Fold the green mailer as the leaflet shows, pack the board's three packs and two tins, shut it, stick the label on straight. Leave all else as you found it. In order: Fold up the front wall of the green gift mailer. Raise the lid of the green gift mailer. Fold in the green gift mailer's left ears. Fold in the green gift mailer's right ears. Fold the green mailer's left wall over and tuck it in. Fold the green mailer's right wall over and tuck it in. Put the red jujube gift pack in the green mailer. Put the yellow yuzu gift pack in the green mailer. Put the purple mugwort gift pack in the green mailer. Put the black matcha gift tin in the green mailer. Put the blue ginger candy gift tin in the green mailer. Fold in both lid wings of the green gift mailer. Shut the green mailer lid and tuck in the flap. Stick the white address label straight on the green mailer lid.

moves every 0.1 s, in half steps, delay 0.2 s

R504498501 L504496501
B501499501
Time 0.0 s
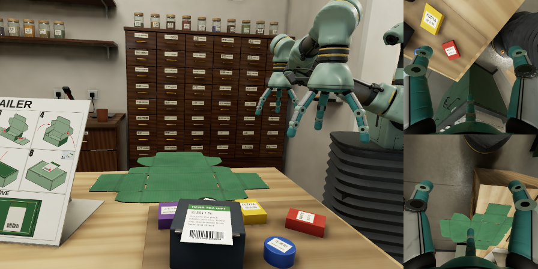C512 R574531500500600500472500404142t500418647i571541647m429541647e611484559 L570530396500600500528500596142t500582647i571459647m429459647e580491462

B502496505
L502498502 B504491510
B506487515
R503498507 B509483519
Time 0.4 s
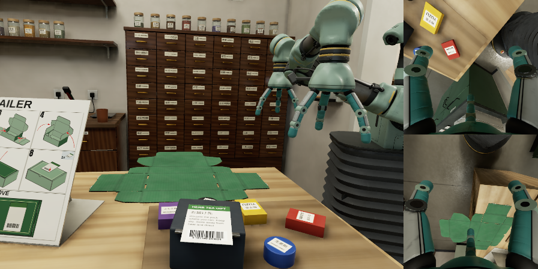C512 R574531500500600500473500404142t500418647i571541647m429541647e610484560 L571530396500600500526500596142t500582647i571459647m429459647e580491463

B512478524
B514474529
R501498502 B516470534
B518467538
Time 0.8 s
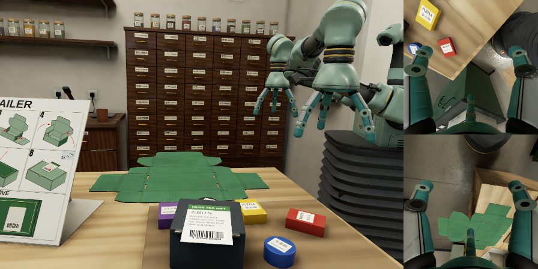C512 R571531502500600500480500402142t500418647i571541647m429541647e603484564 L575530399500600500520500598142t500582647i571459647m429459647e580491465

B520463542
B522459546
B525455550
B527452554
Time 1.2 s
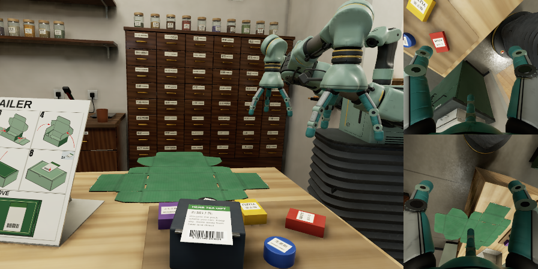C512 R565531505500600500492500400142t500418647i571541647m429541647e590484570 L582530402500600500508500600142t500582647i571459647m429459647e579491469

B529450558
B530447561
B532444564
B533442567
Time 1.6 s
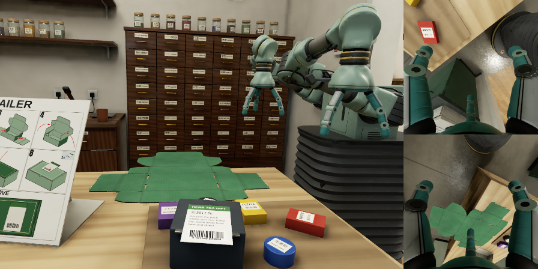C512 R557531508500600500508500400142t500418647i571541647m429541647e571484576 L590530410500600500491500600142t500582647i571459647m429459647e576491475

B535440569
B536438571
B537436574
B538435576
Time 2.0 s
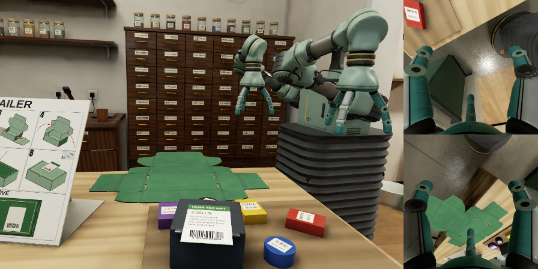C512 R547531510500600500528500404142t500418647i571541647m429541647e547484579 L599530420500600500472500596142t500582647i571459647m429459647e572491481

B539434576
B539433577
B540433578
B540432579
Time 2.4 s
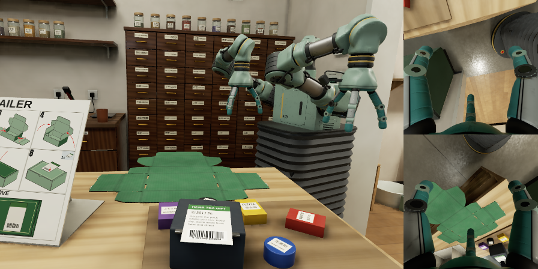C512 R536531509500600500548500412142t500418647i571541647m429541647e520484576 L606530432500600500452500588142t500582647i571459647m429459647e567491486

B540432579
B540432579
B540433578
B539433577
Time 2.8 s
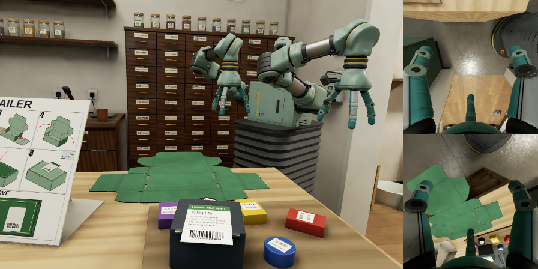C512 R524531506500600500567500426142t500418647i571541647m429541647e494484568 L610530447500600500433500574142t500582647i571459647m429459647e560491490

B538434575
B538436574
B537438573
B536439571
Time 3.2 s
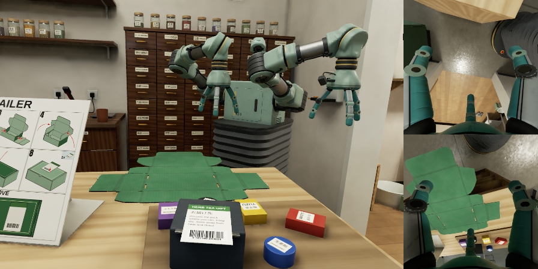C512 R514531500500600500581500442142t500418647i571541647m429541647e471484554 L611530462500600500418500558142t500582647i571459647m429459647e552491493

B534441568
B533443565
B531445562
B529448560
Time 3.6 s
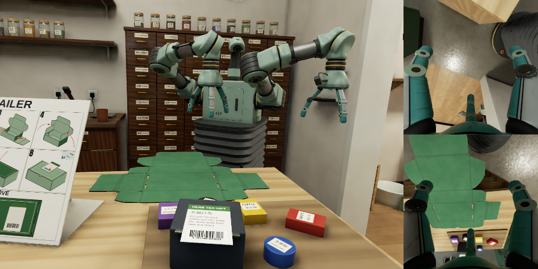C512 R506531493500600500591500459142t500418647i571541647m429541647e454484537 L609530474500600500409500540142t500582647i571459647m429459647e545491494

B527451556
B526454552
B524457549
B522461545
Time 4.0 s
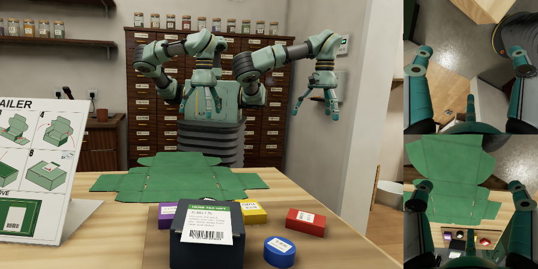C512 R501531486500600500597500475142t500418647i571541647m429541647e442484521 L605530485500600500403500525142t500582647i571459647m429459647e539491493

B519465540
B517469536
B515472532
B513476527
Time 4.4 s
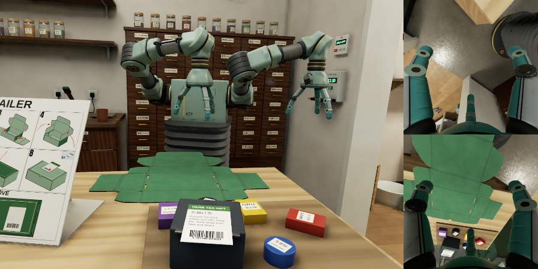C512 R498531481500600500599500487142t500418647i571541647m429541647e435484509 L601530492500600500401500513142t500582647i571459647m429459647e535491492

B510480522
B508485517
B505489512
B503494507
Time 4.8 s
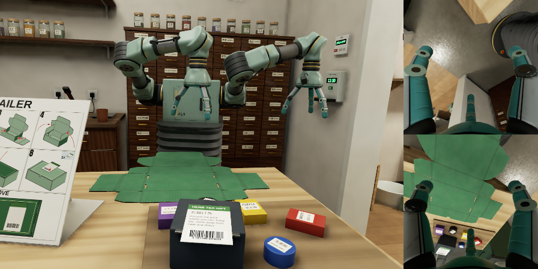C512 R496531477500600500600500493142t500418647i571541647m429541647e432484501 L599530496500600500400500506142t500582647i571459647m429459647e533491492

hold
hold
hold
hold
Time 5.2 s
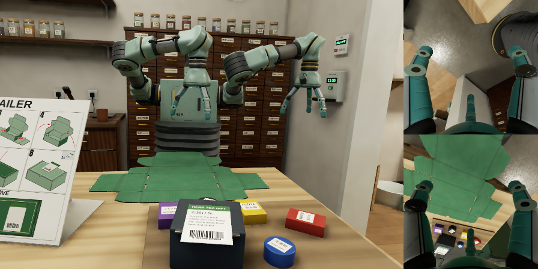C512 R497531477500600500600500495142t500418647i571541647m429541647e431484500 L599530496500600500400500505142t500582647i571459647m429459647e532491492

hold
hold
E488505
E464516
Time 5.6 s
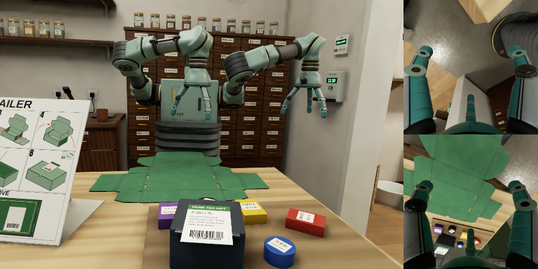C512 R497531477500600500600500495142t500418647i571541647m429541647e431484500 L599530496500600500400500505142t500582647i571459647m429459647e532491491

E437528
E423534
E433529
hold
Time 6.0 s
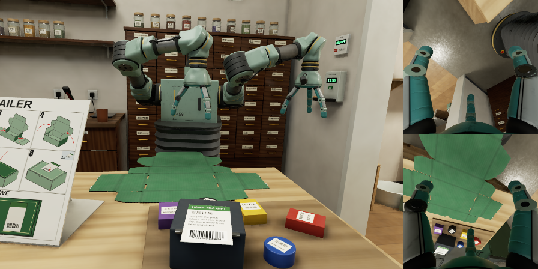C512 R497531477500600500600500495142t500418647i571541647m429541647e431484500 L599530496500600500400500505142t500582647i571459647m429459647e532491491

hold
hold
hold
hold
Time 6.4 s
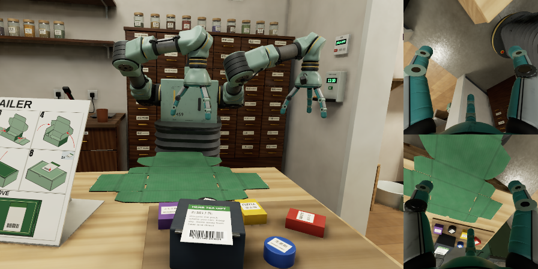C512 R497531477500600500600500495142t500418647i571541647m429541647e431484500 L599530496500600500400500505142t500582647i571459647m429459647e532491492

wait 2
L500498504502500500500
L503504516514502499500
L513512535536506497500
L525518558565512495500
L540510574591516494500e522570478
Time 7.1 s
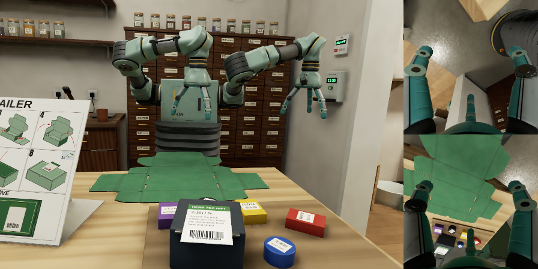C512 R497531477500600500600500495142t500418647i571541647m429541647e431484500 L600531499500600508400500506142t500582647i571459647m429459647e533493491

L553494579607520491500e526578478
L560472567611522489500e526578482
L560456547603522489500e523578486
L550452526585520491500e523566490
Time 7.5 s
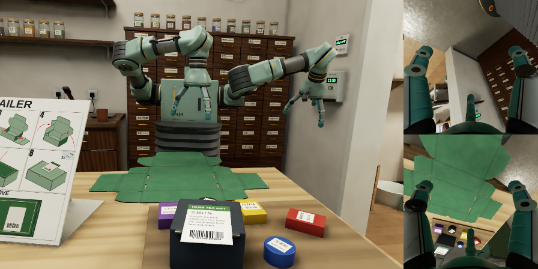C512 R497531477500600500600500495142t500418647i571541647m429541647e431484499 L609531513509577563402498517142t500582647i571459647m429459647e537505487

L533462511557514493500e517548493
L516478503530508497500
hold
hold
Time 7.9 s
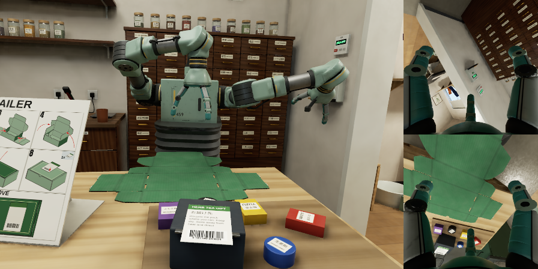C512 R497531477500600500600500495142t500418647i571541647m429541647e431484500 L617523517519545587403494525142t500582647i571459647m429459647e540514486

L498498504
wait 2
L498496504
L499494506502500500500
L499488512506498503500
L501484516510498503500e512514499
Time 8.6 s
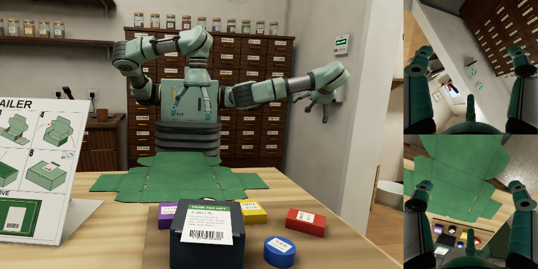C512 R497531477500600500600500495142t500418647i571541647m429541647e431484500 L617523517520544588403494525142t500582647i571459647m429459647e540515486

L500478522514496505500e516522499
L500472526520496506500e522530498
L499464530523492508500e526536500
L497460532527490510500e530536501
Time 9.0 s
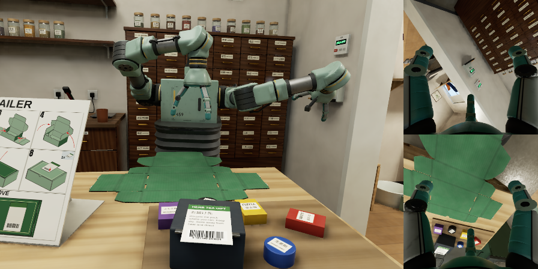C512 R497531477500600500600500495142t500418647i571541647m429541647e431484500 L617520520517537591403489523142t500582647i571459647m429459647e543518485

L493454534531488513500e536542501
L489448533533486513500e538546503
L481444531535482515500e542554506
L476438526537478515500e541558510
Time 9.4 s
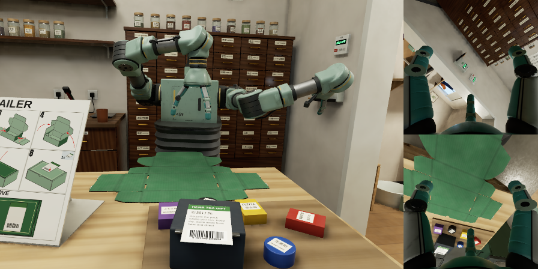C512 R497531477500600500600500495142t500418647i571541647m429541647e431484500 L617512525509521597403479513142t500582647i571459647m429459647e548525486

L468438519539474515500e547562512
L461436511539470515500e549564516
L452436500539466515500e552566521
L443440489537462513500e554568525
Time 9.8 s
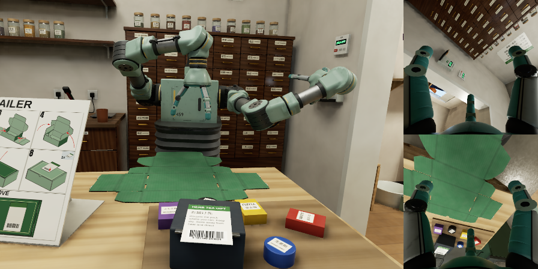C512 R497531477500600500600500495142t500418647i571541647m429541647e431484500 L611500529494498600405469493142t500582647i571459647m429459647e556535487

L434446478535458511500e558572531
L425458465533454509500e559572535
L420470453530450507500e561570541
L413486440526448500500e560566545
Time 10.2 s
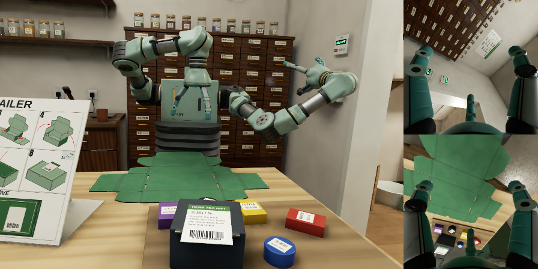C512 R497531477500600500600500495142t500418647i571541647m429541647e431484500 L600490525471475592413467464142t500582647i571459647m429459647e566547492

L408500430523446494500e566562552
L400508423522452482500e568552554
L396510423521462470500e568532550
L396512427522474460500e565512542
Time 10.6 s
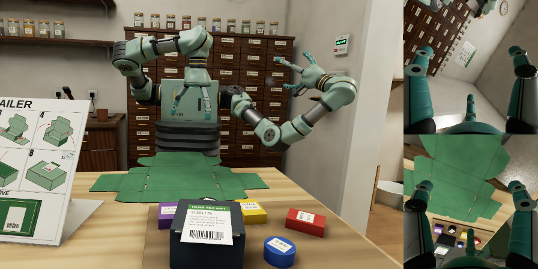C512 R497531477500600500600500495142t500418647i571541647m429541647e431484500 L583489512444464574428477434142t500582647i571459647m429459647e577559500

L400522431522480456500e563498538
L405538432522482454500e559494537
L409554432518480457500e557490535
L414560426503472468500e552482529
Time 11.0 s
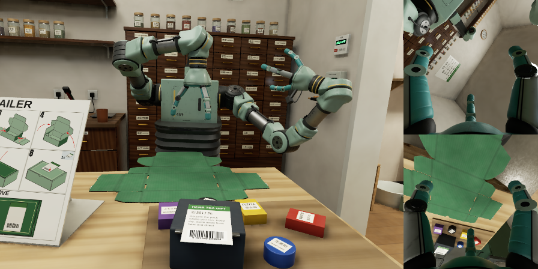C512 R497531477500600500600500495142t500418647i571541647m429541647e431484500 L565494499426472561435503424142t500582647i571459647m429459647e588560507

L418552421479464484500e542472520
L429544418456460494500e533462511
L439542418444460499500e528458504
L449546421438462497500e526460504
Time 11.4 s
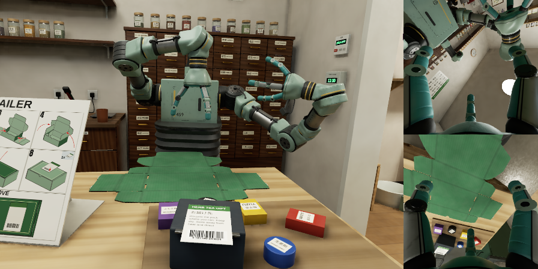C512 R497531477500600500600500495142t500418647i571541647m429541647e431484500 L550504484413486547452505413142t500582647i571459647m429459647e595556511

L460552424436464493500e524464504
L472558427437468489500e522464504
L482562432437474487500e521466508
L491566437437478483500e521466508
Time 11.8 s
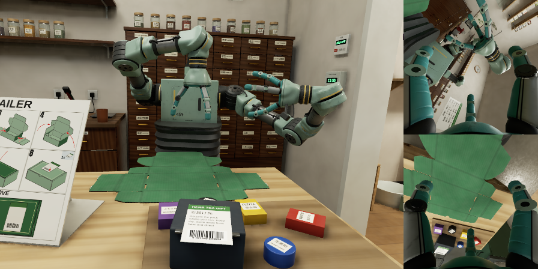C512 R497531477500600500600500495142t500418647i571541647m429541647e431484500 L542515469405503530471471409142t500582647i571459647m429459647e600550512

L499568442439482481500e519470508
L509566447444486479500e515474507
L516566453448490477500e515476509
L522562458450492478500e513478507
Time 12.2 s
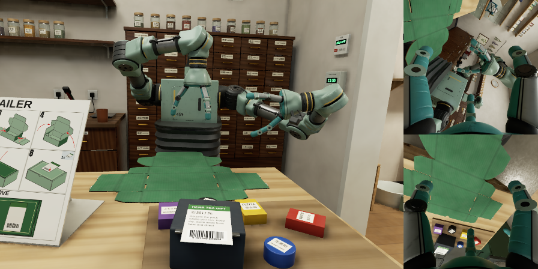C512 R497531477500600500600500495142t500418647i571541647m429541647e431484500 L541528458403521514476442422142t500582647i571459647m429459647e604544514

L523560464454494476500e513480507
L525554468458496476500e511482507
L526550474464498479500e510484505
L528542478467500481500e508486505
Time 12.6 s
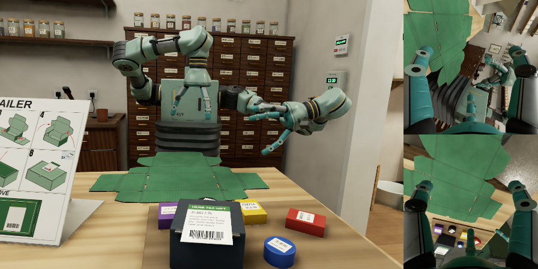C512 R497531477500600500600500495142t500418647i571541647m429541647e431484500 L546540450407537502470425441142t500582647i571459647m429459647e607541516

L526536482471502482500e504488502
L523530486477502484500e502492502
L517526491483500487500e502496500
L512518495487500489500e502494500
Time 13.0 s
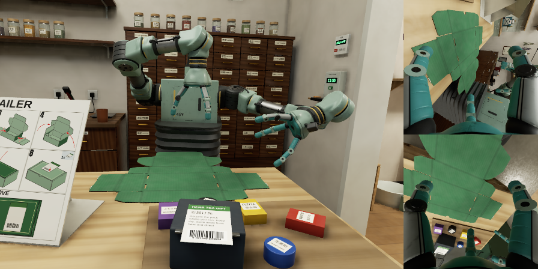C512 R497531477500600500600500495142t500418647i571541647m429541647e431484500 L551548445411546495461419456142t500582647i571459647m429459647e608539517

L508510499491500493500
L504502500
L500500502498500498500
L498498502
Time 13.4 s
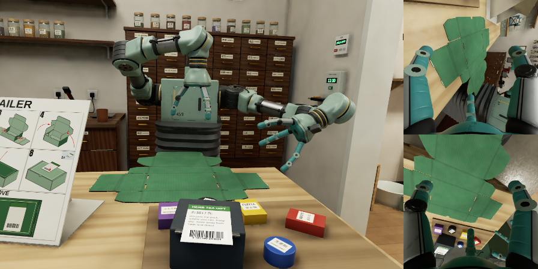C512 R497531477500600500600500495142t500418647i571541647m429541647e431484500 L553551444414550492457419461142t500582647i571459647m429459647e609538518

hold
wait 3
L496494506
hold
L496494506
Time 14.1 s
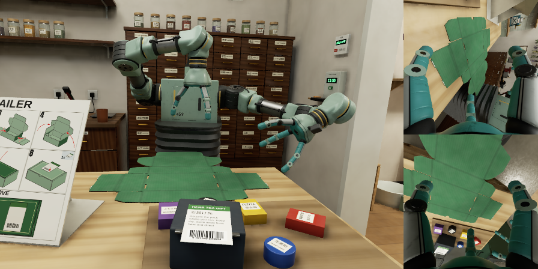C512 R497531477500600500600500495142t500418647i571541647m429541647e431484500 L553551444414550492456419461142t500582647i571459647m429459647e609538518

hold
hold
R496500506498492498500t500502500i499499500m501499500 L498496502500500502500t500498500i498501500m502501500
R493502507499482494500t500510500i492495500m508495500 L498496500502498502500t500490500i491505500m509505500
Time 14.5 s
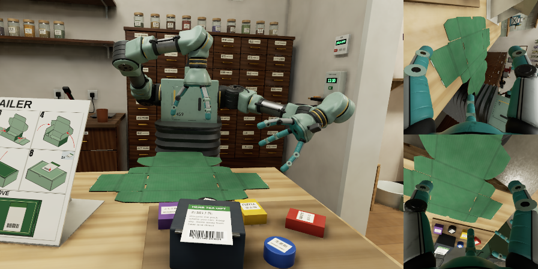C512 R497531477500600500600500495142t500418647i571541647m429541647e431484500 L553551444414550492456419461142t500582647i571459647m429459647e610538518

R489504509497470490500t500512500i490494500m510494500 L496496500506496504500t500488500i490506500m510506500
R487506511497464488500t500510500i491495500m509495500 L496498498507494507500t500489500i490506500m510506500
R487506513497460488500t500507499i491495499m509495499 L496498498507494507500t500493500i491505500m509505500
R487508513497458488500t500506500i491495500m509495500 L496498498507494507500t500494500i490506500m510505500
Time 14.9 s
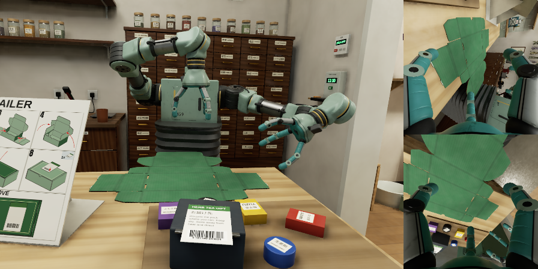C512 R496532478505600499599495510124t500430647i561535647m439535647e426486499 L553551444413548491459419458124t500570647i560465647m440465647e609539518

R487506513497456488500t500505500i491495500m509495500 L496498498507496507500t500495500i490506500m510505500
R487506513495456486500t500506500i490494500m510494500 L496500498507494507500t500494500i491505500m509506500
R487508513495456486500t500507500i490494500m510494500 L496498496507494507500t500493500i490506500m509506500
R487508513497458486500t500508500i490494500m510494500 L496498496507494507500t500492500i490506500m510506500
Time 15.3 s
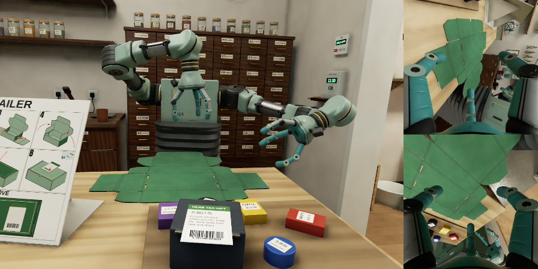C512 R494534480513599499593488536103t500437647i550529647m450529647e420489498 L553551443411545491464419453101t500562647i549472647m451471647e609540517

R487508513497458488500t500508500i490494500m510494500 L496498496507494507500t500492500i490506500m510506500
R487508513497458488500t500508500i490494500m510494500 L496500496507494507500t500492500i490506500m510506500
R487508513495458488500t500508500i489494500m511494500 L496500496507494507500t500492500i489506500m511506500
R487508513493458485500t500508500i491495500m509495500 L494500496507494507500t500492500i494503500m509505500
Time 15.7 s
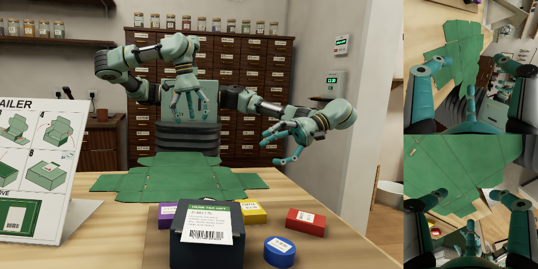C512 R492536482521598501579482559078t500447647i538522647m462522647e413493498 L552551442410542489469420448077t500553647i537479647m462478647e608541517

R487508513491458485500t500511500i495497500m505497500 L494500496508494505500t500489500i495503500m505503500
R485508513487460485500t500512500i497498500m503498500 L494500496508494505500t500488500i497502500m503502500
R485508513485460485500t500512500i498499500m502499500 L496500496507496507500t500495499i498501499m502501499
R487508513485460485500t500505498i490495497m510495497 L497500494507494507500t500494498i489506497m510506497
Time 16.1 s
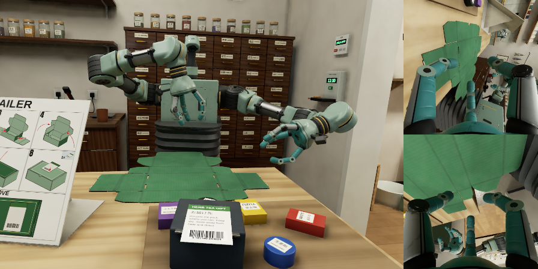C512 R490538484529596503559480578057t500460647i530517647m470517647e407498498 L552552440409539488474422443057t500540647i530483647m470483647e607542517

R487508513485460485500t500503500i499500500m501500500 L495500494507494507500t500496500i499500500m501500500
R487508513485460485500t500501500 L495500494507494507500t500494499i494503498m506503498
R485508513485460485500 L495502494507494507500t500488497i489507495m511506495
R487510513485460485500 L495502494507494507500t500499501i503498501m496498501
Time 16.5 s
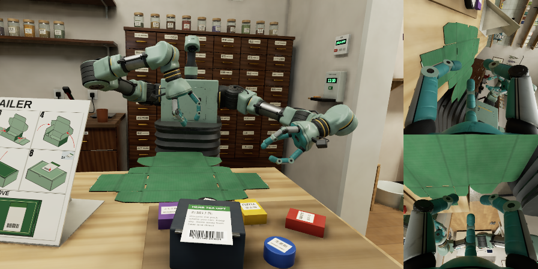C512 R489539486537593502536484592048t500466646i526516646m473516646e401503499 L551552439408536487479424438045t500534646i525485646m475486646e606543516

R487510513485462485500 L495502494507494507500
R487510513485462485500 L495502494507494507500t500505502
R485508513485462485500 L497500494507494507500
R485508513483462485500 L495500494507494507500t500501500i502499500
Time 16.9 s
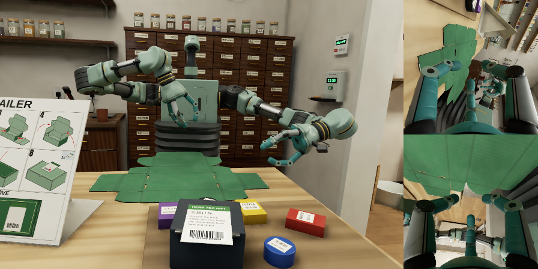C512 R487541487545589503511491599050t500467646i528516647m472516647e395508501 L551553437407533485485427434047t500532647i527484646m473484646e605545515

R487508515479464484500 L495502494507494507500
R487510515477464484500 L493504493507494507500
R487510515475466484500 L495504494507494507500
R485510513475466484500 L495502494507494507500
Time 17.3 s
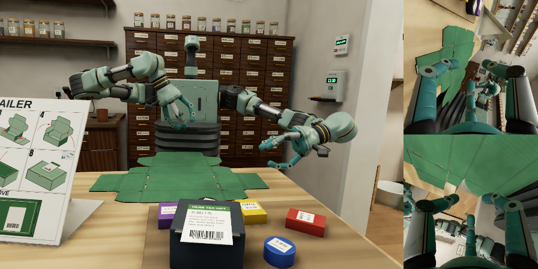C512 R485543490552585504488503599050t500467646i528516647m472516647e389513503 L550554435406530483490429430050t500533647i528483647m472484647e604546515

R485508513473466484500 L495502492508494505500
R485508513473466484500 L495502492508494505500
R487510515475468484500 L495504492507496507500
R487510515475468484500 L495504494507496507500
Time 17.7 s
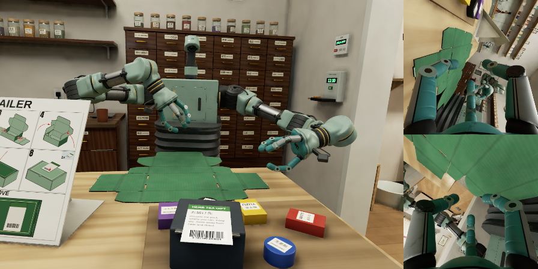C512 R483545491560580502468521593050t500467646i528516647m472516647e383519506 L550555433406527481495433426050t500533647i528483646m471484647e603547514

R487510513475468484500 L493504493507494507500
R485510513473466484500 L493504491507494507500
R485510515471468485500 L493504491507494507500
R485510515469470485500 L495504492507494507500
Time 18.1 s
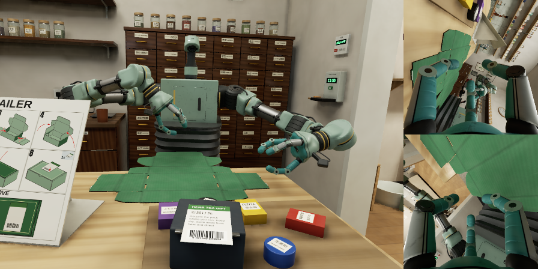C512 R481547494566575503454538580050t500467646i528516647m472516647e377525510 L549556431405524480500436423050t500533647i528483646m471484647e602549514

R485508515469472485500 L495504492507494507500
R485508515467472485500 L495506492507494507500
R483506515467474487500 L493506491507494507500
R483506515465474487500 L493506491507494507500
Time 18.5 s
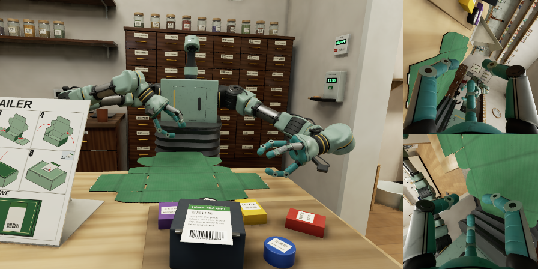C512 R479549496572569502445556561050t500467646i528516647m472516647e372530514 L548557429405521478506440420050t500533647i528483646m471484647e600550513

R483506515465474487500 L493504491507494507500
R485508515465474485500 L493506491507494507500
R485510515467474485500 L493508491508494505500
R489514515467476487500 L491512491506496504500
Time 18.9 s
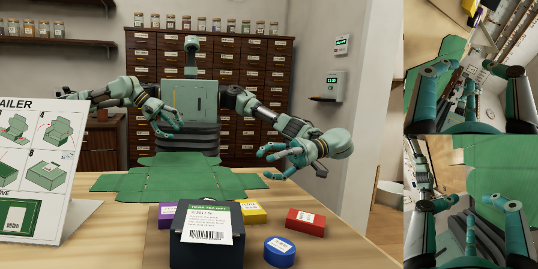C512 R476550498577563499442572538050t500467646i528516647m472516647e367534520 L547559427405518475511445417050t500533647i528483646m471484647e599552512

R493522513469476487500 L487514491504498502500
R501538512471480489500 L483520490
R511568509481486492500 L481522490
R521596508 L479522492
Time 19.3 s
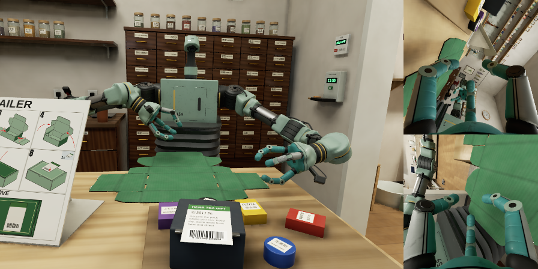C512 R475554500582557499444581514050t500467646i528516647m472516647e364540525 L545562425405517474513448416050t500533647i528483646m471484647e596553511

R526598506 L482520494
R522582504 L486514497
R514548503 L492508499
hold
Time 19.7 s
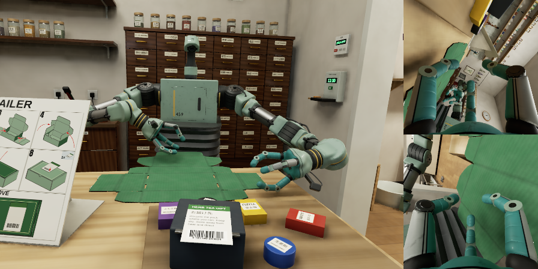C512 R479570501583556500445583509050t500467646i528517647m472516647e366550527 L542566423405517474513448416050t500533647i528483646m471484647e593555509

hold
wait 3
R498496504
R498494504
hold
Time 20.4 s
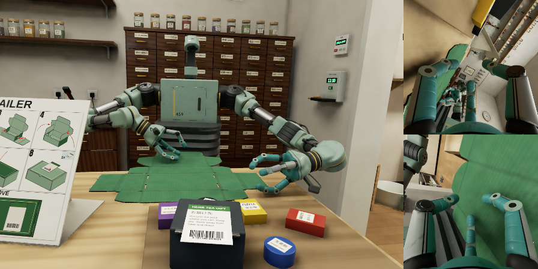C512 R480573501583556499445583509050t500467646i528517647m472516647e366552527 L542567423405517474513448416050t500533647i528483646m471484647e593555509

hold
R500498502
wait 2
R500504502
R500510502
R500520502
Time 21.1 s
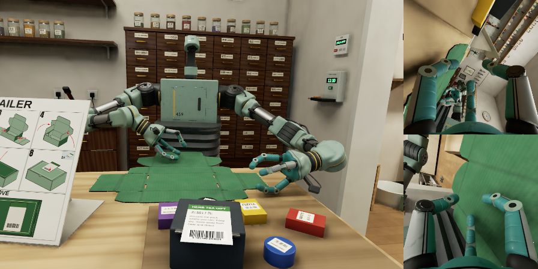C512 R479573501583556499445583509050t500467646i528517647m472516647e366552527 L542566423405517474513448416050t500533647i528483646m471484647e593555509

R500526502
R500530500
R500530500
R500524500502500500500
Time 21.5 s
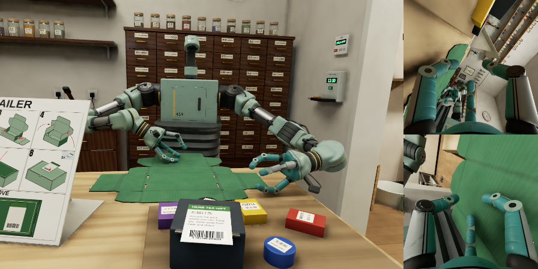C512 R479577501583556499445583509050t500467646i528516647m472516647e366554528 L542566423405517474513448416050t500533647i528483646m471484647e593555509

R500518502
R500510502i501500500
hold
hold
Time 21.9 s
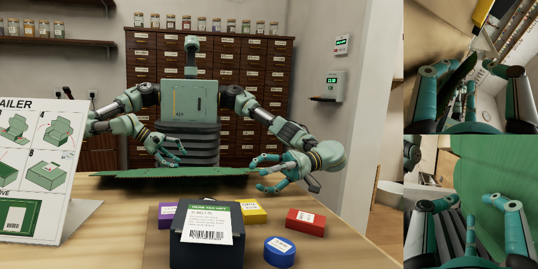C512 R480581501583556500444583510050t500467646i528516647m472516647e367556529 L542566423405517474513448416050t500533647i528483646m471484647e593555509

hold
L496482504
Ri501501500 L492470501
L474464500500504500500
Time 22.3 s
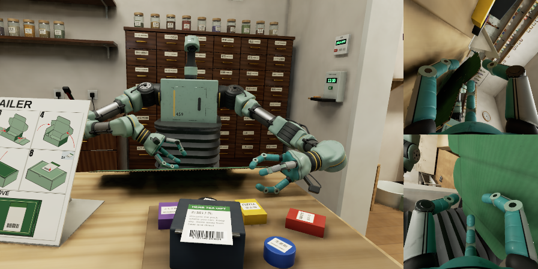C512 R480582501583556500444583510050t500467646i529516647m472516647e367556529 L542566423405517474513448416050t500533647i529483646m471484647e593555509

L454472496500508500500
L434482494500510500500
L428490494500508500500
L426496494500506500500
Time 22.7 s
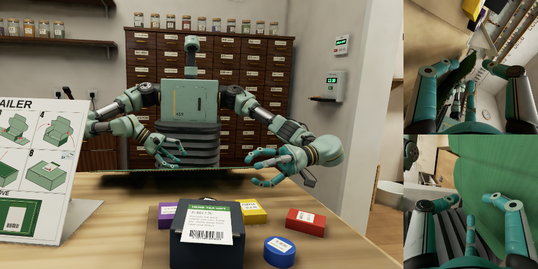C512 R480582501583556500444583510050t500467646i529516647m472516647e367556529 L535561422404517478510448415050t500533647i529483646m471484647e590553506

L426496496
Ri500501499 L426496496500502500500
L428496496500502500500
L438496495
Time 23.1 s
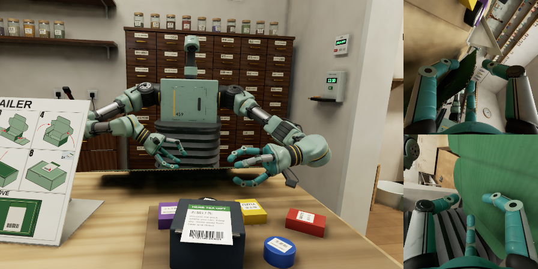C512 R479582500583556500444583510050t500467646i529516646m472516647e367556529 L522561421403517481508448415050t500533647i529483646m471484647e585554503

R500494502i500501500 L450496496
R500476502 L470498499
R500452502i500501501
R498422496500506500500
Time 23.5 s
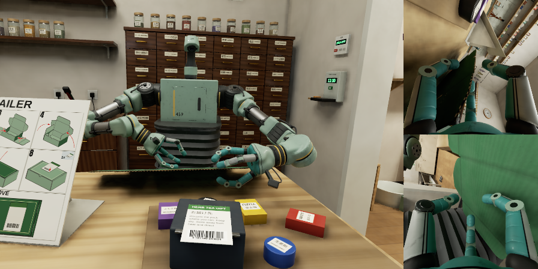C512 R479581500583556500444583510050t500467646i528517646m472516647e367556528 L512561420403517482507448415050t500533647i529483646m471484647e580555500

R497404484500510502500i500499501
R496408457500518502500i500499500 L500500504
R494424429500522504500 L500506504
R492444407500524502500 L500512502
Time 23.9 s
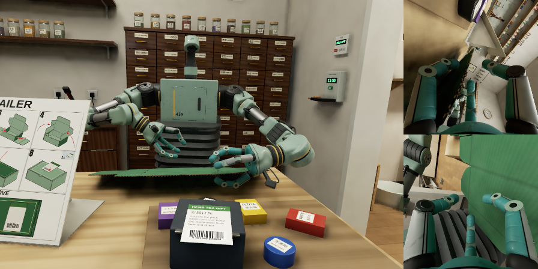C512 R479566497582556495444582513050t500467646i529517647m472516647e366548525 L512561420403517481507448415050t500533647i529483646m471484647e580555501

R491454397500522502500 L498518502
R493466393500524502500 L498520502
R499478392500524504500 L496520504
R515500397500518504500 L498516504
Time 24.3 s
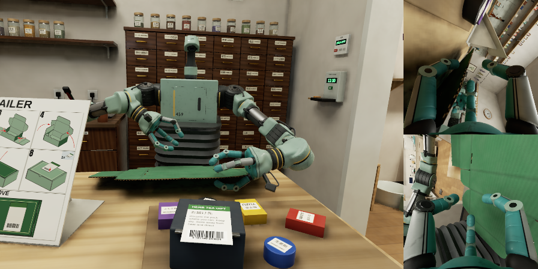C512 R477558479580558484446581521050t500467646i529516647m472516647e370543519 L512565419403517481507448415050t500533647i529483646m471484647e579556501

R530524404 L498512504
R545550418 L500506504
R550564432
R538560459 L500498504
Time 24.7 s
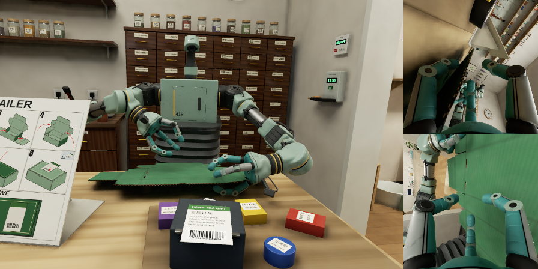C512 R481561461578559478446580525050t500467646i529516647m472516647e379543512 L512568419403517481507448415050t500533647i529483646m471484647e578558501

R519546484
R504534500
R498532504
R498532504
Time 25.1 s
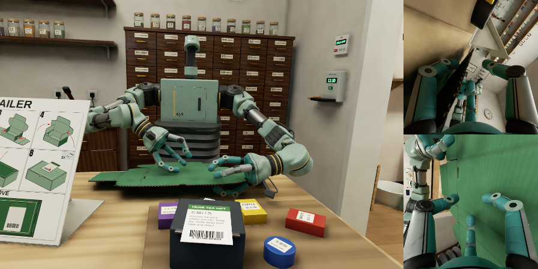C512 R486571455578559478446580525050t500467646i529516646m472516647e384548509 L512568419403517481507448415050t500533647i529483646m471484647e579558501

R498534502
R500536504i501504501 Li499501500
R502538504i502506502
R504538504i504508503 Li496502499
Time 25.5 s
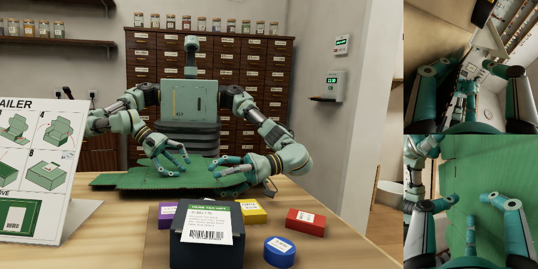C512 R485575455578559477446581524047t500467646i527509645m472516647e384551510 L512568420403517481507448415052t500533647i531482647m471484647e578558501

R506538504i504511503
Ri505514504 Li493503498
R508530503i505517504m499506501 Li491503498
R508528503i505519504m498507502 Li490504497
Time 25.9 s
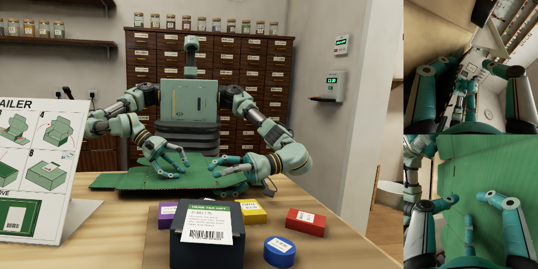C512 R485577455577559476446581523045t500467646i528504644m472510645e384553511 L512568420403518481507448415054t500533647i534482648m471484647e578558501

Ri506521504m498508502 Li489504497
Ri507523504m499511502 Li488505497
Ri507525504m498513502 Li487505496
Ri508526504m497511503 Li487506496
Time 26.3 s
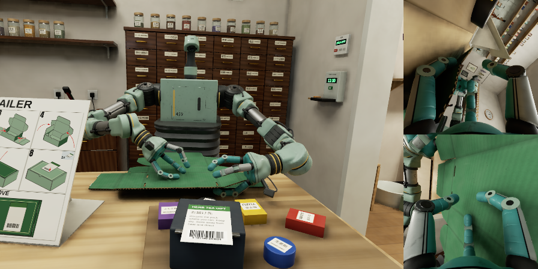C512 R485578455577559476446581523045t500467646i527505644m471510645e384553511 L512568420403518481507448415053t500533647i533481648m471484647e578557501

Ri509528504m497512503 Li487506496
Ri510529504m497513503 Li487506496
Ri510530504m497514503
Ri511531504m497514503 Li487507495
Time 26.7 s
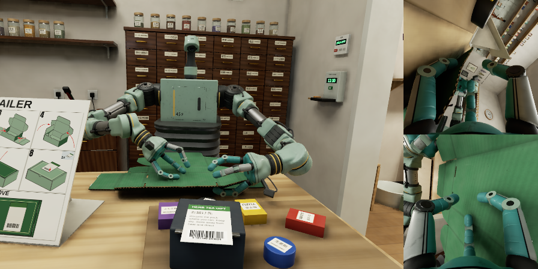C512 R485577455578558476446581523046t500467646i527507645m471511646e384553511 L512568420403518481507448415052t500533647i531481647m471484647e578558501

Ri512532503m498515503
R505532506506500501500i512533503m498516503 Li488508495
Ri512534502m498517502
Ri512535502m498517502
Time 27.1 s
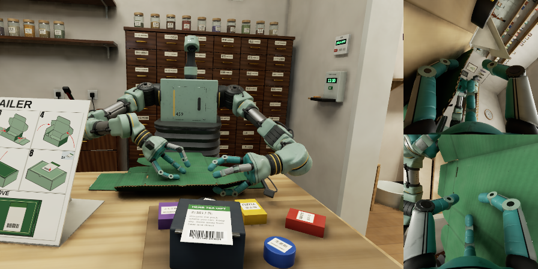C512 R485577455578558476447581523046t500467646i527510645m472513646e384553511 L512568420403518481507448415050t500533647i529482646m471484647e578558501

Ri512536501m497517502 L498492502498500498500i488507496
Ri513536501m497517502 L493486507496502496500
Ri513537501m497517502 L487478515491504491500
Ri513538500m497517502 L480472522489504485500
Ri513539500m497517502 L476470528486504479500i489506497
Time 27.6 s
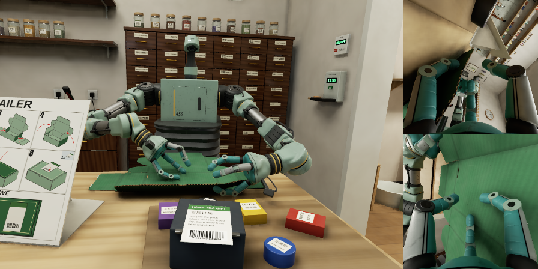C512 R486576455578557476447582522048t500467646i528512646m472515646e384553511 L511567421404519481506446416050t500533647i528483646m471484647e579557501

Ri513539500m497517502 L473472534486506475500
Ri513540499 L473478536486506471500i491502498
Ri513540499m496517502 L473482538487508469500i493501499
Ri513540499 L474490540487508469500i494499499
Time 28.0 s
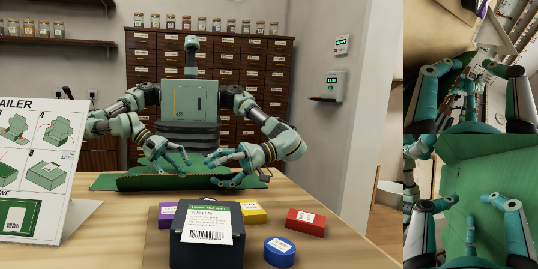C512 R486576455578557476447582522048t500467646i528513646m472516646e384553511 L508562425406529482496439421046t500533647i525488645m471484647e584554502

Ri513541499 L476494542489508469500i496497500
L478500544490508473500i497496500
Ri514542498 L480506544494508475500i497495500
Rm495516502 L484512545496506480500i498495500
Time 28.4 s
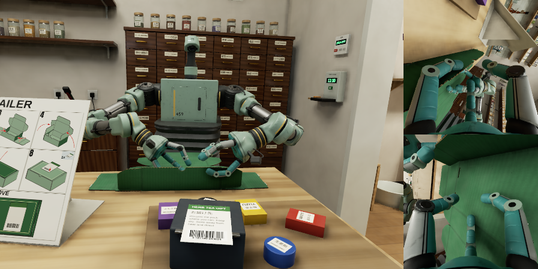C512 R486576455578557476447582522049t500467646i528514646m472517647e384553511 L504561432412545483481434427046t500533647i524489645m471484647e588549503

Ri514542498 L486518543496506480500i498494501
Ri514543498 L488522541496506482500i498494501
L489530539497506484500i497493501
Ri514543497 L491532531499506486500i498493500
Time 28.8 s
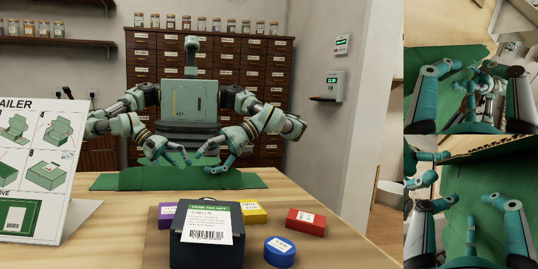C512 R486576455578557476447582522049t500467646i528515646m472517647e384553511 L502562440418555484469434432048t500533647i527487646m471484647e591546504

L494530526499504490500
L494526518501502492500i497491500
Ri515544497m494515502 Li498490501
Li498488501
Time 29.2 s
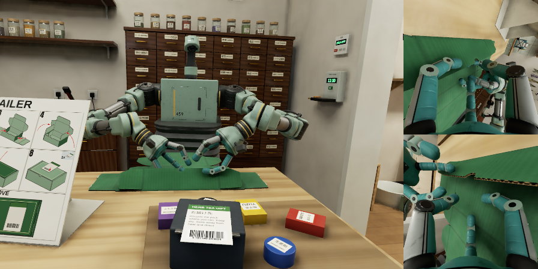C512 R486576455578557476447582522049t500467646i528515646m472517647e384553511 L501565444422560484462434435048t500533647i528490646m471484647e593546505

Li498486502
Ri515545496 Li498485502
Rm494514501 Li499483502
Li499482502
Li499481502
Ri516545496m494514502 Li499480502
Rm494513502 Li499478502
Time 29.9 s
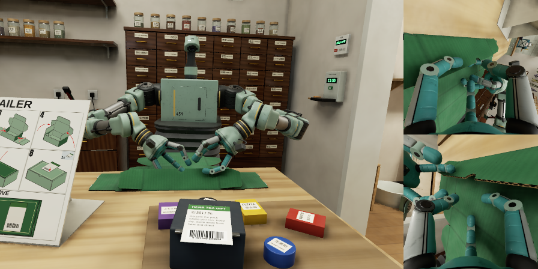C512 R486576455578557475447582521050t500467646i528515646m472517646e384553511 L501566445423561483461434436048t500533647i529491645m471484647e593545505

Li499477502
Li499476502
Ri517546496 L498514504i499476501
L500504496506500503500i500475501
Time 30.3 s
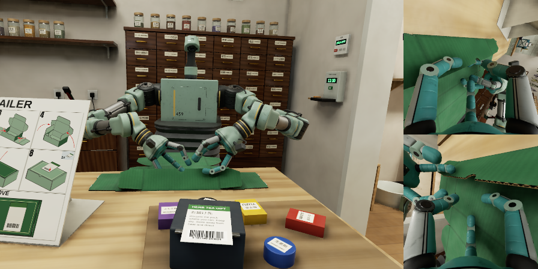C512 R486576455578557475447582521050t500467646i528515646m472517646e384553511 L501566445423561483461433436048t500533647i529490646m471484647e593545505

Rm493513502 L505494484505500506500i499474501
L511486471505500508500i499474500
Ri518546496m493512502 L518484457505500508500
L521488448503500508500i500481498
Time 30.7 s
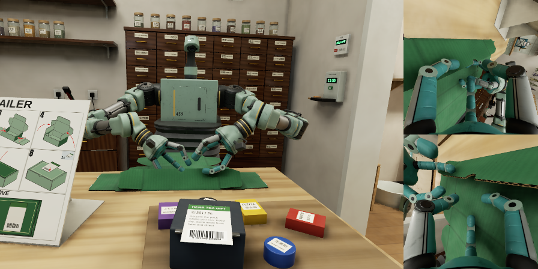C512 R486576455578557475447582521050t500467646i528515646m472517646e384553511 L501563442420559484463432436051t500533647i526478647m471484647e591545504

L521496442501498508500i502490499
L519504439501498506500i503497500
L517508445499498506500i502502501
L514510455i501505501
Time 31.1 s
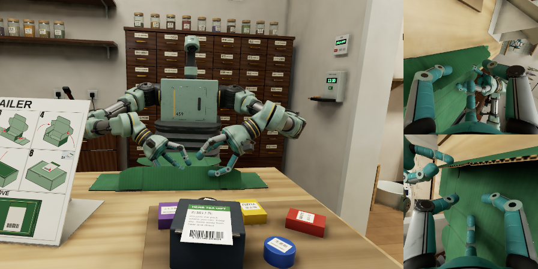C512 R486576455578557475447582521050t500467646i528515646m472517646e384553511 L504561432418555484467431436057t500533647i526464646m471484647e587544501

L511508471i500507501
Ri519546495m493511502 Li500512500
L503502494500500500500i500513500
Ri519547495 Li500510500
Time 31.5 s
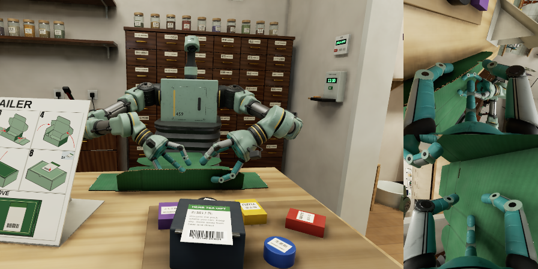C512 R486576455578557475447582521050t500467646i528515646m472517646e384553511 L506563426417553484468430436054t500533647i528472647m471484647e584544499

Rm492511503 Li500506500
hold
hold
Rm492511503
L500502496
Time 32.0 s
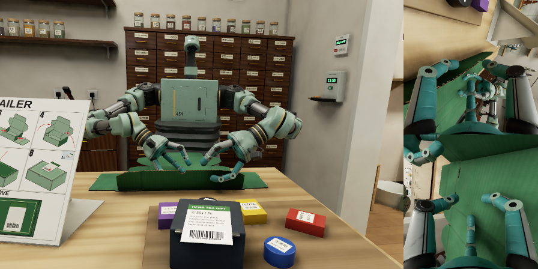C512 R486576455578557476447582521050t500467646i528515646m472517647e384553511 L506563426417553484468430436050t500533647i528483647m471484647e584544498

L501502494
Rm491510502
hold
hold
R499518506e500498498 L502486498t500495500i496503500m504502500
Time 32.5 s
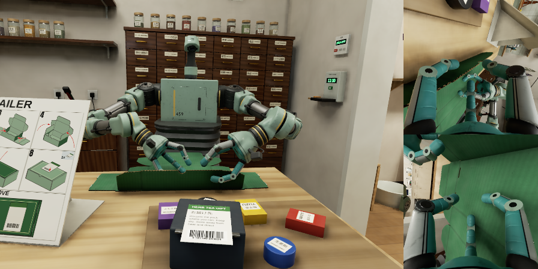C512 R486576455578557476447582521050t500467646i528515646m472517647e384553511 L506563426417553484468430436050t500533647i528483647m471484647e583544498

R497492506t500496501i523548494m487513502 L508470499i495504500
R490454505t500487500i532552489m478517499 L514454501498502500500t500495500m505503500
R473426506t500480500i540550484m473518496 L517450510492504501500t500495500i495503500m505503500
R447426511512502495500t500475500i544542479m481507497 L518462522482512502500t500495500i495503500m504503500
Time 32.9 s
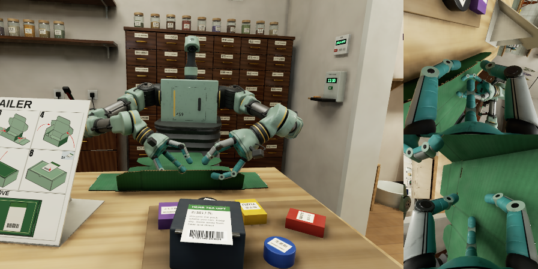C512 R486572455578558477446581522073t500462647i535531647m460528649e384549509 L508559425417553484468430436041t500528647i524486647m475486647e584541498

R426444520517502489500t500476500i539526478m485504499 L521482534472520504500t500495500i495503500m505503500
R405466528521504484500t500474500i515497499m486504501 L524500548464524503500t500495500i495503500m505503500
R392482537526504480500t500480500i500481511m487505501 L525506558462526503500t500495500i495503500m505502500
R386492543526504480500i493476514 L525510562462526503500t500495500i495503500m505503500
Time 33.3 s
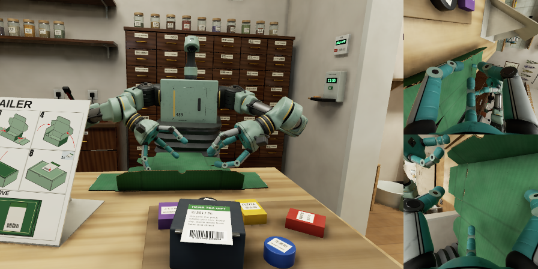C512 R475562458580556480450581530142t500430647i578567632m437538646e375544514 L511555429414549485463421450028t500522647i519489647m480489647e590542502

R386496544526502480500t500496499i491482511m498501500 L523512562462526503500t500495500i494503500m505503500
R386500546524502482500i495490505 L519516554461526505500t500495500i494503500m505503500
R387500549524502482500 L516520546463526505500t500495500i494503500m505503500
R389500553524502482500 L506532529472520504500t500495500i494504499m505503500
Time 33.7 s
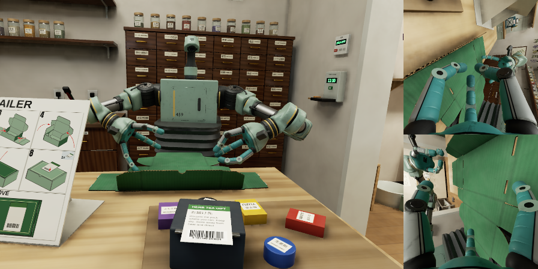C512 R455561466586549487461581544142t500419647i572543646m429541647e362547529 L516557440411544487459412477015t500516647i513493647m486492647e598548510

R393500557526502480500 L494544518482514502500t500495500i494504499m505503500
R402504562528504478500 L485558507490508501500t500495500i495503500m505503500
R416512569528504476500 L480566502t500495500i496502500m505503500
R433528581526506474500 L478560498t500494499m505503499
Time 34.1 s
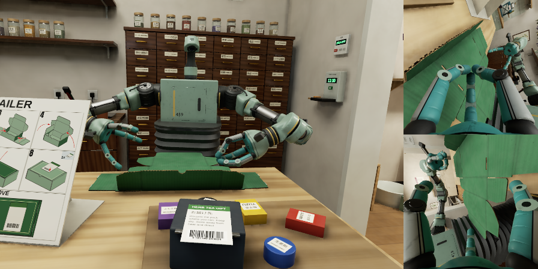C512 R436561476592539491472577557142t500418646i572541646m429541647e353546545 L516565444409541491460409494002t500510647i506496647m491495647e599553512

R448544592522506476500 L480548498t500493496i490506494m510505494
R462562597522506476500 L490532499t500495497i493504496m507504496
R470572594520504478500 L496524502
R481584583522504478500 L500524500t500495498
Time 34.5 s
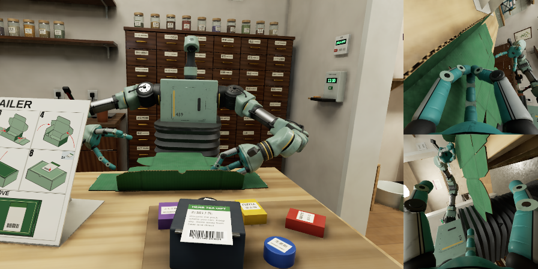C512 R425568491596526492486571569142t500418646i572541646m429541647e346545562 L512574443409540491460409494000t500508647i506497648m493496647e596558512

R490594567520504478500 L500528500
R504606545518504479500 L502532500
R520612526515502483500 L502532502
R541606514513500485500e534582481 L502534502
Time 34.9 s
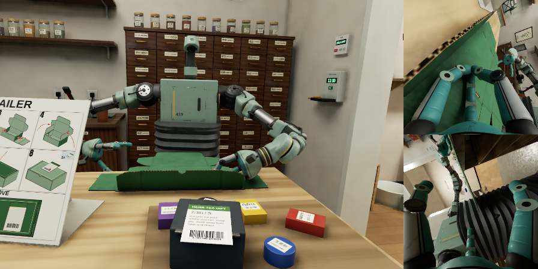C512 R423584503599513492498563577142t500418646i572541646m429541647e346549571 L512578443409540491460408495000t500508647i506498647m493498647e595560513

R561590509511500487500 L500538502t500494497i494500497
R585556511509500493500
R605524513 Lt500492496
R619502514 L498532502i494495498m506495498
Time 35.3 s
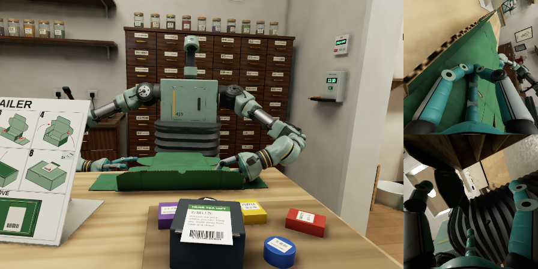C512 R432600506600505492504558582142t500418646i572541646m429541647e352563567 L513580443409540491460408496003t500513649i506504646m493504646e595561513

R623496513 Lt500491496i495495498
R624496511 Lt500491496i495494498
R618496510 Lt500492496
R602496509
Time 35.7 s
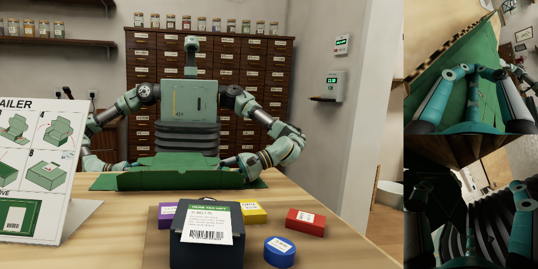C512 R454601508600505493503557582142t500418646i572541646m429541647e357571564 L513580443409540491460408496004t500514649i506504646m493505646e594561513

R580496507 Li496493498m505493498
R548496504
R522498502 Li496492499m505493499
Lt500492496
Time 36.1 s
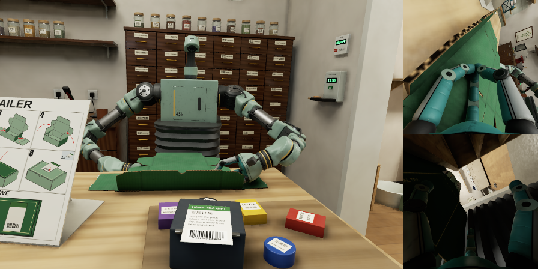C512 R469601509600505492503557582142t500418646i572541646m429541647e362577560 L513580443409540491460408496004t500514648i505505645m493505645e594561513

hold
Lt500493496i497491499
Lt500493497
Lm504492500
R500500498 Lt500493497
R500502496
Li498490500
Lt500494497
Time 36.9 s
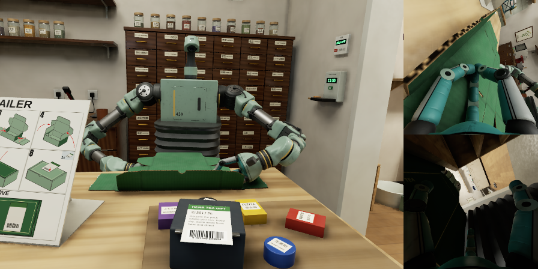C512 R470601509600505492503557582142t500418646i572541646m429541647e363577560 L513580443409540491460408496004t500515648i505505644m493505645e594561513

Lm503492499
Lm503492500
Lm502492500
R502490500 Lt500494498i499489501
R502478498
R500460498
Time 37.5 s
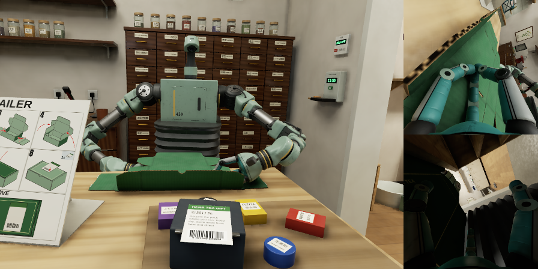C512 R470601509600505492503557582142t500418646i572541646m429541647e363577559 L512580443409540491460408496004t500515647i505505643m493505644e594561513

R499444494500500502500 Lm502492501
R499432492502500504500 Lm501492501
R501426488504500504500t500499500e476448472 Li500490501
R501428484507502507500e479442464
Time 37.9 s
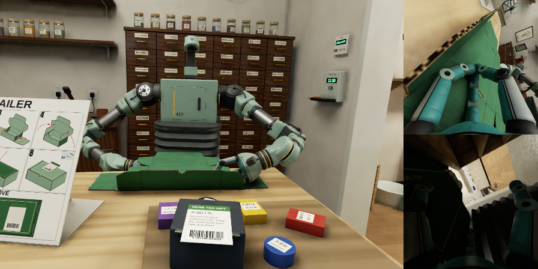C512 R470594508600506492503557582142t500419647i572541646m429541647e360572557 L512580443409540491460408496004t500515647i505505643m493505644e594561513

R502428476509502507500
R503432468515502509500t500496499
R503434462521504510500 Lm500492501
R508440457529506511500t500494498
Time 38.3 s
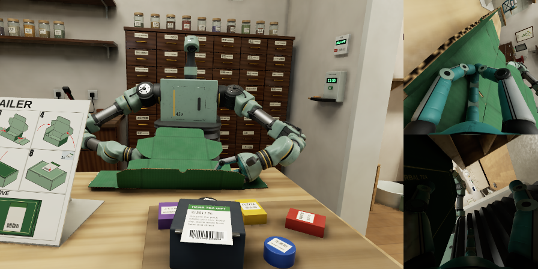C512 R470581505599510492502553585142t500421648i572541646m429541647e356562551 L512580443409540490460408496005t500515647i505505643m493505644e594561513

R510444455535510509500
R514450453539512509500t500494498
R514456453541514510500t500493498
R516464453543512510500t500493497
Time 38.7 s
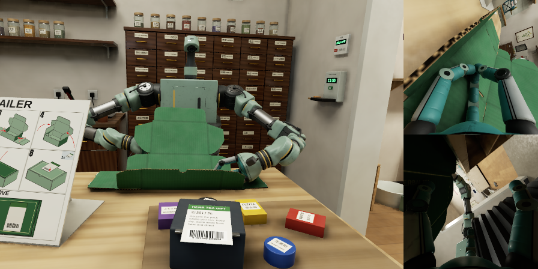C512 R470571498598518490503536593142t500421648i572541646m429541647e356550542 L512580443409540490460408496005t500515647i505505642m493506643e594561513

R514472457545512508500 Lm500492501
R514476459545512508500t500495497
R513480461546512506500
R516482459544514506500
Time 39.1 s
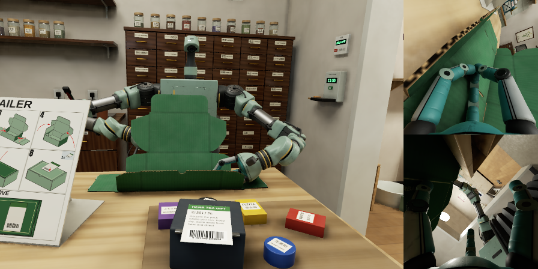C512 R473565491596525489509511599142t500418647i572541646m429541647e357539533 L512580443409540490460408496005t500515647i505505642m493506643e594561513

R516484455543514508500
R516484453543514508500
R516486451545514510500 Lm499492502
R518490449545516510500
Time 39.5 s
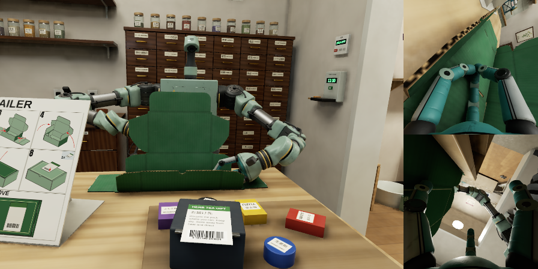C512 R475562484594531489517485597142t500418646i572541646m429541647e361530526 L512580443409540490460408496005t500515647i505505642m493506643e594561513

R521494448543516510500
R521502448543518510500
R521506448541518510500
R518510451537516509500t500497499
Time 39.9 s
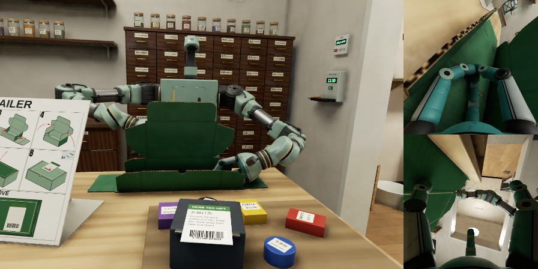C512 R478560476592539490527460588142t500417646i572541646m429541647e367521518 L512580443409540490460408496005t500515648i505505642m493506643e594561513

R516518457529514509500
R513522469520508506500 Lt500489495i494493498m506495498
R512522481512504503500t500491497 Lt500479489i482500489m517501489
Rt500487496 Lt500470482i473506479m527507479
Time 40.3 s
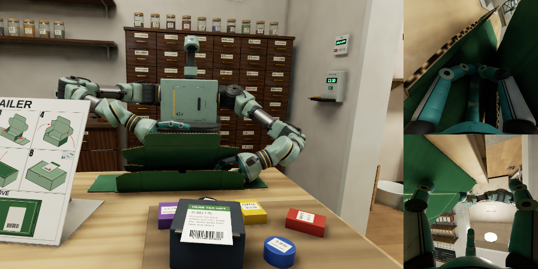C512 R479560468588546488538446575142t500424648i572541646m429541647e373515513 L512580443409540490460409496005t500515647i505505642m493506643e594561512

Rt500483494 Lt500470482i472507479m528507479
Rt500481493 Lt500470482
Rt500479492 Lm528507480
R510520495t500478491 Lt500470482i471508479
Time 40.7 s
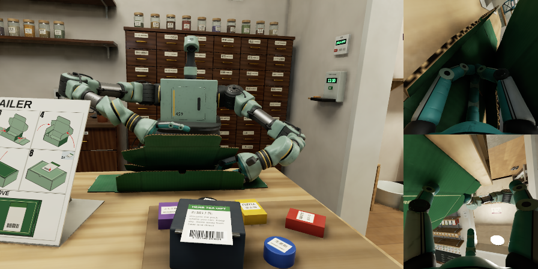C512 R479561467587548487542445572142t500428650i572541646m429541647e374513513 L512580443409540490460409496003t500513647i505506642m494506642e594561513

Rt500476490 Lt500469482m529507479
Rt500475490 Lt500469481
Rt500479490 Lm529507478
Rt500482491 Lt500468480i471508477m530507478
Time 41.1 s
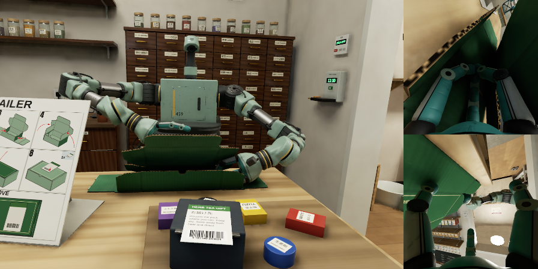C512 R480561467587548487541445573142t500420647i572541646m429541647e375513512 L513580443409540490460408496004t500513648i504506643m494507643e594561513

R504516498504496496500
R500514498502494496500 Lt500467480i470508477
R494508499499488494500 Lm530507477
R484502501491482491500t500485492
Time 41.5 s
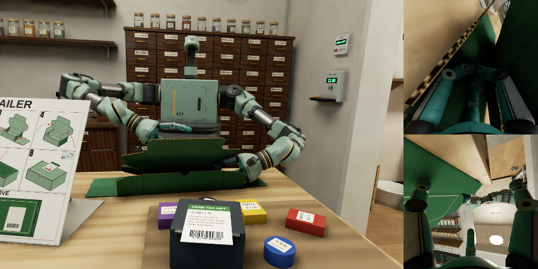C512 R481561467587548488540445573142t500416646i572541646m429541647e375514512 L513580443409540490460408496004t500514648i505507643m494507644e594561513

R475496506485474489500t500487493
R469492515479472488500 Li470508476
R468492523475472490500t500494496
R471496536471476491500t500498499
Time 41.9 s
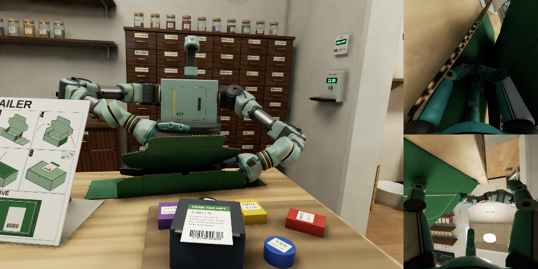C512 R478560468590544494530449580142t500409643i572541646m429541647e371521515 L513580443409540490460408496005t500514649i504507644m494507644e594561513

R476500550471480491500t500502501
R477500560473484492500t500505502
R475500562474488494500t500507503
R469502560476490494500t500507503
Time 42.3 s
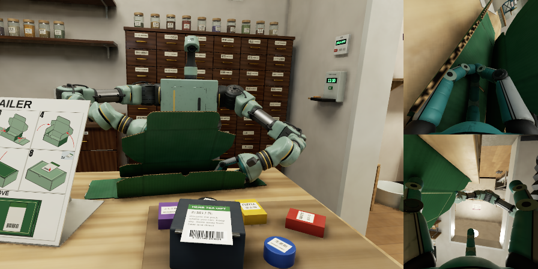C512 R473560475592539500516463591142t500407641i572541646m429541647e365526521 L513580443409540490460408496005t500514649i504507644m494507644e595561513

R463500555480492494500t500507503 Lt500470482i473506479m528505480
R459502553482492494500 Lt500476487i480502487m521501487
R456502548482492496500t500503502 Lt500483492i487497494m513496494
R438502541480492496500 L496506504504494498500t500488494i494498496m507498496
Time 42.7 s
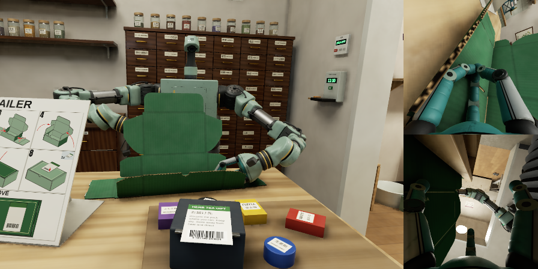C512 R467560485593536500510476596142t500416645i572541646m429541647e357529531 L513580443409540490460408496005t500514649i504507644m494507644e595561513

R409500530478492496500 L494470503504482498500t500509498i513487502m488487502
R384496522476490496500e454498588 L486432505505478490500t500530499i531475504m466475504
R372494517472490498500 L475400510504484480500t500535499i542470503m466474503
R370492513468488497500 L462390519505494470500t500528499i531476500m471477500
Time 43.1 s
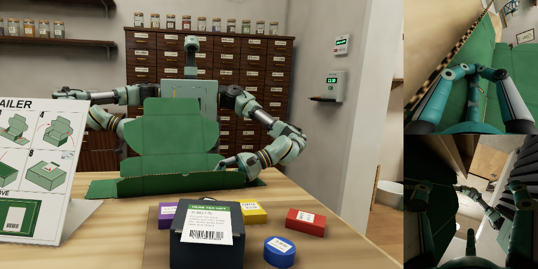C512 R455560492594534499505488599142t500418647i572541646m429541647e350531545 L512578443410542485459409491008t500517648i509500644m489500644e597559514

R373492505466488495500 L458404525505500462500t500514498i516487498
R392492491462486495500 L469424531505506464500i505495499m493493499
R422490475460484497500 L495442540505516468500t500502500
R449488458458482498500 L527460555502524476500
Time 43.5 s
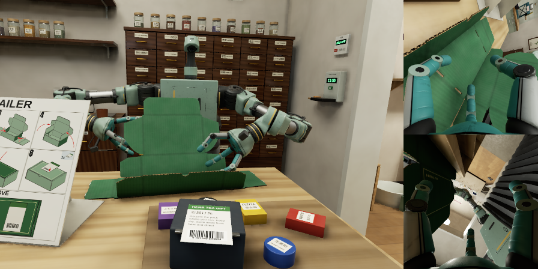C512 R431559494595532499498507600142t500418647i572541646m429541647e345530558 L506561445420558483443419487086t500552647i544474646m456475646e597543507

R465484443456482498500 L552470571502526482500t500499500i500501500
R468484429456484498500 L569480582501526486500m500501500
R469482421456484500500 L575484587501524488500
R469482419458484500500 L572490578501520490500t500499500i499501500m501501500
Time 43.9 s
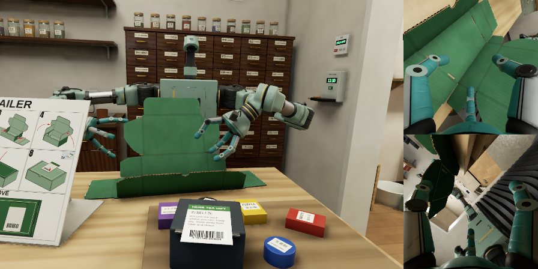C512 R421557486595530501488533594142t500418647i572541646m429541647e347531552 L511555456428570493431428495088t500552647i545473646m455474646e602534509

R473482421458484500500e539498419 L563494566503516492500
R478484432458486498500 L544496544503510494500
R483486444456486498500 L524496524
R489490463456484498500
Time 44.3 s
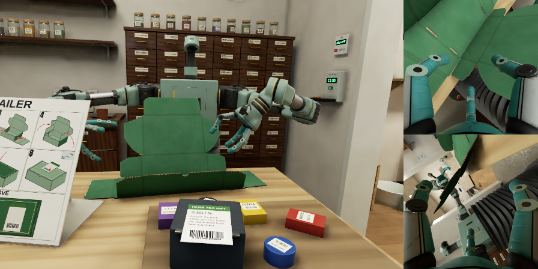C512 R415555472595531503479556580142t500418647i572541646m429541647e353531539 L523553469432574502426432503087t500551647i544474646m455475646e610531517

R496494482458482498500 L500498504500502500500
R502498496458480498500 L500498502
R508498505460480497500
R513500511460478497500
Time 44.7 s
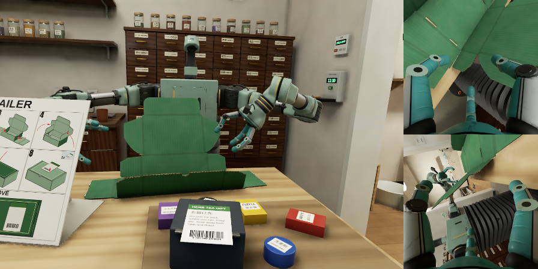C512 R413553465595531505473575560142t500418647i572541646m429541647e356532533 L525553470433574503426433504086t500551647i544474646m456475646e611530518

R517500515460478497500
R522502522460478499500
R526502528460478499500
R531504537460478499500
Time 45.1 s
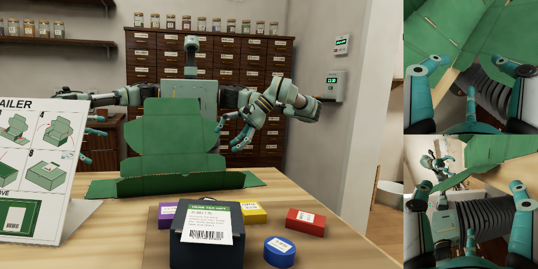C512 R415554467595531510468588536142t500418647i572541646m429541647e357533532 L525553470433574503426433504086t500551647i544474646m456475646e611530518

R536506545460478497500
R538508549464480497500
R534506547470484497500
R525504536478488498500
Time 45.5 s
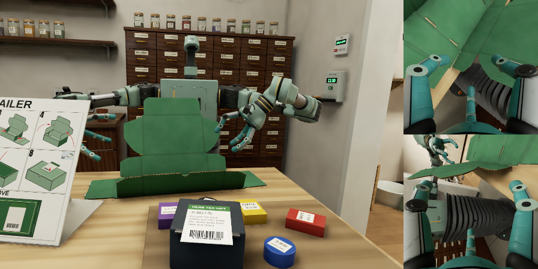C512 R421555473593533515466594508142t500418647i572541646m429541647e355534535 L525553470433574503426433504086t500551647i544474646m456475646e611530518

R512500521
hold
hold
hold
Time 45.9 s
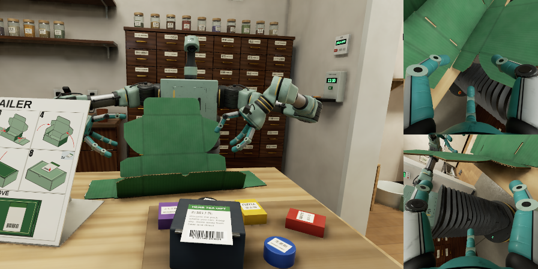C512 R425556479593534517466594494142t500418647i572541646m429541647e354535538 L525553470433574503426433504086t500551647i544474646m456475646e611530518

hold
hold
R504496504 L501496506
R503496506
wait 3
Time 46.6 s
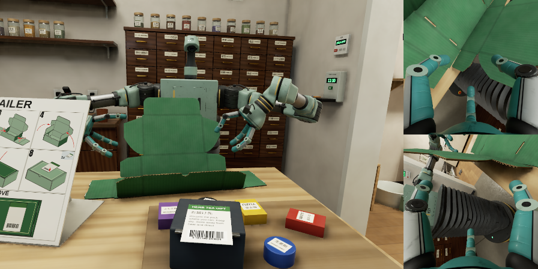C512 R425556479593534517466594494142t500418647i572541646m429541647e354535538 L525553471433574503426433504086t500551647i544474646m456475646e611530518

hold
B504496505
B513488516
B524478530
B534469542
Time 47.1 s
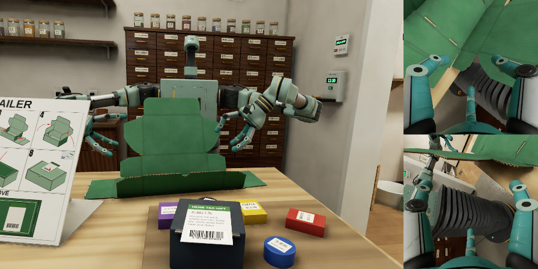C512 R426556478592534517466594494142t500418647i572541646m429541647e353535534 L526553471433574503426433503086t500551647i544474646m456475646e610530518

B542463551
B545461554
B544463553
B538467547
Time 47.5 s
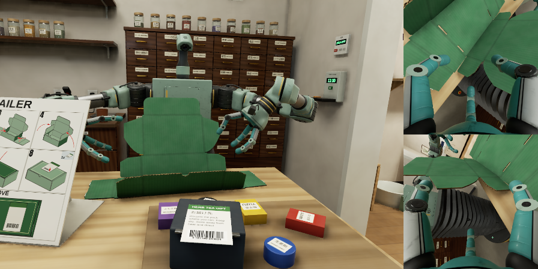C512 R426556456590534529468594490142t500418647i572541646m429541647e347535500 L526553461433574494426433494086t500551647i544474646m456475646e604530520

B530474537
B518483523
hold
hold
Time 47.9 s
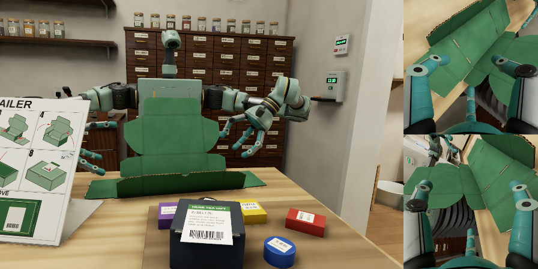C512 R430556435585534540469594486142t500418647i572541646m429541647e346535473 L529553453435574486427433484086t500551647i544474646m456475646e600530521

hold
hold
hold
hold
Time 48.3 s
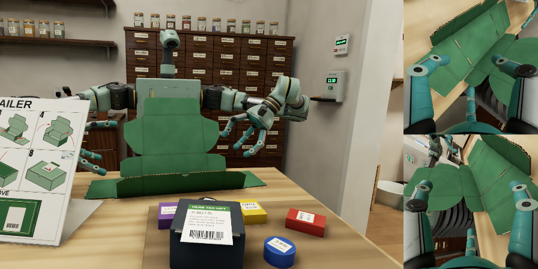C512 R430555435585534540469594485142t500418647i572541646m429541647e346535473 L529553454434574485428433484086t500551647i544474646m456475646e599530521

hold
hold
hold
hold
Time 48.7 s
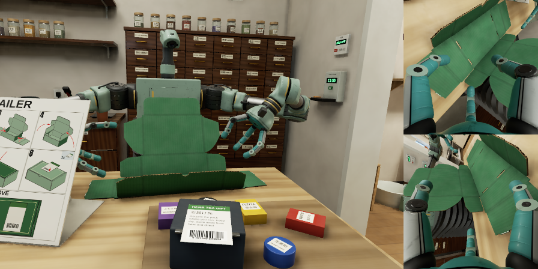C512 R430556434585534541469594486142t500418647i572541646m429541647e346535473 L529553453435574486427433484086t500551647i544474646m456475646e599530521

hold
hold
R499500504500504500500t500502501i497498502m502499501 L484504498
R498502506500506500500t500506502i492495503m507496503 L466510494
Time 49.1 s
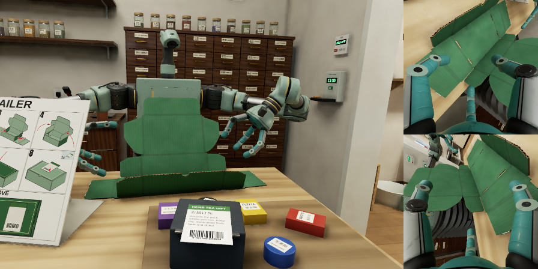C512 R430556434585534540469594486142t500418647i572541646m429541647e346535473 L529553453435574486428433484086t500551647i544474646m456475646e599530521

R497506509500512500500t500503500i496498501m503498501 L445520488
R495510509501514498500t500505501i493496502m507496502 L429526485500498500500
R494512511501516498500t500508502i489494503m511493503 L421530482
R494512511501516498500t500497499i504502498m496502498 L417530482
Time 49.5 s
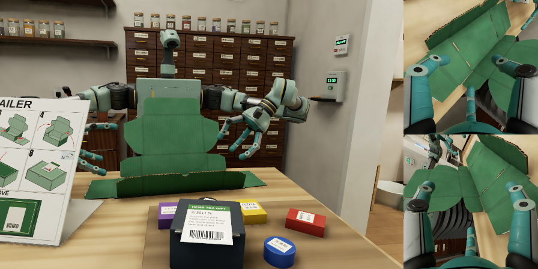C512 R430557435587534536468594487138t500422648i566538648m434538649e343536476 L523556451435574486427433484086t500551647i544474646m456475646e596533516

R496510511499518497500 L420530481
R497512509499518497500t500492498i510506497m490506497 L420530481500498500500
R498514510501520498500m495503498 L420530481
R504516508500522500500 L419530483
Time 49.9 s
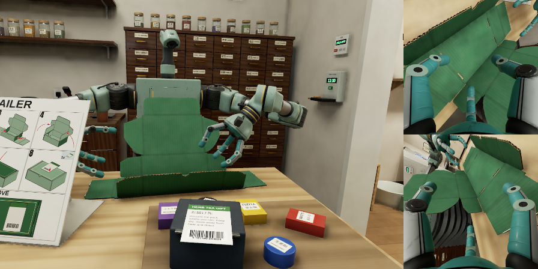C512 R429560436591533527469595491140t500421647i567539647m433539648e339536481 L508561448435574485428433483086t500551647i544474646m456475646e590537507

R512518509501530498500 L420530481
R524518509499536497500 L425532483497498501500
R539516514499530497500 L448536490
R554512520501520498500 L476540495
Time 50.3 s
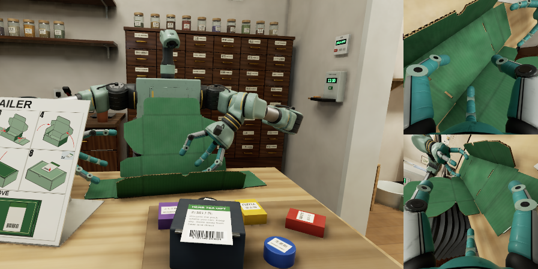C512 R430563437594532513468595496142t500418647i571541647m430541647e334537488 L493567444435575485427433483086t500551647i544474646m456475646e582541498

R563506515500510500500 L497544501
R563504504500508500500 L504544501
R549500477500506500500 L503538503
R532498454500506500500 L499538502i500497501m500496501
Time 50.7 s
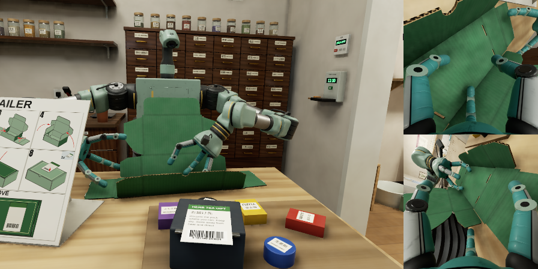C512 R439566439595531502469595500142t500418647i571541647m429541646e335538487 L488575443435574484428433483085t500551647i544476646m456476646e580545497

R517498436500506500500 L497536501i501495502m499495502
R514500433 Li502493502m499492503
R518500445500496500500e537506458 L491530501i503490502m499489503
R523500466498482499500m503499502 Li503487502m499486503
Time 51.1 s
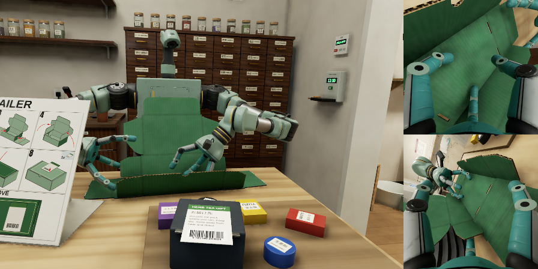C512 R445565431595531499469595501142t500418647i571541647m427541645e340541480 L490576443435574483428433483081t500551647i544484645m455485644e580546498

R525500490498470499500m504499502 Li504485503m499484504
R525500507500464500500t500503500i498498500 Li504484503m499482504
R519498511500472500500t500506502i493496503m510495504 Li505482502m499481503
R511498510501484498500t500506502i492495503m510495504 Li505481502m499479503
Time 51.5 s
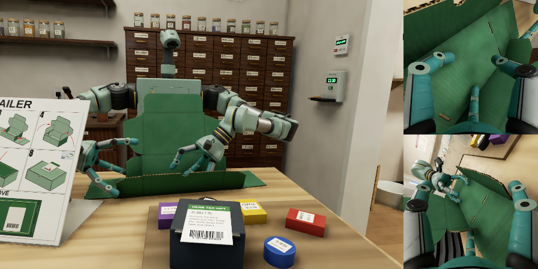C512 R449566426595531510469595497142t500418647i571541647m427541646e348542472 L490576443435574483428433483081t500551647i543484645m454486645e580546498

R505500508m509494503 Li506480502m499478503
R504502508501498498500m506496502 Li507479501m499477502
R504502508501498498500t500501500i497499501 Li507479501m499477502
R505502508t500501500m503498501 Li507478500m498476501
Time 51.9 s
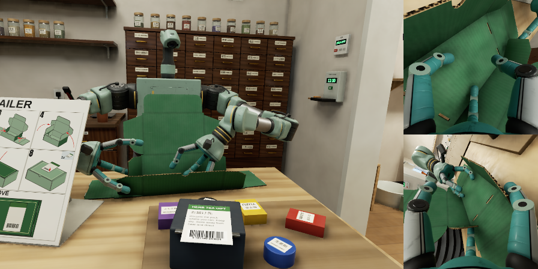C512 R451566428593530519470595494133t500424649i564537649m435538649e351543470 L490576443435574483428433483081t500551647i543482646m455483646e580546497

R507502511501498496500i497499500 Li507477500m498475501
R507502511t500502500m503498500 Li507476500m498475501
R507502511i497498500 Li507476500m498474501
R509502512501498498500t500502500i496498501m503498500 Li507475499m498473500
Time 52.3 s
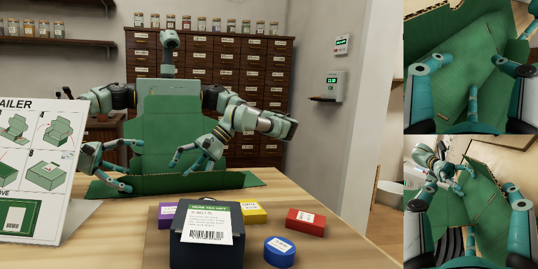C512 R452566430593529520472596494130t500426649i563536649m438536650e351544470 L489575443435574484428433483083t500551647i543480646m455481646e580546497

R510502514t500502500i494498501 Li507474499m498472500
R510502514501498496500t500502499m502499500 Li507474499
R510502514501498496500m501499500 Li507474498m499471499
R512502515 L499542504503498499500i508474498m499471499
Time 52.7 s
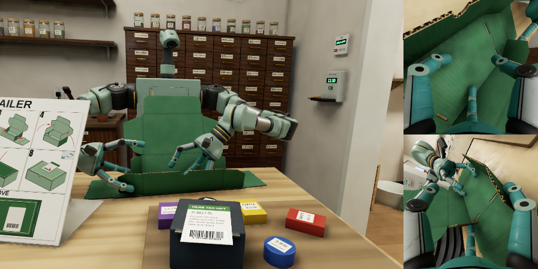C512 R452567431594528521472596493126t500429649i563536648m441535649e350544471 L489575443435574484428433484084t500551647i543477646m455479646e580545497

R513502516503496497500 Li508474498m499470499
R515502516 Li508474498m499469498
R524502515 Li507473498
R536502513 Li507473498m498469498
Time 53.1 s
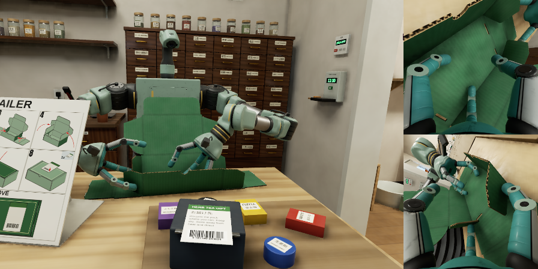C512 R453567434594527522474596493123t500430648i562535649m442534649e350545471 L489575443435574484428433483085t500551647i544476646m456477646e579545497

R545502512t500503500i494497500m503497499 Lm498468498
R548502513t500505500i494497500m505496500
R552500515t500505500i492496500m508496500 Lm498468497
R549500512t500507500i492495500m508495500
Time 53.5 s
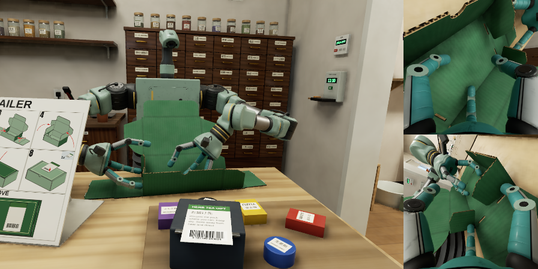C512 R458567436594527523474596494120t500431648i559534649m442534649e353546469 L488574443435574484428433483085t500551647i544475647m456476646e579545497

R540500508t500507500i492495500m508495500
R530500507t500509499i491495499m508495499 Lm498467497
R518500502t500510499i490494499m509494499 Li507473498m497467497
Rt500512499i489493498m511494498 Li507473497
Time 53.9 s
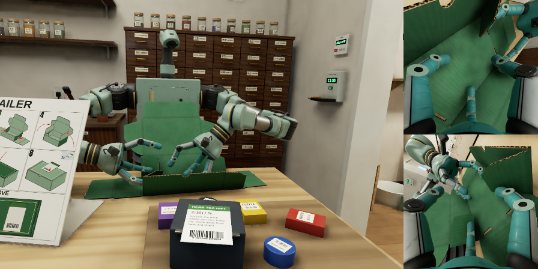C512 R466567438594526523475597494097t500440648i548528649m453527649e356548467 L488574443435574484428433483085t500551647i544475647m456476646e579545497

Rt500494499i511506498m488506498 Lm497466496
R501498498i517510498m483510498
R487498495i520511498m480511498
R469498491i514508498m486508498 Li507473497m497465496
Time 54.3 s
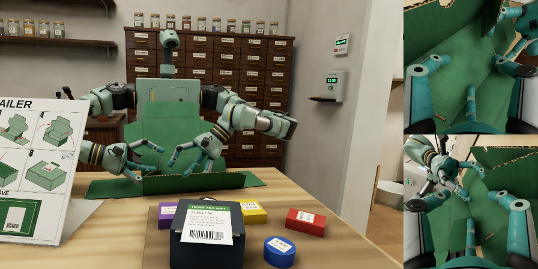C512 R467567438594526523475597494088t500445647i544525647m456525647e357548467 L488574443435574484428433483085t500551647i544475647m456476646e579545497

R446498484e472486518
R432496482
R423494478498500506500i502501499m498501499 Li507472497m497464496
R425492479496500511500t500508500i496498501m503498501
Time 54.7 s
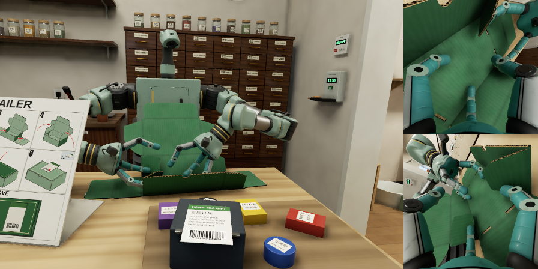C512 R460567436594526523475597494116t500439647i559534645m441534645e352546470 L488574443435574484428433483085t500551647i544475647m456476646e579545497

R446482484494500521500t500507500i487492501m513493501 Lm497464495
R471476492495500524500t500509500i486492502m514492502
R491478495495500519500t500503500i488493501m512493501
R499490497i495497500m505497500 Lm497464495
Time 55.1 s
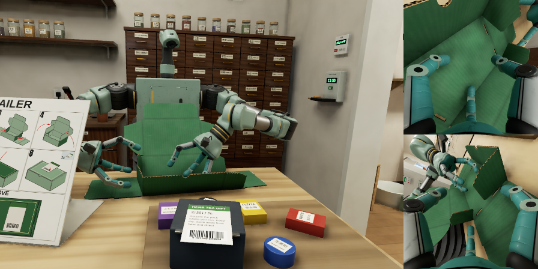C512 R448565433591534522467594492103t500445647i553531646m446531646e348540472 L488574443435574484428433483086t500551647i544474646m456476646e579545497

R503498499t500501500i496498500m504498500
Rt500495500i495497500m505497500 Li508473497m497463495
Rt500506500i483490498m517490498
Rt500502500i500500501m501500500
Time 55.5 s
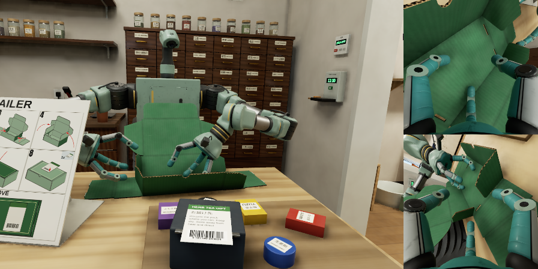C512 R447564433589540521461592490088t500448647i545526646m455526647e347538472 L488574443435574483428433483086t500551647i544474646m456475646e579545497

Ri504502500m496502500
R505500498
hold
R505500498
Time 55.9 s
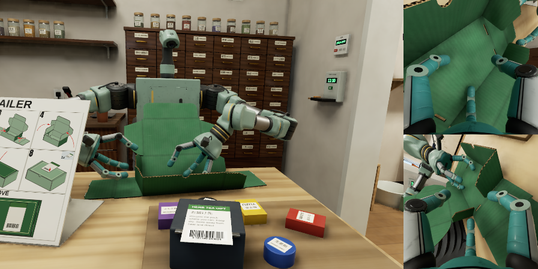C512 R447564433589540521461592490082t500450647i542524647m458524646e348538472 L488574443435574483428433483086t500551647i544474646m456475646e579545497

hold
Lm496463495
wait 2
R501488498498500510500 Li508474497
R497478497497500520500
R495472496494500523500 Li509474497
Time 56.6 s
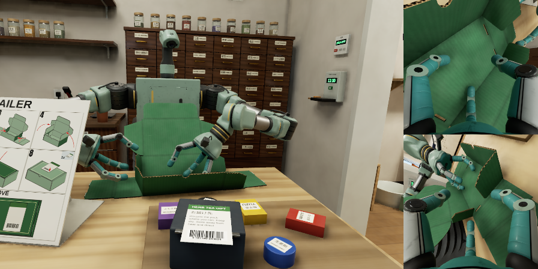C512 R447564433589540521461592490085t500449647i544525646m456525646e348537471 L488574443435574483428433483086t500551647i544474646m456475646e579545497

R494476498494500521500
Lm496462495
hold
hold
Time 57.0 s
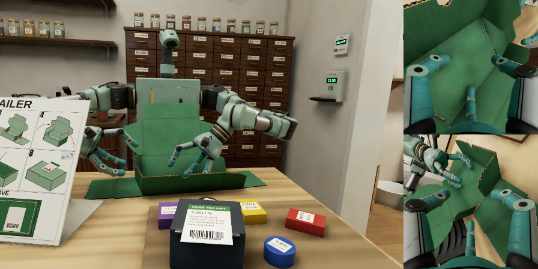C512 R446560432583552520450586488085t500449647i544525646m456525646e348531470 L488574443435574483428433483086t500551647i544474646m456475646e579545497

hold
R515484501498500510500 L505532504502498501500
R530470505496500518500 L508518503501500503500m495462495
R549454512493498530500 L515496506501500504500
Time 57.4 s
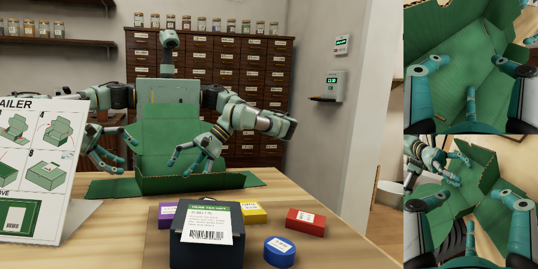C512 R446560432582554520448584487085t500449647i544525646m456525646e348531470 L488574443435574484428433483086t500551647i544474646m456475646e579545497

R564452517491498537500 L527478508498500506500t500505500i513475496m490463493
R577456522489500543500e575418447 L544468514497498509500t500512500i519474493m483463489
R583470524488500545500 L553466519494500515500i518484494m480473490
R590488529489500543500 L560468522494500517500i507504500m483484492
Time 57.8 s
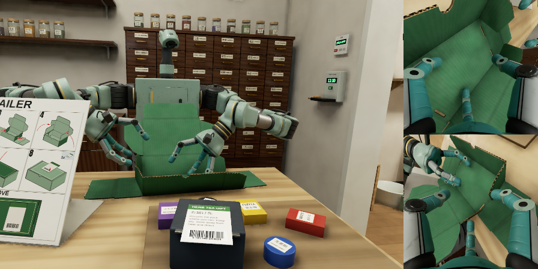C512 R456553434569570518432571483085t500449647i544525646m456525646e357520462 L491570443432572484431430482117t500556647i555450644m452450645e582544499

R595502531489500543500 L562468523494500517500i495520505m496505501
R598514530487500542500 L564474523494500515500i491521505m507524506
R595524526487500540500 L565478522494502515500t500509500i501510503m502523507
R579544523489500534500 L568484518496502516500t500518500i512498501m492512504
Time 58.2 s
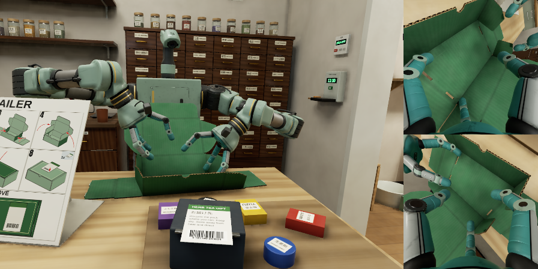C512 R472553438548587512416549479085t500449647i544525646m456525646e377507453 L502565446425564481438423484127t500563647i558461646m438446643e590545509

R561562520492500529500 L568484512496504516500t500515500i513495500m489502501
R538582514494500521500 L569488510498508518500t500510500
R520592509495500513500 L567488508498512518500t500503499
R508582503497500508500 L568490506498514518500
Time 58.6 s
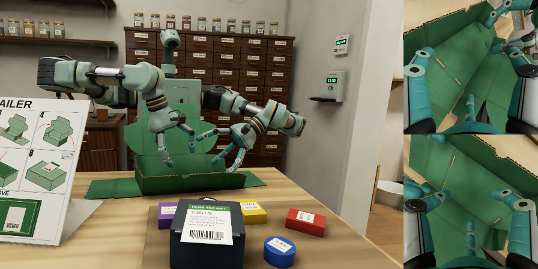C512 R484563441530595508408531477085t500449647i544525646m456525646e397503448 L514562449419556482446417488142t500580647i570459646m430458646e595546519

R501566503 L566490505498516516500
R499550502 L567492503496516516500
R497546503 L567494503496516516500
R497538503 L568494499498514516500
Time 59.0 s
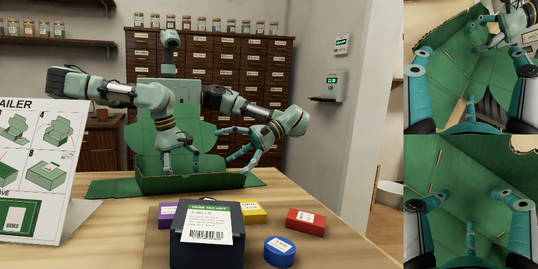C512 R485576441526596507407527477085t500449647i544525646m456525646e400510446 L527560449412546489454411493142t500582646i571459646m429459646e597546523

R499544504 L567496497498514516500
R499544502i500503502m500502502 L558500493499512515500
Rm500503503 L543504492498510512500
Ri500505503m501504504 L520512492498506510500
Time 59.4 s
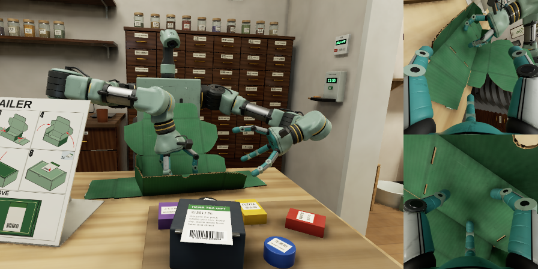C512 R485577441525597506406526477084t500449647i544522644m456523644e401510446 L539559450407537496463407498142t500582646i571459646m429459646e596546521

R501542504i500506503m501505504 L496520492500504511500
Rm502506505 L472530490500502511500
Ri501507504 L456530486500502513500
Rm502506505 L445524482500500511500
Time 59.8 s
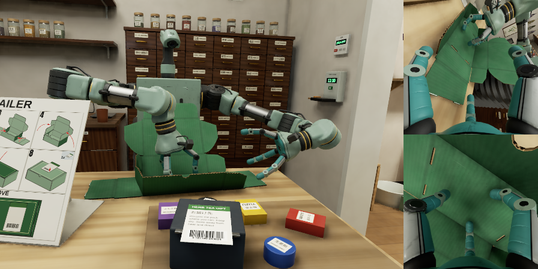C512 R485577441524597505406525477084t500449647i543523645m455523644e402510446 L540562448405530499470405500142t500582646i571459646m429459646e594548519

Ri501507503 L440512484500500506500
Ri501507503m502506504 L444504501501502503500
Ri502508502m502507504 L454500521500504500500
L467500543500504500500
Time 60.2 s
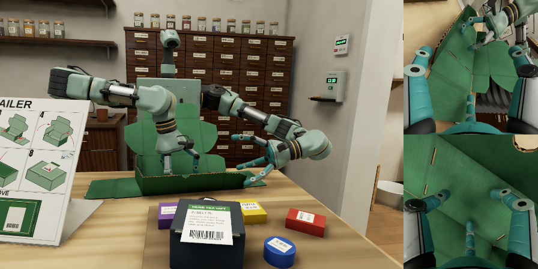C512 R485577441524597506406525476084t500449647i543524647m455524646e402510446 L530565446403525499475403500142t500582646i571459646m429459646e591554517

L479500556500506500500
Ri502509502m502507503 L485500563500506500500
L486500561i497501502
Rm501507503 L481500546502492501500
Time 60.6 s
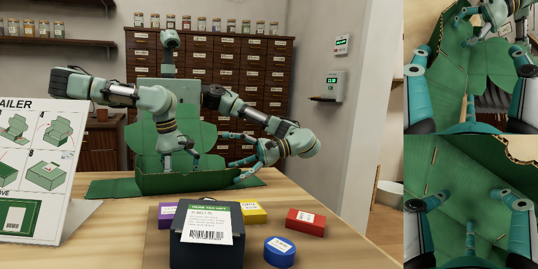C512 R485577441524597506406525476085t500449647i544524647m456525647e402510446 L525566456403526502474403501142t500582646i574458645m429459646e594555523

L476498525502480501500i495501502
L471498502500468500500i495501502
Ri502509501m501507502 L472498490500464500500t500498501m502501501
L480498486500472500500t500494502i493504503m507505503
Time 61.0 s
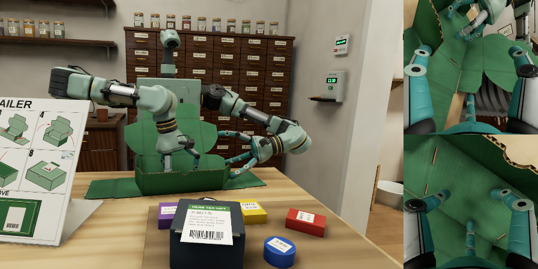C512 R485576442524597506406525476085t500449647i544525647m456525647e402510446 L522566461404526493474403498142t500582646i572458646m429459646e597556532

L488498487t500492502i492506503m510506503
Ri502509501m501507502 L494500487500494500500t500494502m508505503
L494502487i495504502m506503502
L495502485t500498500i496503501m504502501
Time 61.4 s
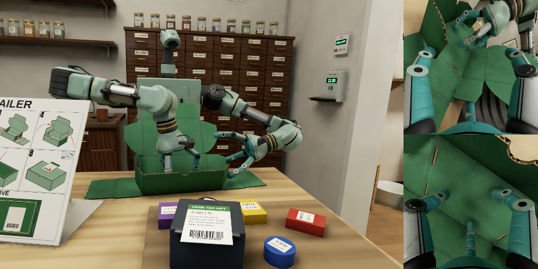C512 R485577442524597506406525476085t500449647i544525647m456525646e402510446 L519566459405526481474403495133t500574648i565462649m437463649e598557536

L493502485500498500500
L491502484t500498500i497502500
L491502484t500498500i497502500m503502500
L491502484500498500500t500498500
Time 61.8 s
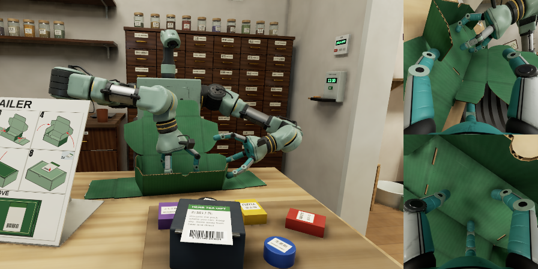C512 R485577442524597506406525476085t500449647i544525646m456525646e402510446 L519566457406526479474403495126t500572648i561464650m439465649e597557534

L491502484t500497500i498502500m504503500
Ri503509501m500507502 L492502482i498502499m505503500
L492502482499498502500t500498499i498502499m506503500
Rm500507503 L490502479t500498499i498501499
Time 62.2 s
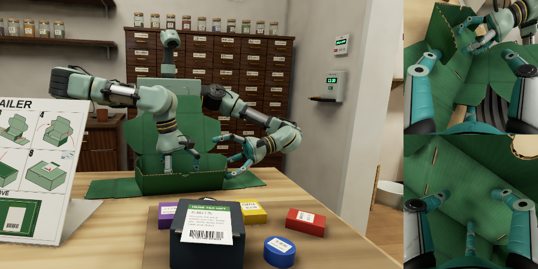C512 R485577442524597506406525476085t500449647i544525646m456525646e402510446 L518567455406526479474404494121t500569649i558466649m439466648e596558532

L489502479i499501500
L489502479500498500500t500496500i497502500m508503501
L486502480500496500500t500496500i497503500
L477502481t500496500i497503500m507503501
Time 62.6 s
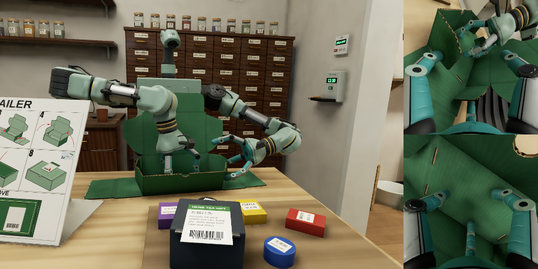C512 R485577442524597506406525476086t500449647i544525646m456526646e402510446 L517567452406526478475403494116t500566648i556467649m441467648e595559530

L468502484t500497500i497502500m507503500
L458502487t500497500i497502500m507503500
L454502487t500496500i496503500m509504500
Ri503509502 L452500487t500494499i494504499m510505500
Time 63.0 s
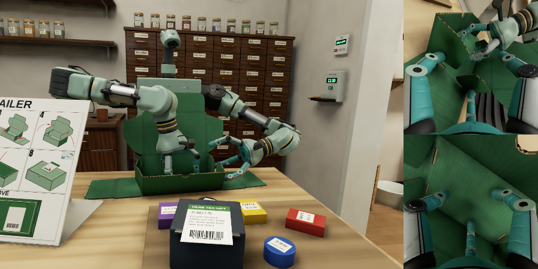C512 R485577442524597506406525476086t500449647i544526646m456526646e402510446 L513567449406526477475403494107t500561648i552469648m446469647e593560527

L455500488t500492499i492506499m509506499
Ri503509502 L469500493t500503499i505498498m494497499
Rm500507503 Li508496499m490495499
Li510494499m487493499
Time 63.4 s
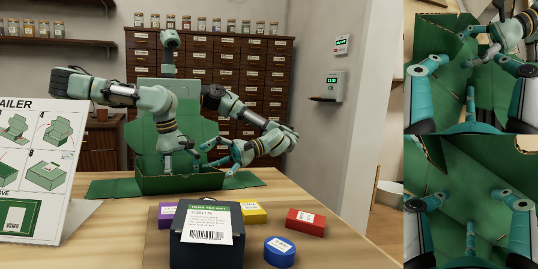C512 R485577442524597506406525476085t500449647i544525646m456525646e402510446 L505567447406526477475403494090t500555647i546474647m456474647e591562523

Li508496499m490495499
L499500497i506497499m493496499
Li505498499
hold
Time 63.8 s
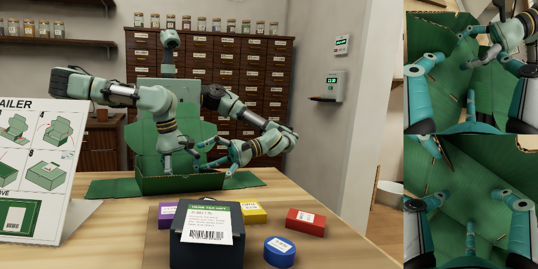C512 R485577442524597506406525476085t500449647i544525647m456525646e402510446 L505567447406526477475403494109t500561647i554469646m445468646e591562523

L497500497m498499500
L498502493i502499500m499499500
Ri504510502 Li501499500m500499500
L498502495m501500500
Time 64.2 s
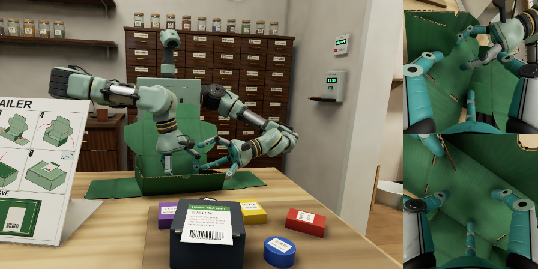C512 R485577442524597506406525476085t500449647i544525647m456525646e402510446 L505567447406526477475403494111t500561647i555468646m443468646e591562523

Rm499508503 Li500500501m502500500
Ri504510501 Lm502501500
Lm502501500
Li499500500
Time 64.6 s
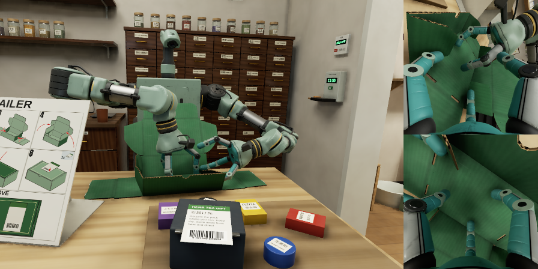C512 R485576442524597506406525476085t500449647i544525647m456526647e402510446 L505568447406526477475403494109t500561647i555469647m445468646e590562523

Lm501501501
L491500497i499500500
L485500494m501500501
Rm499507502 L483500494
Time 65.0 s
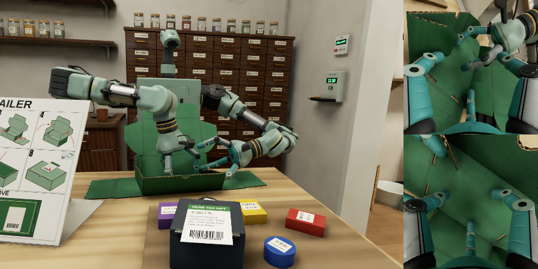C512 R485576442524597506406525476085t500449647i544525647m456526647e402510446 L505568447406526476475403494107t500561647i554469647m447469647e590562522

hold
hold
Li500501500
Ri505510501 L510500502m499500499
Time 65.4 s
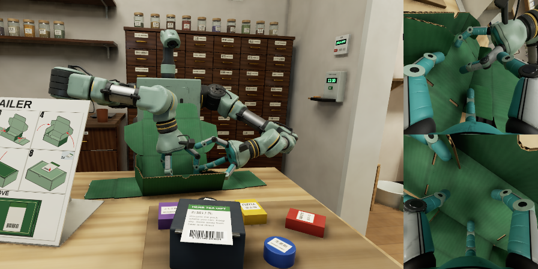C512 R485577442524597506406525476085t500449647i544525647m456526646e402510446 L503568446406526477475403494106t500561647i553469647m448469647e590562521

L528498506
L551498512
L567496516
L576496519502500494500m498499500
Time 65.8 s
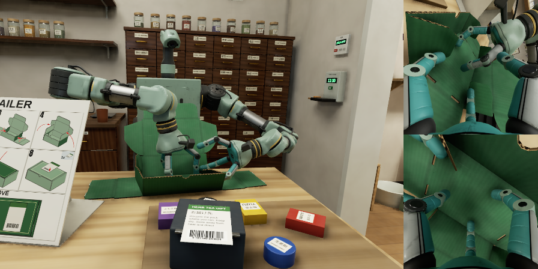C512 R485577442524597506406525476085t500449647i544525647m456526646e402510446 L507568447406526476475403494105t500561647i552470647m448470646e591562524

L579492518503500491500t500497500i498501500m502502500
L575486517504500489500t500490500i491505500m505503500
L567480516503502491500t500495500
Rm498507503 L560474516503502492500i496502500m505503500
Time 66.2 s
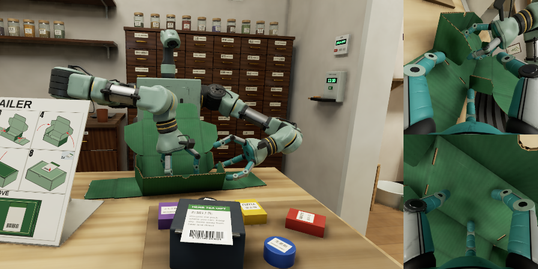C512 R485577442524597506406525476086t500449647i544526646m456526646e402510446 L521567451408530477471405493100t500558647i550471647m449471646e596556531

L558474515502500494500t500501500i498501500m505503500
L543480510501500496500t500499500
Lt500497500
Lt500496500
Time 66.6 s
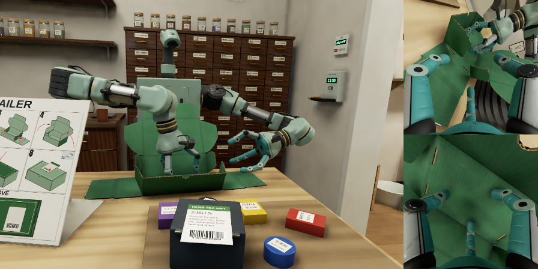C512 R485577442524597506406525476086t500449647i544526646m456526646e402510446 L532563453409534477467406492090t500555647i545474647m455474646e600551535

Lt500499500i497502500m503502500
Lt500494500i491505499m509505500
Lt500498500i498501500m502501500
L501498504506498502500t500490500i493504500m507504500
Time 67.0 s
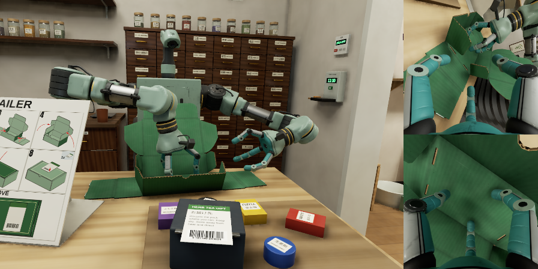C512 R485577442524597506406525476086t500449647i544526646m456526646e402510446 L533562453409534477467406492082t500551647i542476647m458476646e600550535

Ri505509501 L505498510511494504500t500488500i490506500m510506500
L510498519520490509500t500488500
R495546502 L512500526525488513500t500488500i489506500m510506500
R495530502 L512498532529486515500t500488500i490506500m510506500
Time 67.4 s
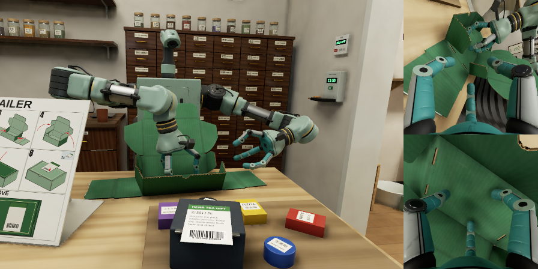C512 R485577442524597506406525476085t500449647i544525646m456526646e402510446 L534562455409533477470406485059t500539647i532482647m468482646e601550537

R495508502 L510498536531486515500t500496500i498501500m502501500
R491474501503502491500 L510496538532486516500t500491497i488507496m512507496
R487436500502502488500 L507496539532486516500t500496500i497502500m503502500
R477404498502502484500i503504500m498503500 L504494542531484515500t500490497i488506496m511506496
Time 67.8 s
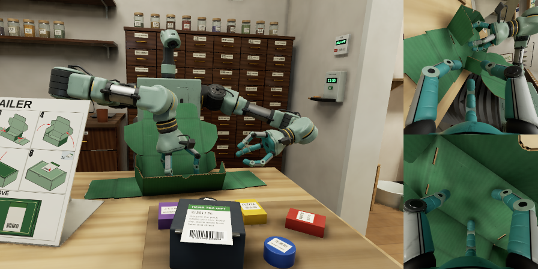C512 R485576442524597507406525477089t500449647i546530647m456528649e402509446 L536562461408529474481408465040t500529646i524486646m476486646e603548545

R467390496502500482500i497494499m501495498 L502492546531484514500t500502502i502499502m498498502
R446410491505500476500i496492499m501494498 L500492547531486515500t500497499i496502499m504502499
R428434480507500470500m501495498 L492494546531486515500t500503501i505497502m496497502
R411460470508500467500 L478494547531486515500
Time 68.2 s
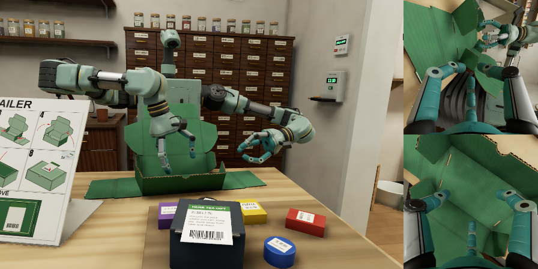C512 R480559441534594508409535478089t500449647i546529647m456528648e391504449 L538561468408526471493416447029t500524646i518489645m481489645e605543554

R400474464511500466500 L466494552531484515500t500502501
R393484465511500466500 L456492556531484515500m498499501
R390488470509500465500t500497500i502501500m497501500e392548550 L448492560531484515500
R389492483509502465500e393548561 L441492562531486515500
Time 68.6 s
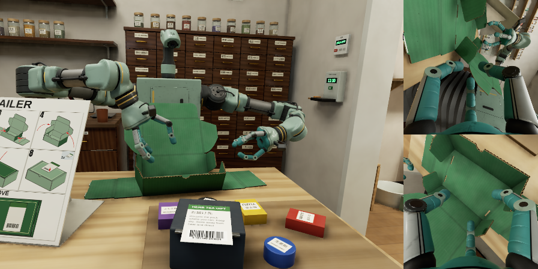C512 R464553435553584513419555480086t500449647i545526647m456526647e369511456 L533560477409523467507428431034t500525646i521488646m479487646e607537564

R389498495509504463500e393550571 L435492561531486515500
R390514509509510465500m499501500 L432494541523490513500
R395530519506514466500 L431494515
R402548528505518468500 L431496492
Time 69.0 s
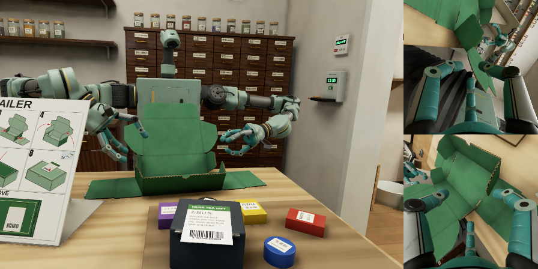C512 R445552433571569515433572485091t500447647i546527647m453526647e349520468 L522559487410522463519442420034t500525646i522487646m478487647e607530569

R412558532505518470500 L432498483
R428558533505516476500 L432498483
R444550531502512482500 L433498486e495532432
R466532522502508490500 L441496487e496524437
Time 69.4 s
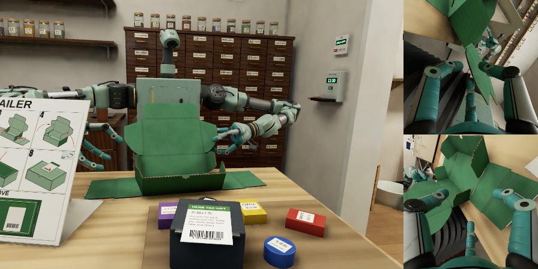C512 R429562438584554508446584494091t500446647i546527647m453527647e334528486 L510559485410521463520444420034t500525646i522487646m478487647e606539561

L453496489e493514442
L470498493
L485498499
hold
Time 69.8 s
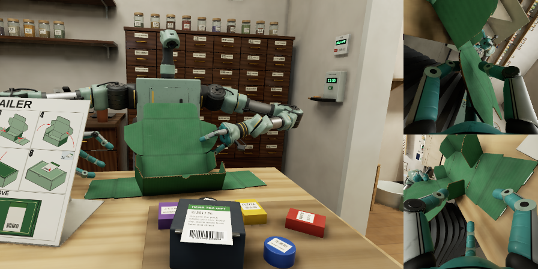C512 R425566441586550506450586496091t500446647i546527647m453527647e331529492 L500559482410521463520444420034t500525646i522487646m478487647e606542552

Lt500498500i498501500m502501500
Lt500496500i496502500m504503500
Lt500496500m504503500
Lt500496500i496502500m504503500
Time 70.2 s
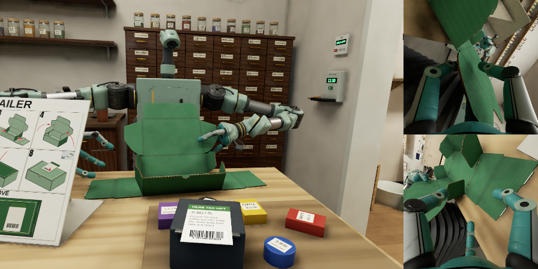C512 R425566441586550506450586496091t500446647i546527647m453527647e331529492 L500559482410521463520444420031t500523646i520488646m480488647e606542551

Lt500496500i496502500m505503500
Lt500496500i496502500
Lt500496500i496503500m505502500
Lt500496500i496503500m505503500
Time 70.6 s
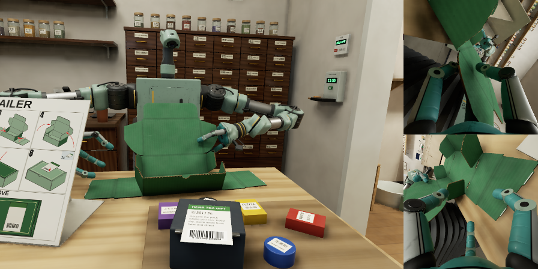C512 R425566441586551506450586496091t500446647i546527647m453527647e331529492 L500559482410521463520444420020t500518646i516491646m485491647e606542551

Lt500496500i496503500m505503500
Lt500496500i496502500m505503500
Lt500496500i496502500m505503500
Lt500495500i496502500m505503500
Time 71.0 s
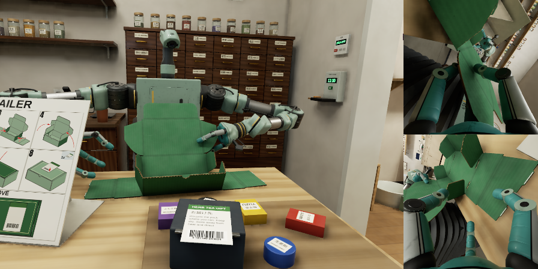C512 R425566441586551506450586496091t500446647i546527647m453527647e331529492 L500559482410521463520444420009t500513646i511494647m490494647e606542551

Lt500501500i496503500m505503499
Lt500501500i495503500
Lt500495498i496503497m506504496
Lt500484493i485509489m517510488
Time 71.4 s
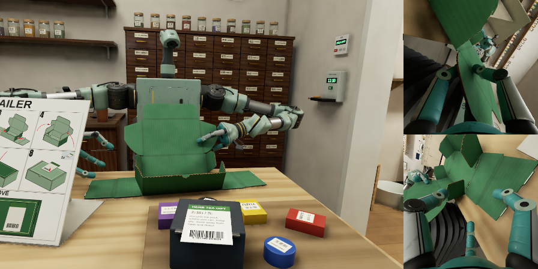C512 R425566441586551506450586496091t500446647i546527647m453527647e331529492 L500559482410521463520444420004t500513647i508496647m494496648e606542551

Lt500476486i475514478m527516477
Lt500475483i472516474m530518472
Li472516475
Lm529518474
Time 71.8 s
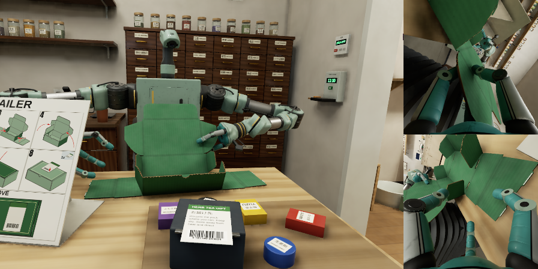C512 R425566441586550506450586496091t500446647i546527647m453527647e331529492 L500559482410521463520444420000t500510646i506497645m496497646e606542551

Lt500476485i473516476
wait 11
R499498504 L501498504
R498496506 L502496505
hold
hold
hold
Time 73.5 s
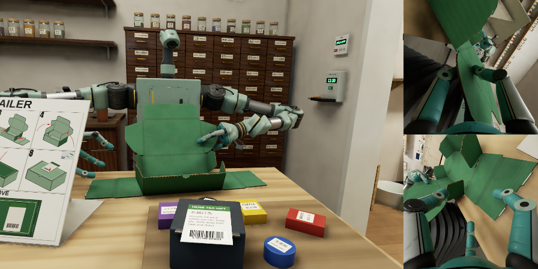C512 R425566441586550506450586496091t500446647i546527647m453527647e330529492 L500559483410521463520444420000t500509646i506497645m496496646e606542552

hold
R496498501 L500490500
R491498501 L503482499
R487500502501500498500 L511480498493504502500
R485502501 L522486499485510505500
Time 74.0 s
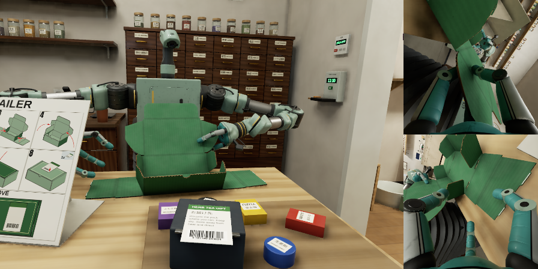C512 R424566441586551506450586496091t500446647i546527647m453527647e330529493 L500557482410521463520444420000t500509646i506496645m496496646e606542552

R487506502 L532492505480514508500
R491508501 L541494511480514508500
R499512502 L543496516480512508500
R504514501 L544496518481512506500
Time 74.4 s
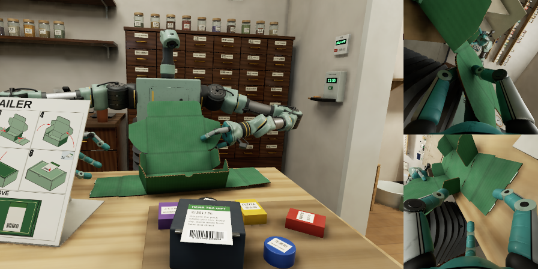C512 R422567441587550506450587497091t500446647i546527647m453527647e330529494 L505556483407515468516437424000t500509646i505496645m495497646e605544556

R509516503 L544498520483510506500
R509514503 L544498520485508505500
R512514502 L535498519488508504500
R512512502 L528498517490506503500
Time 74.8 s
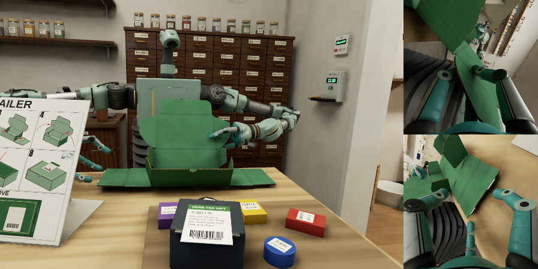C512 R423570441587550506450587497091t500446647i546527647m453527647e330530493 L513555486404508472514431430000t500509646i505496645m495497646e606543563

R512510502 L516498510
R509506503 L506498507
hold
R503500503
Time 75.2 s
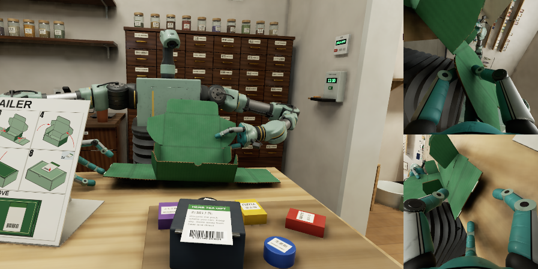C512 R425572441587550506450587497091t500446647i546527647m453527647e331531492 L517555488404506474513428432000t500509646i505496645m495497646e606542565

hold
hold
hold
R510496502
R524496505
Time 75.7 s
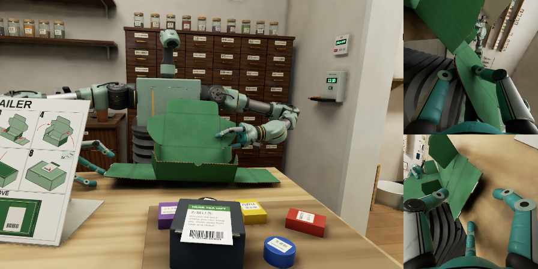C512 R426572441587550506450587497091t500446647i546527647m453527647e331531492 L517555488404506474513428432000t500509646i505496645m495497646e606542565

R540494506
R549494507
R549496505
R538496506
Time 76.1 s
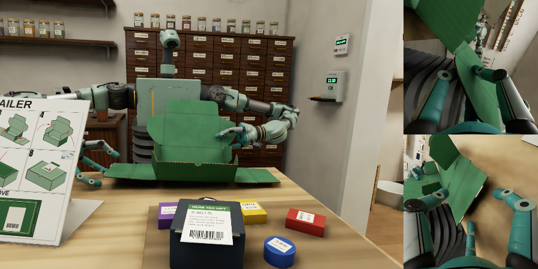C512 R431572441586550506450587497091t500446647i546527647m453527647e333532489 L517555488404506474513428432000t500509646i505496645m495497646e606542565

R524496505e511494483 L501498496506500500500
Re505494491 L502498490516502497500
L501498481526502493500
L501498475533502491500
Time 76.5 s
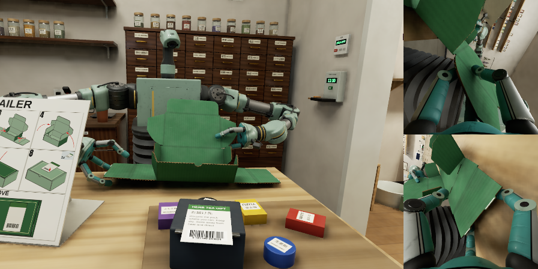C512 R437572442586550506450587497091t500446647i546527647m453527647e335532486 L517555487403508475513431429000t500509646i505496645m495497646e606542564

L501498468538502488500
R499496502 L502498467540502489500
R501486503499500496500 L502496465541502492500
R504472501500500489500 L502496465542500496500
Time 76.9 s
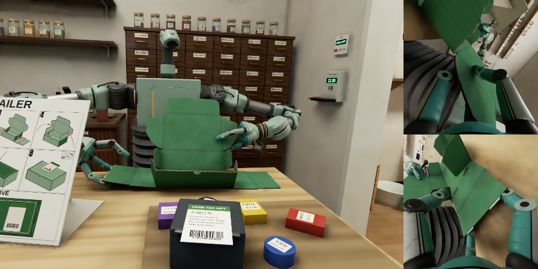C512 R437572442586550506450587497092t500446647i547527646m454527647e335532486 L517556482404519480507447415000t500509646i505496645m495497646e606543557

R508454503502500482500 L503494463542500501500
R512442502502500477500 L504494461542500503500
R520438503503500474500 L503494458542500503500
R527438501502500471500 L503494456540500502500
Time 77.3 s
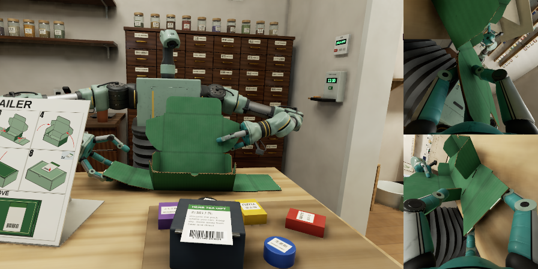C512 R438565442591542506458591497092t500446647i547528646m454528647e334532487 L518555475404525486506471405000t500509646i506497645m496496646e604545547

R535442502502500471500i500499500 L502496460535498502500
R540446500502500471500m499499500 L504498467529498502500
R549452501501500473500 L502502482
R555458501501500473500
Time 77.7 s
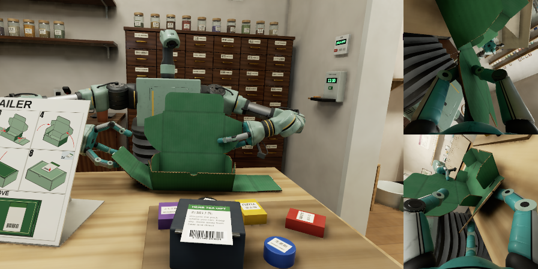C512 R444555442596526507474597498092t500446647i547528646m454528647e335534486 L518553468404525492507493400000t500509646i505496645m496496646e602546538

R559464502503500475500 L500506500503500499500
R563472502502500477500
R566482501501500479500i499498501
R568492501501500481500e541536464
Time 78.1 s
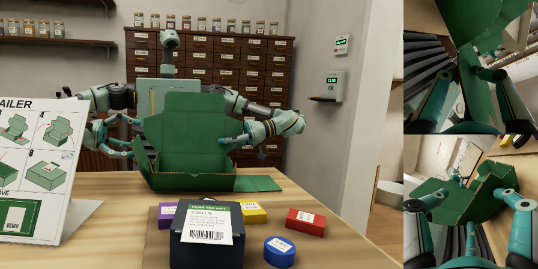C512 R454548442599511507489599500092t500446647i547528646m453527647e340539481 L518553467404526493507497400000t500509646i505496645m496496646e602546536

R559500502501500485500e540532468 Lm529518473
R546504502501500492500
R527504501
R513502500501500498500i498500500
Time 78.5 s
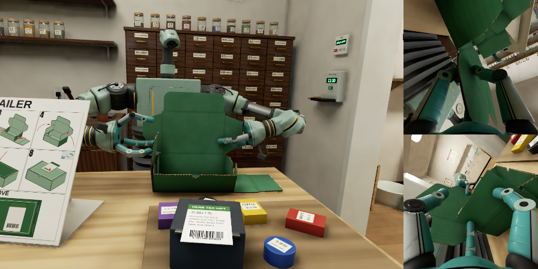C512 R464547441600501507499600500092t500446647i547526647m453527647e346545475 L518553467404526493507497400000t500509646i505496645m496496646e602546536

R504500501i498500499
hold
Ri500501499
R503500499t500499500i502501500m500501500
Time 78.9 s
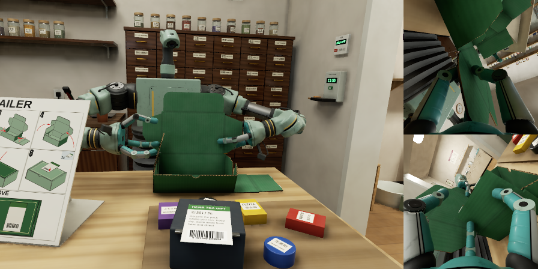C512 R465548441600500507500600501090t500446647i545526646m453526647e347546474 L518553467404526493507497400000t500509646i505496645m496496646e602546536

R503512486i502501500 L503506499502500501500
R503526474m500502500 L503506497504500499500
R500538466499500504500 L503504491508500501500
R496544464497500508500i501501500m500503500 L502504488513500500500
R493544466495500513500 L503504486515500501500
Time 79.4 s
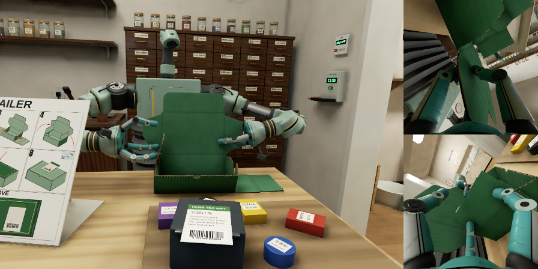C512 R465551438600501508499600500092t500446647i547527646m452526646e349548473 L518553466404526493507499400000t500509646i505496645m496496646e602546535

R495540466489500517500m500503500 L503504486515500501500
R497534463482502521500 L502504488513500500500
R503528458477504523500t500499500 L501504492509500499500
R508522454474504525500t500499500m499500500
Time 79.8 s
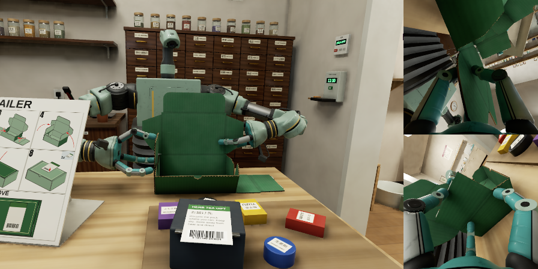C512 R464559431599511508490599495094t500445647i548527646m453529646e351547471 L519553464403525496507508401000t500509646i505496645m496496646e601546532

R513520452476502525500t500504500i499499500m500498500
R518518462485488524500t500512500i493496500m506495500
R521516478494476523500t500521500i485492499m515491499
R520512497501472526500t500529499i475486496m526485496 L500506500502500501500
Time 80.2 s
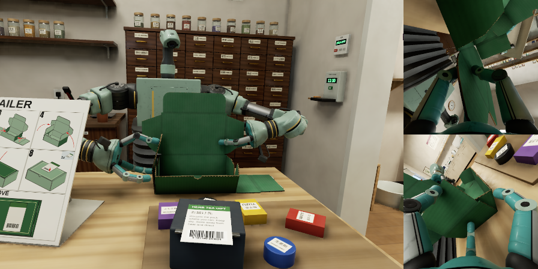C512 R466563423597525506476595480098t500436646i546526646m453527646e356542465 L519553463403526496507510401000t500509646i506496645m496496646e600546531

R515504512502476530500t500524497i475486494m525485494
R511502528500484536500t500497501i510505501m491505501
R512502538498490540500t500494501i515509503m487508503
R513500539498494542500t500487502i522513503m483510503e522426480
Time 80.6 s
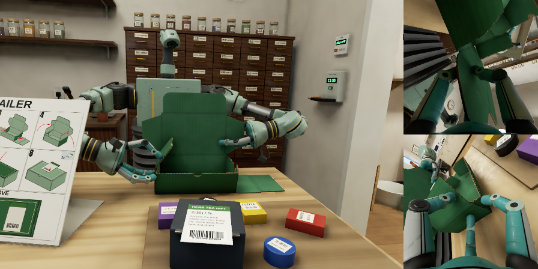C512 R468565424589541520464590477048t500462645i525515643m475514643e363535459 L519553463403525496506511401000t500509646i505496645m496496646e600546531

R511500529496496541500t500496501i508504501m496503501e529426479
R510500521494496538500t500497501i500500501
R509502516493498536500t500504500i493496500m506496500
R510502514492498533500t500515497i481489496m517490496
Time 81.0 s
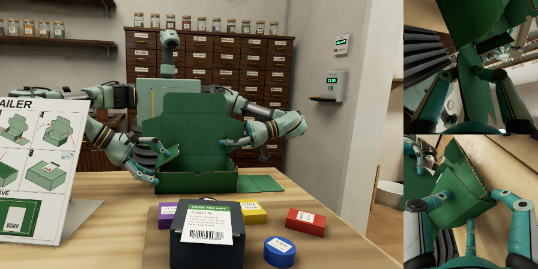C512 R470566429576561521444579474081t500451647i544525647m461523647e367523456 L519553463403525496507511401000t500509646i505496645m496496646e600546531

R509504512492496533500t500524494i470483491m528484490
R507506509489496534500t500524494i472483490m526485490
R507506505487496536500t500512497i483490495m514490495
R511508506487494536500t500501500i492496498m502494500
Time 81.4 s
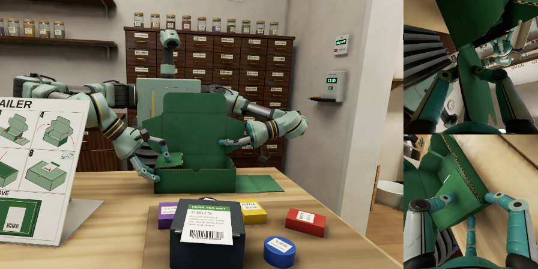C512 R470567430562576519430564469048t500467644i530517645m477516643e373513453 L519553463403525496507511401000t500509646i505496645m496496646e600546531

R511510506485494535500t500498501i496499499m498497501
R511512504483494534500t500499501i499500500m499500501
R512512502481492534500i501500500m500502500
R513510498478488532500
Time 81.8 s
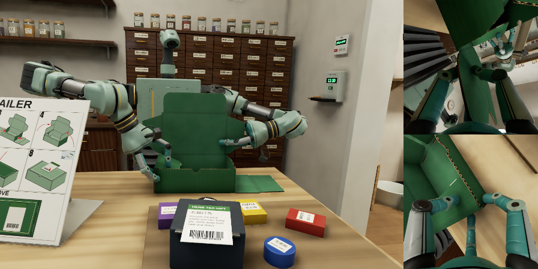C512 R471569429543589514420545461047t500467644i529516645m477515643e383504451 L519553463403525496506511401000t500509646i505496645m496496646e600546531

R515506495476488530500i501500500
R510504495483500524500t500499499i501501500m499501499
R504504500492516516500t500498499i502501500m499500499
R497508503502530511500e521486501
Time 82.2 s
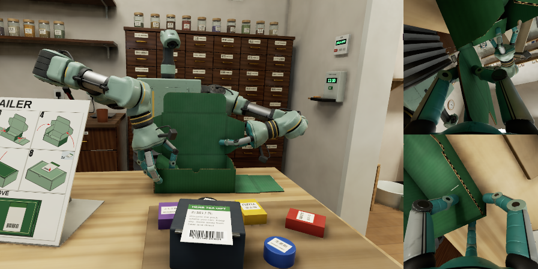C512 R473570428526597504416525452050t500466644i531516645m476518643e394496450 L519553463403525496506511401000t500509646i505496645m496496646e600546531

R491508507505538508500t500500501i501500500m501499500e515490501
R490508511507540509500t500501500e512488502
R487506517507542511500t500496503i501502502m493500504
R487506517507540511500t500500502i495499501m499497503
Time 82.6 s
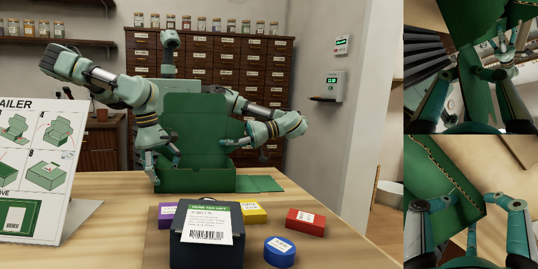C512 R472571429520598501406520471052t500464644i532517645m476518643e396493451 L519553463403525497506511401000t500509646i505496645m496496646e600546531

R487506517506536513500t500502501i493498499m501497501
R490504511502522511500t500506499i492497498m505496499
R495504509500510511500t500507499i490496498m506495498
R498504506500500511500t500508499i490495498m506495499
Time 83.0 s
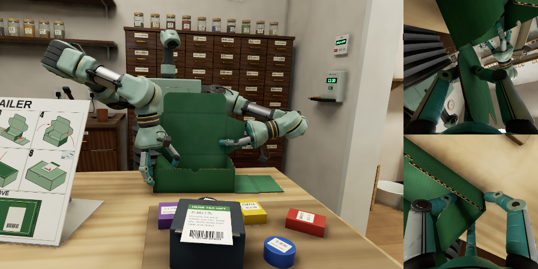C512 R470572431513599501401513493053t500463646i532517646m474516645e398491451 L519553463403525497506511401000t500509646i505496645m496496646e600546531

R498504506500498511500t500508498i492494498m507495498
R499502504498498510500t500509498i493493498m508494498
R499502504499498508500t500509498i492492498m509493497
R499500504500498506500t500509498i492492497m509493497
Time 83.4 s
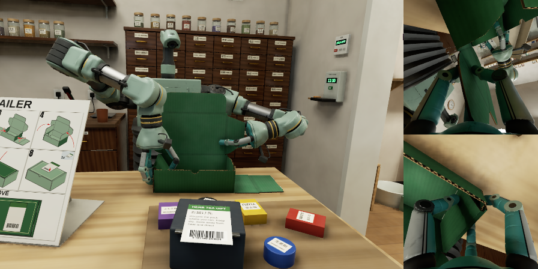C512 R469573431506600501400507493040t500469645i524515645m479514644e402490451 L519553463403525497506511401000t500509646i505496645m496496646e600546531

R497500503500498506500t500509498i491491497m509493497
R499500504t500510497i490491496m509492496
R499500502498500506500t500510497i490490496m509492496
R499498504t500510497i490491496m509493496
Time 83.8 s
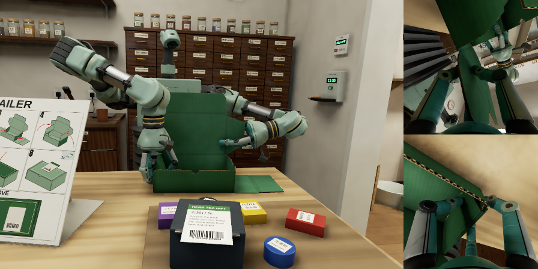C512 R468574432502600500400502492025t500477644i518511644m486510643e405489451 L519553463403525497506511401000t500509646i505496645m496496646e600546531

R499498504t500510497i490491496m510493496
R497498503500498500500t500510497i490491495m510492496
Rt500511496i489490494m510492495
R497498503t500513494i489489493m509491494
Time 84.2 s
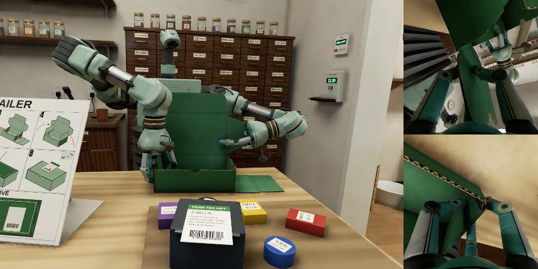C512 R468574432500600500400500493013t500482643i513507643m492507642e405489451 L519553463403525496506511401000t500509646i505496645m496496646e600546531

R497498503t500515494i488489493m510491494
Rt500516493i488488492m510490493
R497498501500500500500t500516492i488487491m510489493
Rt500518491i487486490m511488491
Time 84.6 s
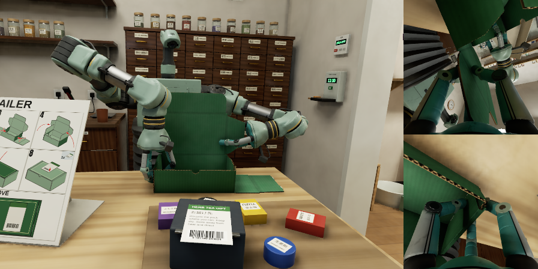C512 R468574432500600500400500492008t500483644i510506643m494506642e405489452 L519553463403525496506511401000t500509646i505496645m496496646e600546531

Rt500518491i487486490m512488491
R497498501501500498500t499519490i486485489m513487490
R497498501502500490500t499520489i485484488m513487489
R496498501502500482500t499521488i485484487m514486488
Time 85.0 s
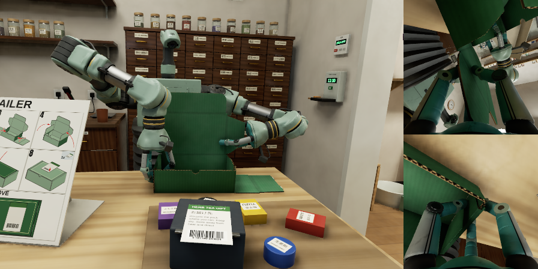C512 R467574432500600500400500492005t500485644i508505643m496505642e405489451 L519553463403525496506511401000t500509646i505496645m496496646e600546531

R496498501502500482500t499522487
R497498501
Rt499523486i485483487
hold
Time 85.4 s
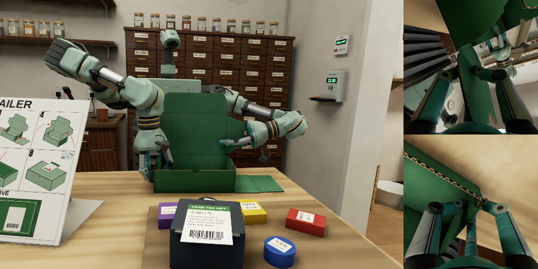C512 R467574432509600501401509493005t500485644i508505643m496504642e399491451 L519553463403525496506511401000t500509646i505496645m496496646e600546531

Rt499523485i486483487
R499498502499498497500
R497500501500498489500t499524485
R497500501501500479500
R495500502503500475500t499524485i487482487m512486489
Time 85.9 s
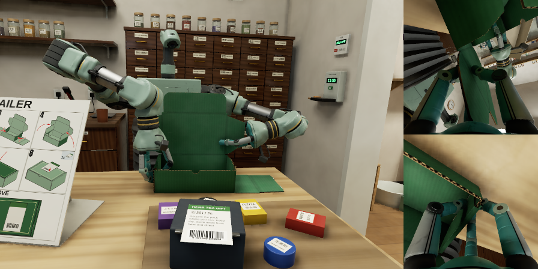C512 R467574432510599501401510492005t500485644i508505643m496505642e398491451 L519553463403525496506511401000t500509646i505496645m496496646e600546531

R495500502502500477500
Rt499523485i488482487
Rt499523485i488481487m517488485
hold
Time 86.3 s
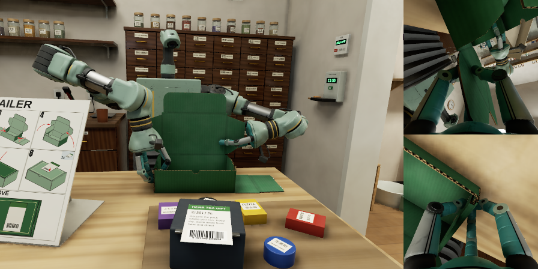C512 R467575432523597501403523493005t500484645i508505643m496504642e390495451 L519553463403525496506511401000t500509646i505496645m496496646e600546531

Rt500521488i479488483m518487484
hold
L497504503498500499500
R501498503501498504500 L499504504492500499500
R501498503500500513500 L498504506486500497500
R504496501497500525500 L499504508475500497500
R506496502496500533500 L500502511469500497500
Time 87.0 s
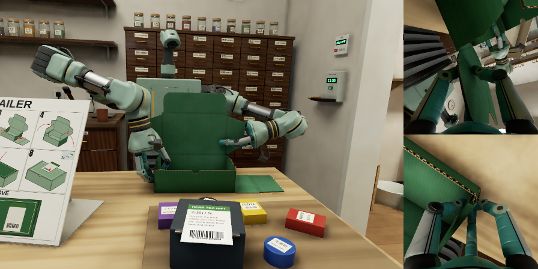C512 R467575432521598502403521492004t500484645i507505642m497505641e392494451 L519553463403525496506508401000t500509646i505496645m496496646e600546531

R504496501496500533500 L502502511465500496500
R503496503499500527500 L504500512465500496500
R499496502 L502500511469500497500
Rt500514493i486491490m512490490 L501500509477500498500t500482489i479513483m523514481
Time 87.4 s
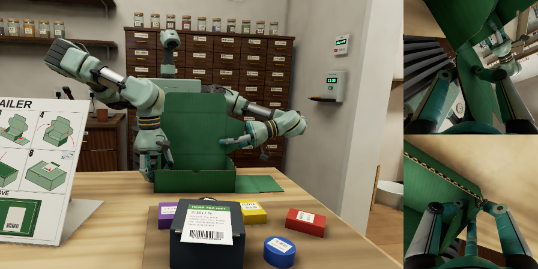C512 R468574432503600501400503492004t500485644i507505642m497505641e404489451 L519553464404526492506491401000t500509646i505496645m495496646e601547535

Rt500512494i488492491m510491492 L501498504t500494497i492505495m509505495
Rt500514493i485490489m513490490 L499498502496500499500t500501500i501500500m500499500
Rt500517491i482489486m516488487 L500498500502500501500t500502500i502499500m499499500
Rt500516492i484489488m514489488 L500498500506500500500t500502499i503499499m498498499
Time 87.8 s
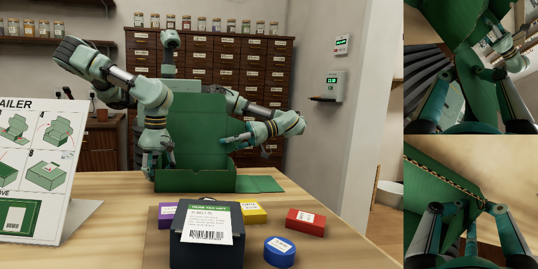C512 R468574432498600501400498492004t500485644i507505642m496505642e406489451 L520553465404525489506479402000t500510647i506495646m494496647e602547537

Rt500512494i488492491m510491492 L498496499508500501500t500503499i503499499m497498499
L497496501511500500500t500512500i511494501m488493500
L496496501510500502500t500512500i514493501m487493500
L498496499508500501500t500508500i510495501
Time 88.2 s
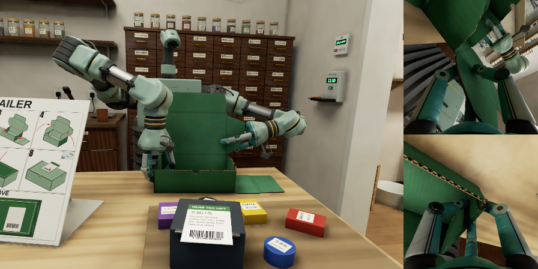C512 R468574432498600501400498492004t500485644i507505642m496505642e406489451 L520553465404525490506483402008t500514646i509494645m492494646e602547536

L498496499506500500500t500502500
L500496500506500500500
L511494504
L528488506
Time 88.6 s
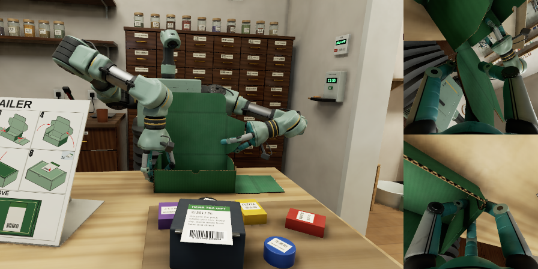C512 R468574432498600501400499492004t500485644i507505642m496505642e406489451 L520553465404525491506488401031t500524646i520488646m480488646e602547535

L550482508m500501500
L565478509
L573478510
L576476509
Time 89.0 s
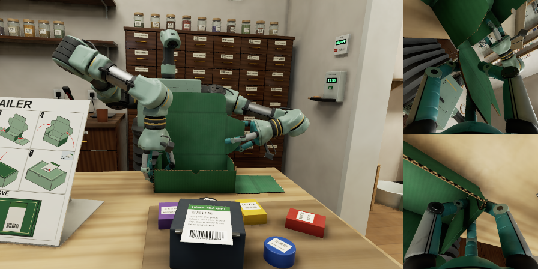C512 R468574432498600501400499492004t500485644i507505643m496505642e406489451 L526551465404525491506490401032t500524646i520488646m479488646e603544538

L576476509
L573476510
L563480508
L549484507
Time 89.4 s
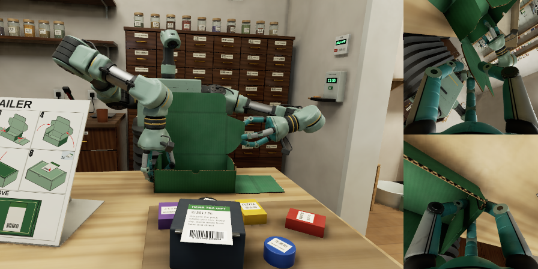C512 R468574432498600501400499492004t500485644i507505643m496505642e406489451 L540547466404525491506490401031t500524646i520488646m480488646e604541542

L528490506
hold
hold
L497496501
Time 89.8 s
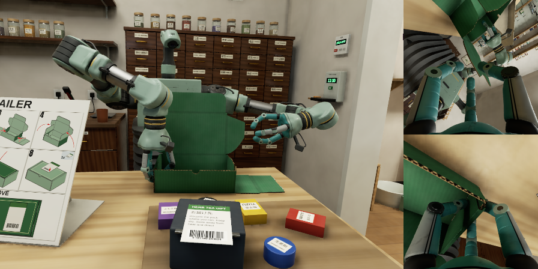C512 R468574432498600501400499492004t500485644i507505643m496505642e406489451 L549545467404525491506490401031t500524646i520488646m480488646e605539543

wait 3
R496498501 L495496502
L493496502
hold
hold
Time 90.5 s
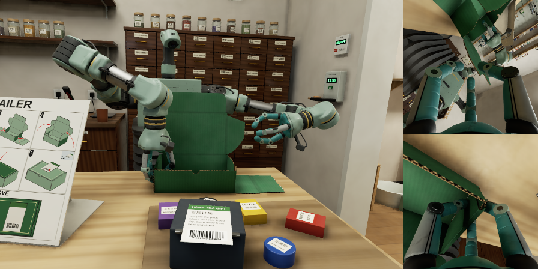C512 R467574432498600501400499492004t500485644i507505642m496505642e406489451 L549545467404525491506490401031t500524646i520488646m480488646e605539543

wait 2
R495498502 B500501499
R494498500 B500503498
R492498499499498502500 B500505497
R492498499 L499498502 B500507496
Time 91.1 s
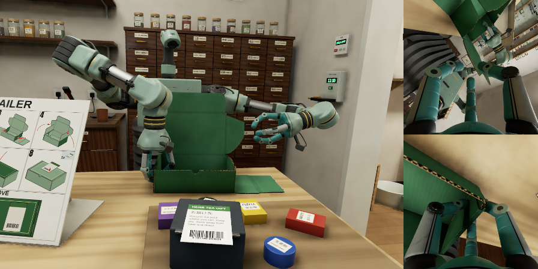C512 R467574432499600501400499493004t500485644i507505642m496505642e406489452 L548545467404525491506490401031t500524646i520488646m480488646e605539542

R490498498500496500500 B500510495
R486498497 B500512494
R485498495500496500500 B500513493
R483498494 B499514492
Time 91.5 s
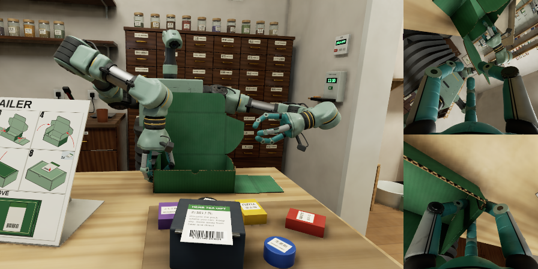C512 R467574432498600501400498492004t500485644i507505643m496505642e407489453 L551545467404525493505490401031t500524646i520488646m480488646e609539541

R481498494500496500500 B499515491
R480498496500496500500 B500516490
R481498494500496500500 B500516490
R480498491500496500500 B500517490
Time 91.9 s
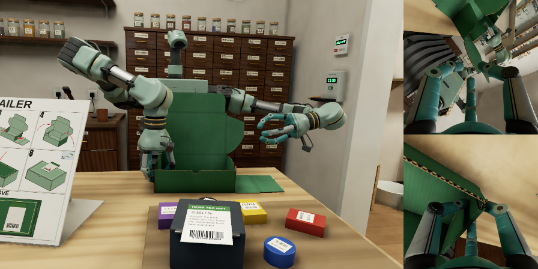C512 R468574432498600501400498493004t500485644i507505643m496505642e408489457 L554545466403525495502490401031t500524646i520488646m480488646e614539539

R480498492500496500500 B500517491
R481498494499496502500 B500516491
R483498495499496502500 B500515491
R481498494498496499500 B500514491
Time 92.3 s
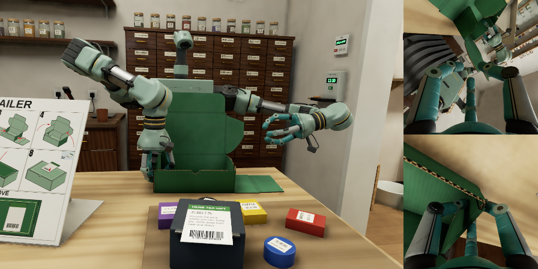C512 R468574432498600501400499493004t500485644i507505643m496505642e409489460 L558545465403525498500490401031t500524646i520488646m480488646e620539536

R483498495498496499500 B499513492
R485498496500496500500 B499512493
R486498498 B500510495
R490498499500498500500 B500508496
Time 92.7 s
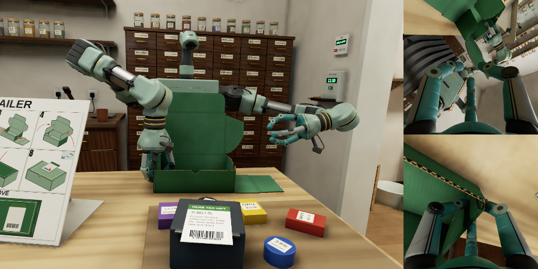C512 R467574432498600500400498493004t500485644i507505643m496505642e410489463 L562545464403525500497490401031t500524646i520488646m480488646e625539534

R492498498 B500505497
B500503497
R494498500
hold
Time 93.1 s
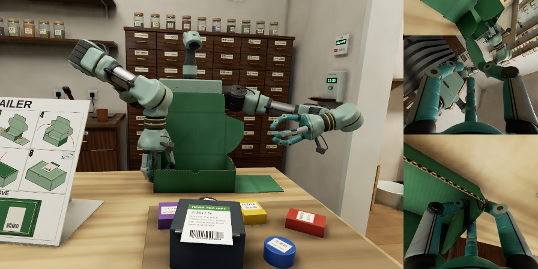C512 R467574432498600500400498493004t500485644i507505643m496505642e411489464 L564545463403525501496490401031t500524646i520488646m480488646e627539532

hold
hold
L498498501498500500500
L497498497492504500500t500495500i497502500m503502500
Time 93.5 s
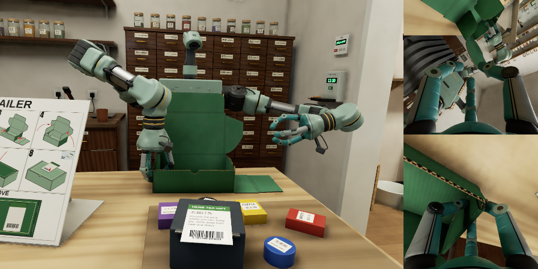C512 R467574432498600500400498493004t500485644i507505643m496505642e411489464 L563545463403525501496490401031t500524646i520488646m480488646e627539532

L494498492484508498500
L493498486474512498500t500495500i497502500m504502500
L490500481466514496500t500495500i497502500m504502500
L489500479460516496500t500495500i497502500
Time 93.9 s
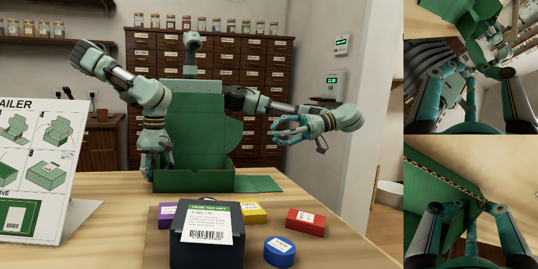C512 R467574432498600500400498493004t500485644i507505643m496505642e411489464 L563545462403526503492481402024t500519646i518489646m482490646e626540530

L489502477460518496500t500495500i496502500m504502500
L487500478460518496500t500495500i496502500m504502500
L487500478460518496500t500495500i496502500m504502500
L485500480460518496500t500495500i496503500m504502500
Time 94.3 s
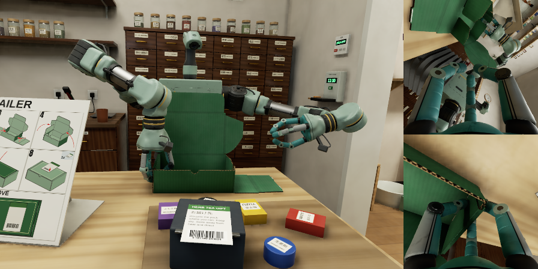C512 R467574432498600500400498493004t500485644i507505643m496505642e411489464 L561546458404529506481459411014t500513646i514492646m486492646e624541523

L485500480458518496500t500495500i496503500m504502500
L484500482460516496500t500495500i496503500m504502500
L482502481459516498500t500496500i496502500m504503500
L482500483459516498500t500497500i496502500m504503500
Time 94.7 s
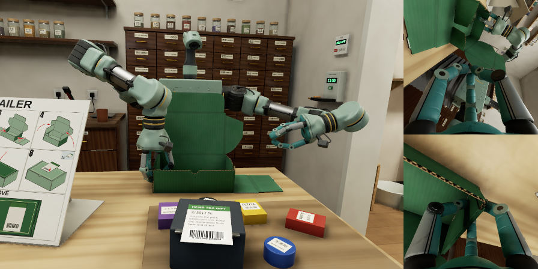C512 R467574432498600500400498493004t500485644i507505643m496505642e411489464 L559547454406533509471438427003t500507647i509495647m491494647e621542517

L480500481458518496500i495503500m505503500
L480500482460518496500t500497498i497502498m503502498
L478502482460518496500t500494497i494504496m506504496
L477500484460518496500
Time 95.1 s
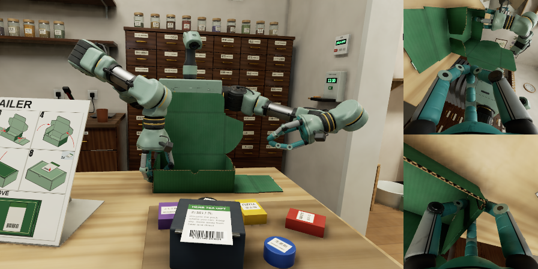C512 R467574432498600500400498493004t500485644i507505643m496505642e411489464 L556547450407536510464422448000t500506648i507495648m493495648e618542512

L477500484460516496500
L475500485460516496500
L473500485460516496500
L471500484458518496500
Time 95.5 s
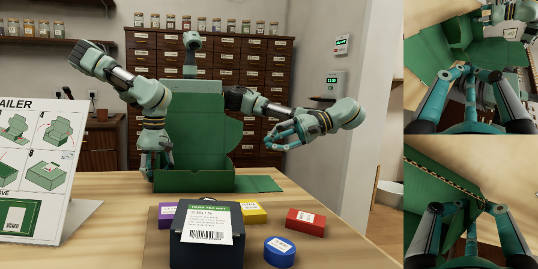C512 R467574432498600500400498493004t500485644i507505643m496505642e411489464 L553548447409541511458413473000t500506647i507495647m493495647e616542508

L471500484460518496500
L470500486460518496500i495503497m505503497
L466500487462516497500t500495497
L443502490472512497500
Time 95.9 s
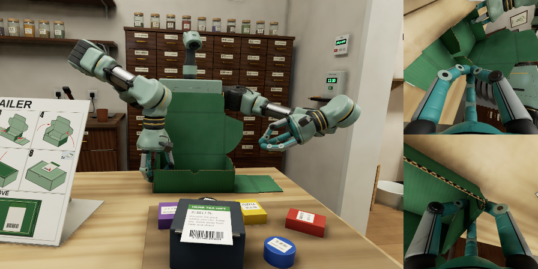C512 R467574432498600500400498493004t500485644i507505643m496505642e411489464 L548549444411545510455411500000t500506647i507495647m493495647e613542505

L416502491484506500500
L391502497494502500500t500496498
L384500504
L380500509
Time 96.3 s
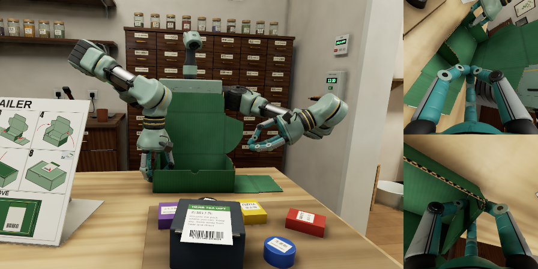C512 R467574432498600500400498493004t500485644i507505643m496505642e411489464 L535550442412547509455412515000t500506647i507495647m493495647e609544500

L381500513
L381502515
L382504518t500496498i496503498
L382508518m504503498
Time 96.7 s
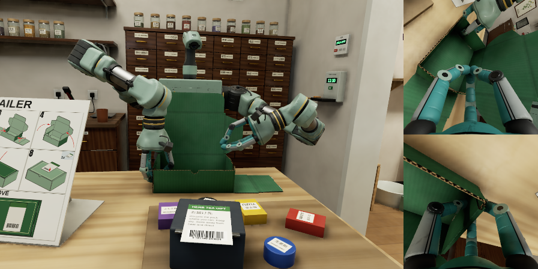C512 R467574432498600500400498493004t500485644i507505643m496505642e411489464 L514550444412547508454412515000t500506647i507495647m493495647e601549494

L384512520
L384514520m504502497
L386516519i495502497
L385518514
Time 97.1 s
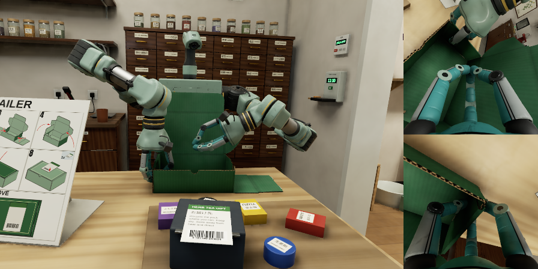C512 R467574432498600500400498493004t500485644i507505643m496505642e411489464 L493553447412547508454412515000t500506647i507495647m493495647e591553487

L388518511
L402518506t500497498i496503498
L425516504
L458514502m504503498
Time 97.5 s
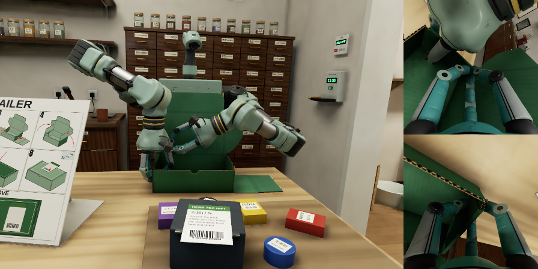C512 R467574432498600500400498493004t500485644i507505643m496505642e411489464 L473556449412547509454412514000t500505647i507495647m493495646e578556481

L485512502
L502514500
L508516502
L510520502
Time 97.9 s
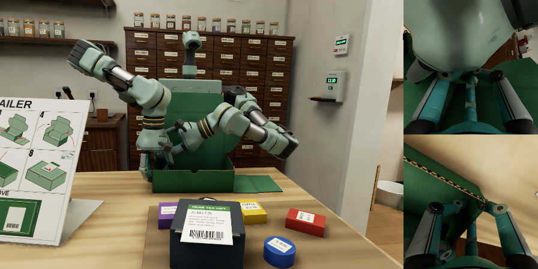C512 R467574432498600500400498493004t500485644i507505643m496505642e411489464 L468559449412547508454412515000t500506646i507495647m493495646e574558480

L512522503m504501498
L510526502i496501498
L510530502t500495497m504497499
L510534502m503496500
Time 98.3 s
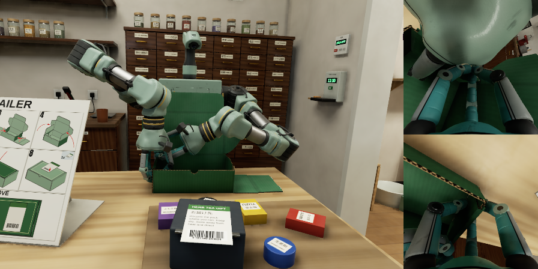C512 R467574432498600500400498493004t500485644i507505643m496505642e411489464 L469561449412546508455412515000t500509648i508500646m493501645e575559482

Rt500514493i486491490m512490491 L512538503
Rt500516491i483489487m514489488 L512540503m502493501
Rt500519489i481488485m517488485 L512538503t500491496m502491501
Rt500520488i480488483m518487484 L510536502503500495500t500491496
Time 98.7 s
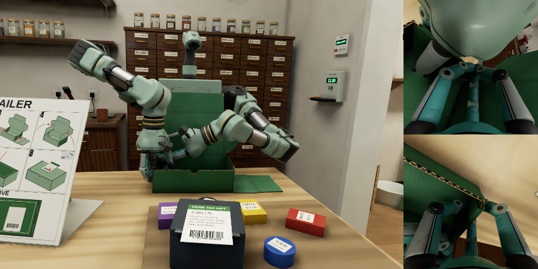C512 R466574432498600500400498493004t500485645i507505642m497505642e411489464 L470563449411545508457411516006t500513649i510507644m494506642e576561483

Rt500521488i478487483m519486484 Lt500486494i491489500m504496499
Lt500483493i493498497m505502497
Lt500481493i492500497m507505497
Lt500480492i491501496m508506496
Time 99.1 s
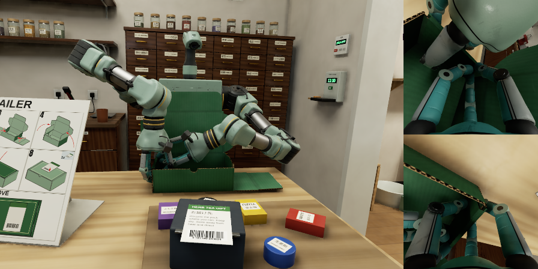C512 R467574432498600500400498493004t500486644i507506643m497505642e411489464 L472566449411545508456411515004t500517650i505500645m495495645e577562484

Lt500479491i491501495m510506495
Lt500478491i489502495m511507494
Rt500515492i483489488m515489488 Lt500478490i488501494m512507493
Rt500505498i494496497m505496497 Lt500477489i488502493m512507492
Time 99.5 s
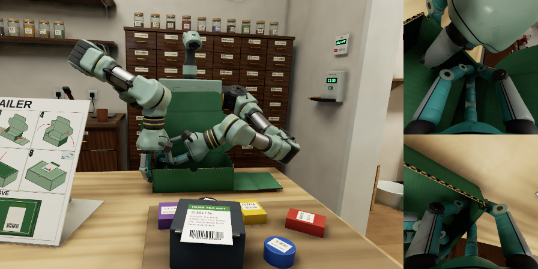C512 R467574432498600500400498493004t500486644i507506643m497505642e411489464 L472566449411545508457411515001t500515650i505503644m495497645e577562484

R498496501t500499500i501500500m499500500 Lt500476488i487502492m513507491
Rt500498500i501501500m498501500 Lt500475488i486502492
R496498501t500497500i502501500m497501500 Lt500475487i486502491m513507490
R494498500t500498499i502501499 Lt500474486i485503490m514507489
R492498500 L495516503t500473486i485503489m514507489
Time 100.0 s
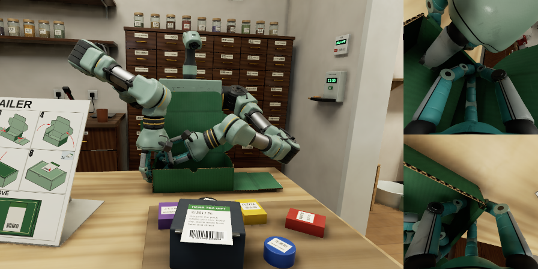C512 R466574432498600500400498493009t500483645i509507644m495507642e411489464 L472566449411545508457411515001t500514650i505504644m496499645e577562484

L489504501i485504489m514507489
L485490500t500472485i484504488m515508488
R496498501 L488470497t500473484i483505487m515508487
L501452494499502496500m515509486e492470482
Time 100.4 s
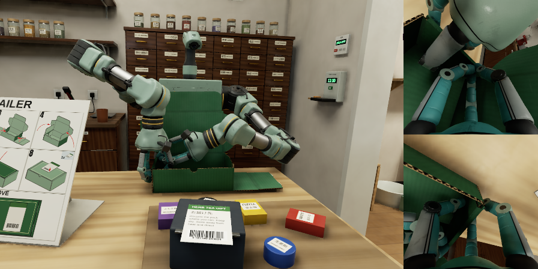C512 R466574432498600500400498493013t500480644i510508643m493507642e410489465 L471565449411545508456411515000t500512649i506504643m496499643e576562483

Rt500501500i502501501m497501500 L530450495t500484490i489504492m508507492
R501494504t500501501i503501502m494502502 L556462498t500488493i494502496m503505496
R501482504m495502501 L575474496t500497496i501498499m496501500
R503468505 L578474493t500512499i514491503m483494503
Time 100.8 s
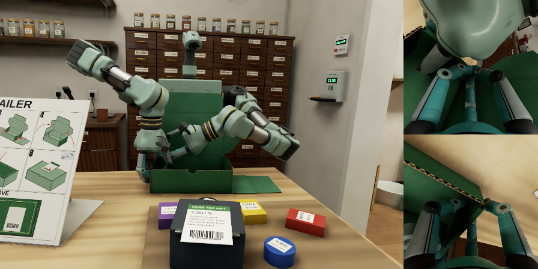C512 R465574431498600500400498493013t500481644i511508643m492508642e410489465 L473559448412547509455412515000t500508648i506501643m496496643e578557482

R501448504m498501500 L576472492t500522500i523485504m475489504
R500434506t500498501i503501501m496501502 L572468491m479489503
R499426506i504501501m495501502 L572466493t500512500i511492502m489493502
R498428508500502498500t500494501i507503501m493503502 L570466491
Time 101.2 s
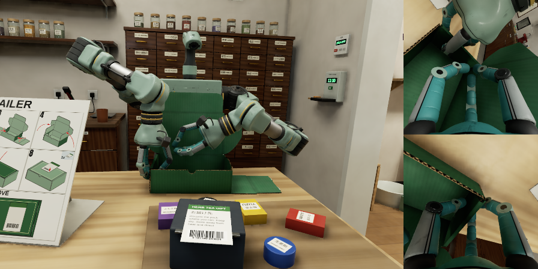C512 R465568432498600500400498493017t500482645i513509645m488510644e409485467 L487554446412547509455412515031t500523647i521491646m478490646e587553485

R488446507508510492500i506503501m494502501 L572472491502496500500t500509499i507495500m493495500
R478466507517522484500m495502501 L573480490502494499500t500516500i513491500m487492500
R467482508524530479500 L572488491505492497500t500523500i519488500m481488500
R467488508526532478500 L572490493505492497500
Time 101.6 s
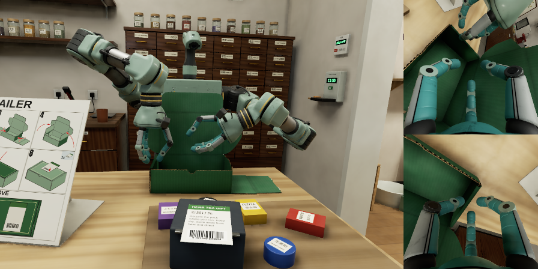C512 R464557433501600503400501496030t500476646i520512646m481512646e405481470 L500549444412547508455412514053t500534647i531484647m469483647e594549489

R467488510526530478500t500499500 L571490495504490499500
R468490513524530477500 L575490498502490499500
R469490515524532477500 L575492498502492499500i501499500m499499500
R469490515524532477500 L574494500505492497500
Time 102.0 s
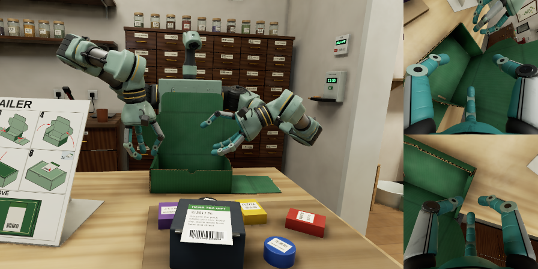C512 R459555434517597516402514516033t500475646i521512646m479512646e395486472 L513548442412548505453412509092t500554647i547474647m453473647e602547494

R470490513526532478500 L574496500505492497500i499500500m501500500
R469494515526530478500 L574496502504490499500
R471496515526530478500 L575496505504490499500
R473496518524532477500 L575496506504490499500
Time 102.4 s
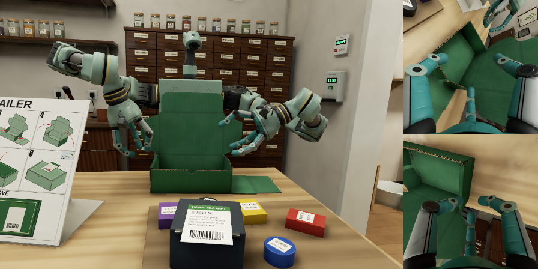C512 R454553437534590526410523538033t500475646i521512646m479512646e386492475 L526547441413549501451413505093t500554647i547473647m452473647e608544500

R473496518524532477500 L575496506505490497500
R473498518524532477500e452534525 L575498506505490497500
R473500518525532475500 L574502508
R474500520525532475500 L574506508
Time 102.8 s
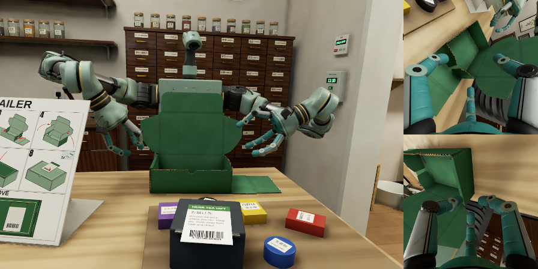C512 R450553440552580530424528558033t500475646i521512646m479512646e376499479 L540547441413549497451413499093t500554647i547473647m453473647e614542506

R474500522524530477500 L572514510
R473500524524530477500 L569520511
R475500527524530477500 L566526515
R476500529526532478500 L563532518
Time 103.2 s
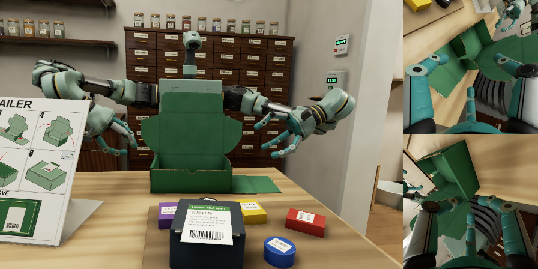C512 R446553443569566529441527576033t500475646i521512646m479512646e367506486 L553548442413550495450413497093t500554647i547473647m453473647e618540512

R480500530526532478500 L551540527500498500500
R481500532526532478500 L534548535500494500500
R485500535525532475500 L510550542500490500500
R488500540523532475500 L491550545500486500500
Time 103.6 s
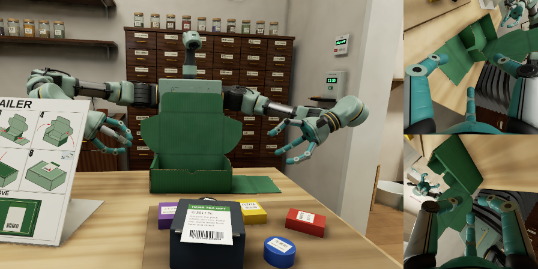C512 R442553448582552524461521589033t500475646i521512646m479512646e358513496 L564555446413550495450413497093t500554647i547473647m453473647e622541519

R493500546521532474500 L480542540500486500500
R497500553518532476500 L478532531500490500500
R499500551518528480500 L485516519500494500500
R501498544513522483500
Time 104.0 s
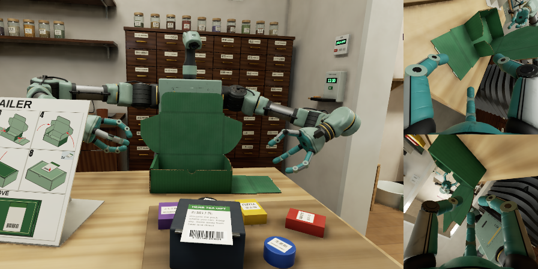C512 R441553454593535512482513598033t500475646i521512646m479512646e350519509 L563564453414550488451413493093t500554647i547473647m453473647e625545529

R502498525509512490500
hold
hold
hold
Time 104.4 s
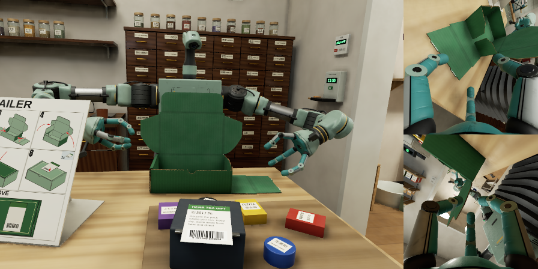C512 R441552461597526503495506600033t500475646i521512646m479512646e347522517 L561565454414550487451413492093t500554647i547473647m453473647e625545531

R499498504
hold
hold
R501498502 L501498502
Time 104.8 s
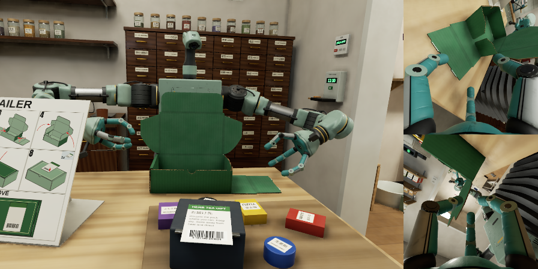C512 R441552461597526503495506600033t500475646i521512646m479512646e347522517 L561565454414550487451413492093t500554647i547473647m453473647e625545530

R501498502 L503498503
hold
R501498504
hold
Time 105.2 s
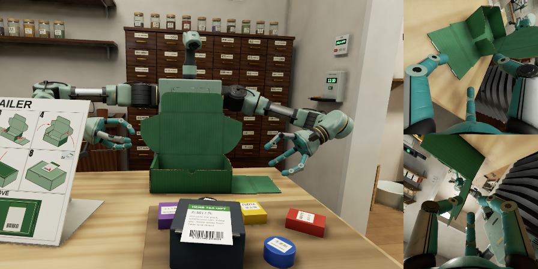C512 R441553461597526503495506600033t500475646i521512646m479512646e347522517 L562565454414550487451413492093t500554647i547473647m453473647e626545531

hold
hold
R514498503
R530496503
R550496504498502500500
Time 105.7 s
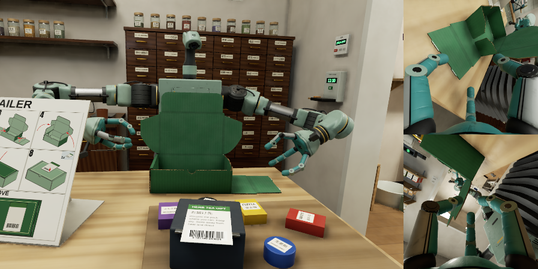C512 R441553461597526503495506600033t500475646i521512646m479512646e347522517 L562565454414550487451413492093t500554647i547473647m453473647e626545531

R563496505
R570498507e520488453 Le499502498
R571498506
R571498506
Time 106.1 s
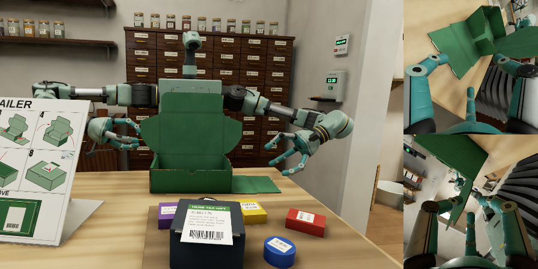C512 R450552461597526502496507600033t500475646i521512646m479512646e349521511 L562565454414550487451413492093t500554647i547473647m453473647e626545531

R569498505
R560496507
R548496506
R528496505500500500500
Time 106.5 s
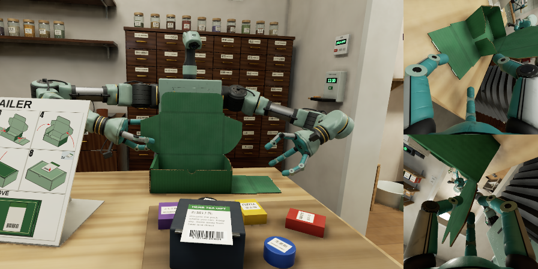C512 R463553462597526502496507600033t500475646i521512646m479512646e353520502 L562565454414550487451413492093t500554647i547473647m453473647e626545531

R512498503
hold
Rt500503500i498498500m503498500
Rt500504500i497498500
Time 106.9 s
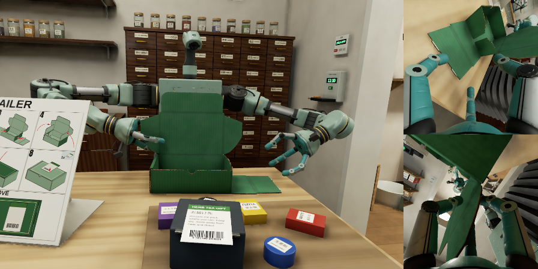C512 R468552462597526502496506600033t500475646i521512646m479512646e355519499 L562565454414550487451413492093t500554647i547473647m453473647e626545531

Rt500504500m504498500
Rt500504500i497498500m504498500
Rt500504500i497498500m504498500
Rt500504500i497498500m504498500
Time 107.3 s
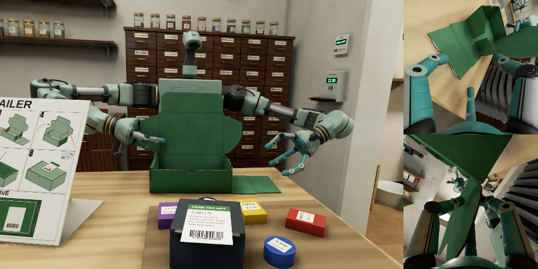C512 R468552462597526502496507600025t500479646i518510646m483510646e355519499 L562565454414550487451413492093t500554647i547473647m453473647e626545531

Rt500504500i497498500m504498500
Rt500504500i496498500m504498500
Rt500504500m504497500
Rt500504500i496498500m504497500
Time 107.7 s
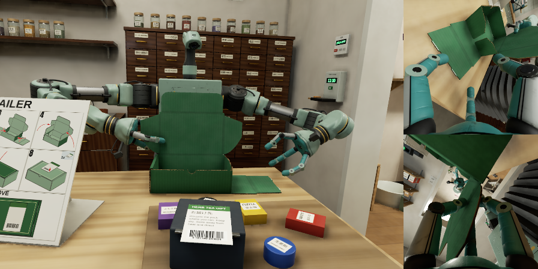C512 R468552462597526502496507600016t500484646i514508646m487508646e355519499 L562565454414550487451413492093t500554647i547473647m453473647e626545531

Rt500505500i496498500m504497500
Rt500505500m504498500
Rt500499500i496498500m504497500
Rt500499500m500500499
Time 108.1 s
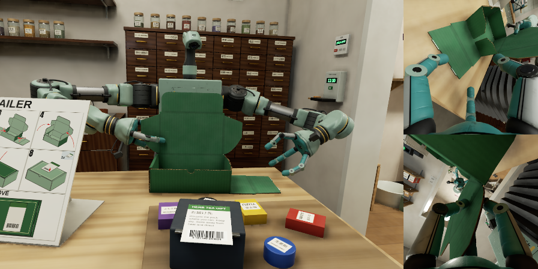C512 R468552462597526502496507600007t500489647i510506646m491505647e355519499 L562565454414550487451413492093t500554647i547473647m453473647e626545531

Ri496497500m499500499
Ri496497500
Ri496497500
Rt500510495i489494493m511494494
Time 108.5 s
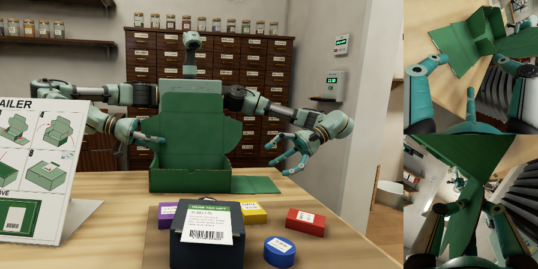C512 R468552462597526502496507600005t500487647i507504647m491505646e355519500 L562565454414550487451413492093t500554647i547473647m453473647e626545531

Rt500519489i479488483m522487485
Rt500526483i472483473m529483475
Rt500524485m527484477
Ri473484475
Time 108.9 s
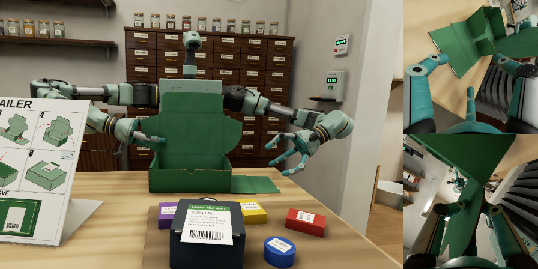C512 R468553462597526502496506600000t500490646i504503646m494503645e355519499 L562565454414550487451413492093t500554647i547473647m453473647e626545531

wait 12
R500496500
hold
hold
hold
R500490502 L503500503
R498482501 L507504504
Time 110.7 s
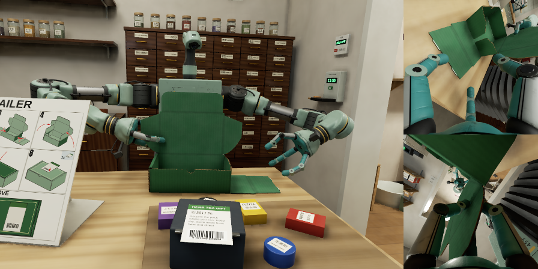C512 R468552462597526502496506600000t500490646i504503646m494503645e355519499 L562565454414550487451413492093t500554647i547473647m453473647e626545531

R497474503497496495500 L509508504
R493470502492492490500 L509512504
R487472503490488483500 L505516503
R481476501490488483500 L500520502
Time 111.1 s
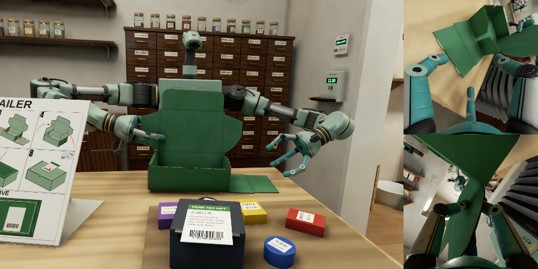C512 R468549462597524504494508599000t500490646i504503646m494503645e355519500 L563567454414550487451413492093t500554647i547473647m453473647e626545531

R479484503492488483500 L492520500
R481488503493490488500 L487516501
R488492505494494492500 L487512501
L489508501
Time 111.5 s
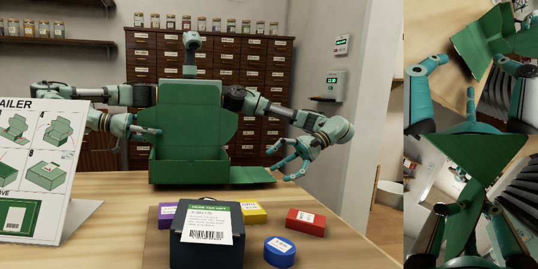C512 R465546462598515510488515598000t500490646i504504645m494503645e354522501 L563571454414550487451413492093t500554647i547473647m453473647e625547531

R499496504499500498500 L494504500
R500498502
hold
hold
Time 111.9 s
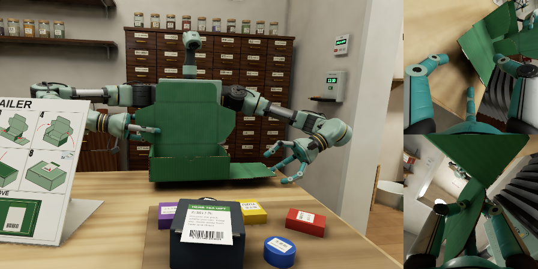C512 R464545463599513511487516598000t500490646i504504645m494503645e354523502 L562572454414550487451413492093t500554647i547473647m453473647e625548531

hold
L487498501
L476496498
L458496496
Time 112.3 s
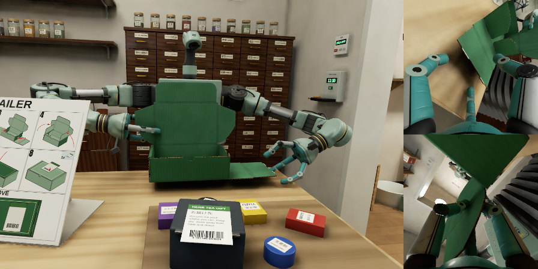C512 R464545463599513510487516598000t500490646i504504645m494503645e354523502 L561572454414550487451413492093t500554647i547473647m453473647e625548531

L450494494
L452496494
R500498502500500500500 L460496496498500500500
R500504498503500505500 L476496498
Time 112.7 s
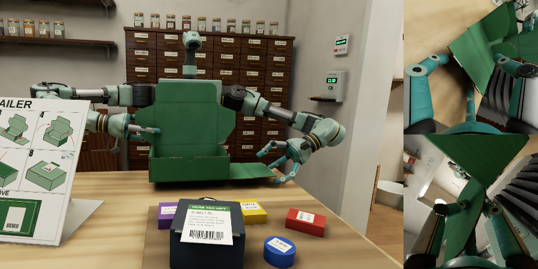C512 R464545463599513511487516598000t500490646i504504645m494503645e354523502 L553572453414550487451413492093t500554647i547473647m453473647e623550528

R502512492508500510500
R504524484514498518500
R505532481517498521500
R505532481516498518500
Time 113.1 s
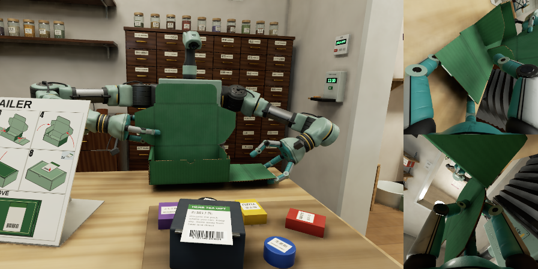C512 R464548461598518511486511598000t500490646i504503645m494503645e355522500 L550572452414550486451413492093t500554647i547473647m453473647e623550527

R502528484514500512500 L500496502
R502518492509500506500 L497486503499500504500
L495472503498500510500
L491454502498500518500
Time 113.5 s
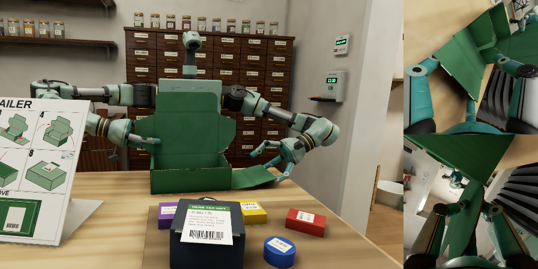C512 R465553458596525514485501599000t500490646i504503645m494503645e357520495 L550571452414549486451413492093t500554647i547473647m453473647e623550527

R498506500 L486442499496500524500
L479438495495500528500
L473438493495500528500
L467442494495500528500
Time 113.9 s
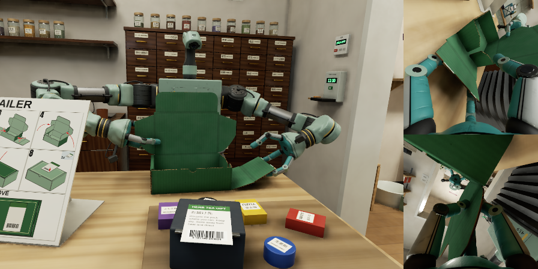C512 R465553458596525514485501599000t500490646i504503645m494503645e358520495 L548562452409538486463407494093t500554647i547472647m453472647e622551527

L461444492495500528500i500502500m500501499
L453452490495500528500m500502499
L447458489495500528500
L441464487496500526500
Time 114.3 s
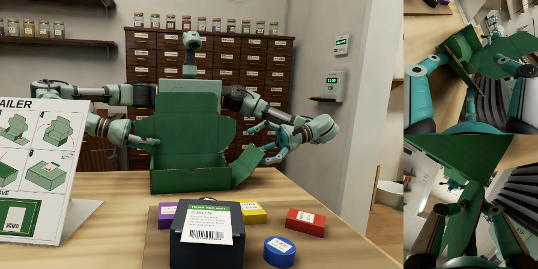C512 R465553458596525514485500599000t500490646i504503645m494503645e358520495 L541552450404522485479402497093t500554647i547473647m453472646e620555524

L440472485496500524500
L436482484497500520500i499500500
L436492484498500518500i500499500
L444500486497500514500m501502501
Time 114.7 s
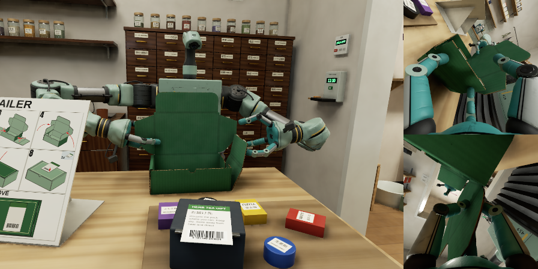C512 R465553458596525514485500599000t500490646i504503645m494503645e358520495 L531547448401507485493400499093t500554647i547474647m453473646e614562519

L455504491m501501501
L472504495499498504500
hold
Lm501499500
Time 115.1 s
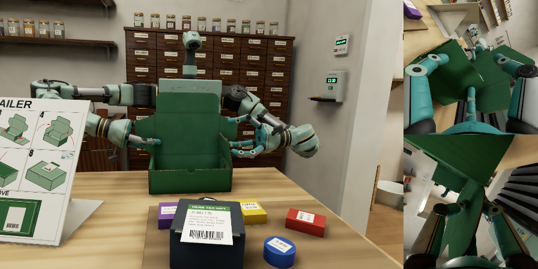C512 R465553458596525514485500599000t500490646i504503645m494503645e358520495 L523547446401501485499400500092t500554647i547473647m453475647e609567516

hold
hold
R498506500502500500500 L501518486500504500500m500498500
R499506498504500501500 L507538471500508498500
R499506496506500501500e509494488 L512554462500508494500m499497500
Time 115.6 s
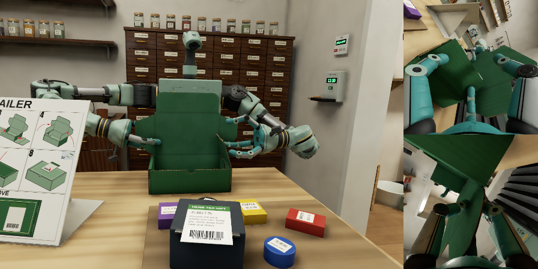C512 R465553458596525514485500599000t500490646i504503645m494503645e358520495 L522548445401500485500400500092t500554647i547473647m454475647e609567515

R497506495506500501500 L514556460499504487500t500501500m499496500
L512550462491498477500i501499500
R498504500 L505542462483496469500m499496501
L502530461476496463500m499497500
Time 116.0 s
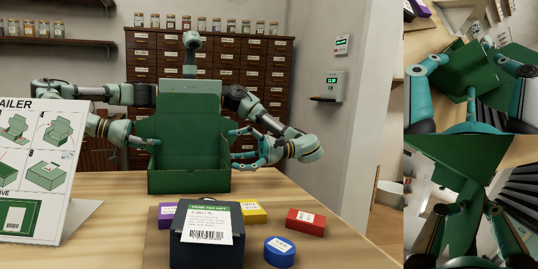C512 R465553457596525515485497599000t500491645i504504645m494503645e359519494 L525558438401507488493400501094t500555647i547473647m452472646e605567511

L498524460476498463500t500498500i499501500m500501500
L492520467486510467500t500489500i494504500m506505500
L487518478497522472500t500479500i485509499m515511499
L482516491507528473500t500467498i475515495m527516495
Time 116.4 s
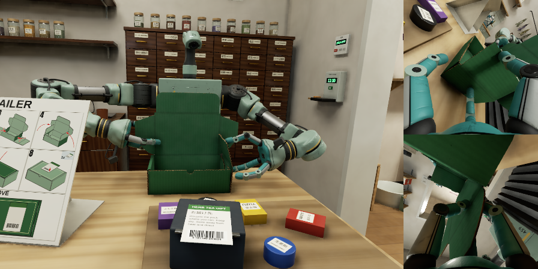C512 R465553457596525515485497599000t500491646i504503645m494503645e359519494 L525562432404524487474405515102t500567646i546473647m451471647e604561504

L479504503509526471500t500474496i474515493m527516493
L482502516509516465500t500504501i509494501m492495501
L482502522508508461500t500507503i514492504m486492504
L482502522506504460500t500514503i519488504m482490504
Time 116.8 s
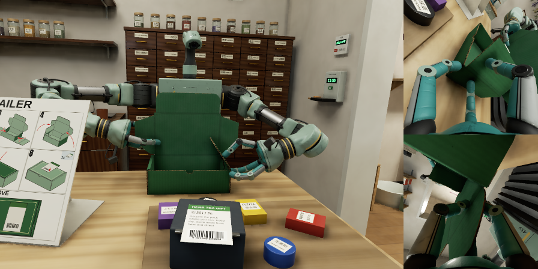C512 R465553456596525515485497599000t500491645i504504645m494503645e359519494 L522565431409541502460410516047t500537644i526486643m475486643e600552495

L486500515504502460500t500505501i506496501m495497501
L487500509502502461500t500504500i501499500
L488500507501502463500t500497500i496503500m503502500
L488500507501504465500t500496500
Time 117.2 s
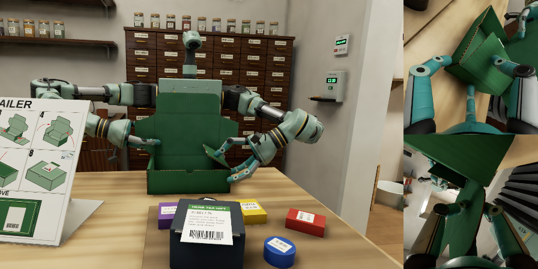C512 R465553457596525515485497599000t500491645i504504645m494503645e359519494 L520566434421561505440421515079t500549647i541476647m460477647e600544491

L490502506501504465500t500495500i496503500m505503500
L493504504497504464500t500500499i499500500m501500500
L493508502495504464500t500495499i492504498m507504498
L493510502495506464500i492504498
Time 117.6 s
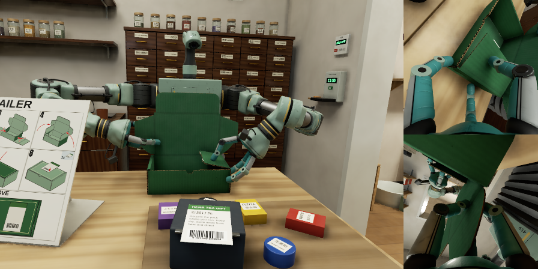C512 R465553457596525515485497599000t500491645i504504645m494503645e359519494 L519567434436576506425436517072t500545647i539478647m463479647e597535487

L492510500493506461500t500494499i491505498m507504498
L492508498493506461500t500494499m505503499
L493506496489508462500t500494500i493503500m504502500
L489504493486512466500t500494500i493503500m504502500
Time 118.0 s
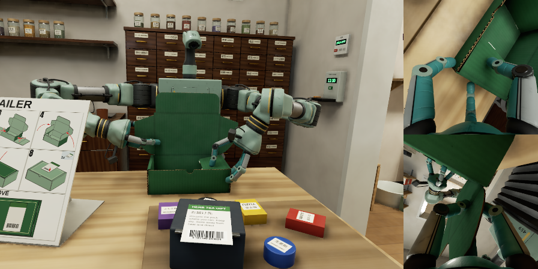C512 R465553457596525515485497599000t500491645i504504645m494503645e359519494 L519569434455589505413455522060t500540645i534481645m470483645e592528483

L488502489483514469500t500494500i493504500m504502500
L492504492488502474500i494504499m503502500
L497506497496486483500i497503500
L503508503505470489500t500501500i501500500m501501500
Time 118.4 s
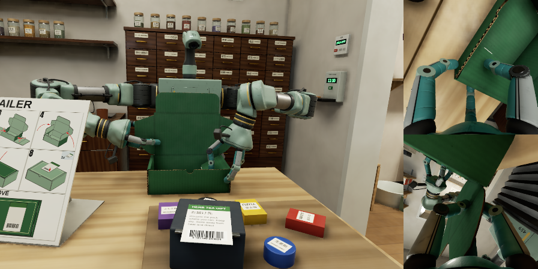C512 R465553457596525515485497599000t500491645i504504645m494503645e359519494 L518570432473596499408475531050t500535646i528483646m473484645e586521479

L504508507508462494500i501498500
L507508514508458492500t500503500i502497500m498500500
L508506518508456492500t500501500i500498500m499501500
L509506521509458490500i499499500m498501500
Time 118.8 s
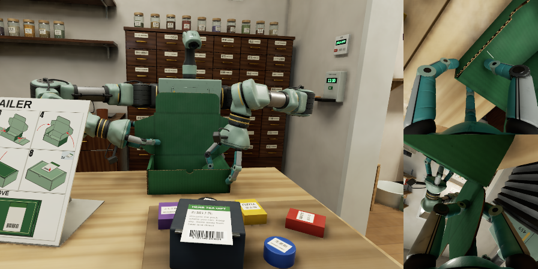C512 R465553457596525515485497599000t500491645i504504645m494503645e359519494 L518571433480598497403480511053t500537646i531483646m474483645e585520478

L508506518509464490500i497501500m501502501
L505506514507476489500t500491499i488506497m509507498
L502504509505490489500t500483496i478512492m518512493
L501504504502498490500t500475492i471517486m526517486
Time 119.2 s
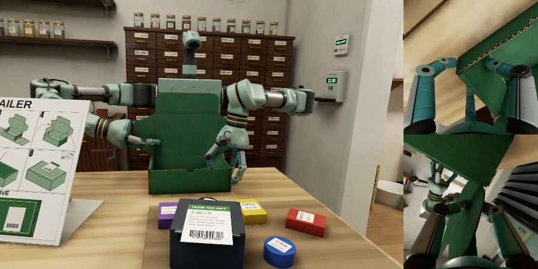C512 R465553457596525515485497599000t500491645i504504645m494503645e359519494 L520572435487599498402487488052t500538646i530483646m475484645e585519478

L501502502501502490500
L501500502500502492500t500483494i485510493m517513491
L501500504500502492500t500489498i497506501m504508499
L501502504502500492500t500491499i503504503m498506502
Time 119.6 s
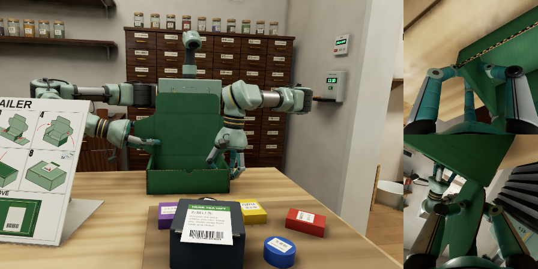C512 R465553457596525515485497599000t500491645i504504645m494503645e359519494 L521573436493600499401493488015t500524643i508492638m494491639e582517477

L501504504502500492500t500490497m497507501
L503506505501500494500t500493497i505504501m496506500
L505508505501500494500t500491497i504505501m497507500
L507508506501500494500t500488495i500508498m501510497
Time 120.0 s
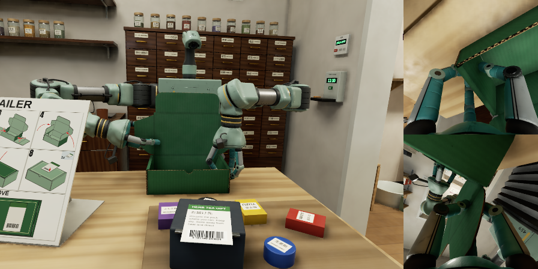C512 R465553457596525515485497599000t500491645i504504645m494503645e359519494 L521573436497600499401497488016t500524644i509491641m493491641e581515476

Lt500483493i494510495m506512494
L507510506t500479490i490513492m509514491
Lt500478490i490513492m509515491
L509510504
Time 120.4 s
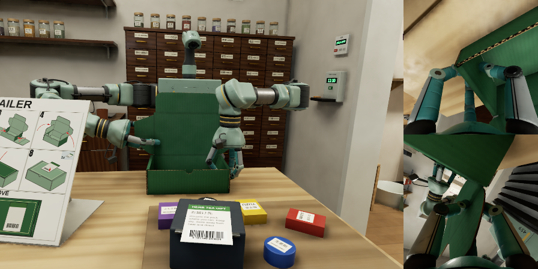C512 R465553457596525515485497599000t500491645i504504645m494503645e359519494 L521573436499600499401499488014t500525644i509493641m494493641e580515476

Lt500480491i492513492e497514497
Lt500479490m508515491
hold
hold
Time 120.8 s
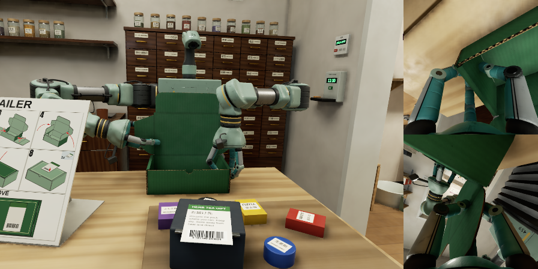C512 R465553457596525515485497599000t500491645i504504645m494503645e359519494 L521573436499600499401499488013t500525644i508494641m494493641e580516476

Li493513492m507515492
L509510506500500508500
L511510505499500518500
L513510505498500526500
L511510505497500528500i494513493m505514493
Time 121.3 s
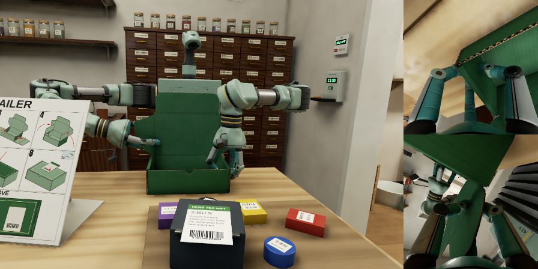C512 R465553457596525515485497599000t500491645i504504645m494503645e359519494 L521573436494600498401494488013t500525644i508494640m494494640e583518477

L509510504499500520500
Lt500476488i495512494m504514494
Li496511495m503513495
hold
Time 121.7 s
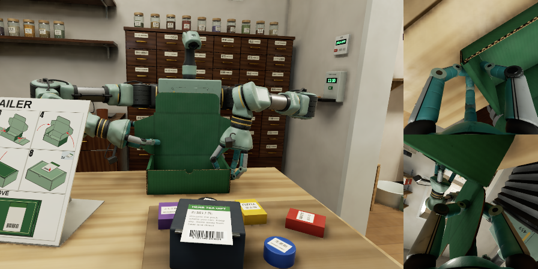C512 R465553457596525515485497599000t500491645i504504645m494503645e359519494 L522573436481598497402481488013t500527645i508496640m494496640e589523480

hold
L505508505500500506500i497511496m502513495
L505508505499500510500
L505508505499500510500t500474487i498511497m501513496
hold
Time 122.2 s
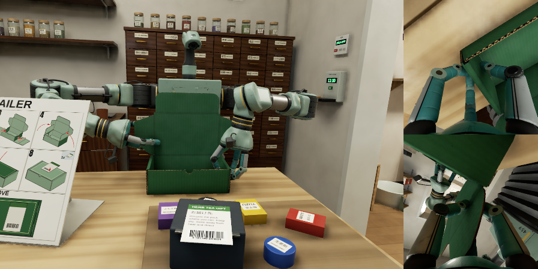C512 R465553457596525515485497599000t500491645i504504645m494503645e359519494 L522573436479598497403479488013t500527645i508496640m494496640e590524481

Li499511497m500513497
hold
Li500511497m499513498
hold
L501506504501500494500t500474486m498513498
L501506504503500486500
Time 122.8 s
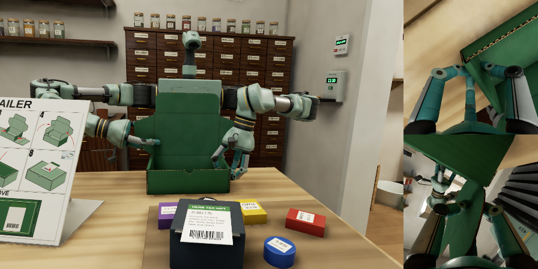C512 R465553457596525515485497599000t500491645i504504645m494503645e359519494 L522573436477597497403477488013t500527645i508496640m494496640e591524481

L499506504504500476500i501512498
L497506503505500470500
L497506503505500470500
L499506504504500476500
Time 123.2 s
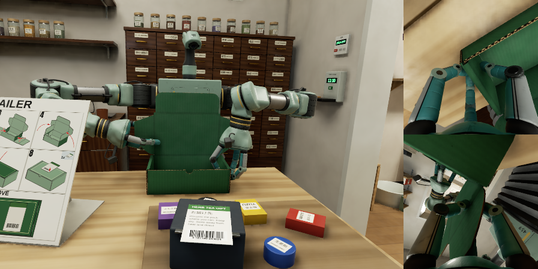C512 R465553457596525515485497599000t500491645i504504645m494503645e359519494 L522573436489599498401488488013t500527644i508495640m494495640e586520478

L503508505502500490500
L507508504501500504500i501514496
L509510504500500516500
L509510504498500524500
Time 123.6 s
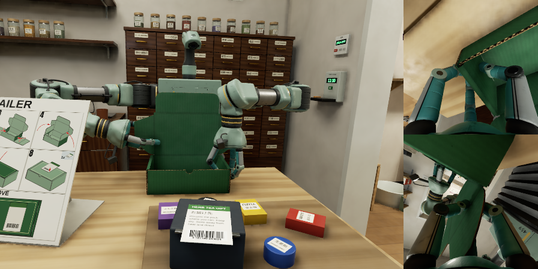C512 R465553457596525515485497599000t500491645i504504645m494503645e359519494 L521573436497600499401496488013t500525643i508495641m494495641e582517477

L509510504497500528500
L509510504497500530500
L509510504497500530500
L507510504497500530500t500473485i501512497
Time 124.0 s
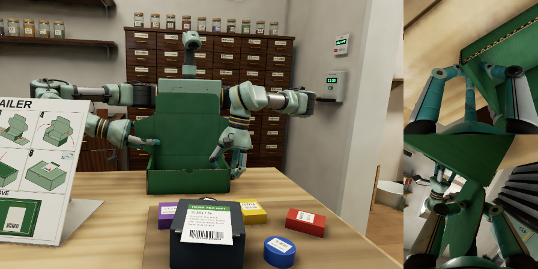C512 R465553457596525515485497599000t500491645i504504645m494503645e359519494 L522573436481598497403481488012t500526644i508496640m494496640e589522480

L505508503497500528500
L503506505498500522500t500473484i501510498m498511498
L501504504499500514500t500482493i484506490m517508489
hold
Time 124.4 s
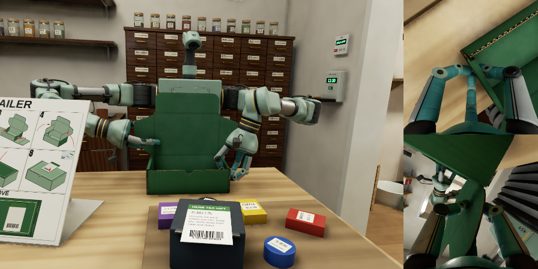C512 R465553457596525515485497599000t500491645i504504645m494503645e358519494 L523574436466594495407466489008t500521642i509499639m494498639e595529485

hold
Lt500480491i484508490
L501504502t500479490i483508489m516510488
hold
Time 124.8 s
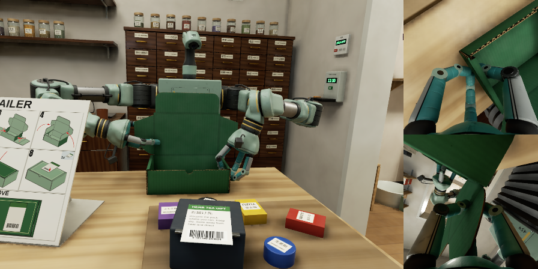C512 R465553457596525515485497599000t500491645i504504645m494503645e358519494 L522574436464593495408463489006t500520644i507497640m496497640e596530485

R500504506494502500500 L501504502501500494500
R500502508484504500500 L499504504504502484500
R499500514474506498500 L497502503504502474500
R498500516468508496500 L495502503504500466500i483509488m517511487
R496498517468506496500 L495500503506500460500t500479489m518512486
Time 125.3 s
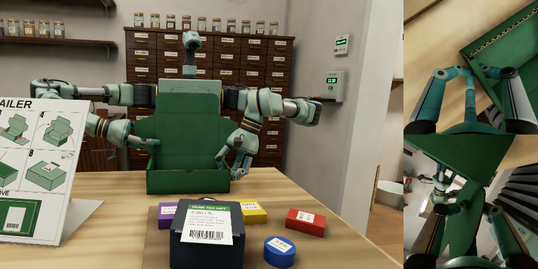C512 R465553457596526513486503599000t500491645i504504645m494503645e357520496 L522574436469595496406469489005t500519644i507497640m496496640e593527483

R496498516472506497500 L495500503506500458500
L497500503505500464500i482510487
Rt500518490i479487483m521488484 L500502502503498472500
R499496504t500506497i492495495m508496495 L501502502500498484500
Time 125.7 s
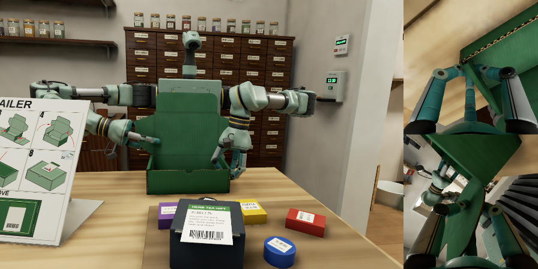C512 R464553459597525504490521597000t500490646i504503645m494503645e354521500 L522573436492600499401492489004t500516643i507496641m496496641e583517477

R500496502502500500500t500499500i501500500m500501500 L503502503500500492500t500483491
R500496502506500501500t500498500i502501500m498501500
R502496500508500502500t500498499i502501499m498501499
R502496500508500500500t500497499i503502499m497502499
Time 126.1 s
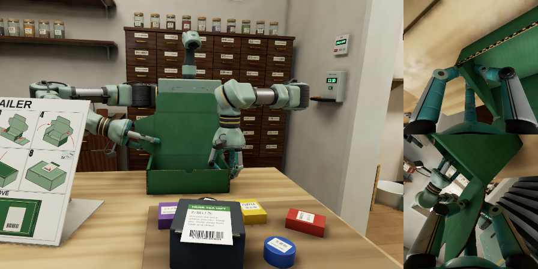C512 R464553459597525504491521597002t500488647i506504646m493504645e354521501 L521573436502600499401501488003t500515643i506495641m496495641e580514476

R502496500508500500500t500488499i513507500m489507501
R502496500510500501500t500486500i513507501m489507502
R502496500510500502500t500492500
R504498501508500502500t500499501m495503501
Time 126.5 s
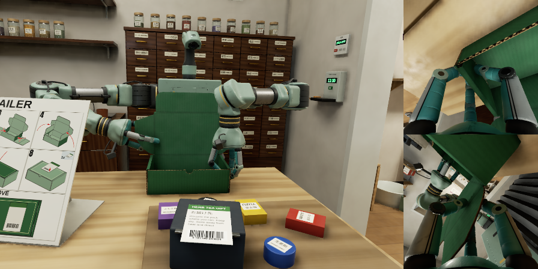C512 R464553459597525505491516598018t500479646i513508645m486508645e354521500 L521573436502600499401502488003t500515643i506495641m496495641e580514476

R500498500506500501500
R488494499t500502500i501500500
R471488499t500501500i501500500
R449482497
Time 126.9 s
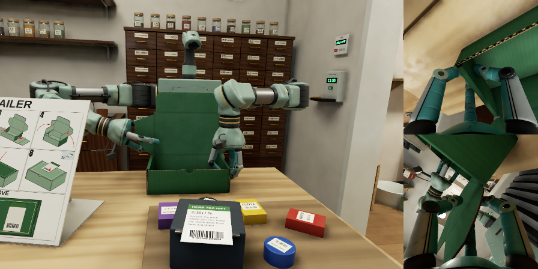C512 R464553459596526507490511599032t500475647i520512646m480512647e355520500 L522573436502600499401502488003t500515643i506495641m496495641e580514476

R435478498
R425478495
R423478495
R425476495
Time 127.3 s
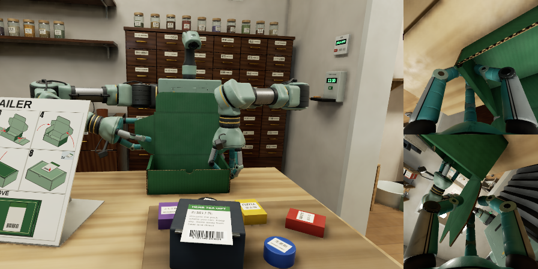C512 R454550458596526506491511599032t500476647i521512646m479512647e351520507 L522573436502600499401502488003t500515643i506495641m496495641e580514476

R427476496
R437478496
R451484498
R471490499
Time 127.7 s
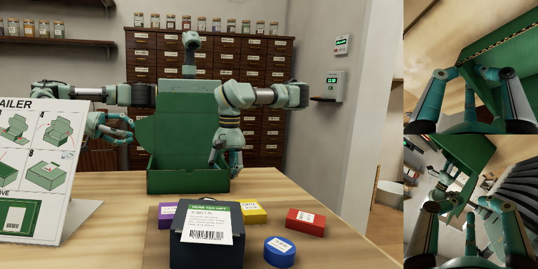C512 R440546457596526506491511599032t500476647i521512646m479512647e348521514 L522573436502600499401502488003t500515643i506495641m496495641e580514476

R489494501
hold
hold
hold
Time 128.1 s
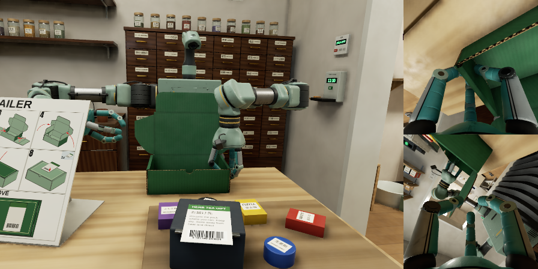C512 R435545457596526506491511599032t500476647i521512646m479512647e347521516 L522573436502600499401502488003t500515643i506495641m496495641e580514476

hold
R503498503
R505498503
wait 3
R501498490492496500500t500504500i497498500m504498500e508492484
R498500477484494500500t500505500i496498500e511490472
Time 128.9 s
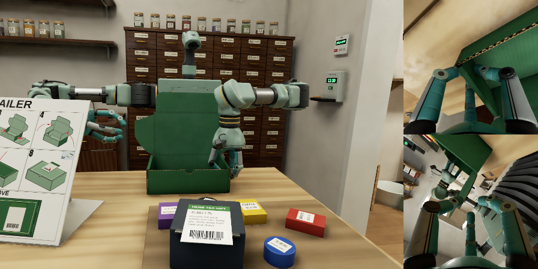C512 R435545457596526506491511599032t500476647i521512646m479512647e347521516 L522573436502600499401502488003t500515643i506495641m496495641e580514476

R495502462471490501500t500505500i496498500m504497500e516490461
R495504455463488501500t500505500i496498500m504497500e520494455
R495506455457486499500t500505500i496498500m504497500e519498457
R496506458457486499500t500505500i496498500m505498500e521498456
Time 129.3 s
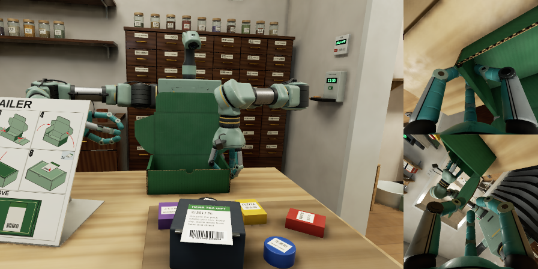C512 R434546451596527508485525596021t500482647i517510647m484509647e349519510 L522573436502600499401502488003t500515643i506495641m496495641e580514476

R497506462457488499500t500505500i496497500m505498500e520496460
R501504465454488501500t500505500i496497500m505498500e517498467
R502504469454488501500t500505500i496497500m505497500 Le497512497
R504504474454486501500t500505500i495498500m505497500
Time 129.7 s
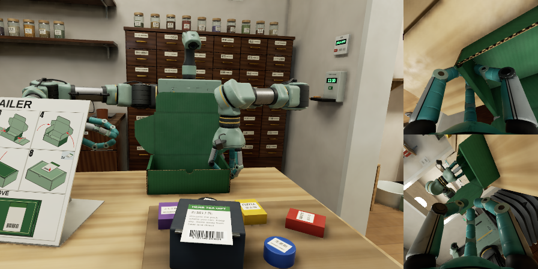C512 R433547444595529508478550584010t500488647i512507647m489507647e352519504 L522573436502600499401502488003t500515643i506495641m496495641e580514476

R506506477457486499500t500505500i495498500m505497500
R507502479457486499500t500505500i495497500m505497500
R508502484457486499500i495497499
R510502486456486501500t500505497i494496497m507496496
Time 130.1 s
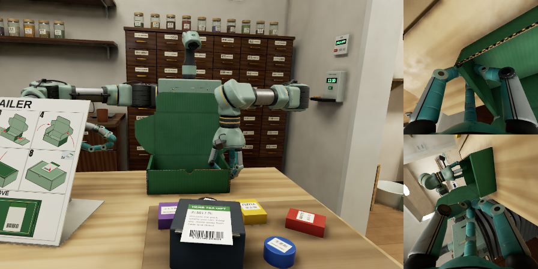C512 R434549439595531508471570565000t500493648i508505647m493505648e354520500 L522573436502600499401502488003t500515643i506495641m496495641e580515476

R513500489456486501500t500506497m507496496e510500484
R515502489456488501500e510498486
R517502492457488499500i494496496m507495496e510498484
R518502494457486499500
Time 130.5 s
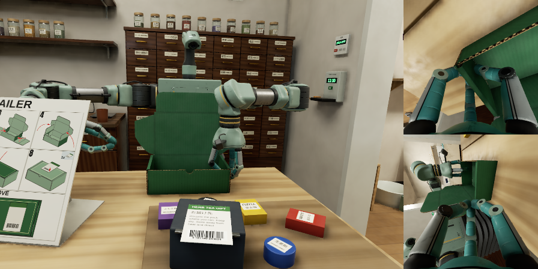C512 R435549436594534507466585541000t500493647i507504647m494504648e356520498 L522573436502600499401502488003t500515643i506495641m496495641e580515476

R520500495457486499500t500506497i494496497
R520498495455486499500m507496496
R521498497455486499500t500505497
R527498499456486501500
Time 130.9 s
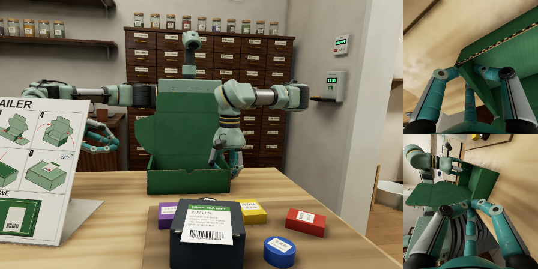C512 R438550434593536506464592514000t500494648i507504647m494504648e357521496 L522573436502600499401502488003t500515643i506495641m496495641e580515476

R547498502466484504500
R569498503476484506500m506496496
R597498510488484507500
R612496516494486507500e547486444
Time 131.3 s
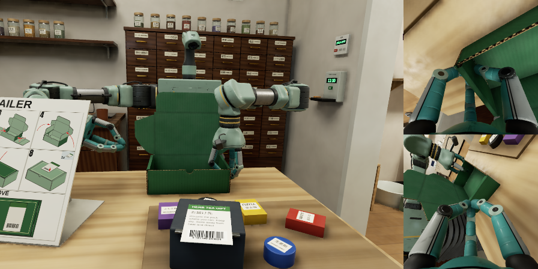C512 R445551434592539507462592489000t500493647i507504648m494504648e359521493 L522573436502600499401502488003t500515643i506495641m496495641e580515476

R620496522499486506500i494497497
R621496527499488506500
R620500532499490506500m506497497
R619502536499490506500
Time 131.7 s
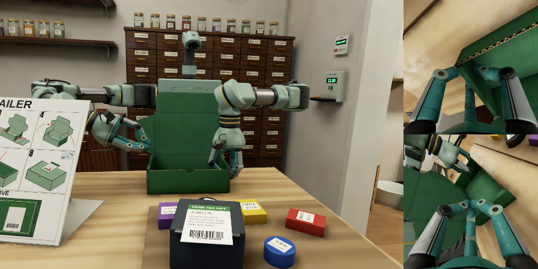C512 R466551437589543514460590484000t500493647i507504647m494504648e368519483 L522573436502600499401502489003t500515643i506495641m496495641e580515476

R615506542499492504500t500504498e565490446
R615508543499492504500e569486449
R614512545499492504500
R614516545499492504500
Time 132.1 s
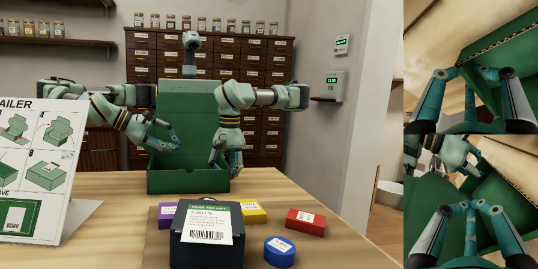C512 R486552443587545519458589481000t500493647i507504647m494504648e378517473 L522573436502600499401502488003t500515643i506495641m496495641e580515476

R616516540500494502500
R613518535
R598518527
R578516520
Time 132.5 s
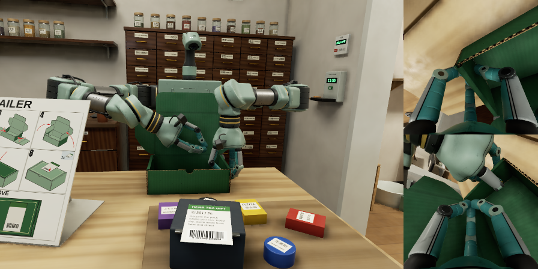C512 R507555450585547522457588479000t500493647i507504647m494504648e393516465 L522573436502600499401502488003t500515643i506495641m496495641e580516476

R545514511
R517514504
R500514502
R492516500
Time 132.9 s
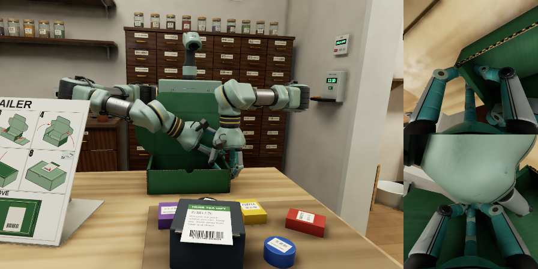C512 R517559452586547522457588479000t500493647i507504647m494504648e401517461 L522573436502600499401501489003t500515643i506495641m496495641e580516476

R491520502i495497497
R491522502m506498497
R491526502t500505497e498518500
R491530502t500506496e496516501
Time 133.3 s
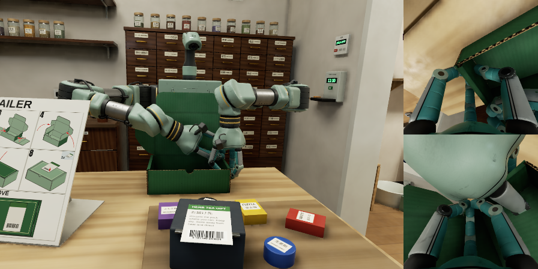C512 R516561452586546522458588478000t500491648i507501647m494501647e400519461 L522573437502600499401502488003t500515643i506495641m496495641e580516476

R489534501t500506496m505503498 Li482511486
R489538501i494503498m505505498 Lt500482490
R489538501m504507499 L502502500
R496520501 Lt500481490i481512486m519513484
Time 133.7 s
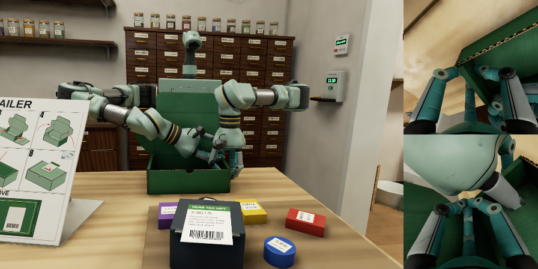C512 R514565452586546522458588479000t500489648i507499646m494501646e399522462 L522573437502600499401502488003t500515643i506496641m496495641e580516476

Rt500512495i493499496m507498496
Rt500515494
Rt500516494 L502502500
Rm506498496
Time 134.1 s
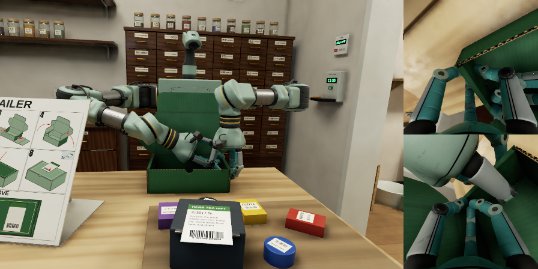C512 R513566451586545522459589479003t500485650i506500645m494503646e398523462 L522573437502600499401502489003t500515644i506495641m496495642e580515476

Rt500517494i494500497m506498497
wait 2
Ri495500497m506499497 Lt500486493i485509490m515511489
Lt500495498i495503497m505504497
Rm505499497 Lt500501500i501500500m499500500
Rt500517493 Lt500502500i502499500m498499500
Ri495500498 Lt500503500i502499500m497499500
L502502500
hold
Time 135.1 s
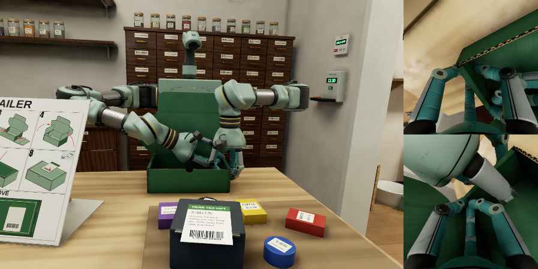C512 R513566451587545522459589479002t500485651i506500645m494503645e398523462 L522574437502600499401502488009t500518644i509494642m494493642e580516476

Lt500499500i501500500m499500500
Ri496500498 Lt500498500
Rm504499498 L503498503
hold
L506498501t500499499
L506498501t500498499
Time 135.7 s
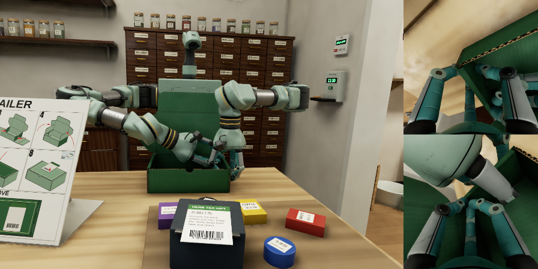C512 R513566451587545522459589479003t500485651i506500645m494503645e398523462 L522574437502600499401502488011t500518644i510494642m493493642e580516476

R507502504 L506498501
R514488501 L506498501t500497499
R512466501499502504500i496500498m503499497
R501452496499504504500
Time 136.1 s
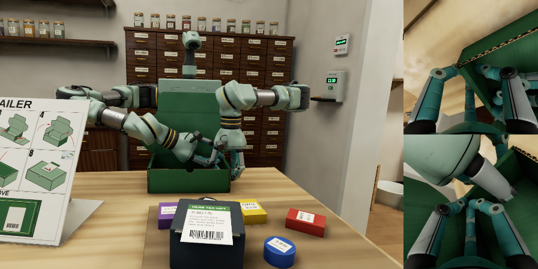C512 R514565452586545522459589479001t500487650i506500645m494503645e399522462 L523574437502600499401502488011t500518644i510494642m493493642e580516476

R475450494t500507497i499500499m500499499 Lt500497499
R449464489t500506497 L499494504
R432474485 L499482504
R428474482t500505497 L499466504t500498499
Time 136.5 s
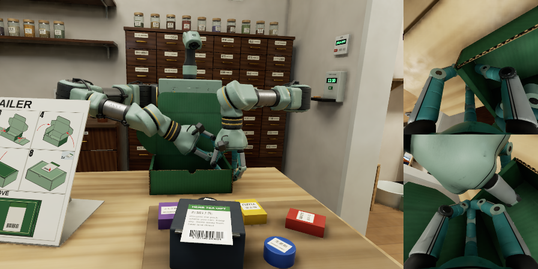C512 R512559450586547521457588480000t500494648i507503645m493505645e396517463 L523574436502600499401502488010t500517644i510493642m492493642e581516476

R432470483i499499499 L499446506
R437464482e459484525 L500432506
R438460482m501498499e463482524 L500422508i500501499
R437456480500502502500i499499500m501498500 L508424510500498500500t500501499i503499500m498499500
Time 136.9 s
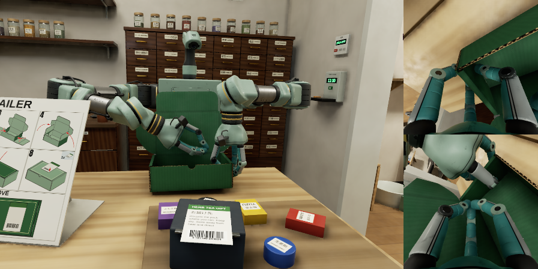C512 R500554447586547520457588479000t500494647i507504645m493505645e386516468 L523568437502600499401502488010t500516644i510493642m492493642e581510477

R425458477499504512500t500498499i505502501m495501501 L540440522500488500500t500514501i516492503m481491503
R409460475498508522500t500486499i515508502m485507502 L580458535500476500500t500525501i530485504m469485503
R399462475498510531500t500482500i521511502m478511502 L612472545502468500500t500532502i530483504m468484503
R397464474497512534500t500481500 L622476549501466502500t500522502i521488502
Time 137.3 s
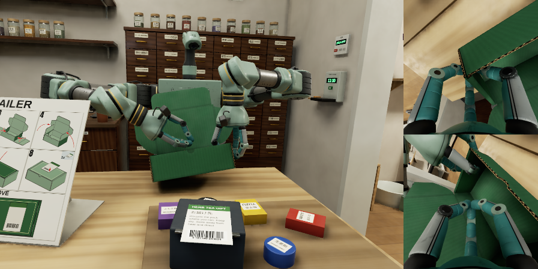C512 R487547443585550519454586480003t500492647i509505645m491506646e379510474 L527556439502600499401502484027t500524644i518489643m483488644e586503481

R397464474497512536500t500489500i509505500m490506500 L624480550500466500500m489494501
R395464474499512537500i502502500m498502500e486438531 L622484549500466500500
R395464475498512539500m501500500e493438529 L620488549500466500500i502499500
R398464478498514541500i499500500m502499500e499436527 L620490549502466500500
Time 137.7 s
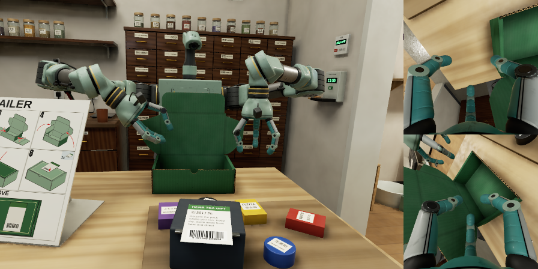C512 R468542438574566512436575483045t500472647i527515647m472516647e374499481 L548552447501600499407501464084t500551647i543475646m457475646e603503494

R407468483497514543500i499499500 L620496549502466500500
R420470488497514543500i499499500 L622496549500466500500m499500500
R435476496501518537500i499499500 L622498549500466500500
R450480504505524530500i499500500m501499500 L622498549500466500500
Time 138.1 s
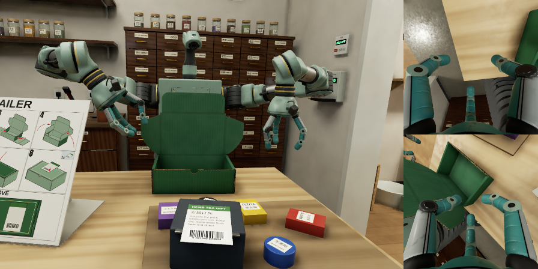C512 R450536434557582506419557489043t500472647i526515647m474515647e373489487 L569551455501600500416501445086t500551647i544475646m456474647e616504510

R459482508510530519500i499500500 L620498549500466500500
R465484510512536509500i498500500m502499500 L618498548500466498500
R467486510514540501500 L618498546500466498500
R467488510515542500500 L618498548500466498500
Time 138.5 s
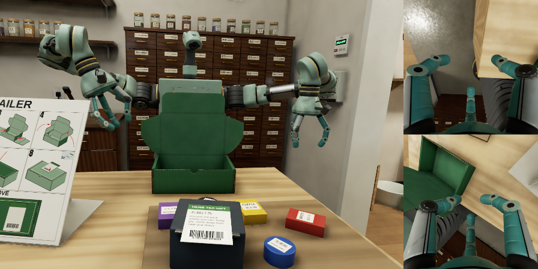C512 R440533434543590502410543504042t500472647i525514647m475515647e372484490 L591551463500600500430500429086t500551647i544475646m456475647e625507526

R468488511515542500500 L620496549500464500500
R470488513515540500500 L620498549500466500500
R472488514515540500500 L620496549500466500500
R474488514513540497500 L620496549500466498500
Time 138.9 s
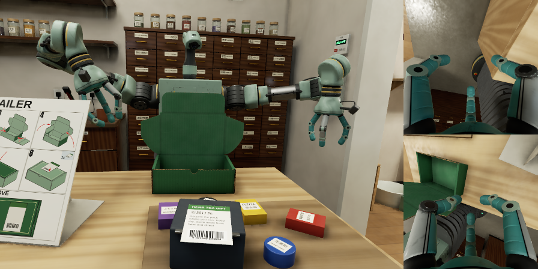C512 R434531436543590499415542531040t500472647i524514647m476514647e368484495 L613551471500600500447500415086t500551647i544475646m456475647e630510539

R476488514513542499500e481510518 L620494549500466498500
R477488517515542500500 L618492548500466498500
R479490517515542500500 L618490548500466500500
R481490520515542498500 L614488547500466500500
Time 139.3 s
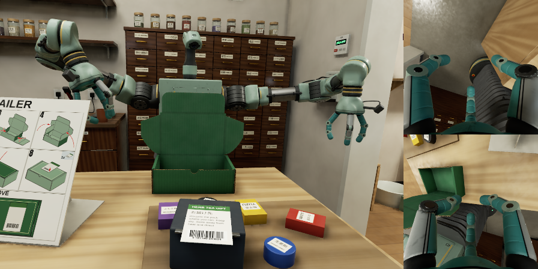C512 R430529438544590495426539555040t500472647i524514647m476514647e364486499 L635550479500600500466500406086t500551647i544475646m456475647e631512547

R484492523515542498500 L601490542500470498500
R485492525515540500500 L578492534500478498500
R487492526515540500500 L545492520500486498500
R489492528515540500500e486512515 L518494509500494498500
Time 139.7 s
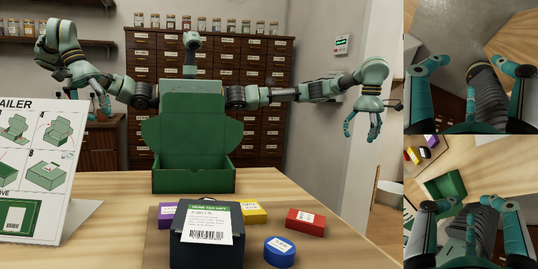C512 R427528441543590492444533576040t500472647i524514647m476514647e361487503 L655549487499600500485500401086t500551647i544475646m456475647e632512550

R492494531515542498500
R496496534515542500500
R499496537515542500500
R502494540513540499500 L497496503
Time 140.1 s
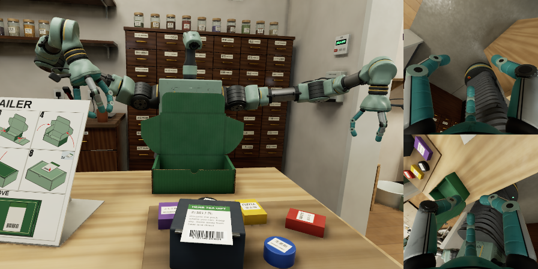C512 R426527446541590490466526590040t500472647i524514647m476514647e358489507 L659549488500600500489500401086t500551647i544475646m456475647e632512549

R503494536511534499500
R503496530509528498500
R501498519506516500500
hold
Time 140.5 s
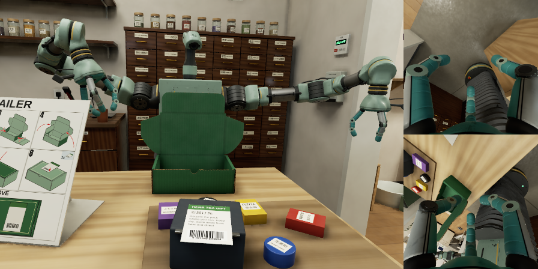C512 R426527452539591487488519597040t500472647i524514647m476514647e356489510 L659549488500600500489500401086t500551647i544475646m456475647e632512549

hold
hold
hold
hold
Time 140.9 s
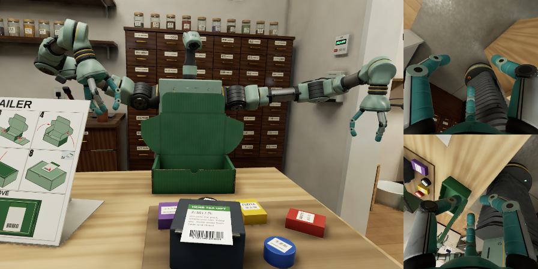C512 R427527454538591487493517598040t500472647i524514647m476514647e356490510 L659549488500600500489500401086t500551647i544475646m456475647e632512549

R493498502 L498496501
hold
L496496501
hold
R498498501
hold
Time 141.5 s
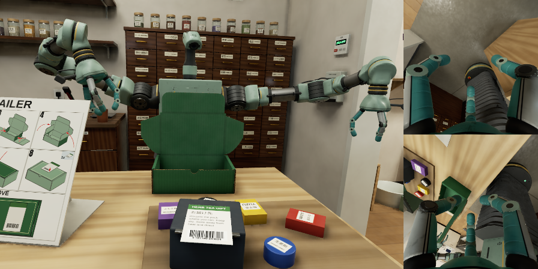C512 R426527454538591487493517598040t500472647i524514647m476514647e356490511 L659549488500600500489500401086t500551647i544475646m456475647e632512549

hold
B500501496
B499503488
L500496502 B499505477
B498506467
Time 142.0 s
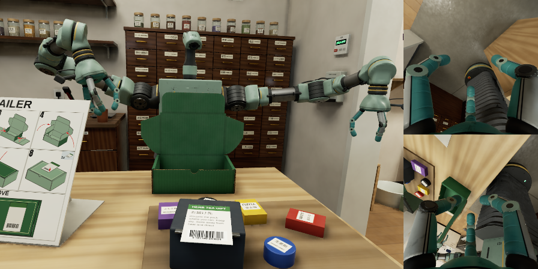C512 R425527454538591487494517598040t500472647i524514647m476514647e356490513 L658549486500600500488500401086t500551647i544475646m456475647e632512547

B498508457
B497510447
B497512439
B496514432
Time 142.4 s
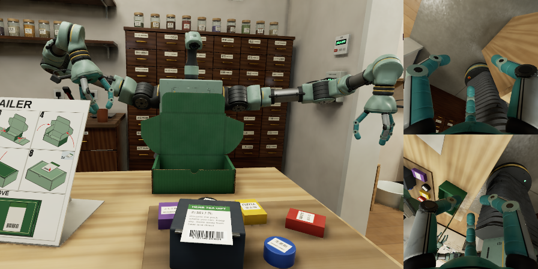C512 R416527464536591482506517598040t500472647i524514647m476514647e354490530 L651549467500600500476500403086t500551647i544475646m456475647e632512531

B496515427
B496516422
B497516418
B497517416
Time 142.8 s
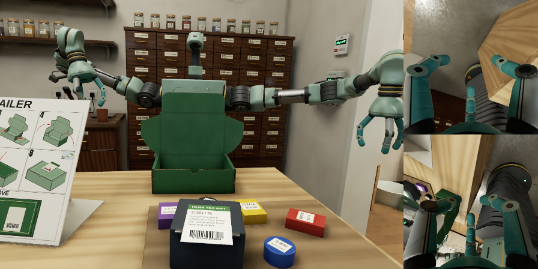C512 R403527482532591475526517595040t500472647i524514647m476514647e356490560 L634549437500600500457500410086t500551647i544475646m456475647e629512504

B496517416
B496517417
B496516419
B496515423
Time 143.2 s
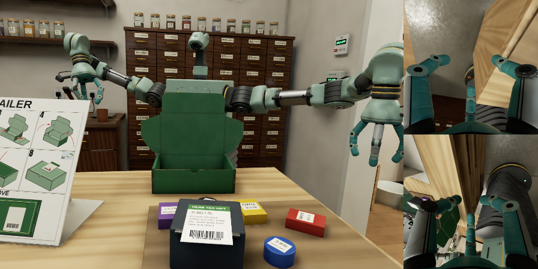C512 R393527507525591468548517586040t500472647i524514647m476514647e366490593 L606549407500600500436500423086t500551647i544475646m456475647e617512473

B497514429
B497513435
B497512442
B497510450
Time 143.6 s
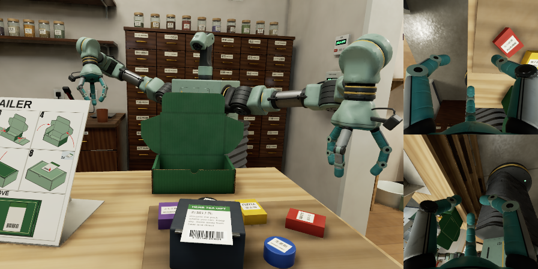C512 R389527529518591464565517574040t500472647i524514647m476514647e381490619 L577549388500600500421500438086t500551647i544475646m456475647e602512450

B498508460
B499506470
B499504481
B499501491
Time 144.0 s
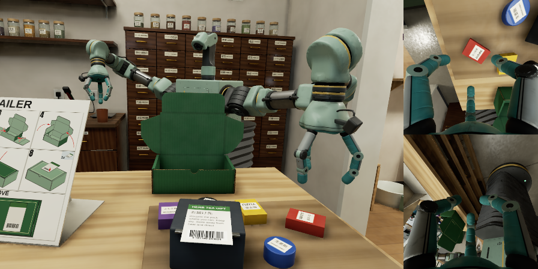C512 R389527543513591462573517566040t500472647i524514647m476514647e392490633 L559549379500600500414500448086t500551647i544475646m456475647e590512438

hold
hold
hold
hold
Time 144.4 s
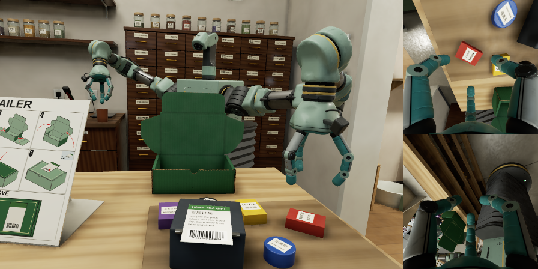C512 R389527545513591461575517564040t500472647i524514647m476514647e394490635 L556549378500600500414500450086t500551647i544475646m456475647e589512436

E501500
E515498
E542494
E577488
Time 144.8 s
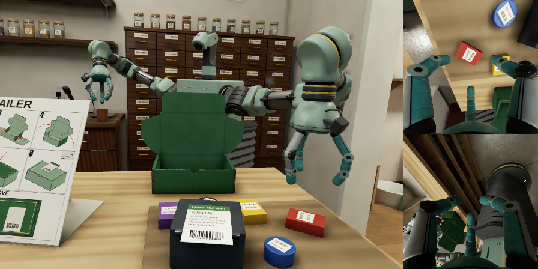C512 R389527544513591462575517565040t500472647i524514647m476514647e393490635 L556549378500600500414500450086t500551647i544475646m456475647e589512437

E609483
E629480
E634480
E623481
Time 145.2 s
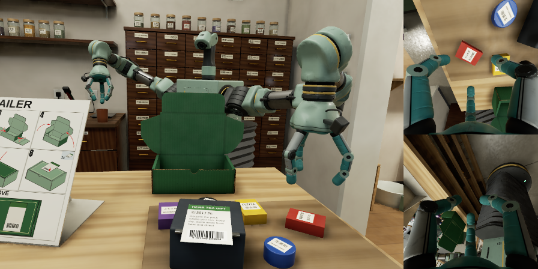C512 R389527544513591462575517565040t500472647i524514647m476514647e393490635 L556549378500600500414500450086t500551647i544475646m456475647e589512437

E596485
E560491
hold
hold
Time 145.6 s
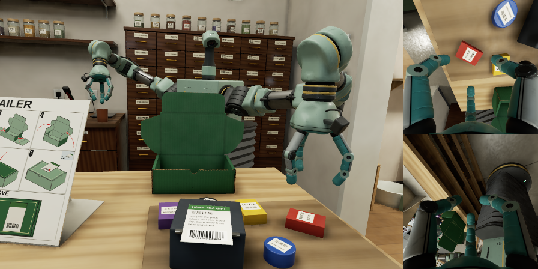C512 R389527544513591462575517565040t500472647i524514647m476514647e393490635 L556549378500600500414500450086t500551647i544475646m456475647e589512437

hold
hold
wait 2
L504510503i499500500m501500500
L507524504t500495500i494503500m506503500
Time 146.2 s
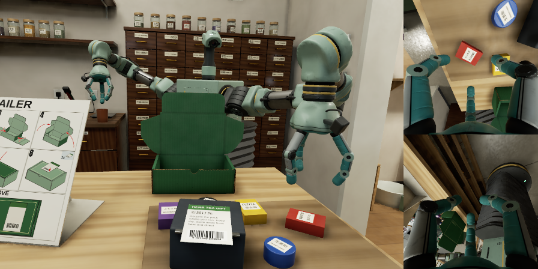C512 R389527544513591462575517565040t500472647i524514647m476514647e393490635 L556549378500600500414500450086t500551647i544475646m456475647e589512437

L513546505500498500500t500498500i498501500m502501500
L516556503t500494499i493504499m507504499
L513566505t500501500i501499500m499499500
L509568504500498500500i502499500
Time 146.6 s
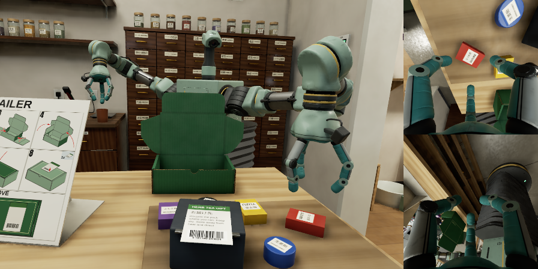C512 R389527545513591462575517565040t500472647i524514647m476514647e393490635 L558556378500600500414500449078t500548647i540476646m459476647e591515438

L505570503
L502568502t500501500
L500558502m499500500
L499544504
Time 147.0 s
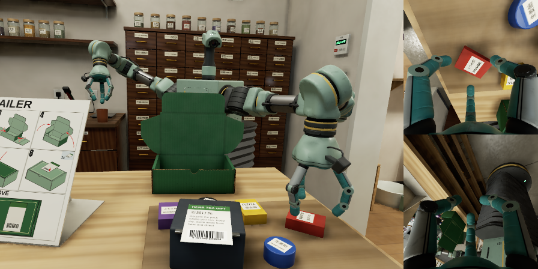C512 R389527544513591462575517565040t500472647i524514647m476514647e393490635 L559569378501600501414501448081t500549647i542476646m458475647e594519439

L501524504
hold
hold
Lt500496500i496502500m504502500
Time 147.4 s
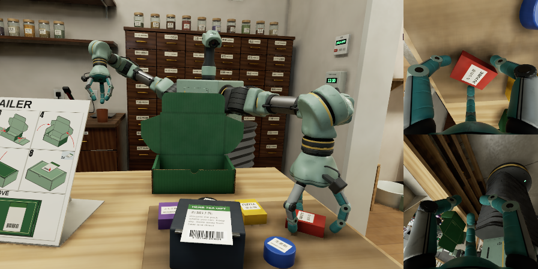C512 R389527544513591462575517565040t500472647i524514647m476514647e393490635 L559575379500600500415500448082t500549647i542476646m458476647e594521439

Lt500488500i490506500m510506500
Lt500488500i490506500m510506500
Lt500489500i490506500m510506500
Lt500495499i494504499m507504499
Lt500489497i486508496m514508496
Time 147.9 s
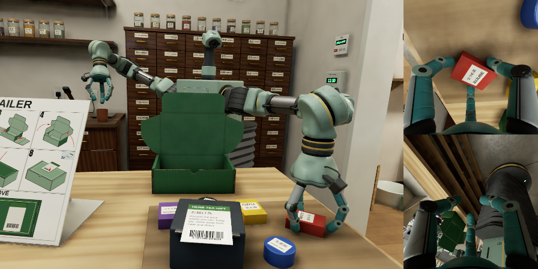C512 R389527544513591462575517565040t500472647i524514647m476514647e393490635 L559575379500600500414500448062t500538647i534480646m466481647e594521439

Lt500483494i478513492m522512491
Lt500483494i478513492m522513491
Li479512492
hold
Lt500484495
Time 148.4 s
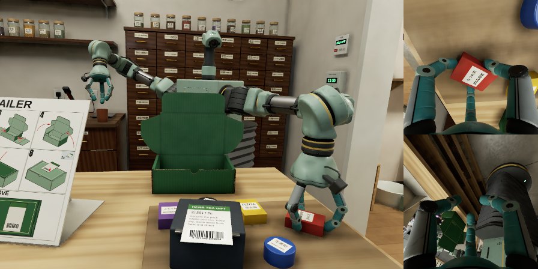C512 R389527544513591462575517565040t500472647i524514647m476514647e393490635 L559575379500600500414500448055t500535646i531482646m469482646e594521439

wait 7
L500472502
L500446502
L495412507500506502500
L486394520500512500500
L468398540500522500500
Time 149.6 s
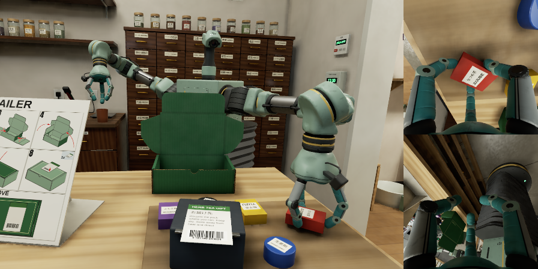C512 R389527544513591462575517565040t500472647i524514647m476514647e393490635 L559570379500600500414500448055t500535646i531482646m469482646e594519439

L451418562500528500500
L435446579500536500500
L428468588500540500500
L422482593500542500500
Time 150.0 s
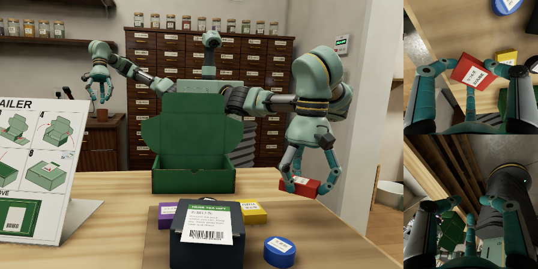C512 R389527544513591462575517565040t500472647i524514647m476514647e393490635 L553554386500600500408500461055t500535646i531482646m469482646e594517439

L422488597502540500500
L419492598502540500500
L419494600502542500500
L417498600502542500500e473480484
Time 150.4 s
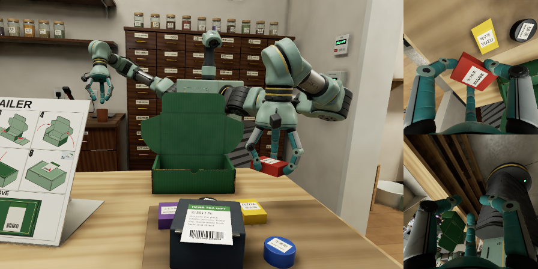C512 R389527545513591462575517565040t500472647i524514647m476514647e393490635 L539551402500600499401500485055t500535646i531482646m469482646e594517439

L417500600502542500500e467476481
L419504600502540500500m520514492
L419506600502540500500
L422510597502540502500
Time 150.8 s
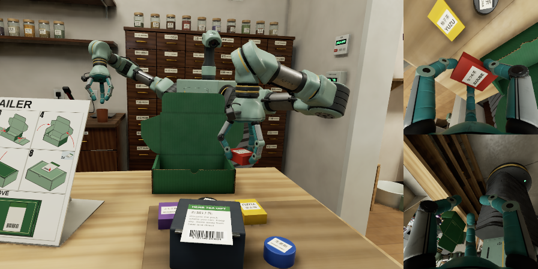C512 R389527545513591462575517565040t500472647i524514647m476514647e393490635 L525551420501600499401501511055t500535646i531482646m469482646e588513436

L422518593502540502500
L433538582502536502500
L444556568502530500500
L465564544
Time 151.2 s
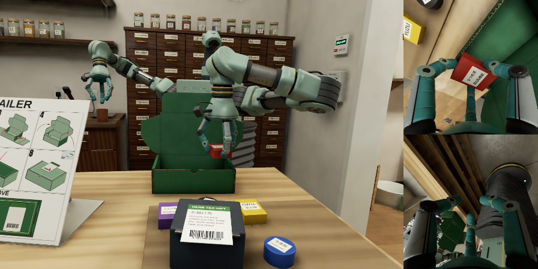C512 R389527545513591462575517565040t500472647i524514647m476514647e393490635 L511553437501600499406501535055t500536646i531482646m469482646e578510431

L484560521
L497554505502502502500
L502550502
L502550500
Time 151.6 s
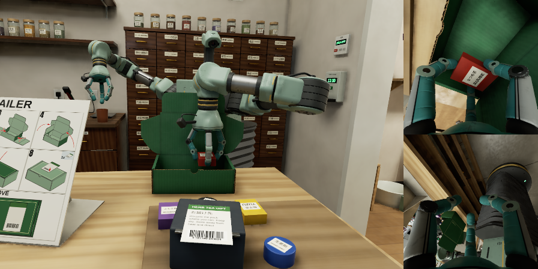C512 R389527545513591461575517565040t500472647i524514647m476514647e393490635 L505564444501600500410501544055t500536646i531482646m469482646e573513429

L502550502
L502542500
L502532502t500488497i485509495m516510495
L502518502t500496499i495503499m506503499
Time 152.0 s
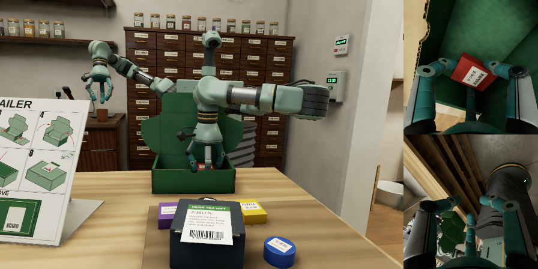C512 R389527545513591461575517565040t500472647i524514647m476514647e393490635 L505574444500600500411500545055t500536646i531482646m469482646e574517429

Lt500501500i501500500m499500500
Lt500502500i502499500m498499500
Lt500503500i503498500m498499500
Lt500503500m498499500
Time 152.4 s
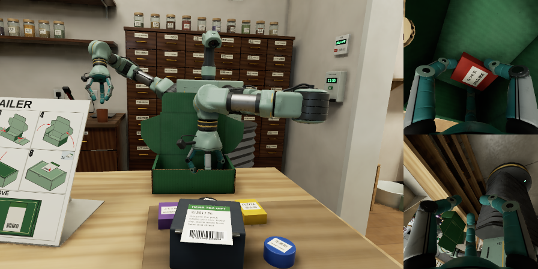C512 R389527545513591461575517565040t500472647i524514647m476514647e393490635 L505577444500600500411500545059t500538646i532481646m467481647e574518429

hold
Li502499500m498499500
hold
Lt500501500m499499500
hold
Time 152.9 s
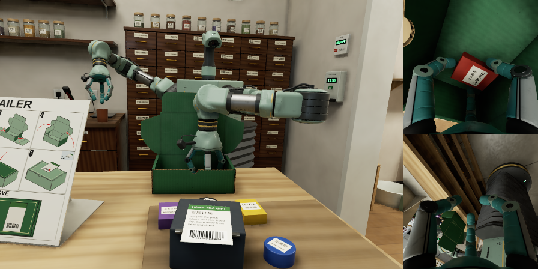C512 R389527545513591461575517565040t500472647i524514647m476514647e393490635 L505577444500600500411500545067t500541646i536479646m464479647e574518429

Li501500500
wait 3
L502498500
L502500500
hold
hold
L500498500
hold
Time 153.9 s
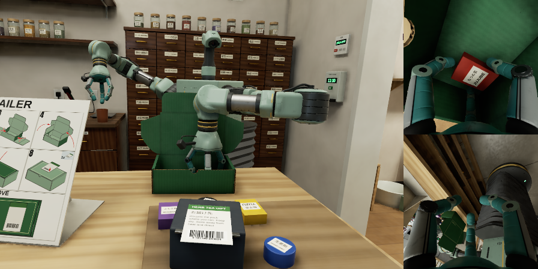C512 R389527545513591461575517565040t500472647i524514647m476514647e393490635 L505577444500600500411500545067t500541646i536479646m464479647e574518429

hold
L502472502
L502444502
L502408500
L503390496t500505500i504498500m496498500
L513392474500498500500t500510500i509495500m491495500e509456508
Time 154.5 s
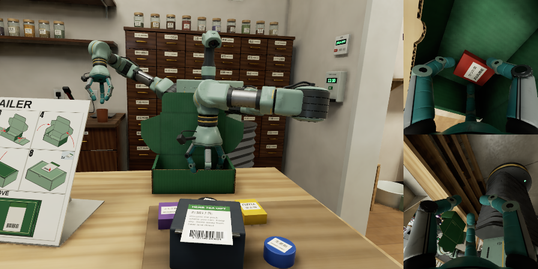C512 R389527545513591462575517565040t500472647i524514647m476514647e393490635 L505570444500600500411500545067t500541646i536479646m464479647e574516429

L527408446500496500500m492495500e522462514
L543438417500494498500
L551462398500494498500
L555484387500494500500
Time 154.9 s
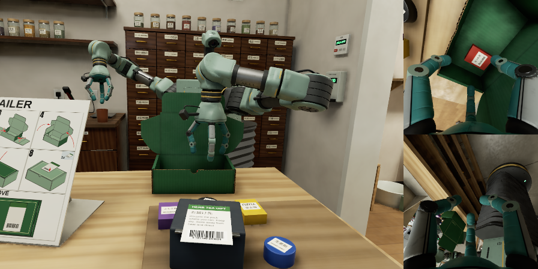C512 R389527545513591461575517565040t500472647i524514647m476514647e393490635 L509553435500600500410500543085t500551646i544475646m456475647e578509431

L556494383500494500500
L556498383498494500500
L556498383
L556498383496494497500
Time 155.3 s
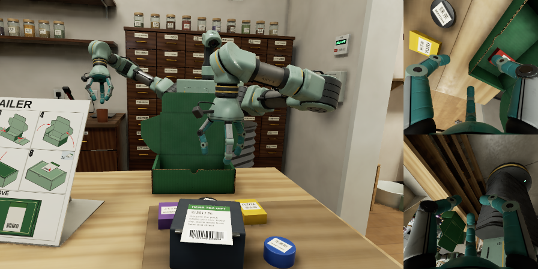C512 R389527545513591461575517565040t500472647i524514647m476514647e393490635 L518551415499600501408499540087t500551646i545475646m456474647e583511434

L553500386498494498500
L546500401498494500500
L536502423
L521500455496498499500
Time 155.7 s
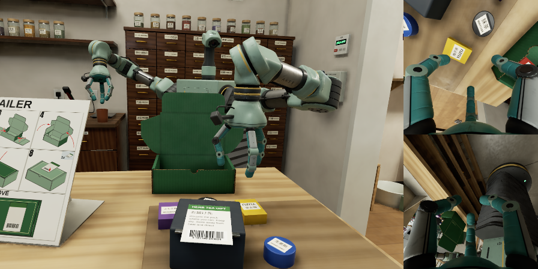C512 R389527545513591461575517565040t500472647i524514647m476514647e393490635 L527551394500600502407499536087t500551646i545475646m456474647e583510433

L510498482
hold
hold
hold
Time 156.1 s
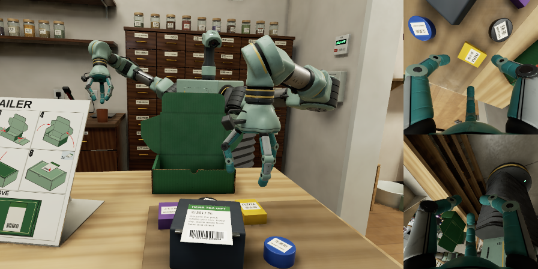C512 R389527545513591462575517565040t500472647i524514647m476514647e393490635 L530552388500600500407500536087t500551646i545475646m456474647e582510433

hold
hold
L502514502t500497500i497502500m503502500
L502532502t500493500i491505500m509505499
L502556502t500497500i496502500m503502500
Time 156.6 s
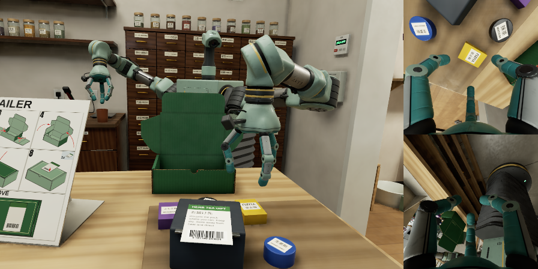C512 R389527545513591461575517565040t500472647i524514647m476514647e393490635 L530552388500600500407500536086t500551646i544475646m456475647e582510433

L502570502t500501500i501499500m499499500
L502580502
L502580502
L500568502
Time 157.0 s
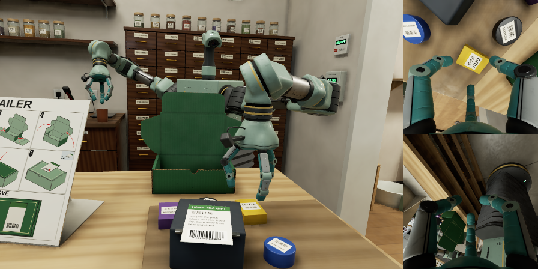C512 R389527545513591462575517565040t500472647i524514647m476514647e393490635 L530564388500600500407500536080t500549646i542476646m459476646e583515433

L502552502
L502530502
hold
hold
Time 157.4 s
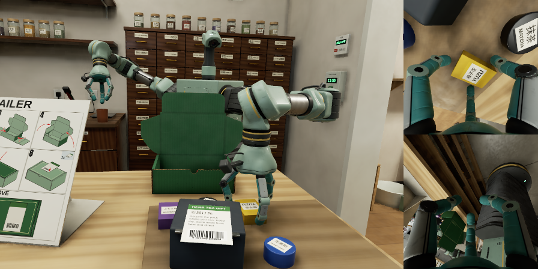C512 R389527544513591462575517565040t500472647i524514647m476514647e393490635 L530575388500600500407500536082t500549646i543476646m458475646e584518433

Lt500496500i496502500m504502500
Lt500488500i489506500m510506500
Lt500488500m510506500
Lt500489500i490506500m510506500
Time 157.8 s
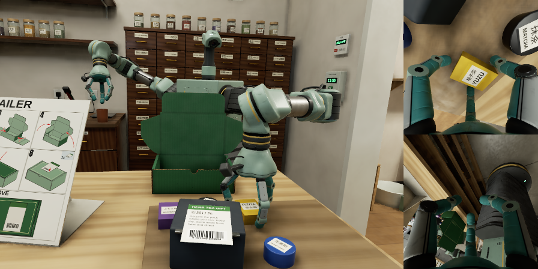C512 R389527545513591462575517565040t500472647i524514647m476514647e393490635 L530575388500600500407500536074t500545646i539477646m461477647e584518433

Lt500496499i495503499m506504499
Lt500491497i487508496m513508496
Lt500484495i479512492m521512492
Lt500483495i479512492m521512492
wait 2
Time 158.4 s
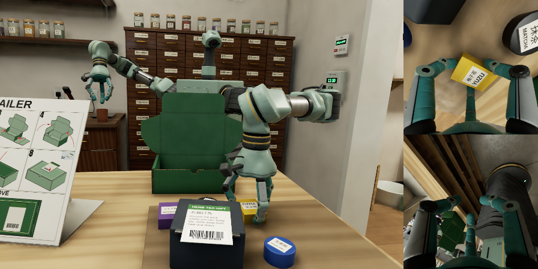C512 R389527545513591462575517565040t500472647i524514647m476514647e393490635 L530575388500600500407500536055t500536646i531482646m469482646e584518433

hold
Lm520512492
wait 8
L499496504
hold
hold
hold
L502472502
L500448502
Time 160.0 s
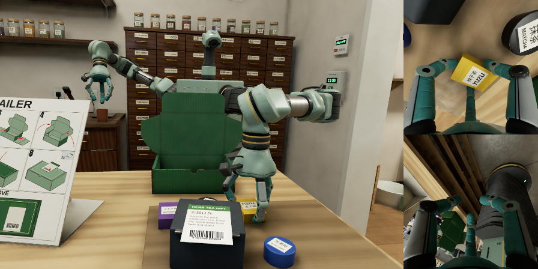C512 R389527545513591462575517565040t500472647i524514647m476514647e393490635 L530575388500600500407500536055t500536646i531482646m469482646e584518433

L497414505
L491398515
L475398536
L454414556500502500500
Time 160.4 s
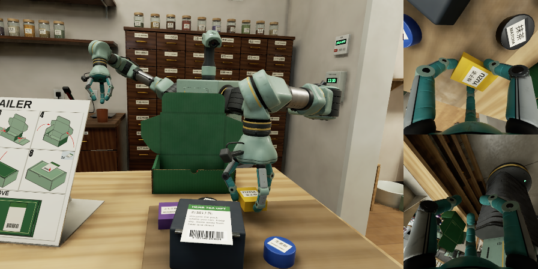C512 R389527544513591462575517565040t500472647i524514647m476514647e393490635 L529563389500600500407500536055t500536646i531482646m469482646e584515433

L438442575500504498500e477468493
L428466586500506498500
L425482591
L424488593502506500500
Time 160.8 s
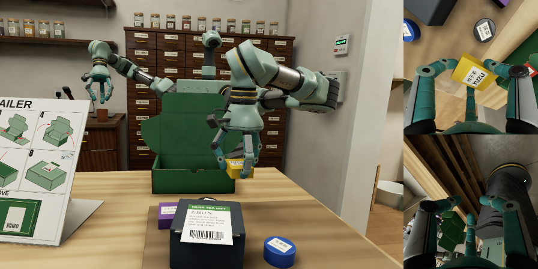C512 R389527545513591462575517565040t500472647i524514647m476514647e393490635 L520552400500600499407501538055t500536646i531482646m469482646e580509432

L424492595
L424496595502504502500
L422502595500504502500m519513492
L422504593500506502500
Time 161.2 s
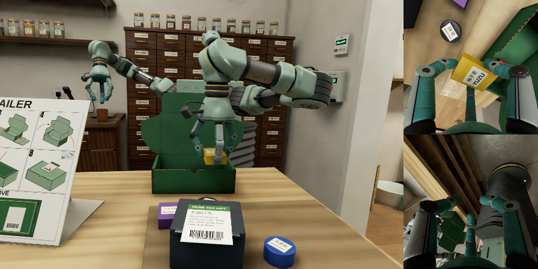C512 R389527545513591462575517565040t500472647i524514647m476514647e393490635 L506550417501600500408501540055t500536646i531482646m469482646e573507430

L424510593502506500500
L427518590
L435538581502504500500
L446558567
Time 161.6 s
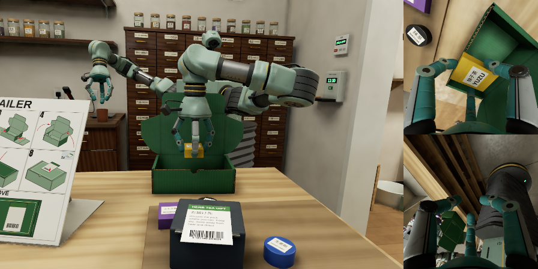C512 R389527545513591462575517565040t500472647i524514647m476514647e393490635 L493553434501600500410501543055t500536646i530482646m469483646e561506426

L467564542
L486560520
L499552504
L504550501
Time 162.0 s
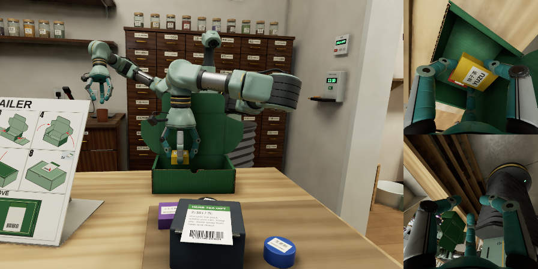C512 R389527545513591461575517565040t500472647i524514647m476514647e393490635 L485563443501600500410501544055t500536646i530482646m469483646e552511424

L504550501
L502550500i482512493
L502542500
L502532500t500488497i486509496m515509495
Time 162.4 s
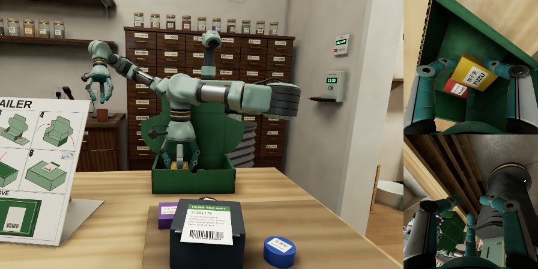C512 R389527545513591461575517565040t500472647i524514647m476514647e394490635 L485573443500600500410500544055t500536646i530482646m469483646e553517424

L502518502t500496499i495503499m505503499
Lt500501500i500499500m499500500
Lt500502500i501499500m498499500
Lt500503500i502498500m497499500
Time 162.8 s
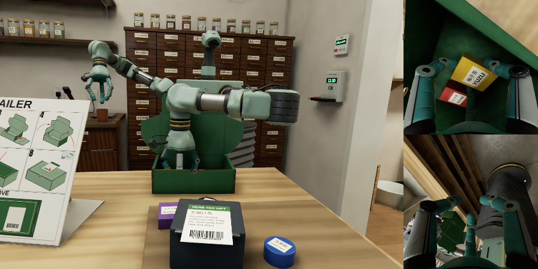C512 R389527545513591461575517565040t500472647i524514647m476514647e394490635 L485577443500600500410500544058t500537646i531482646m468482646e553519424

Li502499500m498499500
hold
Lt500501500i502499500m499499500
Lt500501500i502499500m499499500
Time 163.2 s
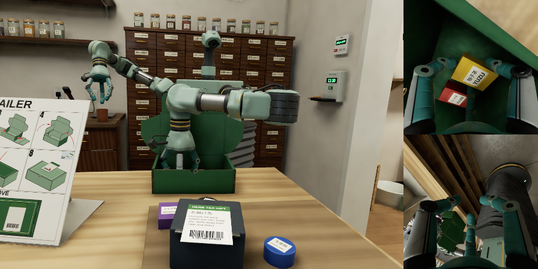C512 R389527545513591461575517565040t500472647i524514647m476514647e393490635 L485577443500600500410500544064t500541646i534480646m465480646e553519424

Li502499500m499499500
Lt500501500
hold
hold
Li501499501
L502498500
L504498499
hold
R504496501
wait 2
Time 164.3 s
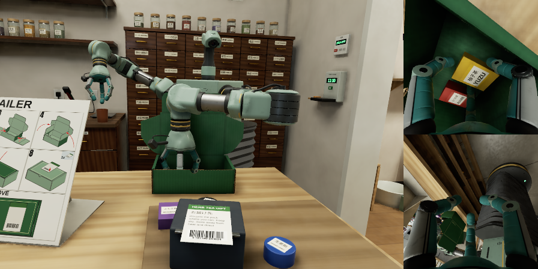C512 R389527545513591461575517564040t500472647i524514647m476514647e393490635 L485577442500600500410500544067t500541646i536479647m464480646e553519424

L502472500
L502442502
L500402502
R502498502 L502386502500498500500t500505501i503498500m496497501
L502402500500486500500t500510501i508496500m491495501
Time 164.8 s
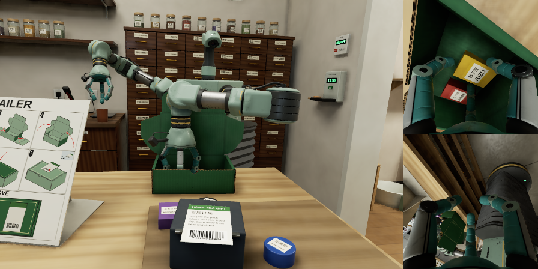C512 R389527545513591461575517565040t500472647i524514647m476514647e394490635 L486572442500600500410500544067t500541646i536479647m464480646e553515424

L501434496500472500500t500509500m492495500
L502464490500460500500
L501476484500456500500
L503482476500454500500
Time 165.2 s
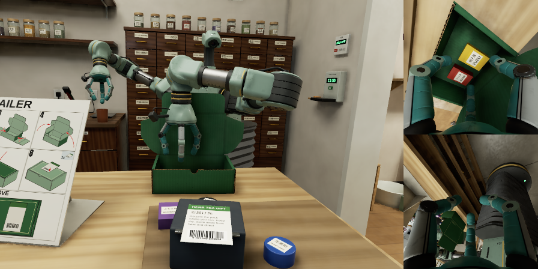C512 R389527545513591461575517565040t500472647i524514647m476514647e394490635 L485556442500600500406500534084t500550647i543475647m457475647e553508425

L501484474500454500500
L502486470500454500500
L502488468500454500500
L501488464500454500500
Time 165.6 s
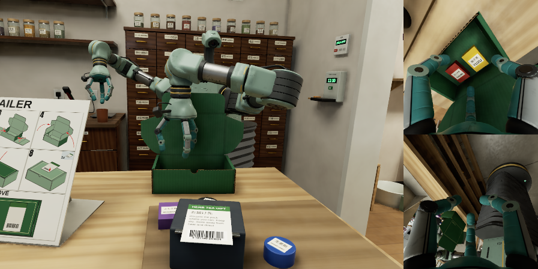C512 R389527545513591461575517565040t500472647i524514647m476514647e393490635 L485553438500600500400500507086t500551646i544475647m456474646e553508425

L501490464500454500500
L501492464500456500500
L503494466498456500500
L503496466498456500500
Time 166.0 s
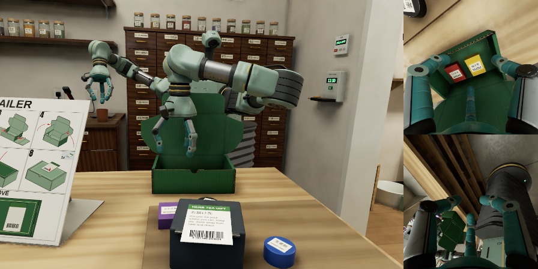C512 R389527545513591461575517565040t500472647i524514647m476514647e394490635 L485551431500600501402500478086t500551646i544475647m456474646e554508425

L502498470500454500500
L502498470500454500500
L502498472500454500500
L502498472498454500500
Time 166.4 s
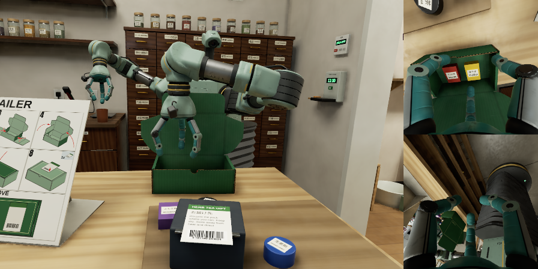C512 R389527545513591461575517565040t500472647i524514647m476514647e394490635 L485551425500600500412500452086t500551646i544475647m456474646e554508425

L501498474498454500500
L501498474500454500500
L501498474500456500500
L502498472500456500500
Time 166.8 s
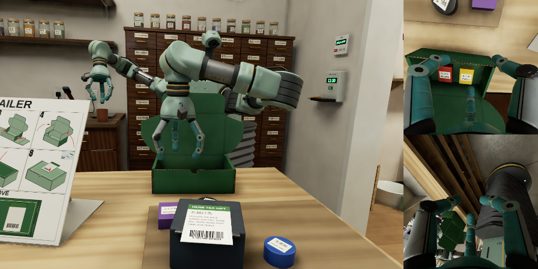C512 R389527545513591461575517565040t500472647i524514647m476514647e394490635 L485551420500600500430500429086t500551646i544475647m456474646e553509425

L502496472498456500500
L501496474500454502500
L503498474500454502500
L503498474500454500500
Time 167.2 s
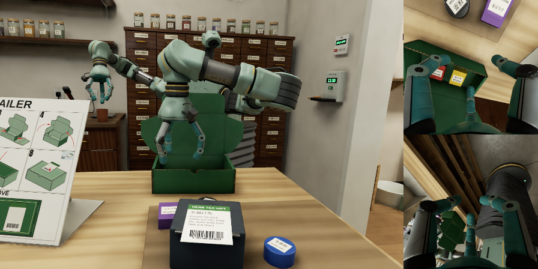C512 R389527545513591461575517565040t500472647i524514647m476514647e394490635 L485551415500600500452500412086t500551646i544475647m456474646e552510424

L503498474500454500500
L502498472500454500500
L502498472500454500500
L501498474498456500500
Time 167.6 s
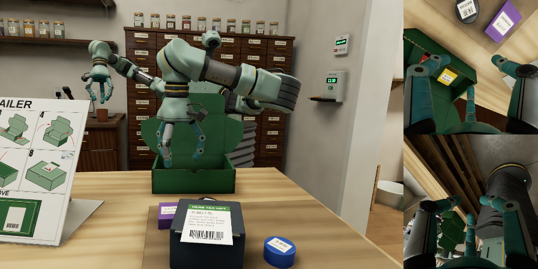C512 R389527545513591461575517565040t500472647i524514647m476514647e394490635 L485551410500600500479500402086t500551646i544475647m456474646e551511424

L501496474498456500500
L501498474498456500500
L501498474500454500500
L502498472500454500500
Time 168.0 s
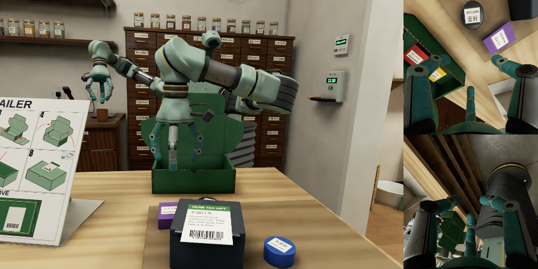C512 R389527545513591461575517565040t500472647i524514647m476514647e394490635 L485551404500600500507500400086t500551646i544475647m456474646e550511424

L502498472500454500500
L502498472500454500500
L501498474500454500500
L501496474500454500500
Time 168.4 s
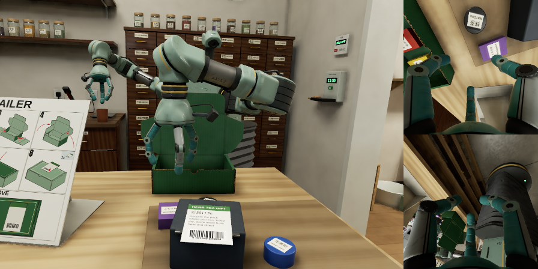C512 R389527545513591461575517565040t500472647i524514647m476514647e394490635 L485551399500600500535500406086t500551646i544475647m456474646e548512424

L501498474498456500500
L501498474498456502500
L503498474498456502500e486496499
L503498472500454500500e482492500
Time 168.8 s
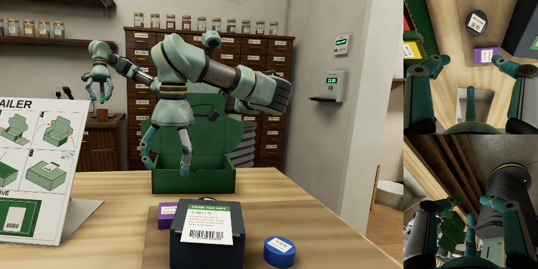C512 R389527545513591461575517565040t500472647i524514647m476514647e394490635 L485551394500600500560500420086t500551646i544475647m456474646e545512424

L502498472500454500500
L501498474500454500500
L501498476500456500500
L502498478500462500500
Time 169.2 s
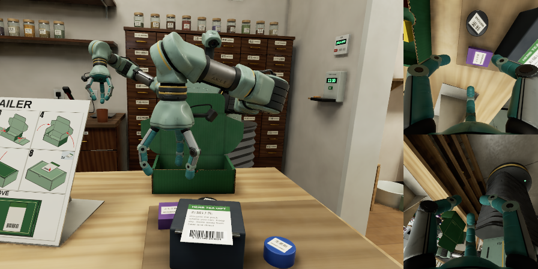C512 R389527545513591461575517565040t500472647i524514647m476514647e394490635 L485551389500600500580500440086t500551646i544475647m456474646e543511424

L501498484500470500500e485492503
L502498490498482500500
hold
hold
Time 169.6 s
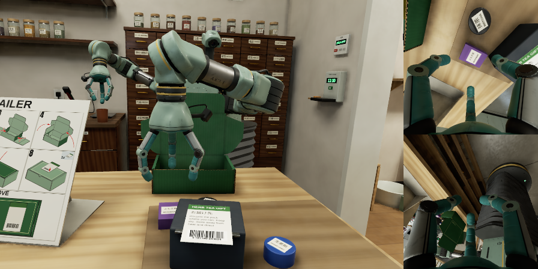C512 R389527545513591462575517565040t500472647i524514647m476514647e394490635 L484552385500600501591500459086t500551646i544475647m456474646e540510424

hold
L500514502t500497500i497501499m503502500
L500532502t500493500i491505499m509505500
L500556502t500497500i497502500m503502500
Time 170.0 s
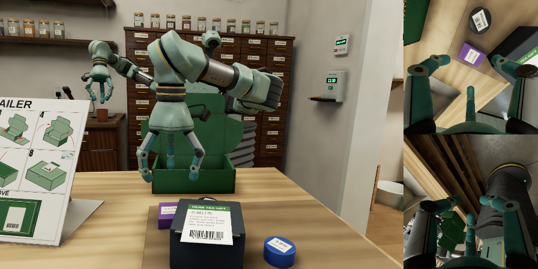C512 R389527545513591461575517565040t500472647i524514647m476514647e394490635 L484552384500600500592500461085t500551646i544475647m456474646e540510424

L500570502t500501500i501499500m499500500
L500582502t500502500
L502582502
L502570502m499499500
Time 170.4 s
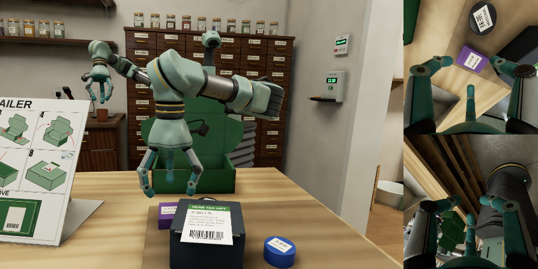C512 R389527545513591461575517565040t500472647i524514647m476514647e394490635 L484564384501600500592499461080t500549646i541476646m459476647e542517423

L502552502
L502530502
hold
hold
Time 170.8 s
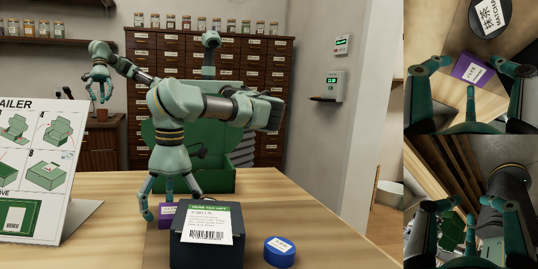C512 R389527545513591462575517565040t500472647i524514647m476514647e394490635 L484575384501600500592500461081t500549646i542475646m458476646e543524423

Lt500496500i496502500m504502500
Lt500488500i490506500m510506500
Lt500488500i490506500m510506500
Lt500489500i491506500m510506500
Lt500496499i494504499m506504499
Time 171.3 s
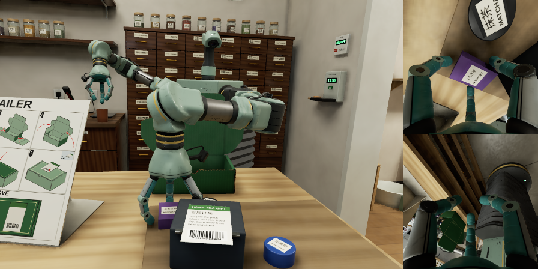C512 R389527545513591461575517565040t500472647i524514647m476514647e394490635 L484575385500600500592500461068t500541647i536479646m464479647e543524423

Lt500490497i486508496m514508496
Lt500483495i479512492m521512492
Lt500483495i478512492m522512492
Lm521512492
hold
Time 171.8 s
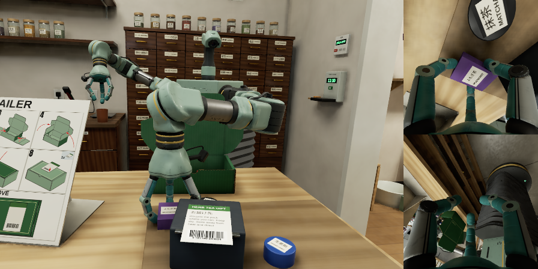C512 R389527545513591461575517565040t500472647i524514647m476514647e394490635 L484575384500600500592500461056t500536646i531482646m469482646e543524423

Li480512493
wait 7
L501472504
L498444510
L498414520500504502500
L500402531500510500500
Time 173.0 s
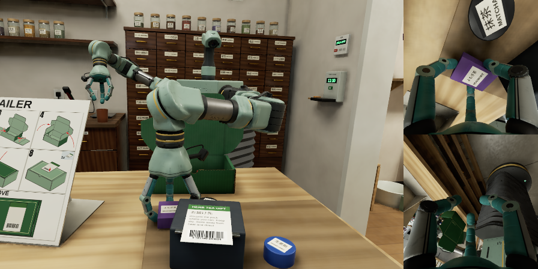C512 R389527544513591462575517565040t500472647i524514647m476514647e394490635 L484572385500600500592500461056t500536646i531482646m469482646e543522423

L508414532500522500500
L512436531500536500500
L517460526500544500500
L520470522502546500500
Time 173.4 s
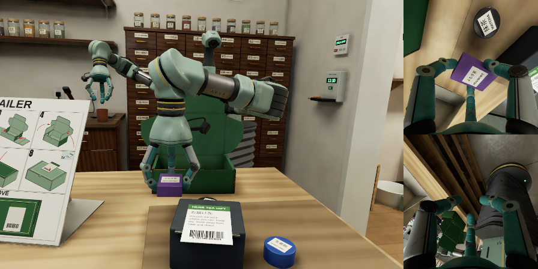C512 R389527545513591461575517565040t500472647i524514647m476514647e394490635 L485557390500600499587500450056t500536646i531482646m469482646e545514423

L518480522500546500500
L516484524500546500500
L513490525500546498500
L511492525500546498500
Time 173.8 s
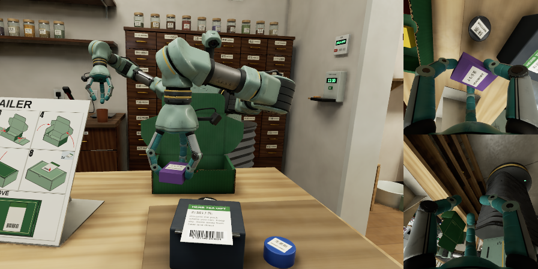C512 R389527545513591461575517565040t500472647i524514647m476514647e394490635 L488553394500600500569500428056t500536646i531482646m469482646e550511424

L511492525502546500500
L511492525500546500500
L511492525500546500500m520513492
L509492524500546500500
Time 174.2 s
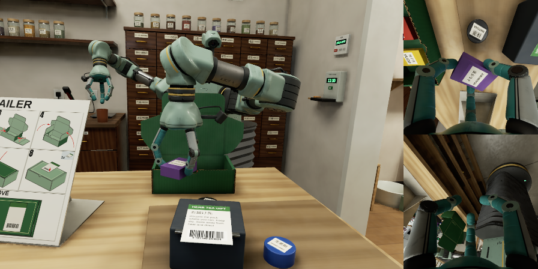C512 R389527545513591461575517565040t500472647i524514647m476514647e394490635 L490552398500600500546500411056t500536646i531482646m469482646e553510425

L509494524500546500500
L509494524500546500500
L509494526500546500500
L509494524500546500500
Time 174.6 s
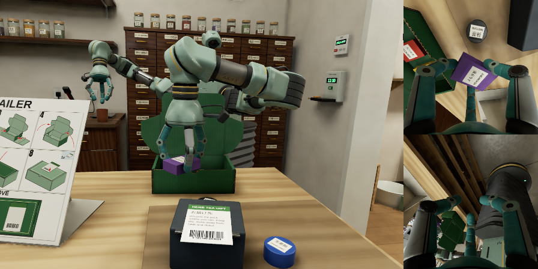C512 R389527545513591461575517565040t500472647i524514647m476514647e394490635 L491551402500600500519500402055t500536646i531482646m468482646e556509425

L509496524500546500500
L509496524502546500500
L509494526502546500500
L511494527500546500500
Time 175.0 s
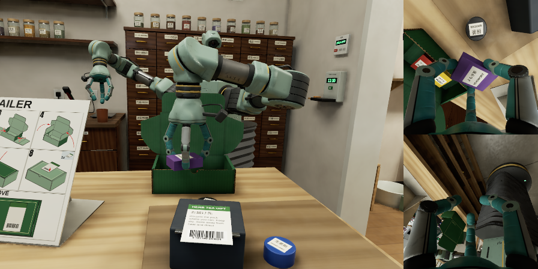C512 R389527545513591461575517565040t500472647i524514647m476514647e394490635 L493551406500600500490500401055t500536646i531482646m468482646e559508426

L511496529500546500500
L511496527500546500500
L511496527500546500500
L511496527500546500500
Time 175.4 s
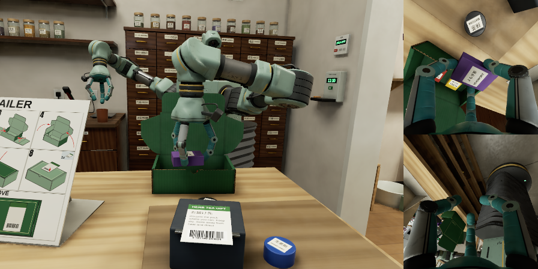C512 R389527545513591461575517565040t500472647i524514647m476514647e394490635 L494551411500600500462500408055t500536646i531482646m468482646e561507426

L511498529500546500500
L510498531500546500500
L511498529500546500500
L513498529500546500500
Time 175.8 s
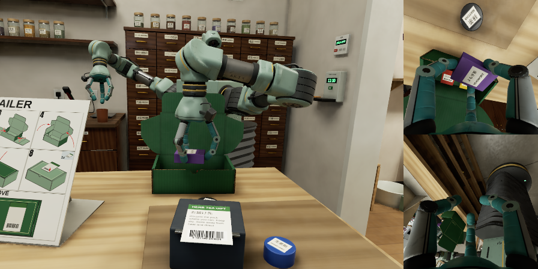C512 R389527545513591461575517565040t500472647i524514647m476514647e394490635 L496551415500600500437500422055t500536646i531482646m468482646e564507427

L513498529500546500500
L512498531500546500500
L510498531500546500500
L513500529500544500500
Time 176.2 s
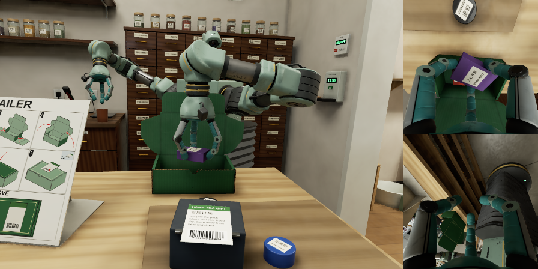C512 R389527545513591461575517565040t500472647i524514647m476514647e394490635 L498551420500600500418500443055t500536646i531482646m468482646e567506428

L512500531502546500500i481513493
L512502531502546500500
L512502533500546500500
L514502533500546500500
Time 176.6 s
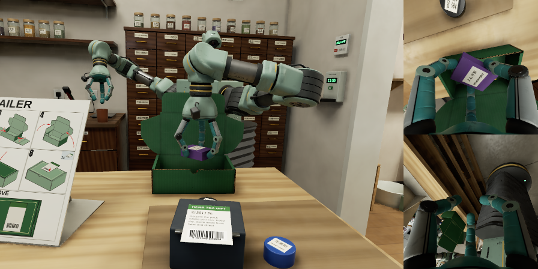C512 R389527545513591461575517565040t500472647i524514647m476514647e394490635 L500551425500600500405500469055t500536646i531482646m469482646e569507429

L514502533500546500500
L514502533500546500500
L513504535500546500500
L515504538500546500500
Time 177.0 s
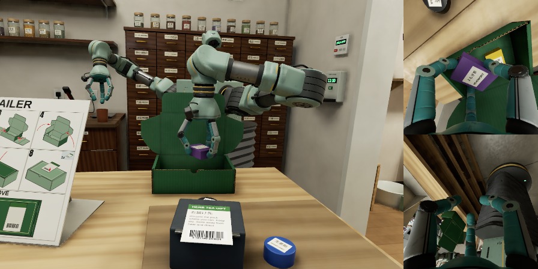C512 R389527545513591461575517565040t500472647i524514647m476514647e394490635 L502552431500600500400500497055t500536646i531482646m469482646e571507429

L515506540500546500500
L517510540500546500500
L516530542502546500500
L516550542502542500500
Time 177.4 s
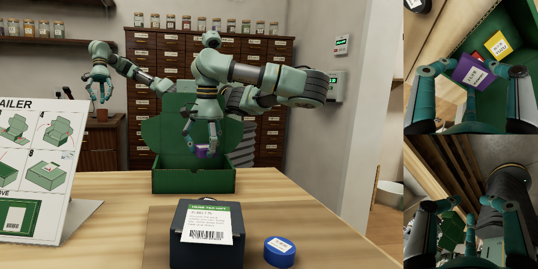C512 R389527545513591461575517565040t500472647i524514647m476514647e394490635 L505554438500600500403500526055t500536646i531482646m469482646e573507430

L512558531502528500500
L507552516500514500500
L503546505
L502544502
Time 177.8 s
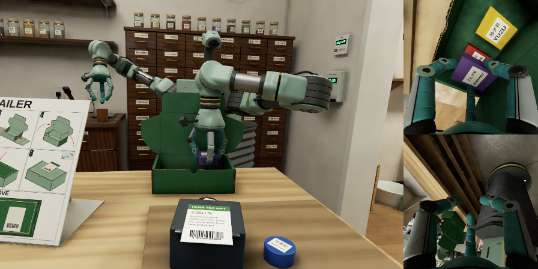C512 R389527545513591461575517565040t500472647i524514647m476514647e393490635 L507563443500600500410500544055t500536646i531482646m469482646e576512430

L502538502
L502530500t500488496i485509495m515510495
L502516500t500496499i495503499m505503499
Lt500501500i501500500m499500500
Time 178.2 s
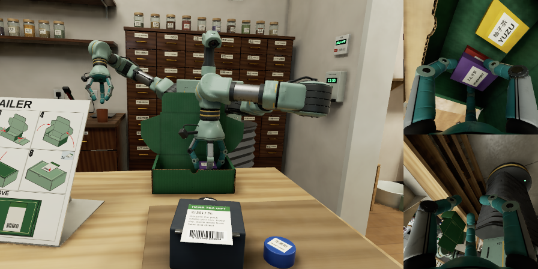C512 R389527545513591462575517565040t500472647i524514647m476514647e393490635 L507570443500600500411500545056t500536646i531482646m469482646e576515430

Lt500502500i502499500m498499500
Lt500503500i503499500m498498500
Lt500503500i503498500m498498500
Lm498499500
Lm498499500
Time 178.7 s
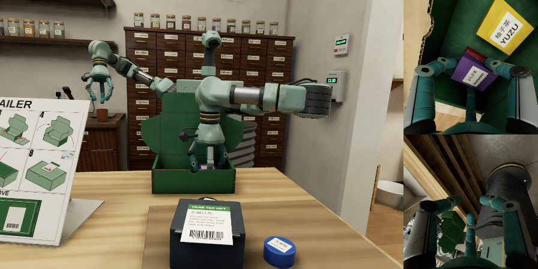C512 R389527545513591461575517565040t500472647i524514647m476514647e393490635 L507572443500600500411500545064t500540646i534480646m465480646e576515430

Lt500501500i501499500
hold
Li501499500
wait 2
L502474502
L502448500t500505500i504498500m496497500
L501416496i505497500m495497500
L501402484500496500500
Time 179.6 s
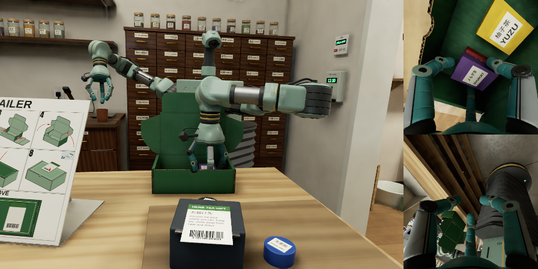C512 R389527545513591462575517565040t500472647i524514647m476514647e393490635 L507569443500600500410500545067t500542646i536479646m464479646e576514430

L499412453500494500500t500502500
L498436418500490500500
L499464392500488500500
L499482382498486500500e488486498
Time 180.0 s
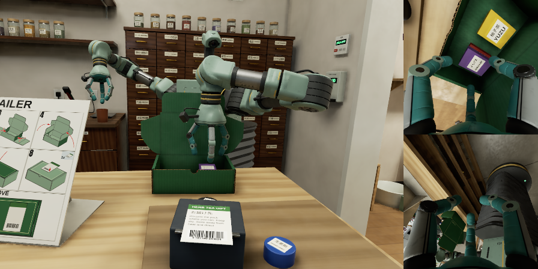C512 R389527545513591461575517565040t500472647i524514647m476514647e393490635 L507554438500600500409500542077t500546646i540476646m459477646e576508431

L500494378498486500500e479488494
L499498380498486500500e473484493
L499500380498486500500e465490489
L499500384498486500500
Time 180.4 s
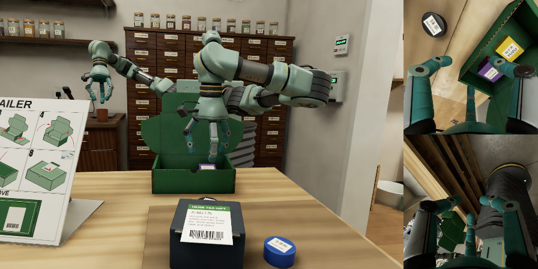C512 R389527544513591461575517565040t500472647i524514647m476514647e393490635 L506551417500600501406499535078t500547646i541476646m459477646e573506430

L500500398498488500500
L501502421498490500500
L501500453
hold
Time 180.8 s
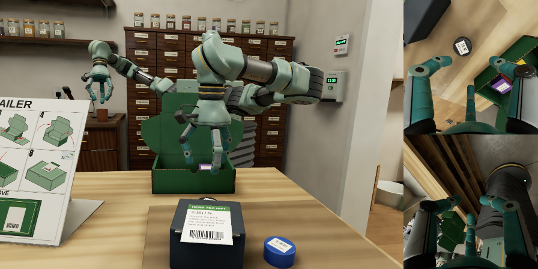C512 R389527544513591462575517565040t500472647i524514647m476514647e393490635 L505551397500600501404500527078t500547646i541476646m459477646e566505428

hold
hold
hold
hold
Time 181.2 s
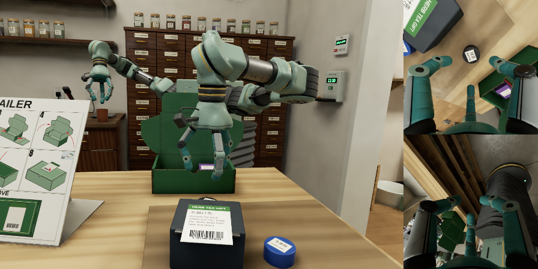C512 R389527545513591461575517565040t500472647i524514647m476514647e394490635 L505552393500600501403500525078t500547646i541476646m459477646e565504428

hold
L502514502502494502500t500498500i497502500m503502500
L502532500505486505500t500492499i491506499m510505499
L504556501511478508500t500497500i496502500m504502500
L504570499513474509500t500500501i501500500m499499500
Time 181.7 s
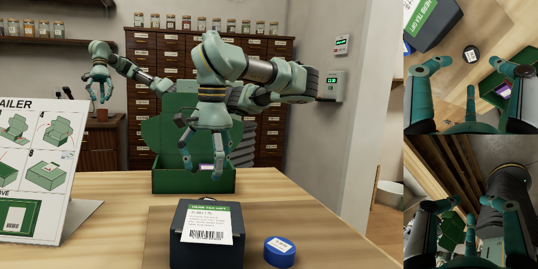C512 R389527545513591461575517565040t500472647i524514647m476514647e393490635 L505553393499600501403499524075t500546646i539477646m461477646e566506428

L504580501511478508500t500503501i503498501
L504580501
L502570502502496502500
L501554504
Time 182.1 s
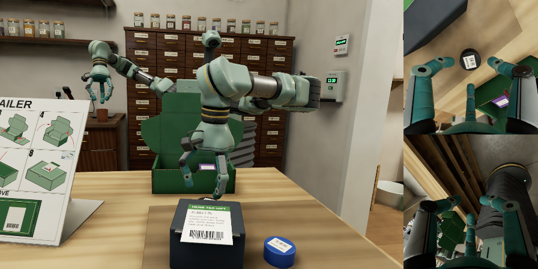C512 R389527544513591462575517565040t500472647i524514647m476514647e393490635 L505566392494600507401494509072t500544647i538478646m462478646e568513427

L500530502
hold
L502500502
Lt500496500i497502500m503502500
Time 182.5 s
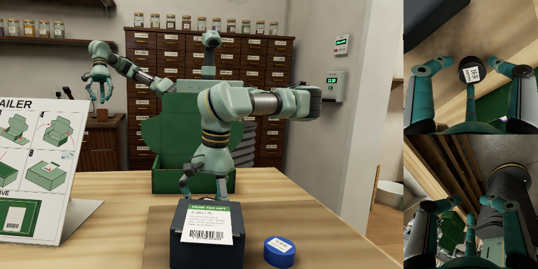C512 R389527545513591462575517565040t500472647i524514647m476514647e393490635 L505575392494600508401493509072t500544647i538478646m462478646e568517427

Lt500488500i490506500m510506500
Lt500488500
Lt500489499i490506500m510506500
Lt500494500i496503500m504502500
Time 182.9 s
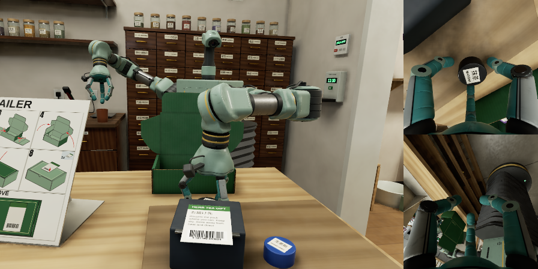C512 R389527545513591461575517565040t500472647i524514647m476514647e393490635 L506575392494600507401493509060t500537647i534480646m467481646e568517427

Lt500499500i496502500m499500500
Lt500496499i495503499m505503499
Lt500489496i487508495m514509495
Lt500482493i480512491m522513490
Lt500481493i479512490m523514490
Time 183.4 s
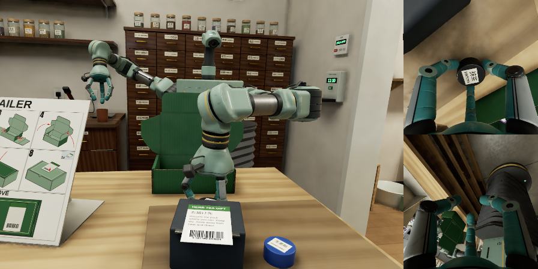C512 R389527545513591462575517565040t500472647i524514647m476514647e393490635 L506575393494600508401493509048t500531647i527484646m472483646e568517427

Lt500482493i479512491
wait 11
L500496502
hold
hold
L502474502i479511491m521514490
L501448504
L499416506500502500500
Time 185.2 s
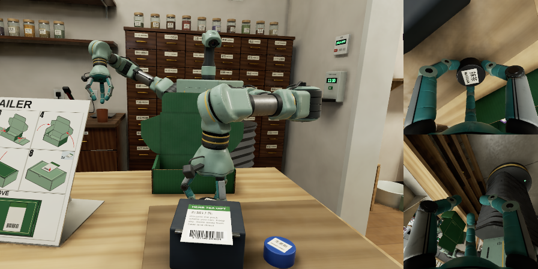C512 R389527545513591462575517565040t500472647i524514647m476514647e393490635 L505575393494600508401493509047t500530646i527484646m472483646e568516427

L497398516500504500500
L489398536500508500500
L481412564500514500500
L473440586500518500500
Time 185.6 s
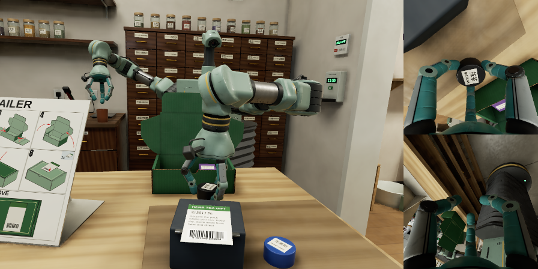C512 R389527544513591462575517565040t500472647i524514647m476514647e393490635 L505561394493599508401493510047t500530646i527484646m472484646e568510428

L469464604500520500500
L468482612500520498500
L467490614500520498500
L465496615502520500500
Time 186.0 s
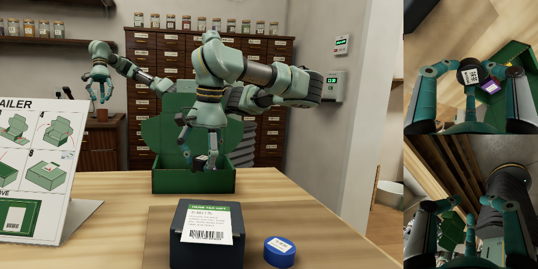C512 R389527545513591462575517565040t500472647i524514647m476514647e393490635 L500551409494600508402493521047t500530646i527484646m472484646e569507428

L465502615502520500500
L465508613502520500500
L468518610502520500500e463498491
L470538598502520500500
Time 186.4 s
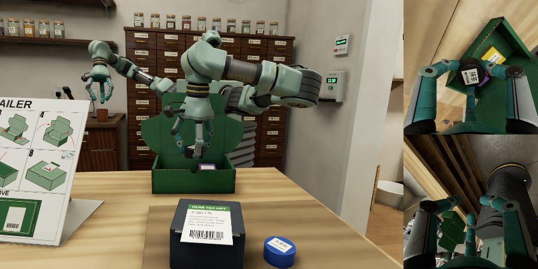C512 R389527545513591462575517565040t500472647i524514647m476514647e393490635 L494551430496600508406494533047t500530646i527484646m472484646e565507427

L478558579502516500500
L486564548
L496558522
L501548506
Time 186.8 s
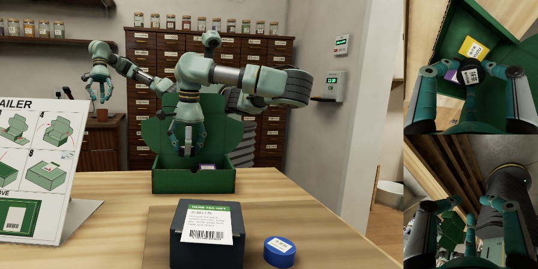C512 R389527545513591461575517565040t500472647i524514647m476514647e393490635 L489559446498600509410494543047t500530646i527484646m472484646e559509425

L504544501
L502536500
L502530500t500487496i484508494m517511494
Lt500496499i494503499m506504499
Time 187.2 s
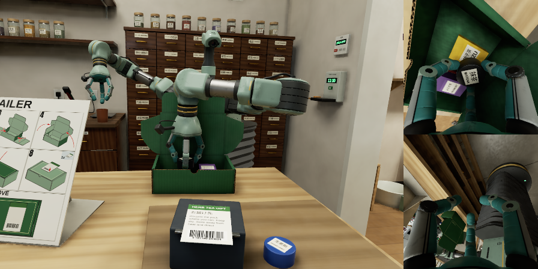C512 R389527545513591461575517565040t500472647i524514647m476514647e393490635 L489568447497600510410494544047t500530646i527484646m472484646e559514425

L502506500t500501500i501500500m499500500
Lt500502500i502499500m499499500
Lt500503500i503498500m498498500
Lt500503500i503498500m497498500
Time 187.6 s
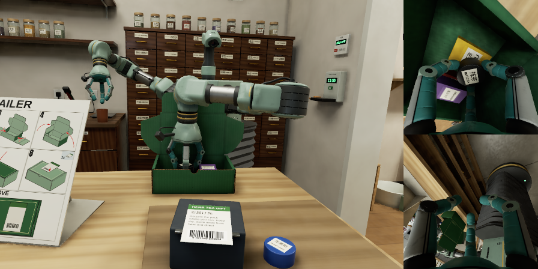C512 R389527545513591461575517564040t500472647i524514647m476514647e393490635 L489571447497600510410493543050t500532647i528484646m470483647e559515425

hold
Li501499500m497498500
Lm497498500
Lm497498500
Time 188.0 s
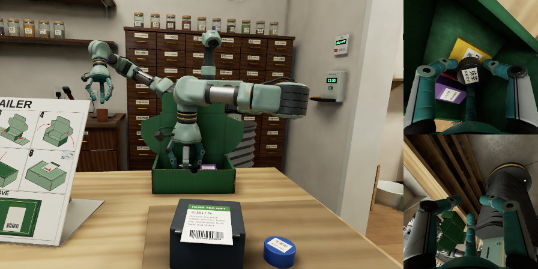C512 R389527545513591461575517564040t500472647i524514647m476514647e393490635 L489571447497599510410494543055t500536647i531482646m469482646e559515425

Lm498498500
hold
hold
L502472502
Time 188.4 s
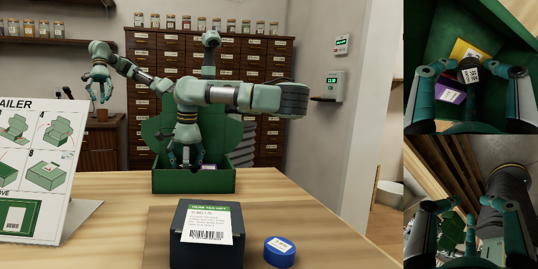C512 R389527545513591461575517565040t500472647i524514647m476514647e393490635 L489571447497599510410493543057t500536647i531481646m467481646e559515425

L502444500t500504500i503499500m496497500
L503416496498494502500t500511500i509495500m492495500
L509408485498486502500m493496500
L525422456498476502500
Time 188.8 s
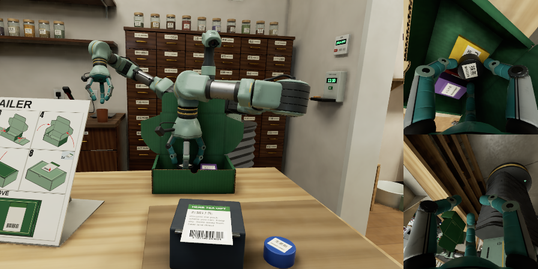C512 R389527545513591461575517565040t500472647i524514647m476514647e393490635 L489564447497600509410493543065t500540647i534480646m464479646e559512425

L542442423496468501500
L557466395496464501500i502499500
L564478384496462501500
L566488381496462499500
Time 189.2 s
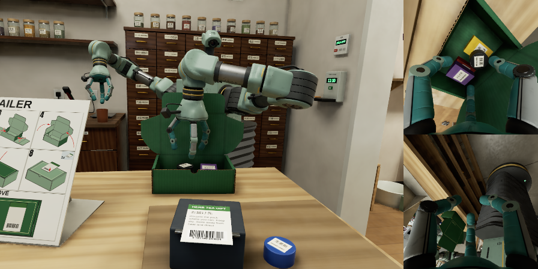C512 R389527545513591461575517565040t500472647i524514647m476514647e393490635 L495552436494600506404493527077t500546647i540477646m459476646e567508428

L565492380494460499500
L564496382494458499500
L562498382492456498500
L564498380492456498500
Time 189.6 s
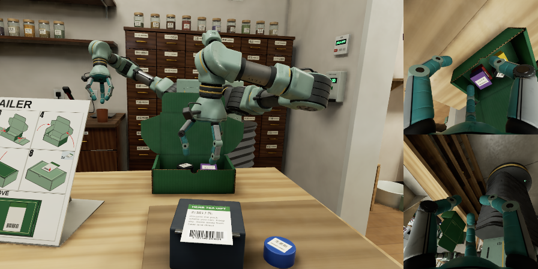C512 R389527545513591461575517565040t500472647i524514647m476514647e393490635 L506551414493600503400493502078t500547647i541476646m459476646e576509430

L565498380492456498500
L564498380492454498500
L563498380492454498500
L563498380493454496500
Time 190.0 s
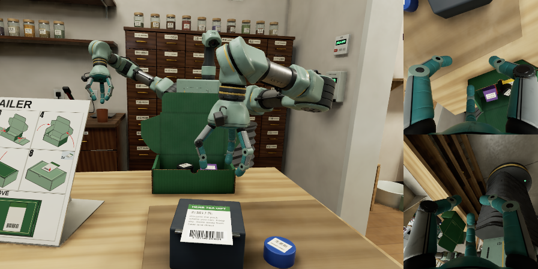C512 R389527545513591461575517565040t500472647i524514647m476514647e393490635 L517551392493600498403493475078t500547647i541476646m459476646e577510431

L560498381493456496500
L560498383495456497500
L557500387495458497500
L550500400495462497500
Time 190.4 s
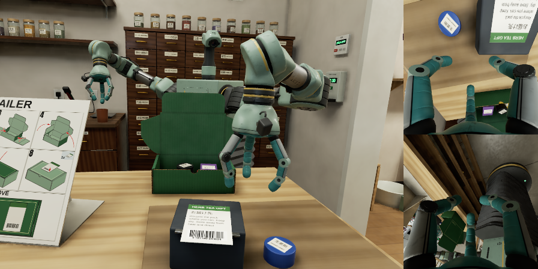C512 R389527544513591461575517565040t500472647i524514647m476514647e393490635 L528551370496600494414493450078t500547647i541476646m459476646e571508429

L540498420495470495500
L524498452495482497500
L510496480
hold
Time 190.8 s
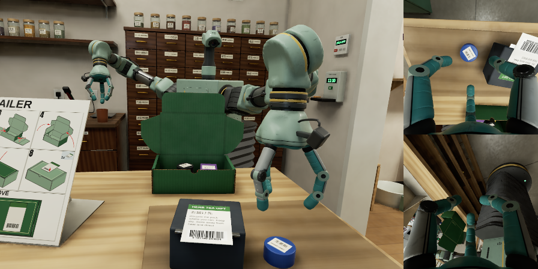C512 R389527544513591462575517565040t500472647i524514647m476514647e393490635 L536552354499600492426494433078t500547647i541476646m459476646e556506426

hold
hold
hold
hold
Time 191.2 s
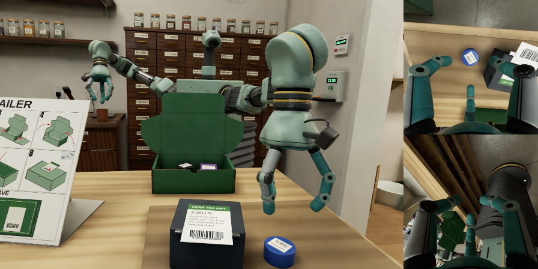C512 R390527545513591461575517565040t500472647i524514647m476514647e393490635 L536552353499600490426493433078t500547647i541476646m459476646e556506426

hold
R499500504 L497498504
hold
hold
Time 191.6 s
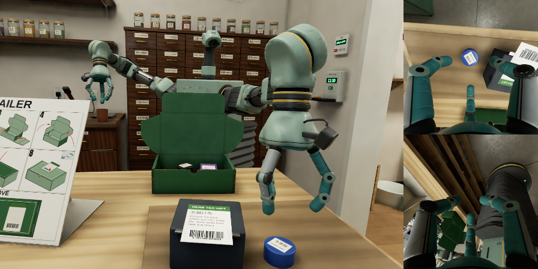C512 R389527544513591462575517565040t500472647i524514647m476514647e393490635 L536552353499600490426493433078t500547647i541476646m459476646e556506426

R500498502 L501496504
L501496504
hold
L501504504t500498500i498501500m502501500
L501520504t500493499i492505499m508505499
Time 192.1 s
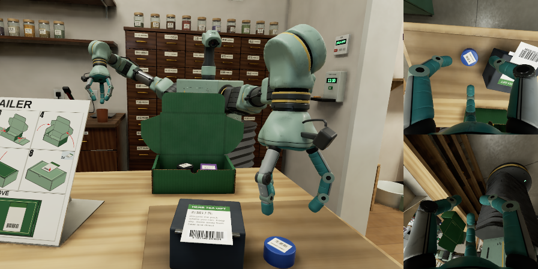C512 R389527545513591462575517565040t500472647i524514647m476514647e393490635 L535552353499600490426493433078t500547647i541476646m459476646e556506426

L499540504500502500500t500498500i498502500m502502500
L499560504500504500500
L500574502
L502582502500502500500
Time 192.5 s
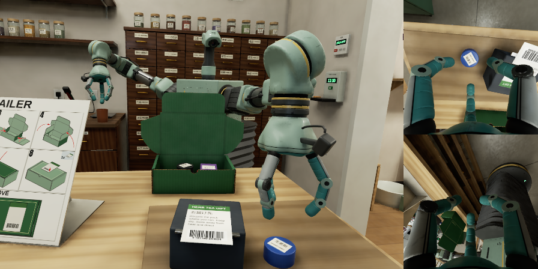C512 R389527545513591461575517565040t500472647i524514647m476514647e393490635 L535556353499600490425493434069t500543646i537479646m463479646e558510425

L501576504i501499500
L501564504
L499544504
hold
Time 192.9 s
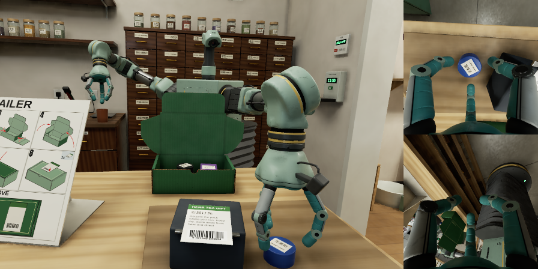C512 R389527544513591462575517565040t500472647i524514647m476514647e393490635 L535571353500600490425494435072t500544647i538478646m462478646e561517425

hold
L502500502
Lt500492500i494504501m506503501
Lt500488500i490506500m510506501
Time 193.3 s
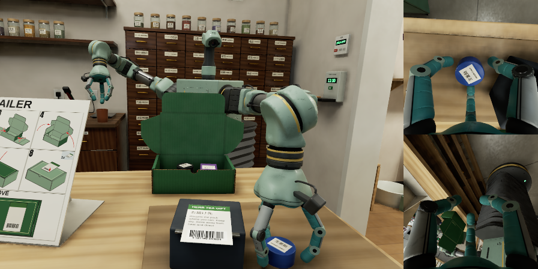C512 R389527545513591461575517565040t500472647i524514647m476514647e393490635 L535575354499600491425493435072t500544647i539478646m462478646e561519425

Lt500488500i490506500
Lt500495500i494503500m510506500
Lt500495500i495502500m505503500
Lt500497499i497502499m502501499
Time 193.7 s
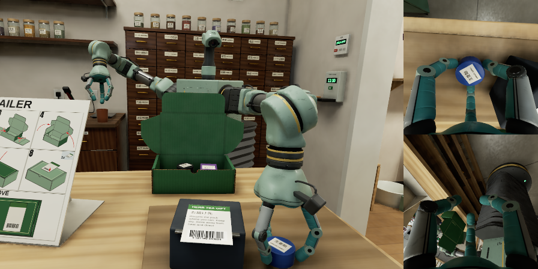C512 R389527545513591461575517565040t500472647i524514647m476514647e393490635 L535575354499600491425493435051t500533647i530483647m471483647e561519425

Lt500490497i488507496m510506496
Lt500484494i480512492m519511492
L502498502t500482493i478514490m522512491
hold
hold
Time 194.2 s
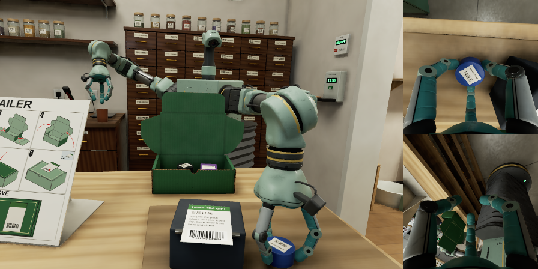C512 R389527545513591462575517565040t500472647i524514647m476514647e393490635 L535575354499600490425493435047t500530646i528483646m473485646e561519425

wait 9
L502496502
hold
hold
hold
L502472502
L499446504
L494412511
L487394524500498500500
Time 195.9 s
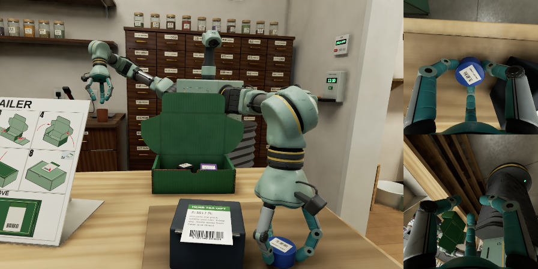C512 R389527544513591462575517565040t500472647i524514647m476514647e393490635 L536574353499600490425493435047t500530646i528484646m473484646e561517425

L470398549500496500500
L455418575500494500500
L441448594500492500500
L435468603500492500500
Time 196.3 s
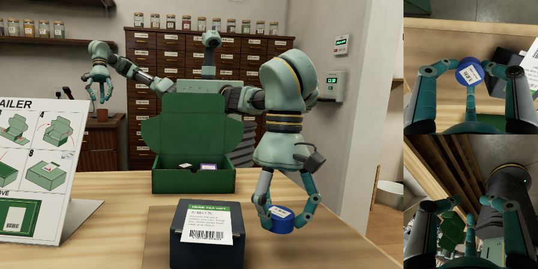C512 R389527544513591462575517565040t500472647i524514647m476514647e393490635 L532557358499600490426493434047t500530646i528484646m473484646e565509427

L432482607500492500500
L430488608502492500500
L429492610502492500500i479515490
L429494610502492500500
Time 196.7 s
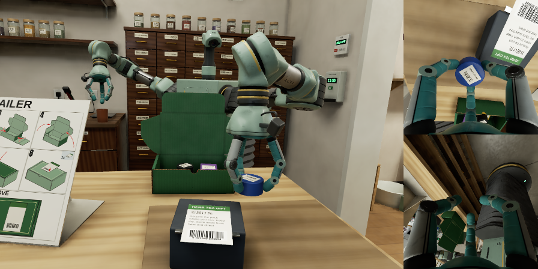C512 R389527545513591462575517565040t500472647i524514647m476514647e393490635 L521551376500599489429492430047t500530646i528484646m473484646e572509429

L429496610502492500500
L430498608502492500500e475492493
L430500608502492500500
L430502608502492500500
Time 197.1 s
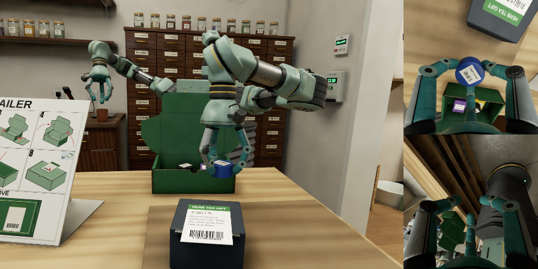C512 R389527545513591462575517565040t500472647i524514647m476514647e393490635 L508551395501599489432493427047t500530646i529484646m473484646e570509428

L430502608502492502500
L430506608502494502500
L430510606502494500500
L432518605502492500500
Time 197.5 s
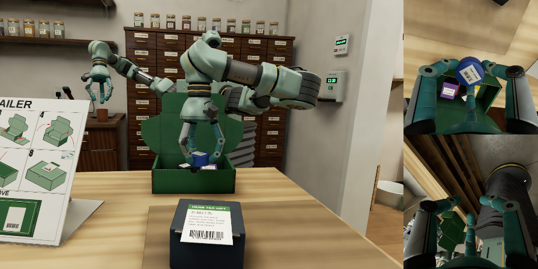C512 R389527545513591462575517565040t500472647i524514647m476514647e393490635 L496551415501599490436493423047t500530646i529484646m473484646e563508426

L438536598502492500500
L449554584
L469560553
L487554524
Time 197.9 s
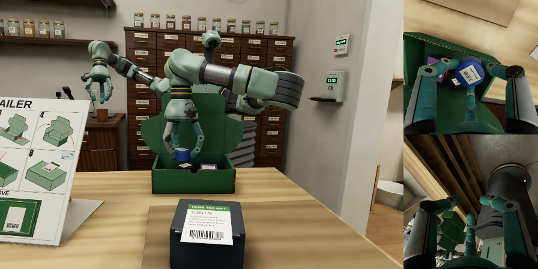C512 R389527545513591461575517565040t500472647i524514647m476514647e393490635 L484556433502599490439493421047t500530646i529484646m473484646e549511424

L499548506500498502500
L502544502
L502538500
L504538501t500486495i483509494m514508495
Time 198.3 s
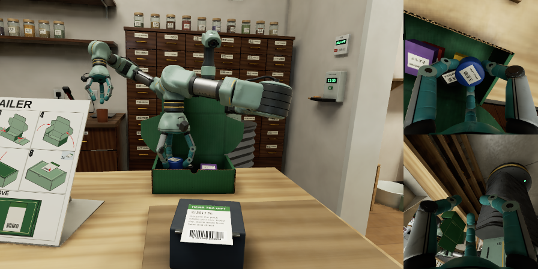C512 R389527545513591461575517565040t500472647i524514647m476514647e393490635 L481566438501599490440493420047t500531646i529485646m474485645e547516423

L504530499t500494498i493501499m504502499
Lt500499499i498497500m499499501
Lt500507501i506495502m493496502
Lt500509502i509494502m491495502
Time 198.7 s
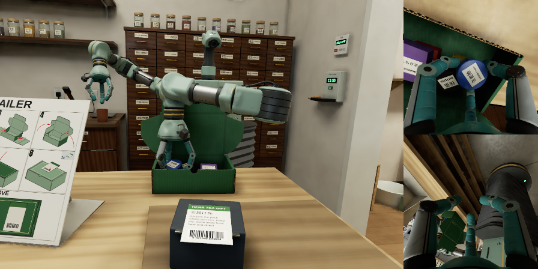C512 R389527545513591461575517564040t500472647i524514647m476514647e393490635 L481571438502600490440493420035t500526645i524489644m479488643e547519423

Lt500506501i505497501
L502496500500500500500
hold
hold
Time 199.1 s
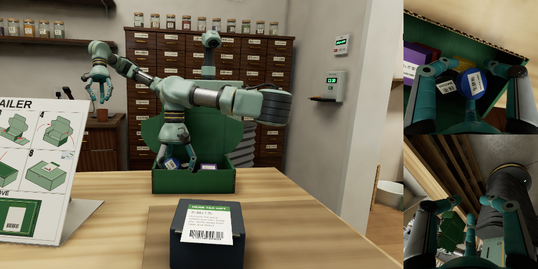C512 R389527545513591461575517565040t500472647i524514647m476514647e393490635 L481571438501599490440493420055t500536647i532483646m470483646e548519423

hold
hold
hold
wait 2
R504496501 L502498500
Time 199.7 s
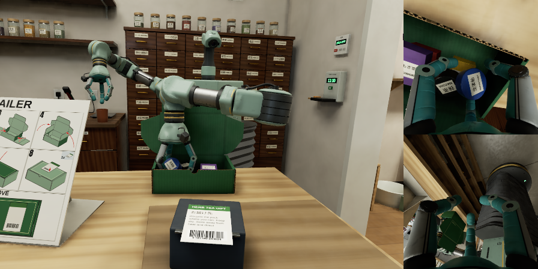C512 R389527545513591461575517564040t500472647i524514647m476514647e393490635 L481572438502600490440493420056t500537647i532483646m470482646e547519423

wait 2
L501498504500498502500t500503500i502498500m497499500
L499498506502494502500t500504500i503497501m495498501
L498498510501492504500t500505500i504496501m495497501
L496498507502490502500i503497500m496497501
L496498507501490504500t500504500i504497500m495497500
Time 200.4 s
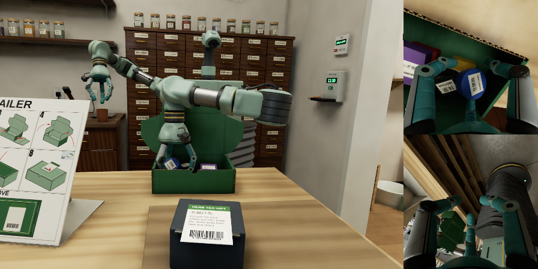C512 R389527545513591461575517565040t500472647i524514647m476514647e393490635 L481572438501600491442493419062t500540647i534481647m467481646e547520423

L495496505501490504500
L495492503502492509500t500503500i503498500
L496486501504494511500
L498480498509492514500
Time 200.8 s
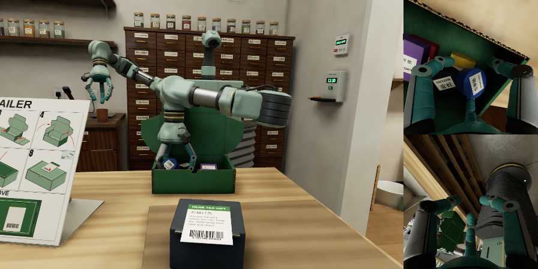C512 R389527545513591461575517565040t500472647i524514647m476514647e393490635 L480571439499600491447492415072t500544647i538478647m461478647e547521423

L499476496513490515500
L504476493518488512500
L508478491521486506500
L509480494522482502500
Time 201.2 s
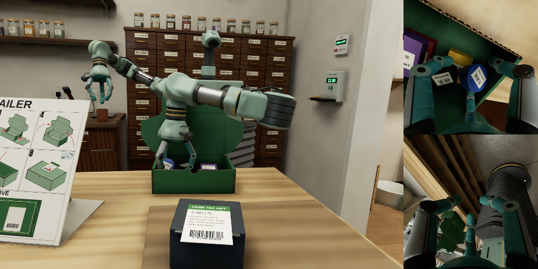C512 R389527545513591461575517565040t500472647i524514647m476514647e393490635 L479568439491600497452493412075t500545647i539477647m461477647e552522423

L509480496519478498500
L509482498517476495500
L509482498515474495500
L509482498515474495500
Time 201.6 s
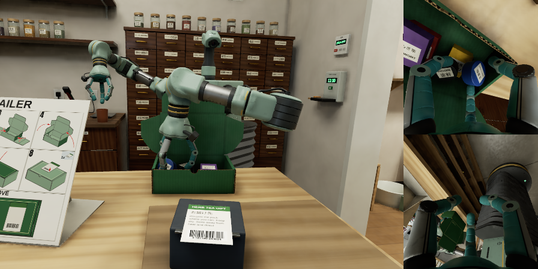C512 R389527545513591461575517565040t500472647i524514647m476514647e393490635 L480565438490599509463504407075t500545647i539477647m461477647e554522424

L511482498515474495500
L508482500517476495500
L510482500517476495500
L508484500517476497500
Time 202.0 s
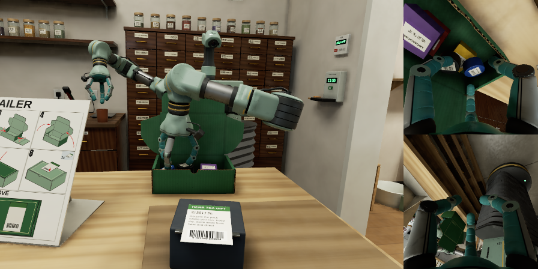C512 R389527545513591461575517565040t500472647i524514647m476514647e393490635 L482562438491598517478515403075t500545647i539477647m461477646e555522424

L510484502515474495500
L510484502515474495500
L510484502515474495500
L510486502515476497500
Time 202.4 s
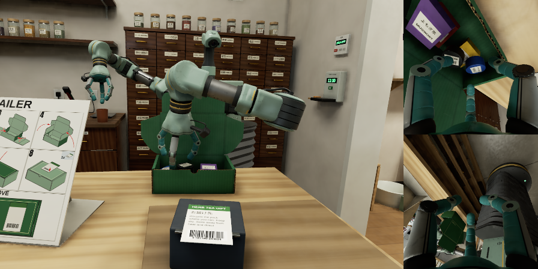C512 R389527545513591461575517565040t500472647i524514647m476514647e393490635 L483559438491596526494525403075t500545647i539477647m461477646e556522424

L509486504515476495500
L509486504515476495500
L509486506515476495500
L507492504511482498500
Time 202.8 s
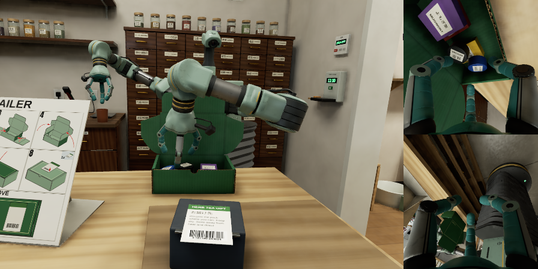C512 R389527545513591461575517565040t500472647i524514647m476514647e393490635 L484557438489594533510534406075t500545647i539477647m461477646e558523424

hold
L502496502502498500500
hold
hold
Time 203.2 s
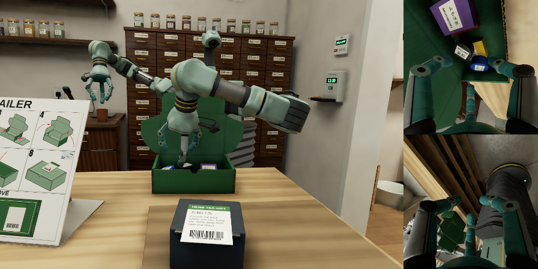C512 R389527545513591461575517565040t500472647i524514647m476514647e393490635 L485556439487592537519539410075t500545647i539477647m461477646e559524425

L490498500498496498500
L478498498495490493500
L460498496492482488500
L450498496491476484500
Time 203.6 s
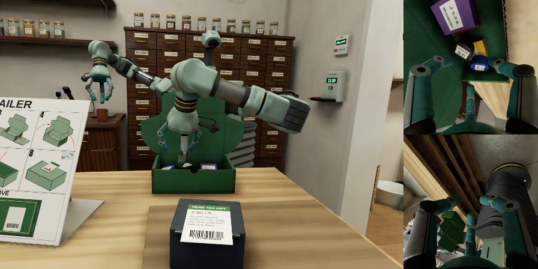C512 R389527545513591461575517565040t500472647i524514647m476514647e393490635 L484556439488592537521539410075t500545647i539477647m461477646e557524424

L447500498489474482500
L451502500489472482500
L459502502489472482500
L464504505489472484500
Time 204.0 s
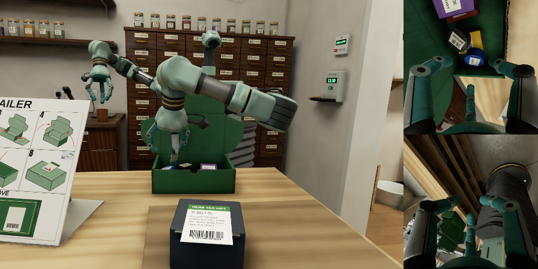C512 R389527545513591462575517565040t500472647i524514647m476514647e393490635 L476556438493595531537531412075t500545647i539477647m461477646e546522423

L472512507484478487500
L476526509482486490500
L485540513481492494500
L489548514484496497500
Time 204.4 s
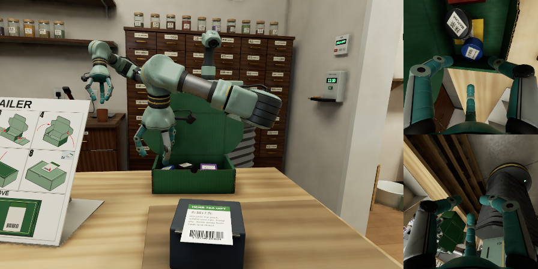C512 R389527545513591461575517565040t500472647i524514647m476514647e394490635 L469558438498598522553520417075t500545647i539477647m461477646e537521423

L496546509488500500500
L499540506490500500500
L501534504492500500500
L501530504494500501500
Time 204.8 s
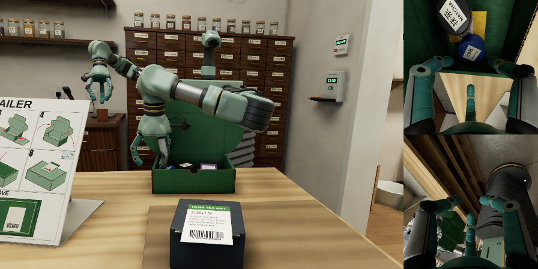C512 R389527545513591461575517565040t500472647i524514647m476514647e394490635 L467566440500599513555511417075t500545647i539477647m461477646e535525423

L501526504496500499500
L502520502496500499500
hold
hold
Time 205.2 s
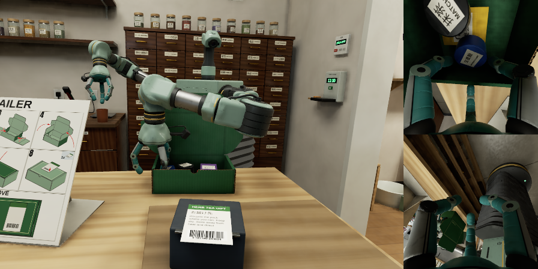C512 R389527545513591461575517565040t500472647i524514647m476514647e394490635 L467572440500600509555507417075t500545647i539477647m461477646e535527423

hold
hold
hold
hold
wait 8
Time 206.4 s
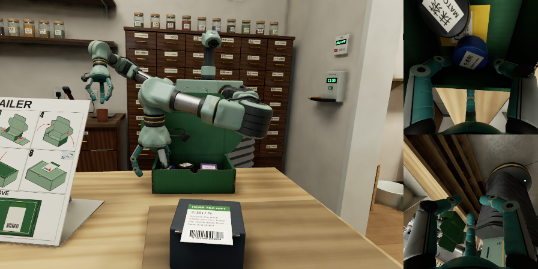C512 R389527545513591461575517565040t500472647i524514647m476514647e393490635 L467573440500600508555506417075t500545647i539477647m461477646e535528423

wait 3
L504498501t500499500i499501500m501501500
L504498501498500502500t500495499i494503499m506503499
L504500501t500497500i497502500m503502500
Lt500497500i496502500m503502500
Lt500494499i493504499m507504499
L504498501498500500500t500499500i499500500m501500500
Lt500497500i496502500m504502500
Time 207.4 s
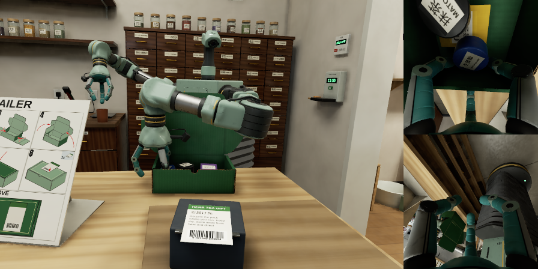C512 R389527545513591461575517565040t500472647i524514647m476514647e393490635 L467574440499600507555506417066t500541646i535480646m465480646e535528423

Lt500498501i498501501
L502498500498500500500t500498500i498501500
Lt500495499i493504498m507504499
L504500501t500499500i498501500m501501500
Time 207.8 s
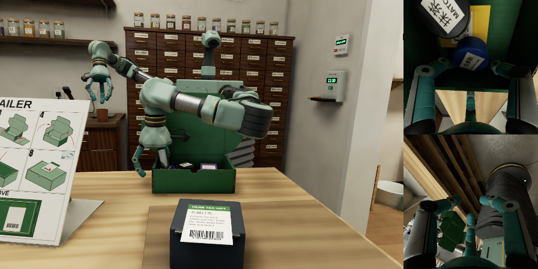C512 R389527545513591461575517564040t500472647i524514647m476514647e393490635 L467574440500600506555505417057t500537646i531482646m469482646e535528423

Lt500496499i495503499m504503499
Lt500500501i503498501m498499501
hold
Lm497498501
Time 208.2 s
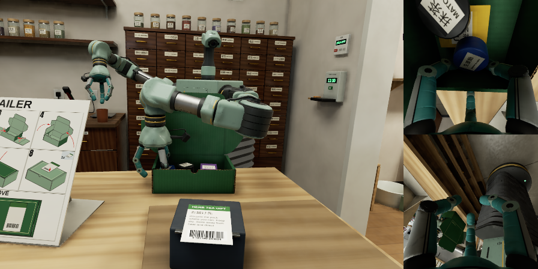C512 R389527545513591461575517565040t500472647i524514647m476514647e393490635 L467574440500600505555504417048t500534646i527484646m472484646e535528423

hold
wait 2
L506494499498500500500
L511492498
L513490496496500499500
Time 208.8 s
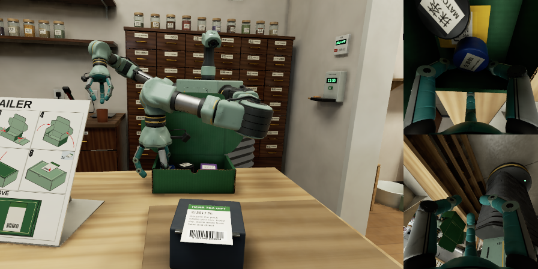C512 R389527545513591461575517564040t500472647i524514647m476514647e393490635 L467574440500600504555504417054t500535647i530482646m470483647e535528423

L515492495496500499500
L515492495494500501500
L516492493494500501500i500501500
L514492493
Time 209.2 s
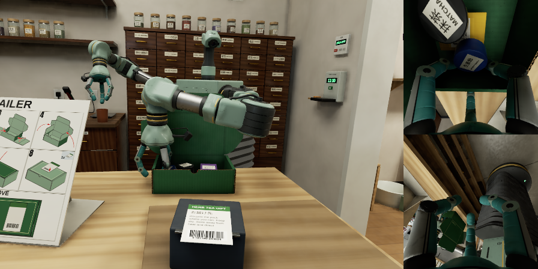C512 R389527545513591461575517565040t500472647i524514647m476514647e394490635 L469573439500600502555502417054t500535647i530482646m470483647e537526423

L514494493
L513496494
L513496494
L509496496
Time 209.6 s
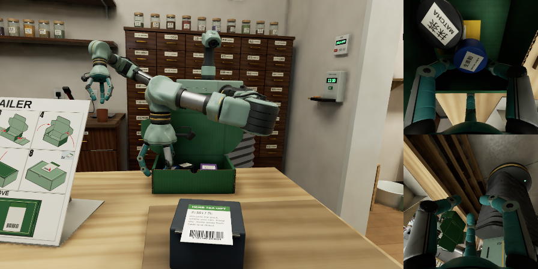C512 R389527545513591461575517565040t500472647i524514647m476514647e394490635 L472572438500600500555500417054t500535647i530482646m470483647e539526423

hold
L502498500
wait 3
L494492501
L486482499
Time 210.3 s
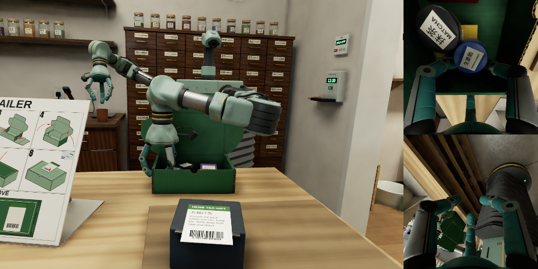C512 R389527545513591461575517565040t500472647i524514647m476514647e393490635 L472572437500600500555500417054t500535647i530482646m470483647e540525423

L484462499
L488446498
L496436499
L500434500500502500500t500495500i497502500m504502500
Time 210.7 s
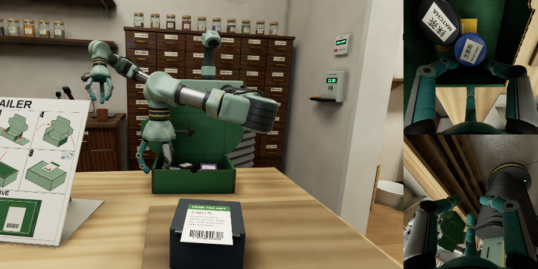C512 R389527545513591461575517565040t500472647i524514647m476514647e393490635 L470567437500600500555500417054t500535647i530483646m470483647e538522423

L502440498501516504500i496502500
L505446497502530509500t500495500i496502500m504502500
L505450495502540511500t500497500i496502500m504502500
L505450495502544513500t500494498i494503498m506504498
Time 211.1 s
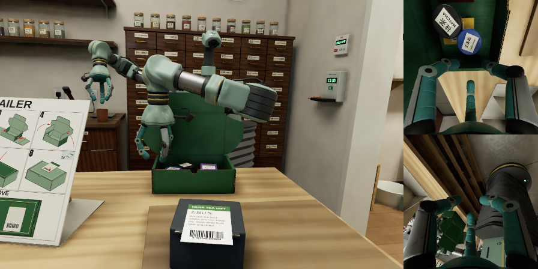C512 R389527545513591461575517565040t500472647i524514647m476514647e394490635 L470556437498600501548502412045t500530647i527485646m473484647e538516423

L505452495502544513500t500499500i498501500m502501500
L505452493504544513500
L505452493504544511500
L505450495504544511500
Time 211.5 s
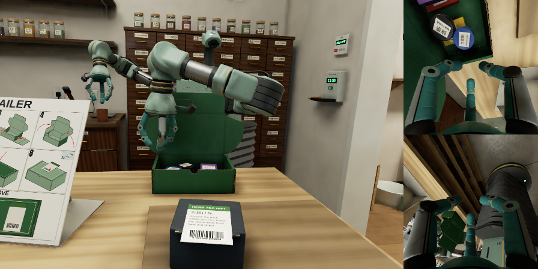C512 R389527545513591461575517565040t500472647i524514647m476514647e394490635 L470548436491600504522506403038t500527646i524486646m477486646e542511424

L505452495502544513500
L505452495502544513500
L505452493502544513500
L505452495504544511500
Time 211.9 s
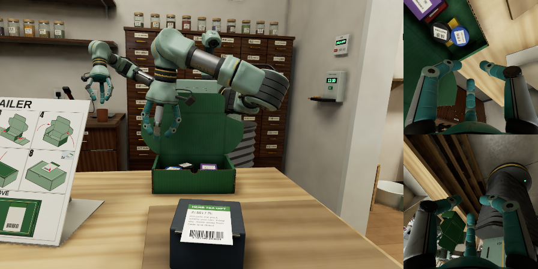C512 R389527545513591461575517565040t500472647i524514647m476514647e393490635 L470539434485599509495508400039t500528647i524486646m476486646e544507424

L505458495502538511500
L505468497502530509500
L504480499
hold
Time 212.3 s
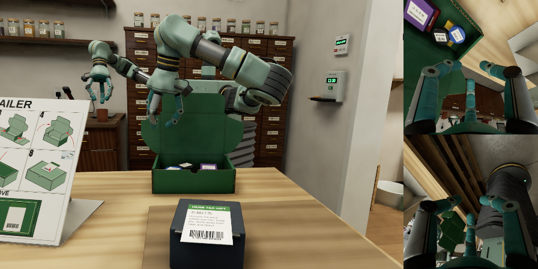C512 R389527545513591461575517565040t500472647i524514647m476514647e393490635 L471532433482597515470509405039t500528647i524486646m476486646e546504425

hold
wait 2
B500499505
B501498513
B502496524
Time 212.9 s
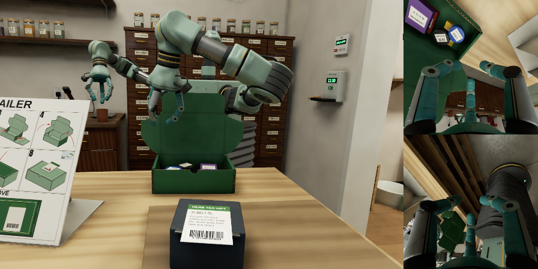C512 R389527545513591461574517565040t500472647i524514647m476514647e393490634 L471531433482597516468509406039t500528647i524486646m476486646e546503425

B503495533
B503493543
R502498501 B504492552
B505490560
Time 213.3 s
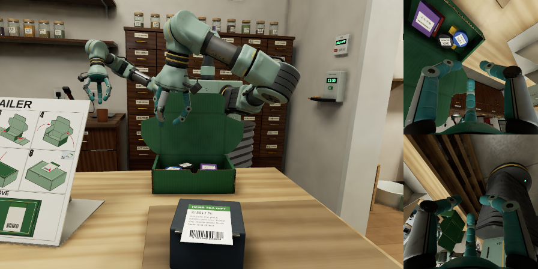C512 R389527536516591462569517570040t500472647i524514647m476514647e385490624 L479531431480597514475509404039t500528647i524486646m476486646e556503430

B505489566
B505488572
B506488577
B507487581
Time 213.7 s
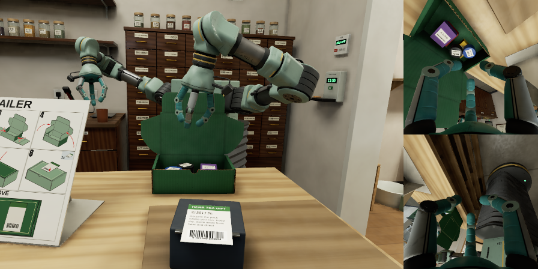C512 R391527516522591466556517581040t500472647i524514647m476514647e371490601 L498531429478597511492509401039t500528647i524486646m476486646e575503442

B507487584
B507487585
B507487585
B507486583
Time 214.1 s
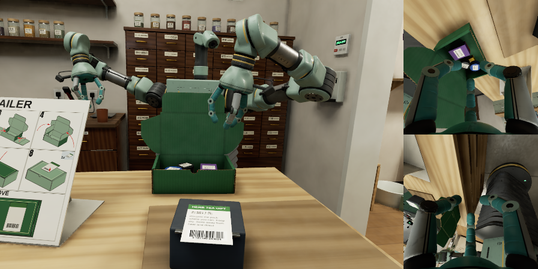C512 R399527491529591472535517592040t500472647i524514647m476514647e360490568 L524531431476597505516509402039t500528647i524486646m476486646e596504462

B507487581
B506488577
B506489572
B505489566
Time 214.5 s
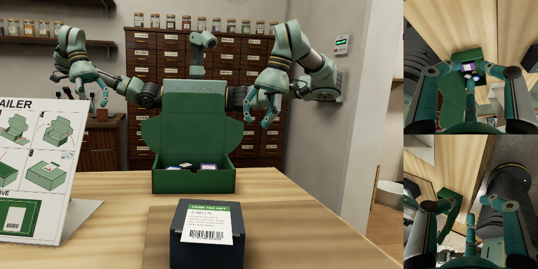C512 R413527468535591480512517598040t500472647i524514647m476514647e356490534 L548531439476597499539509408039t500528647i524486646m476486646e611504486

B504490559
B504492551
B504493543
B503495534
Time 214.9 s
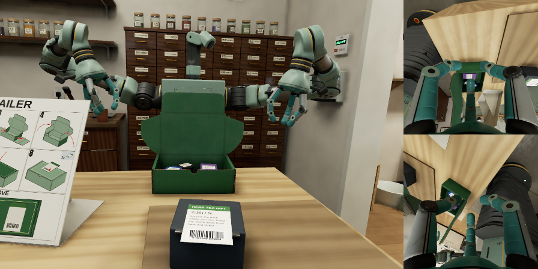C512 R428527452538591487494517598040t500472647i524514647m476514647e359490508 L566531449476597495555509417039t500528647i524486646m476486646e618504506

B501496523
B501498513
hold
hold
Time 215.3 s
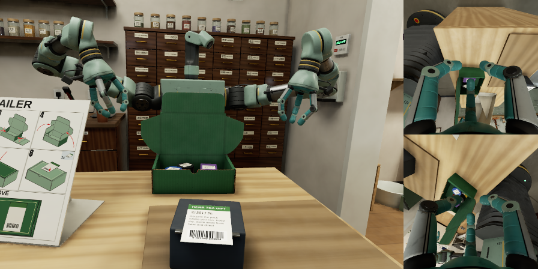C512 R436527446539591490486517598040t500472647i524514647m476514647e362490498 L573531455477597493562509422039t500528647i524486646m476486646e621504514

hold
E494500
E474503
E444508
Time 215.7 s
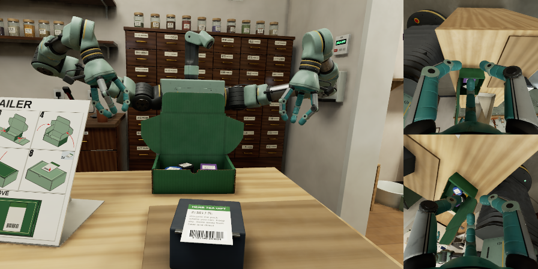C512 R436527446539591490485517597040t500472647i524514647m476514647e362490497 L574531456477597493562509422039t500528647i524486646m476486646e621503514

E409513
E379517
E359520
E352521
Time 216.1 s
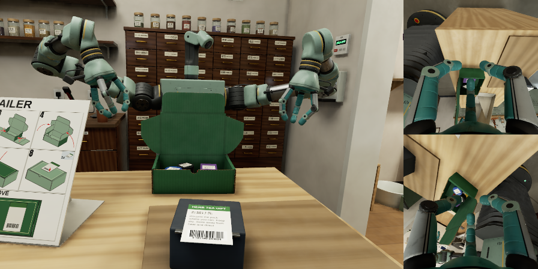C512 R436527446539591490485517597040t500472647i524514647m476514647e362490498 L574531455477597493562509422039t500528647i524486646m476486646e621503514

E358520
E376518
E406513
E442508
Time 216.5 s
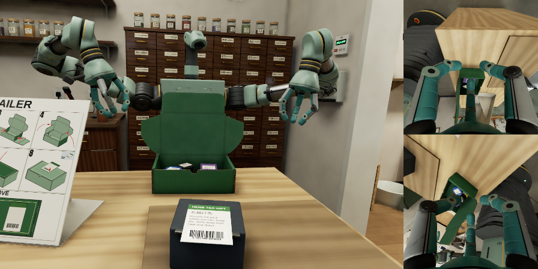C512 R436527446539591490485517597040t500472647i524514647m476514647e362490498 L574531455477597493562509422039t500528647i524486646m476486646e621503514

hold
hold
hold
hold
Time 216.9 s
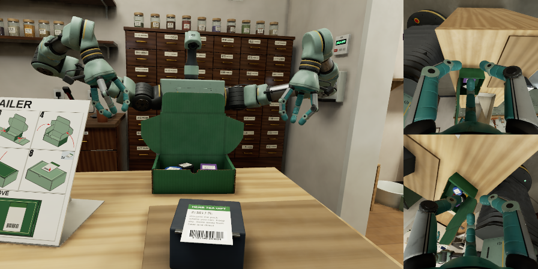C512 R436527446539591490485517597040t500472647i524514647m476514647e362490498 L574531455477597493562509422039t500528647i524486646m476486646e621503514

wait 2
R507498509502500500500 L483496507498506502500
R516498518504502500500 L465492511498512502500
R528498527506504501500 L440490515496520504500
R535498531508504501500 L424488517493524505500
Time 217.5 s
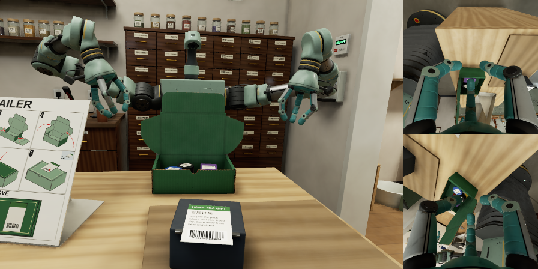C512 R437527447539592491486516598040t500472647i524514647m476514647e362489497 L571531456476597493560509420040t500528647i524486646m476486646e620504514

R539498534510504501500 L414490518493530505500
R543500536512504501500 L412488520491532507500
R543500536512506501500 L414490520491536507500
R543502534514506501500 L416492520491538507500
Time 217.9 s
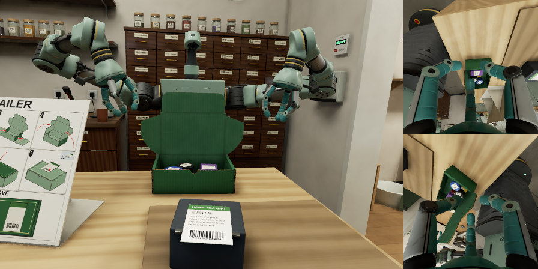C512 R444527452538592495488510599040t500472647i524514647m476514647e365487495 L557529459472596494545507411040t500528647i524486646m476486646e617504508

R545504530514508501500 L420494517491540507500
R544510524516508501500 L426496515491540509500
R539520518e526486476 L435498512491538509500
R533532511 L443502513493536507500
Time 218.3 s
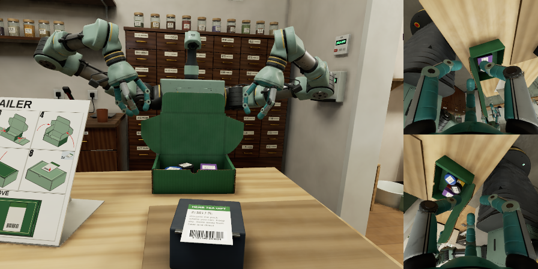C512 R452528457537593502493501600040t500472647i524514647m476514647e369484491 L542528462467594496523504403040t500528647i524486646m476486646e612505502

R524542506 L451526510495526506500
R518546506 L459550506
R512542503 L472562501
R510532503 L482552500
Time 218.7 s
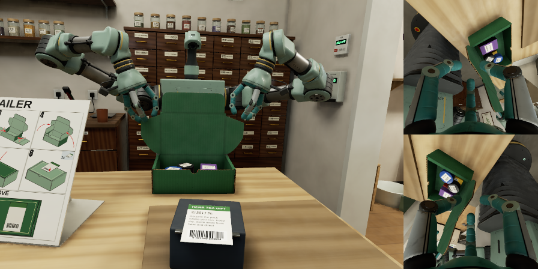C512 R457535459537593503494499600040t500472647i524514647m476514647e372484488 L533533464463593499505501400040t500528647i524486646m476486646e609508497

R506518503 L492532501
R502506502500500500500
hold
Rt500504500i497498500m504497500 Lt500496500i497502500m503502500
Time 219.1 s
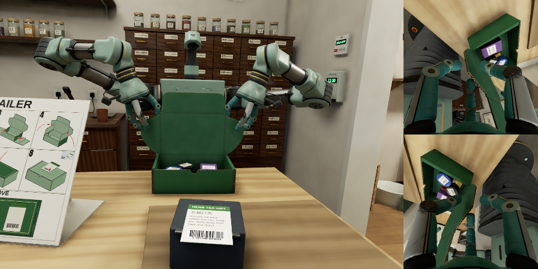C512 R458540459537593503494499600040t500472647i524514647m476514647e372485486 L530540463462593499505501400040t500528647i524486646m476486646e608513496

Rt500505500i496497500m505497500 Lt500495500i496502500m504503500
Rt500505500i496497500m505497500 Lt500495500i496502500
Rt500505500i496497500m505497500 Lt500495500i496502500m504502500
Rt500505500i496498500m505497500 Lt500495500i496502500m504502500
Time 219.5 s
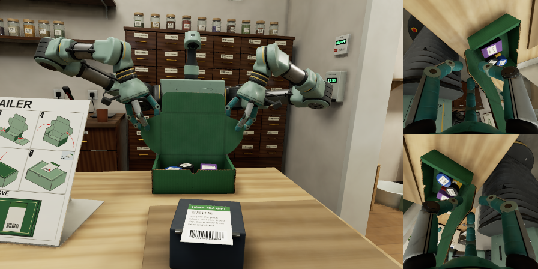C512 R458540459537593504494499600031t500476647i521512647m480512647e372485486 L530540463462593499505501400032t500523647i521488646m479488646e608513496

Rt500505500i496498500m505497500 L500498502t500495500i496502500m504502500
Rt500505500i496498500m505497499 Lt500495500i496502500m504502500
Rt500505500i496497500m505497499 Lt500495500i496503500m504502500
Rt500505500i496497500m505497500 Lt500495500i496503500m504503500
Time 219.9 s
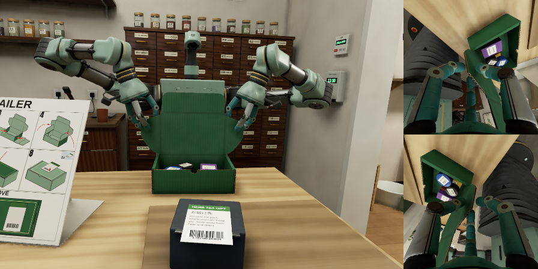C512 R458540459537593504494499600019t500482647i516509647m486508647e372485486 L530540463462593499505501400021t500517647i517490646m484490647e608513496

Rt500505500i495497500m504497500 Lt500495500i496503500m504503500
Rt500505500i495498500m503498500 Lt500495500i496502500m504503500
Rt500502500i497499500m501499500 Lt500497500i496502500m505502500
Rt500505497i494497496m507496496 Lt500499499i499501499m501501499
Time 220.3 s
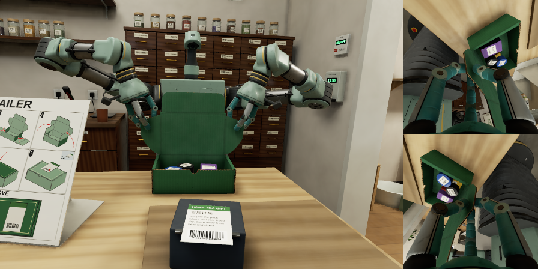C512 R458540459537593504494499600008t500488647i511506647m490505647e372485486 L530540463462593499505501400010t500511647i512493647m488493647e608513496

Rt500509495i489494493m513493492 Lt500494496i493504495m507504495
Rt500511494i488493492m514491491 Lt500489494i488508492m512508492
Rt500511494i490493493 Lt500486492i485509490m515509490
R500496500t500511493i489493492m512491491 L502496500t500483490i485511489m516511488
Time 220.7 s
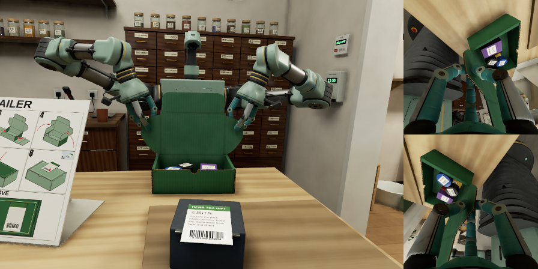C512 R458540458537593504494499600001t500490646i507505644m494504645e372485486 L530540463462593499505501400003t500510646i507494644m493495644e608513495

Rt500512494i488493493m512491492 Lm514511489
Ri488492492 L502496500i487511490
R500498500t500513493i487491491m514490490
Ri487492491 L502496500m513512490
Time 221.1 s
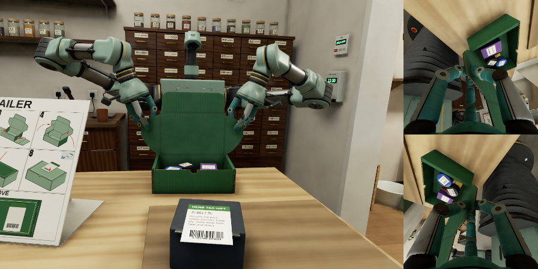C512 R458540458537593504494499600000t500490646i506504644m494504645e372485486 L530540463462593499505501400000t500509645i506495644m494495644e608513495

R500498500t500512493i488492492m512491491
L502496500i488511491
R500496500t500511494i489493492m511491492
hold
Li489512491m512512490
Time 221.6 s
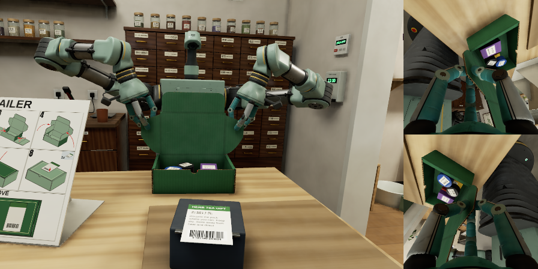C512 R458540458537593504494499600000t500490646i506504644m494504645e372485486 L530540463462593499505501400000t500509645i506495644m494495644e608513495

R502498502
Rm510491493 L502498502
Lt500484491i490512492m511512491
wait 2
Li491512492m510512491
Lt500484491i492511493m509512492
L502496504
Ri489492492m509491493 Lm508512493
R502496502 Li493511494
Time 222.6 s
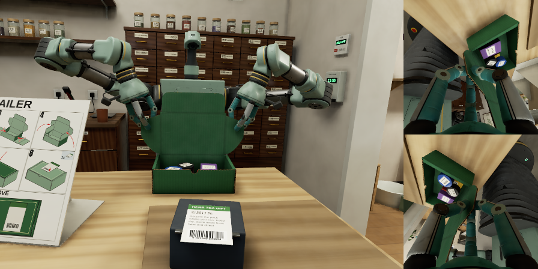C512 R458540458537593504493499600000t500490646i506504644m494504645e372485486 L530540463462593499505501400000t500510646i506496644m493496644e608513495

hold
Lt500485491i494510494m507511493
Lm506511494
R500498500498496500500 L502498500498504500500i495510495
R500498498496488500500 L502498498494512499500i496510495m505510494
R501498494490478499500 L501498494490522499500
R503498490486468499500 L501498490486532499500
R503498486484460499500i489491492m508491494 L499498488486538499500
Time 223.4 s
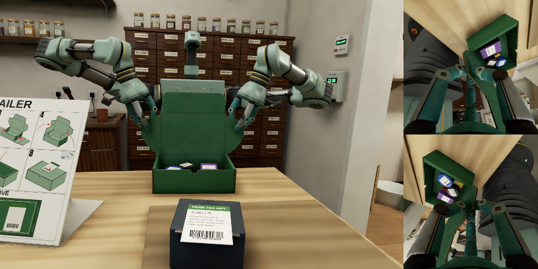C512 R458540457537593504489500599000t500490646i506504644m494504645e373486485 L531540462463593499501499400001t500510646i506496644m493497644e608513496

R505498486484458499500 L499498486484542499500
R507498489484456499500e513496487 L497498488484544501500t500483490i495512494m506511494
R509498489484456499500 L495498488482544500500
R511496489482456498500i489489491 L491496489482544500500
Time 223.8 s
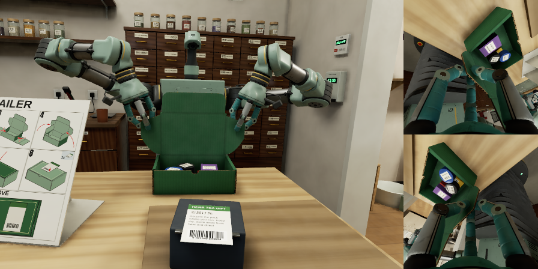C512 R458540454537593504467509594000t500490646i506505644m494503645e374486484 L531540460463593499478491403001t500510646i506495644m493497644e607512495

R511498489482456498500 L489496487482544500500
R513498491482456496500 L487498487482544500500
R515500491484456497500 L487500489482544500500i496514494m505511495
R515500493484456497500i490493493m513492491 L487500491482542500500
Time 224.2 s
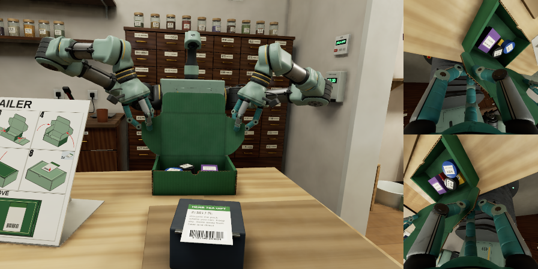C512 R459540452537593504443519580000t500490646i506505644m494503645e375486482 L530540457463593500454481413001t500510646i507495644m493497644e606510494

R517500493484458497500 L485500491484542501500
R517502493484458497500 L485502493484544501500
R516502495482456496500 L483502492484544501500
R516502497482456496500m513491491e517498486 L482502494482544500500
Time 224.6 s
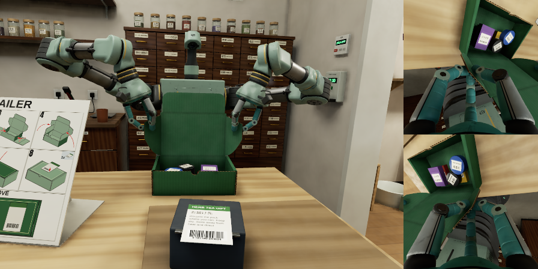C512 R461540450537593505425527560001t500490646i506505644m495505645e377486479 L528540455463593500433473431001t500510646i507495644m494496644e604509492

R516504497484456497500i489492493e519496486 L482502494482542500500
R518504498484458497500 L482504494484542501500t500482489i496513495m504512496
R518504500484458497500 L482504496484544501500
R518504500484456497500 L482504496486544503500t500485492i487509491m513509491
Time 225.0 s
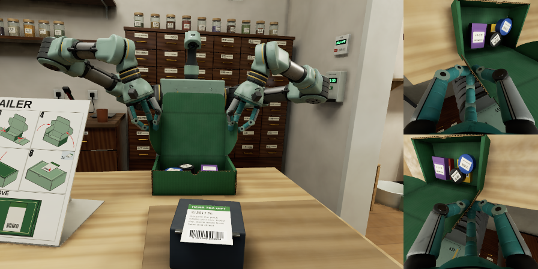C512 R464540449537593506412533535001t500490646i505506644m495505645e380486478 L526540453463593501418467454001t500511646i506495644m494496644e602508491

R516504499488456497500 L482504498488544503500
R518504502490454497500 L482504498490544503500
R518504502492454497500m514490490 L482504500490546503500i489509491m512509491
R518504504492458497500 L484504501492542503500
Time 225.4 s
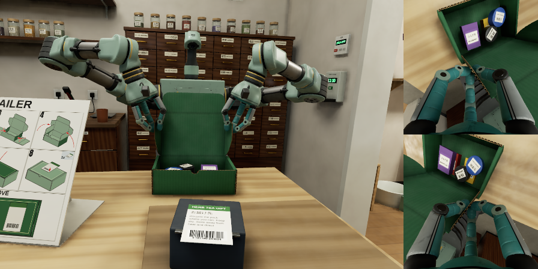C512 R466540448537593508407536508001t500489646i505506644m494505645e382486475 L524540452463593504409464480002t500511647i506495644m494495644e600507489

R516504503494466495500 L486504501494534501500
R512504505496476498500 L488502503496524502500
L492502503t500484491i488510491m513510490
Li487510490m514511490
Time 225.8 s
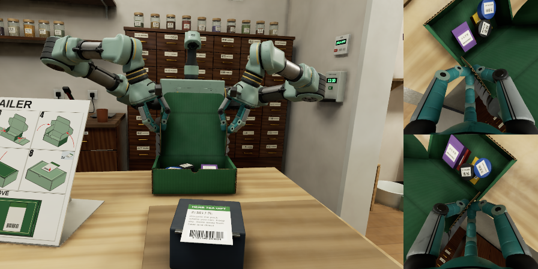C512 R469540448536593513409537483002t500489646i505506644m494506645e385486472 L521540452463593509407463504002t500511647i505494644m494494644e597506487

hold
Lt500483491
hold
R504504496504500498500 L498504496504500500500
R508508483512498499500 L500506482512502501500
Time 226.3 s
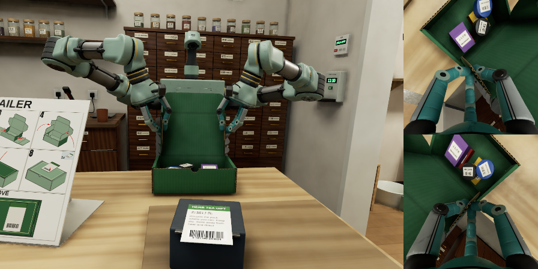C512 R469540448535593514409537480002t500489646i505506644m494505645e386486472 L521540452463593509408462508002t500510647i505494644m494494644e597506487

R507516465522500502500 L501514462522500504500
R507526446530504503500 L505526446530496505500
R505534440535510507500 L509534441536490505500t500485491i488510491m513510490
R503538442537514511500 L509538445538486503500
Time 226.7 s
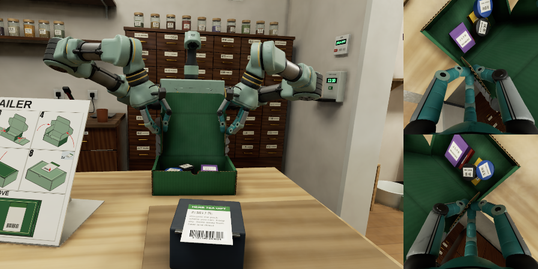C512 R470542443534591524409539484002t500489646i505506644m494505645e391488468 L521542447462590520408461503002t500510647i505494643m494494644e592506483

R503542450539514516500 L508542453538482501500t500486492i489509492m513510491
R502544452537514517500 L510546455538482501500
R502544458535512517500 L510546459534482503500
R503540466529510515500 L507542465528484505500
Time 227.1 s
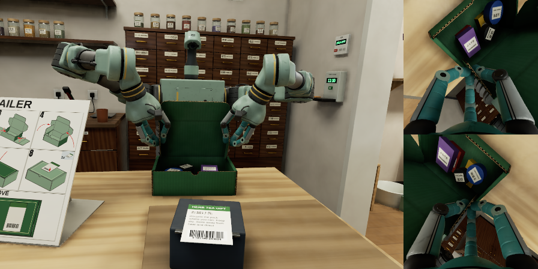C512 R469549433530585543406533499001t500489646i505505644m494505645e403493459 L523549438459583537409461486002t500510647i504494643m494494644e581509477

R502528478519506510500m514490491 L504532476520488502500
R503514490510504505500 Lt500485491i489510491
Ri490492493
hold
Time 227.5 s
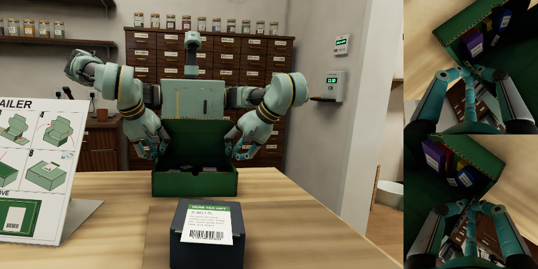C512 R469555428526580554404526507001t500489646i505505644m494505645e413497454 L524554432455577546411463474002t500511647i504494643m494494644e572512473

R502498504m513491491 Lt500484491i488510491m514510490
Ri491493493
Rt500510495i493494495m511492493
Rt500501497i501499498m501498497
Rt500492500i511505502m490504501
Rt500489501i514507503m486507502
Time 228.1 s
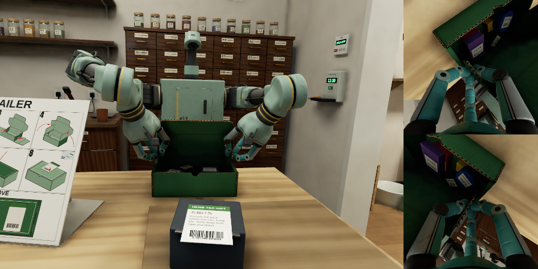C512 R469555428526580554404526508001t500489646i506505644m494505645e413497454 L524554432455577546411463473002t500511647i504495643m494494644e572512473

Rt500488501m485507502
Rt500494500i509504502m491504501
Ri503501500m497501500
Ri501500500
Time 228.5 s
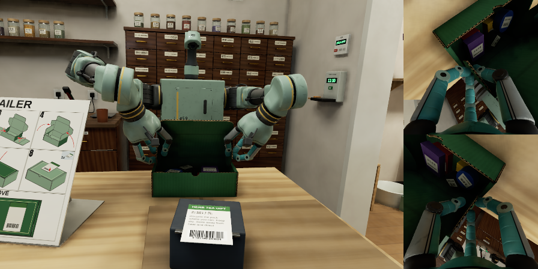C512 R470555428526580553404526508028t500477647i518511646m481511646e413497454 L524554432455577546411463473002t500511647i504495643m494494644e572512473

hold
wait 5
R501492492
R505478470
R492460457494500499500t500491500i508505500m492505500
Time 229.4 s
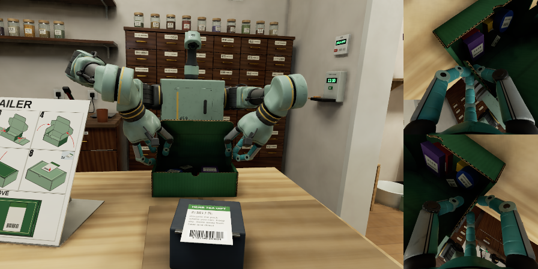C512 R470554428526580553404526508031t500477646i520512647m480512646e414497454 L524554432455577546411463473002t500511647i504495643m494494644e572512473

R464442459486500499500t500483500i515509500m485509500
R442432477478506500500t500476500i521512500m479512500
R438432496476518500500t500474500i524514500m477514500e430450538
R451436512478530498500t500473500i524514500m476514500
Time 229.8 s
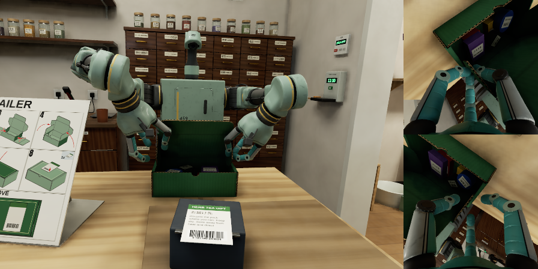C512 R465546420527584548404527507061t500460646i533519647m467519647e415493455 L524554432455577546411463474002t500511647i504495643m493494644e572512473

R464442517482540498500t500472500i525514500m475514500
R476444520486542499500t500476498
R484448521486544499500t500482497
R488450523486544497500t500488497i503502499m497502499
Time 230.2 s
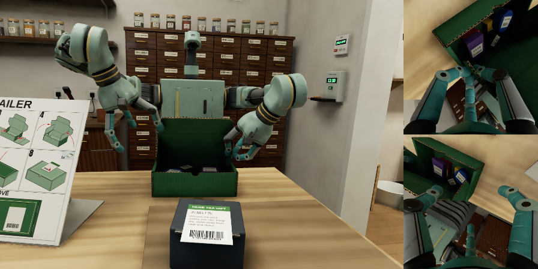C512 R457536422535588530407529524128t500427647i562536647m438535647e399486464 L524554432455577546411463474002t500511647i504495643m494494644e572512473

R492454523486544497500
R494460524486544497500t500501500
R500466522486542499500t500508502
R506472525484542499500t500509502
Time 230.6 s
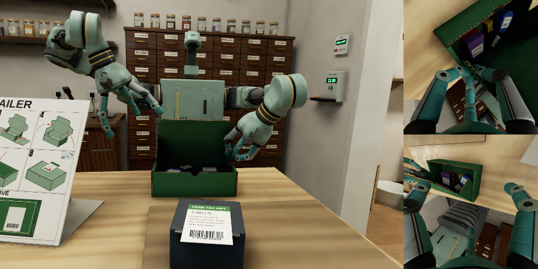C512 R456528425543590512417533546139t500416644i565537647m435537647e387483473 L524554432455577546411463474002t500511647i504495643m494494644e572512473

R514474525482542498500t500506502
R522476526482542498500e479480534
R530476527480542500500
R540478528480542500500
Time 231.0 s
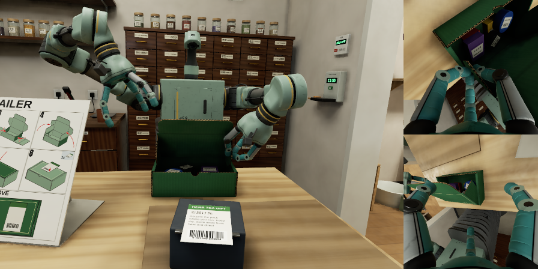C512 R457524428544590491432539562134t500425647i565537647m435537646e380481481 L524554432455577546411463473002t500511647i504495643m494494644e572512473

R548480528480542500500
R554482529480542500500
R560484530480542500500
R564486530480542500500
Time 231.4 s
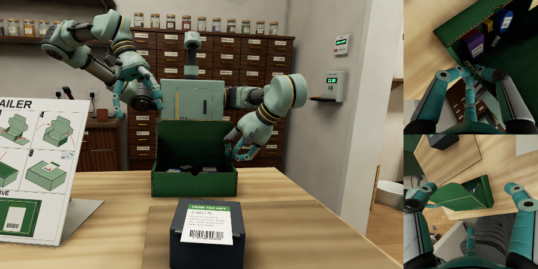C512 R465521432538587469449547572134t500425647i565537647m435537646e381474485 L524554432455577546411463474002t500511647i504495643m494494644e572512473

R566490530480542498500
R568492530480540500500
R568496528480540500500
R570516526480540500500
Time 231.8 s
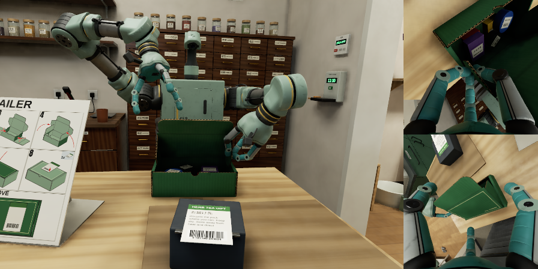C512 R476519436527582450468557576134t500425647i565537647m435537646e393463486 L524554432455577546411463474002t500511647i504495643m494494644e572512473

R574550525480542498500
R578582523482538498500e666470465
R578600521484536499500
R561590514486526499500
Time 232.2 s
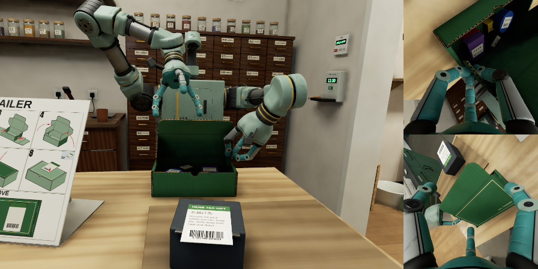C512 R488526439512575435487566574134t500425647i565537647m435537646e416454482 L524554432455577546411463474002t500511647i504495643m494494644e572512473

R536564501492516499500
R511538487
R500522480 Lt500483490m515510490
R495516484
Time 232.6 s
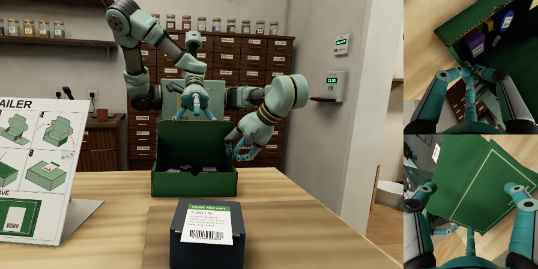C512 R497539440504571430495570571134t500425647i565537647m435537646e437456477 L524554432455577546411463473002t500511647i504494643m493495644e572512473

hold
R500502498
hold
hold
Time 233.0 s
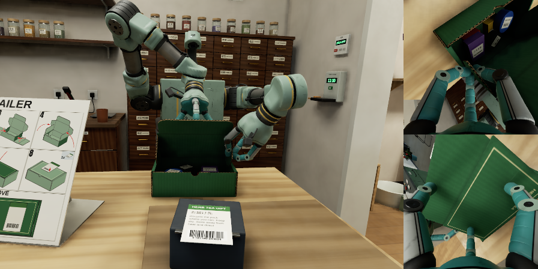C512 R496541437504571430496570571134t500425647i565537647m435537646e437458475 L524554432455577546411463474002t500511647i504495643m494494644e572512473

hold
Lt500486492i490509493m512509492
R498498500 Lt500496496i500503498m502503497
R498498500498500500500 Lt500508499i511496502m491497502
R498500498 Lt500511500i515494504m487494503
Lt500512501i514494504m486493504
Lt500506501i511496503m491496502
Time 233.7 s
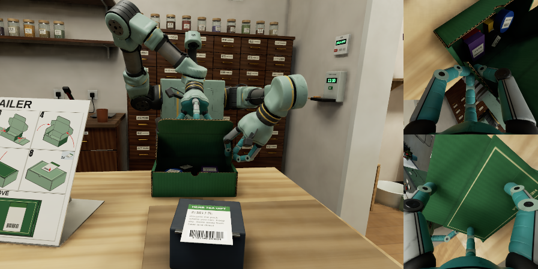C512 R496541437504571429496571571134t500425647i565537647m435537646e437458474 L524555432455577545411463473015t500517646i512492645m487492645e572512473

Li504498500m497498500
L500496502498500502500
L497492492492500499500i499500500
L496486482482500498500
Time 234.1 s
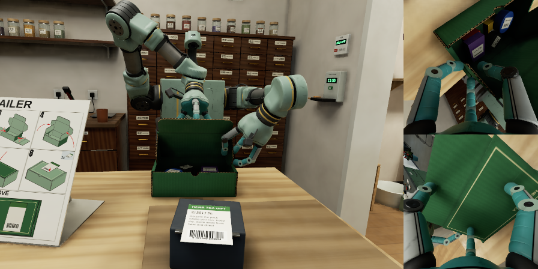C512 R496542437504571429496571571134t500425647i565537647m435537646e437458474 L524555432454577545411463473031t500524647i521488646m480488646e572512473

L497476472470500497500
L503470470460500498500
L516466479462500499500
L533468493470498497500
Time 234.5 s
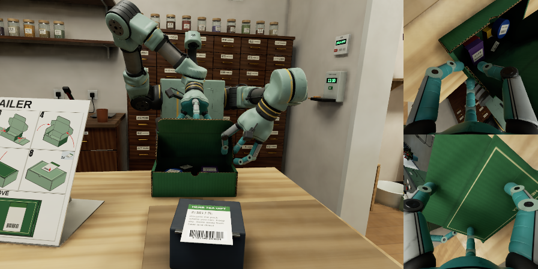C512 R496542437504571429496571571134t500425647i565538646m435537646e437458474 L523552427455583533411460479031t500524647i520488647m480488646e574510474

L550472507482498498500
R500500500502502500500 L563478518492498499500t500495500i496503500m503502501
R499502494508502501500t500501500 L567486536506488505500t500494500i495503500
R499508486518500502500 L564494552515476507500t500494500i495503500m504503501
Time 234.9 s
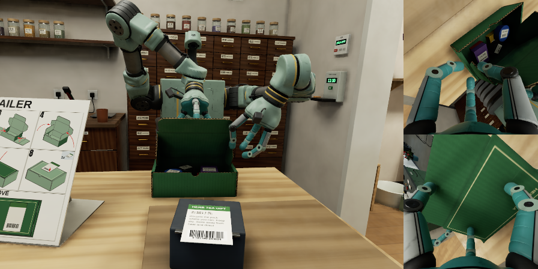C512 R496542437504571429496571570134t500424647i565538646m435537646e437458474 L531547426456587521411458484029t500522647i519489647m480488646e584507479

R500516476528500503500 L555500561521468510500t500494500i495503500m505503500
R501522468536500503500t500501500 L542504562521466510500t500494500i495503500m506503500
R501526466542500502500 L533504561523466510500t500494499i495503499m506503499e566544546
R501530466544500502500m500500501 L523504560523466510500t500494499i494503499m506503499
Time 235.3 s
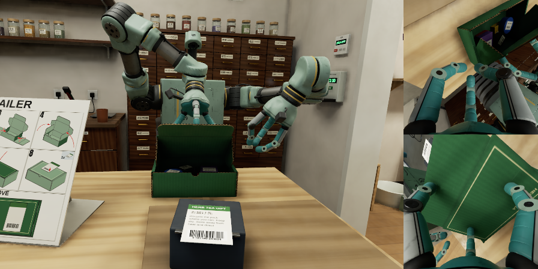C512 R497544433503580440495560580134t500425646i565538646m435537646e433462471 L542547435448583521417457465015t500514647i513492647m486492647e599511487

R501534468542500502500 L517506556521466510500t500495500i495503500m505503500
R501534470542500504500 L511506555519464510500t500496500i496502500m504503500
R501538472542502504500 L497506556511462507500t500496500i496503500m504503500
R500540476542502504500 L479506558505460507500i497502499
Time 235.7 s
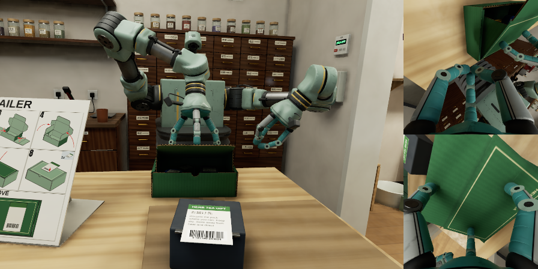C512 R497550428502593464494536593134t500426646i565538646m434539647e431471464 L545548445439577519429458443002t500508647i508495647m492495647e610519497

R500536482534500503500t500499500m501498500 L454506562500458504500t500496498i494503497m505503497
R499528486526500502500 L436508562498458504500t500495498i494504497m506504497
R499516494514500501500m501497500 L420510559498458504500i494504497
R498508498m501497501 L411512550497458506500t500496498
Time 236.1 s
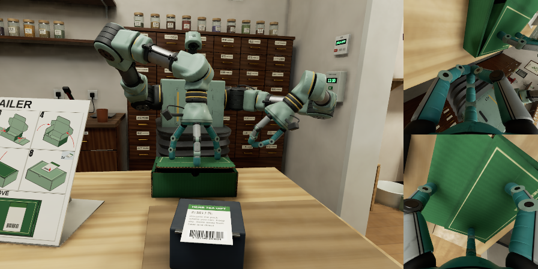C512 R497557425501599487494513599136t500425646i565539646m435539646e433479459 L539550455434575504447457427000t500507647i507496647m493496647e618526507

R498502500500500500500m501497501 L404518539499462506500
Ri499498501m501497501 L399526529500466504500
L396536517500470504500
L395542508500474504500
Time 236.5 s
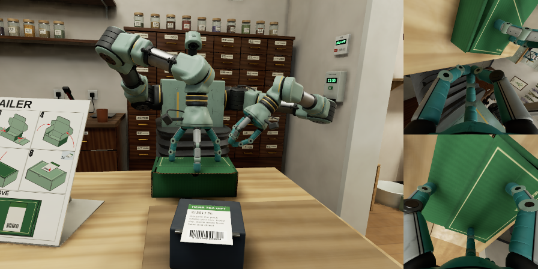C512 R497558425501599490494510599135t500425646i566539646m435538647e434481458 L523553463433573487467455417000t500507647i506496647m493496647e618531507

Ri499497501m502498501 L395544502500476504500
L400544499500478502500t500495498
L424536493
Ri498497501 L453526490
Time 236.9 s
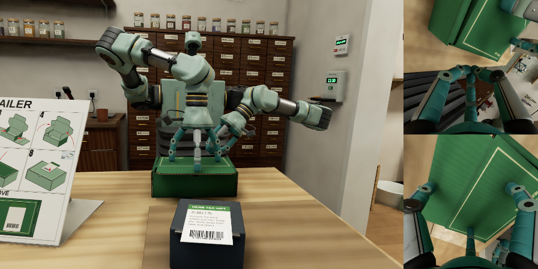C512 R497558425501600490494510599135t500425646i566538646m435537647e434481458 L505562463435572477481454413000t500507647i506496647m493496647e608536496

L473518485t500496498i495503497
R498500502i498497501 L481514488
Ri498497501 L487508493
Rm502499500
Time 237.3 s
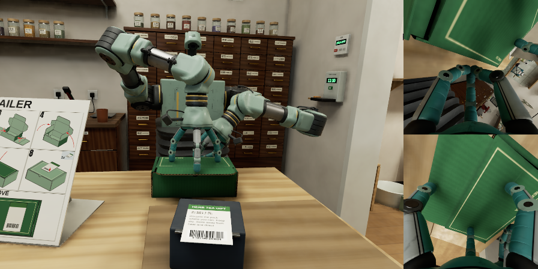C512 R497558425501600490494510599135t500425646i566538647m435537647e434481458 L498566461435572475483454413000t500507647i506496647m493496647e602540491

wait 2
Lm505503497
hold
Rm501500500 L498498500
hold
Ri498497500 L496498500
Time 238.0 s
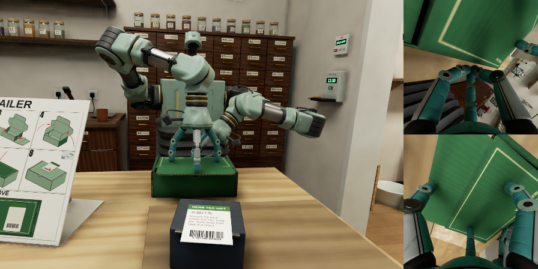C512 R497558425501600490494510599134t500425646i565538647m436537647e434481458 L498567460435572475483454413000t500507647i506496647m493496647e602540491

hold
Li495502497
Ri498498501m500501501
hold
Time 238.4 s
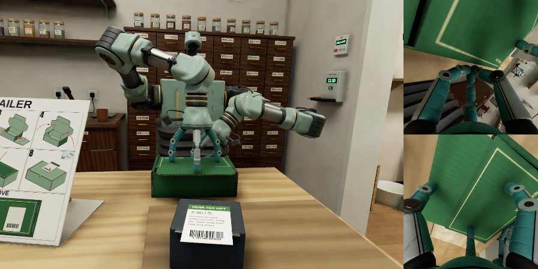C512 R497558424501599490494510599133t500425646i565537646m435537646e434481458 L497567460435572475483454413000t500507647i506496647m493496647e601540490

R498502500506500501500 L498498500t500497498m505503497
R499506494518498502500 L498498496500498500500
R499512492528498503500 L497498492500496500500
R499514492534498503500i499499500 L497498492
R500514496536498503500i501501499m500500499 L497498494
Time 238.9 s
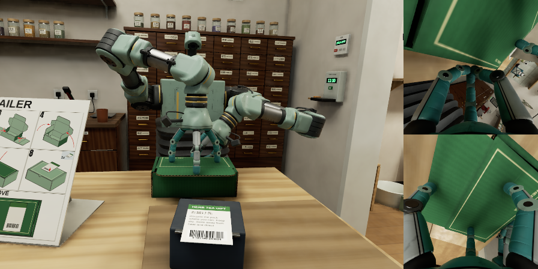C512 R497559424500600499494501600132t500425646i563535647m435538647e436483457 L497567459436572474484454412000t500507647i506496647m493496647e601540490

R500512498536498503500i502502499 L496498498498498500500
R499514506536498503500
R497516516538498503500t500501501 L498498500t500493496i490506494m510506494
R497516528534498503500t500503501 Lt500497498i495503497m505503497
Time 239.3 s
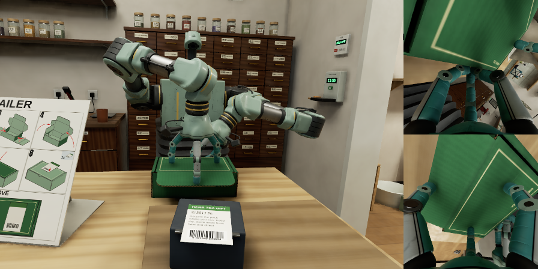C512 R497561423499598520493480598134t500423646i565537646m436538646e443490454 L497567458436572473485454413000t500507646i506496647m493496647e600540490

R497512536528500503500
R497508536518500504500t500506502
Rt500509502 L500496500500500500500t500490494i485509490m515509490
Rt500511503 L500496500t500481488i475515479m525515479
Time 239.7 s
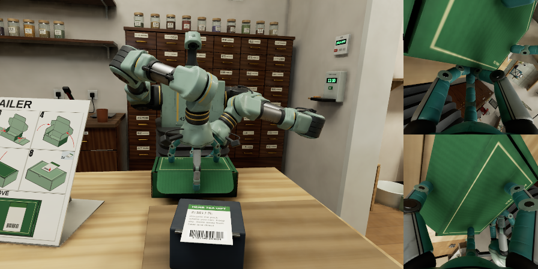C512 R497563427498593536493464593138t500418644i565537646m435538646e446494453 L497567458436572473485454412000t500506646i506495647m493495647e600540490

Rt500514504 Lt500478484i470517473m530517473
R500498502504500500500t500515504 Lt500482487i474515477m526516477
R499494486t500515504 Lt500488492i481511485m519511485
R501490472t500515503 Lt500495496i489507492m511507492
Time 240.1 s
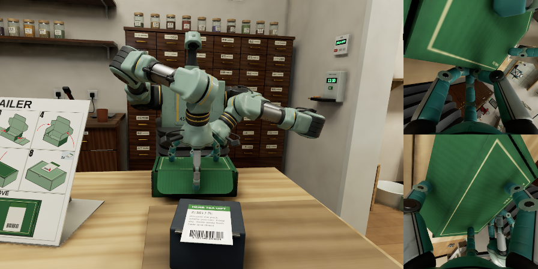C512 R497563428497593537493463593137t500420645i565537646m435538646e446494453 L497567458436572473485454412000t500503644i505495646m495495646e600540490

R503486464500500500500t500513503 Lt500502500i497502498m503502498
R503482466496498500500 Lt500503500i498501499m502501499
R501474468490498501500t500505501
R500474478490500501500t500501500 Lt500497497i492504495m508504495
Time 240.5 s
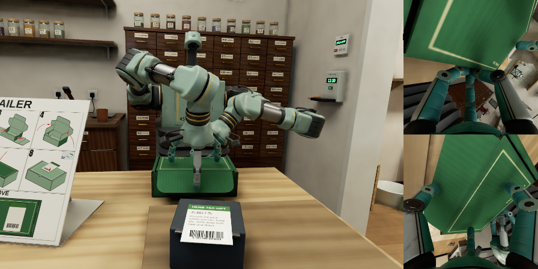C512 R497561422498593537493463593129t500432648i565537646m435538646e452496453 L497567458436572473485454412000t500506644i506494646m493494646e600540490

Rt500498499 Lt500487492i481510486m519510486
Rt500493499 Lt500479486i472515475m528515475
R496498502498500500500t500492498 Lt500485491i478512483m522512483
Lt500508503i504498502m497498502
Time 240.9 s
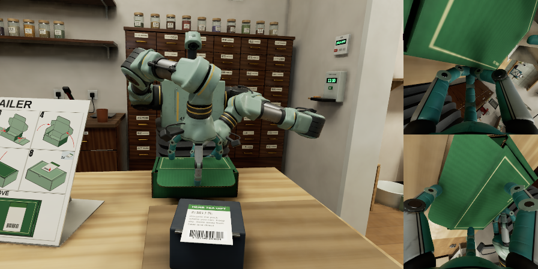C512 R498558418497594533493467594129t500432648i565537646m435538646e454495454 L497567458436572473485454412000t500504643i505495645m495495645e600540490

Rt500496499 Lt500507503i503498503
Li503498502m498499502
hold
R498498504 Lt500501501i499501500m501501500
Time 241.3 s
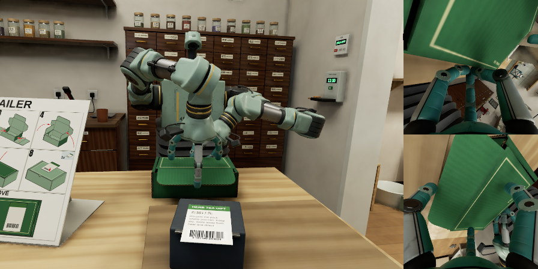C512 R498558418497595532493468594134t500425646i565537646m435538646e454495454 L497567458436572473485454412004t500509645i508493647m492494647e600540490

R495500506 Li498502500m502502500
Lt500505501i497503500m503502500
Lt500495496i490507492m511507492
R498498504 Lt500485491i479513482m522513482
Rt500502500 Lt500478486i472516473m528516473
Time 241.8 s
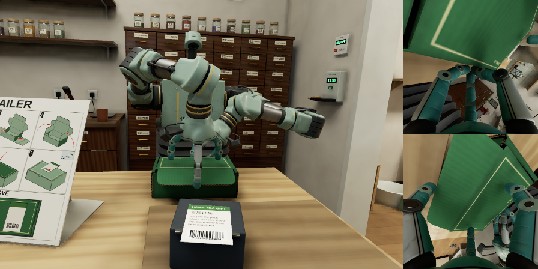C512 R497558418497595532493468594134t500424646i565537646m435538646e453495453 L497567458436572473485454413000t500510645i506496647m494497647e600540490

Lt500485491i479511483m521511482
Lt500492496i487506491m513507490
Rt500501501 Lt500499500i495502497m505502497
Lt500503501i501499500m500500499
Rt500502501
Li500500499m501501499
Lt500499500i497502498m504502498
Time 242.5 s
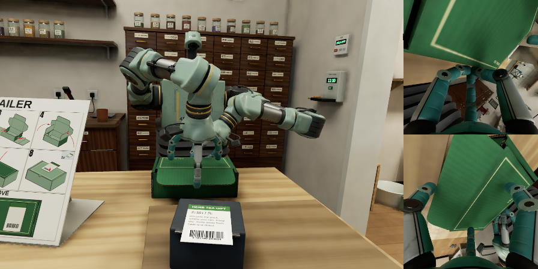C512 R497558418497595532493468594134t500424647i565537646m435538646e453495453 L497567458436572473485454412001t500509644i507496645m493496645e600540490

Lt500490494i485509489m515509489
Lt500483489i477513481m523513481
Lt500490494i485508489m515509489
Lt500497499i494503496m507504496
Lt500503502i501499501m499500501
Lt500503501i501499501
hold
Lt500495497i492504495m508505494
Rt500503500 Lt500486492i482510486m519511485
Lt500480487i475514478m525514477
Lt500487492i483509486m517510486
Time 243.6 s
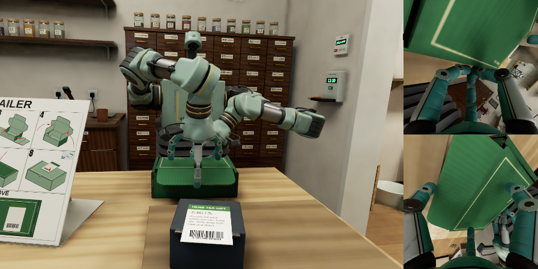C512 R497558418497595532493468594134t500425647i565537646m435538646e453495454 L497567458436572473485454412000t500509644i506497644m494498644e600540490

Rt500502501 Lt500495497i491505494m510505494
Lt500501501i499501500m502500500
Lt500504501i503499501m498499501
Lt500503501i502499501
Lt500501500i500501500m501500499
Lt500492495i487508491m513507491
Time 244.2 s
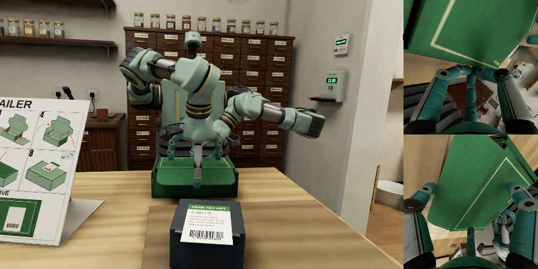C512 R497558418497595532493468594133t500425647i565537646m435538646e453495454 L497567458436572473485454412001t500510644i508497644m493497645e600540490

Lt500483489i476513481m522513481
Lt500482488i475514479m523514479
Lt500489493i483509487m516509487
Rt500501500 Lt500495497i491505494m508505494
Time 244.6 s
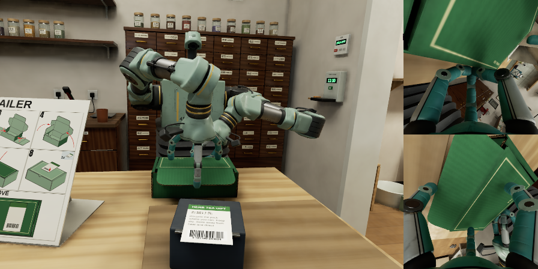C512 R497559418497595532493468594133t500426647i565537646m435538646e453495453 L497567458436572473485454412000t500508642i505499643m495499643e600540490

Lt500502501i499500500m500501500
Lt500504502i502499502m497499502
hold
Lt500497498i494503496m505503496
Lt500488492i483510486m518510486
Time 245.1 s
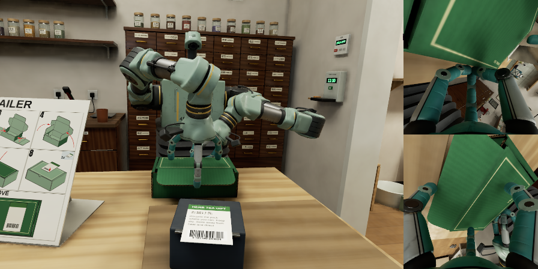C512 R497558418497595532493468594134t500425647i565537646m435538646e453495453 L497567458436572473485454412002t500510643i508498645m492497644e600540490

Lt500481487i476514477m525514477
Lt500487492i482511485m518510486
Lt500494497i490506493m510506493
Rt500501501 Lt500500501i498501499m503502499
Lt500505502i503497502m497498502
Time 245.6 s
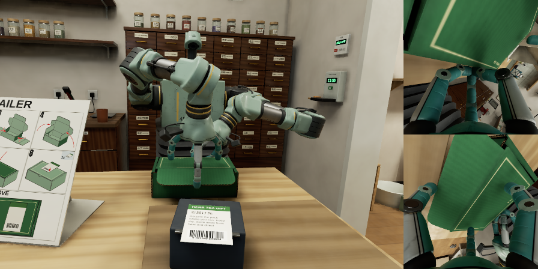C512 R497558418497595532493468594133t500425647i565537646m435538646e453495453 L497567458436572473485454412000t500509642i506499642m494499642e600540490

Lm497498502
Lt500501500i498501499m502501499
Rt500501500 Lt500490495i485508490m515508490
Lt500481489i475514480m525514479
Li478512482m523513482
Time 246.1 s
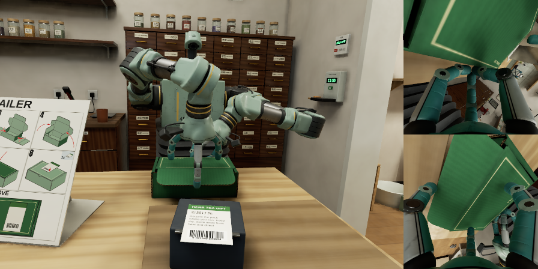C512 R497558418497595532493468594134t500425647i565537646m435538646e453495453 L497567458436572473485454412001t500511643i507498643m493498643e600540490

Lt500490494i485508489m515508489
Lt500496498i493504496m507504496
Lt500503501i501499501m499500501
Lt500504502i503499502m498499502
Li502499501
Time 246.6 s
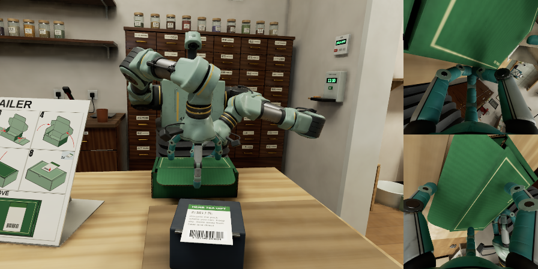C512 R497558418497595532493468594134t500425647i565537646m435538646e453495453 L497567458436572473485454412000t500510643i506498643m493499644e600540490

Lt500495497i492505494m509505494
Lt500485491i480511484m520512483
Lt500480487i475514478m525514477
Lt500486492i482510486m519510485
Lt500493496i490506493m511506492
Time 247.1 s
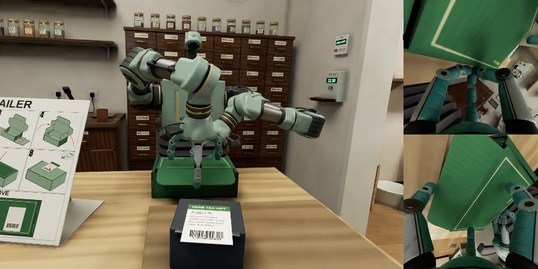C512 R497558418497595532493468594134t500425647i565537646m435538646e453495453 L497567458436572473485454412000t500509642i505499642m494499643e600540490

Lt500499500i497502499m504501498
Lt500504502i503498502m498498502
Li503499502
Lt500501500i500501499m501501499
Lt500491495i486508490m514508490
Lt500482489i476513480m524513480
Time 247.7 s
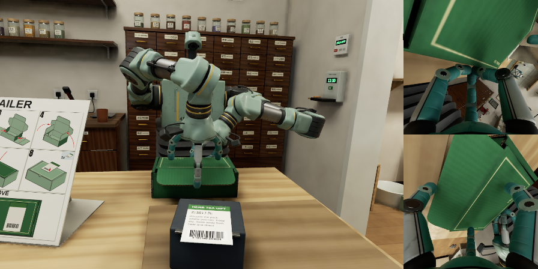C512 R497558418497595532493468594134t500425647i565537646m435538646e453495453 L497567458436572473485454412002t500511643i508498644m493498644e600540490

Lt500482489i476513481m523513480
Rt500502499 Lt500489494i484509489m515509488
Lt500496498i492504496m508505495
Lt500502501i500500501m500500501
Lt500504502i502498502m497499502
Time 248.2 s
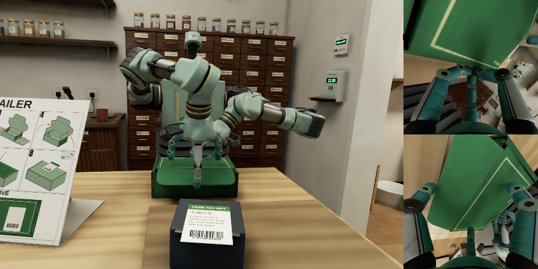C512 R497559418497595532493468594133t500425646i565537646m435538646e453495453 L497567458436572473485454412000t500509643i506499643m494499643e600540490

R498498504t500501501 Lm498499501
R498502500 Lt500496498i493504495m507504495
R498506496502500500500 Lt500486492i481511485m520511485
R499512494506500501500t500502501 Lt500480487i475514477m526514477
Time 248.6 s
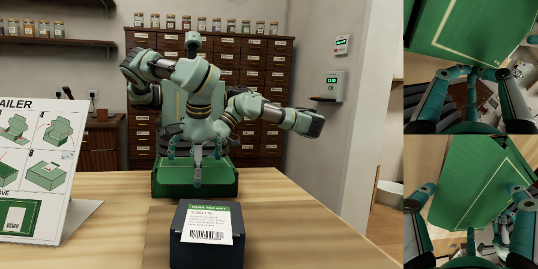C512 R497558418497595532493468594134t500425646i565537646m435538646e453495453 L497567458436572473485454412002t500511644i508497645m492498645e600540490

R499516494510500501500t500500501 Lt500486491i481511484m519511484
R498516498512500501500t500499500 Lt500492495i488507491m512507491
R498512500510500501500i500499501 Lt500499499i496502498m504502498
Rm500498501 Lt500504502i503498502m497498502
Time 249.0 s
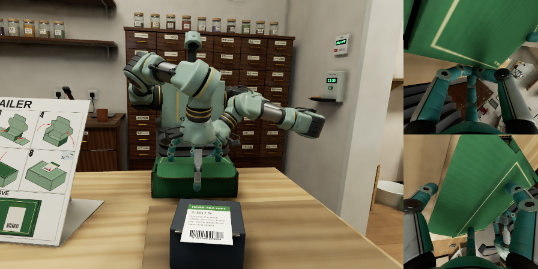C512 R498561417497593536493464593134t500426647i565538646m435539646e459501453 L497567458436572473485454412000t500509643i505499642m495499643e600540490

R497502508502500500500e509520495
R497498516502500500500i499498501e493510493 Lt500501500i499501499m501501499
R494496522504500500500 L498498500t500490494i486508490m514508490
R494494524504500500500m500499500 Lt500481489i476514480m525514480
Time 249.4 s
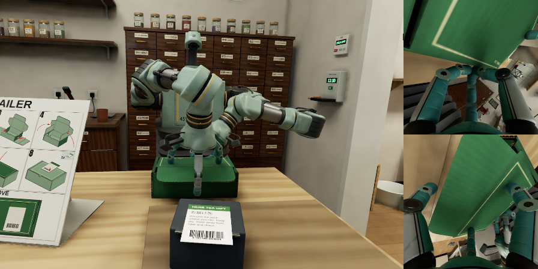C512 R498562417497592540493460591134t500425647i566538647m435538647e460504453 L497567458436572473485454412002t500511644i508498644m492498644e600540490

R494488522504500500500i499499500m500499500 Lt500481489i477513481m524513480
R496482520504500500500i500500499m501500500 Lt500488494i484509489m516509488
R496476518m500501500 Lt500495497i492504495m509504495
R496470520498500500500 Lt500502501i500500501m501500501
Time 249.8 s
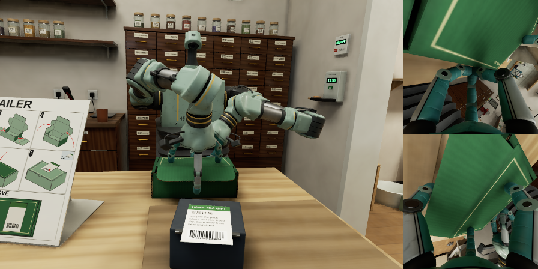C512 R497561420496591542493458590133t500425646i565537647m435537647e458502452 L497567458436572473485454412000t500508643i505499642m495499643e600540490

R496466522492500499500 Lt500504501i502499501m498498501
R496466526488500499500i500501500
R495470530488500499500t500504502 Lt500496498i493505495m508504495
R495476536488500497500 Lt500487492i482511485m519511485
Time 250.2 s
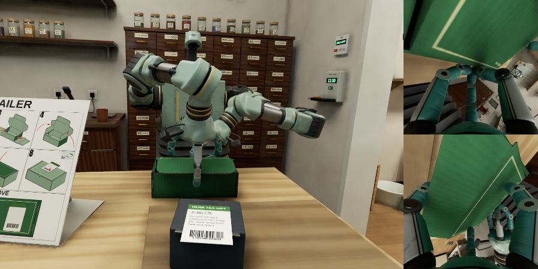C512 R497556422496592540493460591136t500422645i565537646m435538647e453496453 L497567458436572473485454412001t500510643i507498644m493498644e601540490

R496484540492500497500t500506502 Lt500482488i476514478m525514478
R496496542500500498500t500507502 Lt500485490i478513481m522513480
R496504542506500501500t500508503 Lt500492495i485509489m515509488
R496510542508500501500 Lt500498499i493504495m507504495
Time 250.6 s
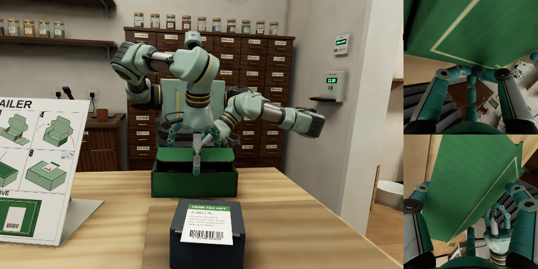C512 R496552426497594533493467594137t500421646i565538646m435538647e444490454 L497566458436572473485454412000t500507641i506499642m495498643e601540490

R496510542506500501500t500508502 Lt500505502i500499501m499499501
R496508542 Lt500507503i503498502m497498502
R497506538504500500500 Lt500500499i494503496m506503496
Lt500491494i483510486m517510486
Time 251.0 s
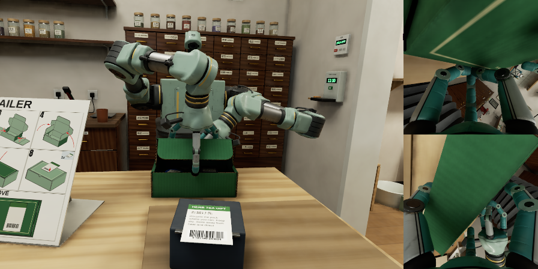C512 R496553433497593536493464593133t500426647i565538646m435538647e440490454 L497567458436572473485454412000t500508641i507497644m493497644e601540490

R499500514t500502501 Lt500485489i476514478m524514478
Lt500487491i479512481m521512481
Rt500501501 Lt500493496i486508490m514508490
Rt500501500 Lt500500501i494503496m506504496
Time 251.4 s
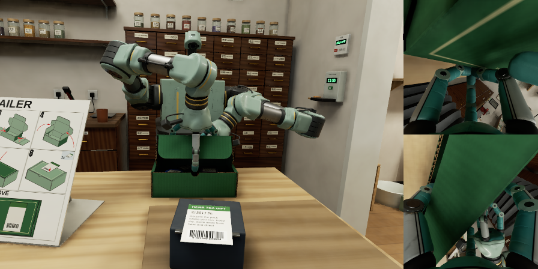C512 R496554436497593537493463593132t500427647i565538646m435538647e439490453 L497567458436572473485454413000t500507640i506498642m495498642e600540490

Rt500501500 Lt500506503i502498502m498499502
Lt500508504i504497503m496498503
Rt500501500 Lt500504501i498500499m501501499
Lt500493496i485508489m515509489
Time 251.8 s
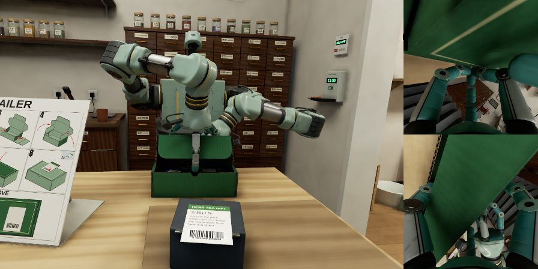C512 R496554437497593537493463593134t500426647i565538646m435538647e439490453 L497566458436572473485454412001t500509641i508496644m493496644e601540490

Lt500483490i474514478m525515478
Li477513481
Lt500488494i482510486m519510485
Lt500495498i489507493m512506492
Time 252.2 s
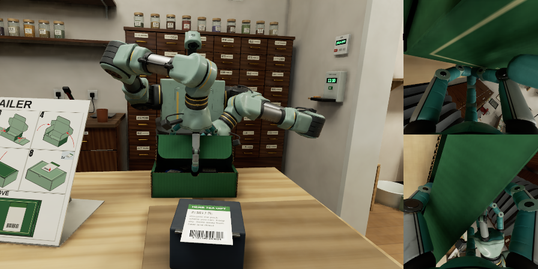C512 R496554437497593537493463592134t500426647i565538646m435538647e439490453 L497567458436572473485454413000t500507640i505498642m495498642e600540490

Lt500501501i497503498m504502498
Rt500501501 Lt500507504i504499503m497498503
Lt500507503
Lt500502501i498502499m503501499
Lt500492495i484509488m516509488
Lt500483490i474515478m526515477
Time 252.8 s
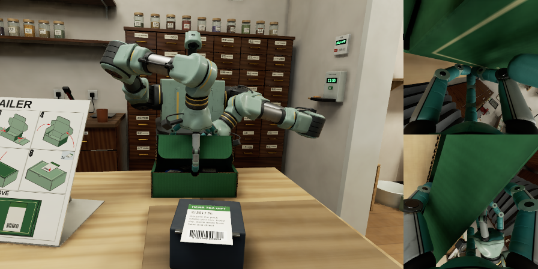C512 R496554437497593537493463593135t500424647i565538646m435538647e439490453 L497566458436572473485454412002t500509642i509497645m492496645e601540490

R499500512498500500500 Lt500483490
R498502524496500500500t500503501 Lt500490495i483509487m517509487
R497506528492502499500 Lt500497499i490505494m510505494
R496512522488502499500t500503500 Lt500503502i498500500m502501500
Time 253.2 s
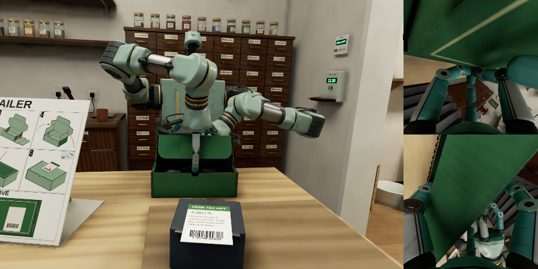C512 R496554437497593537493463593135t500424647i565538646m435538647e438490454 L497567458436572473485454412000t500507641i506498643m495498643e600540490

R497520512486502499500 Lt500506503i502498502m498499502
R497526506484500499500t500503500 Lm498499501
R498530500486500499500 Lt500496497i489505492m510506492
R498530496490500499500 Lt500486492i477512482m522513481
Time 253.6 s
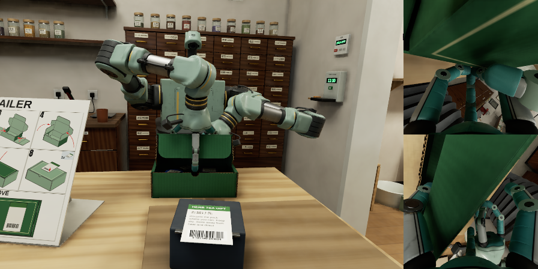C512 R496557440498595530494470595134t500425646i565538646m435538647e434490454 L497567458436572473485454412001t500509642i508497645m493496645e601540490

R498522496t500501501 Lt500483489i475514478m525514477
R498516498 Lt500487492i480511483m520511483
Ri499495502m501495501 Lt500494497i487507491m513508491
Lt500501500i495503497m505503497
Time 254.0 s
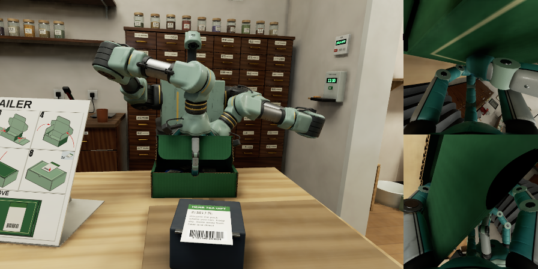C512 R496561439498597525493475597137t500426647i566542645m434542646e433491453 L497567458436572473485454413000t500507641i506498643m495497643e600540490

R498510502496500500500t500501500i498493502m502493501 Lt500506503i503498502m497499502
Ri498492502m502492501 Lt500506503
Ri497491503m502491502 Lt500501500i496502497m504503497
Rt500501501i497490503 Lt500490494i483510487m517510487
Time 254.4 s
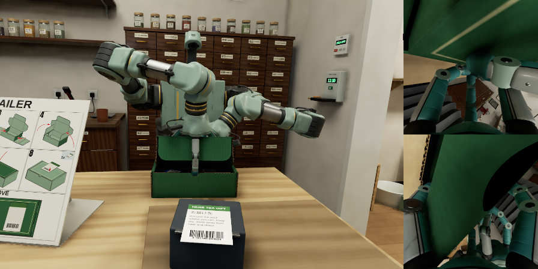C512 R496561439498597526494474596138t500425647i566542645m435542645e433492453 L497567458436572473485454412001t500509642i508497644m493497644e601540490

Rm501490503 Lt500483489i475514478m525515477
Ri496489502 Lt500484490i477513481m523513480
Ri496489502m502489502 Lt500491495i485508489m516509488
Rt500502501i496493502m504492502 Lt500497499i492504495m508505495
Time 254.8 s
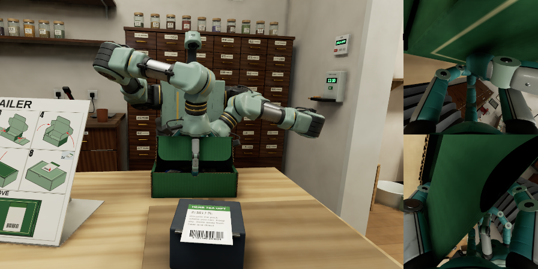C512 R496561439498596526494474596138t500425647i566541646m434541646e434492453 L497567458436572473485454413000t500507641i505498642m495498642e600540490

Rt500506502i492492504m509492503 Lt500503502i500500501m500500501
Rt500508502i489491504m512491503 Lt500506503i503498502m497498502
hold
Rt500505501 Lt500497498i493505494m508505494
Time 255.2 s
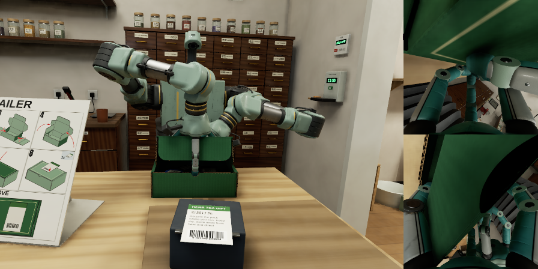C512 R496561439499596527494473596136t500427648i566541646m435541646e434492453 L497567458436572473485454412000t500509642i507497644m493497644e601540490

Rm510491503 Lt500487493i480512485m520512484
Rt500501500i491492503m508492503 Lt500483489i476515479m525514478
Rt500499500i493493503m507493503 Lt500487492i481511485m520511484
Rt500498499i494494502m505494502 Lt500494496i488506492m512506491
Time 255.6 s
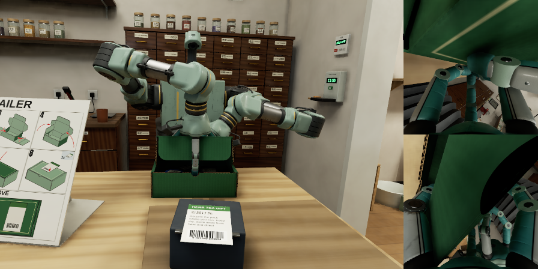C512 R496561439499596527494473596132t500431648i566541646m436540646e434492453 L497566458436572473485454413000t500508641i506498642m495498643e600540490

Rt500498500i496495502m504494502 Lt500501500i496502498m505502498
Rt500498500m503495502 Lt500506503i503498503m497498503
Rt500498500i497495502 Li503498502m497498502
Lt500499500i495502497m505503497
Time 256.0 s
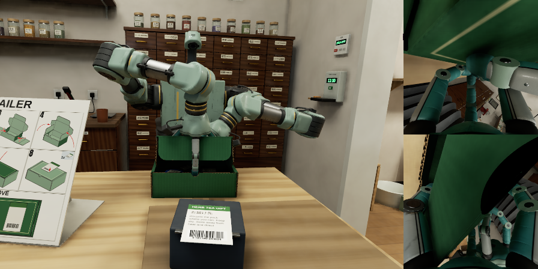C512 R496561439499596526494474596136t500427647i566541646m435541646e434492453 L497567458436572473485454412000t500509641i506498643m494498643e600540490

Rt500502500i494493502m505493502 Lt500489494i482510486m518510486
Rt500505501i492492503m508491503 Lt500482489i475514478m525514477
Rt500506501i491491503m509491503 Lt500484489i478513480m523513479
Rt500504501 Lt500491494i485509488m516509488
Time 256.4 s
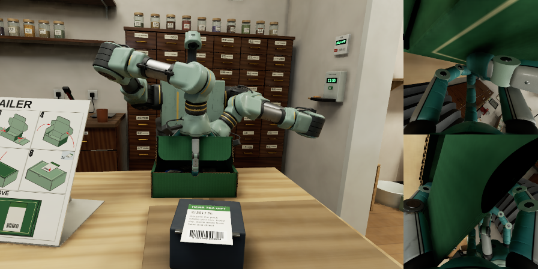C512 R496561439499597526494474596137t500426647i566542646m435541646e434492453 L497566458436572473485454413000t500508641i506498643m495498643e600540490

Ri492492503m508492503 Lt500498498i492504495m508505495
Rt500501501i493493503m507492503 Lt500504502i500500501m500500501
Ri494493503m506493502 Lt500506503i503498502m497498502
Rt500499500i495494503m505493502 Lt500504502i501499501m499499501
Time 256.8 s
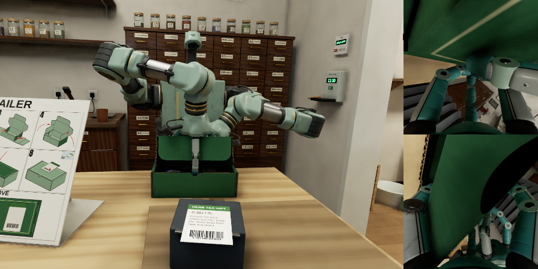C512 R496561439499596526494474596134t500429648i566541646m435541646e433492453 L497567458436572473485454412000t500508641i506498643m494498643e600540490

Lt500495497i489506492m511506492
Lt500485491i478513482m523513481
Rt500501500 Lt500483489i476513479m524514478
Lt500488493i481510485m519511484
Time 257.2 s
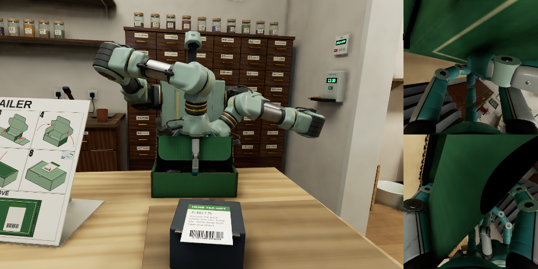C512 R496561439499596526494474596136t500427647i566542646m435541646e434492453 L497566458436572473485454413000t500509641i506498643m494498643e600540490

Rt500502500i494493502 Lt500494497i489506492m512507492
Rm506493503 Lt500501500i496502498m504503497
Rt500502501i493493503 Lt500506503i504498502m496498502
Ri494493503
Rm505493502 Lt500499500i496503497m505503497
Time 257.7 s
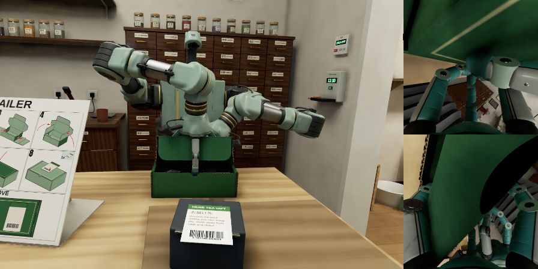C512 R496561439499597526494474596136t500427647i566542646m435541646e433492453 L497567458436572473485454412000t500509641i507498643m493497643e600540490

Rm506493503 Lt500489494i482510487m518511486
Rt500503501i492492503m508492503 Lt500483489i475514479m525515478
Li478513481m522513480
Lt500491495i485508489m515509489
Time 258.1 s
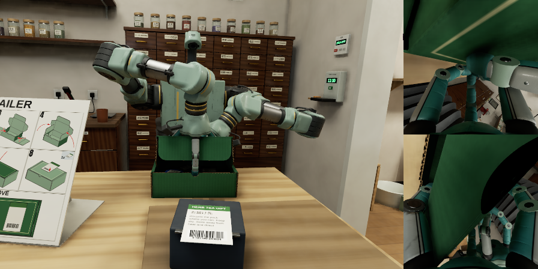C512 R496561439499597526494474596135t500428648i566542646m435541646e433492453 L497566458436572473485454413000t500508641i506499642m495498642e600540490

Rm508491503 Lt500497498i492504495m508504495
L502498502t500503502i500499501m500499501
L518492506504504498500t500506503i503497503m497497503
L537486509510510497500m498498502
L565476510516516495500t500494497i491504494m509505493
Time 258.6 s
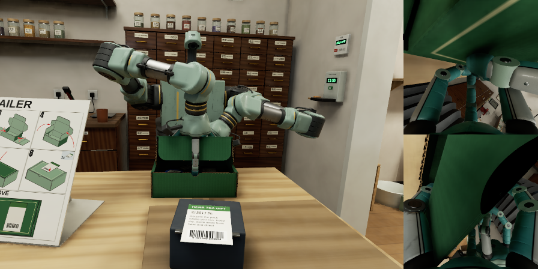C512 R496561439499596526494474596135t500428648i566541646m435541646e433492453 L497567458436572473485454412000t500509642i507498643m493497644e601540490

Rm507492503 L581468509519520494500t500483491i479512483m521512483
L592462500518520496500t500479488i475514478m525514478
Rt500501500i494493503m508493503 L600462485514516495500t500487493i483509487m517509487
L603460473514510499500t500495497i491506493m510506493
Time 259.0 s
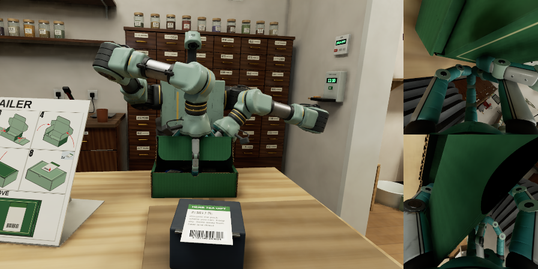C512 R496561439499597526494474596135t500428648i565541646m433540646e434492453 L508563461437576487474463411000t500507642i506498642m495498643e609533496

L589456474512510497500t500501500i499501499m502502499
Ri494492503 L563440470510510499500t500505502i503499502m497499502
L534424463506508499500i503499502m497499502
L500420452
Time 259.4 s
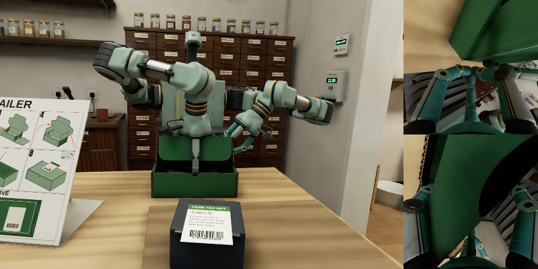C512 R496561439499596526494474596135t500428648i565542646m434541646e433492453 L525556456437578497467470410000t500509643i507497643m494497643e614527501

Rt500502500i493492502m509493503 L477426442t500492496i489506493m510506493
L449446439t500482490i478512483m522512483
L435464444500500498500t500479487i474514478m525514478
Rt500500501i494493503m508493503 L442488458t500486492i482509486m518510486
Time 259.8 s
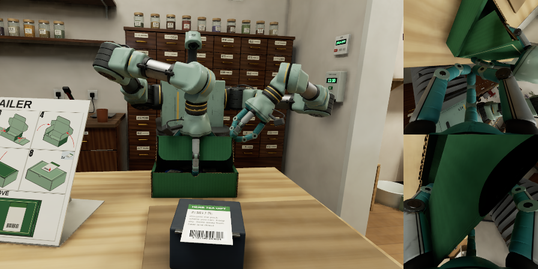C512 R496561439499597526494474596134t500429648i565541646m434540646e433492453 L526543447437578501465472411000t500509643i506498643m494498643e607519494

Rt500499500i495493502m507494502 L465504471t500493496i490505493m510506493
Rt500499500i497494502m506494502 L484516480t500499500i498501499m502502499
Ri496494502 L490518483t500504502i503499502m497499502
Ri497494502 L494520481
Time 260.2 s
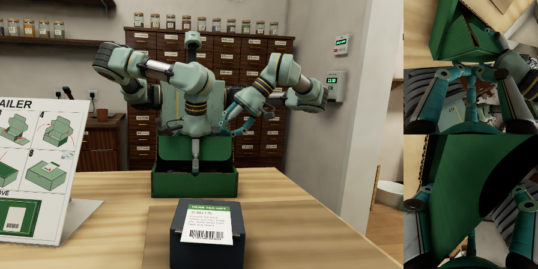C512 R496561439499597526494474596135t500428648i565542646m434541646e434492453 L517541440438578501464473411000t500508643i506498643m495498643e599517487

Rt500499500m505495502 L496520480
L500522480t500496498i494502497m506503497
L500524480t500486493i484510489m518509488
Rt500502501i495493503m507493503 L498532478t500479487i475516478m527515477
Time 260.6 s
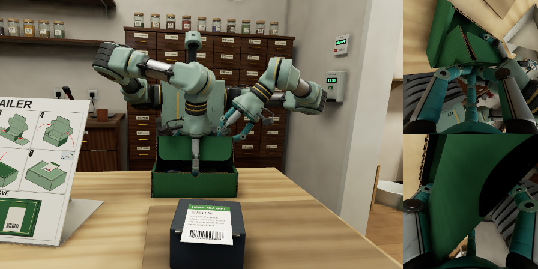C512 R496561439499597526494474596137t500426647i565542646m433541645e434492453 L516544436438578501465473411002t500511644i507496644m492497645e598519486

Rt500504501i494491503m509492503 L498536478i476516479m528515477
Rt500505501i494489503m510492504 L500540478t500482489
Rt500506501i494487503m511491504 L502540478
L501534484m529515477
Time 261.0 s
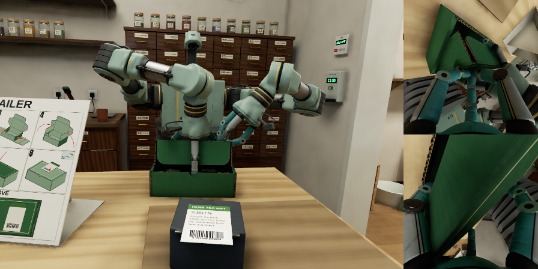C512 R496562439499596529495471596139t500426647i564547646m433541645e434493453 L516547433437578501464473411000t500506642i502495642m493498644e596520485

R499500506486496501500 Li478518480
R500494504478496500500 Li478518480
R500486502468496499500i495488503 Lm530514476
R500482496466496499500 Lt500482490i477518480m531514476
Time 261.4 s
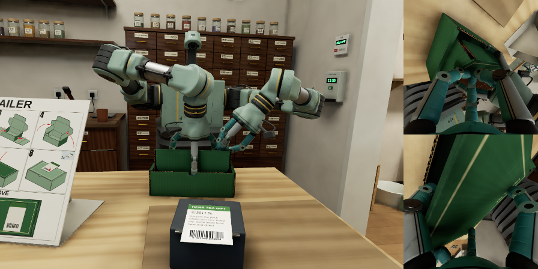C512 R495562439499596528495472596136t500426647i563545646m435540646e433492453 L516551431438578501464473411000t500505642i501494642m492499645e596522484

R501480490472496497500t500504502i496491503m506494502 L500504500t500482489i477518479
R500482482t500502501i498494502m502496501 Lt500481488m531514475
R500482478t500499500i500495501m500497500
R500486478496500500500i501496500m498500500
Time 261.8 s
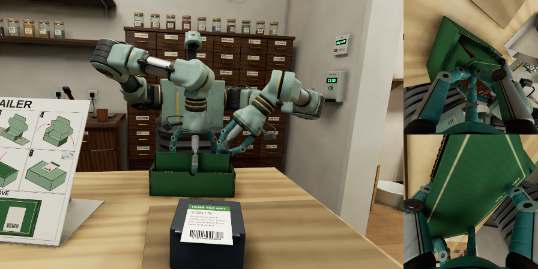C512 R496559438499599514494486599128t500429648i562541647m440537648e431488454 L517552431438578501465473411000t500506644i502495644m493499646e596522484

R502488482500500500500t500498499i502498499m497501499
R501490488t500498499i503500499m496503499
R498494496
hold
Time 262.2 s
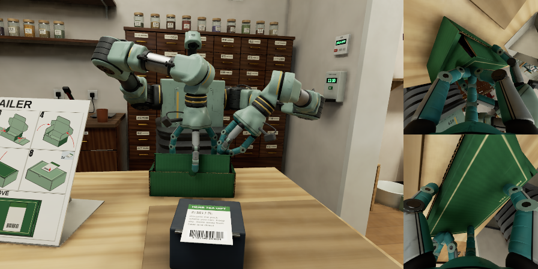C512 R496557433499599512493488599129t500426647i563537647m438536648e433487455 L517552431438578501465473411000t500506644i502495644m493499646e596523484

hold
hold
hold
hold
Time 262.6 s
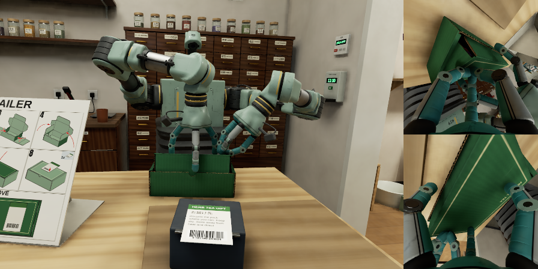C512 R496557433499599512493488599133t500425647i565538647m436538647e433487455 L517552431438578501465473411000t500506644i502495644m493499646e596523484

R500498502
R500498500
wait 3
R500482498 L494506499500506500500
R499466494 L490516495500510500500
R487448487 L487524493500510500500
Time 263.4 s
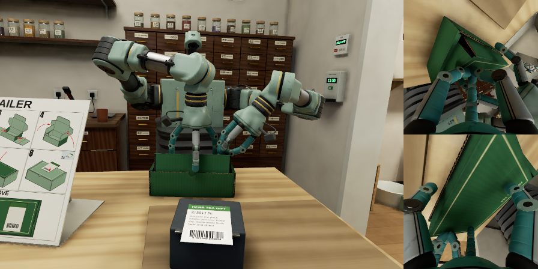C512 R496557433499599512493488599133t500425647i565538647m436538647e433487455 L517553431438578501465473411000t500506644i502495644m493499646e596523484

R467442485 L486526495500506500500
R445448489 L486526495500504500500
R428460495 L488524497
R419476503 L490526497
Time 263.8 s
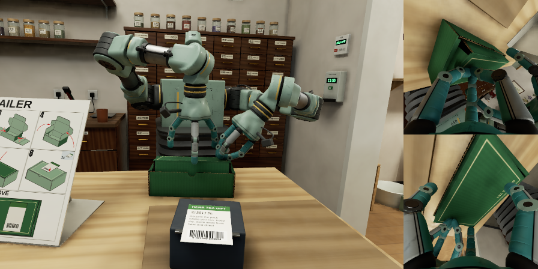C512 R493548430499599512493488599133t500425647i565538647m436538647e430482457 L515557429438578504460473413000t500506644i502495644m493499646e593525482

R415486506 L492524499
R415494510 L496518502
R417496512 L498508502t500483489i479516481m528513478
R428498514 Lt500489493i487512488m521509485
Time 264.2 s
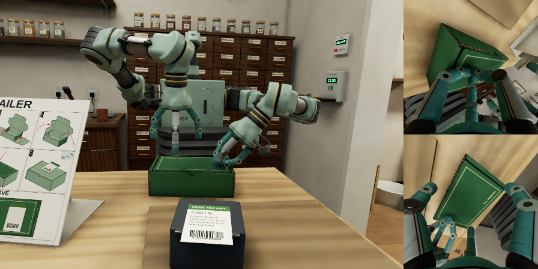C512 R479544430499599512493488599133t500425647i565538647m436538647e417480460 L514561429438578505459473413000t500506644i502495644m493499646e592527482

R445498513 Lt500496497i494508494m513505492
R467498507 Lt500502500i503503500m504500498
Lt500502500i504502500m503499498
Lt500501500
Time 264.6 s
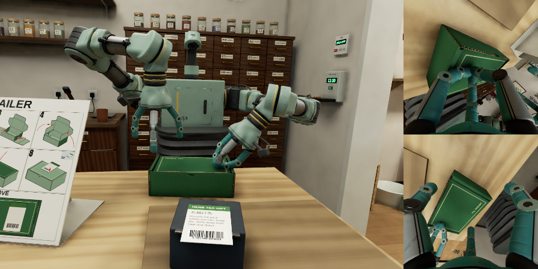C512 R467544433500599512493488599133t500425647i565538647m436538647e407480463 L513561429438578505459473413000t500508644i502496644m492500646e592527482

Lm504500498
hold
R500498502 Lt500499500i504502501
hold
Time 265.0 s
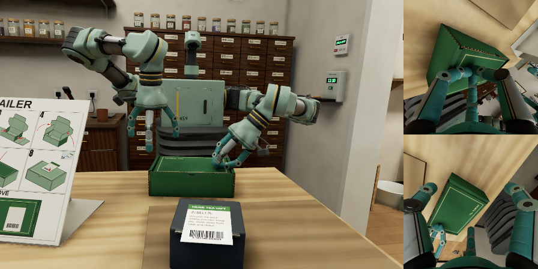C512 R466544432499599512493488599133t500425647i565538647m436538647e407480464 L513561429438578505459473413000t500510645i502496643m490499646e592527482

hold
hold
hold
Lt500498500m504500499
hold
hold
hold
Lm504500498
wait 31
R500494500496492498500t500505500i498498500m502499500 L502486500m503501498
R498490498491486493500t500507500i496498500m503498500 L508470501t500501500i507500502m500499499
R496486496483476490500t500505500i496498500 L516446501496498502500t500506501i512497503m494496501
R496482496479470486500i496498500m503498500 L524432506490498503500t500509501i514494502m490493501
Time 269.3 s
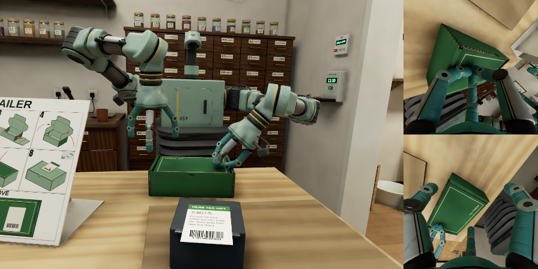C512 R466544432500600510489490599127t500430647i563536647m437537647e406480464 L514560428438578505459473413001t500510645i506496644m491499646e592526482

R497478494477466486500t500501500i497498500 L533430509482496504500t500508501m491493501
R497478492475464484500t500501500i497498500m503498500 L541436512473496506500i506496501
R497480490475464486500t500502500i497498500 L553442511469494505500i501498500m499498500
R497480490477464484500t500503500i496498500m503498500 L561448514467494505500
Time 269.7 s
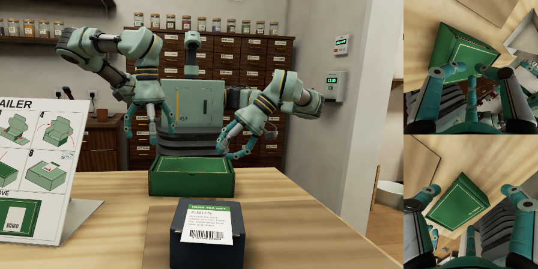C512 R465541430508600497470505595120t500432647i559534647m441535647e400480467 L519549429436577496462464415024t500519647i519491646m482492647e598522486

R495480489477464486500t500503500i496498500 L567454514467494505500i499500500m501499500
R495480491477466484500t500503500i496498500m503498500 L569462516469496505500
R497484494479470486500t500503500i496498500m503498500 L563472516473496506500
R496486496483476488500i496498500 L551482515480498504500i499500500m501500500
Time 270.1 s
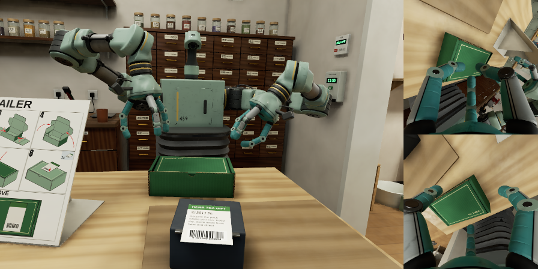C512 R465538427519597486451522584112t500436647i554532647m444533647e392483470 L530540430434572479466446423024t500519647i518490646m482491647e609521496

R498492498t500503500i496498500m503498500 L529492509488498503500
R498496500496494498500t500503500i496497500m503498500 Lm501500500
Rt500503500i496497500m503498500 L502498502m501500500
Rt500503500i496497500m503498500
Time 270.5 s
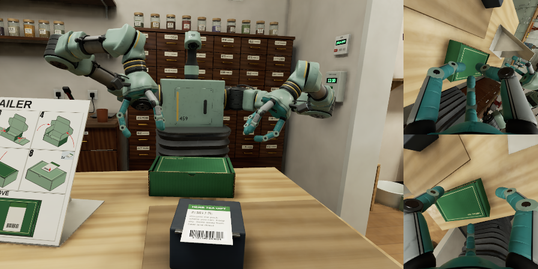C512 R465536426525595481443531577104t500439647i550529647m447531647e388485471 L537538432433568471469438428023t500519647i517490646m483491647e615523502

Rt500503500i496498500m503498500
Rt500503500i496498500m503498500
R500496502t500503500i496498500m504498500
Rt500504500i496498500
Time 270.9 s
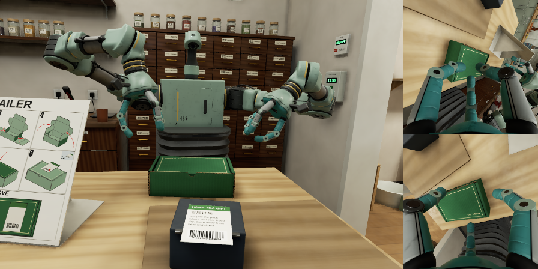C512 R465536426525595481443530576095t500443647i545526647m450529647e388485471 L537538432433568471469438428023t500519647i517490646m483491647e615523502

Ri496497500m504498500 L500496504
Rt500503500i496497500m504498500
Rt500503500i496497500m504498500
Rt500504500i496498500m504498500
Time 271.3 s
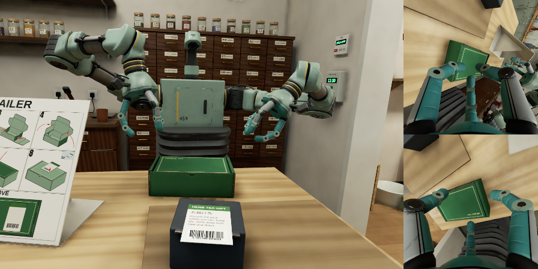C512 R465536426525595481443530577086t500446647i541523647m454526647e388485471 L537538432433568471469439428023t500519647i517490646m483491647e615523502

Rt500505500i495498500m504498500 L500498502
Rt500505500i495498500m504497500
Rt500505500i495497500m504497500
Rt500505500i495497500m504497500
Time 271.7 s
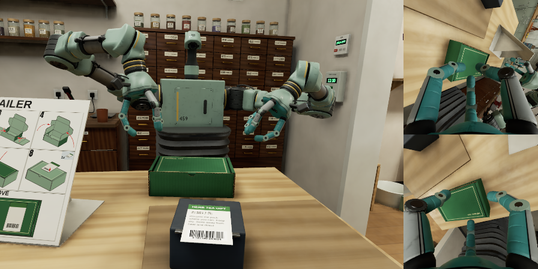C512 R465536426525595481443530577075t500452647i536521647m459524647e388485471 L537538432433568471469438428023t500519647i517490646m483491647e615523502

Rt500505500i495497500m505497500
Rt500505500i495497500m505498500
Rt500505500i495497500m505497500
Rt500505500i495497500m505497500
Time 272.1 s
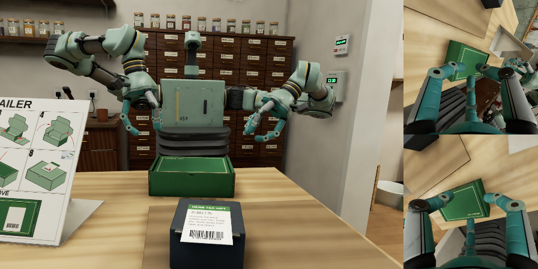C512 R465536426525595481443530577063t500458647i530517647m464521647e388485471 L537538432433568471469438428023t500519647i517490646m483491647e615523502

Rt500505500i495497500m505497500
Rt500505500i495497500m505497500
Rt500505500i495497500m505497500
Rt500505500i495497500m505497500
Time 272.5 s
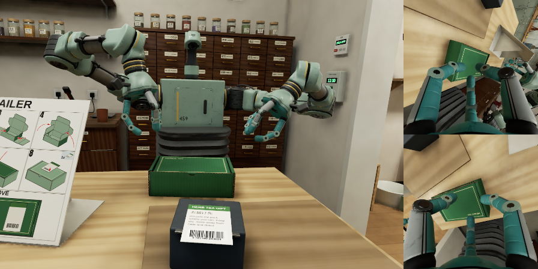C512 R465536426525595481443530577050t500464647i524514647m470517647e388485471 L537538432433568471469439428023t500519647i517490646m483491647e615523502

Rt500505500i495497500m505497500
Rt500505500i495497500m505497500
Rt500505500i495497500m505497500
Rt500505500i495497500m505497500 B500501501
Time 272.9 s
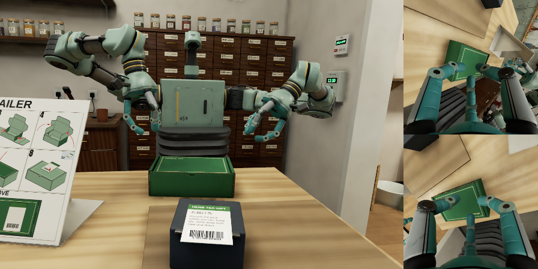C512 R465536426525595481443530577037t500470647i518511647m475514647e388485471 L537538432433568471469439428023t500519647i517490646m483491647e615523502

Rt500505500i495497500m505497500 B500507500
Rt500505500i495497500m505497500 B499518499
Rt500505500i495497500m505497500 B498531497
Rt500505500i495497500m505497500 B497542497
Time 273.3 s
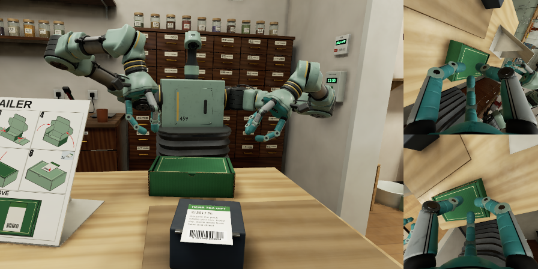C512 R466536427526595481444531577024t500477647i513508647m481511647e391485472 L539538432433569471468439428023t500519647i517490646m483491647e618523503

Rt500505500i495497500m506497500 B496552497
Rt500505500i494497499m506497499 B495560496
Rt500505500i495497499m506497499 B495565495
Rt500505500m505497500 B495567495
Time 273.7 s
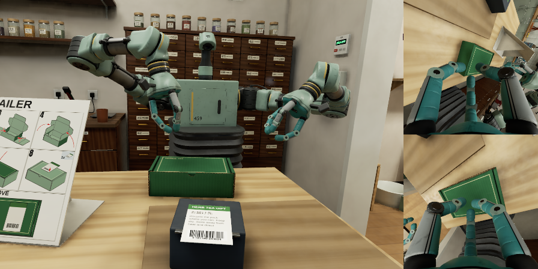C512 R487536433525595481444531577011t500483647i507504647m487507647e411484478 L559538437433568472468439428023t500519647i517490646m483491647e638523508

Rt500505500m504497500 B496567496
Rt500505500m505497500 B496565496
Rt500505500m506497499 B496560496
Rt500506500 B496553496
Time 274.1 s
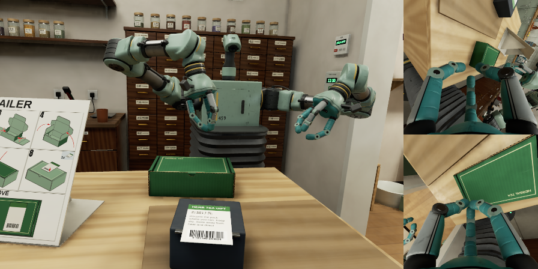C512 R512536439525595480445530578002t500489647i505502647m491505648e436485486 L584538443432568473467438428023t500519647i517490646m483491647e663523512

Rt500506499 B497544497
Rt500505497i493496497m507496496 B497533497
Rt500505497m508495496 B498520498
Ri493496496 B499509499
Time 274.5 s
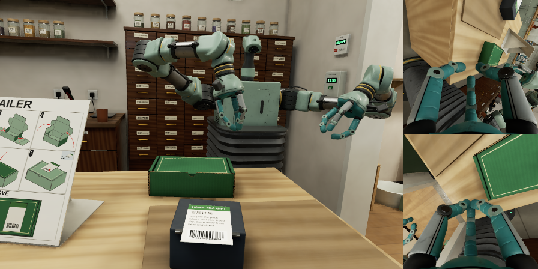C512 R530536444524595480446530578000t500492648i506504648m493504648e453485492 L602538447432568473466438429023t500519647i517490646m483491647e681523515

B500504496
B501505490
B501510482
B500516475
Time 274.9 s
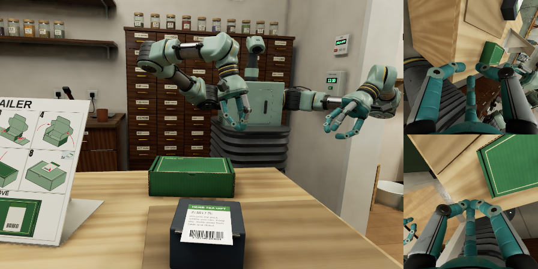C512 R529536445525595480447531579000t500492647i505503647m493503648e455485494 L602538447432569474465439429023t500519647i517490646m483491647e683523514

Ri494497497m507496496 B500521468
B501525461
B501528455
Rt500504498 B501532448
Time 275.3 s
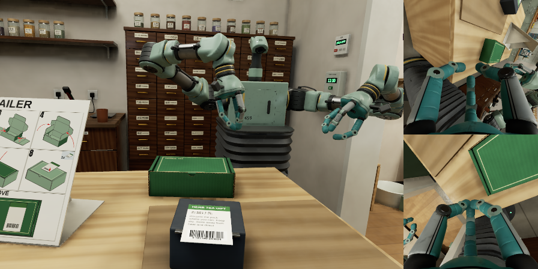C512 R527536449523595478454531583000t500492647i506503648m493503648e457485504 L599538445430568480459438433023t500519647i517490646m483491647e686523504

Ri495496497m506496496 B502536443
B502540437
Ri495497496 B502543432
B503545427
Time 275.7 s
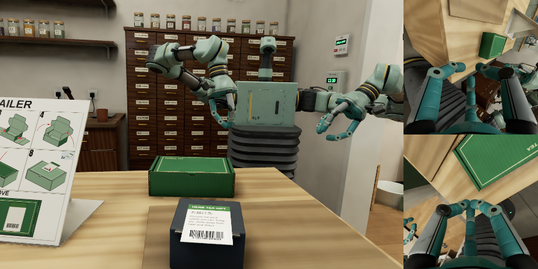C512 R520536457519595474468531590000t500491647i506502648m493503648e461485523 L591538441428568492449439440023t500519647i517490646m483491647e687523486

B504548424
Ri495497497 B504550421
B503552417
B504553415
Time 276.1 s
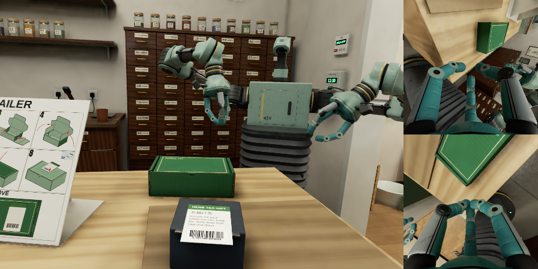C512 R515536469513595471489531595000t500491647i506503647m494503648e471485546 L581538438428568508437439453023t500519647i517490646m483491647e684523461

B504554413
B504555412
Rm505497496 B504555411
B504555412
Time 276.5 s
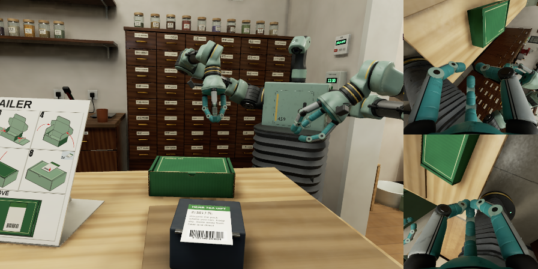C512 R513536484505595469512531594000t500491647i506503647m494503648e489485569 L569538437432568526427439470023t500519647i517490646m483491647e673523434

B504555413
Ri496497497m505496497 B504554414
B504553415
B504551418
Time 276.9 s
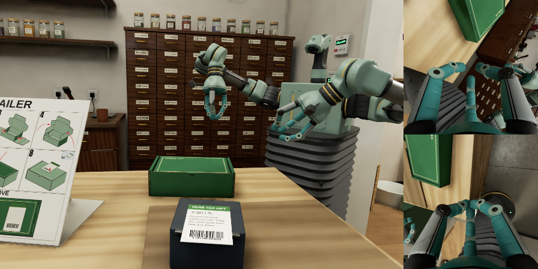C512 R514536499497595468536531588000t500492647i506503647m493503647e512485588 L556538440440568542422439489023t500519647i517490646m483491647e657523410

B504549421
B503547425
B502545429
B502542434
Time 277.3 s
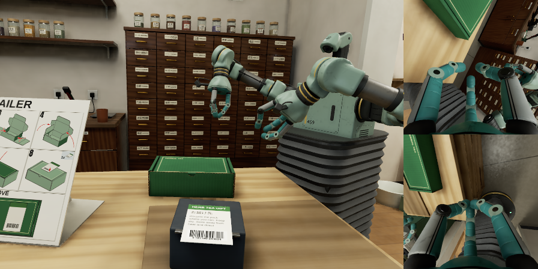C512 R518536512490595470555530578000t500492647i506503646m493503647e536485599 L545538445452568555421439507023t500519647i517490646m483491647e637523393

B502538440
Rt500503498 B502534445
B502531451
B501527457
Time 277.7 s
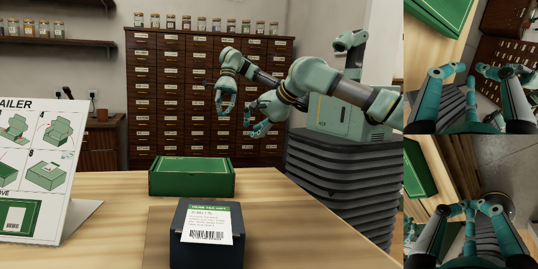C512 R523536521485595472568531567000t500492647i506503646m493503647e557485603 L539538450462568562424438521023t500519647i517490646m483491647e619523383

B500523464
B500518470
B501514477
B500510485
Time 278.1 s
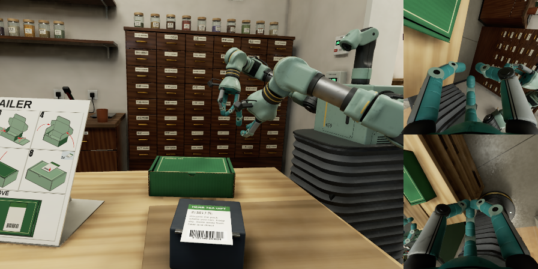C512 R527536526482595474575530559000t500491647i506503646m493503647e570485604 L535538454469568566427438529023t500519647i517490646m483491647e607523378

B500505492
B500505497
B501513497
B501527495
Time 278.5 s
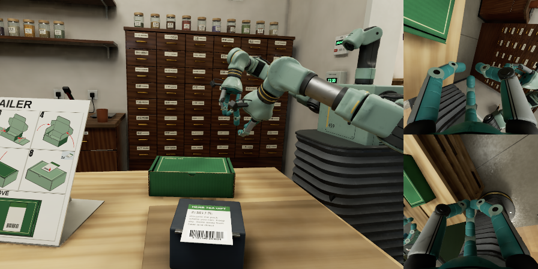C512 R528536527481595475577531557000t500491647i506503646m493503647e573485604 L533538455471568567428439532023t500519647i517490646m483491647e604523377

B502541492
B502552490
B503560488
B503564487
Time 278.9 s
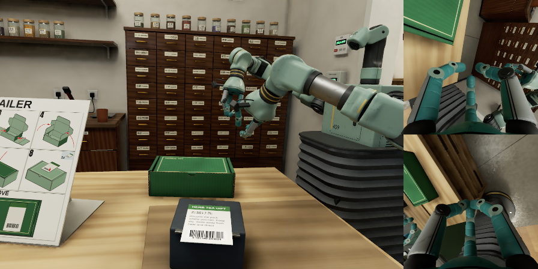C512 R531536515481595475578531555000t500491647i506503646m493503647e577484590 L534538443473569567428439533023t500519647i517490646m483491647e604523363

B503565486
B503562487
B503557488
B503548490
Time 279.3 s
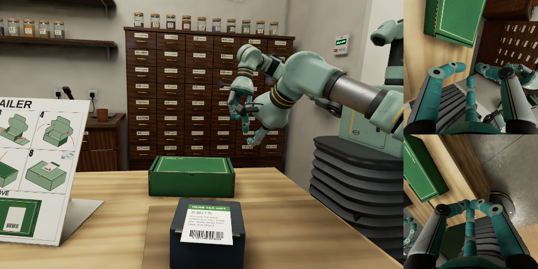C512 R535536493479595476580530552000t500491647i506503646m493503647e584485568 L536538421475568569430438536023t500519647i517490646m483491647e601523339

B502537492
B501524495
B500511498
hold
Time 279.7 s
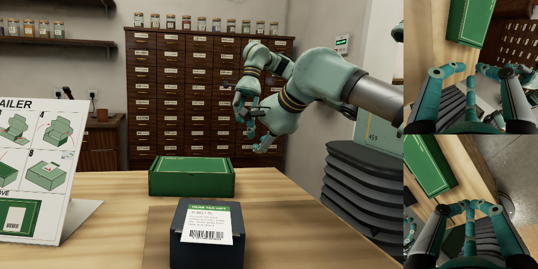C512 R536536479479595477581530550000t500491647i506503646m493503647e588485553 L536539407477568570431438537023t500519647i517490646m483491647e599523325

hold
hold
hold
hold
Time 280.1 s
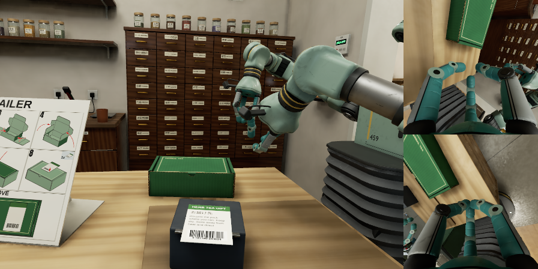C512 R537536481479595476581531550000t500491647i506503646m493503647e588485553 L536538408477569569431439538023t500519647i517490646m483491647e600523324

hold
hold
hold
E502498
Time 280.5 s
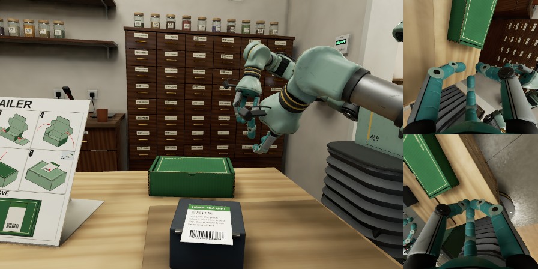C512 R537536480479595476581530550000t500491647i506503646m493503647e588485553 L536538407477568569431438537023t500519647i517490646m483491647e600523324

E518485
E542463
E563443
E566440
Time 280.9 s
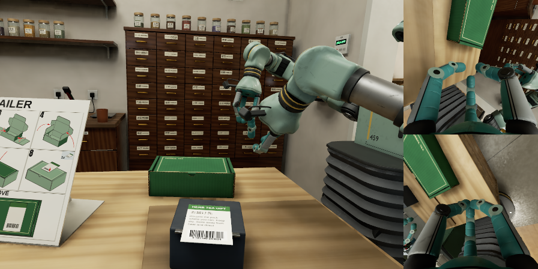C512 R537536480479595476581530550000t500491647i506503646m493503647e588485553 L536538407477568569431439538023t500519647i517490646m483491647e600523324

E548457
hold
hold
hold
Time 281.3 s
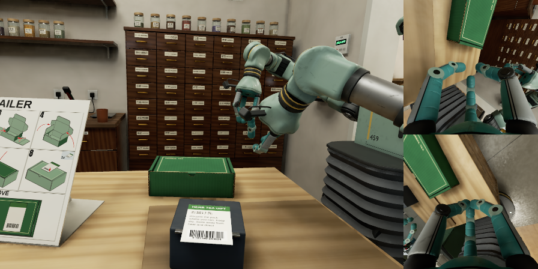C512 R537536480479595476581530550000t500491647i506503646m493503647e588485553 L536538407477568569431439538023t500519647i517490646m483491647e600523324

hold
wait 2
R492500493499496504500 L509498478501498504500
R477504487496492505500 L515500452503498511500
R461508477495486509500 L521502419504494520500
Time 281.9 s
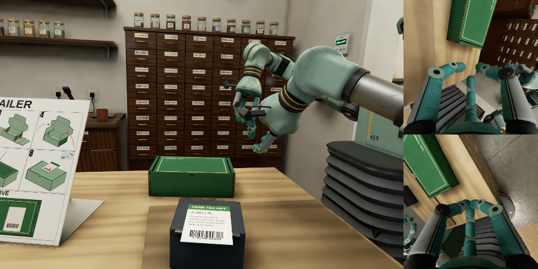C512 R536536480479595476581531550000t500491647i506503646m493503647e588485553 L536538407476568569431438537023t500519647i517490646m483491647e600523323

R450508472494484513500 L522506396507494525500
R445510468493482515500 L520510383506492529500
R443512468493482515500 L517512379508494530500
R441512469491480514500m504497497 L508514381508492530500
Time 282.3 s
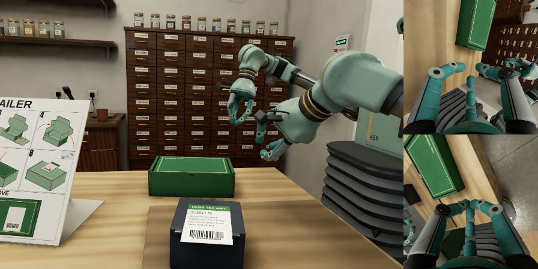C512 R528538475475592471573538556000t500491647i506503646m493503647e584488550 L539539390465562570439428533023t500519647i517490646m483491647e615528313

R441512469491480514500 L501518383508492530500
R440512471491480514500 L492520384507492531500
R442512470493482515500 L485522386507492531500
R442512471491482516500 L477524386506492529500
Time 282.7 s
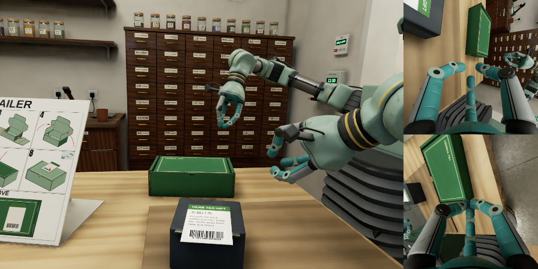C512 R516540469472589463563546563000t500491647i506503646m493503647e578492545 L538542369451550571452416526023t500519647i517490646m483491647e632533305

R442512470491482514500t500503498 L469528390506492527500
R451512476492484512500 L462532394506492527500
R462508482495488511500 L456536398506492527500
R478502491 L451540401504494528500
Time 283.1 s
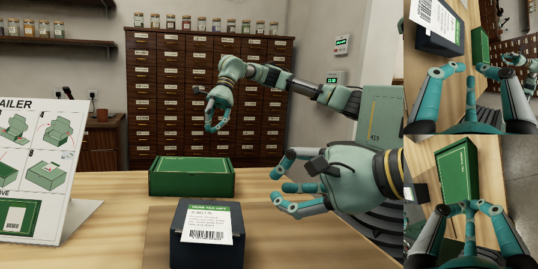C512 R506543464469584456551553567000t500491646i506502646m493503647e574498540 L532547348440537571466408520023t500519647i517490646m483491647e638537304

R492498498499496504500i497498498 L449540409504494526500
R500496500 L452534424504494522500
L461528444503494518500
L477514468
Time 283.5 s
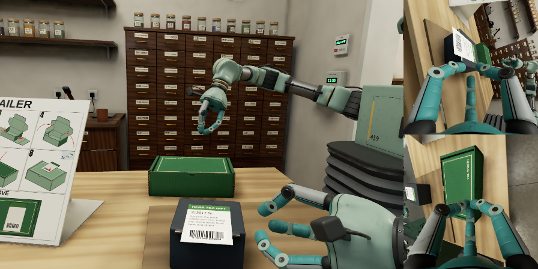C512 R503543462468583454547556568000t500491646i506503646m493503646e572499538 L523554331432525569481403516023t500519647i517490646m483491647e631545307

hold
hold
hold
hold
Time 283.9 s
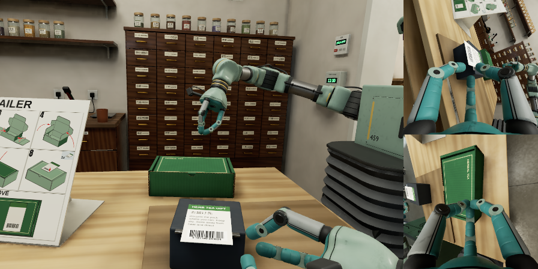C512 R503544462468583454547556568000t500491646i506503646m493503646e572499538 L519556327430521569485402515023t500519647i517490646m483491647e628547309

hold
Rm505497498 L501496504
R503498503 L502496507
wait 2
Ri496497498
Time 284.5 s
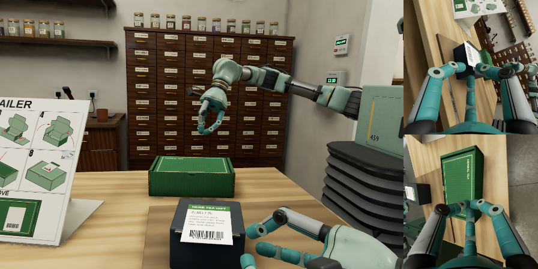C512 R503543462468583454547556568000t500491646i506503646m493503647e572499539 L519556327430521568485402515023t500519647i517490646m483491647e628547309

R501496503
hold
L498500508
Rt500504498 L490508513
L483516522
L478520524
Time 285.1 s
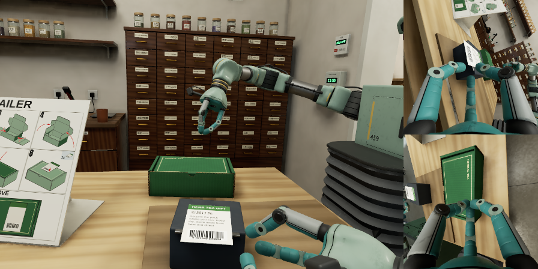C512 R503543462468583454547556568000t500491646i506502646m493503647e572499539 L519557328430521568485402515023t500519647i517490646m483491647e627547310

L478516524
L477512526
L480506525
L479504527
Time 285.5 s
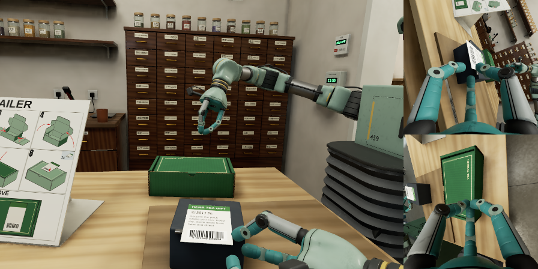C512 R503543462468583454547556568000t500491646i506502646m493503647e572499538 L514561332430521568485402515023t500519647i517490646m483491647e623549312

L480502525
L483502522
L488500517
L495498509
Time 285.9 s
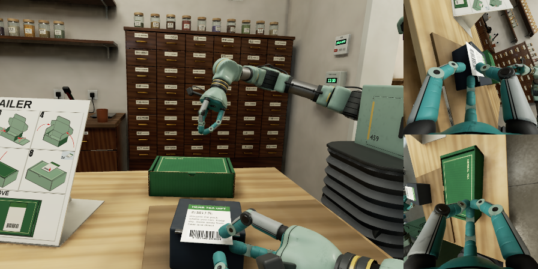C512 R503543462468583454547556568000t500491646i506502646m493503647e572499538 L510562336430521569485402515023t500519647i517490646m483491647e620551314

hold
hold
Lt500495500i497502500m504502500
hold
Lt500495500i496502500m504502500
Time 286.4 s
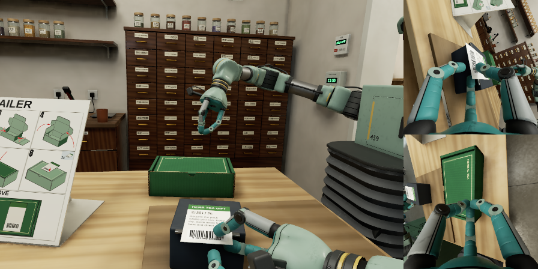C512 R503543462468583454547556568000t500491646i506502646m493503647e572499538 L509562337430521568485402515021t500518647i517490646m484491647e619551315

Lt500495500i496502500m504503500
Lt500500499i496502500m504503500
Lt500501500i496502501m504503500
Li496502501m505503500
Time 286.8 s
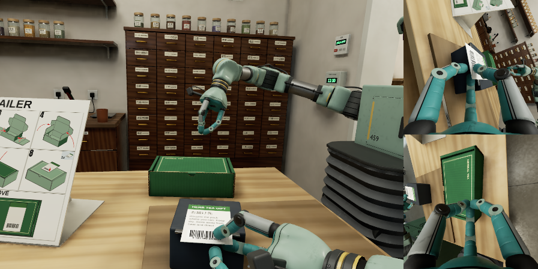C512 R503543462468583454547556568000t500491646i506502646m493503647e572499539 L509562337430521568485402515011t500514647i512493646m489494647e619551315

Li496503500m505502500
Li495503500m505503500
Lt500498499i496502499m502501499
Lt500495498i495503497m505502497
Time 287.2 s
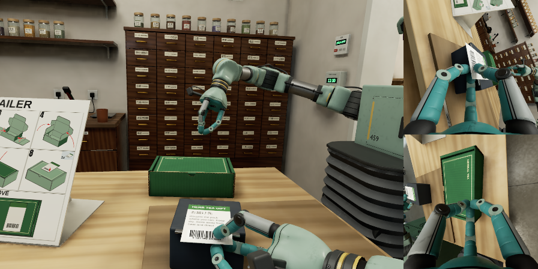C512 R503543462468583454547556568000t500491646i506502646m493503647e572499538 L509562337430521568485402515005t500515647i508496648m494497647e619551315

Lt500491496i491505493m509505493
Lt500488495i487507491m514507491
L503496503t500490495
Lt500490495
L502496501i487505492
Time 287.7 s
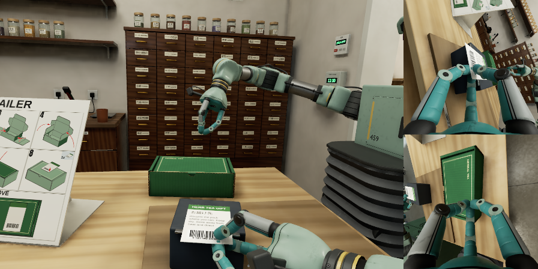C512 R503543462468583454547556568000t500491646i506502646m493503647e572499539 L509562337430521568485402515000t500512646i506498645m495499646e619551315

hold
L502494501
hold
hold
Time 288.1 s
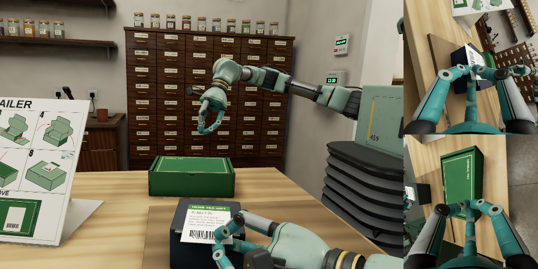C512 R503543462468583454547556568000t500491646i506502646m493503647e572499539 L509562337430521568485402515000t500512646i506498645m495499646e619551315

hold
L503488499
L504478495
L502464492
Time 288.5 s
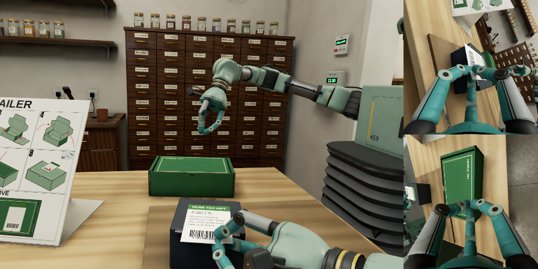C512 R503543462468583454547556568000t500491646i506502646m493503647e572499538 L509562337430521568485402515000t500511646i506498645m495499646e619550315

L502450492501498503500i487506492
L504444495
L503446503
L503446509500500500500
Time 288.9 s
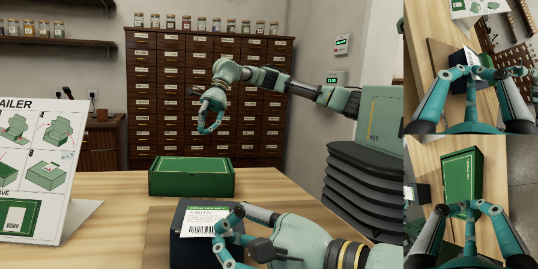C512 R503543462468583454547556568000t500491646i506502646m493503647e572499539 L509556336430521568485402515000t500510645i506498645m495498646e619547314

L502448521
L502458555
L499470590500498500500
L499482617498498499500e503500499
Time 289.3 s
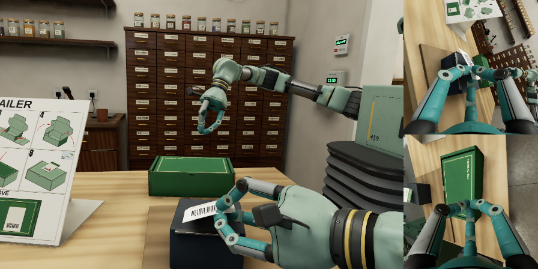C512 R503543462468583454547556568000t500491646i506502646m493503647e572499538 L509547338430521568485402514000t500510645i506498645m495498646e619544313

L499484625498496499500
L499486625
L499490625500498500500
L499492625500498500500
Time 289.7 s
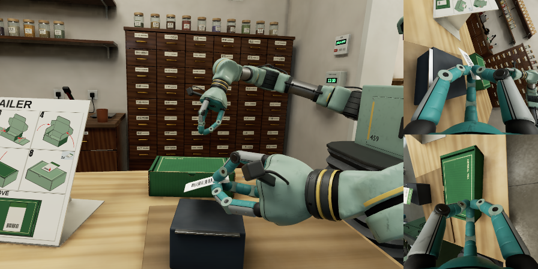C512 R503543462468583454547556568000t500491646i506502646m493503647e572499538 L509544357429522567484402515000t500510645i506498645m495498646e620544312

L499494625
L499494625500496500500
L498496627
L498500627501496498500
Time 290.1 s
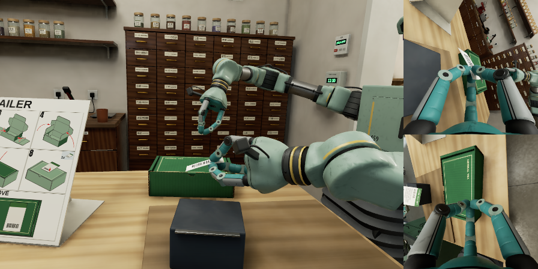C512 R503543462468583454547556568000t500491646i506502646m493503647e572499538 L508544379428522566484403515000t500510645i506498645m495498646e615541315

L498504627
L499508625499498497500
L499510623499496497500
L498512621
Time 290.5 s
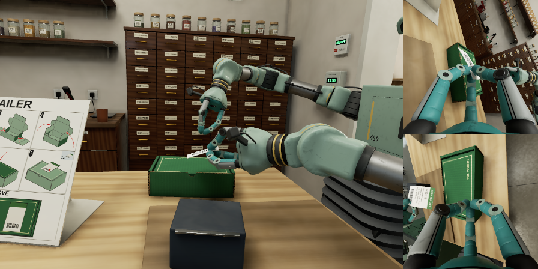C512 R503543462468583454547556568000t500491646i506502646m493503647e572499538 L508544401427523564483403515000t500510645i506498645m495498646e605541322

L498514615498496499500
L498524579497496497500
L498532539495498494500
L498538506494498494500
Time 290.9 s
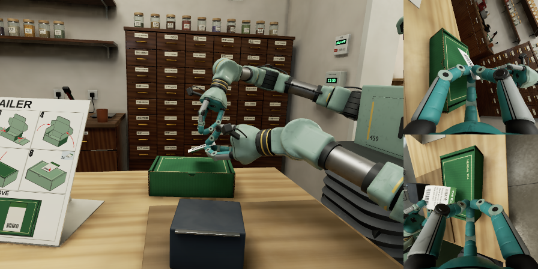C512 R503543462468583454547556568000t500491646i506502646m493503647e572499538 L507547423426525563481403516000t500510645i506498645m495498646e595550335

L501540498494498492500
L501534498494498492500
L501526498495498494500
Rm504497497 L501514498
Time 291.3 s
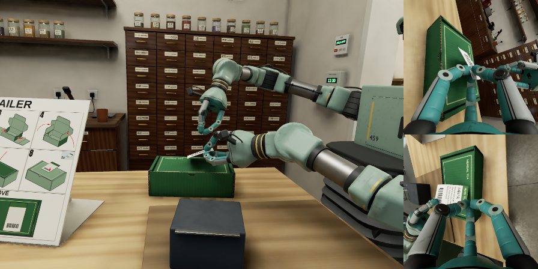C512 R503543462468583454547556568000t500491646i506502646m493503647e572499539 L507554425426530561477405519000t500510645i506498645m495498646e594552337

L503506499498500499500
hold
hold
L502496501
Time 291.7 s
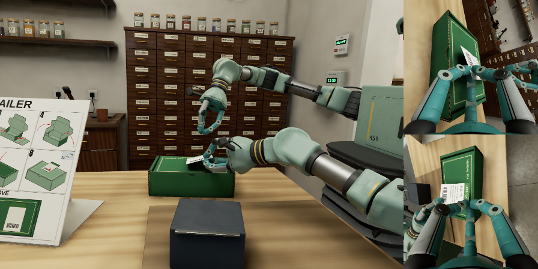C512 R503543463468583454547556568000t500491646i506502646m493502647e572499539 L506558425427532560475405520000t500510645i506498645m495498646e594552337

hold
hold
L503496499
R505498497
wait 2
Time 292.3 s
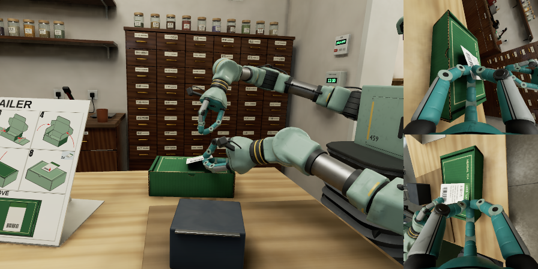C512 R503543462468583454547556568000t500491646i506502646m493503647e572499539 L506557425427533560475405521000t500510645i506498645m495498646e594552337

R502496501
hold
hold
R501504490 L503498503500502500500e495492503
R499514477 L503498505e495490503
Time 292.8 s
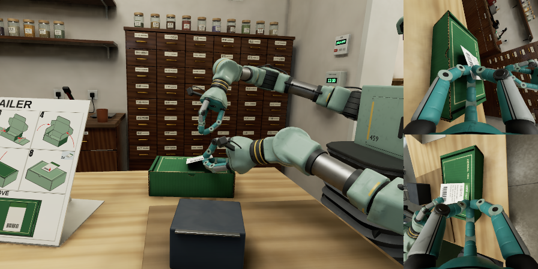C512 R503543462468583454547556568000t500491646i506502646m493503647e572499538 L506557425427532560475405521000t500510645i506498645m495498646e594552337

R497526461 L502500507500504500500
R496532453 L504502508500504500500
R495536448
R493536448
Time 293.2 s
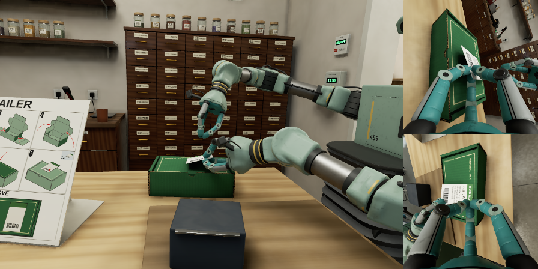C512 R502547457468583454547556568000t500491646i506502646m493503647e570501534 L506558426428533561475405521000t500510645i506498645m495498646e594550337

R495532455
R496522465
R500512481
hold
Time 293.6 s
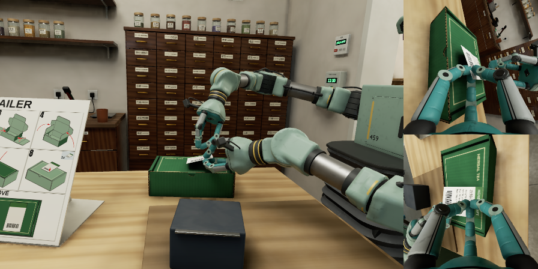C512 R500554448468583454547556568000t500491646i506502646m493503647e567504528 L506558426428532562475405521000t500510645i506498645m495498646e594550337

R503498499
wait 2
R502502501
R502510501
R504518501
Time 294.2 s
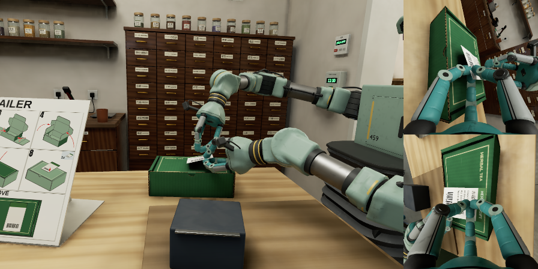C512 R500554447468583454547556568000t500491646i506502646m493503647e566505527 L507558426428532562475405521000t500510645i506498645m495498646e594550337

R504524501
R504526501
R504526499
R503522499
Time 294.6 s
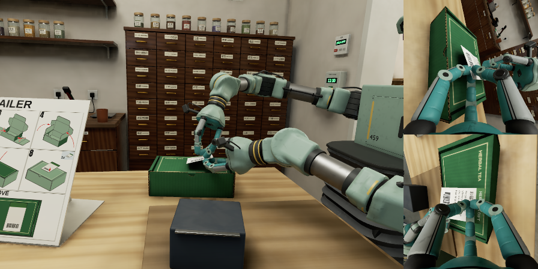C512 R500558447468583454547556568000t500491646i506502646m493503647e566507527 L507558426428532562475405521000t500510645i506498645m495498646e594550337

R503516499m505497498
R504512501i497498498
Ri497499498m505498498
R502510501t500505498
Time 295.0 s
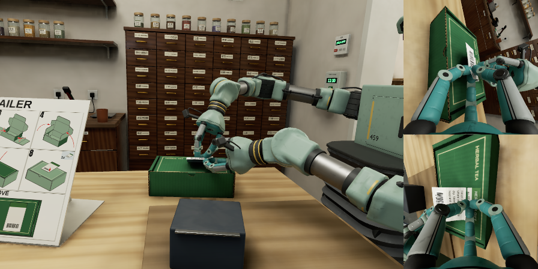C512 R500561447468583454547556568000t500490647i506501646m493501646e566508528 L507558426428532562475405521000t500510645i506498645m495498646e594550337

hold
Rt500505498m504500498
hold
hold
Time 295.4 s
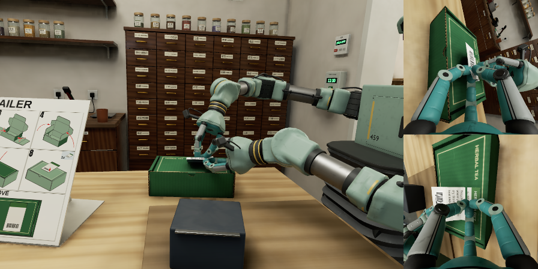C512 R500561447468583454547556568000t500490647i507500645m494500646e566508528 L507558426428532562475405521000t500510645i506498645m495498646e594550337

R501506496i497500499
R502504494 L501498498
R503504490i497500499 L501500498
R502504486t500504498
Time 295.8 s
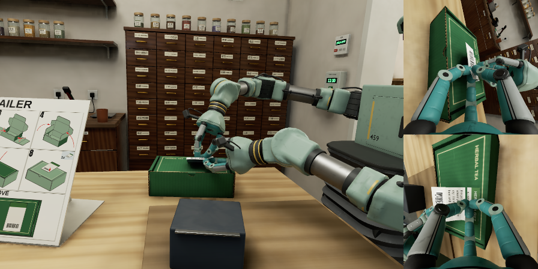C512 R500561447468583454547556568000t500490647i506501645m493501646e566508527 L507558426428532562475405521000t500510645i506498645m495498646e594550337

R503504482
R505504478 L503498499t500494497i490505494m510505494
R505504478 Lt500498499i497502498m504502498
R503504476 L503496499t500501500i501500500m499500500
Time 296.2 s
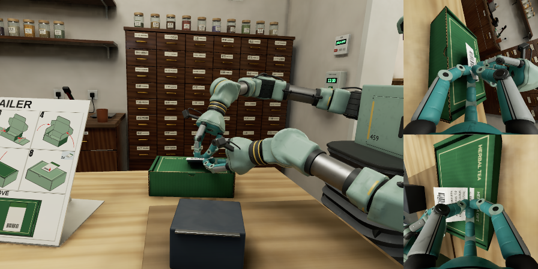C512 R500561445468583454547556568000t500490647i507501646m494501646e565508525 L506558426428532562475405521000t500510645i506498645m495498646e594551337

R503504476m503499498 Lt500502500i502499500m498499500
R503504476 Lt500503500i502498500m497498500
R504504480 L502496501t500504500i503498500m496498500
R503504482m502498499 Lt500507500i506496500m489493500
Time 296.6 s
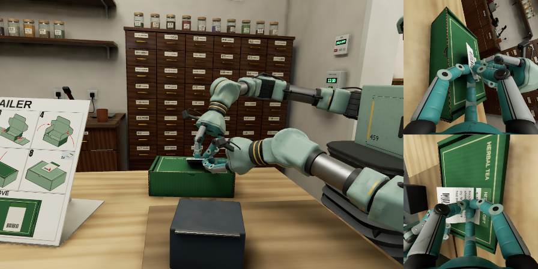C512 R500561441468583454547556568000t500491646i507502646m494502645e564508522 L506558425428532562475405521003t500513646i508497646m494498646e594550336

R504504487i497499498 L506498494t500508500i506496500m487492501
L513498485m490494502
L521498473t500500501i503498501m497498502
L527496468t500497501m501500501
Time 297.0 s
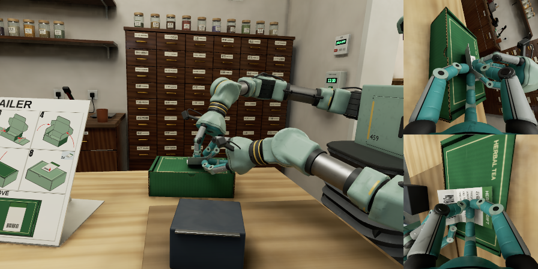C512 R500561439468583454547556568000t500491646i507502646m494502645e564508520 L507558425428533562475405521020t500521646i514493646m485491646e595550335

L528498463m502501500
L532496464t500498500i500499500
R503504490 L542488465
R504504480 L556478467
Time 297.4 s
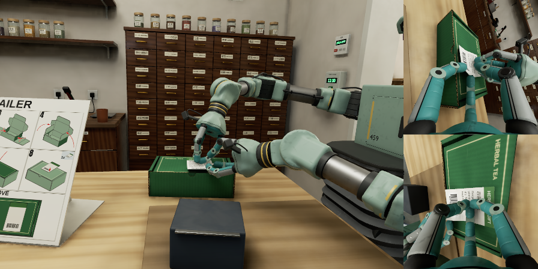C512 R500561438468583454547556568000t500491646i507502645m494502645e564508520 L511558419428532561475405521021t500519647i516492647m484491647e600550329

R505504464 L565472468
R505504456 L566472470
R503504449 L558476474
R503504449 L546480481e530480472
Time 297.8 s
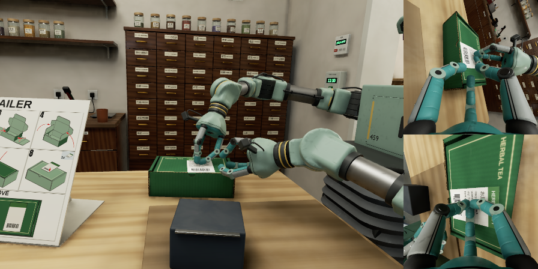C512 R500561435468583454547556568000t500491646i507502645m494502645e563508516 L520554413428532561476405521020t500518647i515491647m484491647e608548322

R503504457 L526486489e515484484
R504504468
R503504490t500503498
R503502511 L501498503
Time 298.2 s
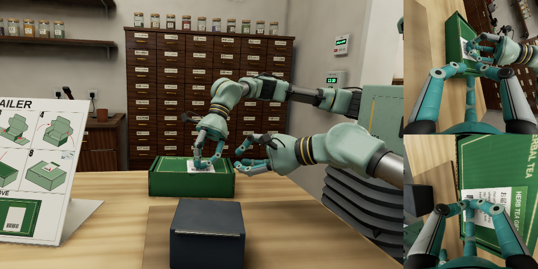C512 R500562426468583454547556568000t500491646i507502645m494502645e562508509 L528551409428532561476405521020t500518647i515491647m484491647e612546318

R502502534e505496525
R502500549i497500499m503500499e506498535
R501500559
R502500559
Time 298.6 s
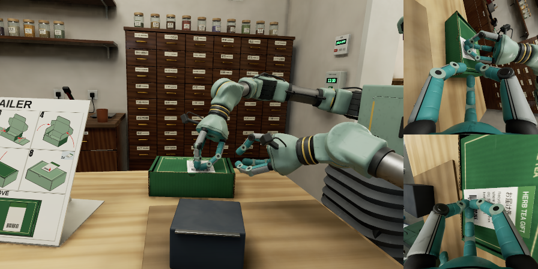C512 R500562428468583454547556568000t500490646i507501645m493501645e562507513 L528552409428532562475405521020t500518647i515491647m484491647e612546318

R501500559
R501502557
R501502557
R501502557
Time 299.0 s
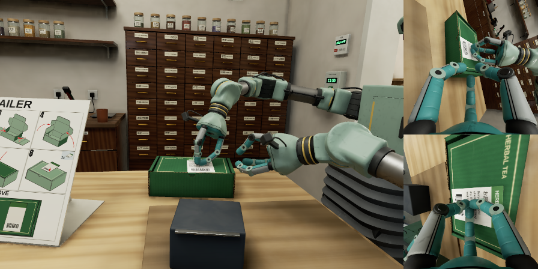C512 R500561437468583454547556568000t500490646i507501645m493501645e564508521 L528551409428532562475405521020t500518647i515491647m484491647e612546318

R503502551
R501502542
R502504526
hold
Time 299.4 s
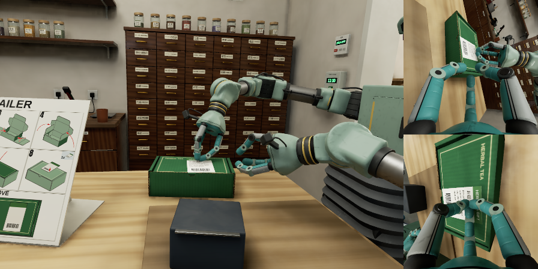C512 R500561446468583454547556568000t500490646i506501645m493500645e566508528 L528551409428532562475405521020t500518647i515491647m484491647e612546318

R502504507
hold
hold
hold
hold
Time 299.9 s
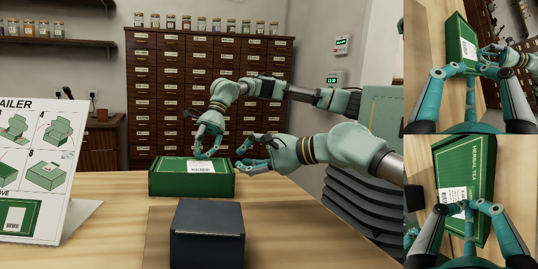C512 R500561448468583454547556568000t500490646i506501645m493500645e566508528 L528552409428532562475405521020t500518647i515491647m484491647e612546318

Rm503501499
L501498504
hold
hold
Rt500503498
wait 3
R501492503 L508490494t500508500i507496500m493496500
R501478503 L514482483t500515500i513492500m487493500
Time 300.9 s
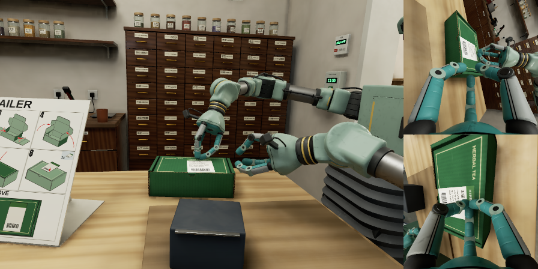C512 R500561448468583454547556568000t500489646i506500645m493500645e566508528 L527552409428532562475405521020t500518647i515491647m484491647e612546318

R502458501t500496500i505505501m496505501 L522472471t500513500i512493500
R504442499t500483501i517511502m483511502 L526466462
R508436502t500481500i525515501m475515501 L532462458
R512436508t500481501 L530462457
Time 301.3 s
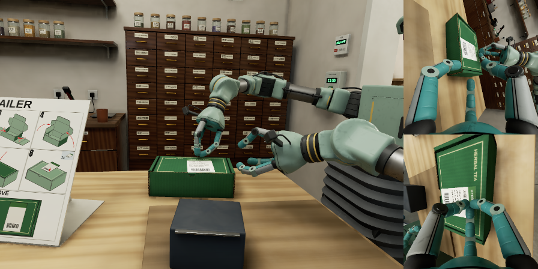C512 R500556448468583454547556568011t500484646i511505646m489505646e567505528 L530548405428532562475405521048t500532647i527484647m473484647e616543314

R516440515t500489500i512507500m488507500 L525468466
R522444524t500495500i504503500m496503500 L518474474
R528450530t500499500i500501500m500501500 L512482487
R531454535i499500500 L506490494
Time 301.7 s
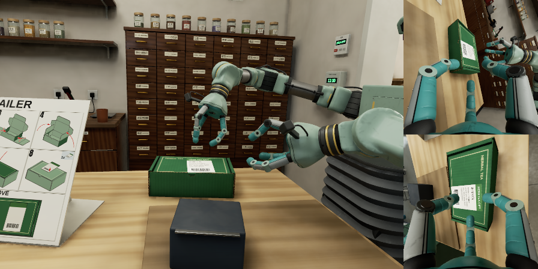C512 R503545450468583454547556568054t500466646i531517647m469517647e569499530 L535543398428532562475405521050t500533647i528483647m472484647e622538310

R535460536m501500500
R536462539
R540466540i499500500
R540470540t500501500m501499500
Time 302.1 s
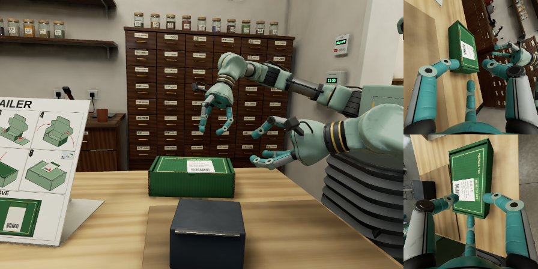C512 R508538456468583454547556568053t500466647i530517647m470517647e573495537 L535542397428532562475405521050t500533647i528483647m472484647e623537309

R535478536i499499500m502499500
R528482530
Rm501500500
R510494507i499500500
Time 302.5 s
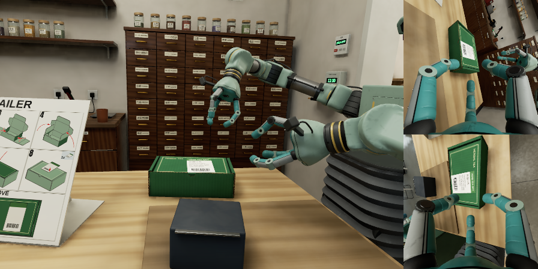C512 R514534462468583454547556568051t500467646i529516647m471516647e578493544 L535542397428532562475405521050t500533647i528483647m472484647e623537309

hold
hold
hold
hold
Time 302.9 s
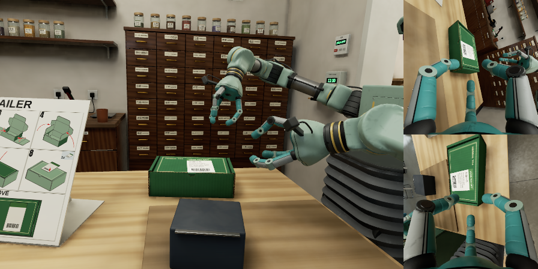C512 R515533463468583454547556568050t500467646i529516647m472517647e578493545 L535542397428532562475405521050t500533647i528483647m472484647e623537309

hold
R501496503
hold
hold
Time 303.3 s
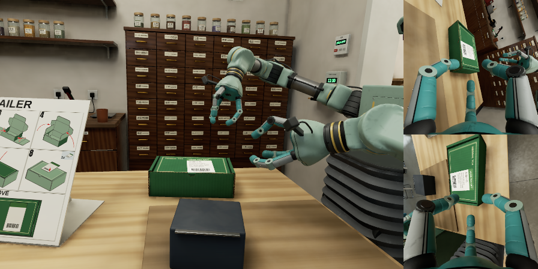C512 R515533463468583454547556568050t500467646i528516647m472517647e578493545 L535542397428532562475405521050t500533647i528483647m472484647e623537309

R501498503
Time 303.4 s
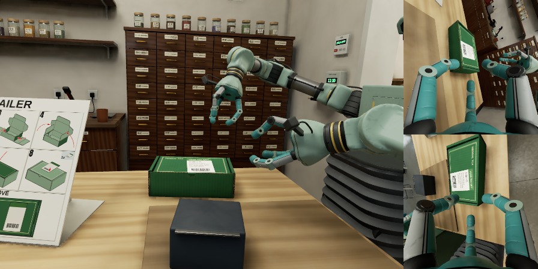C512 R515533463468583454547556568050t500467646i528516647m472517647e578493545 L535542397428532562475405521050t500533647i528483647m472484647e623537309

hold
hold
hold
hold
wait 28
done
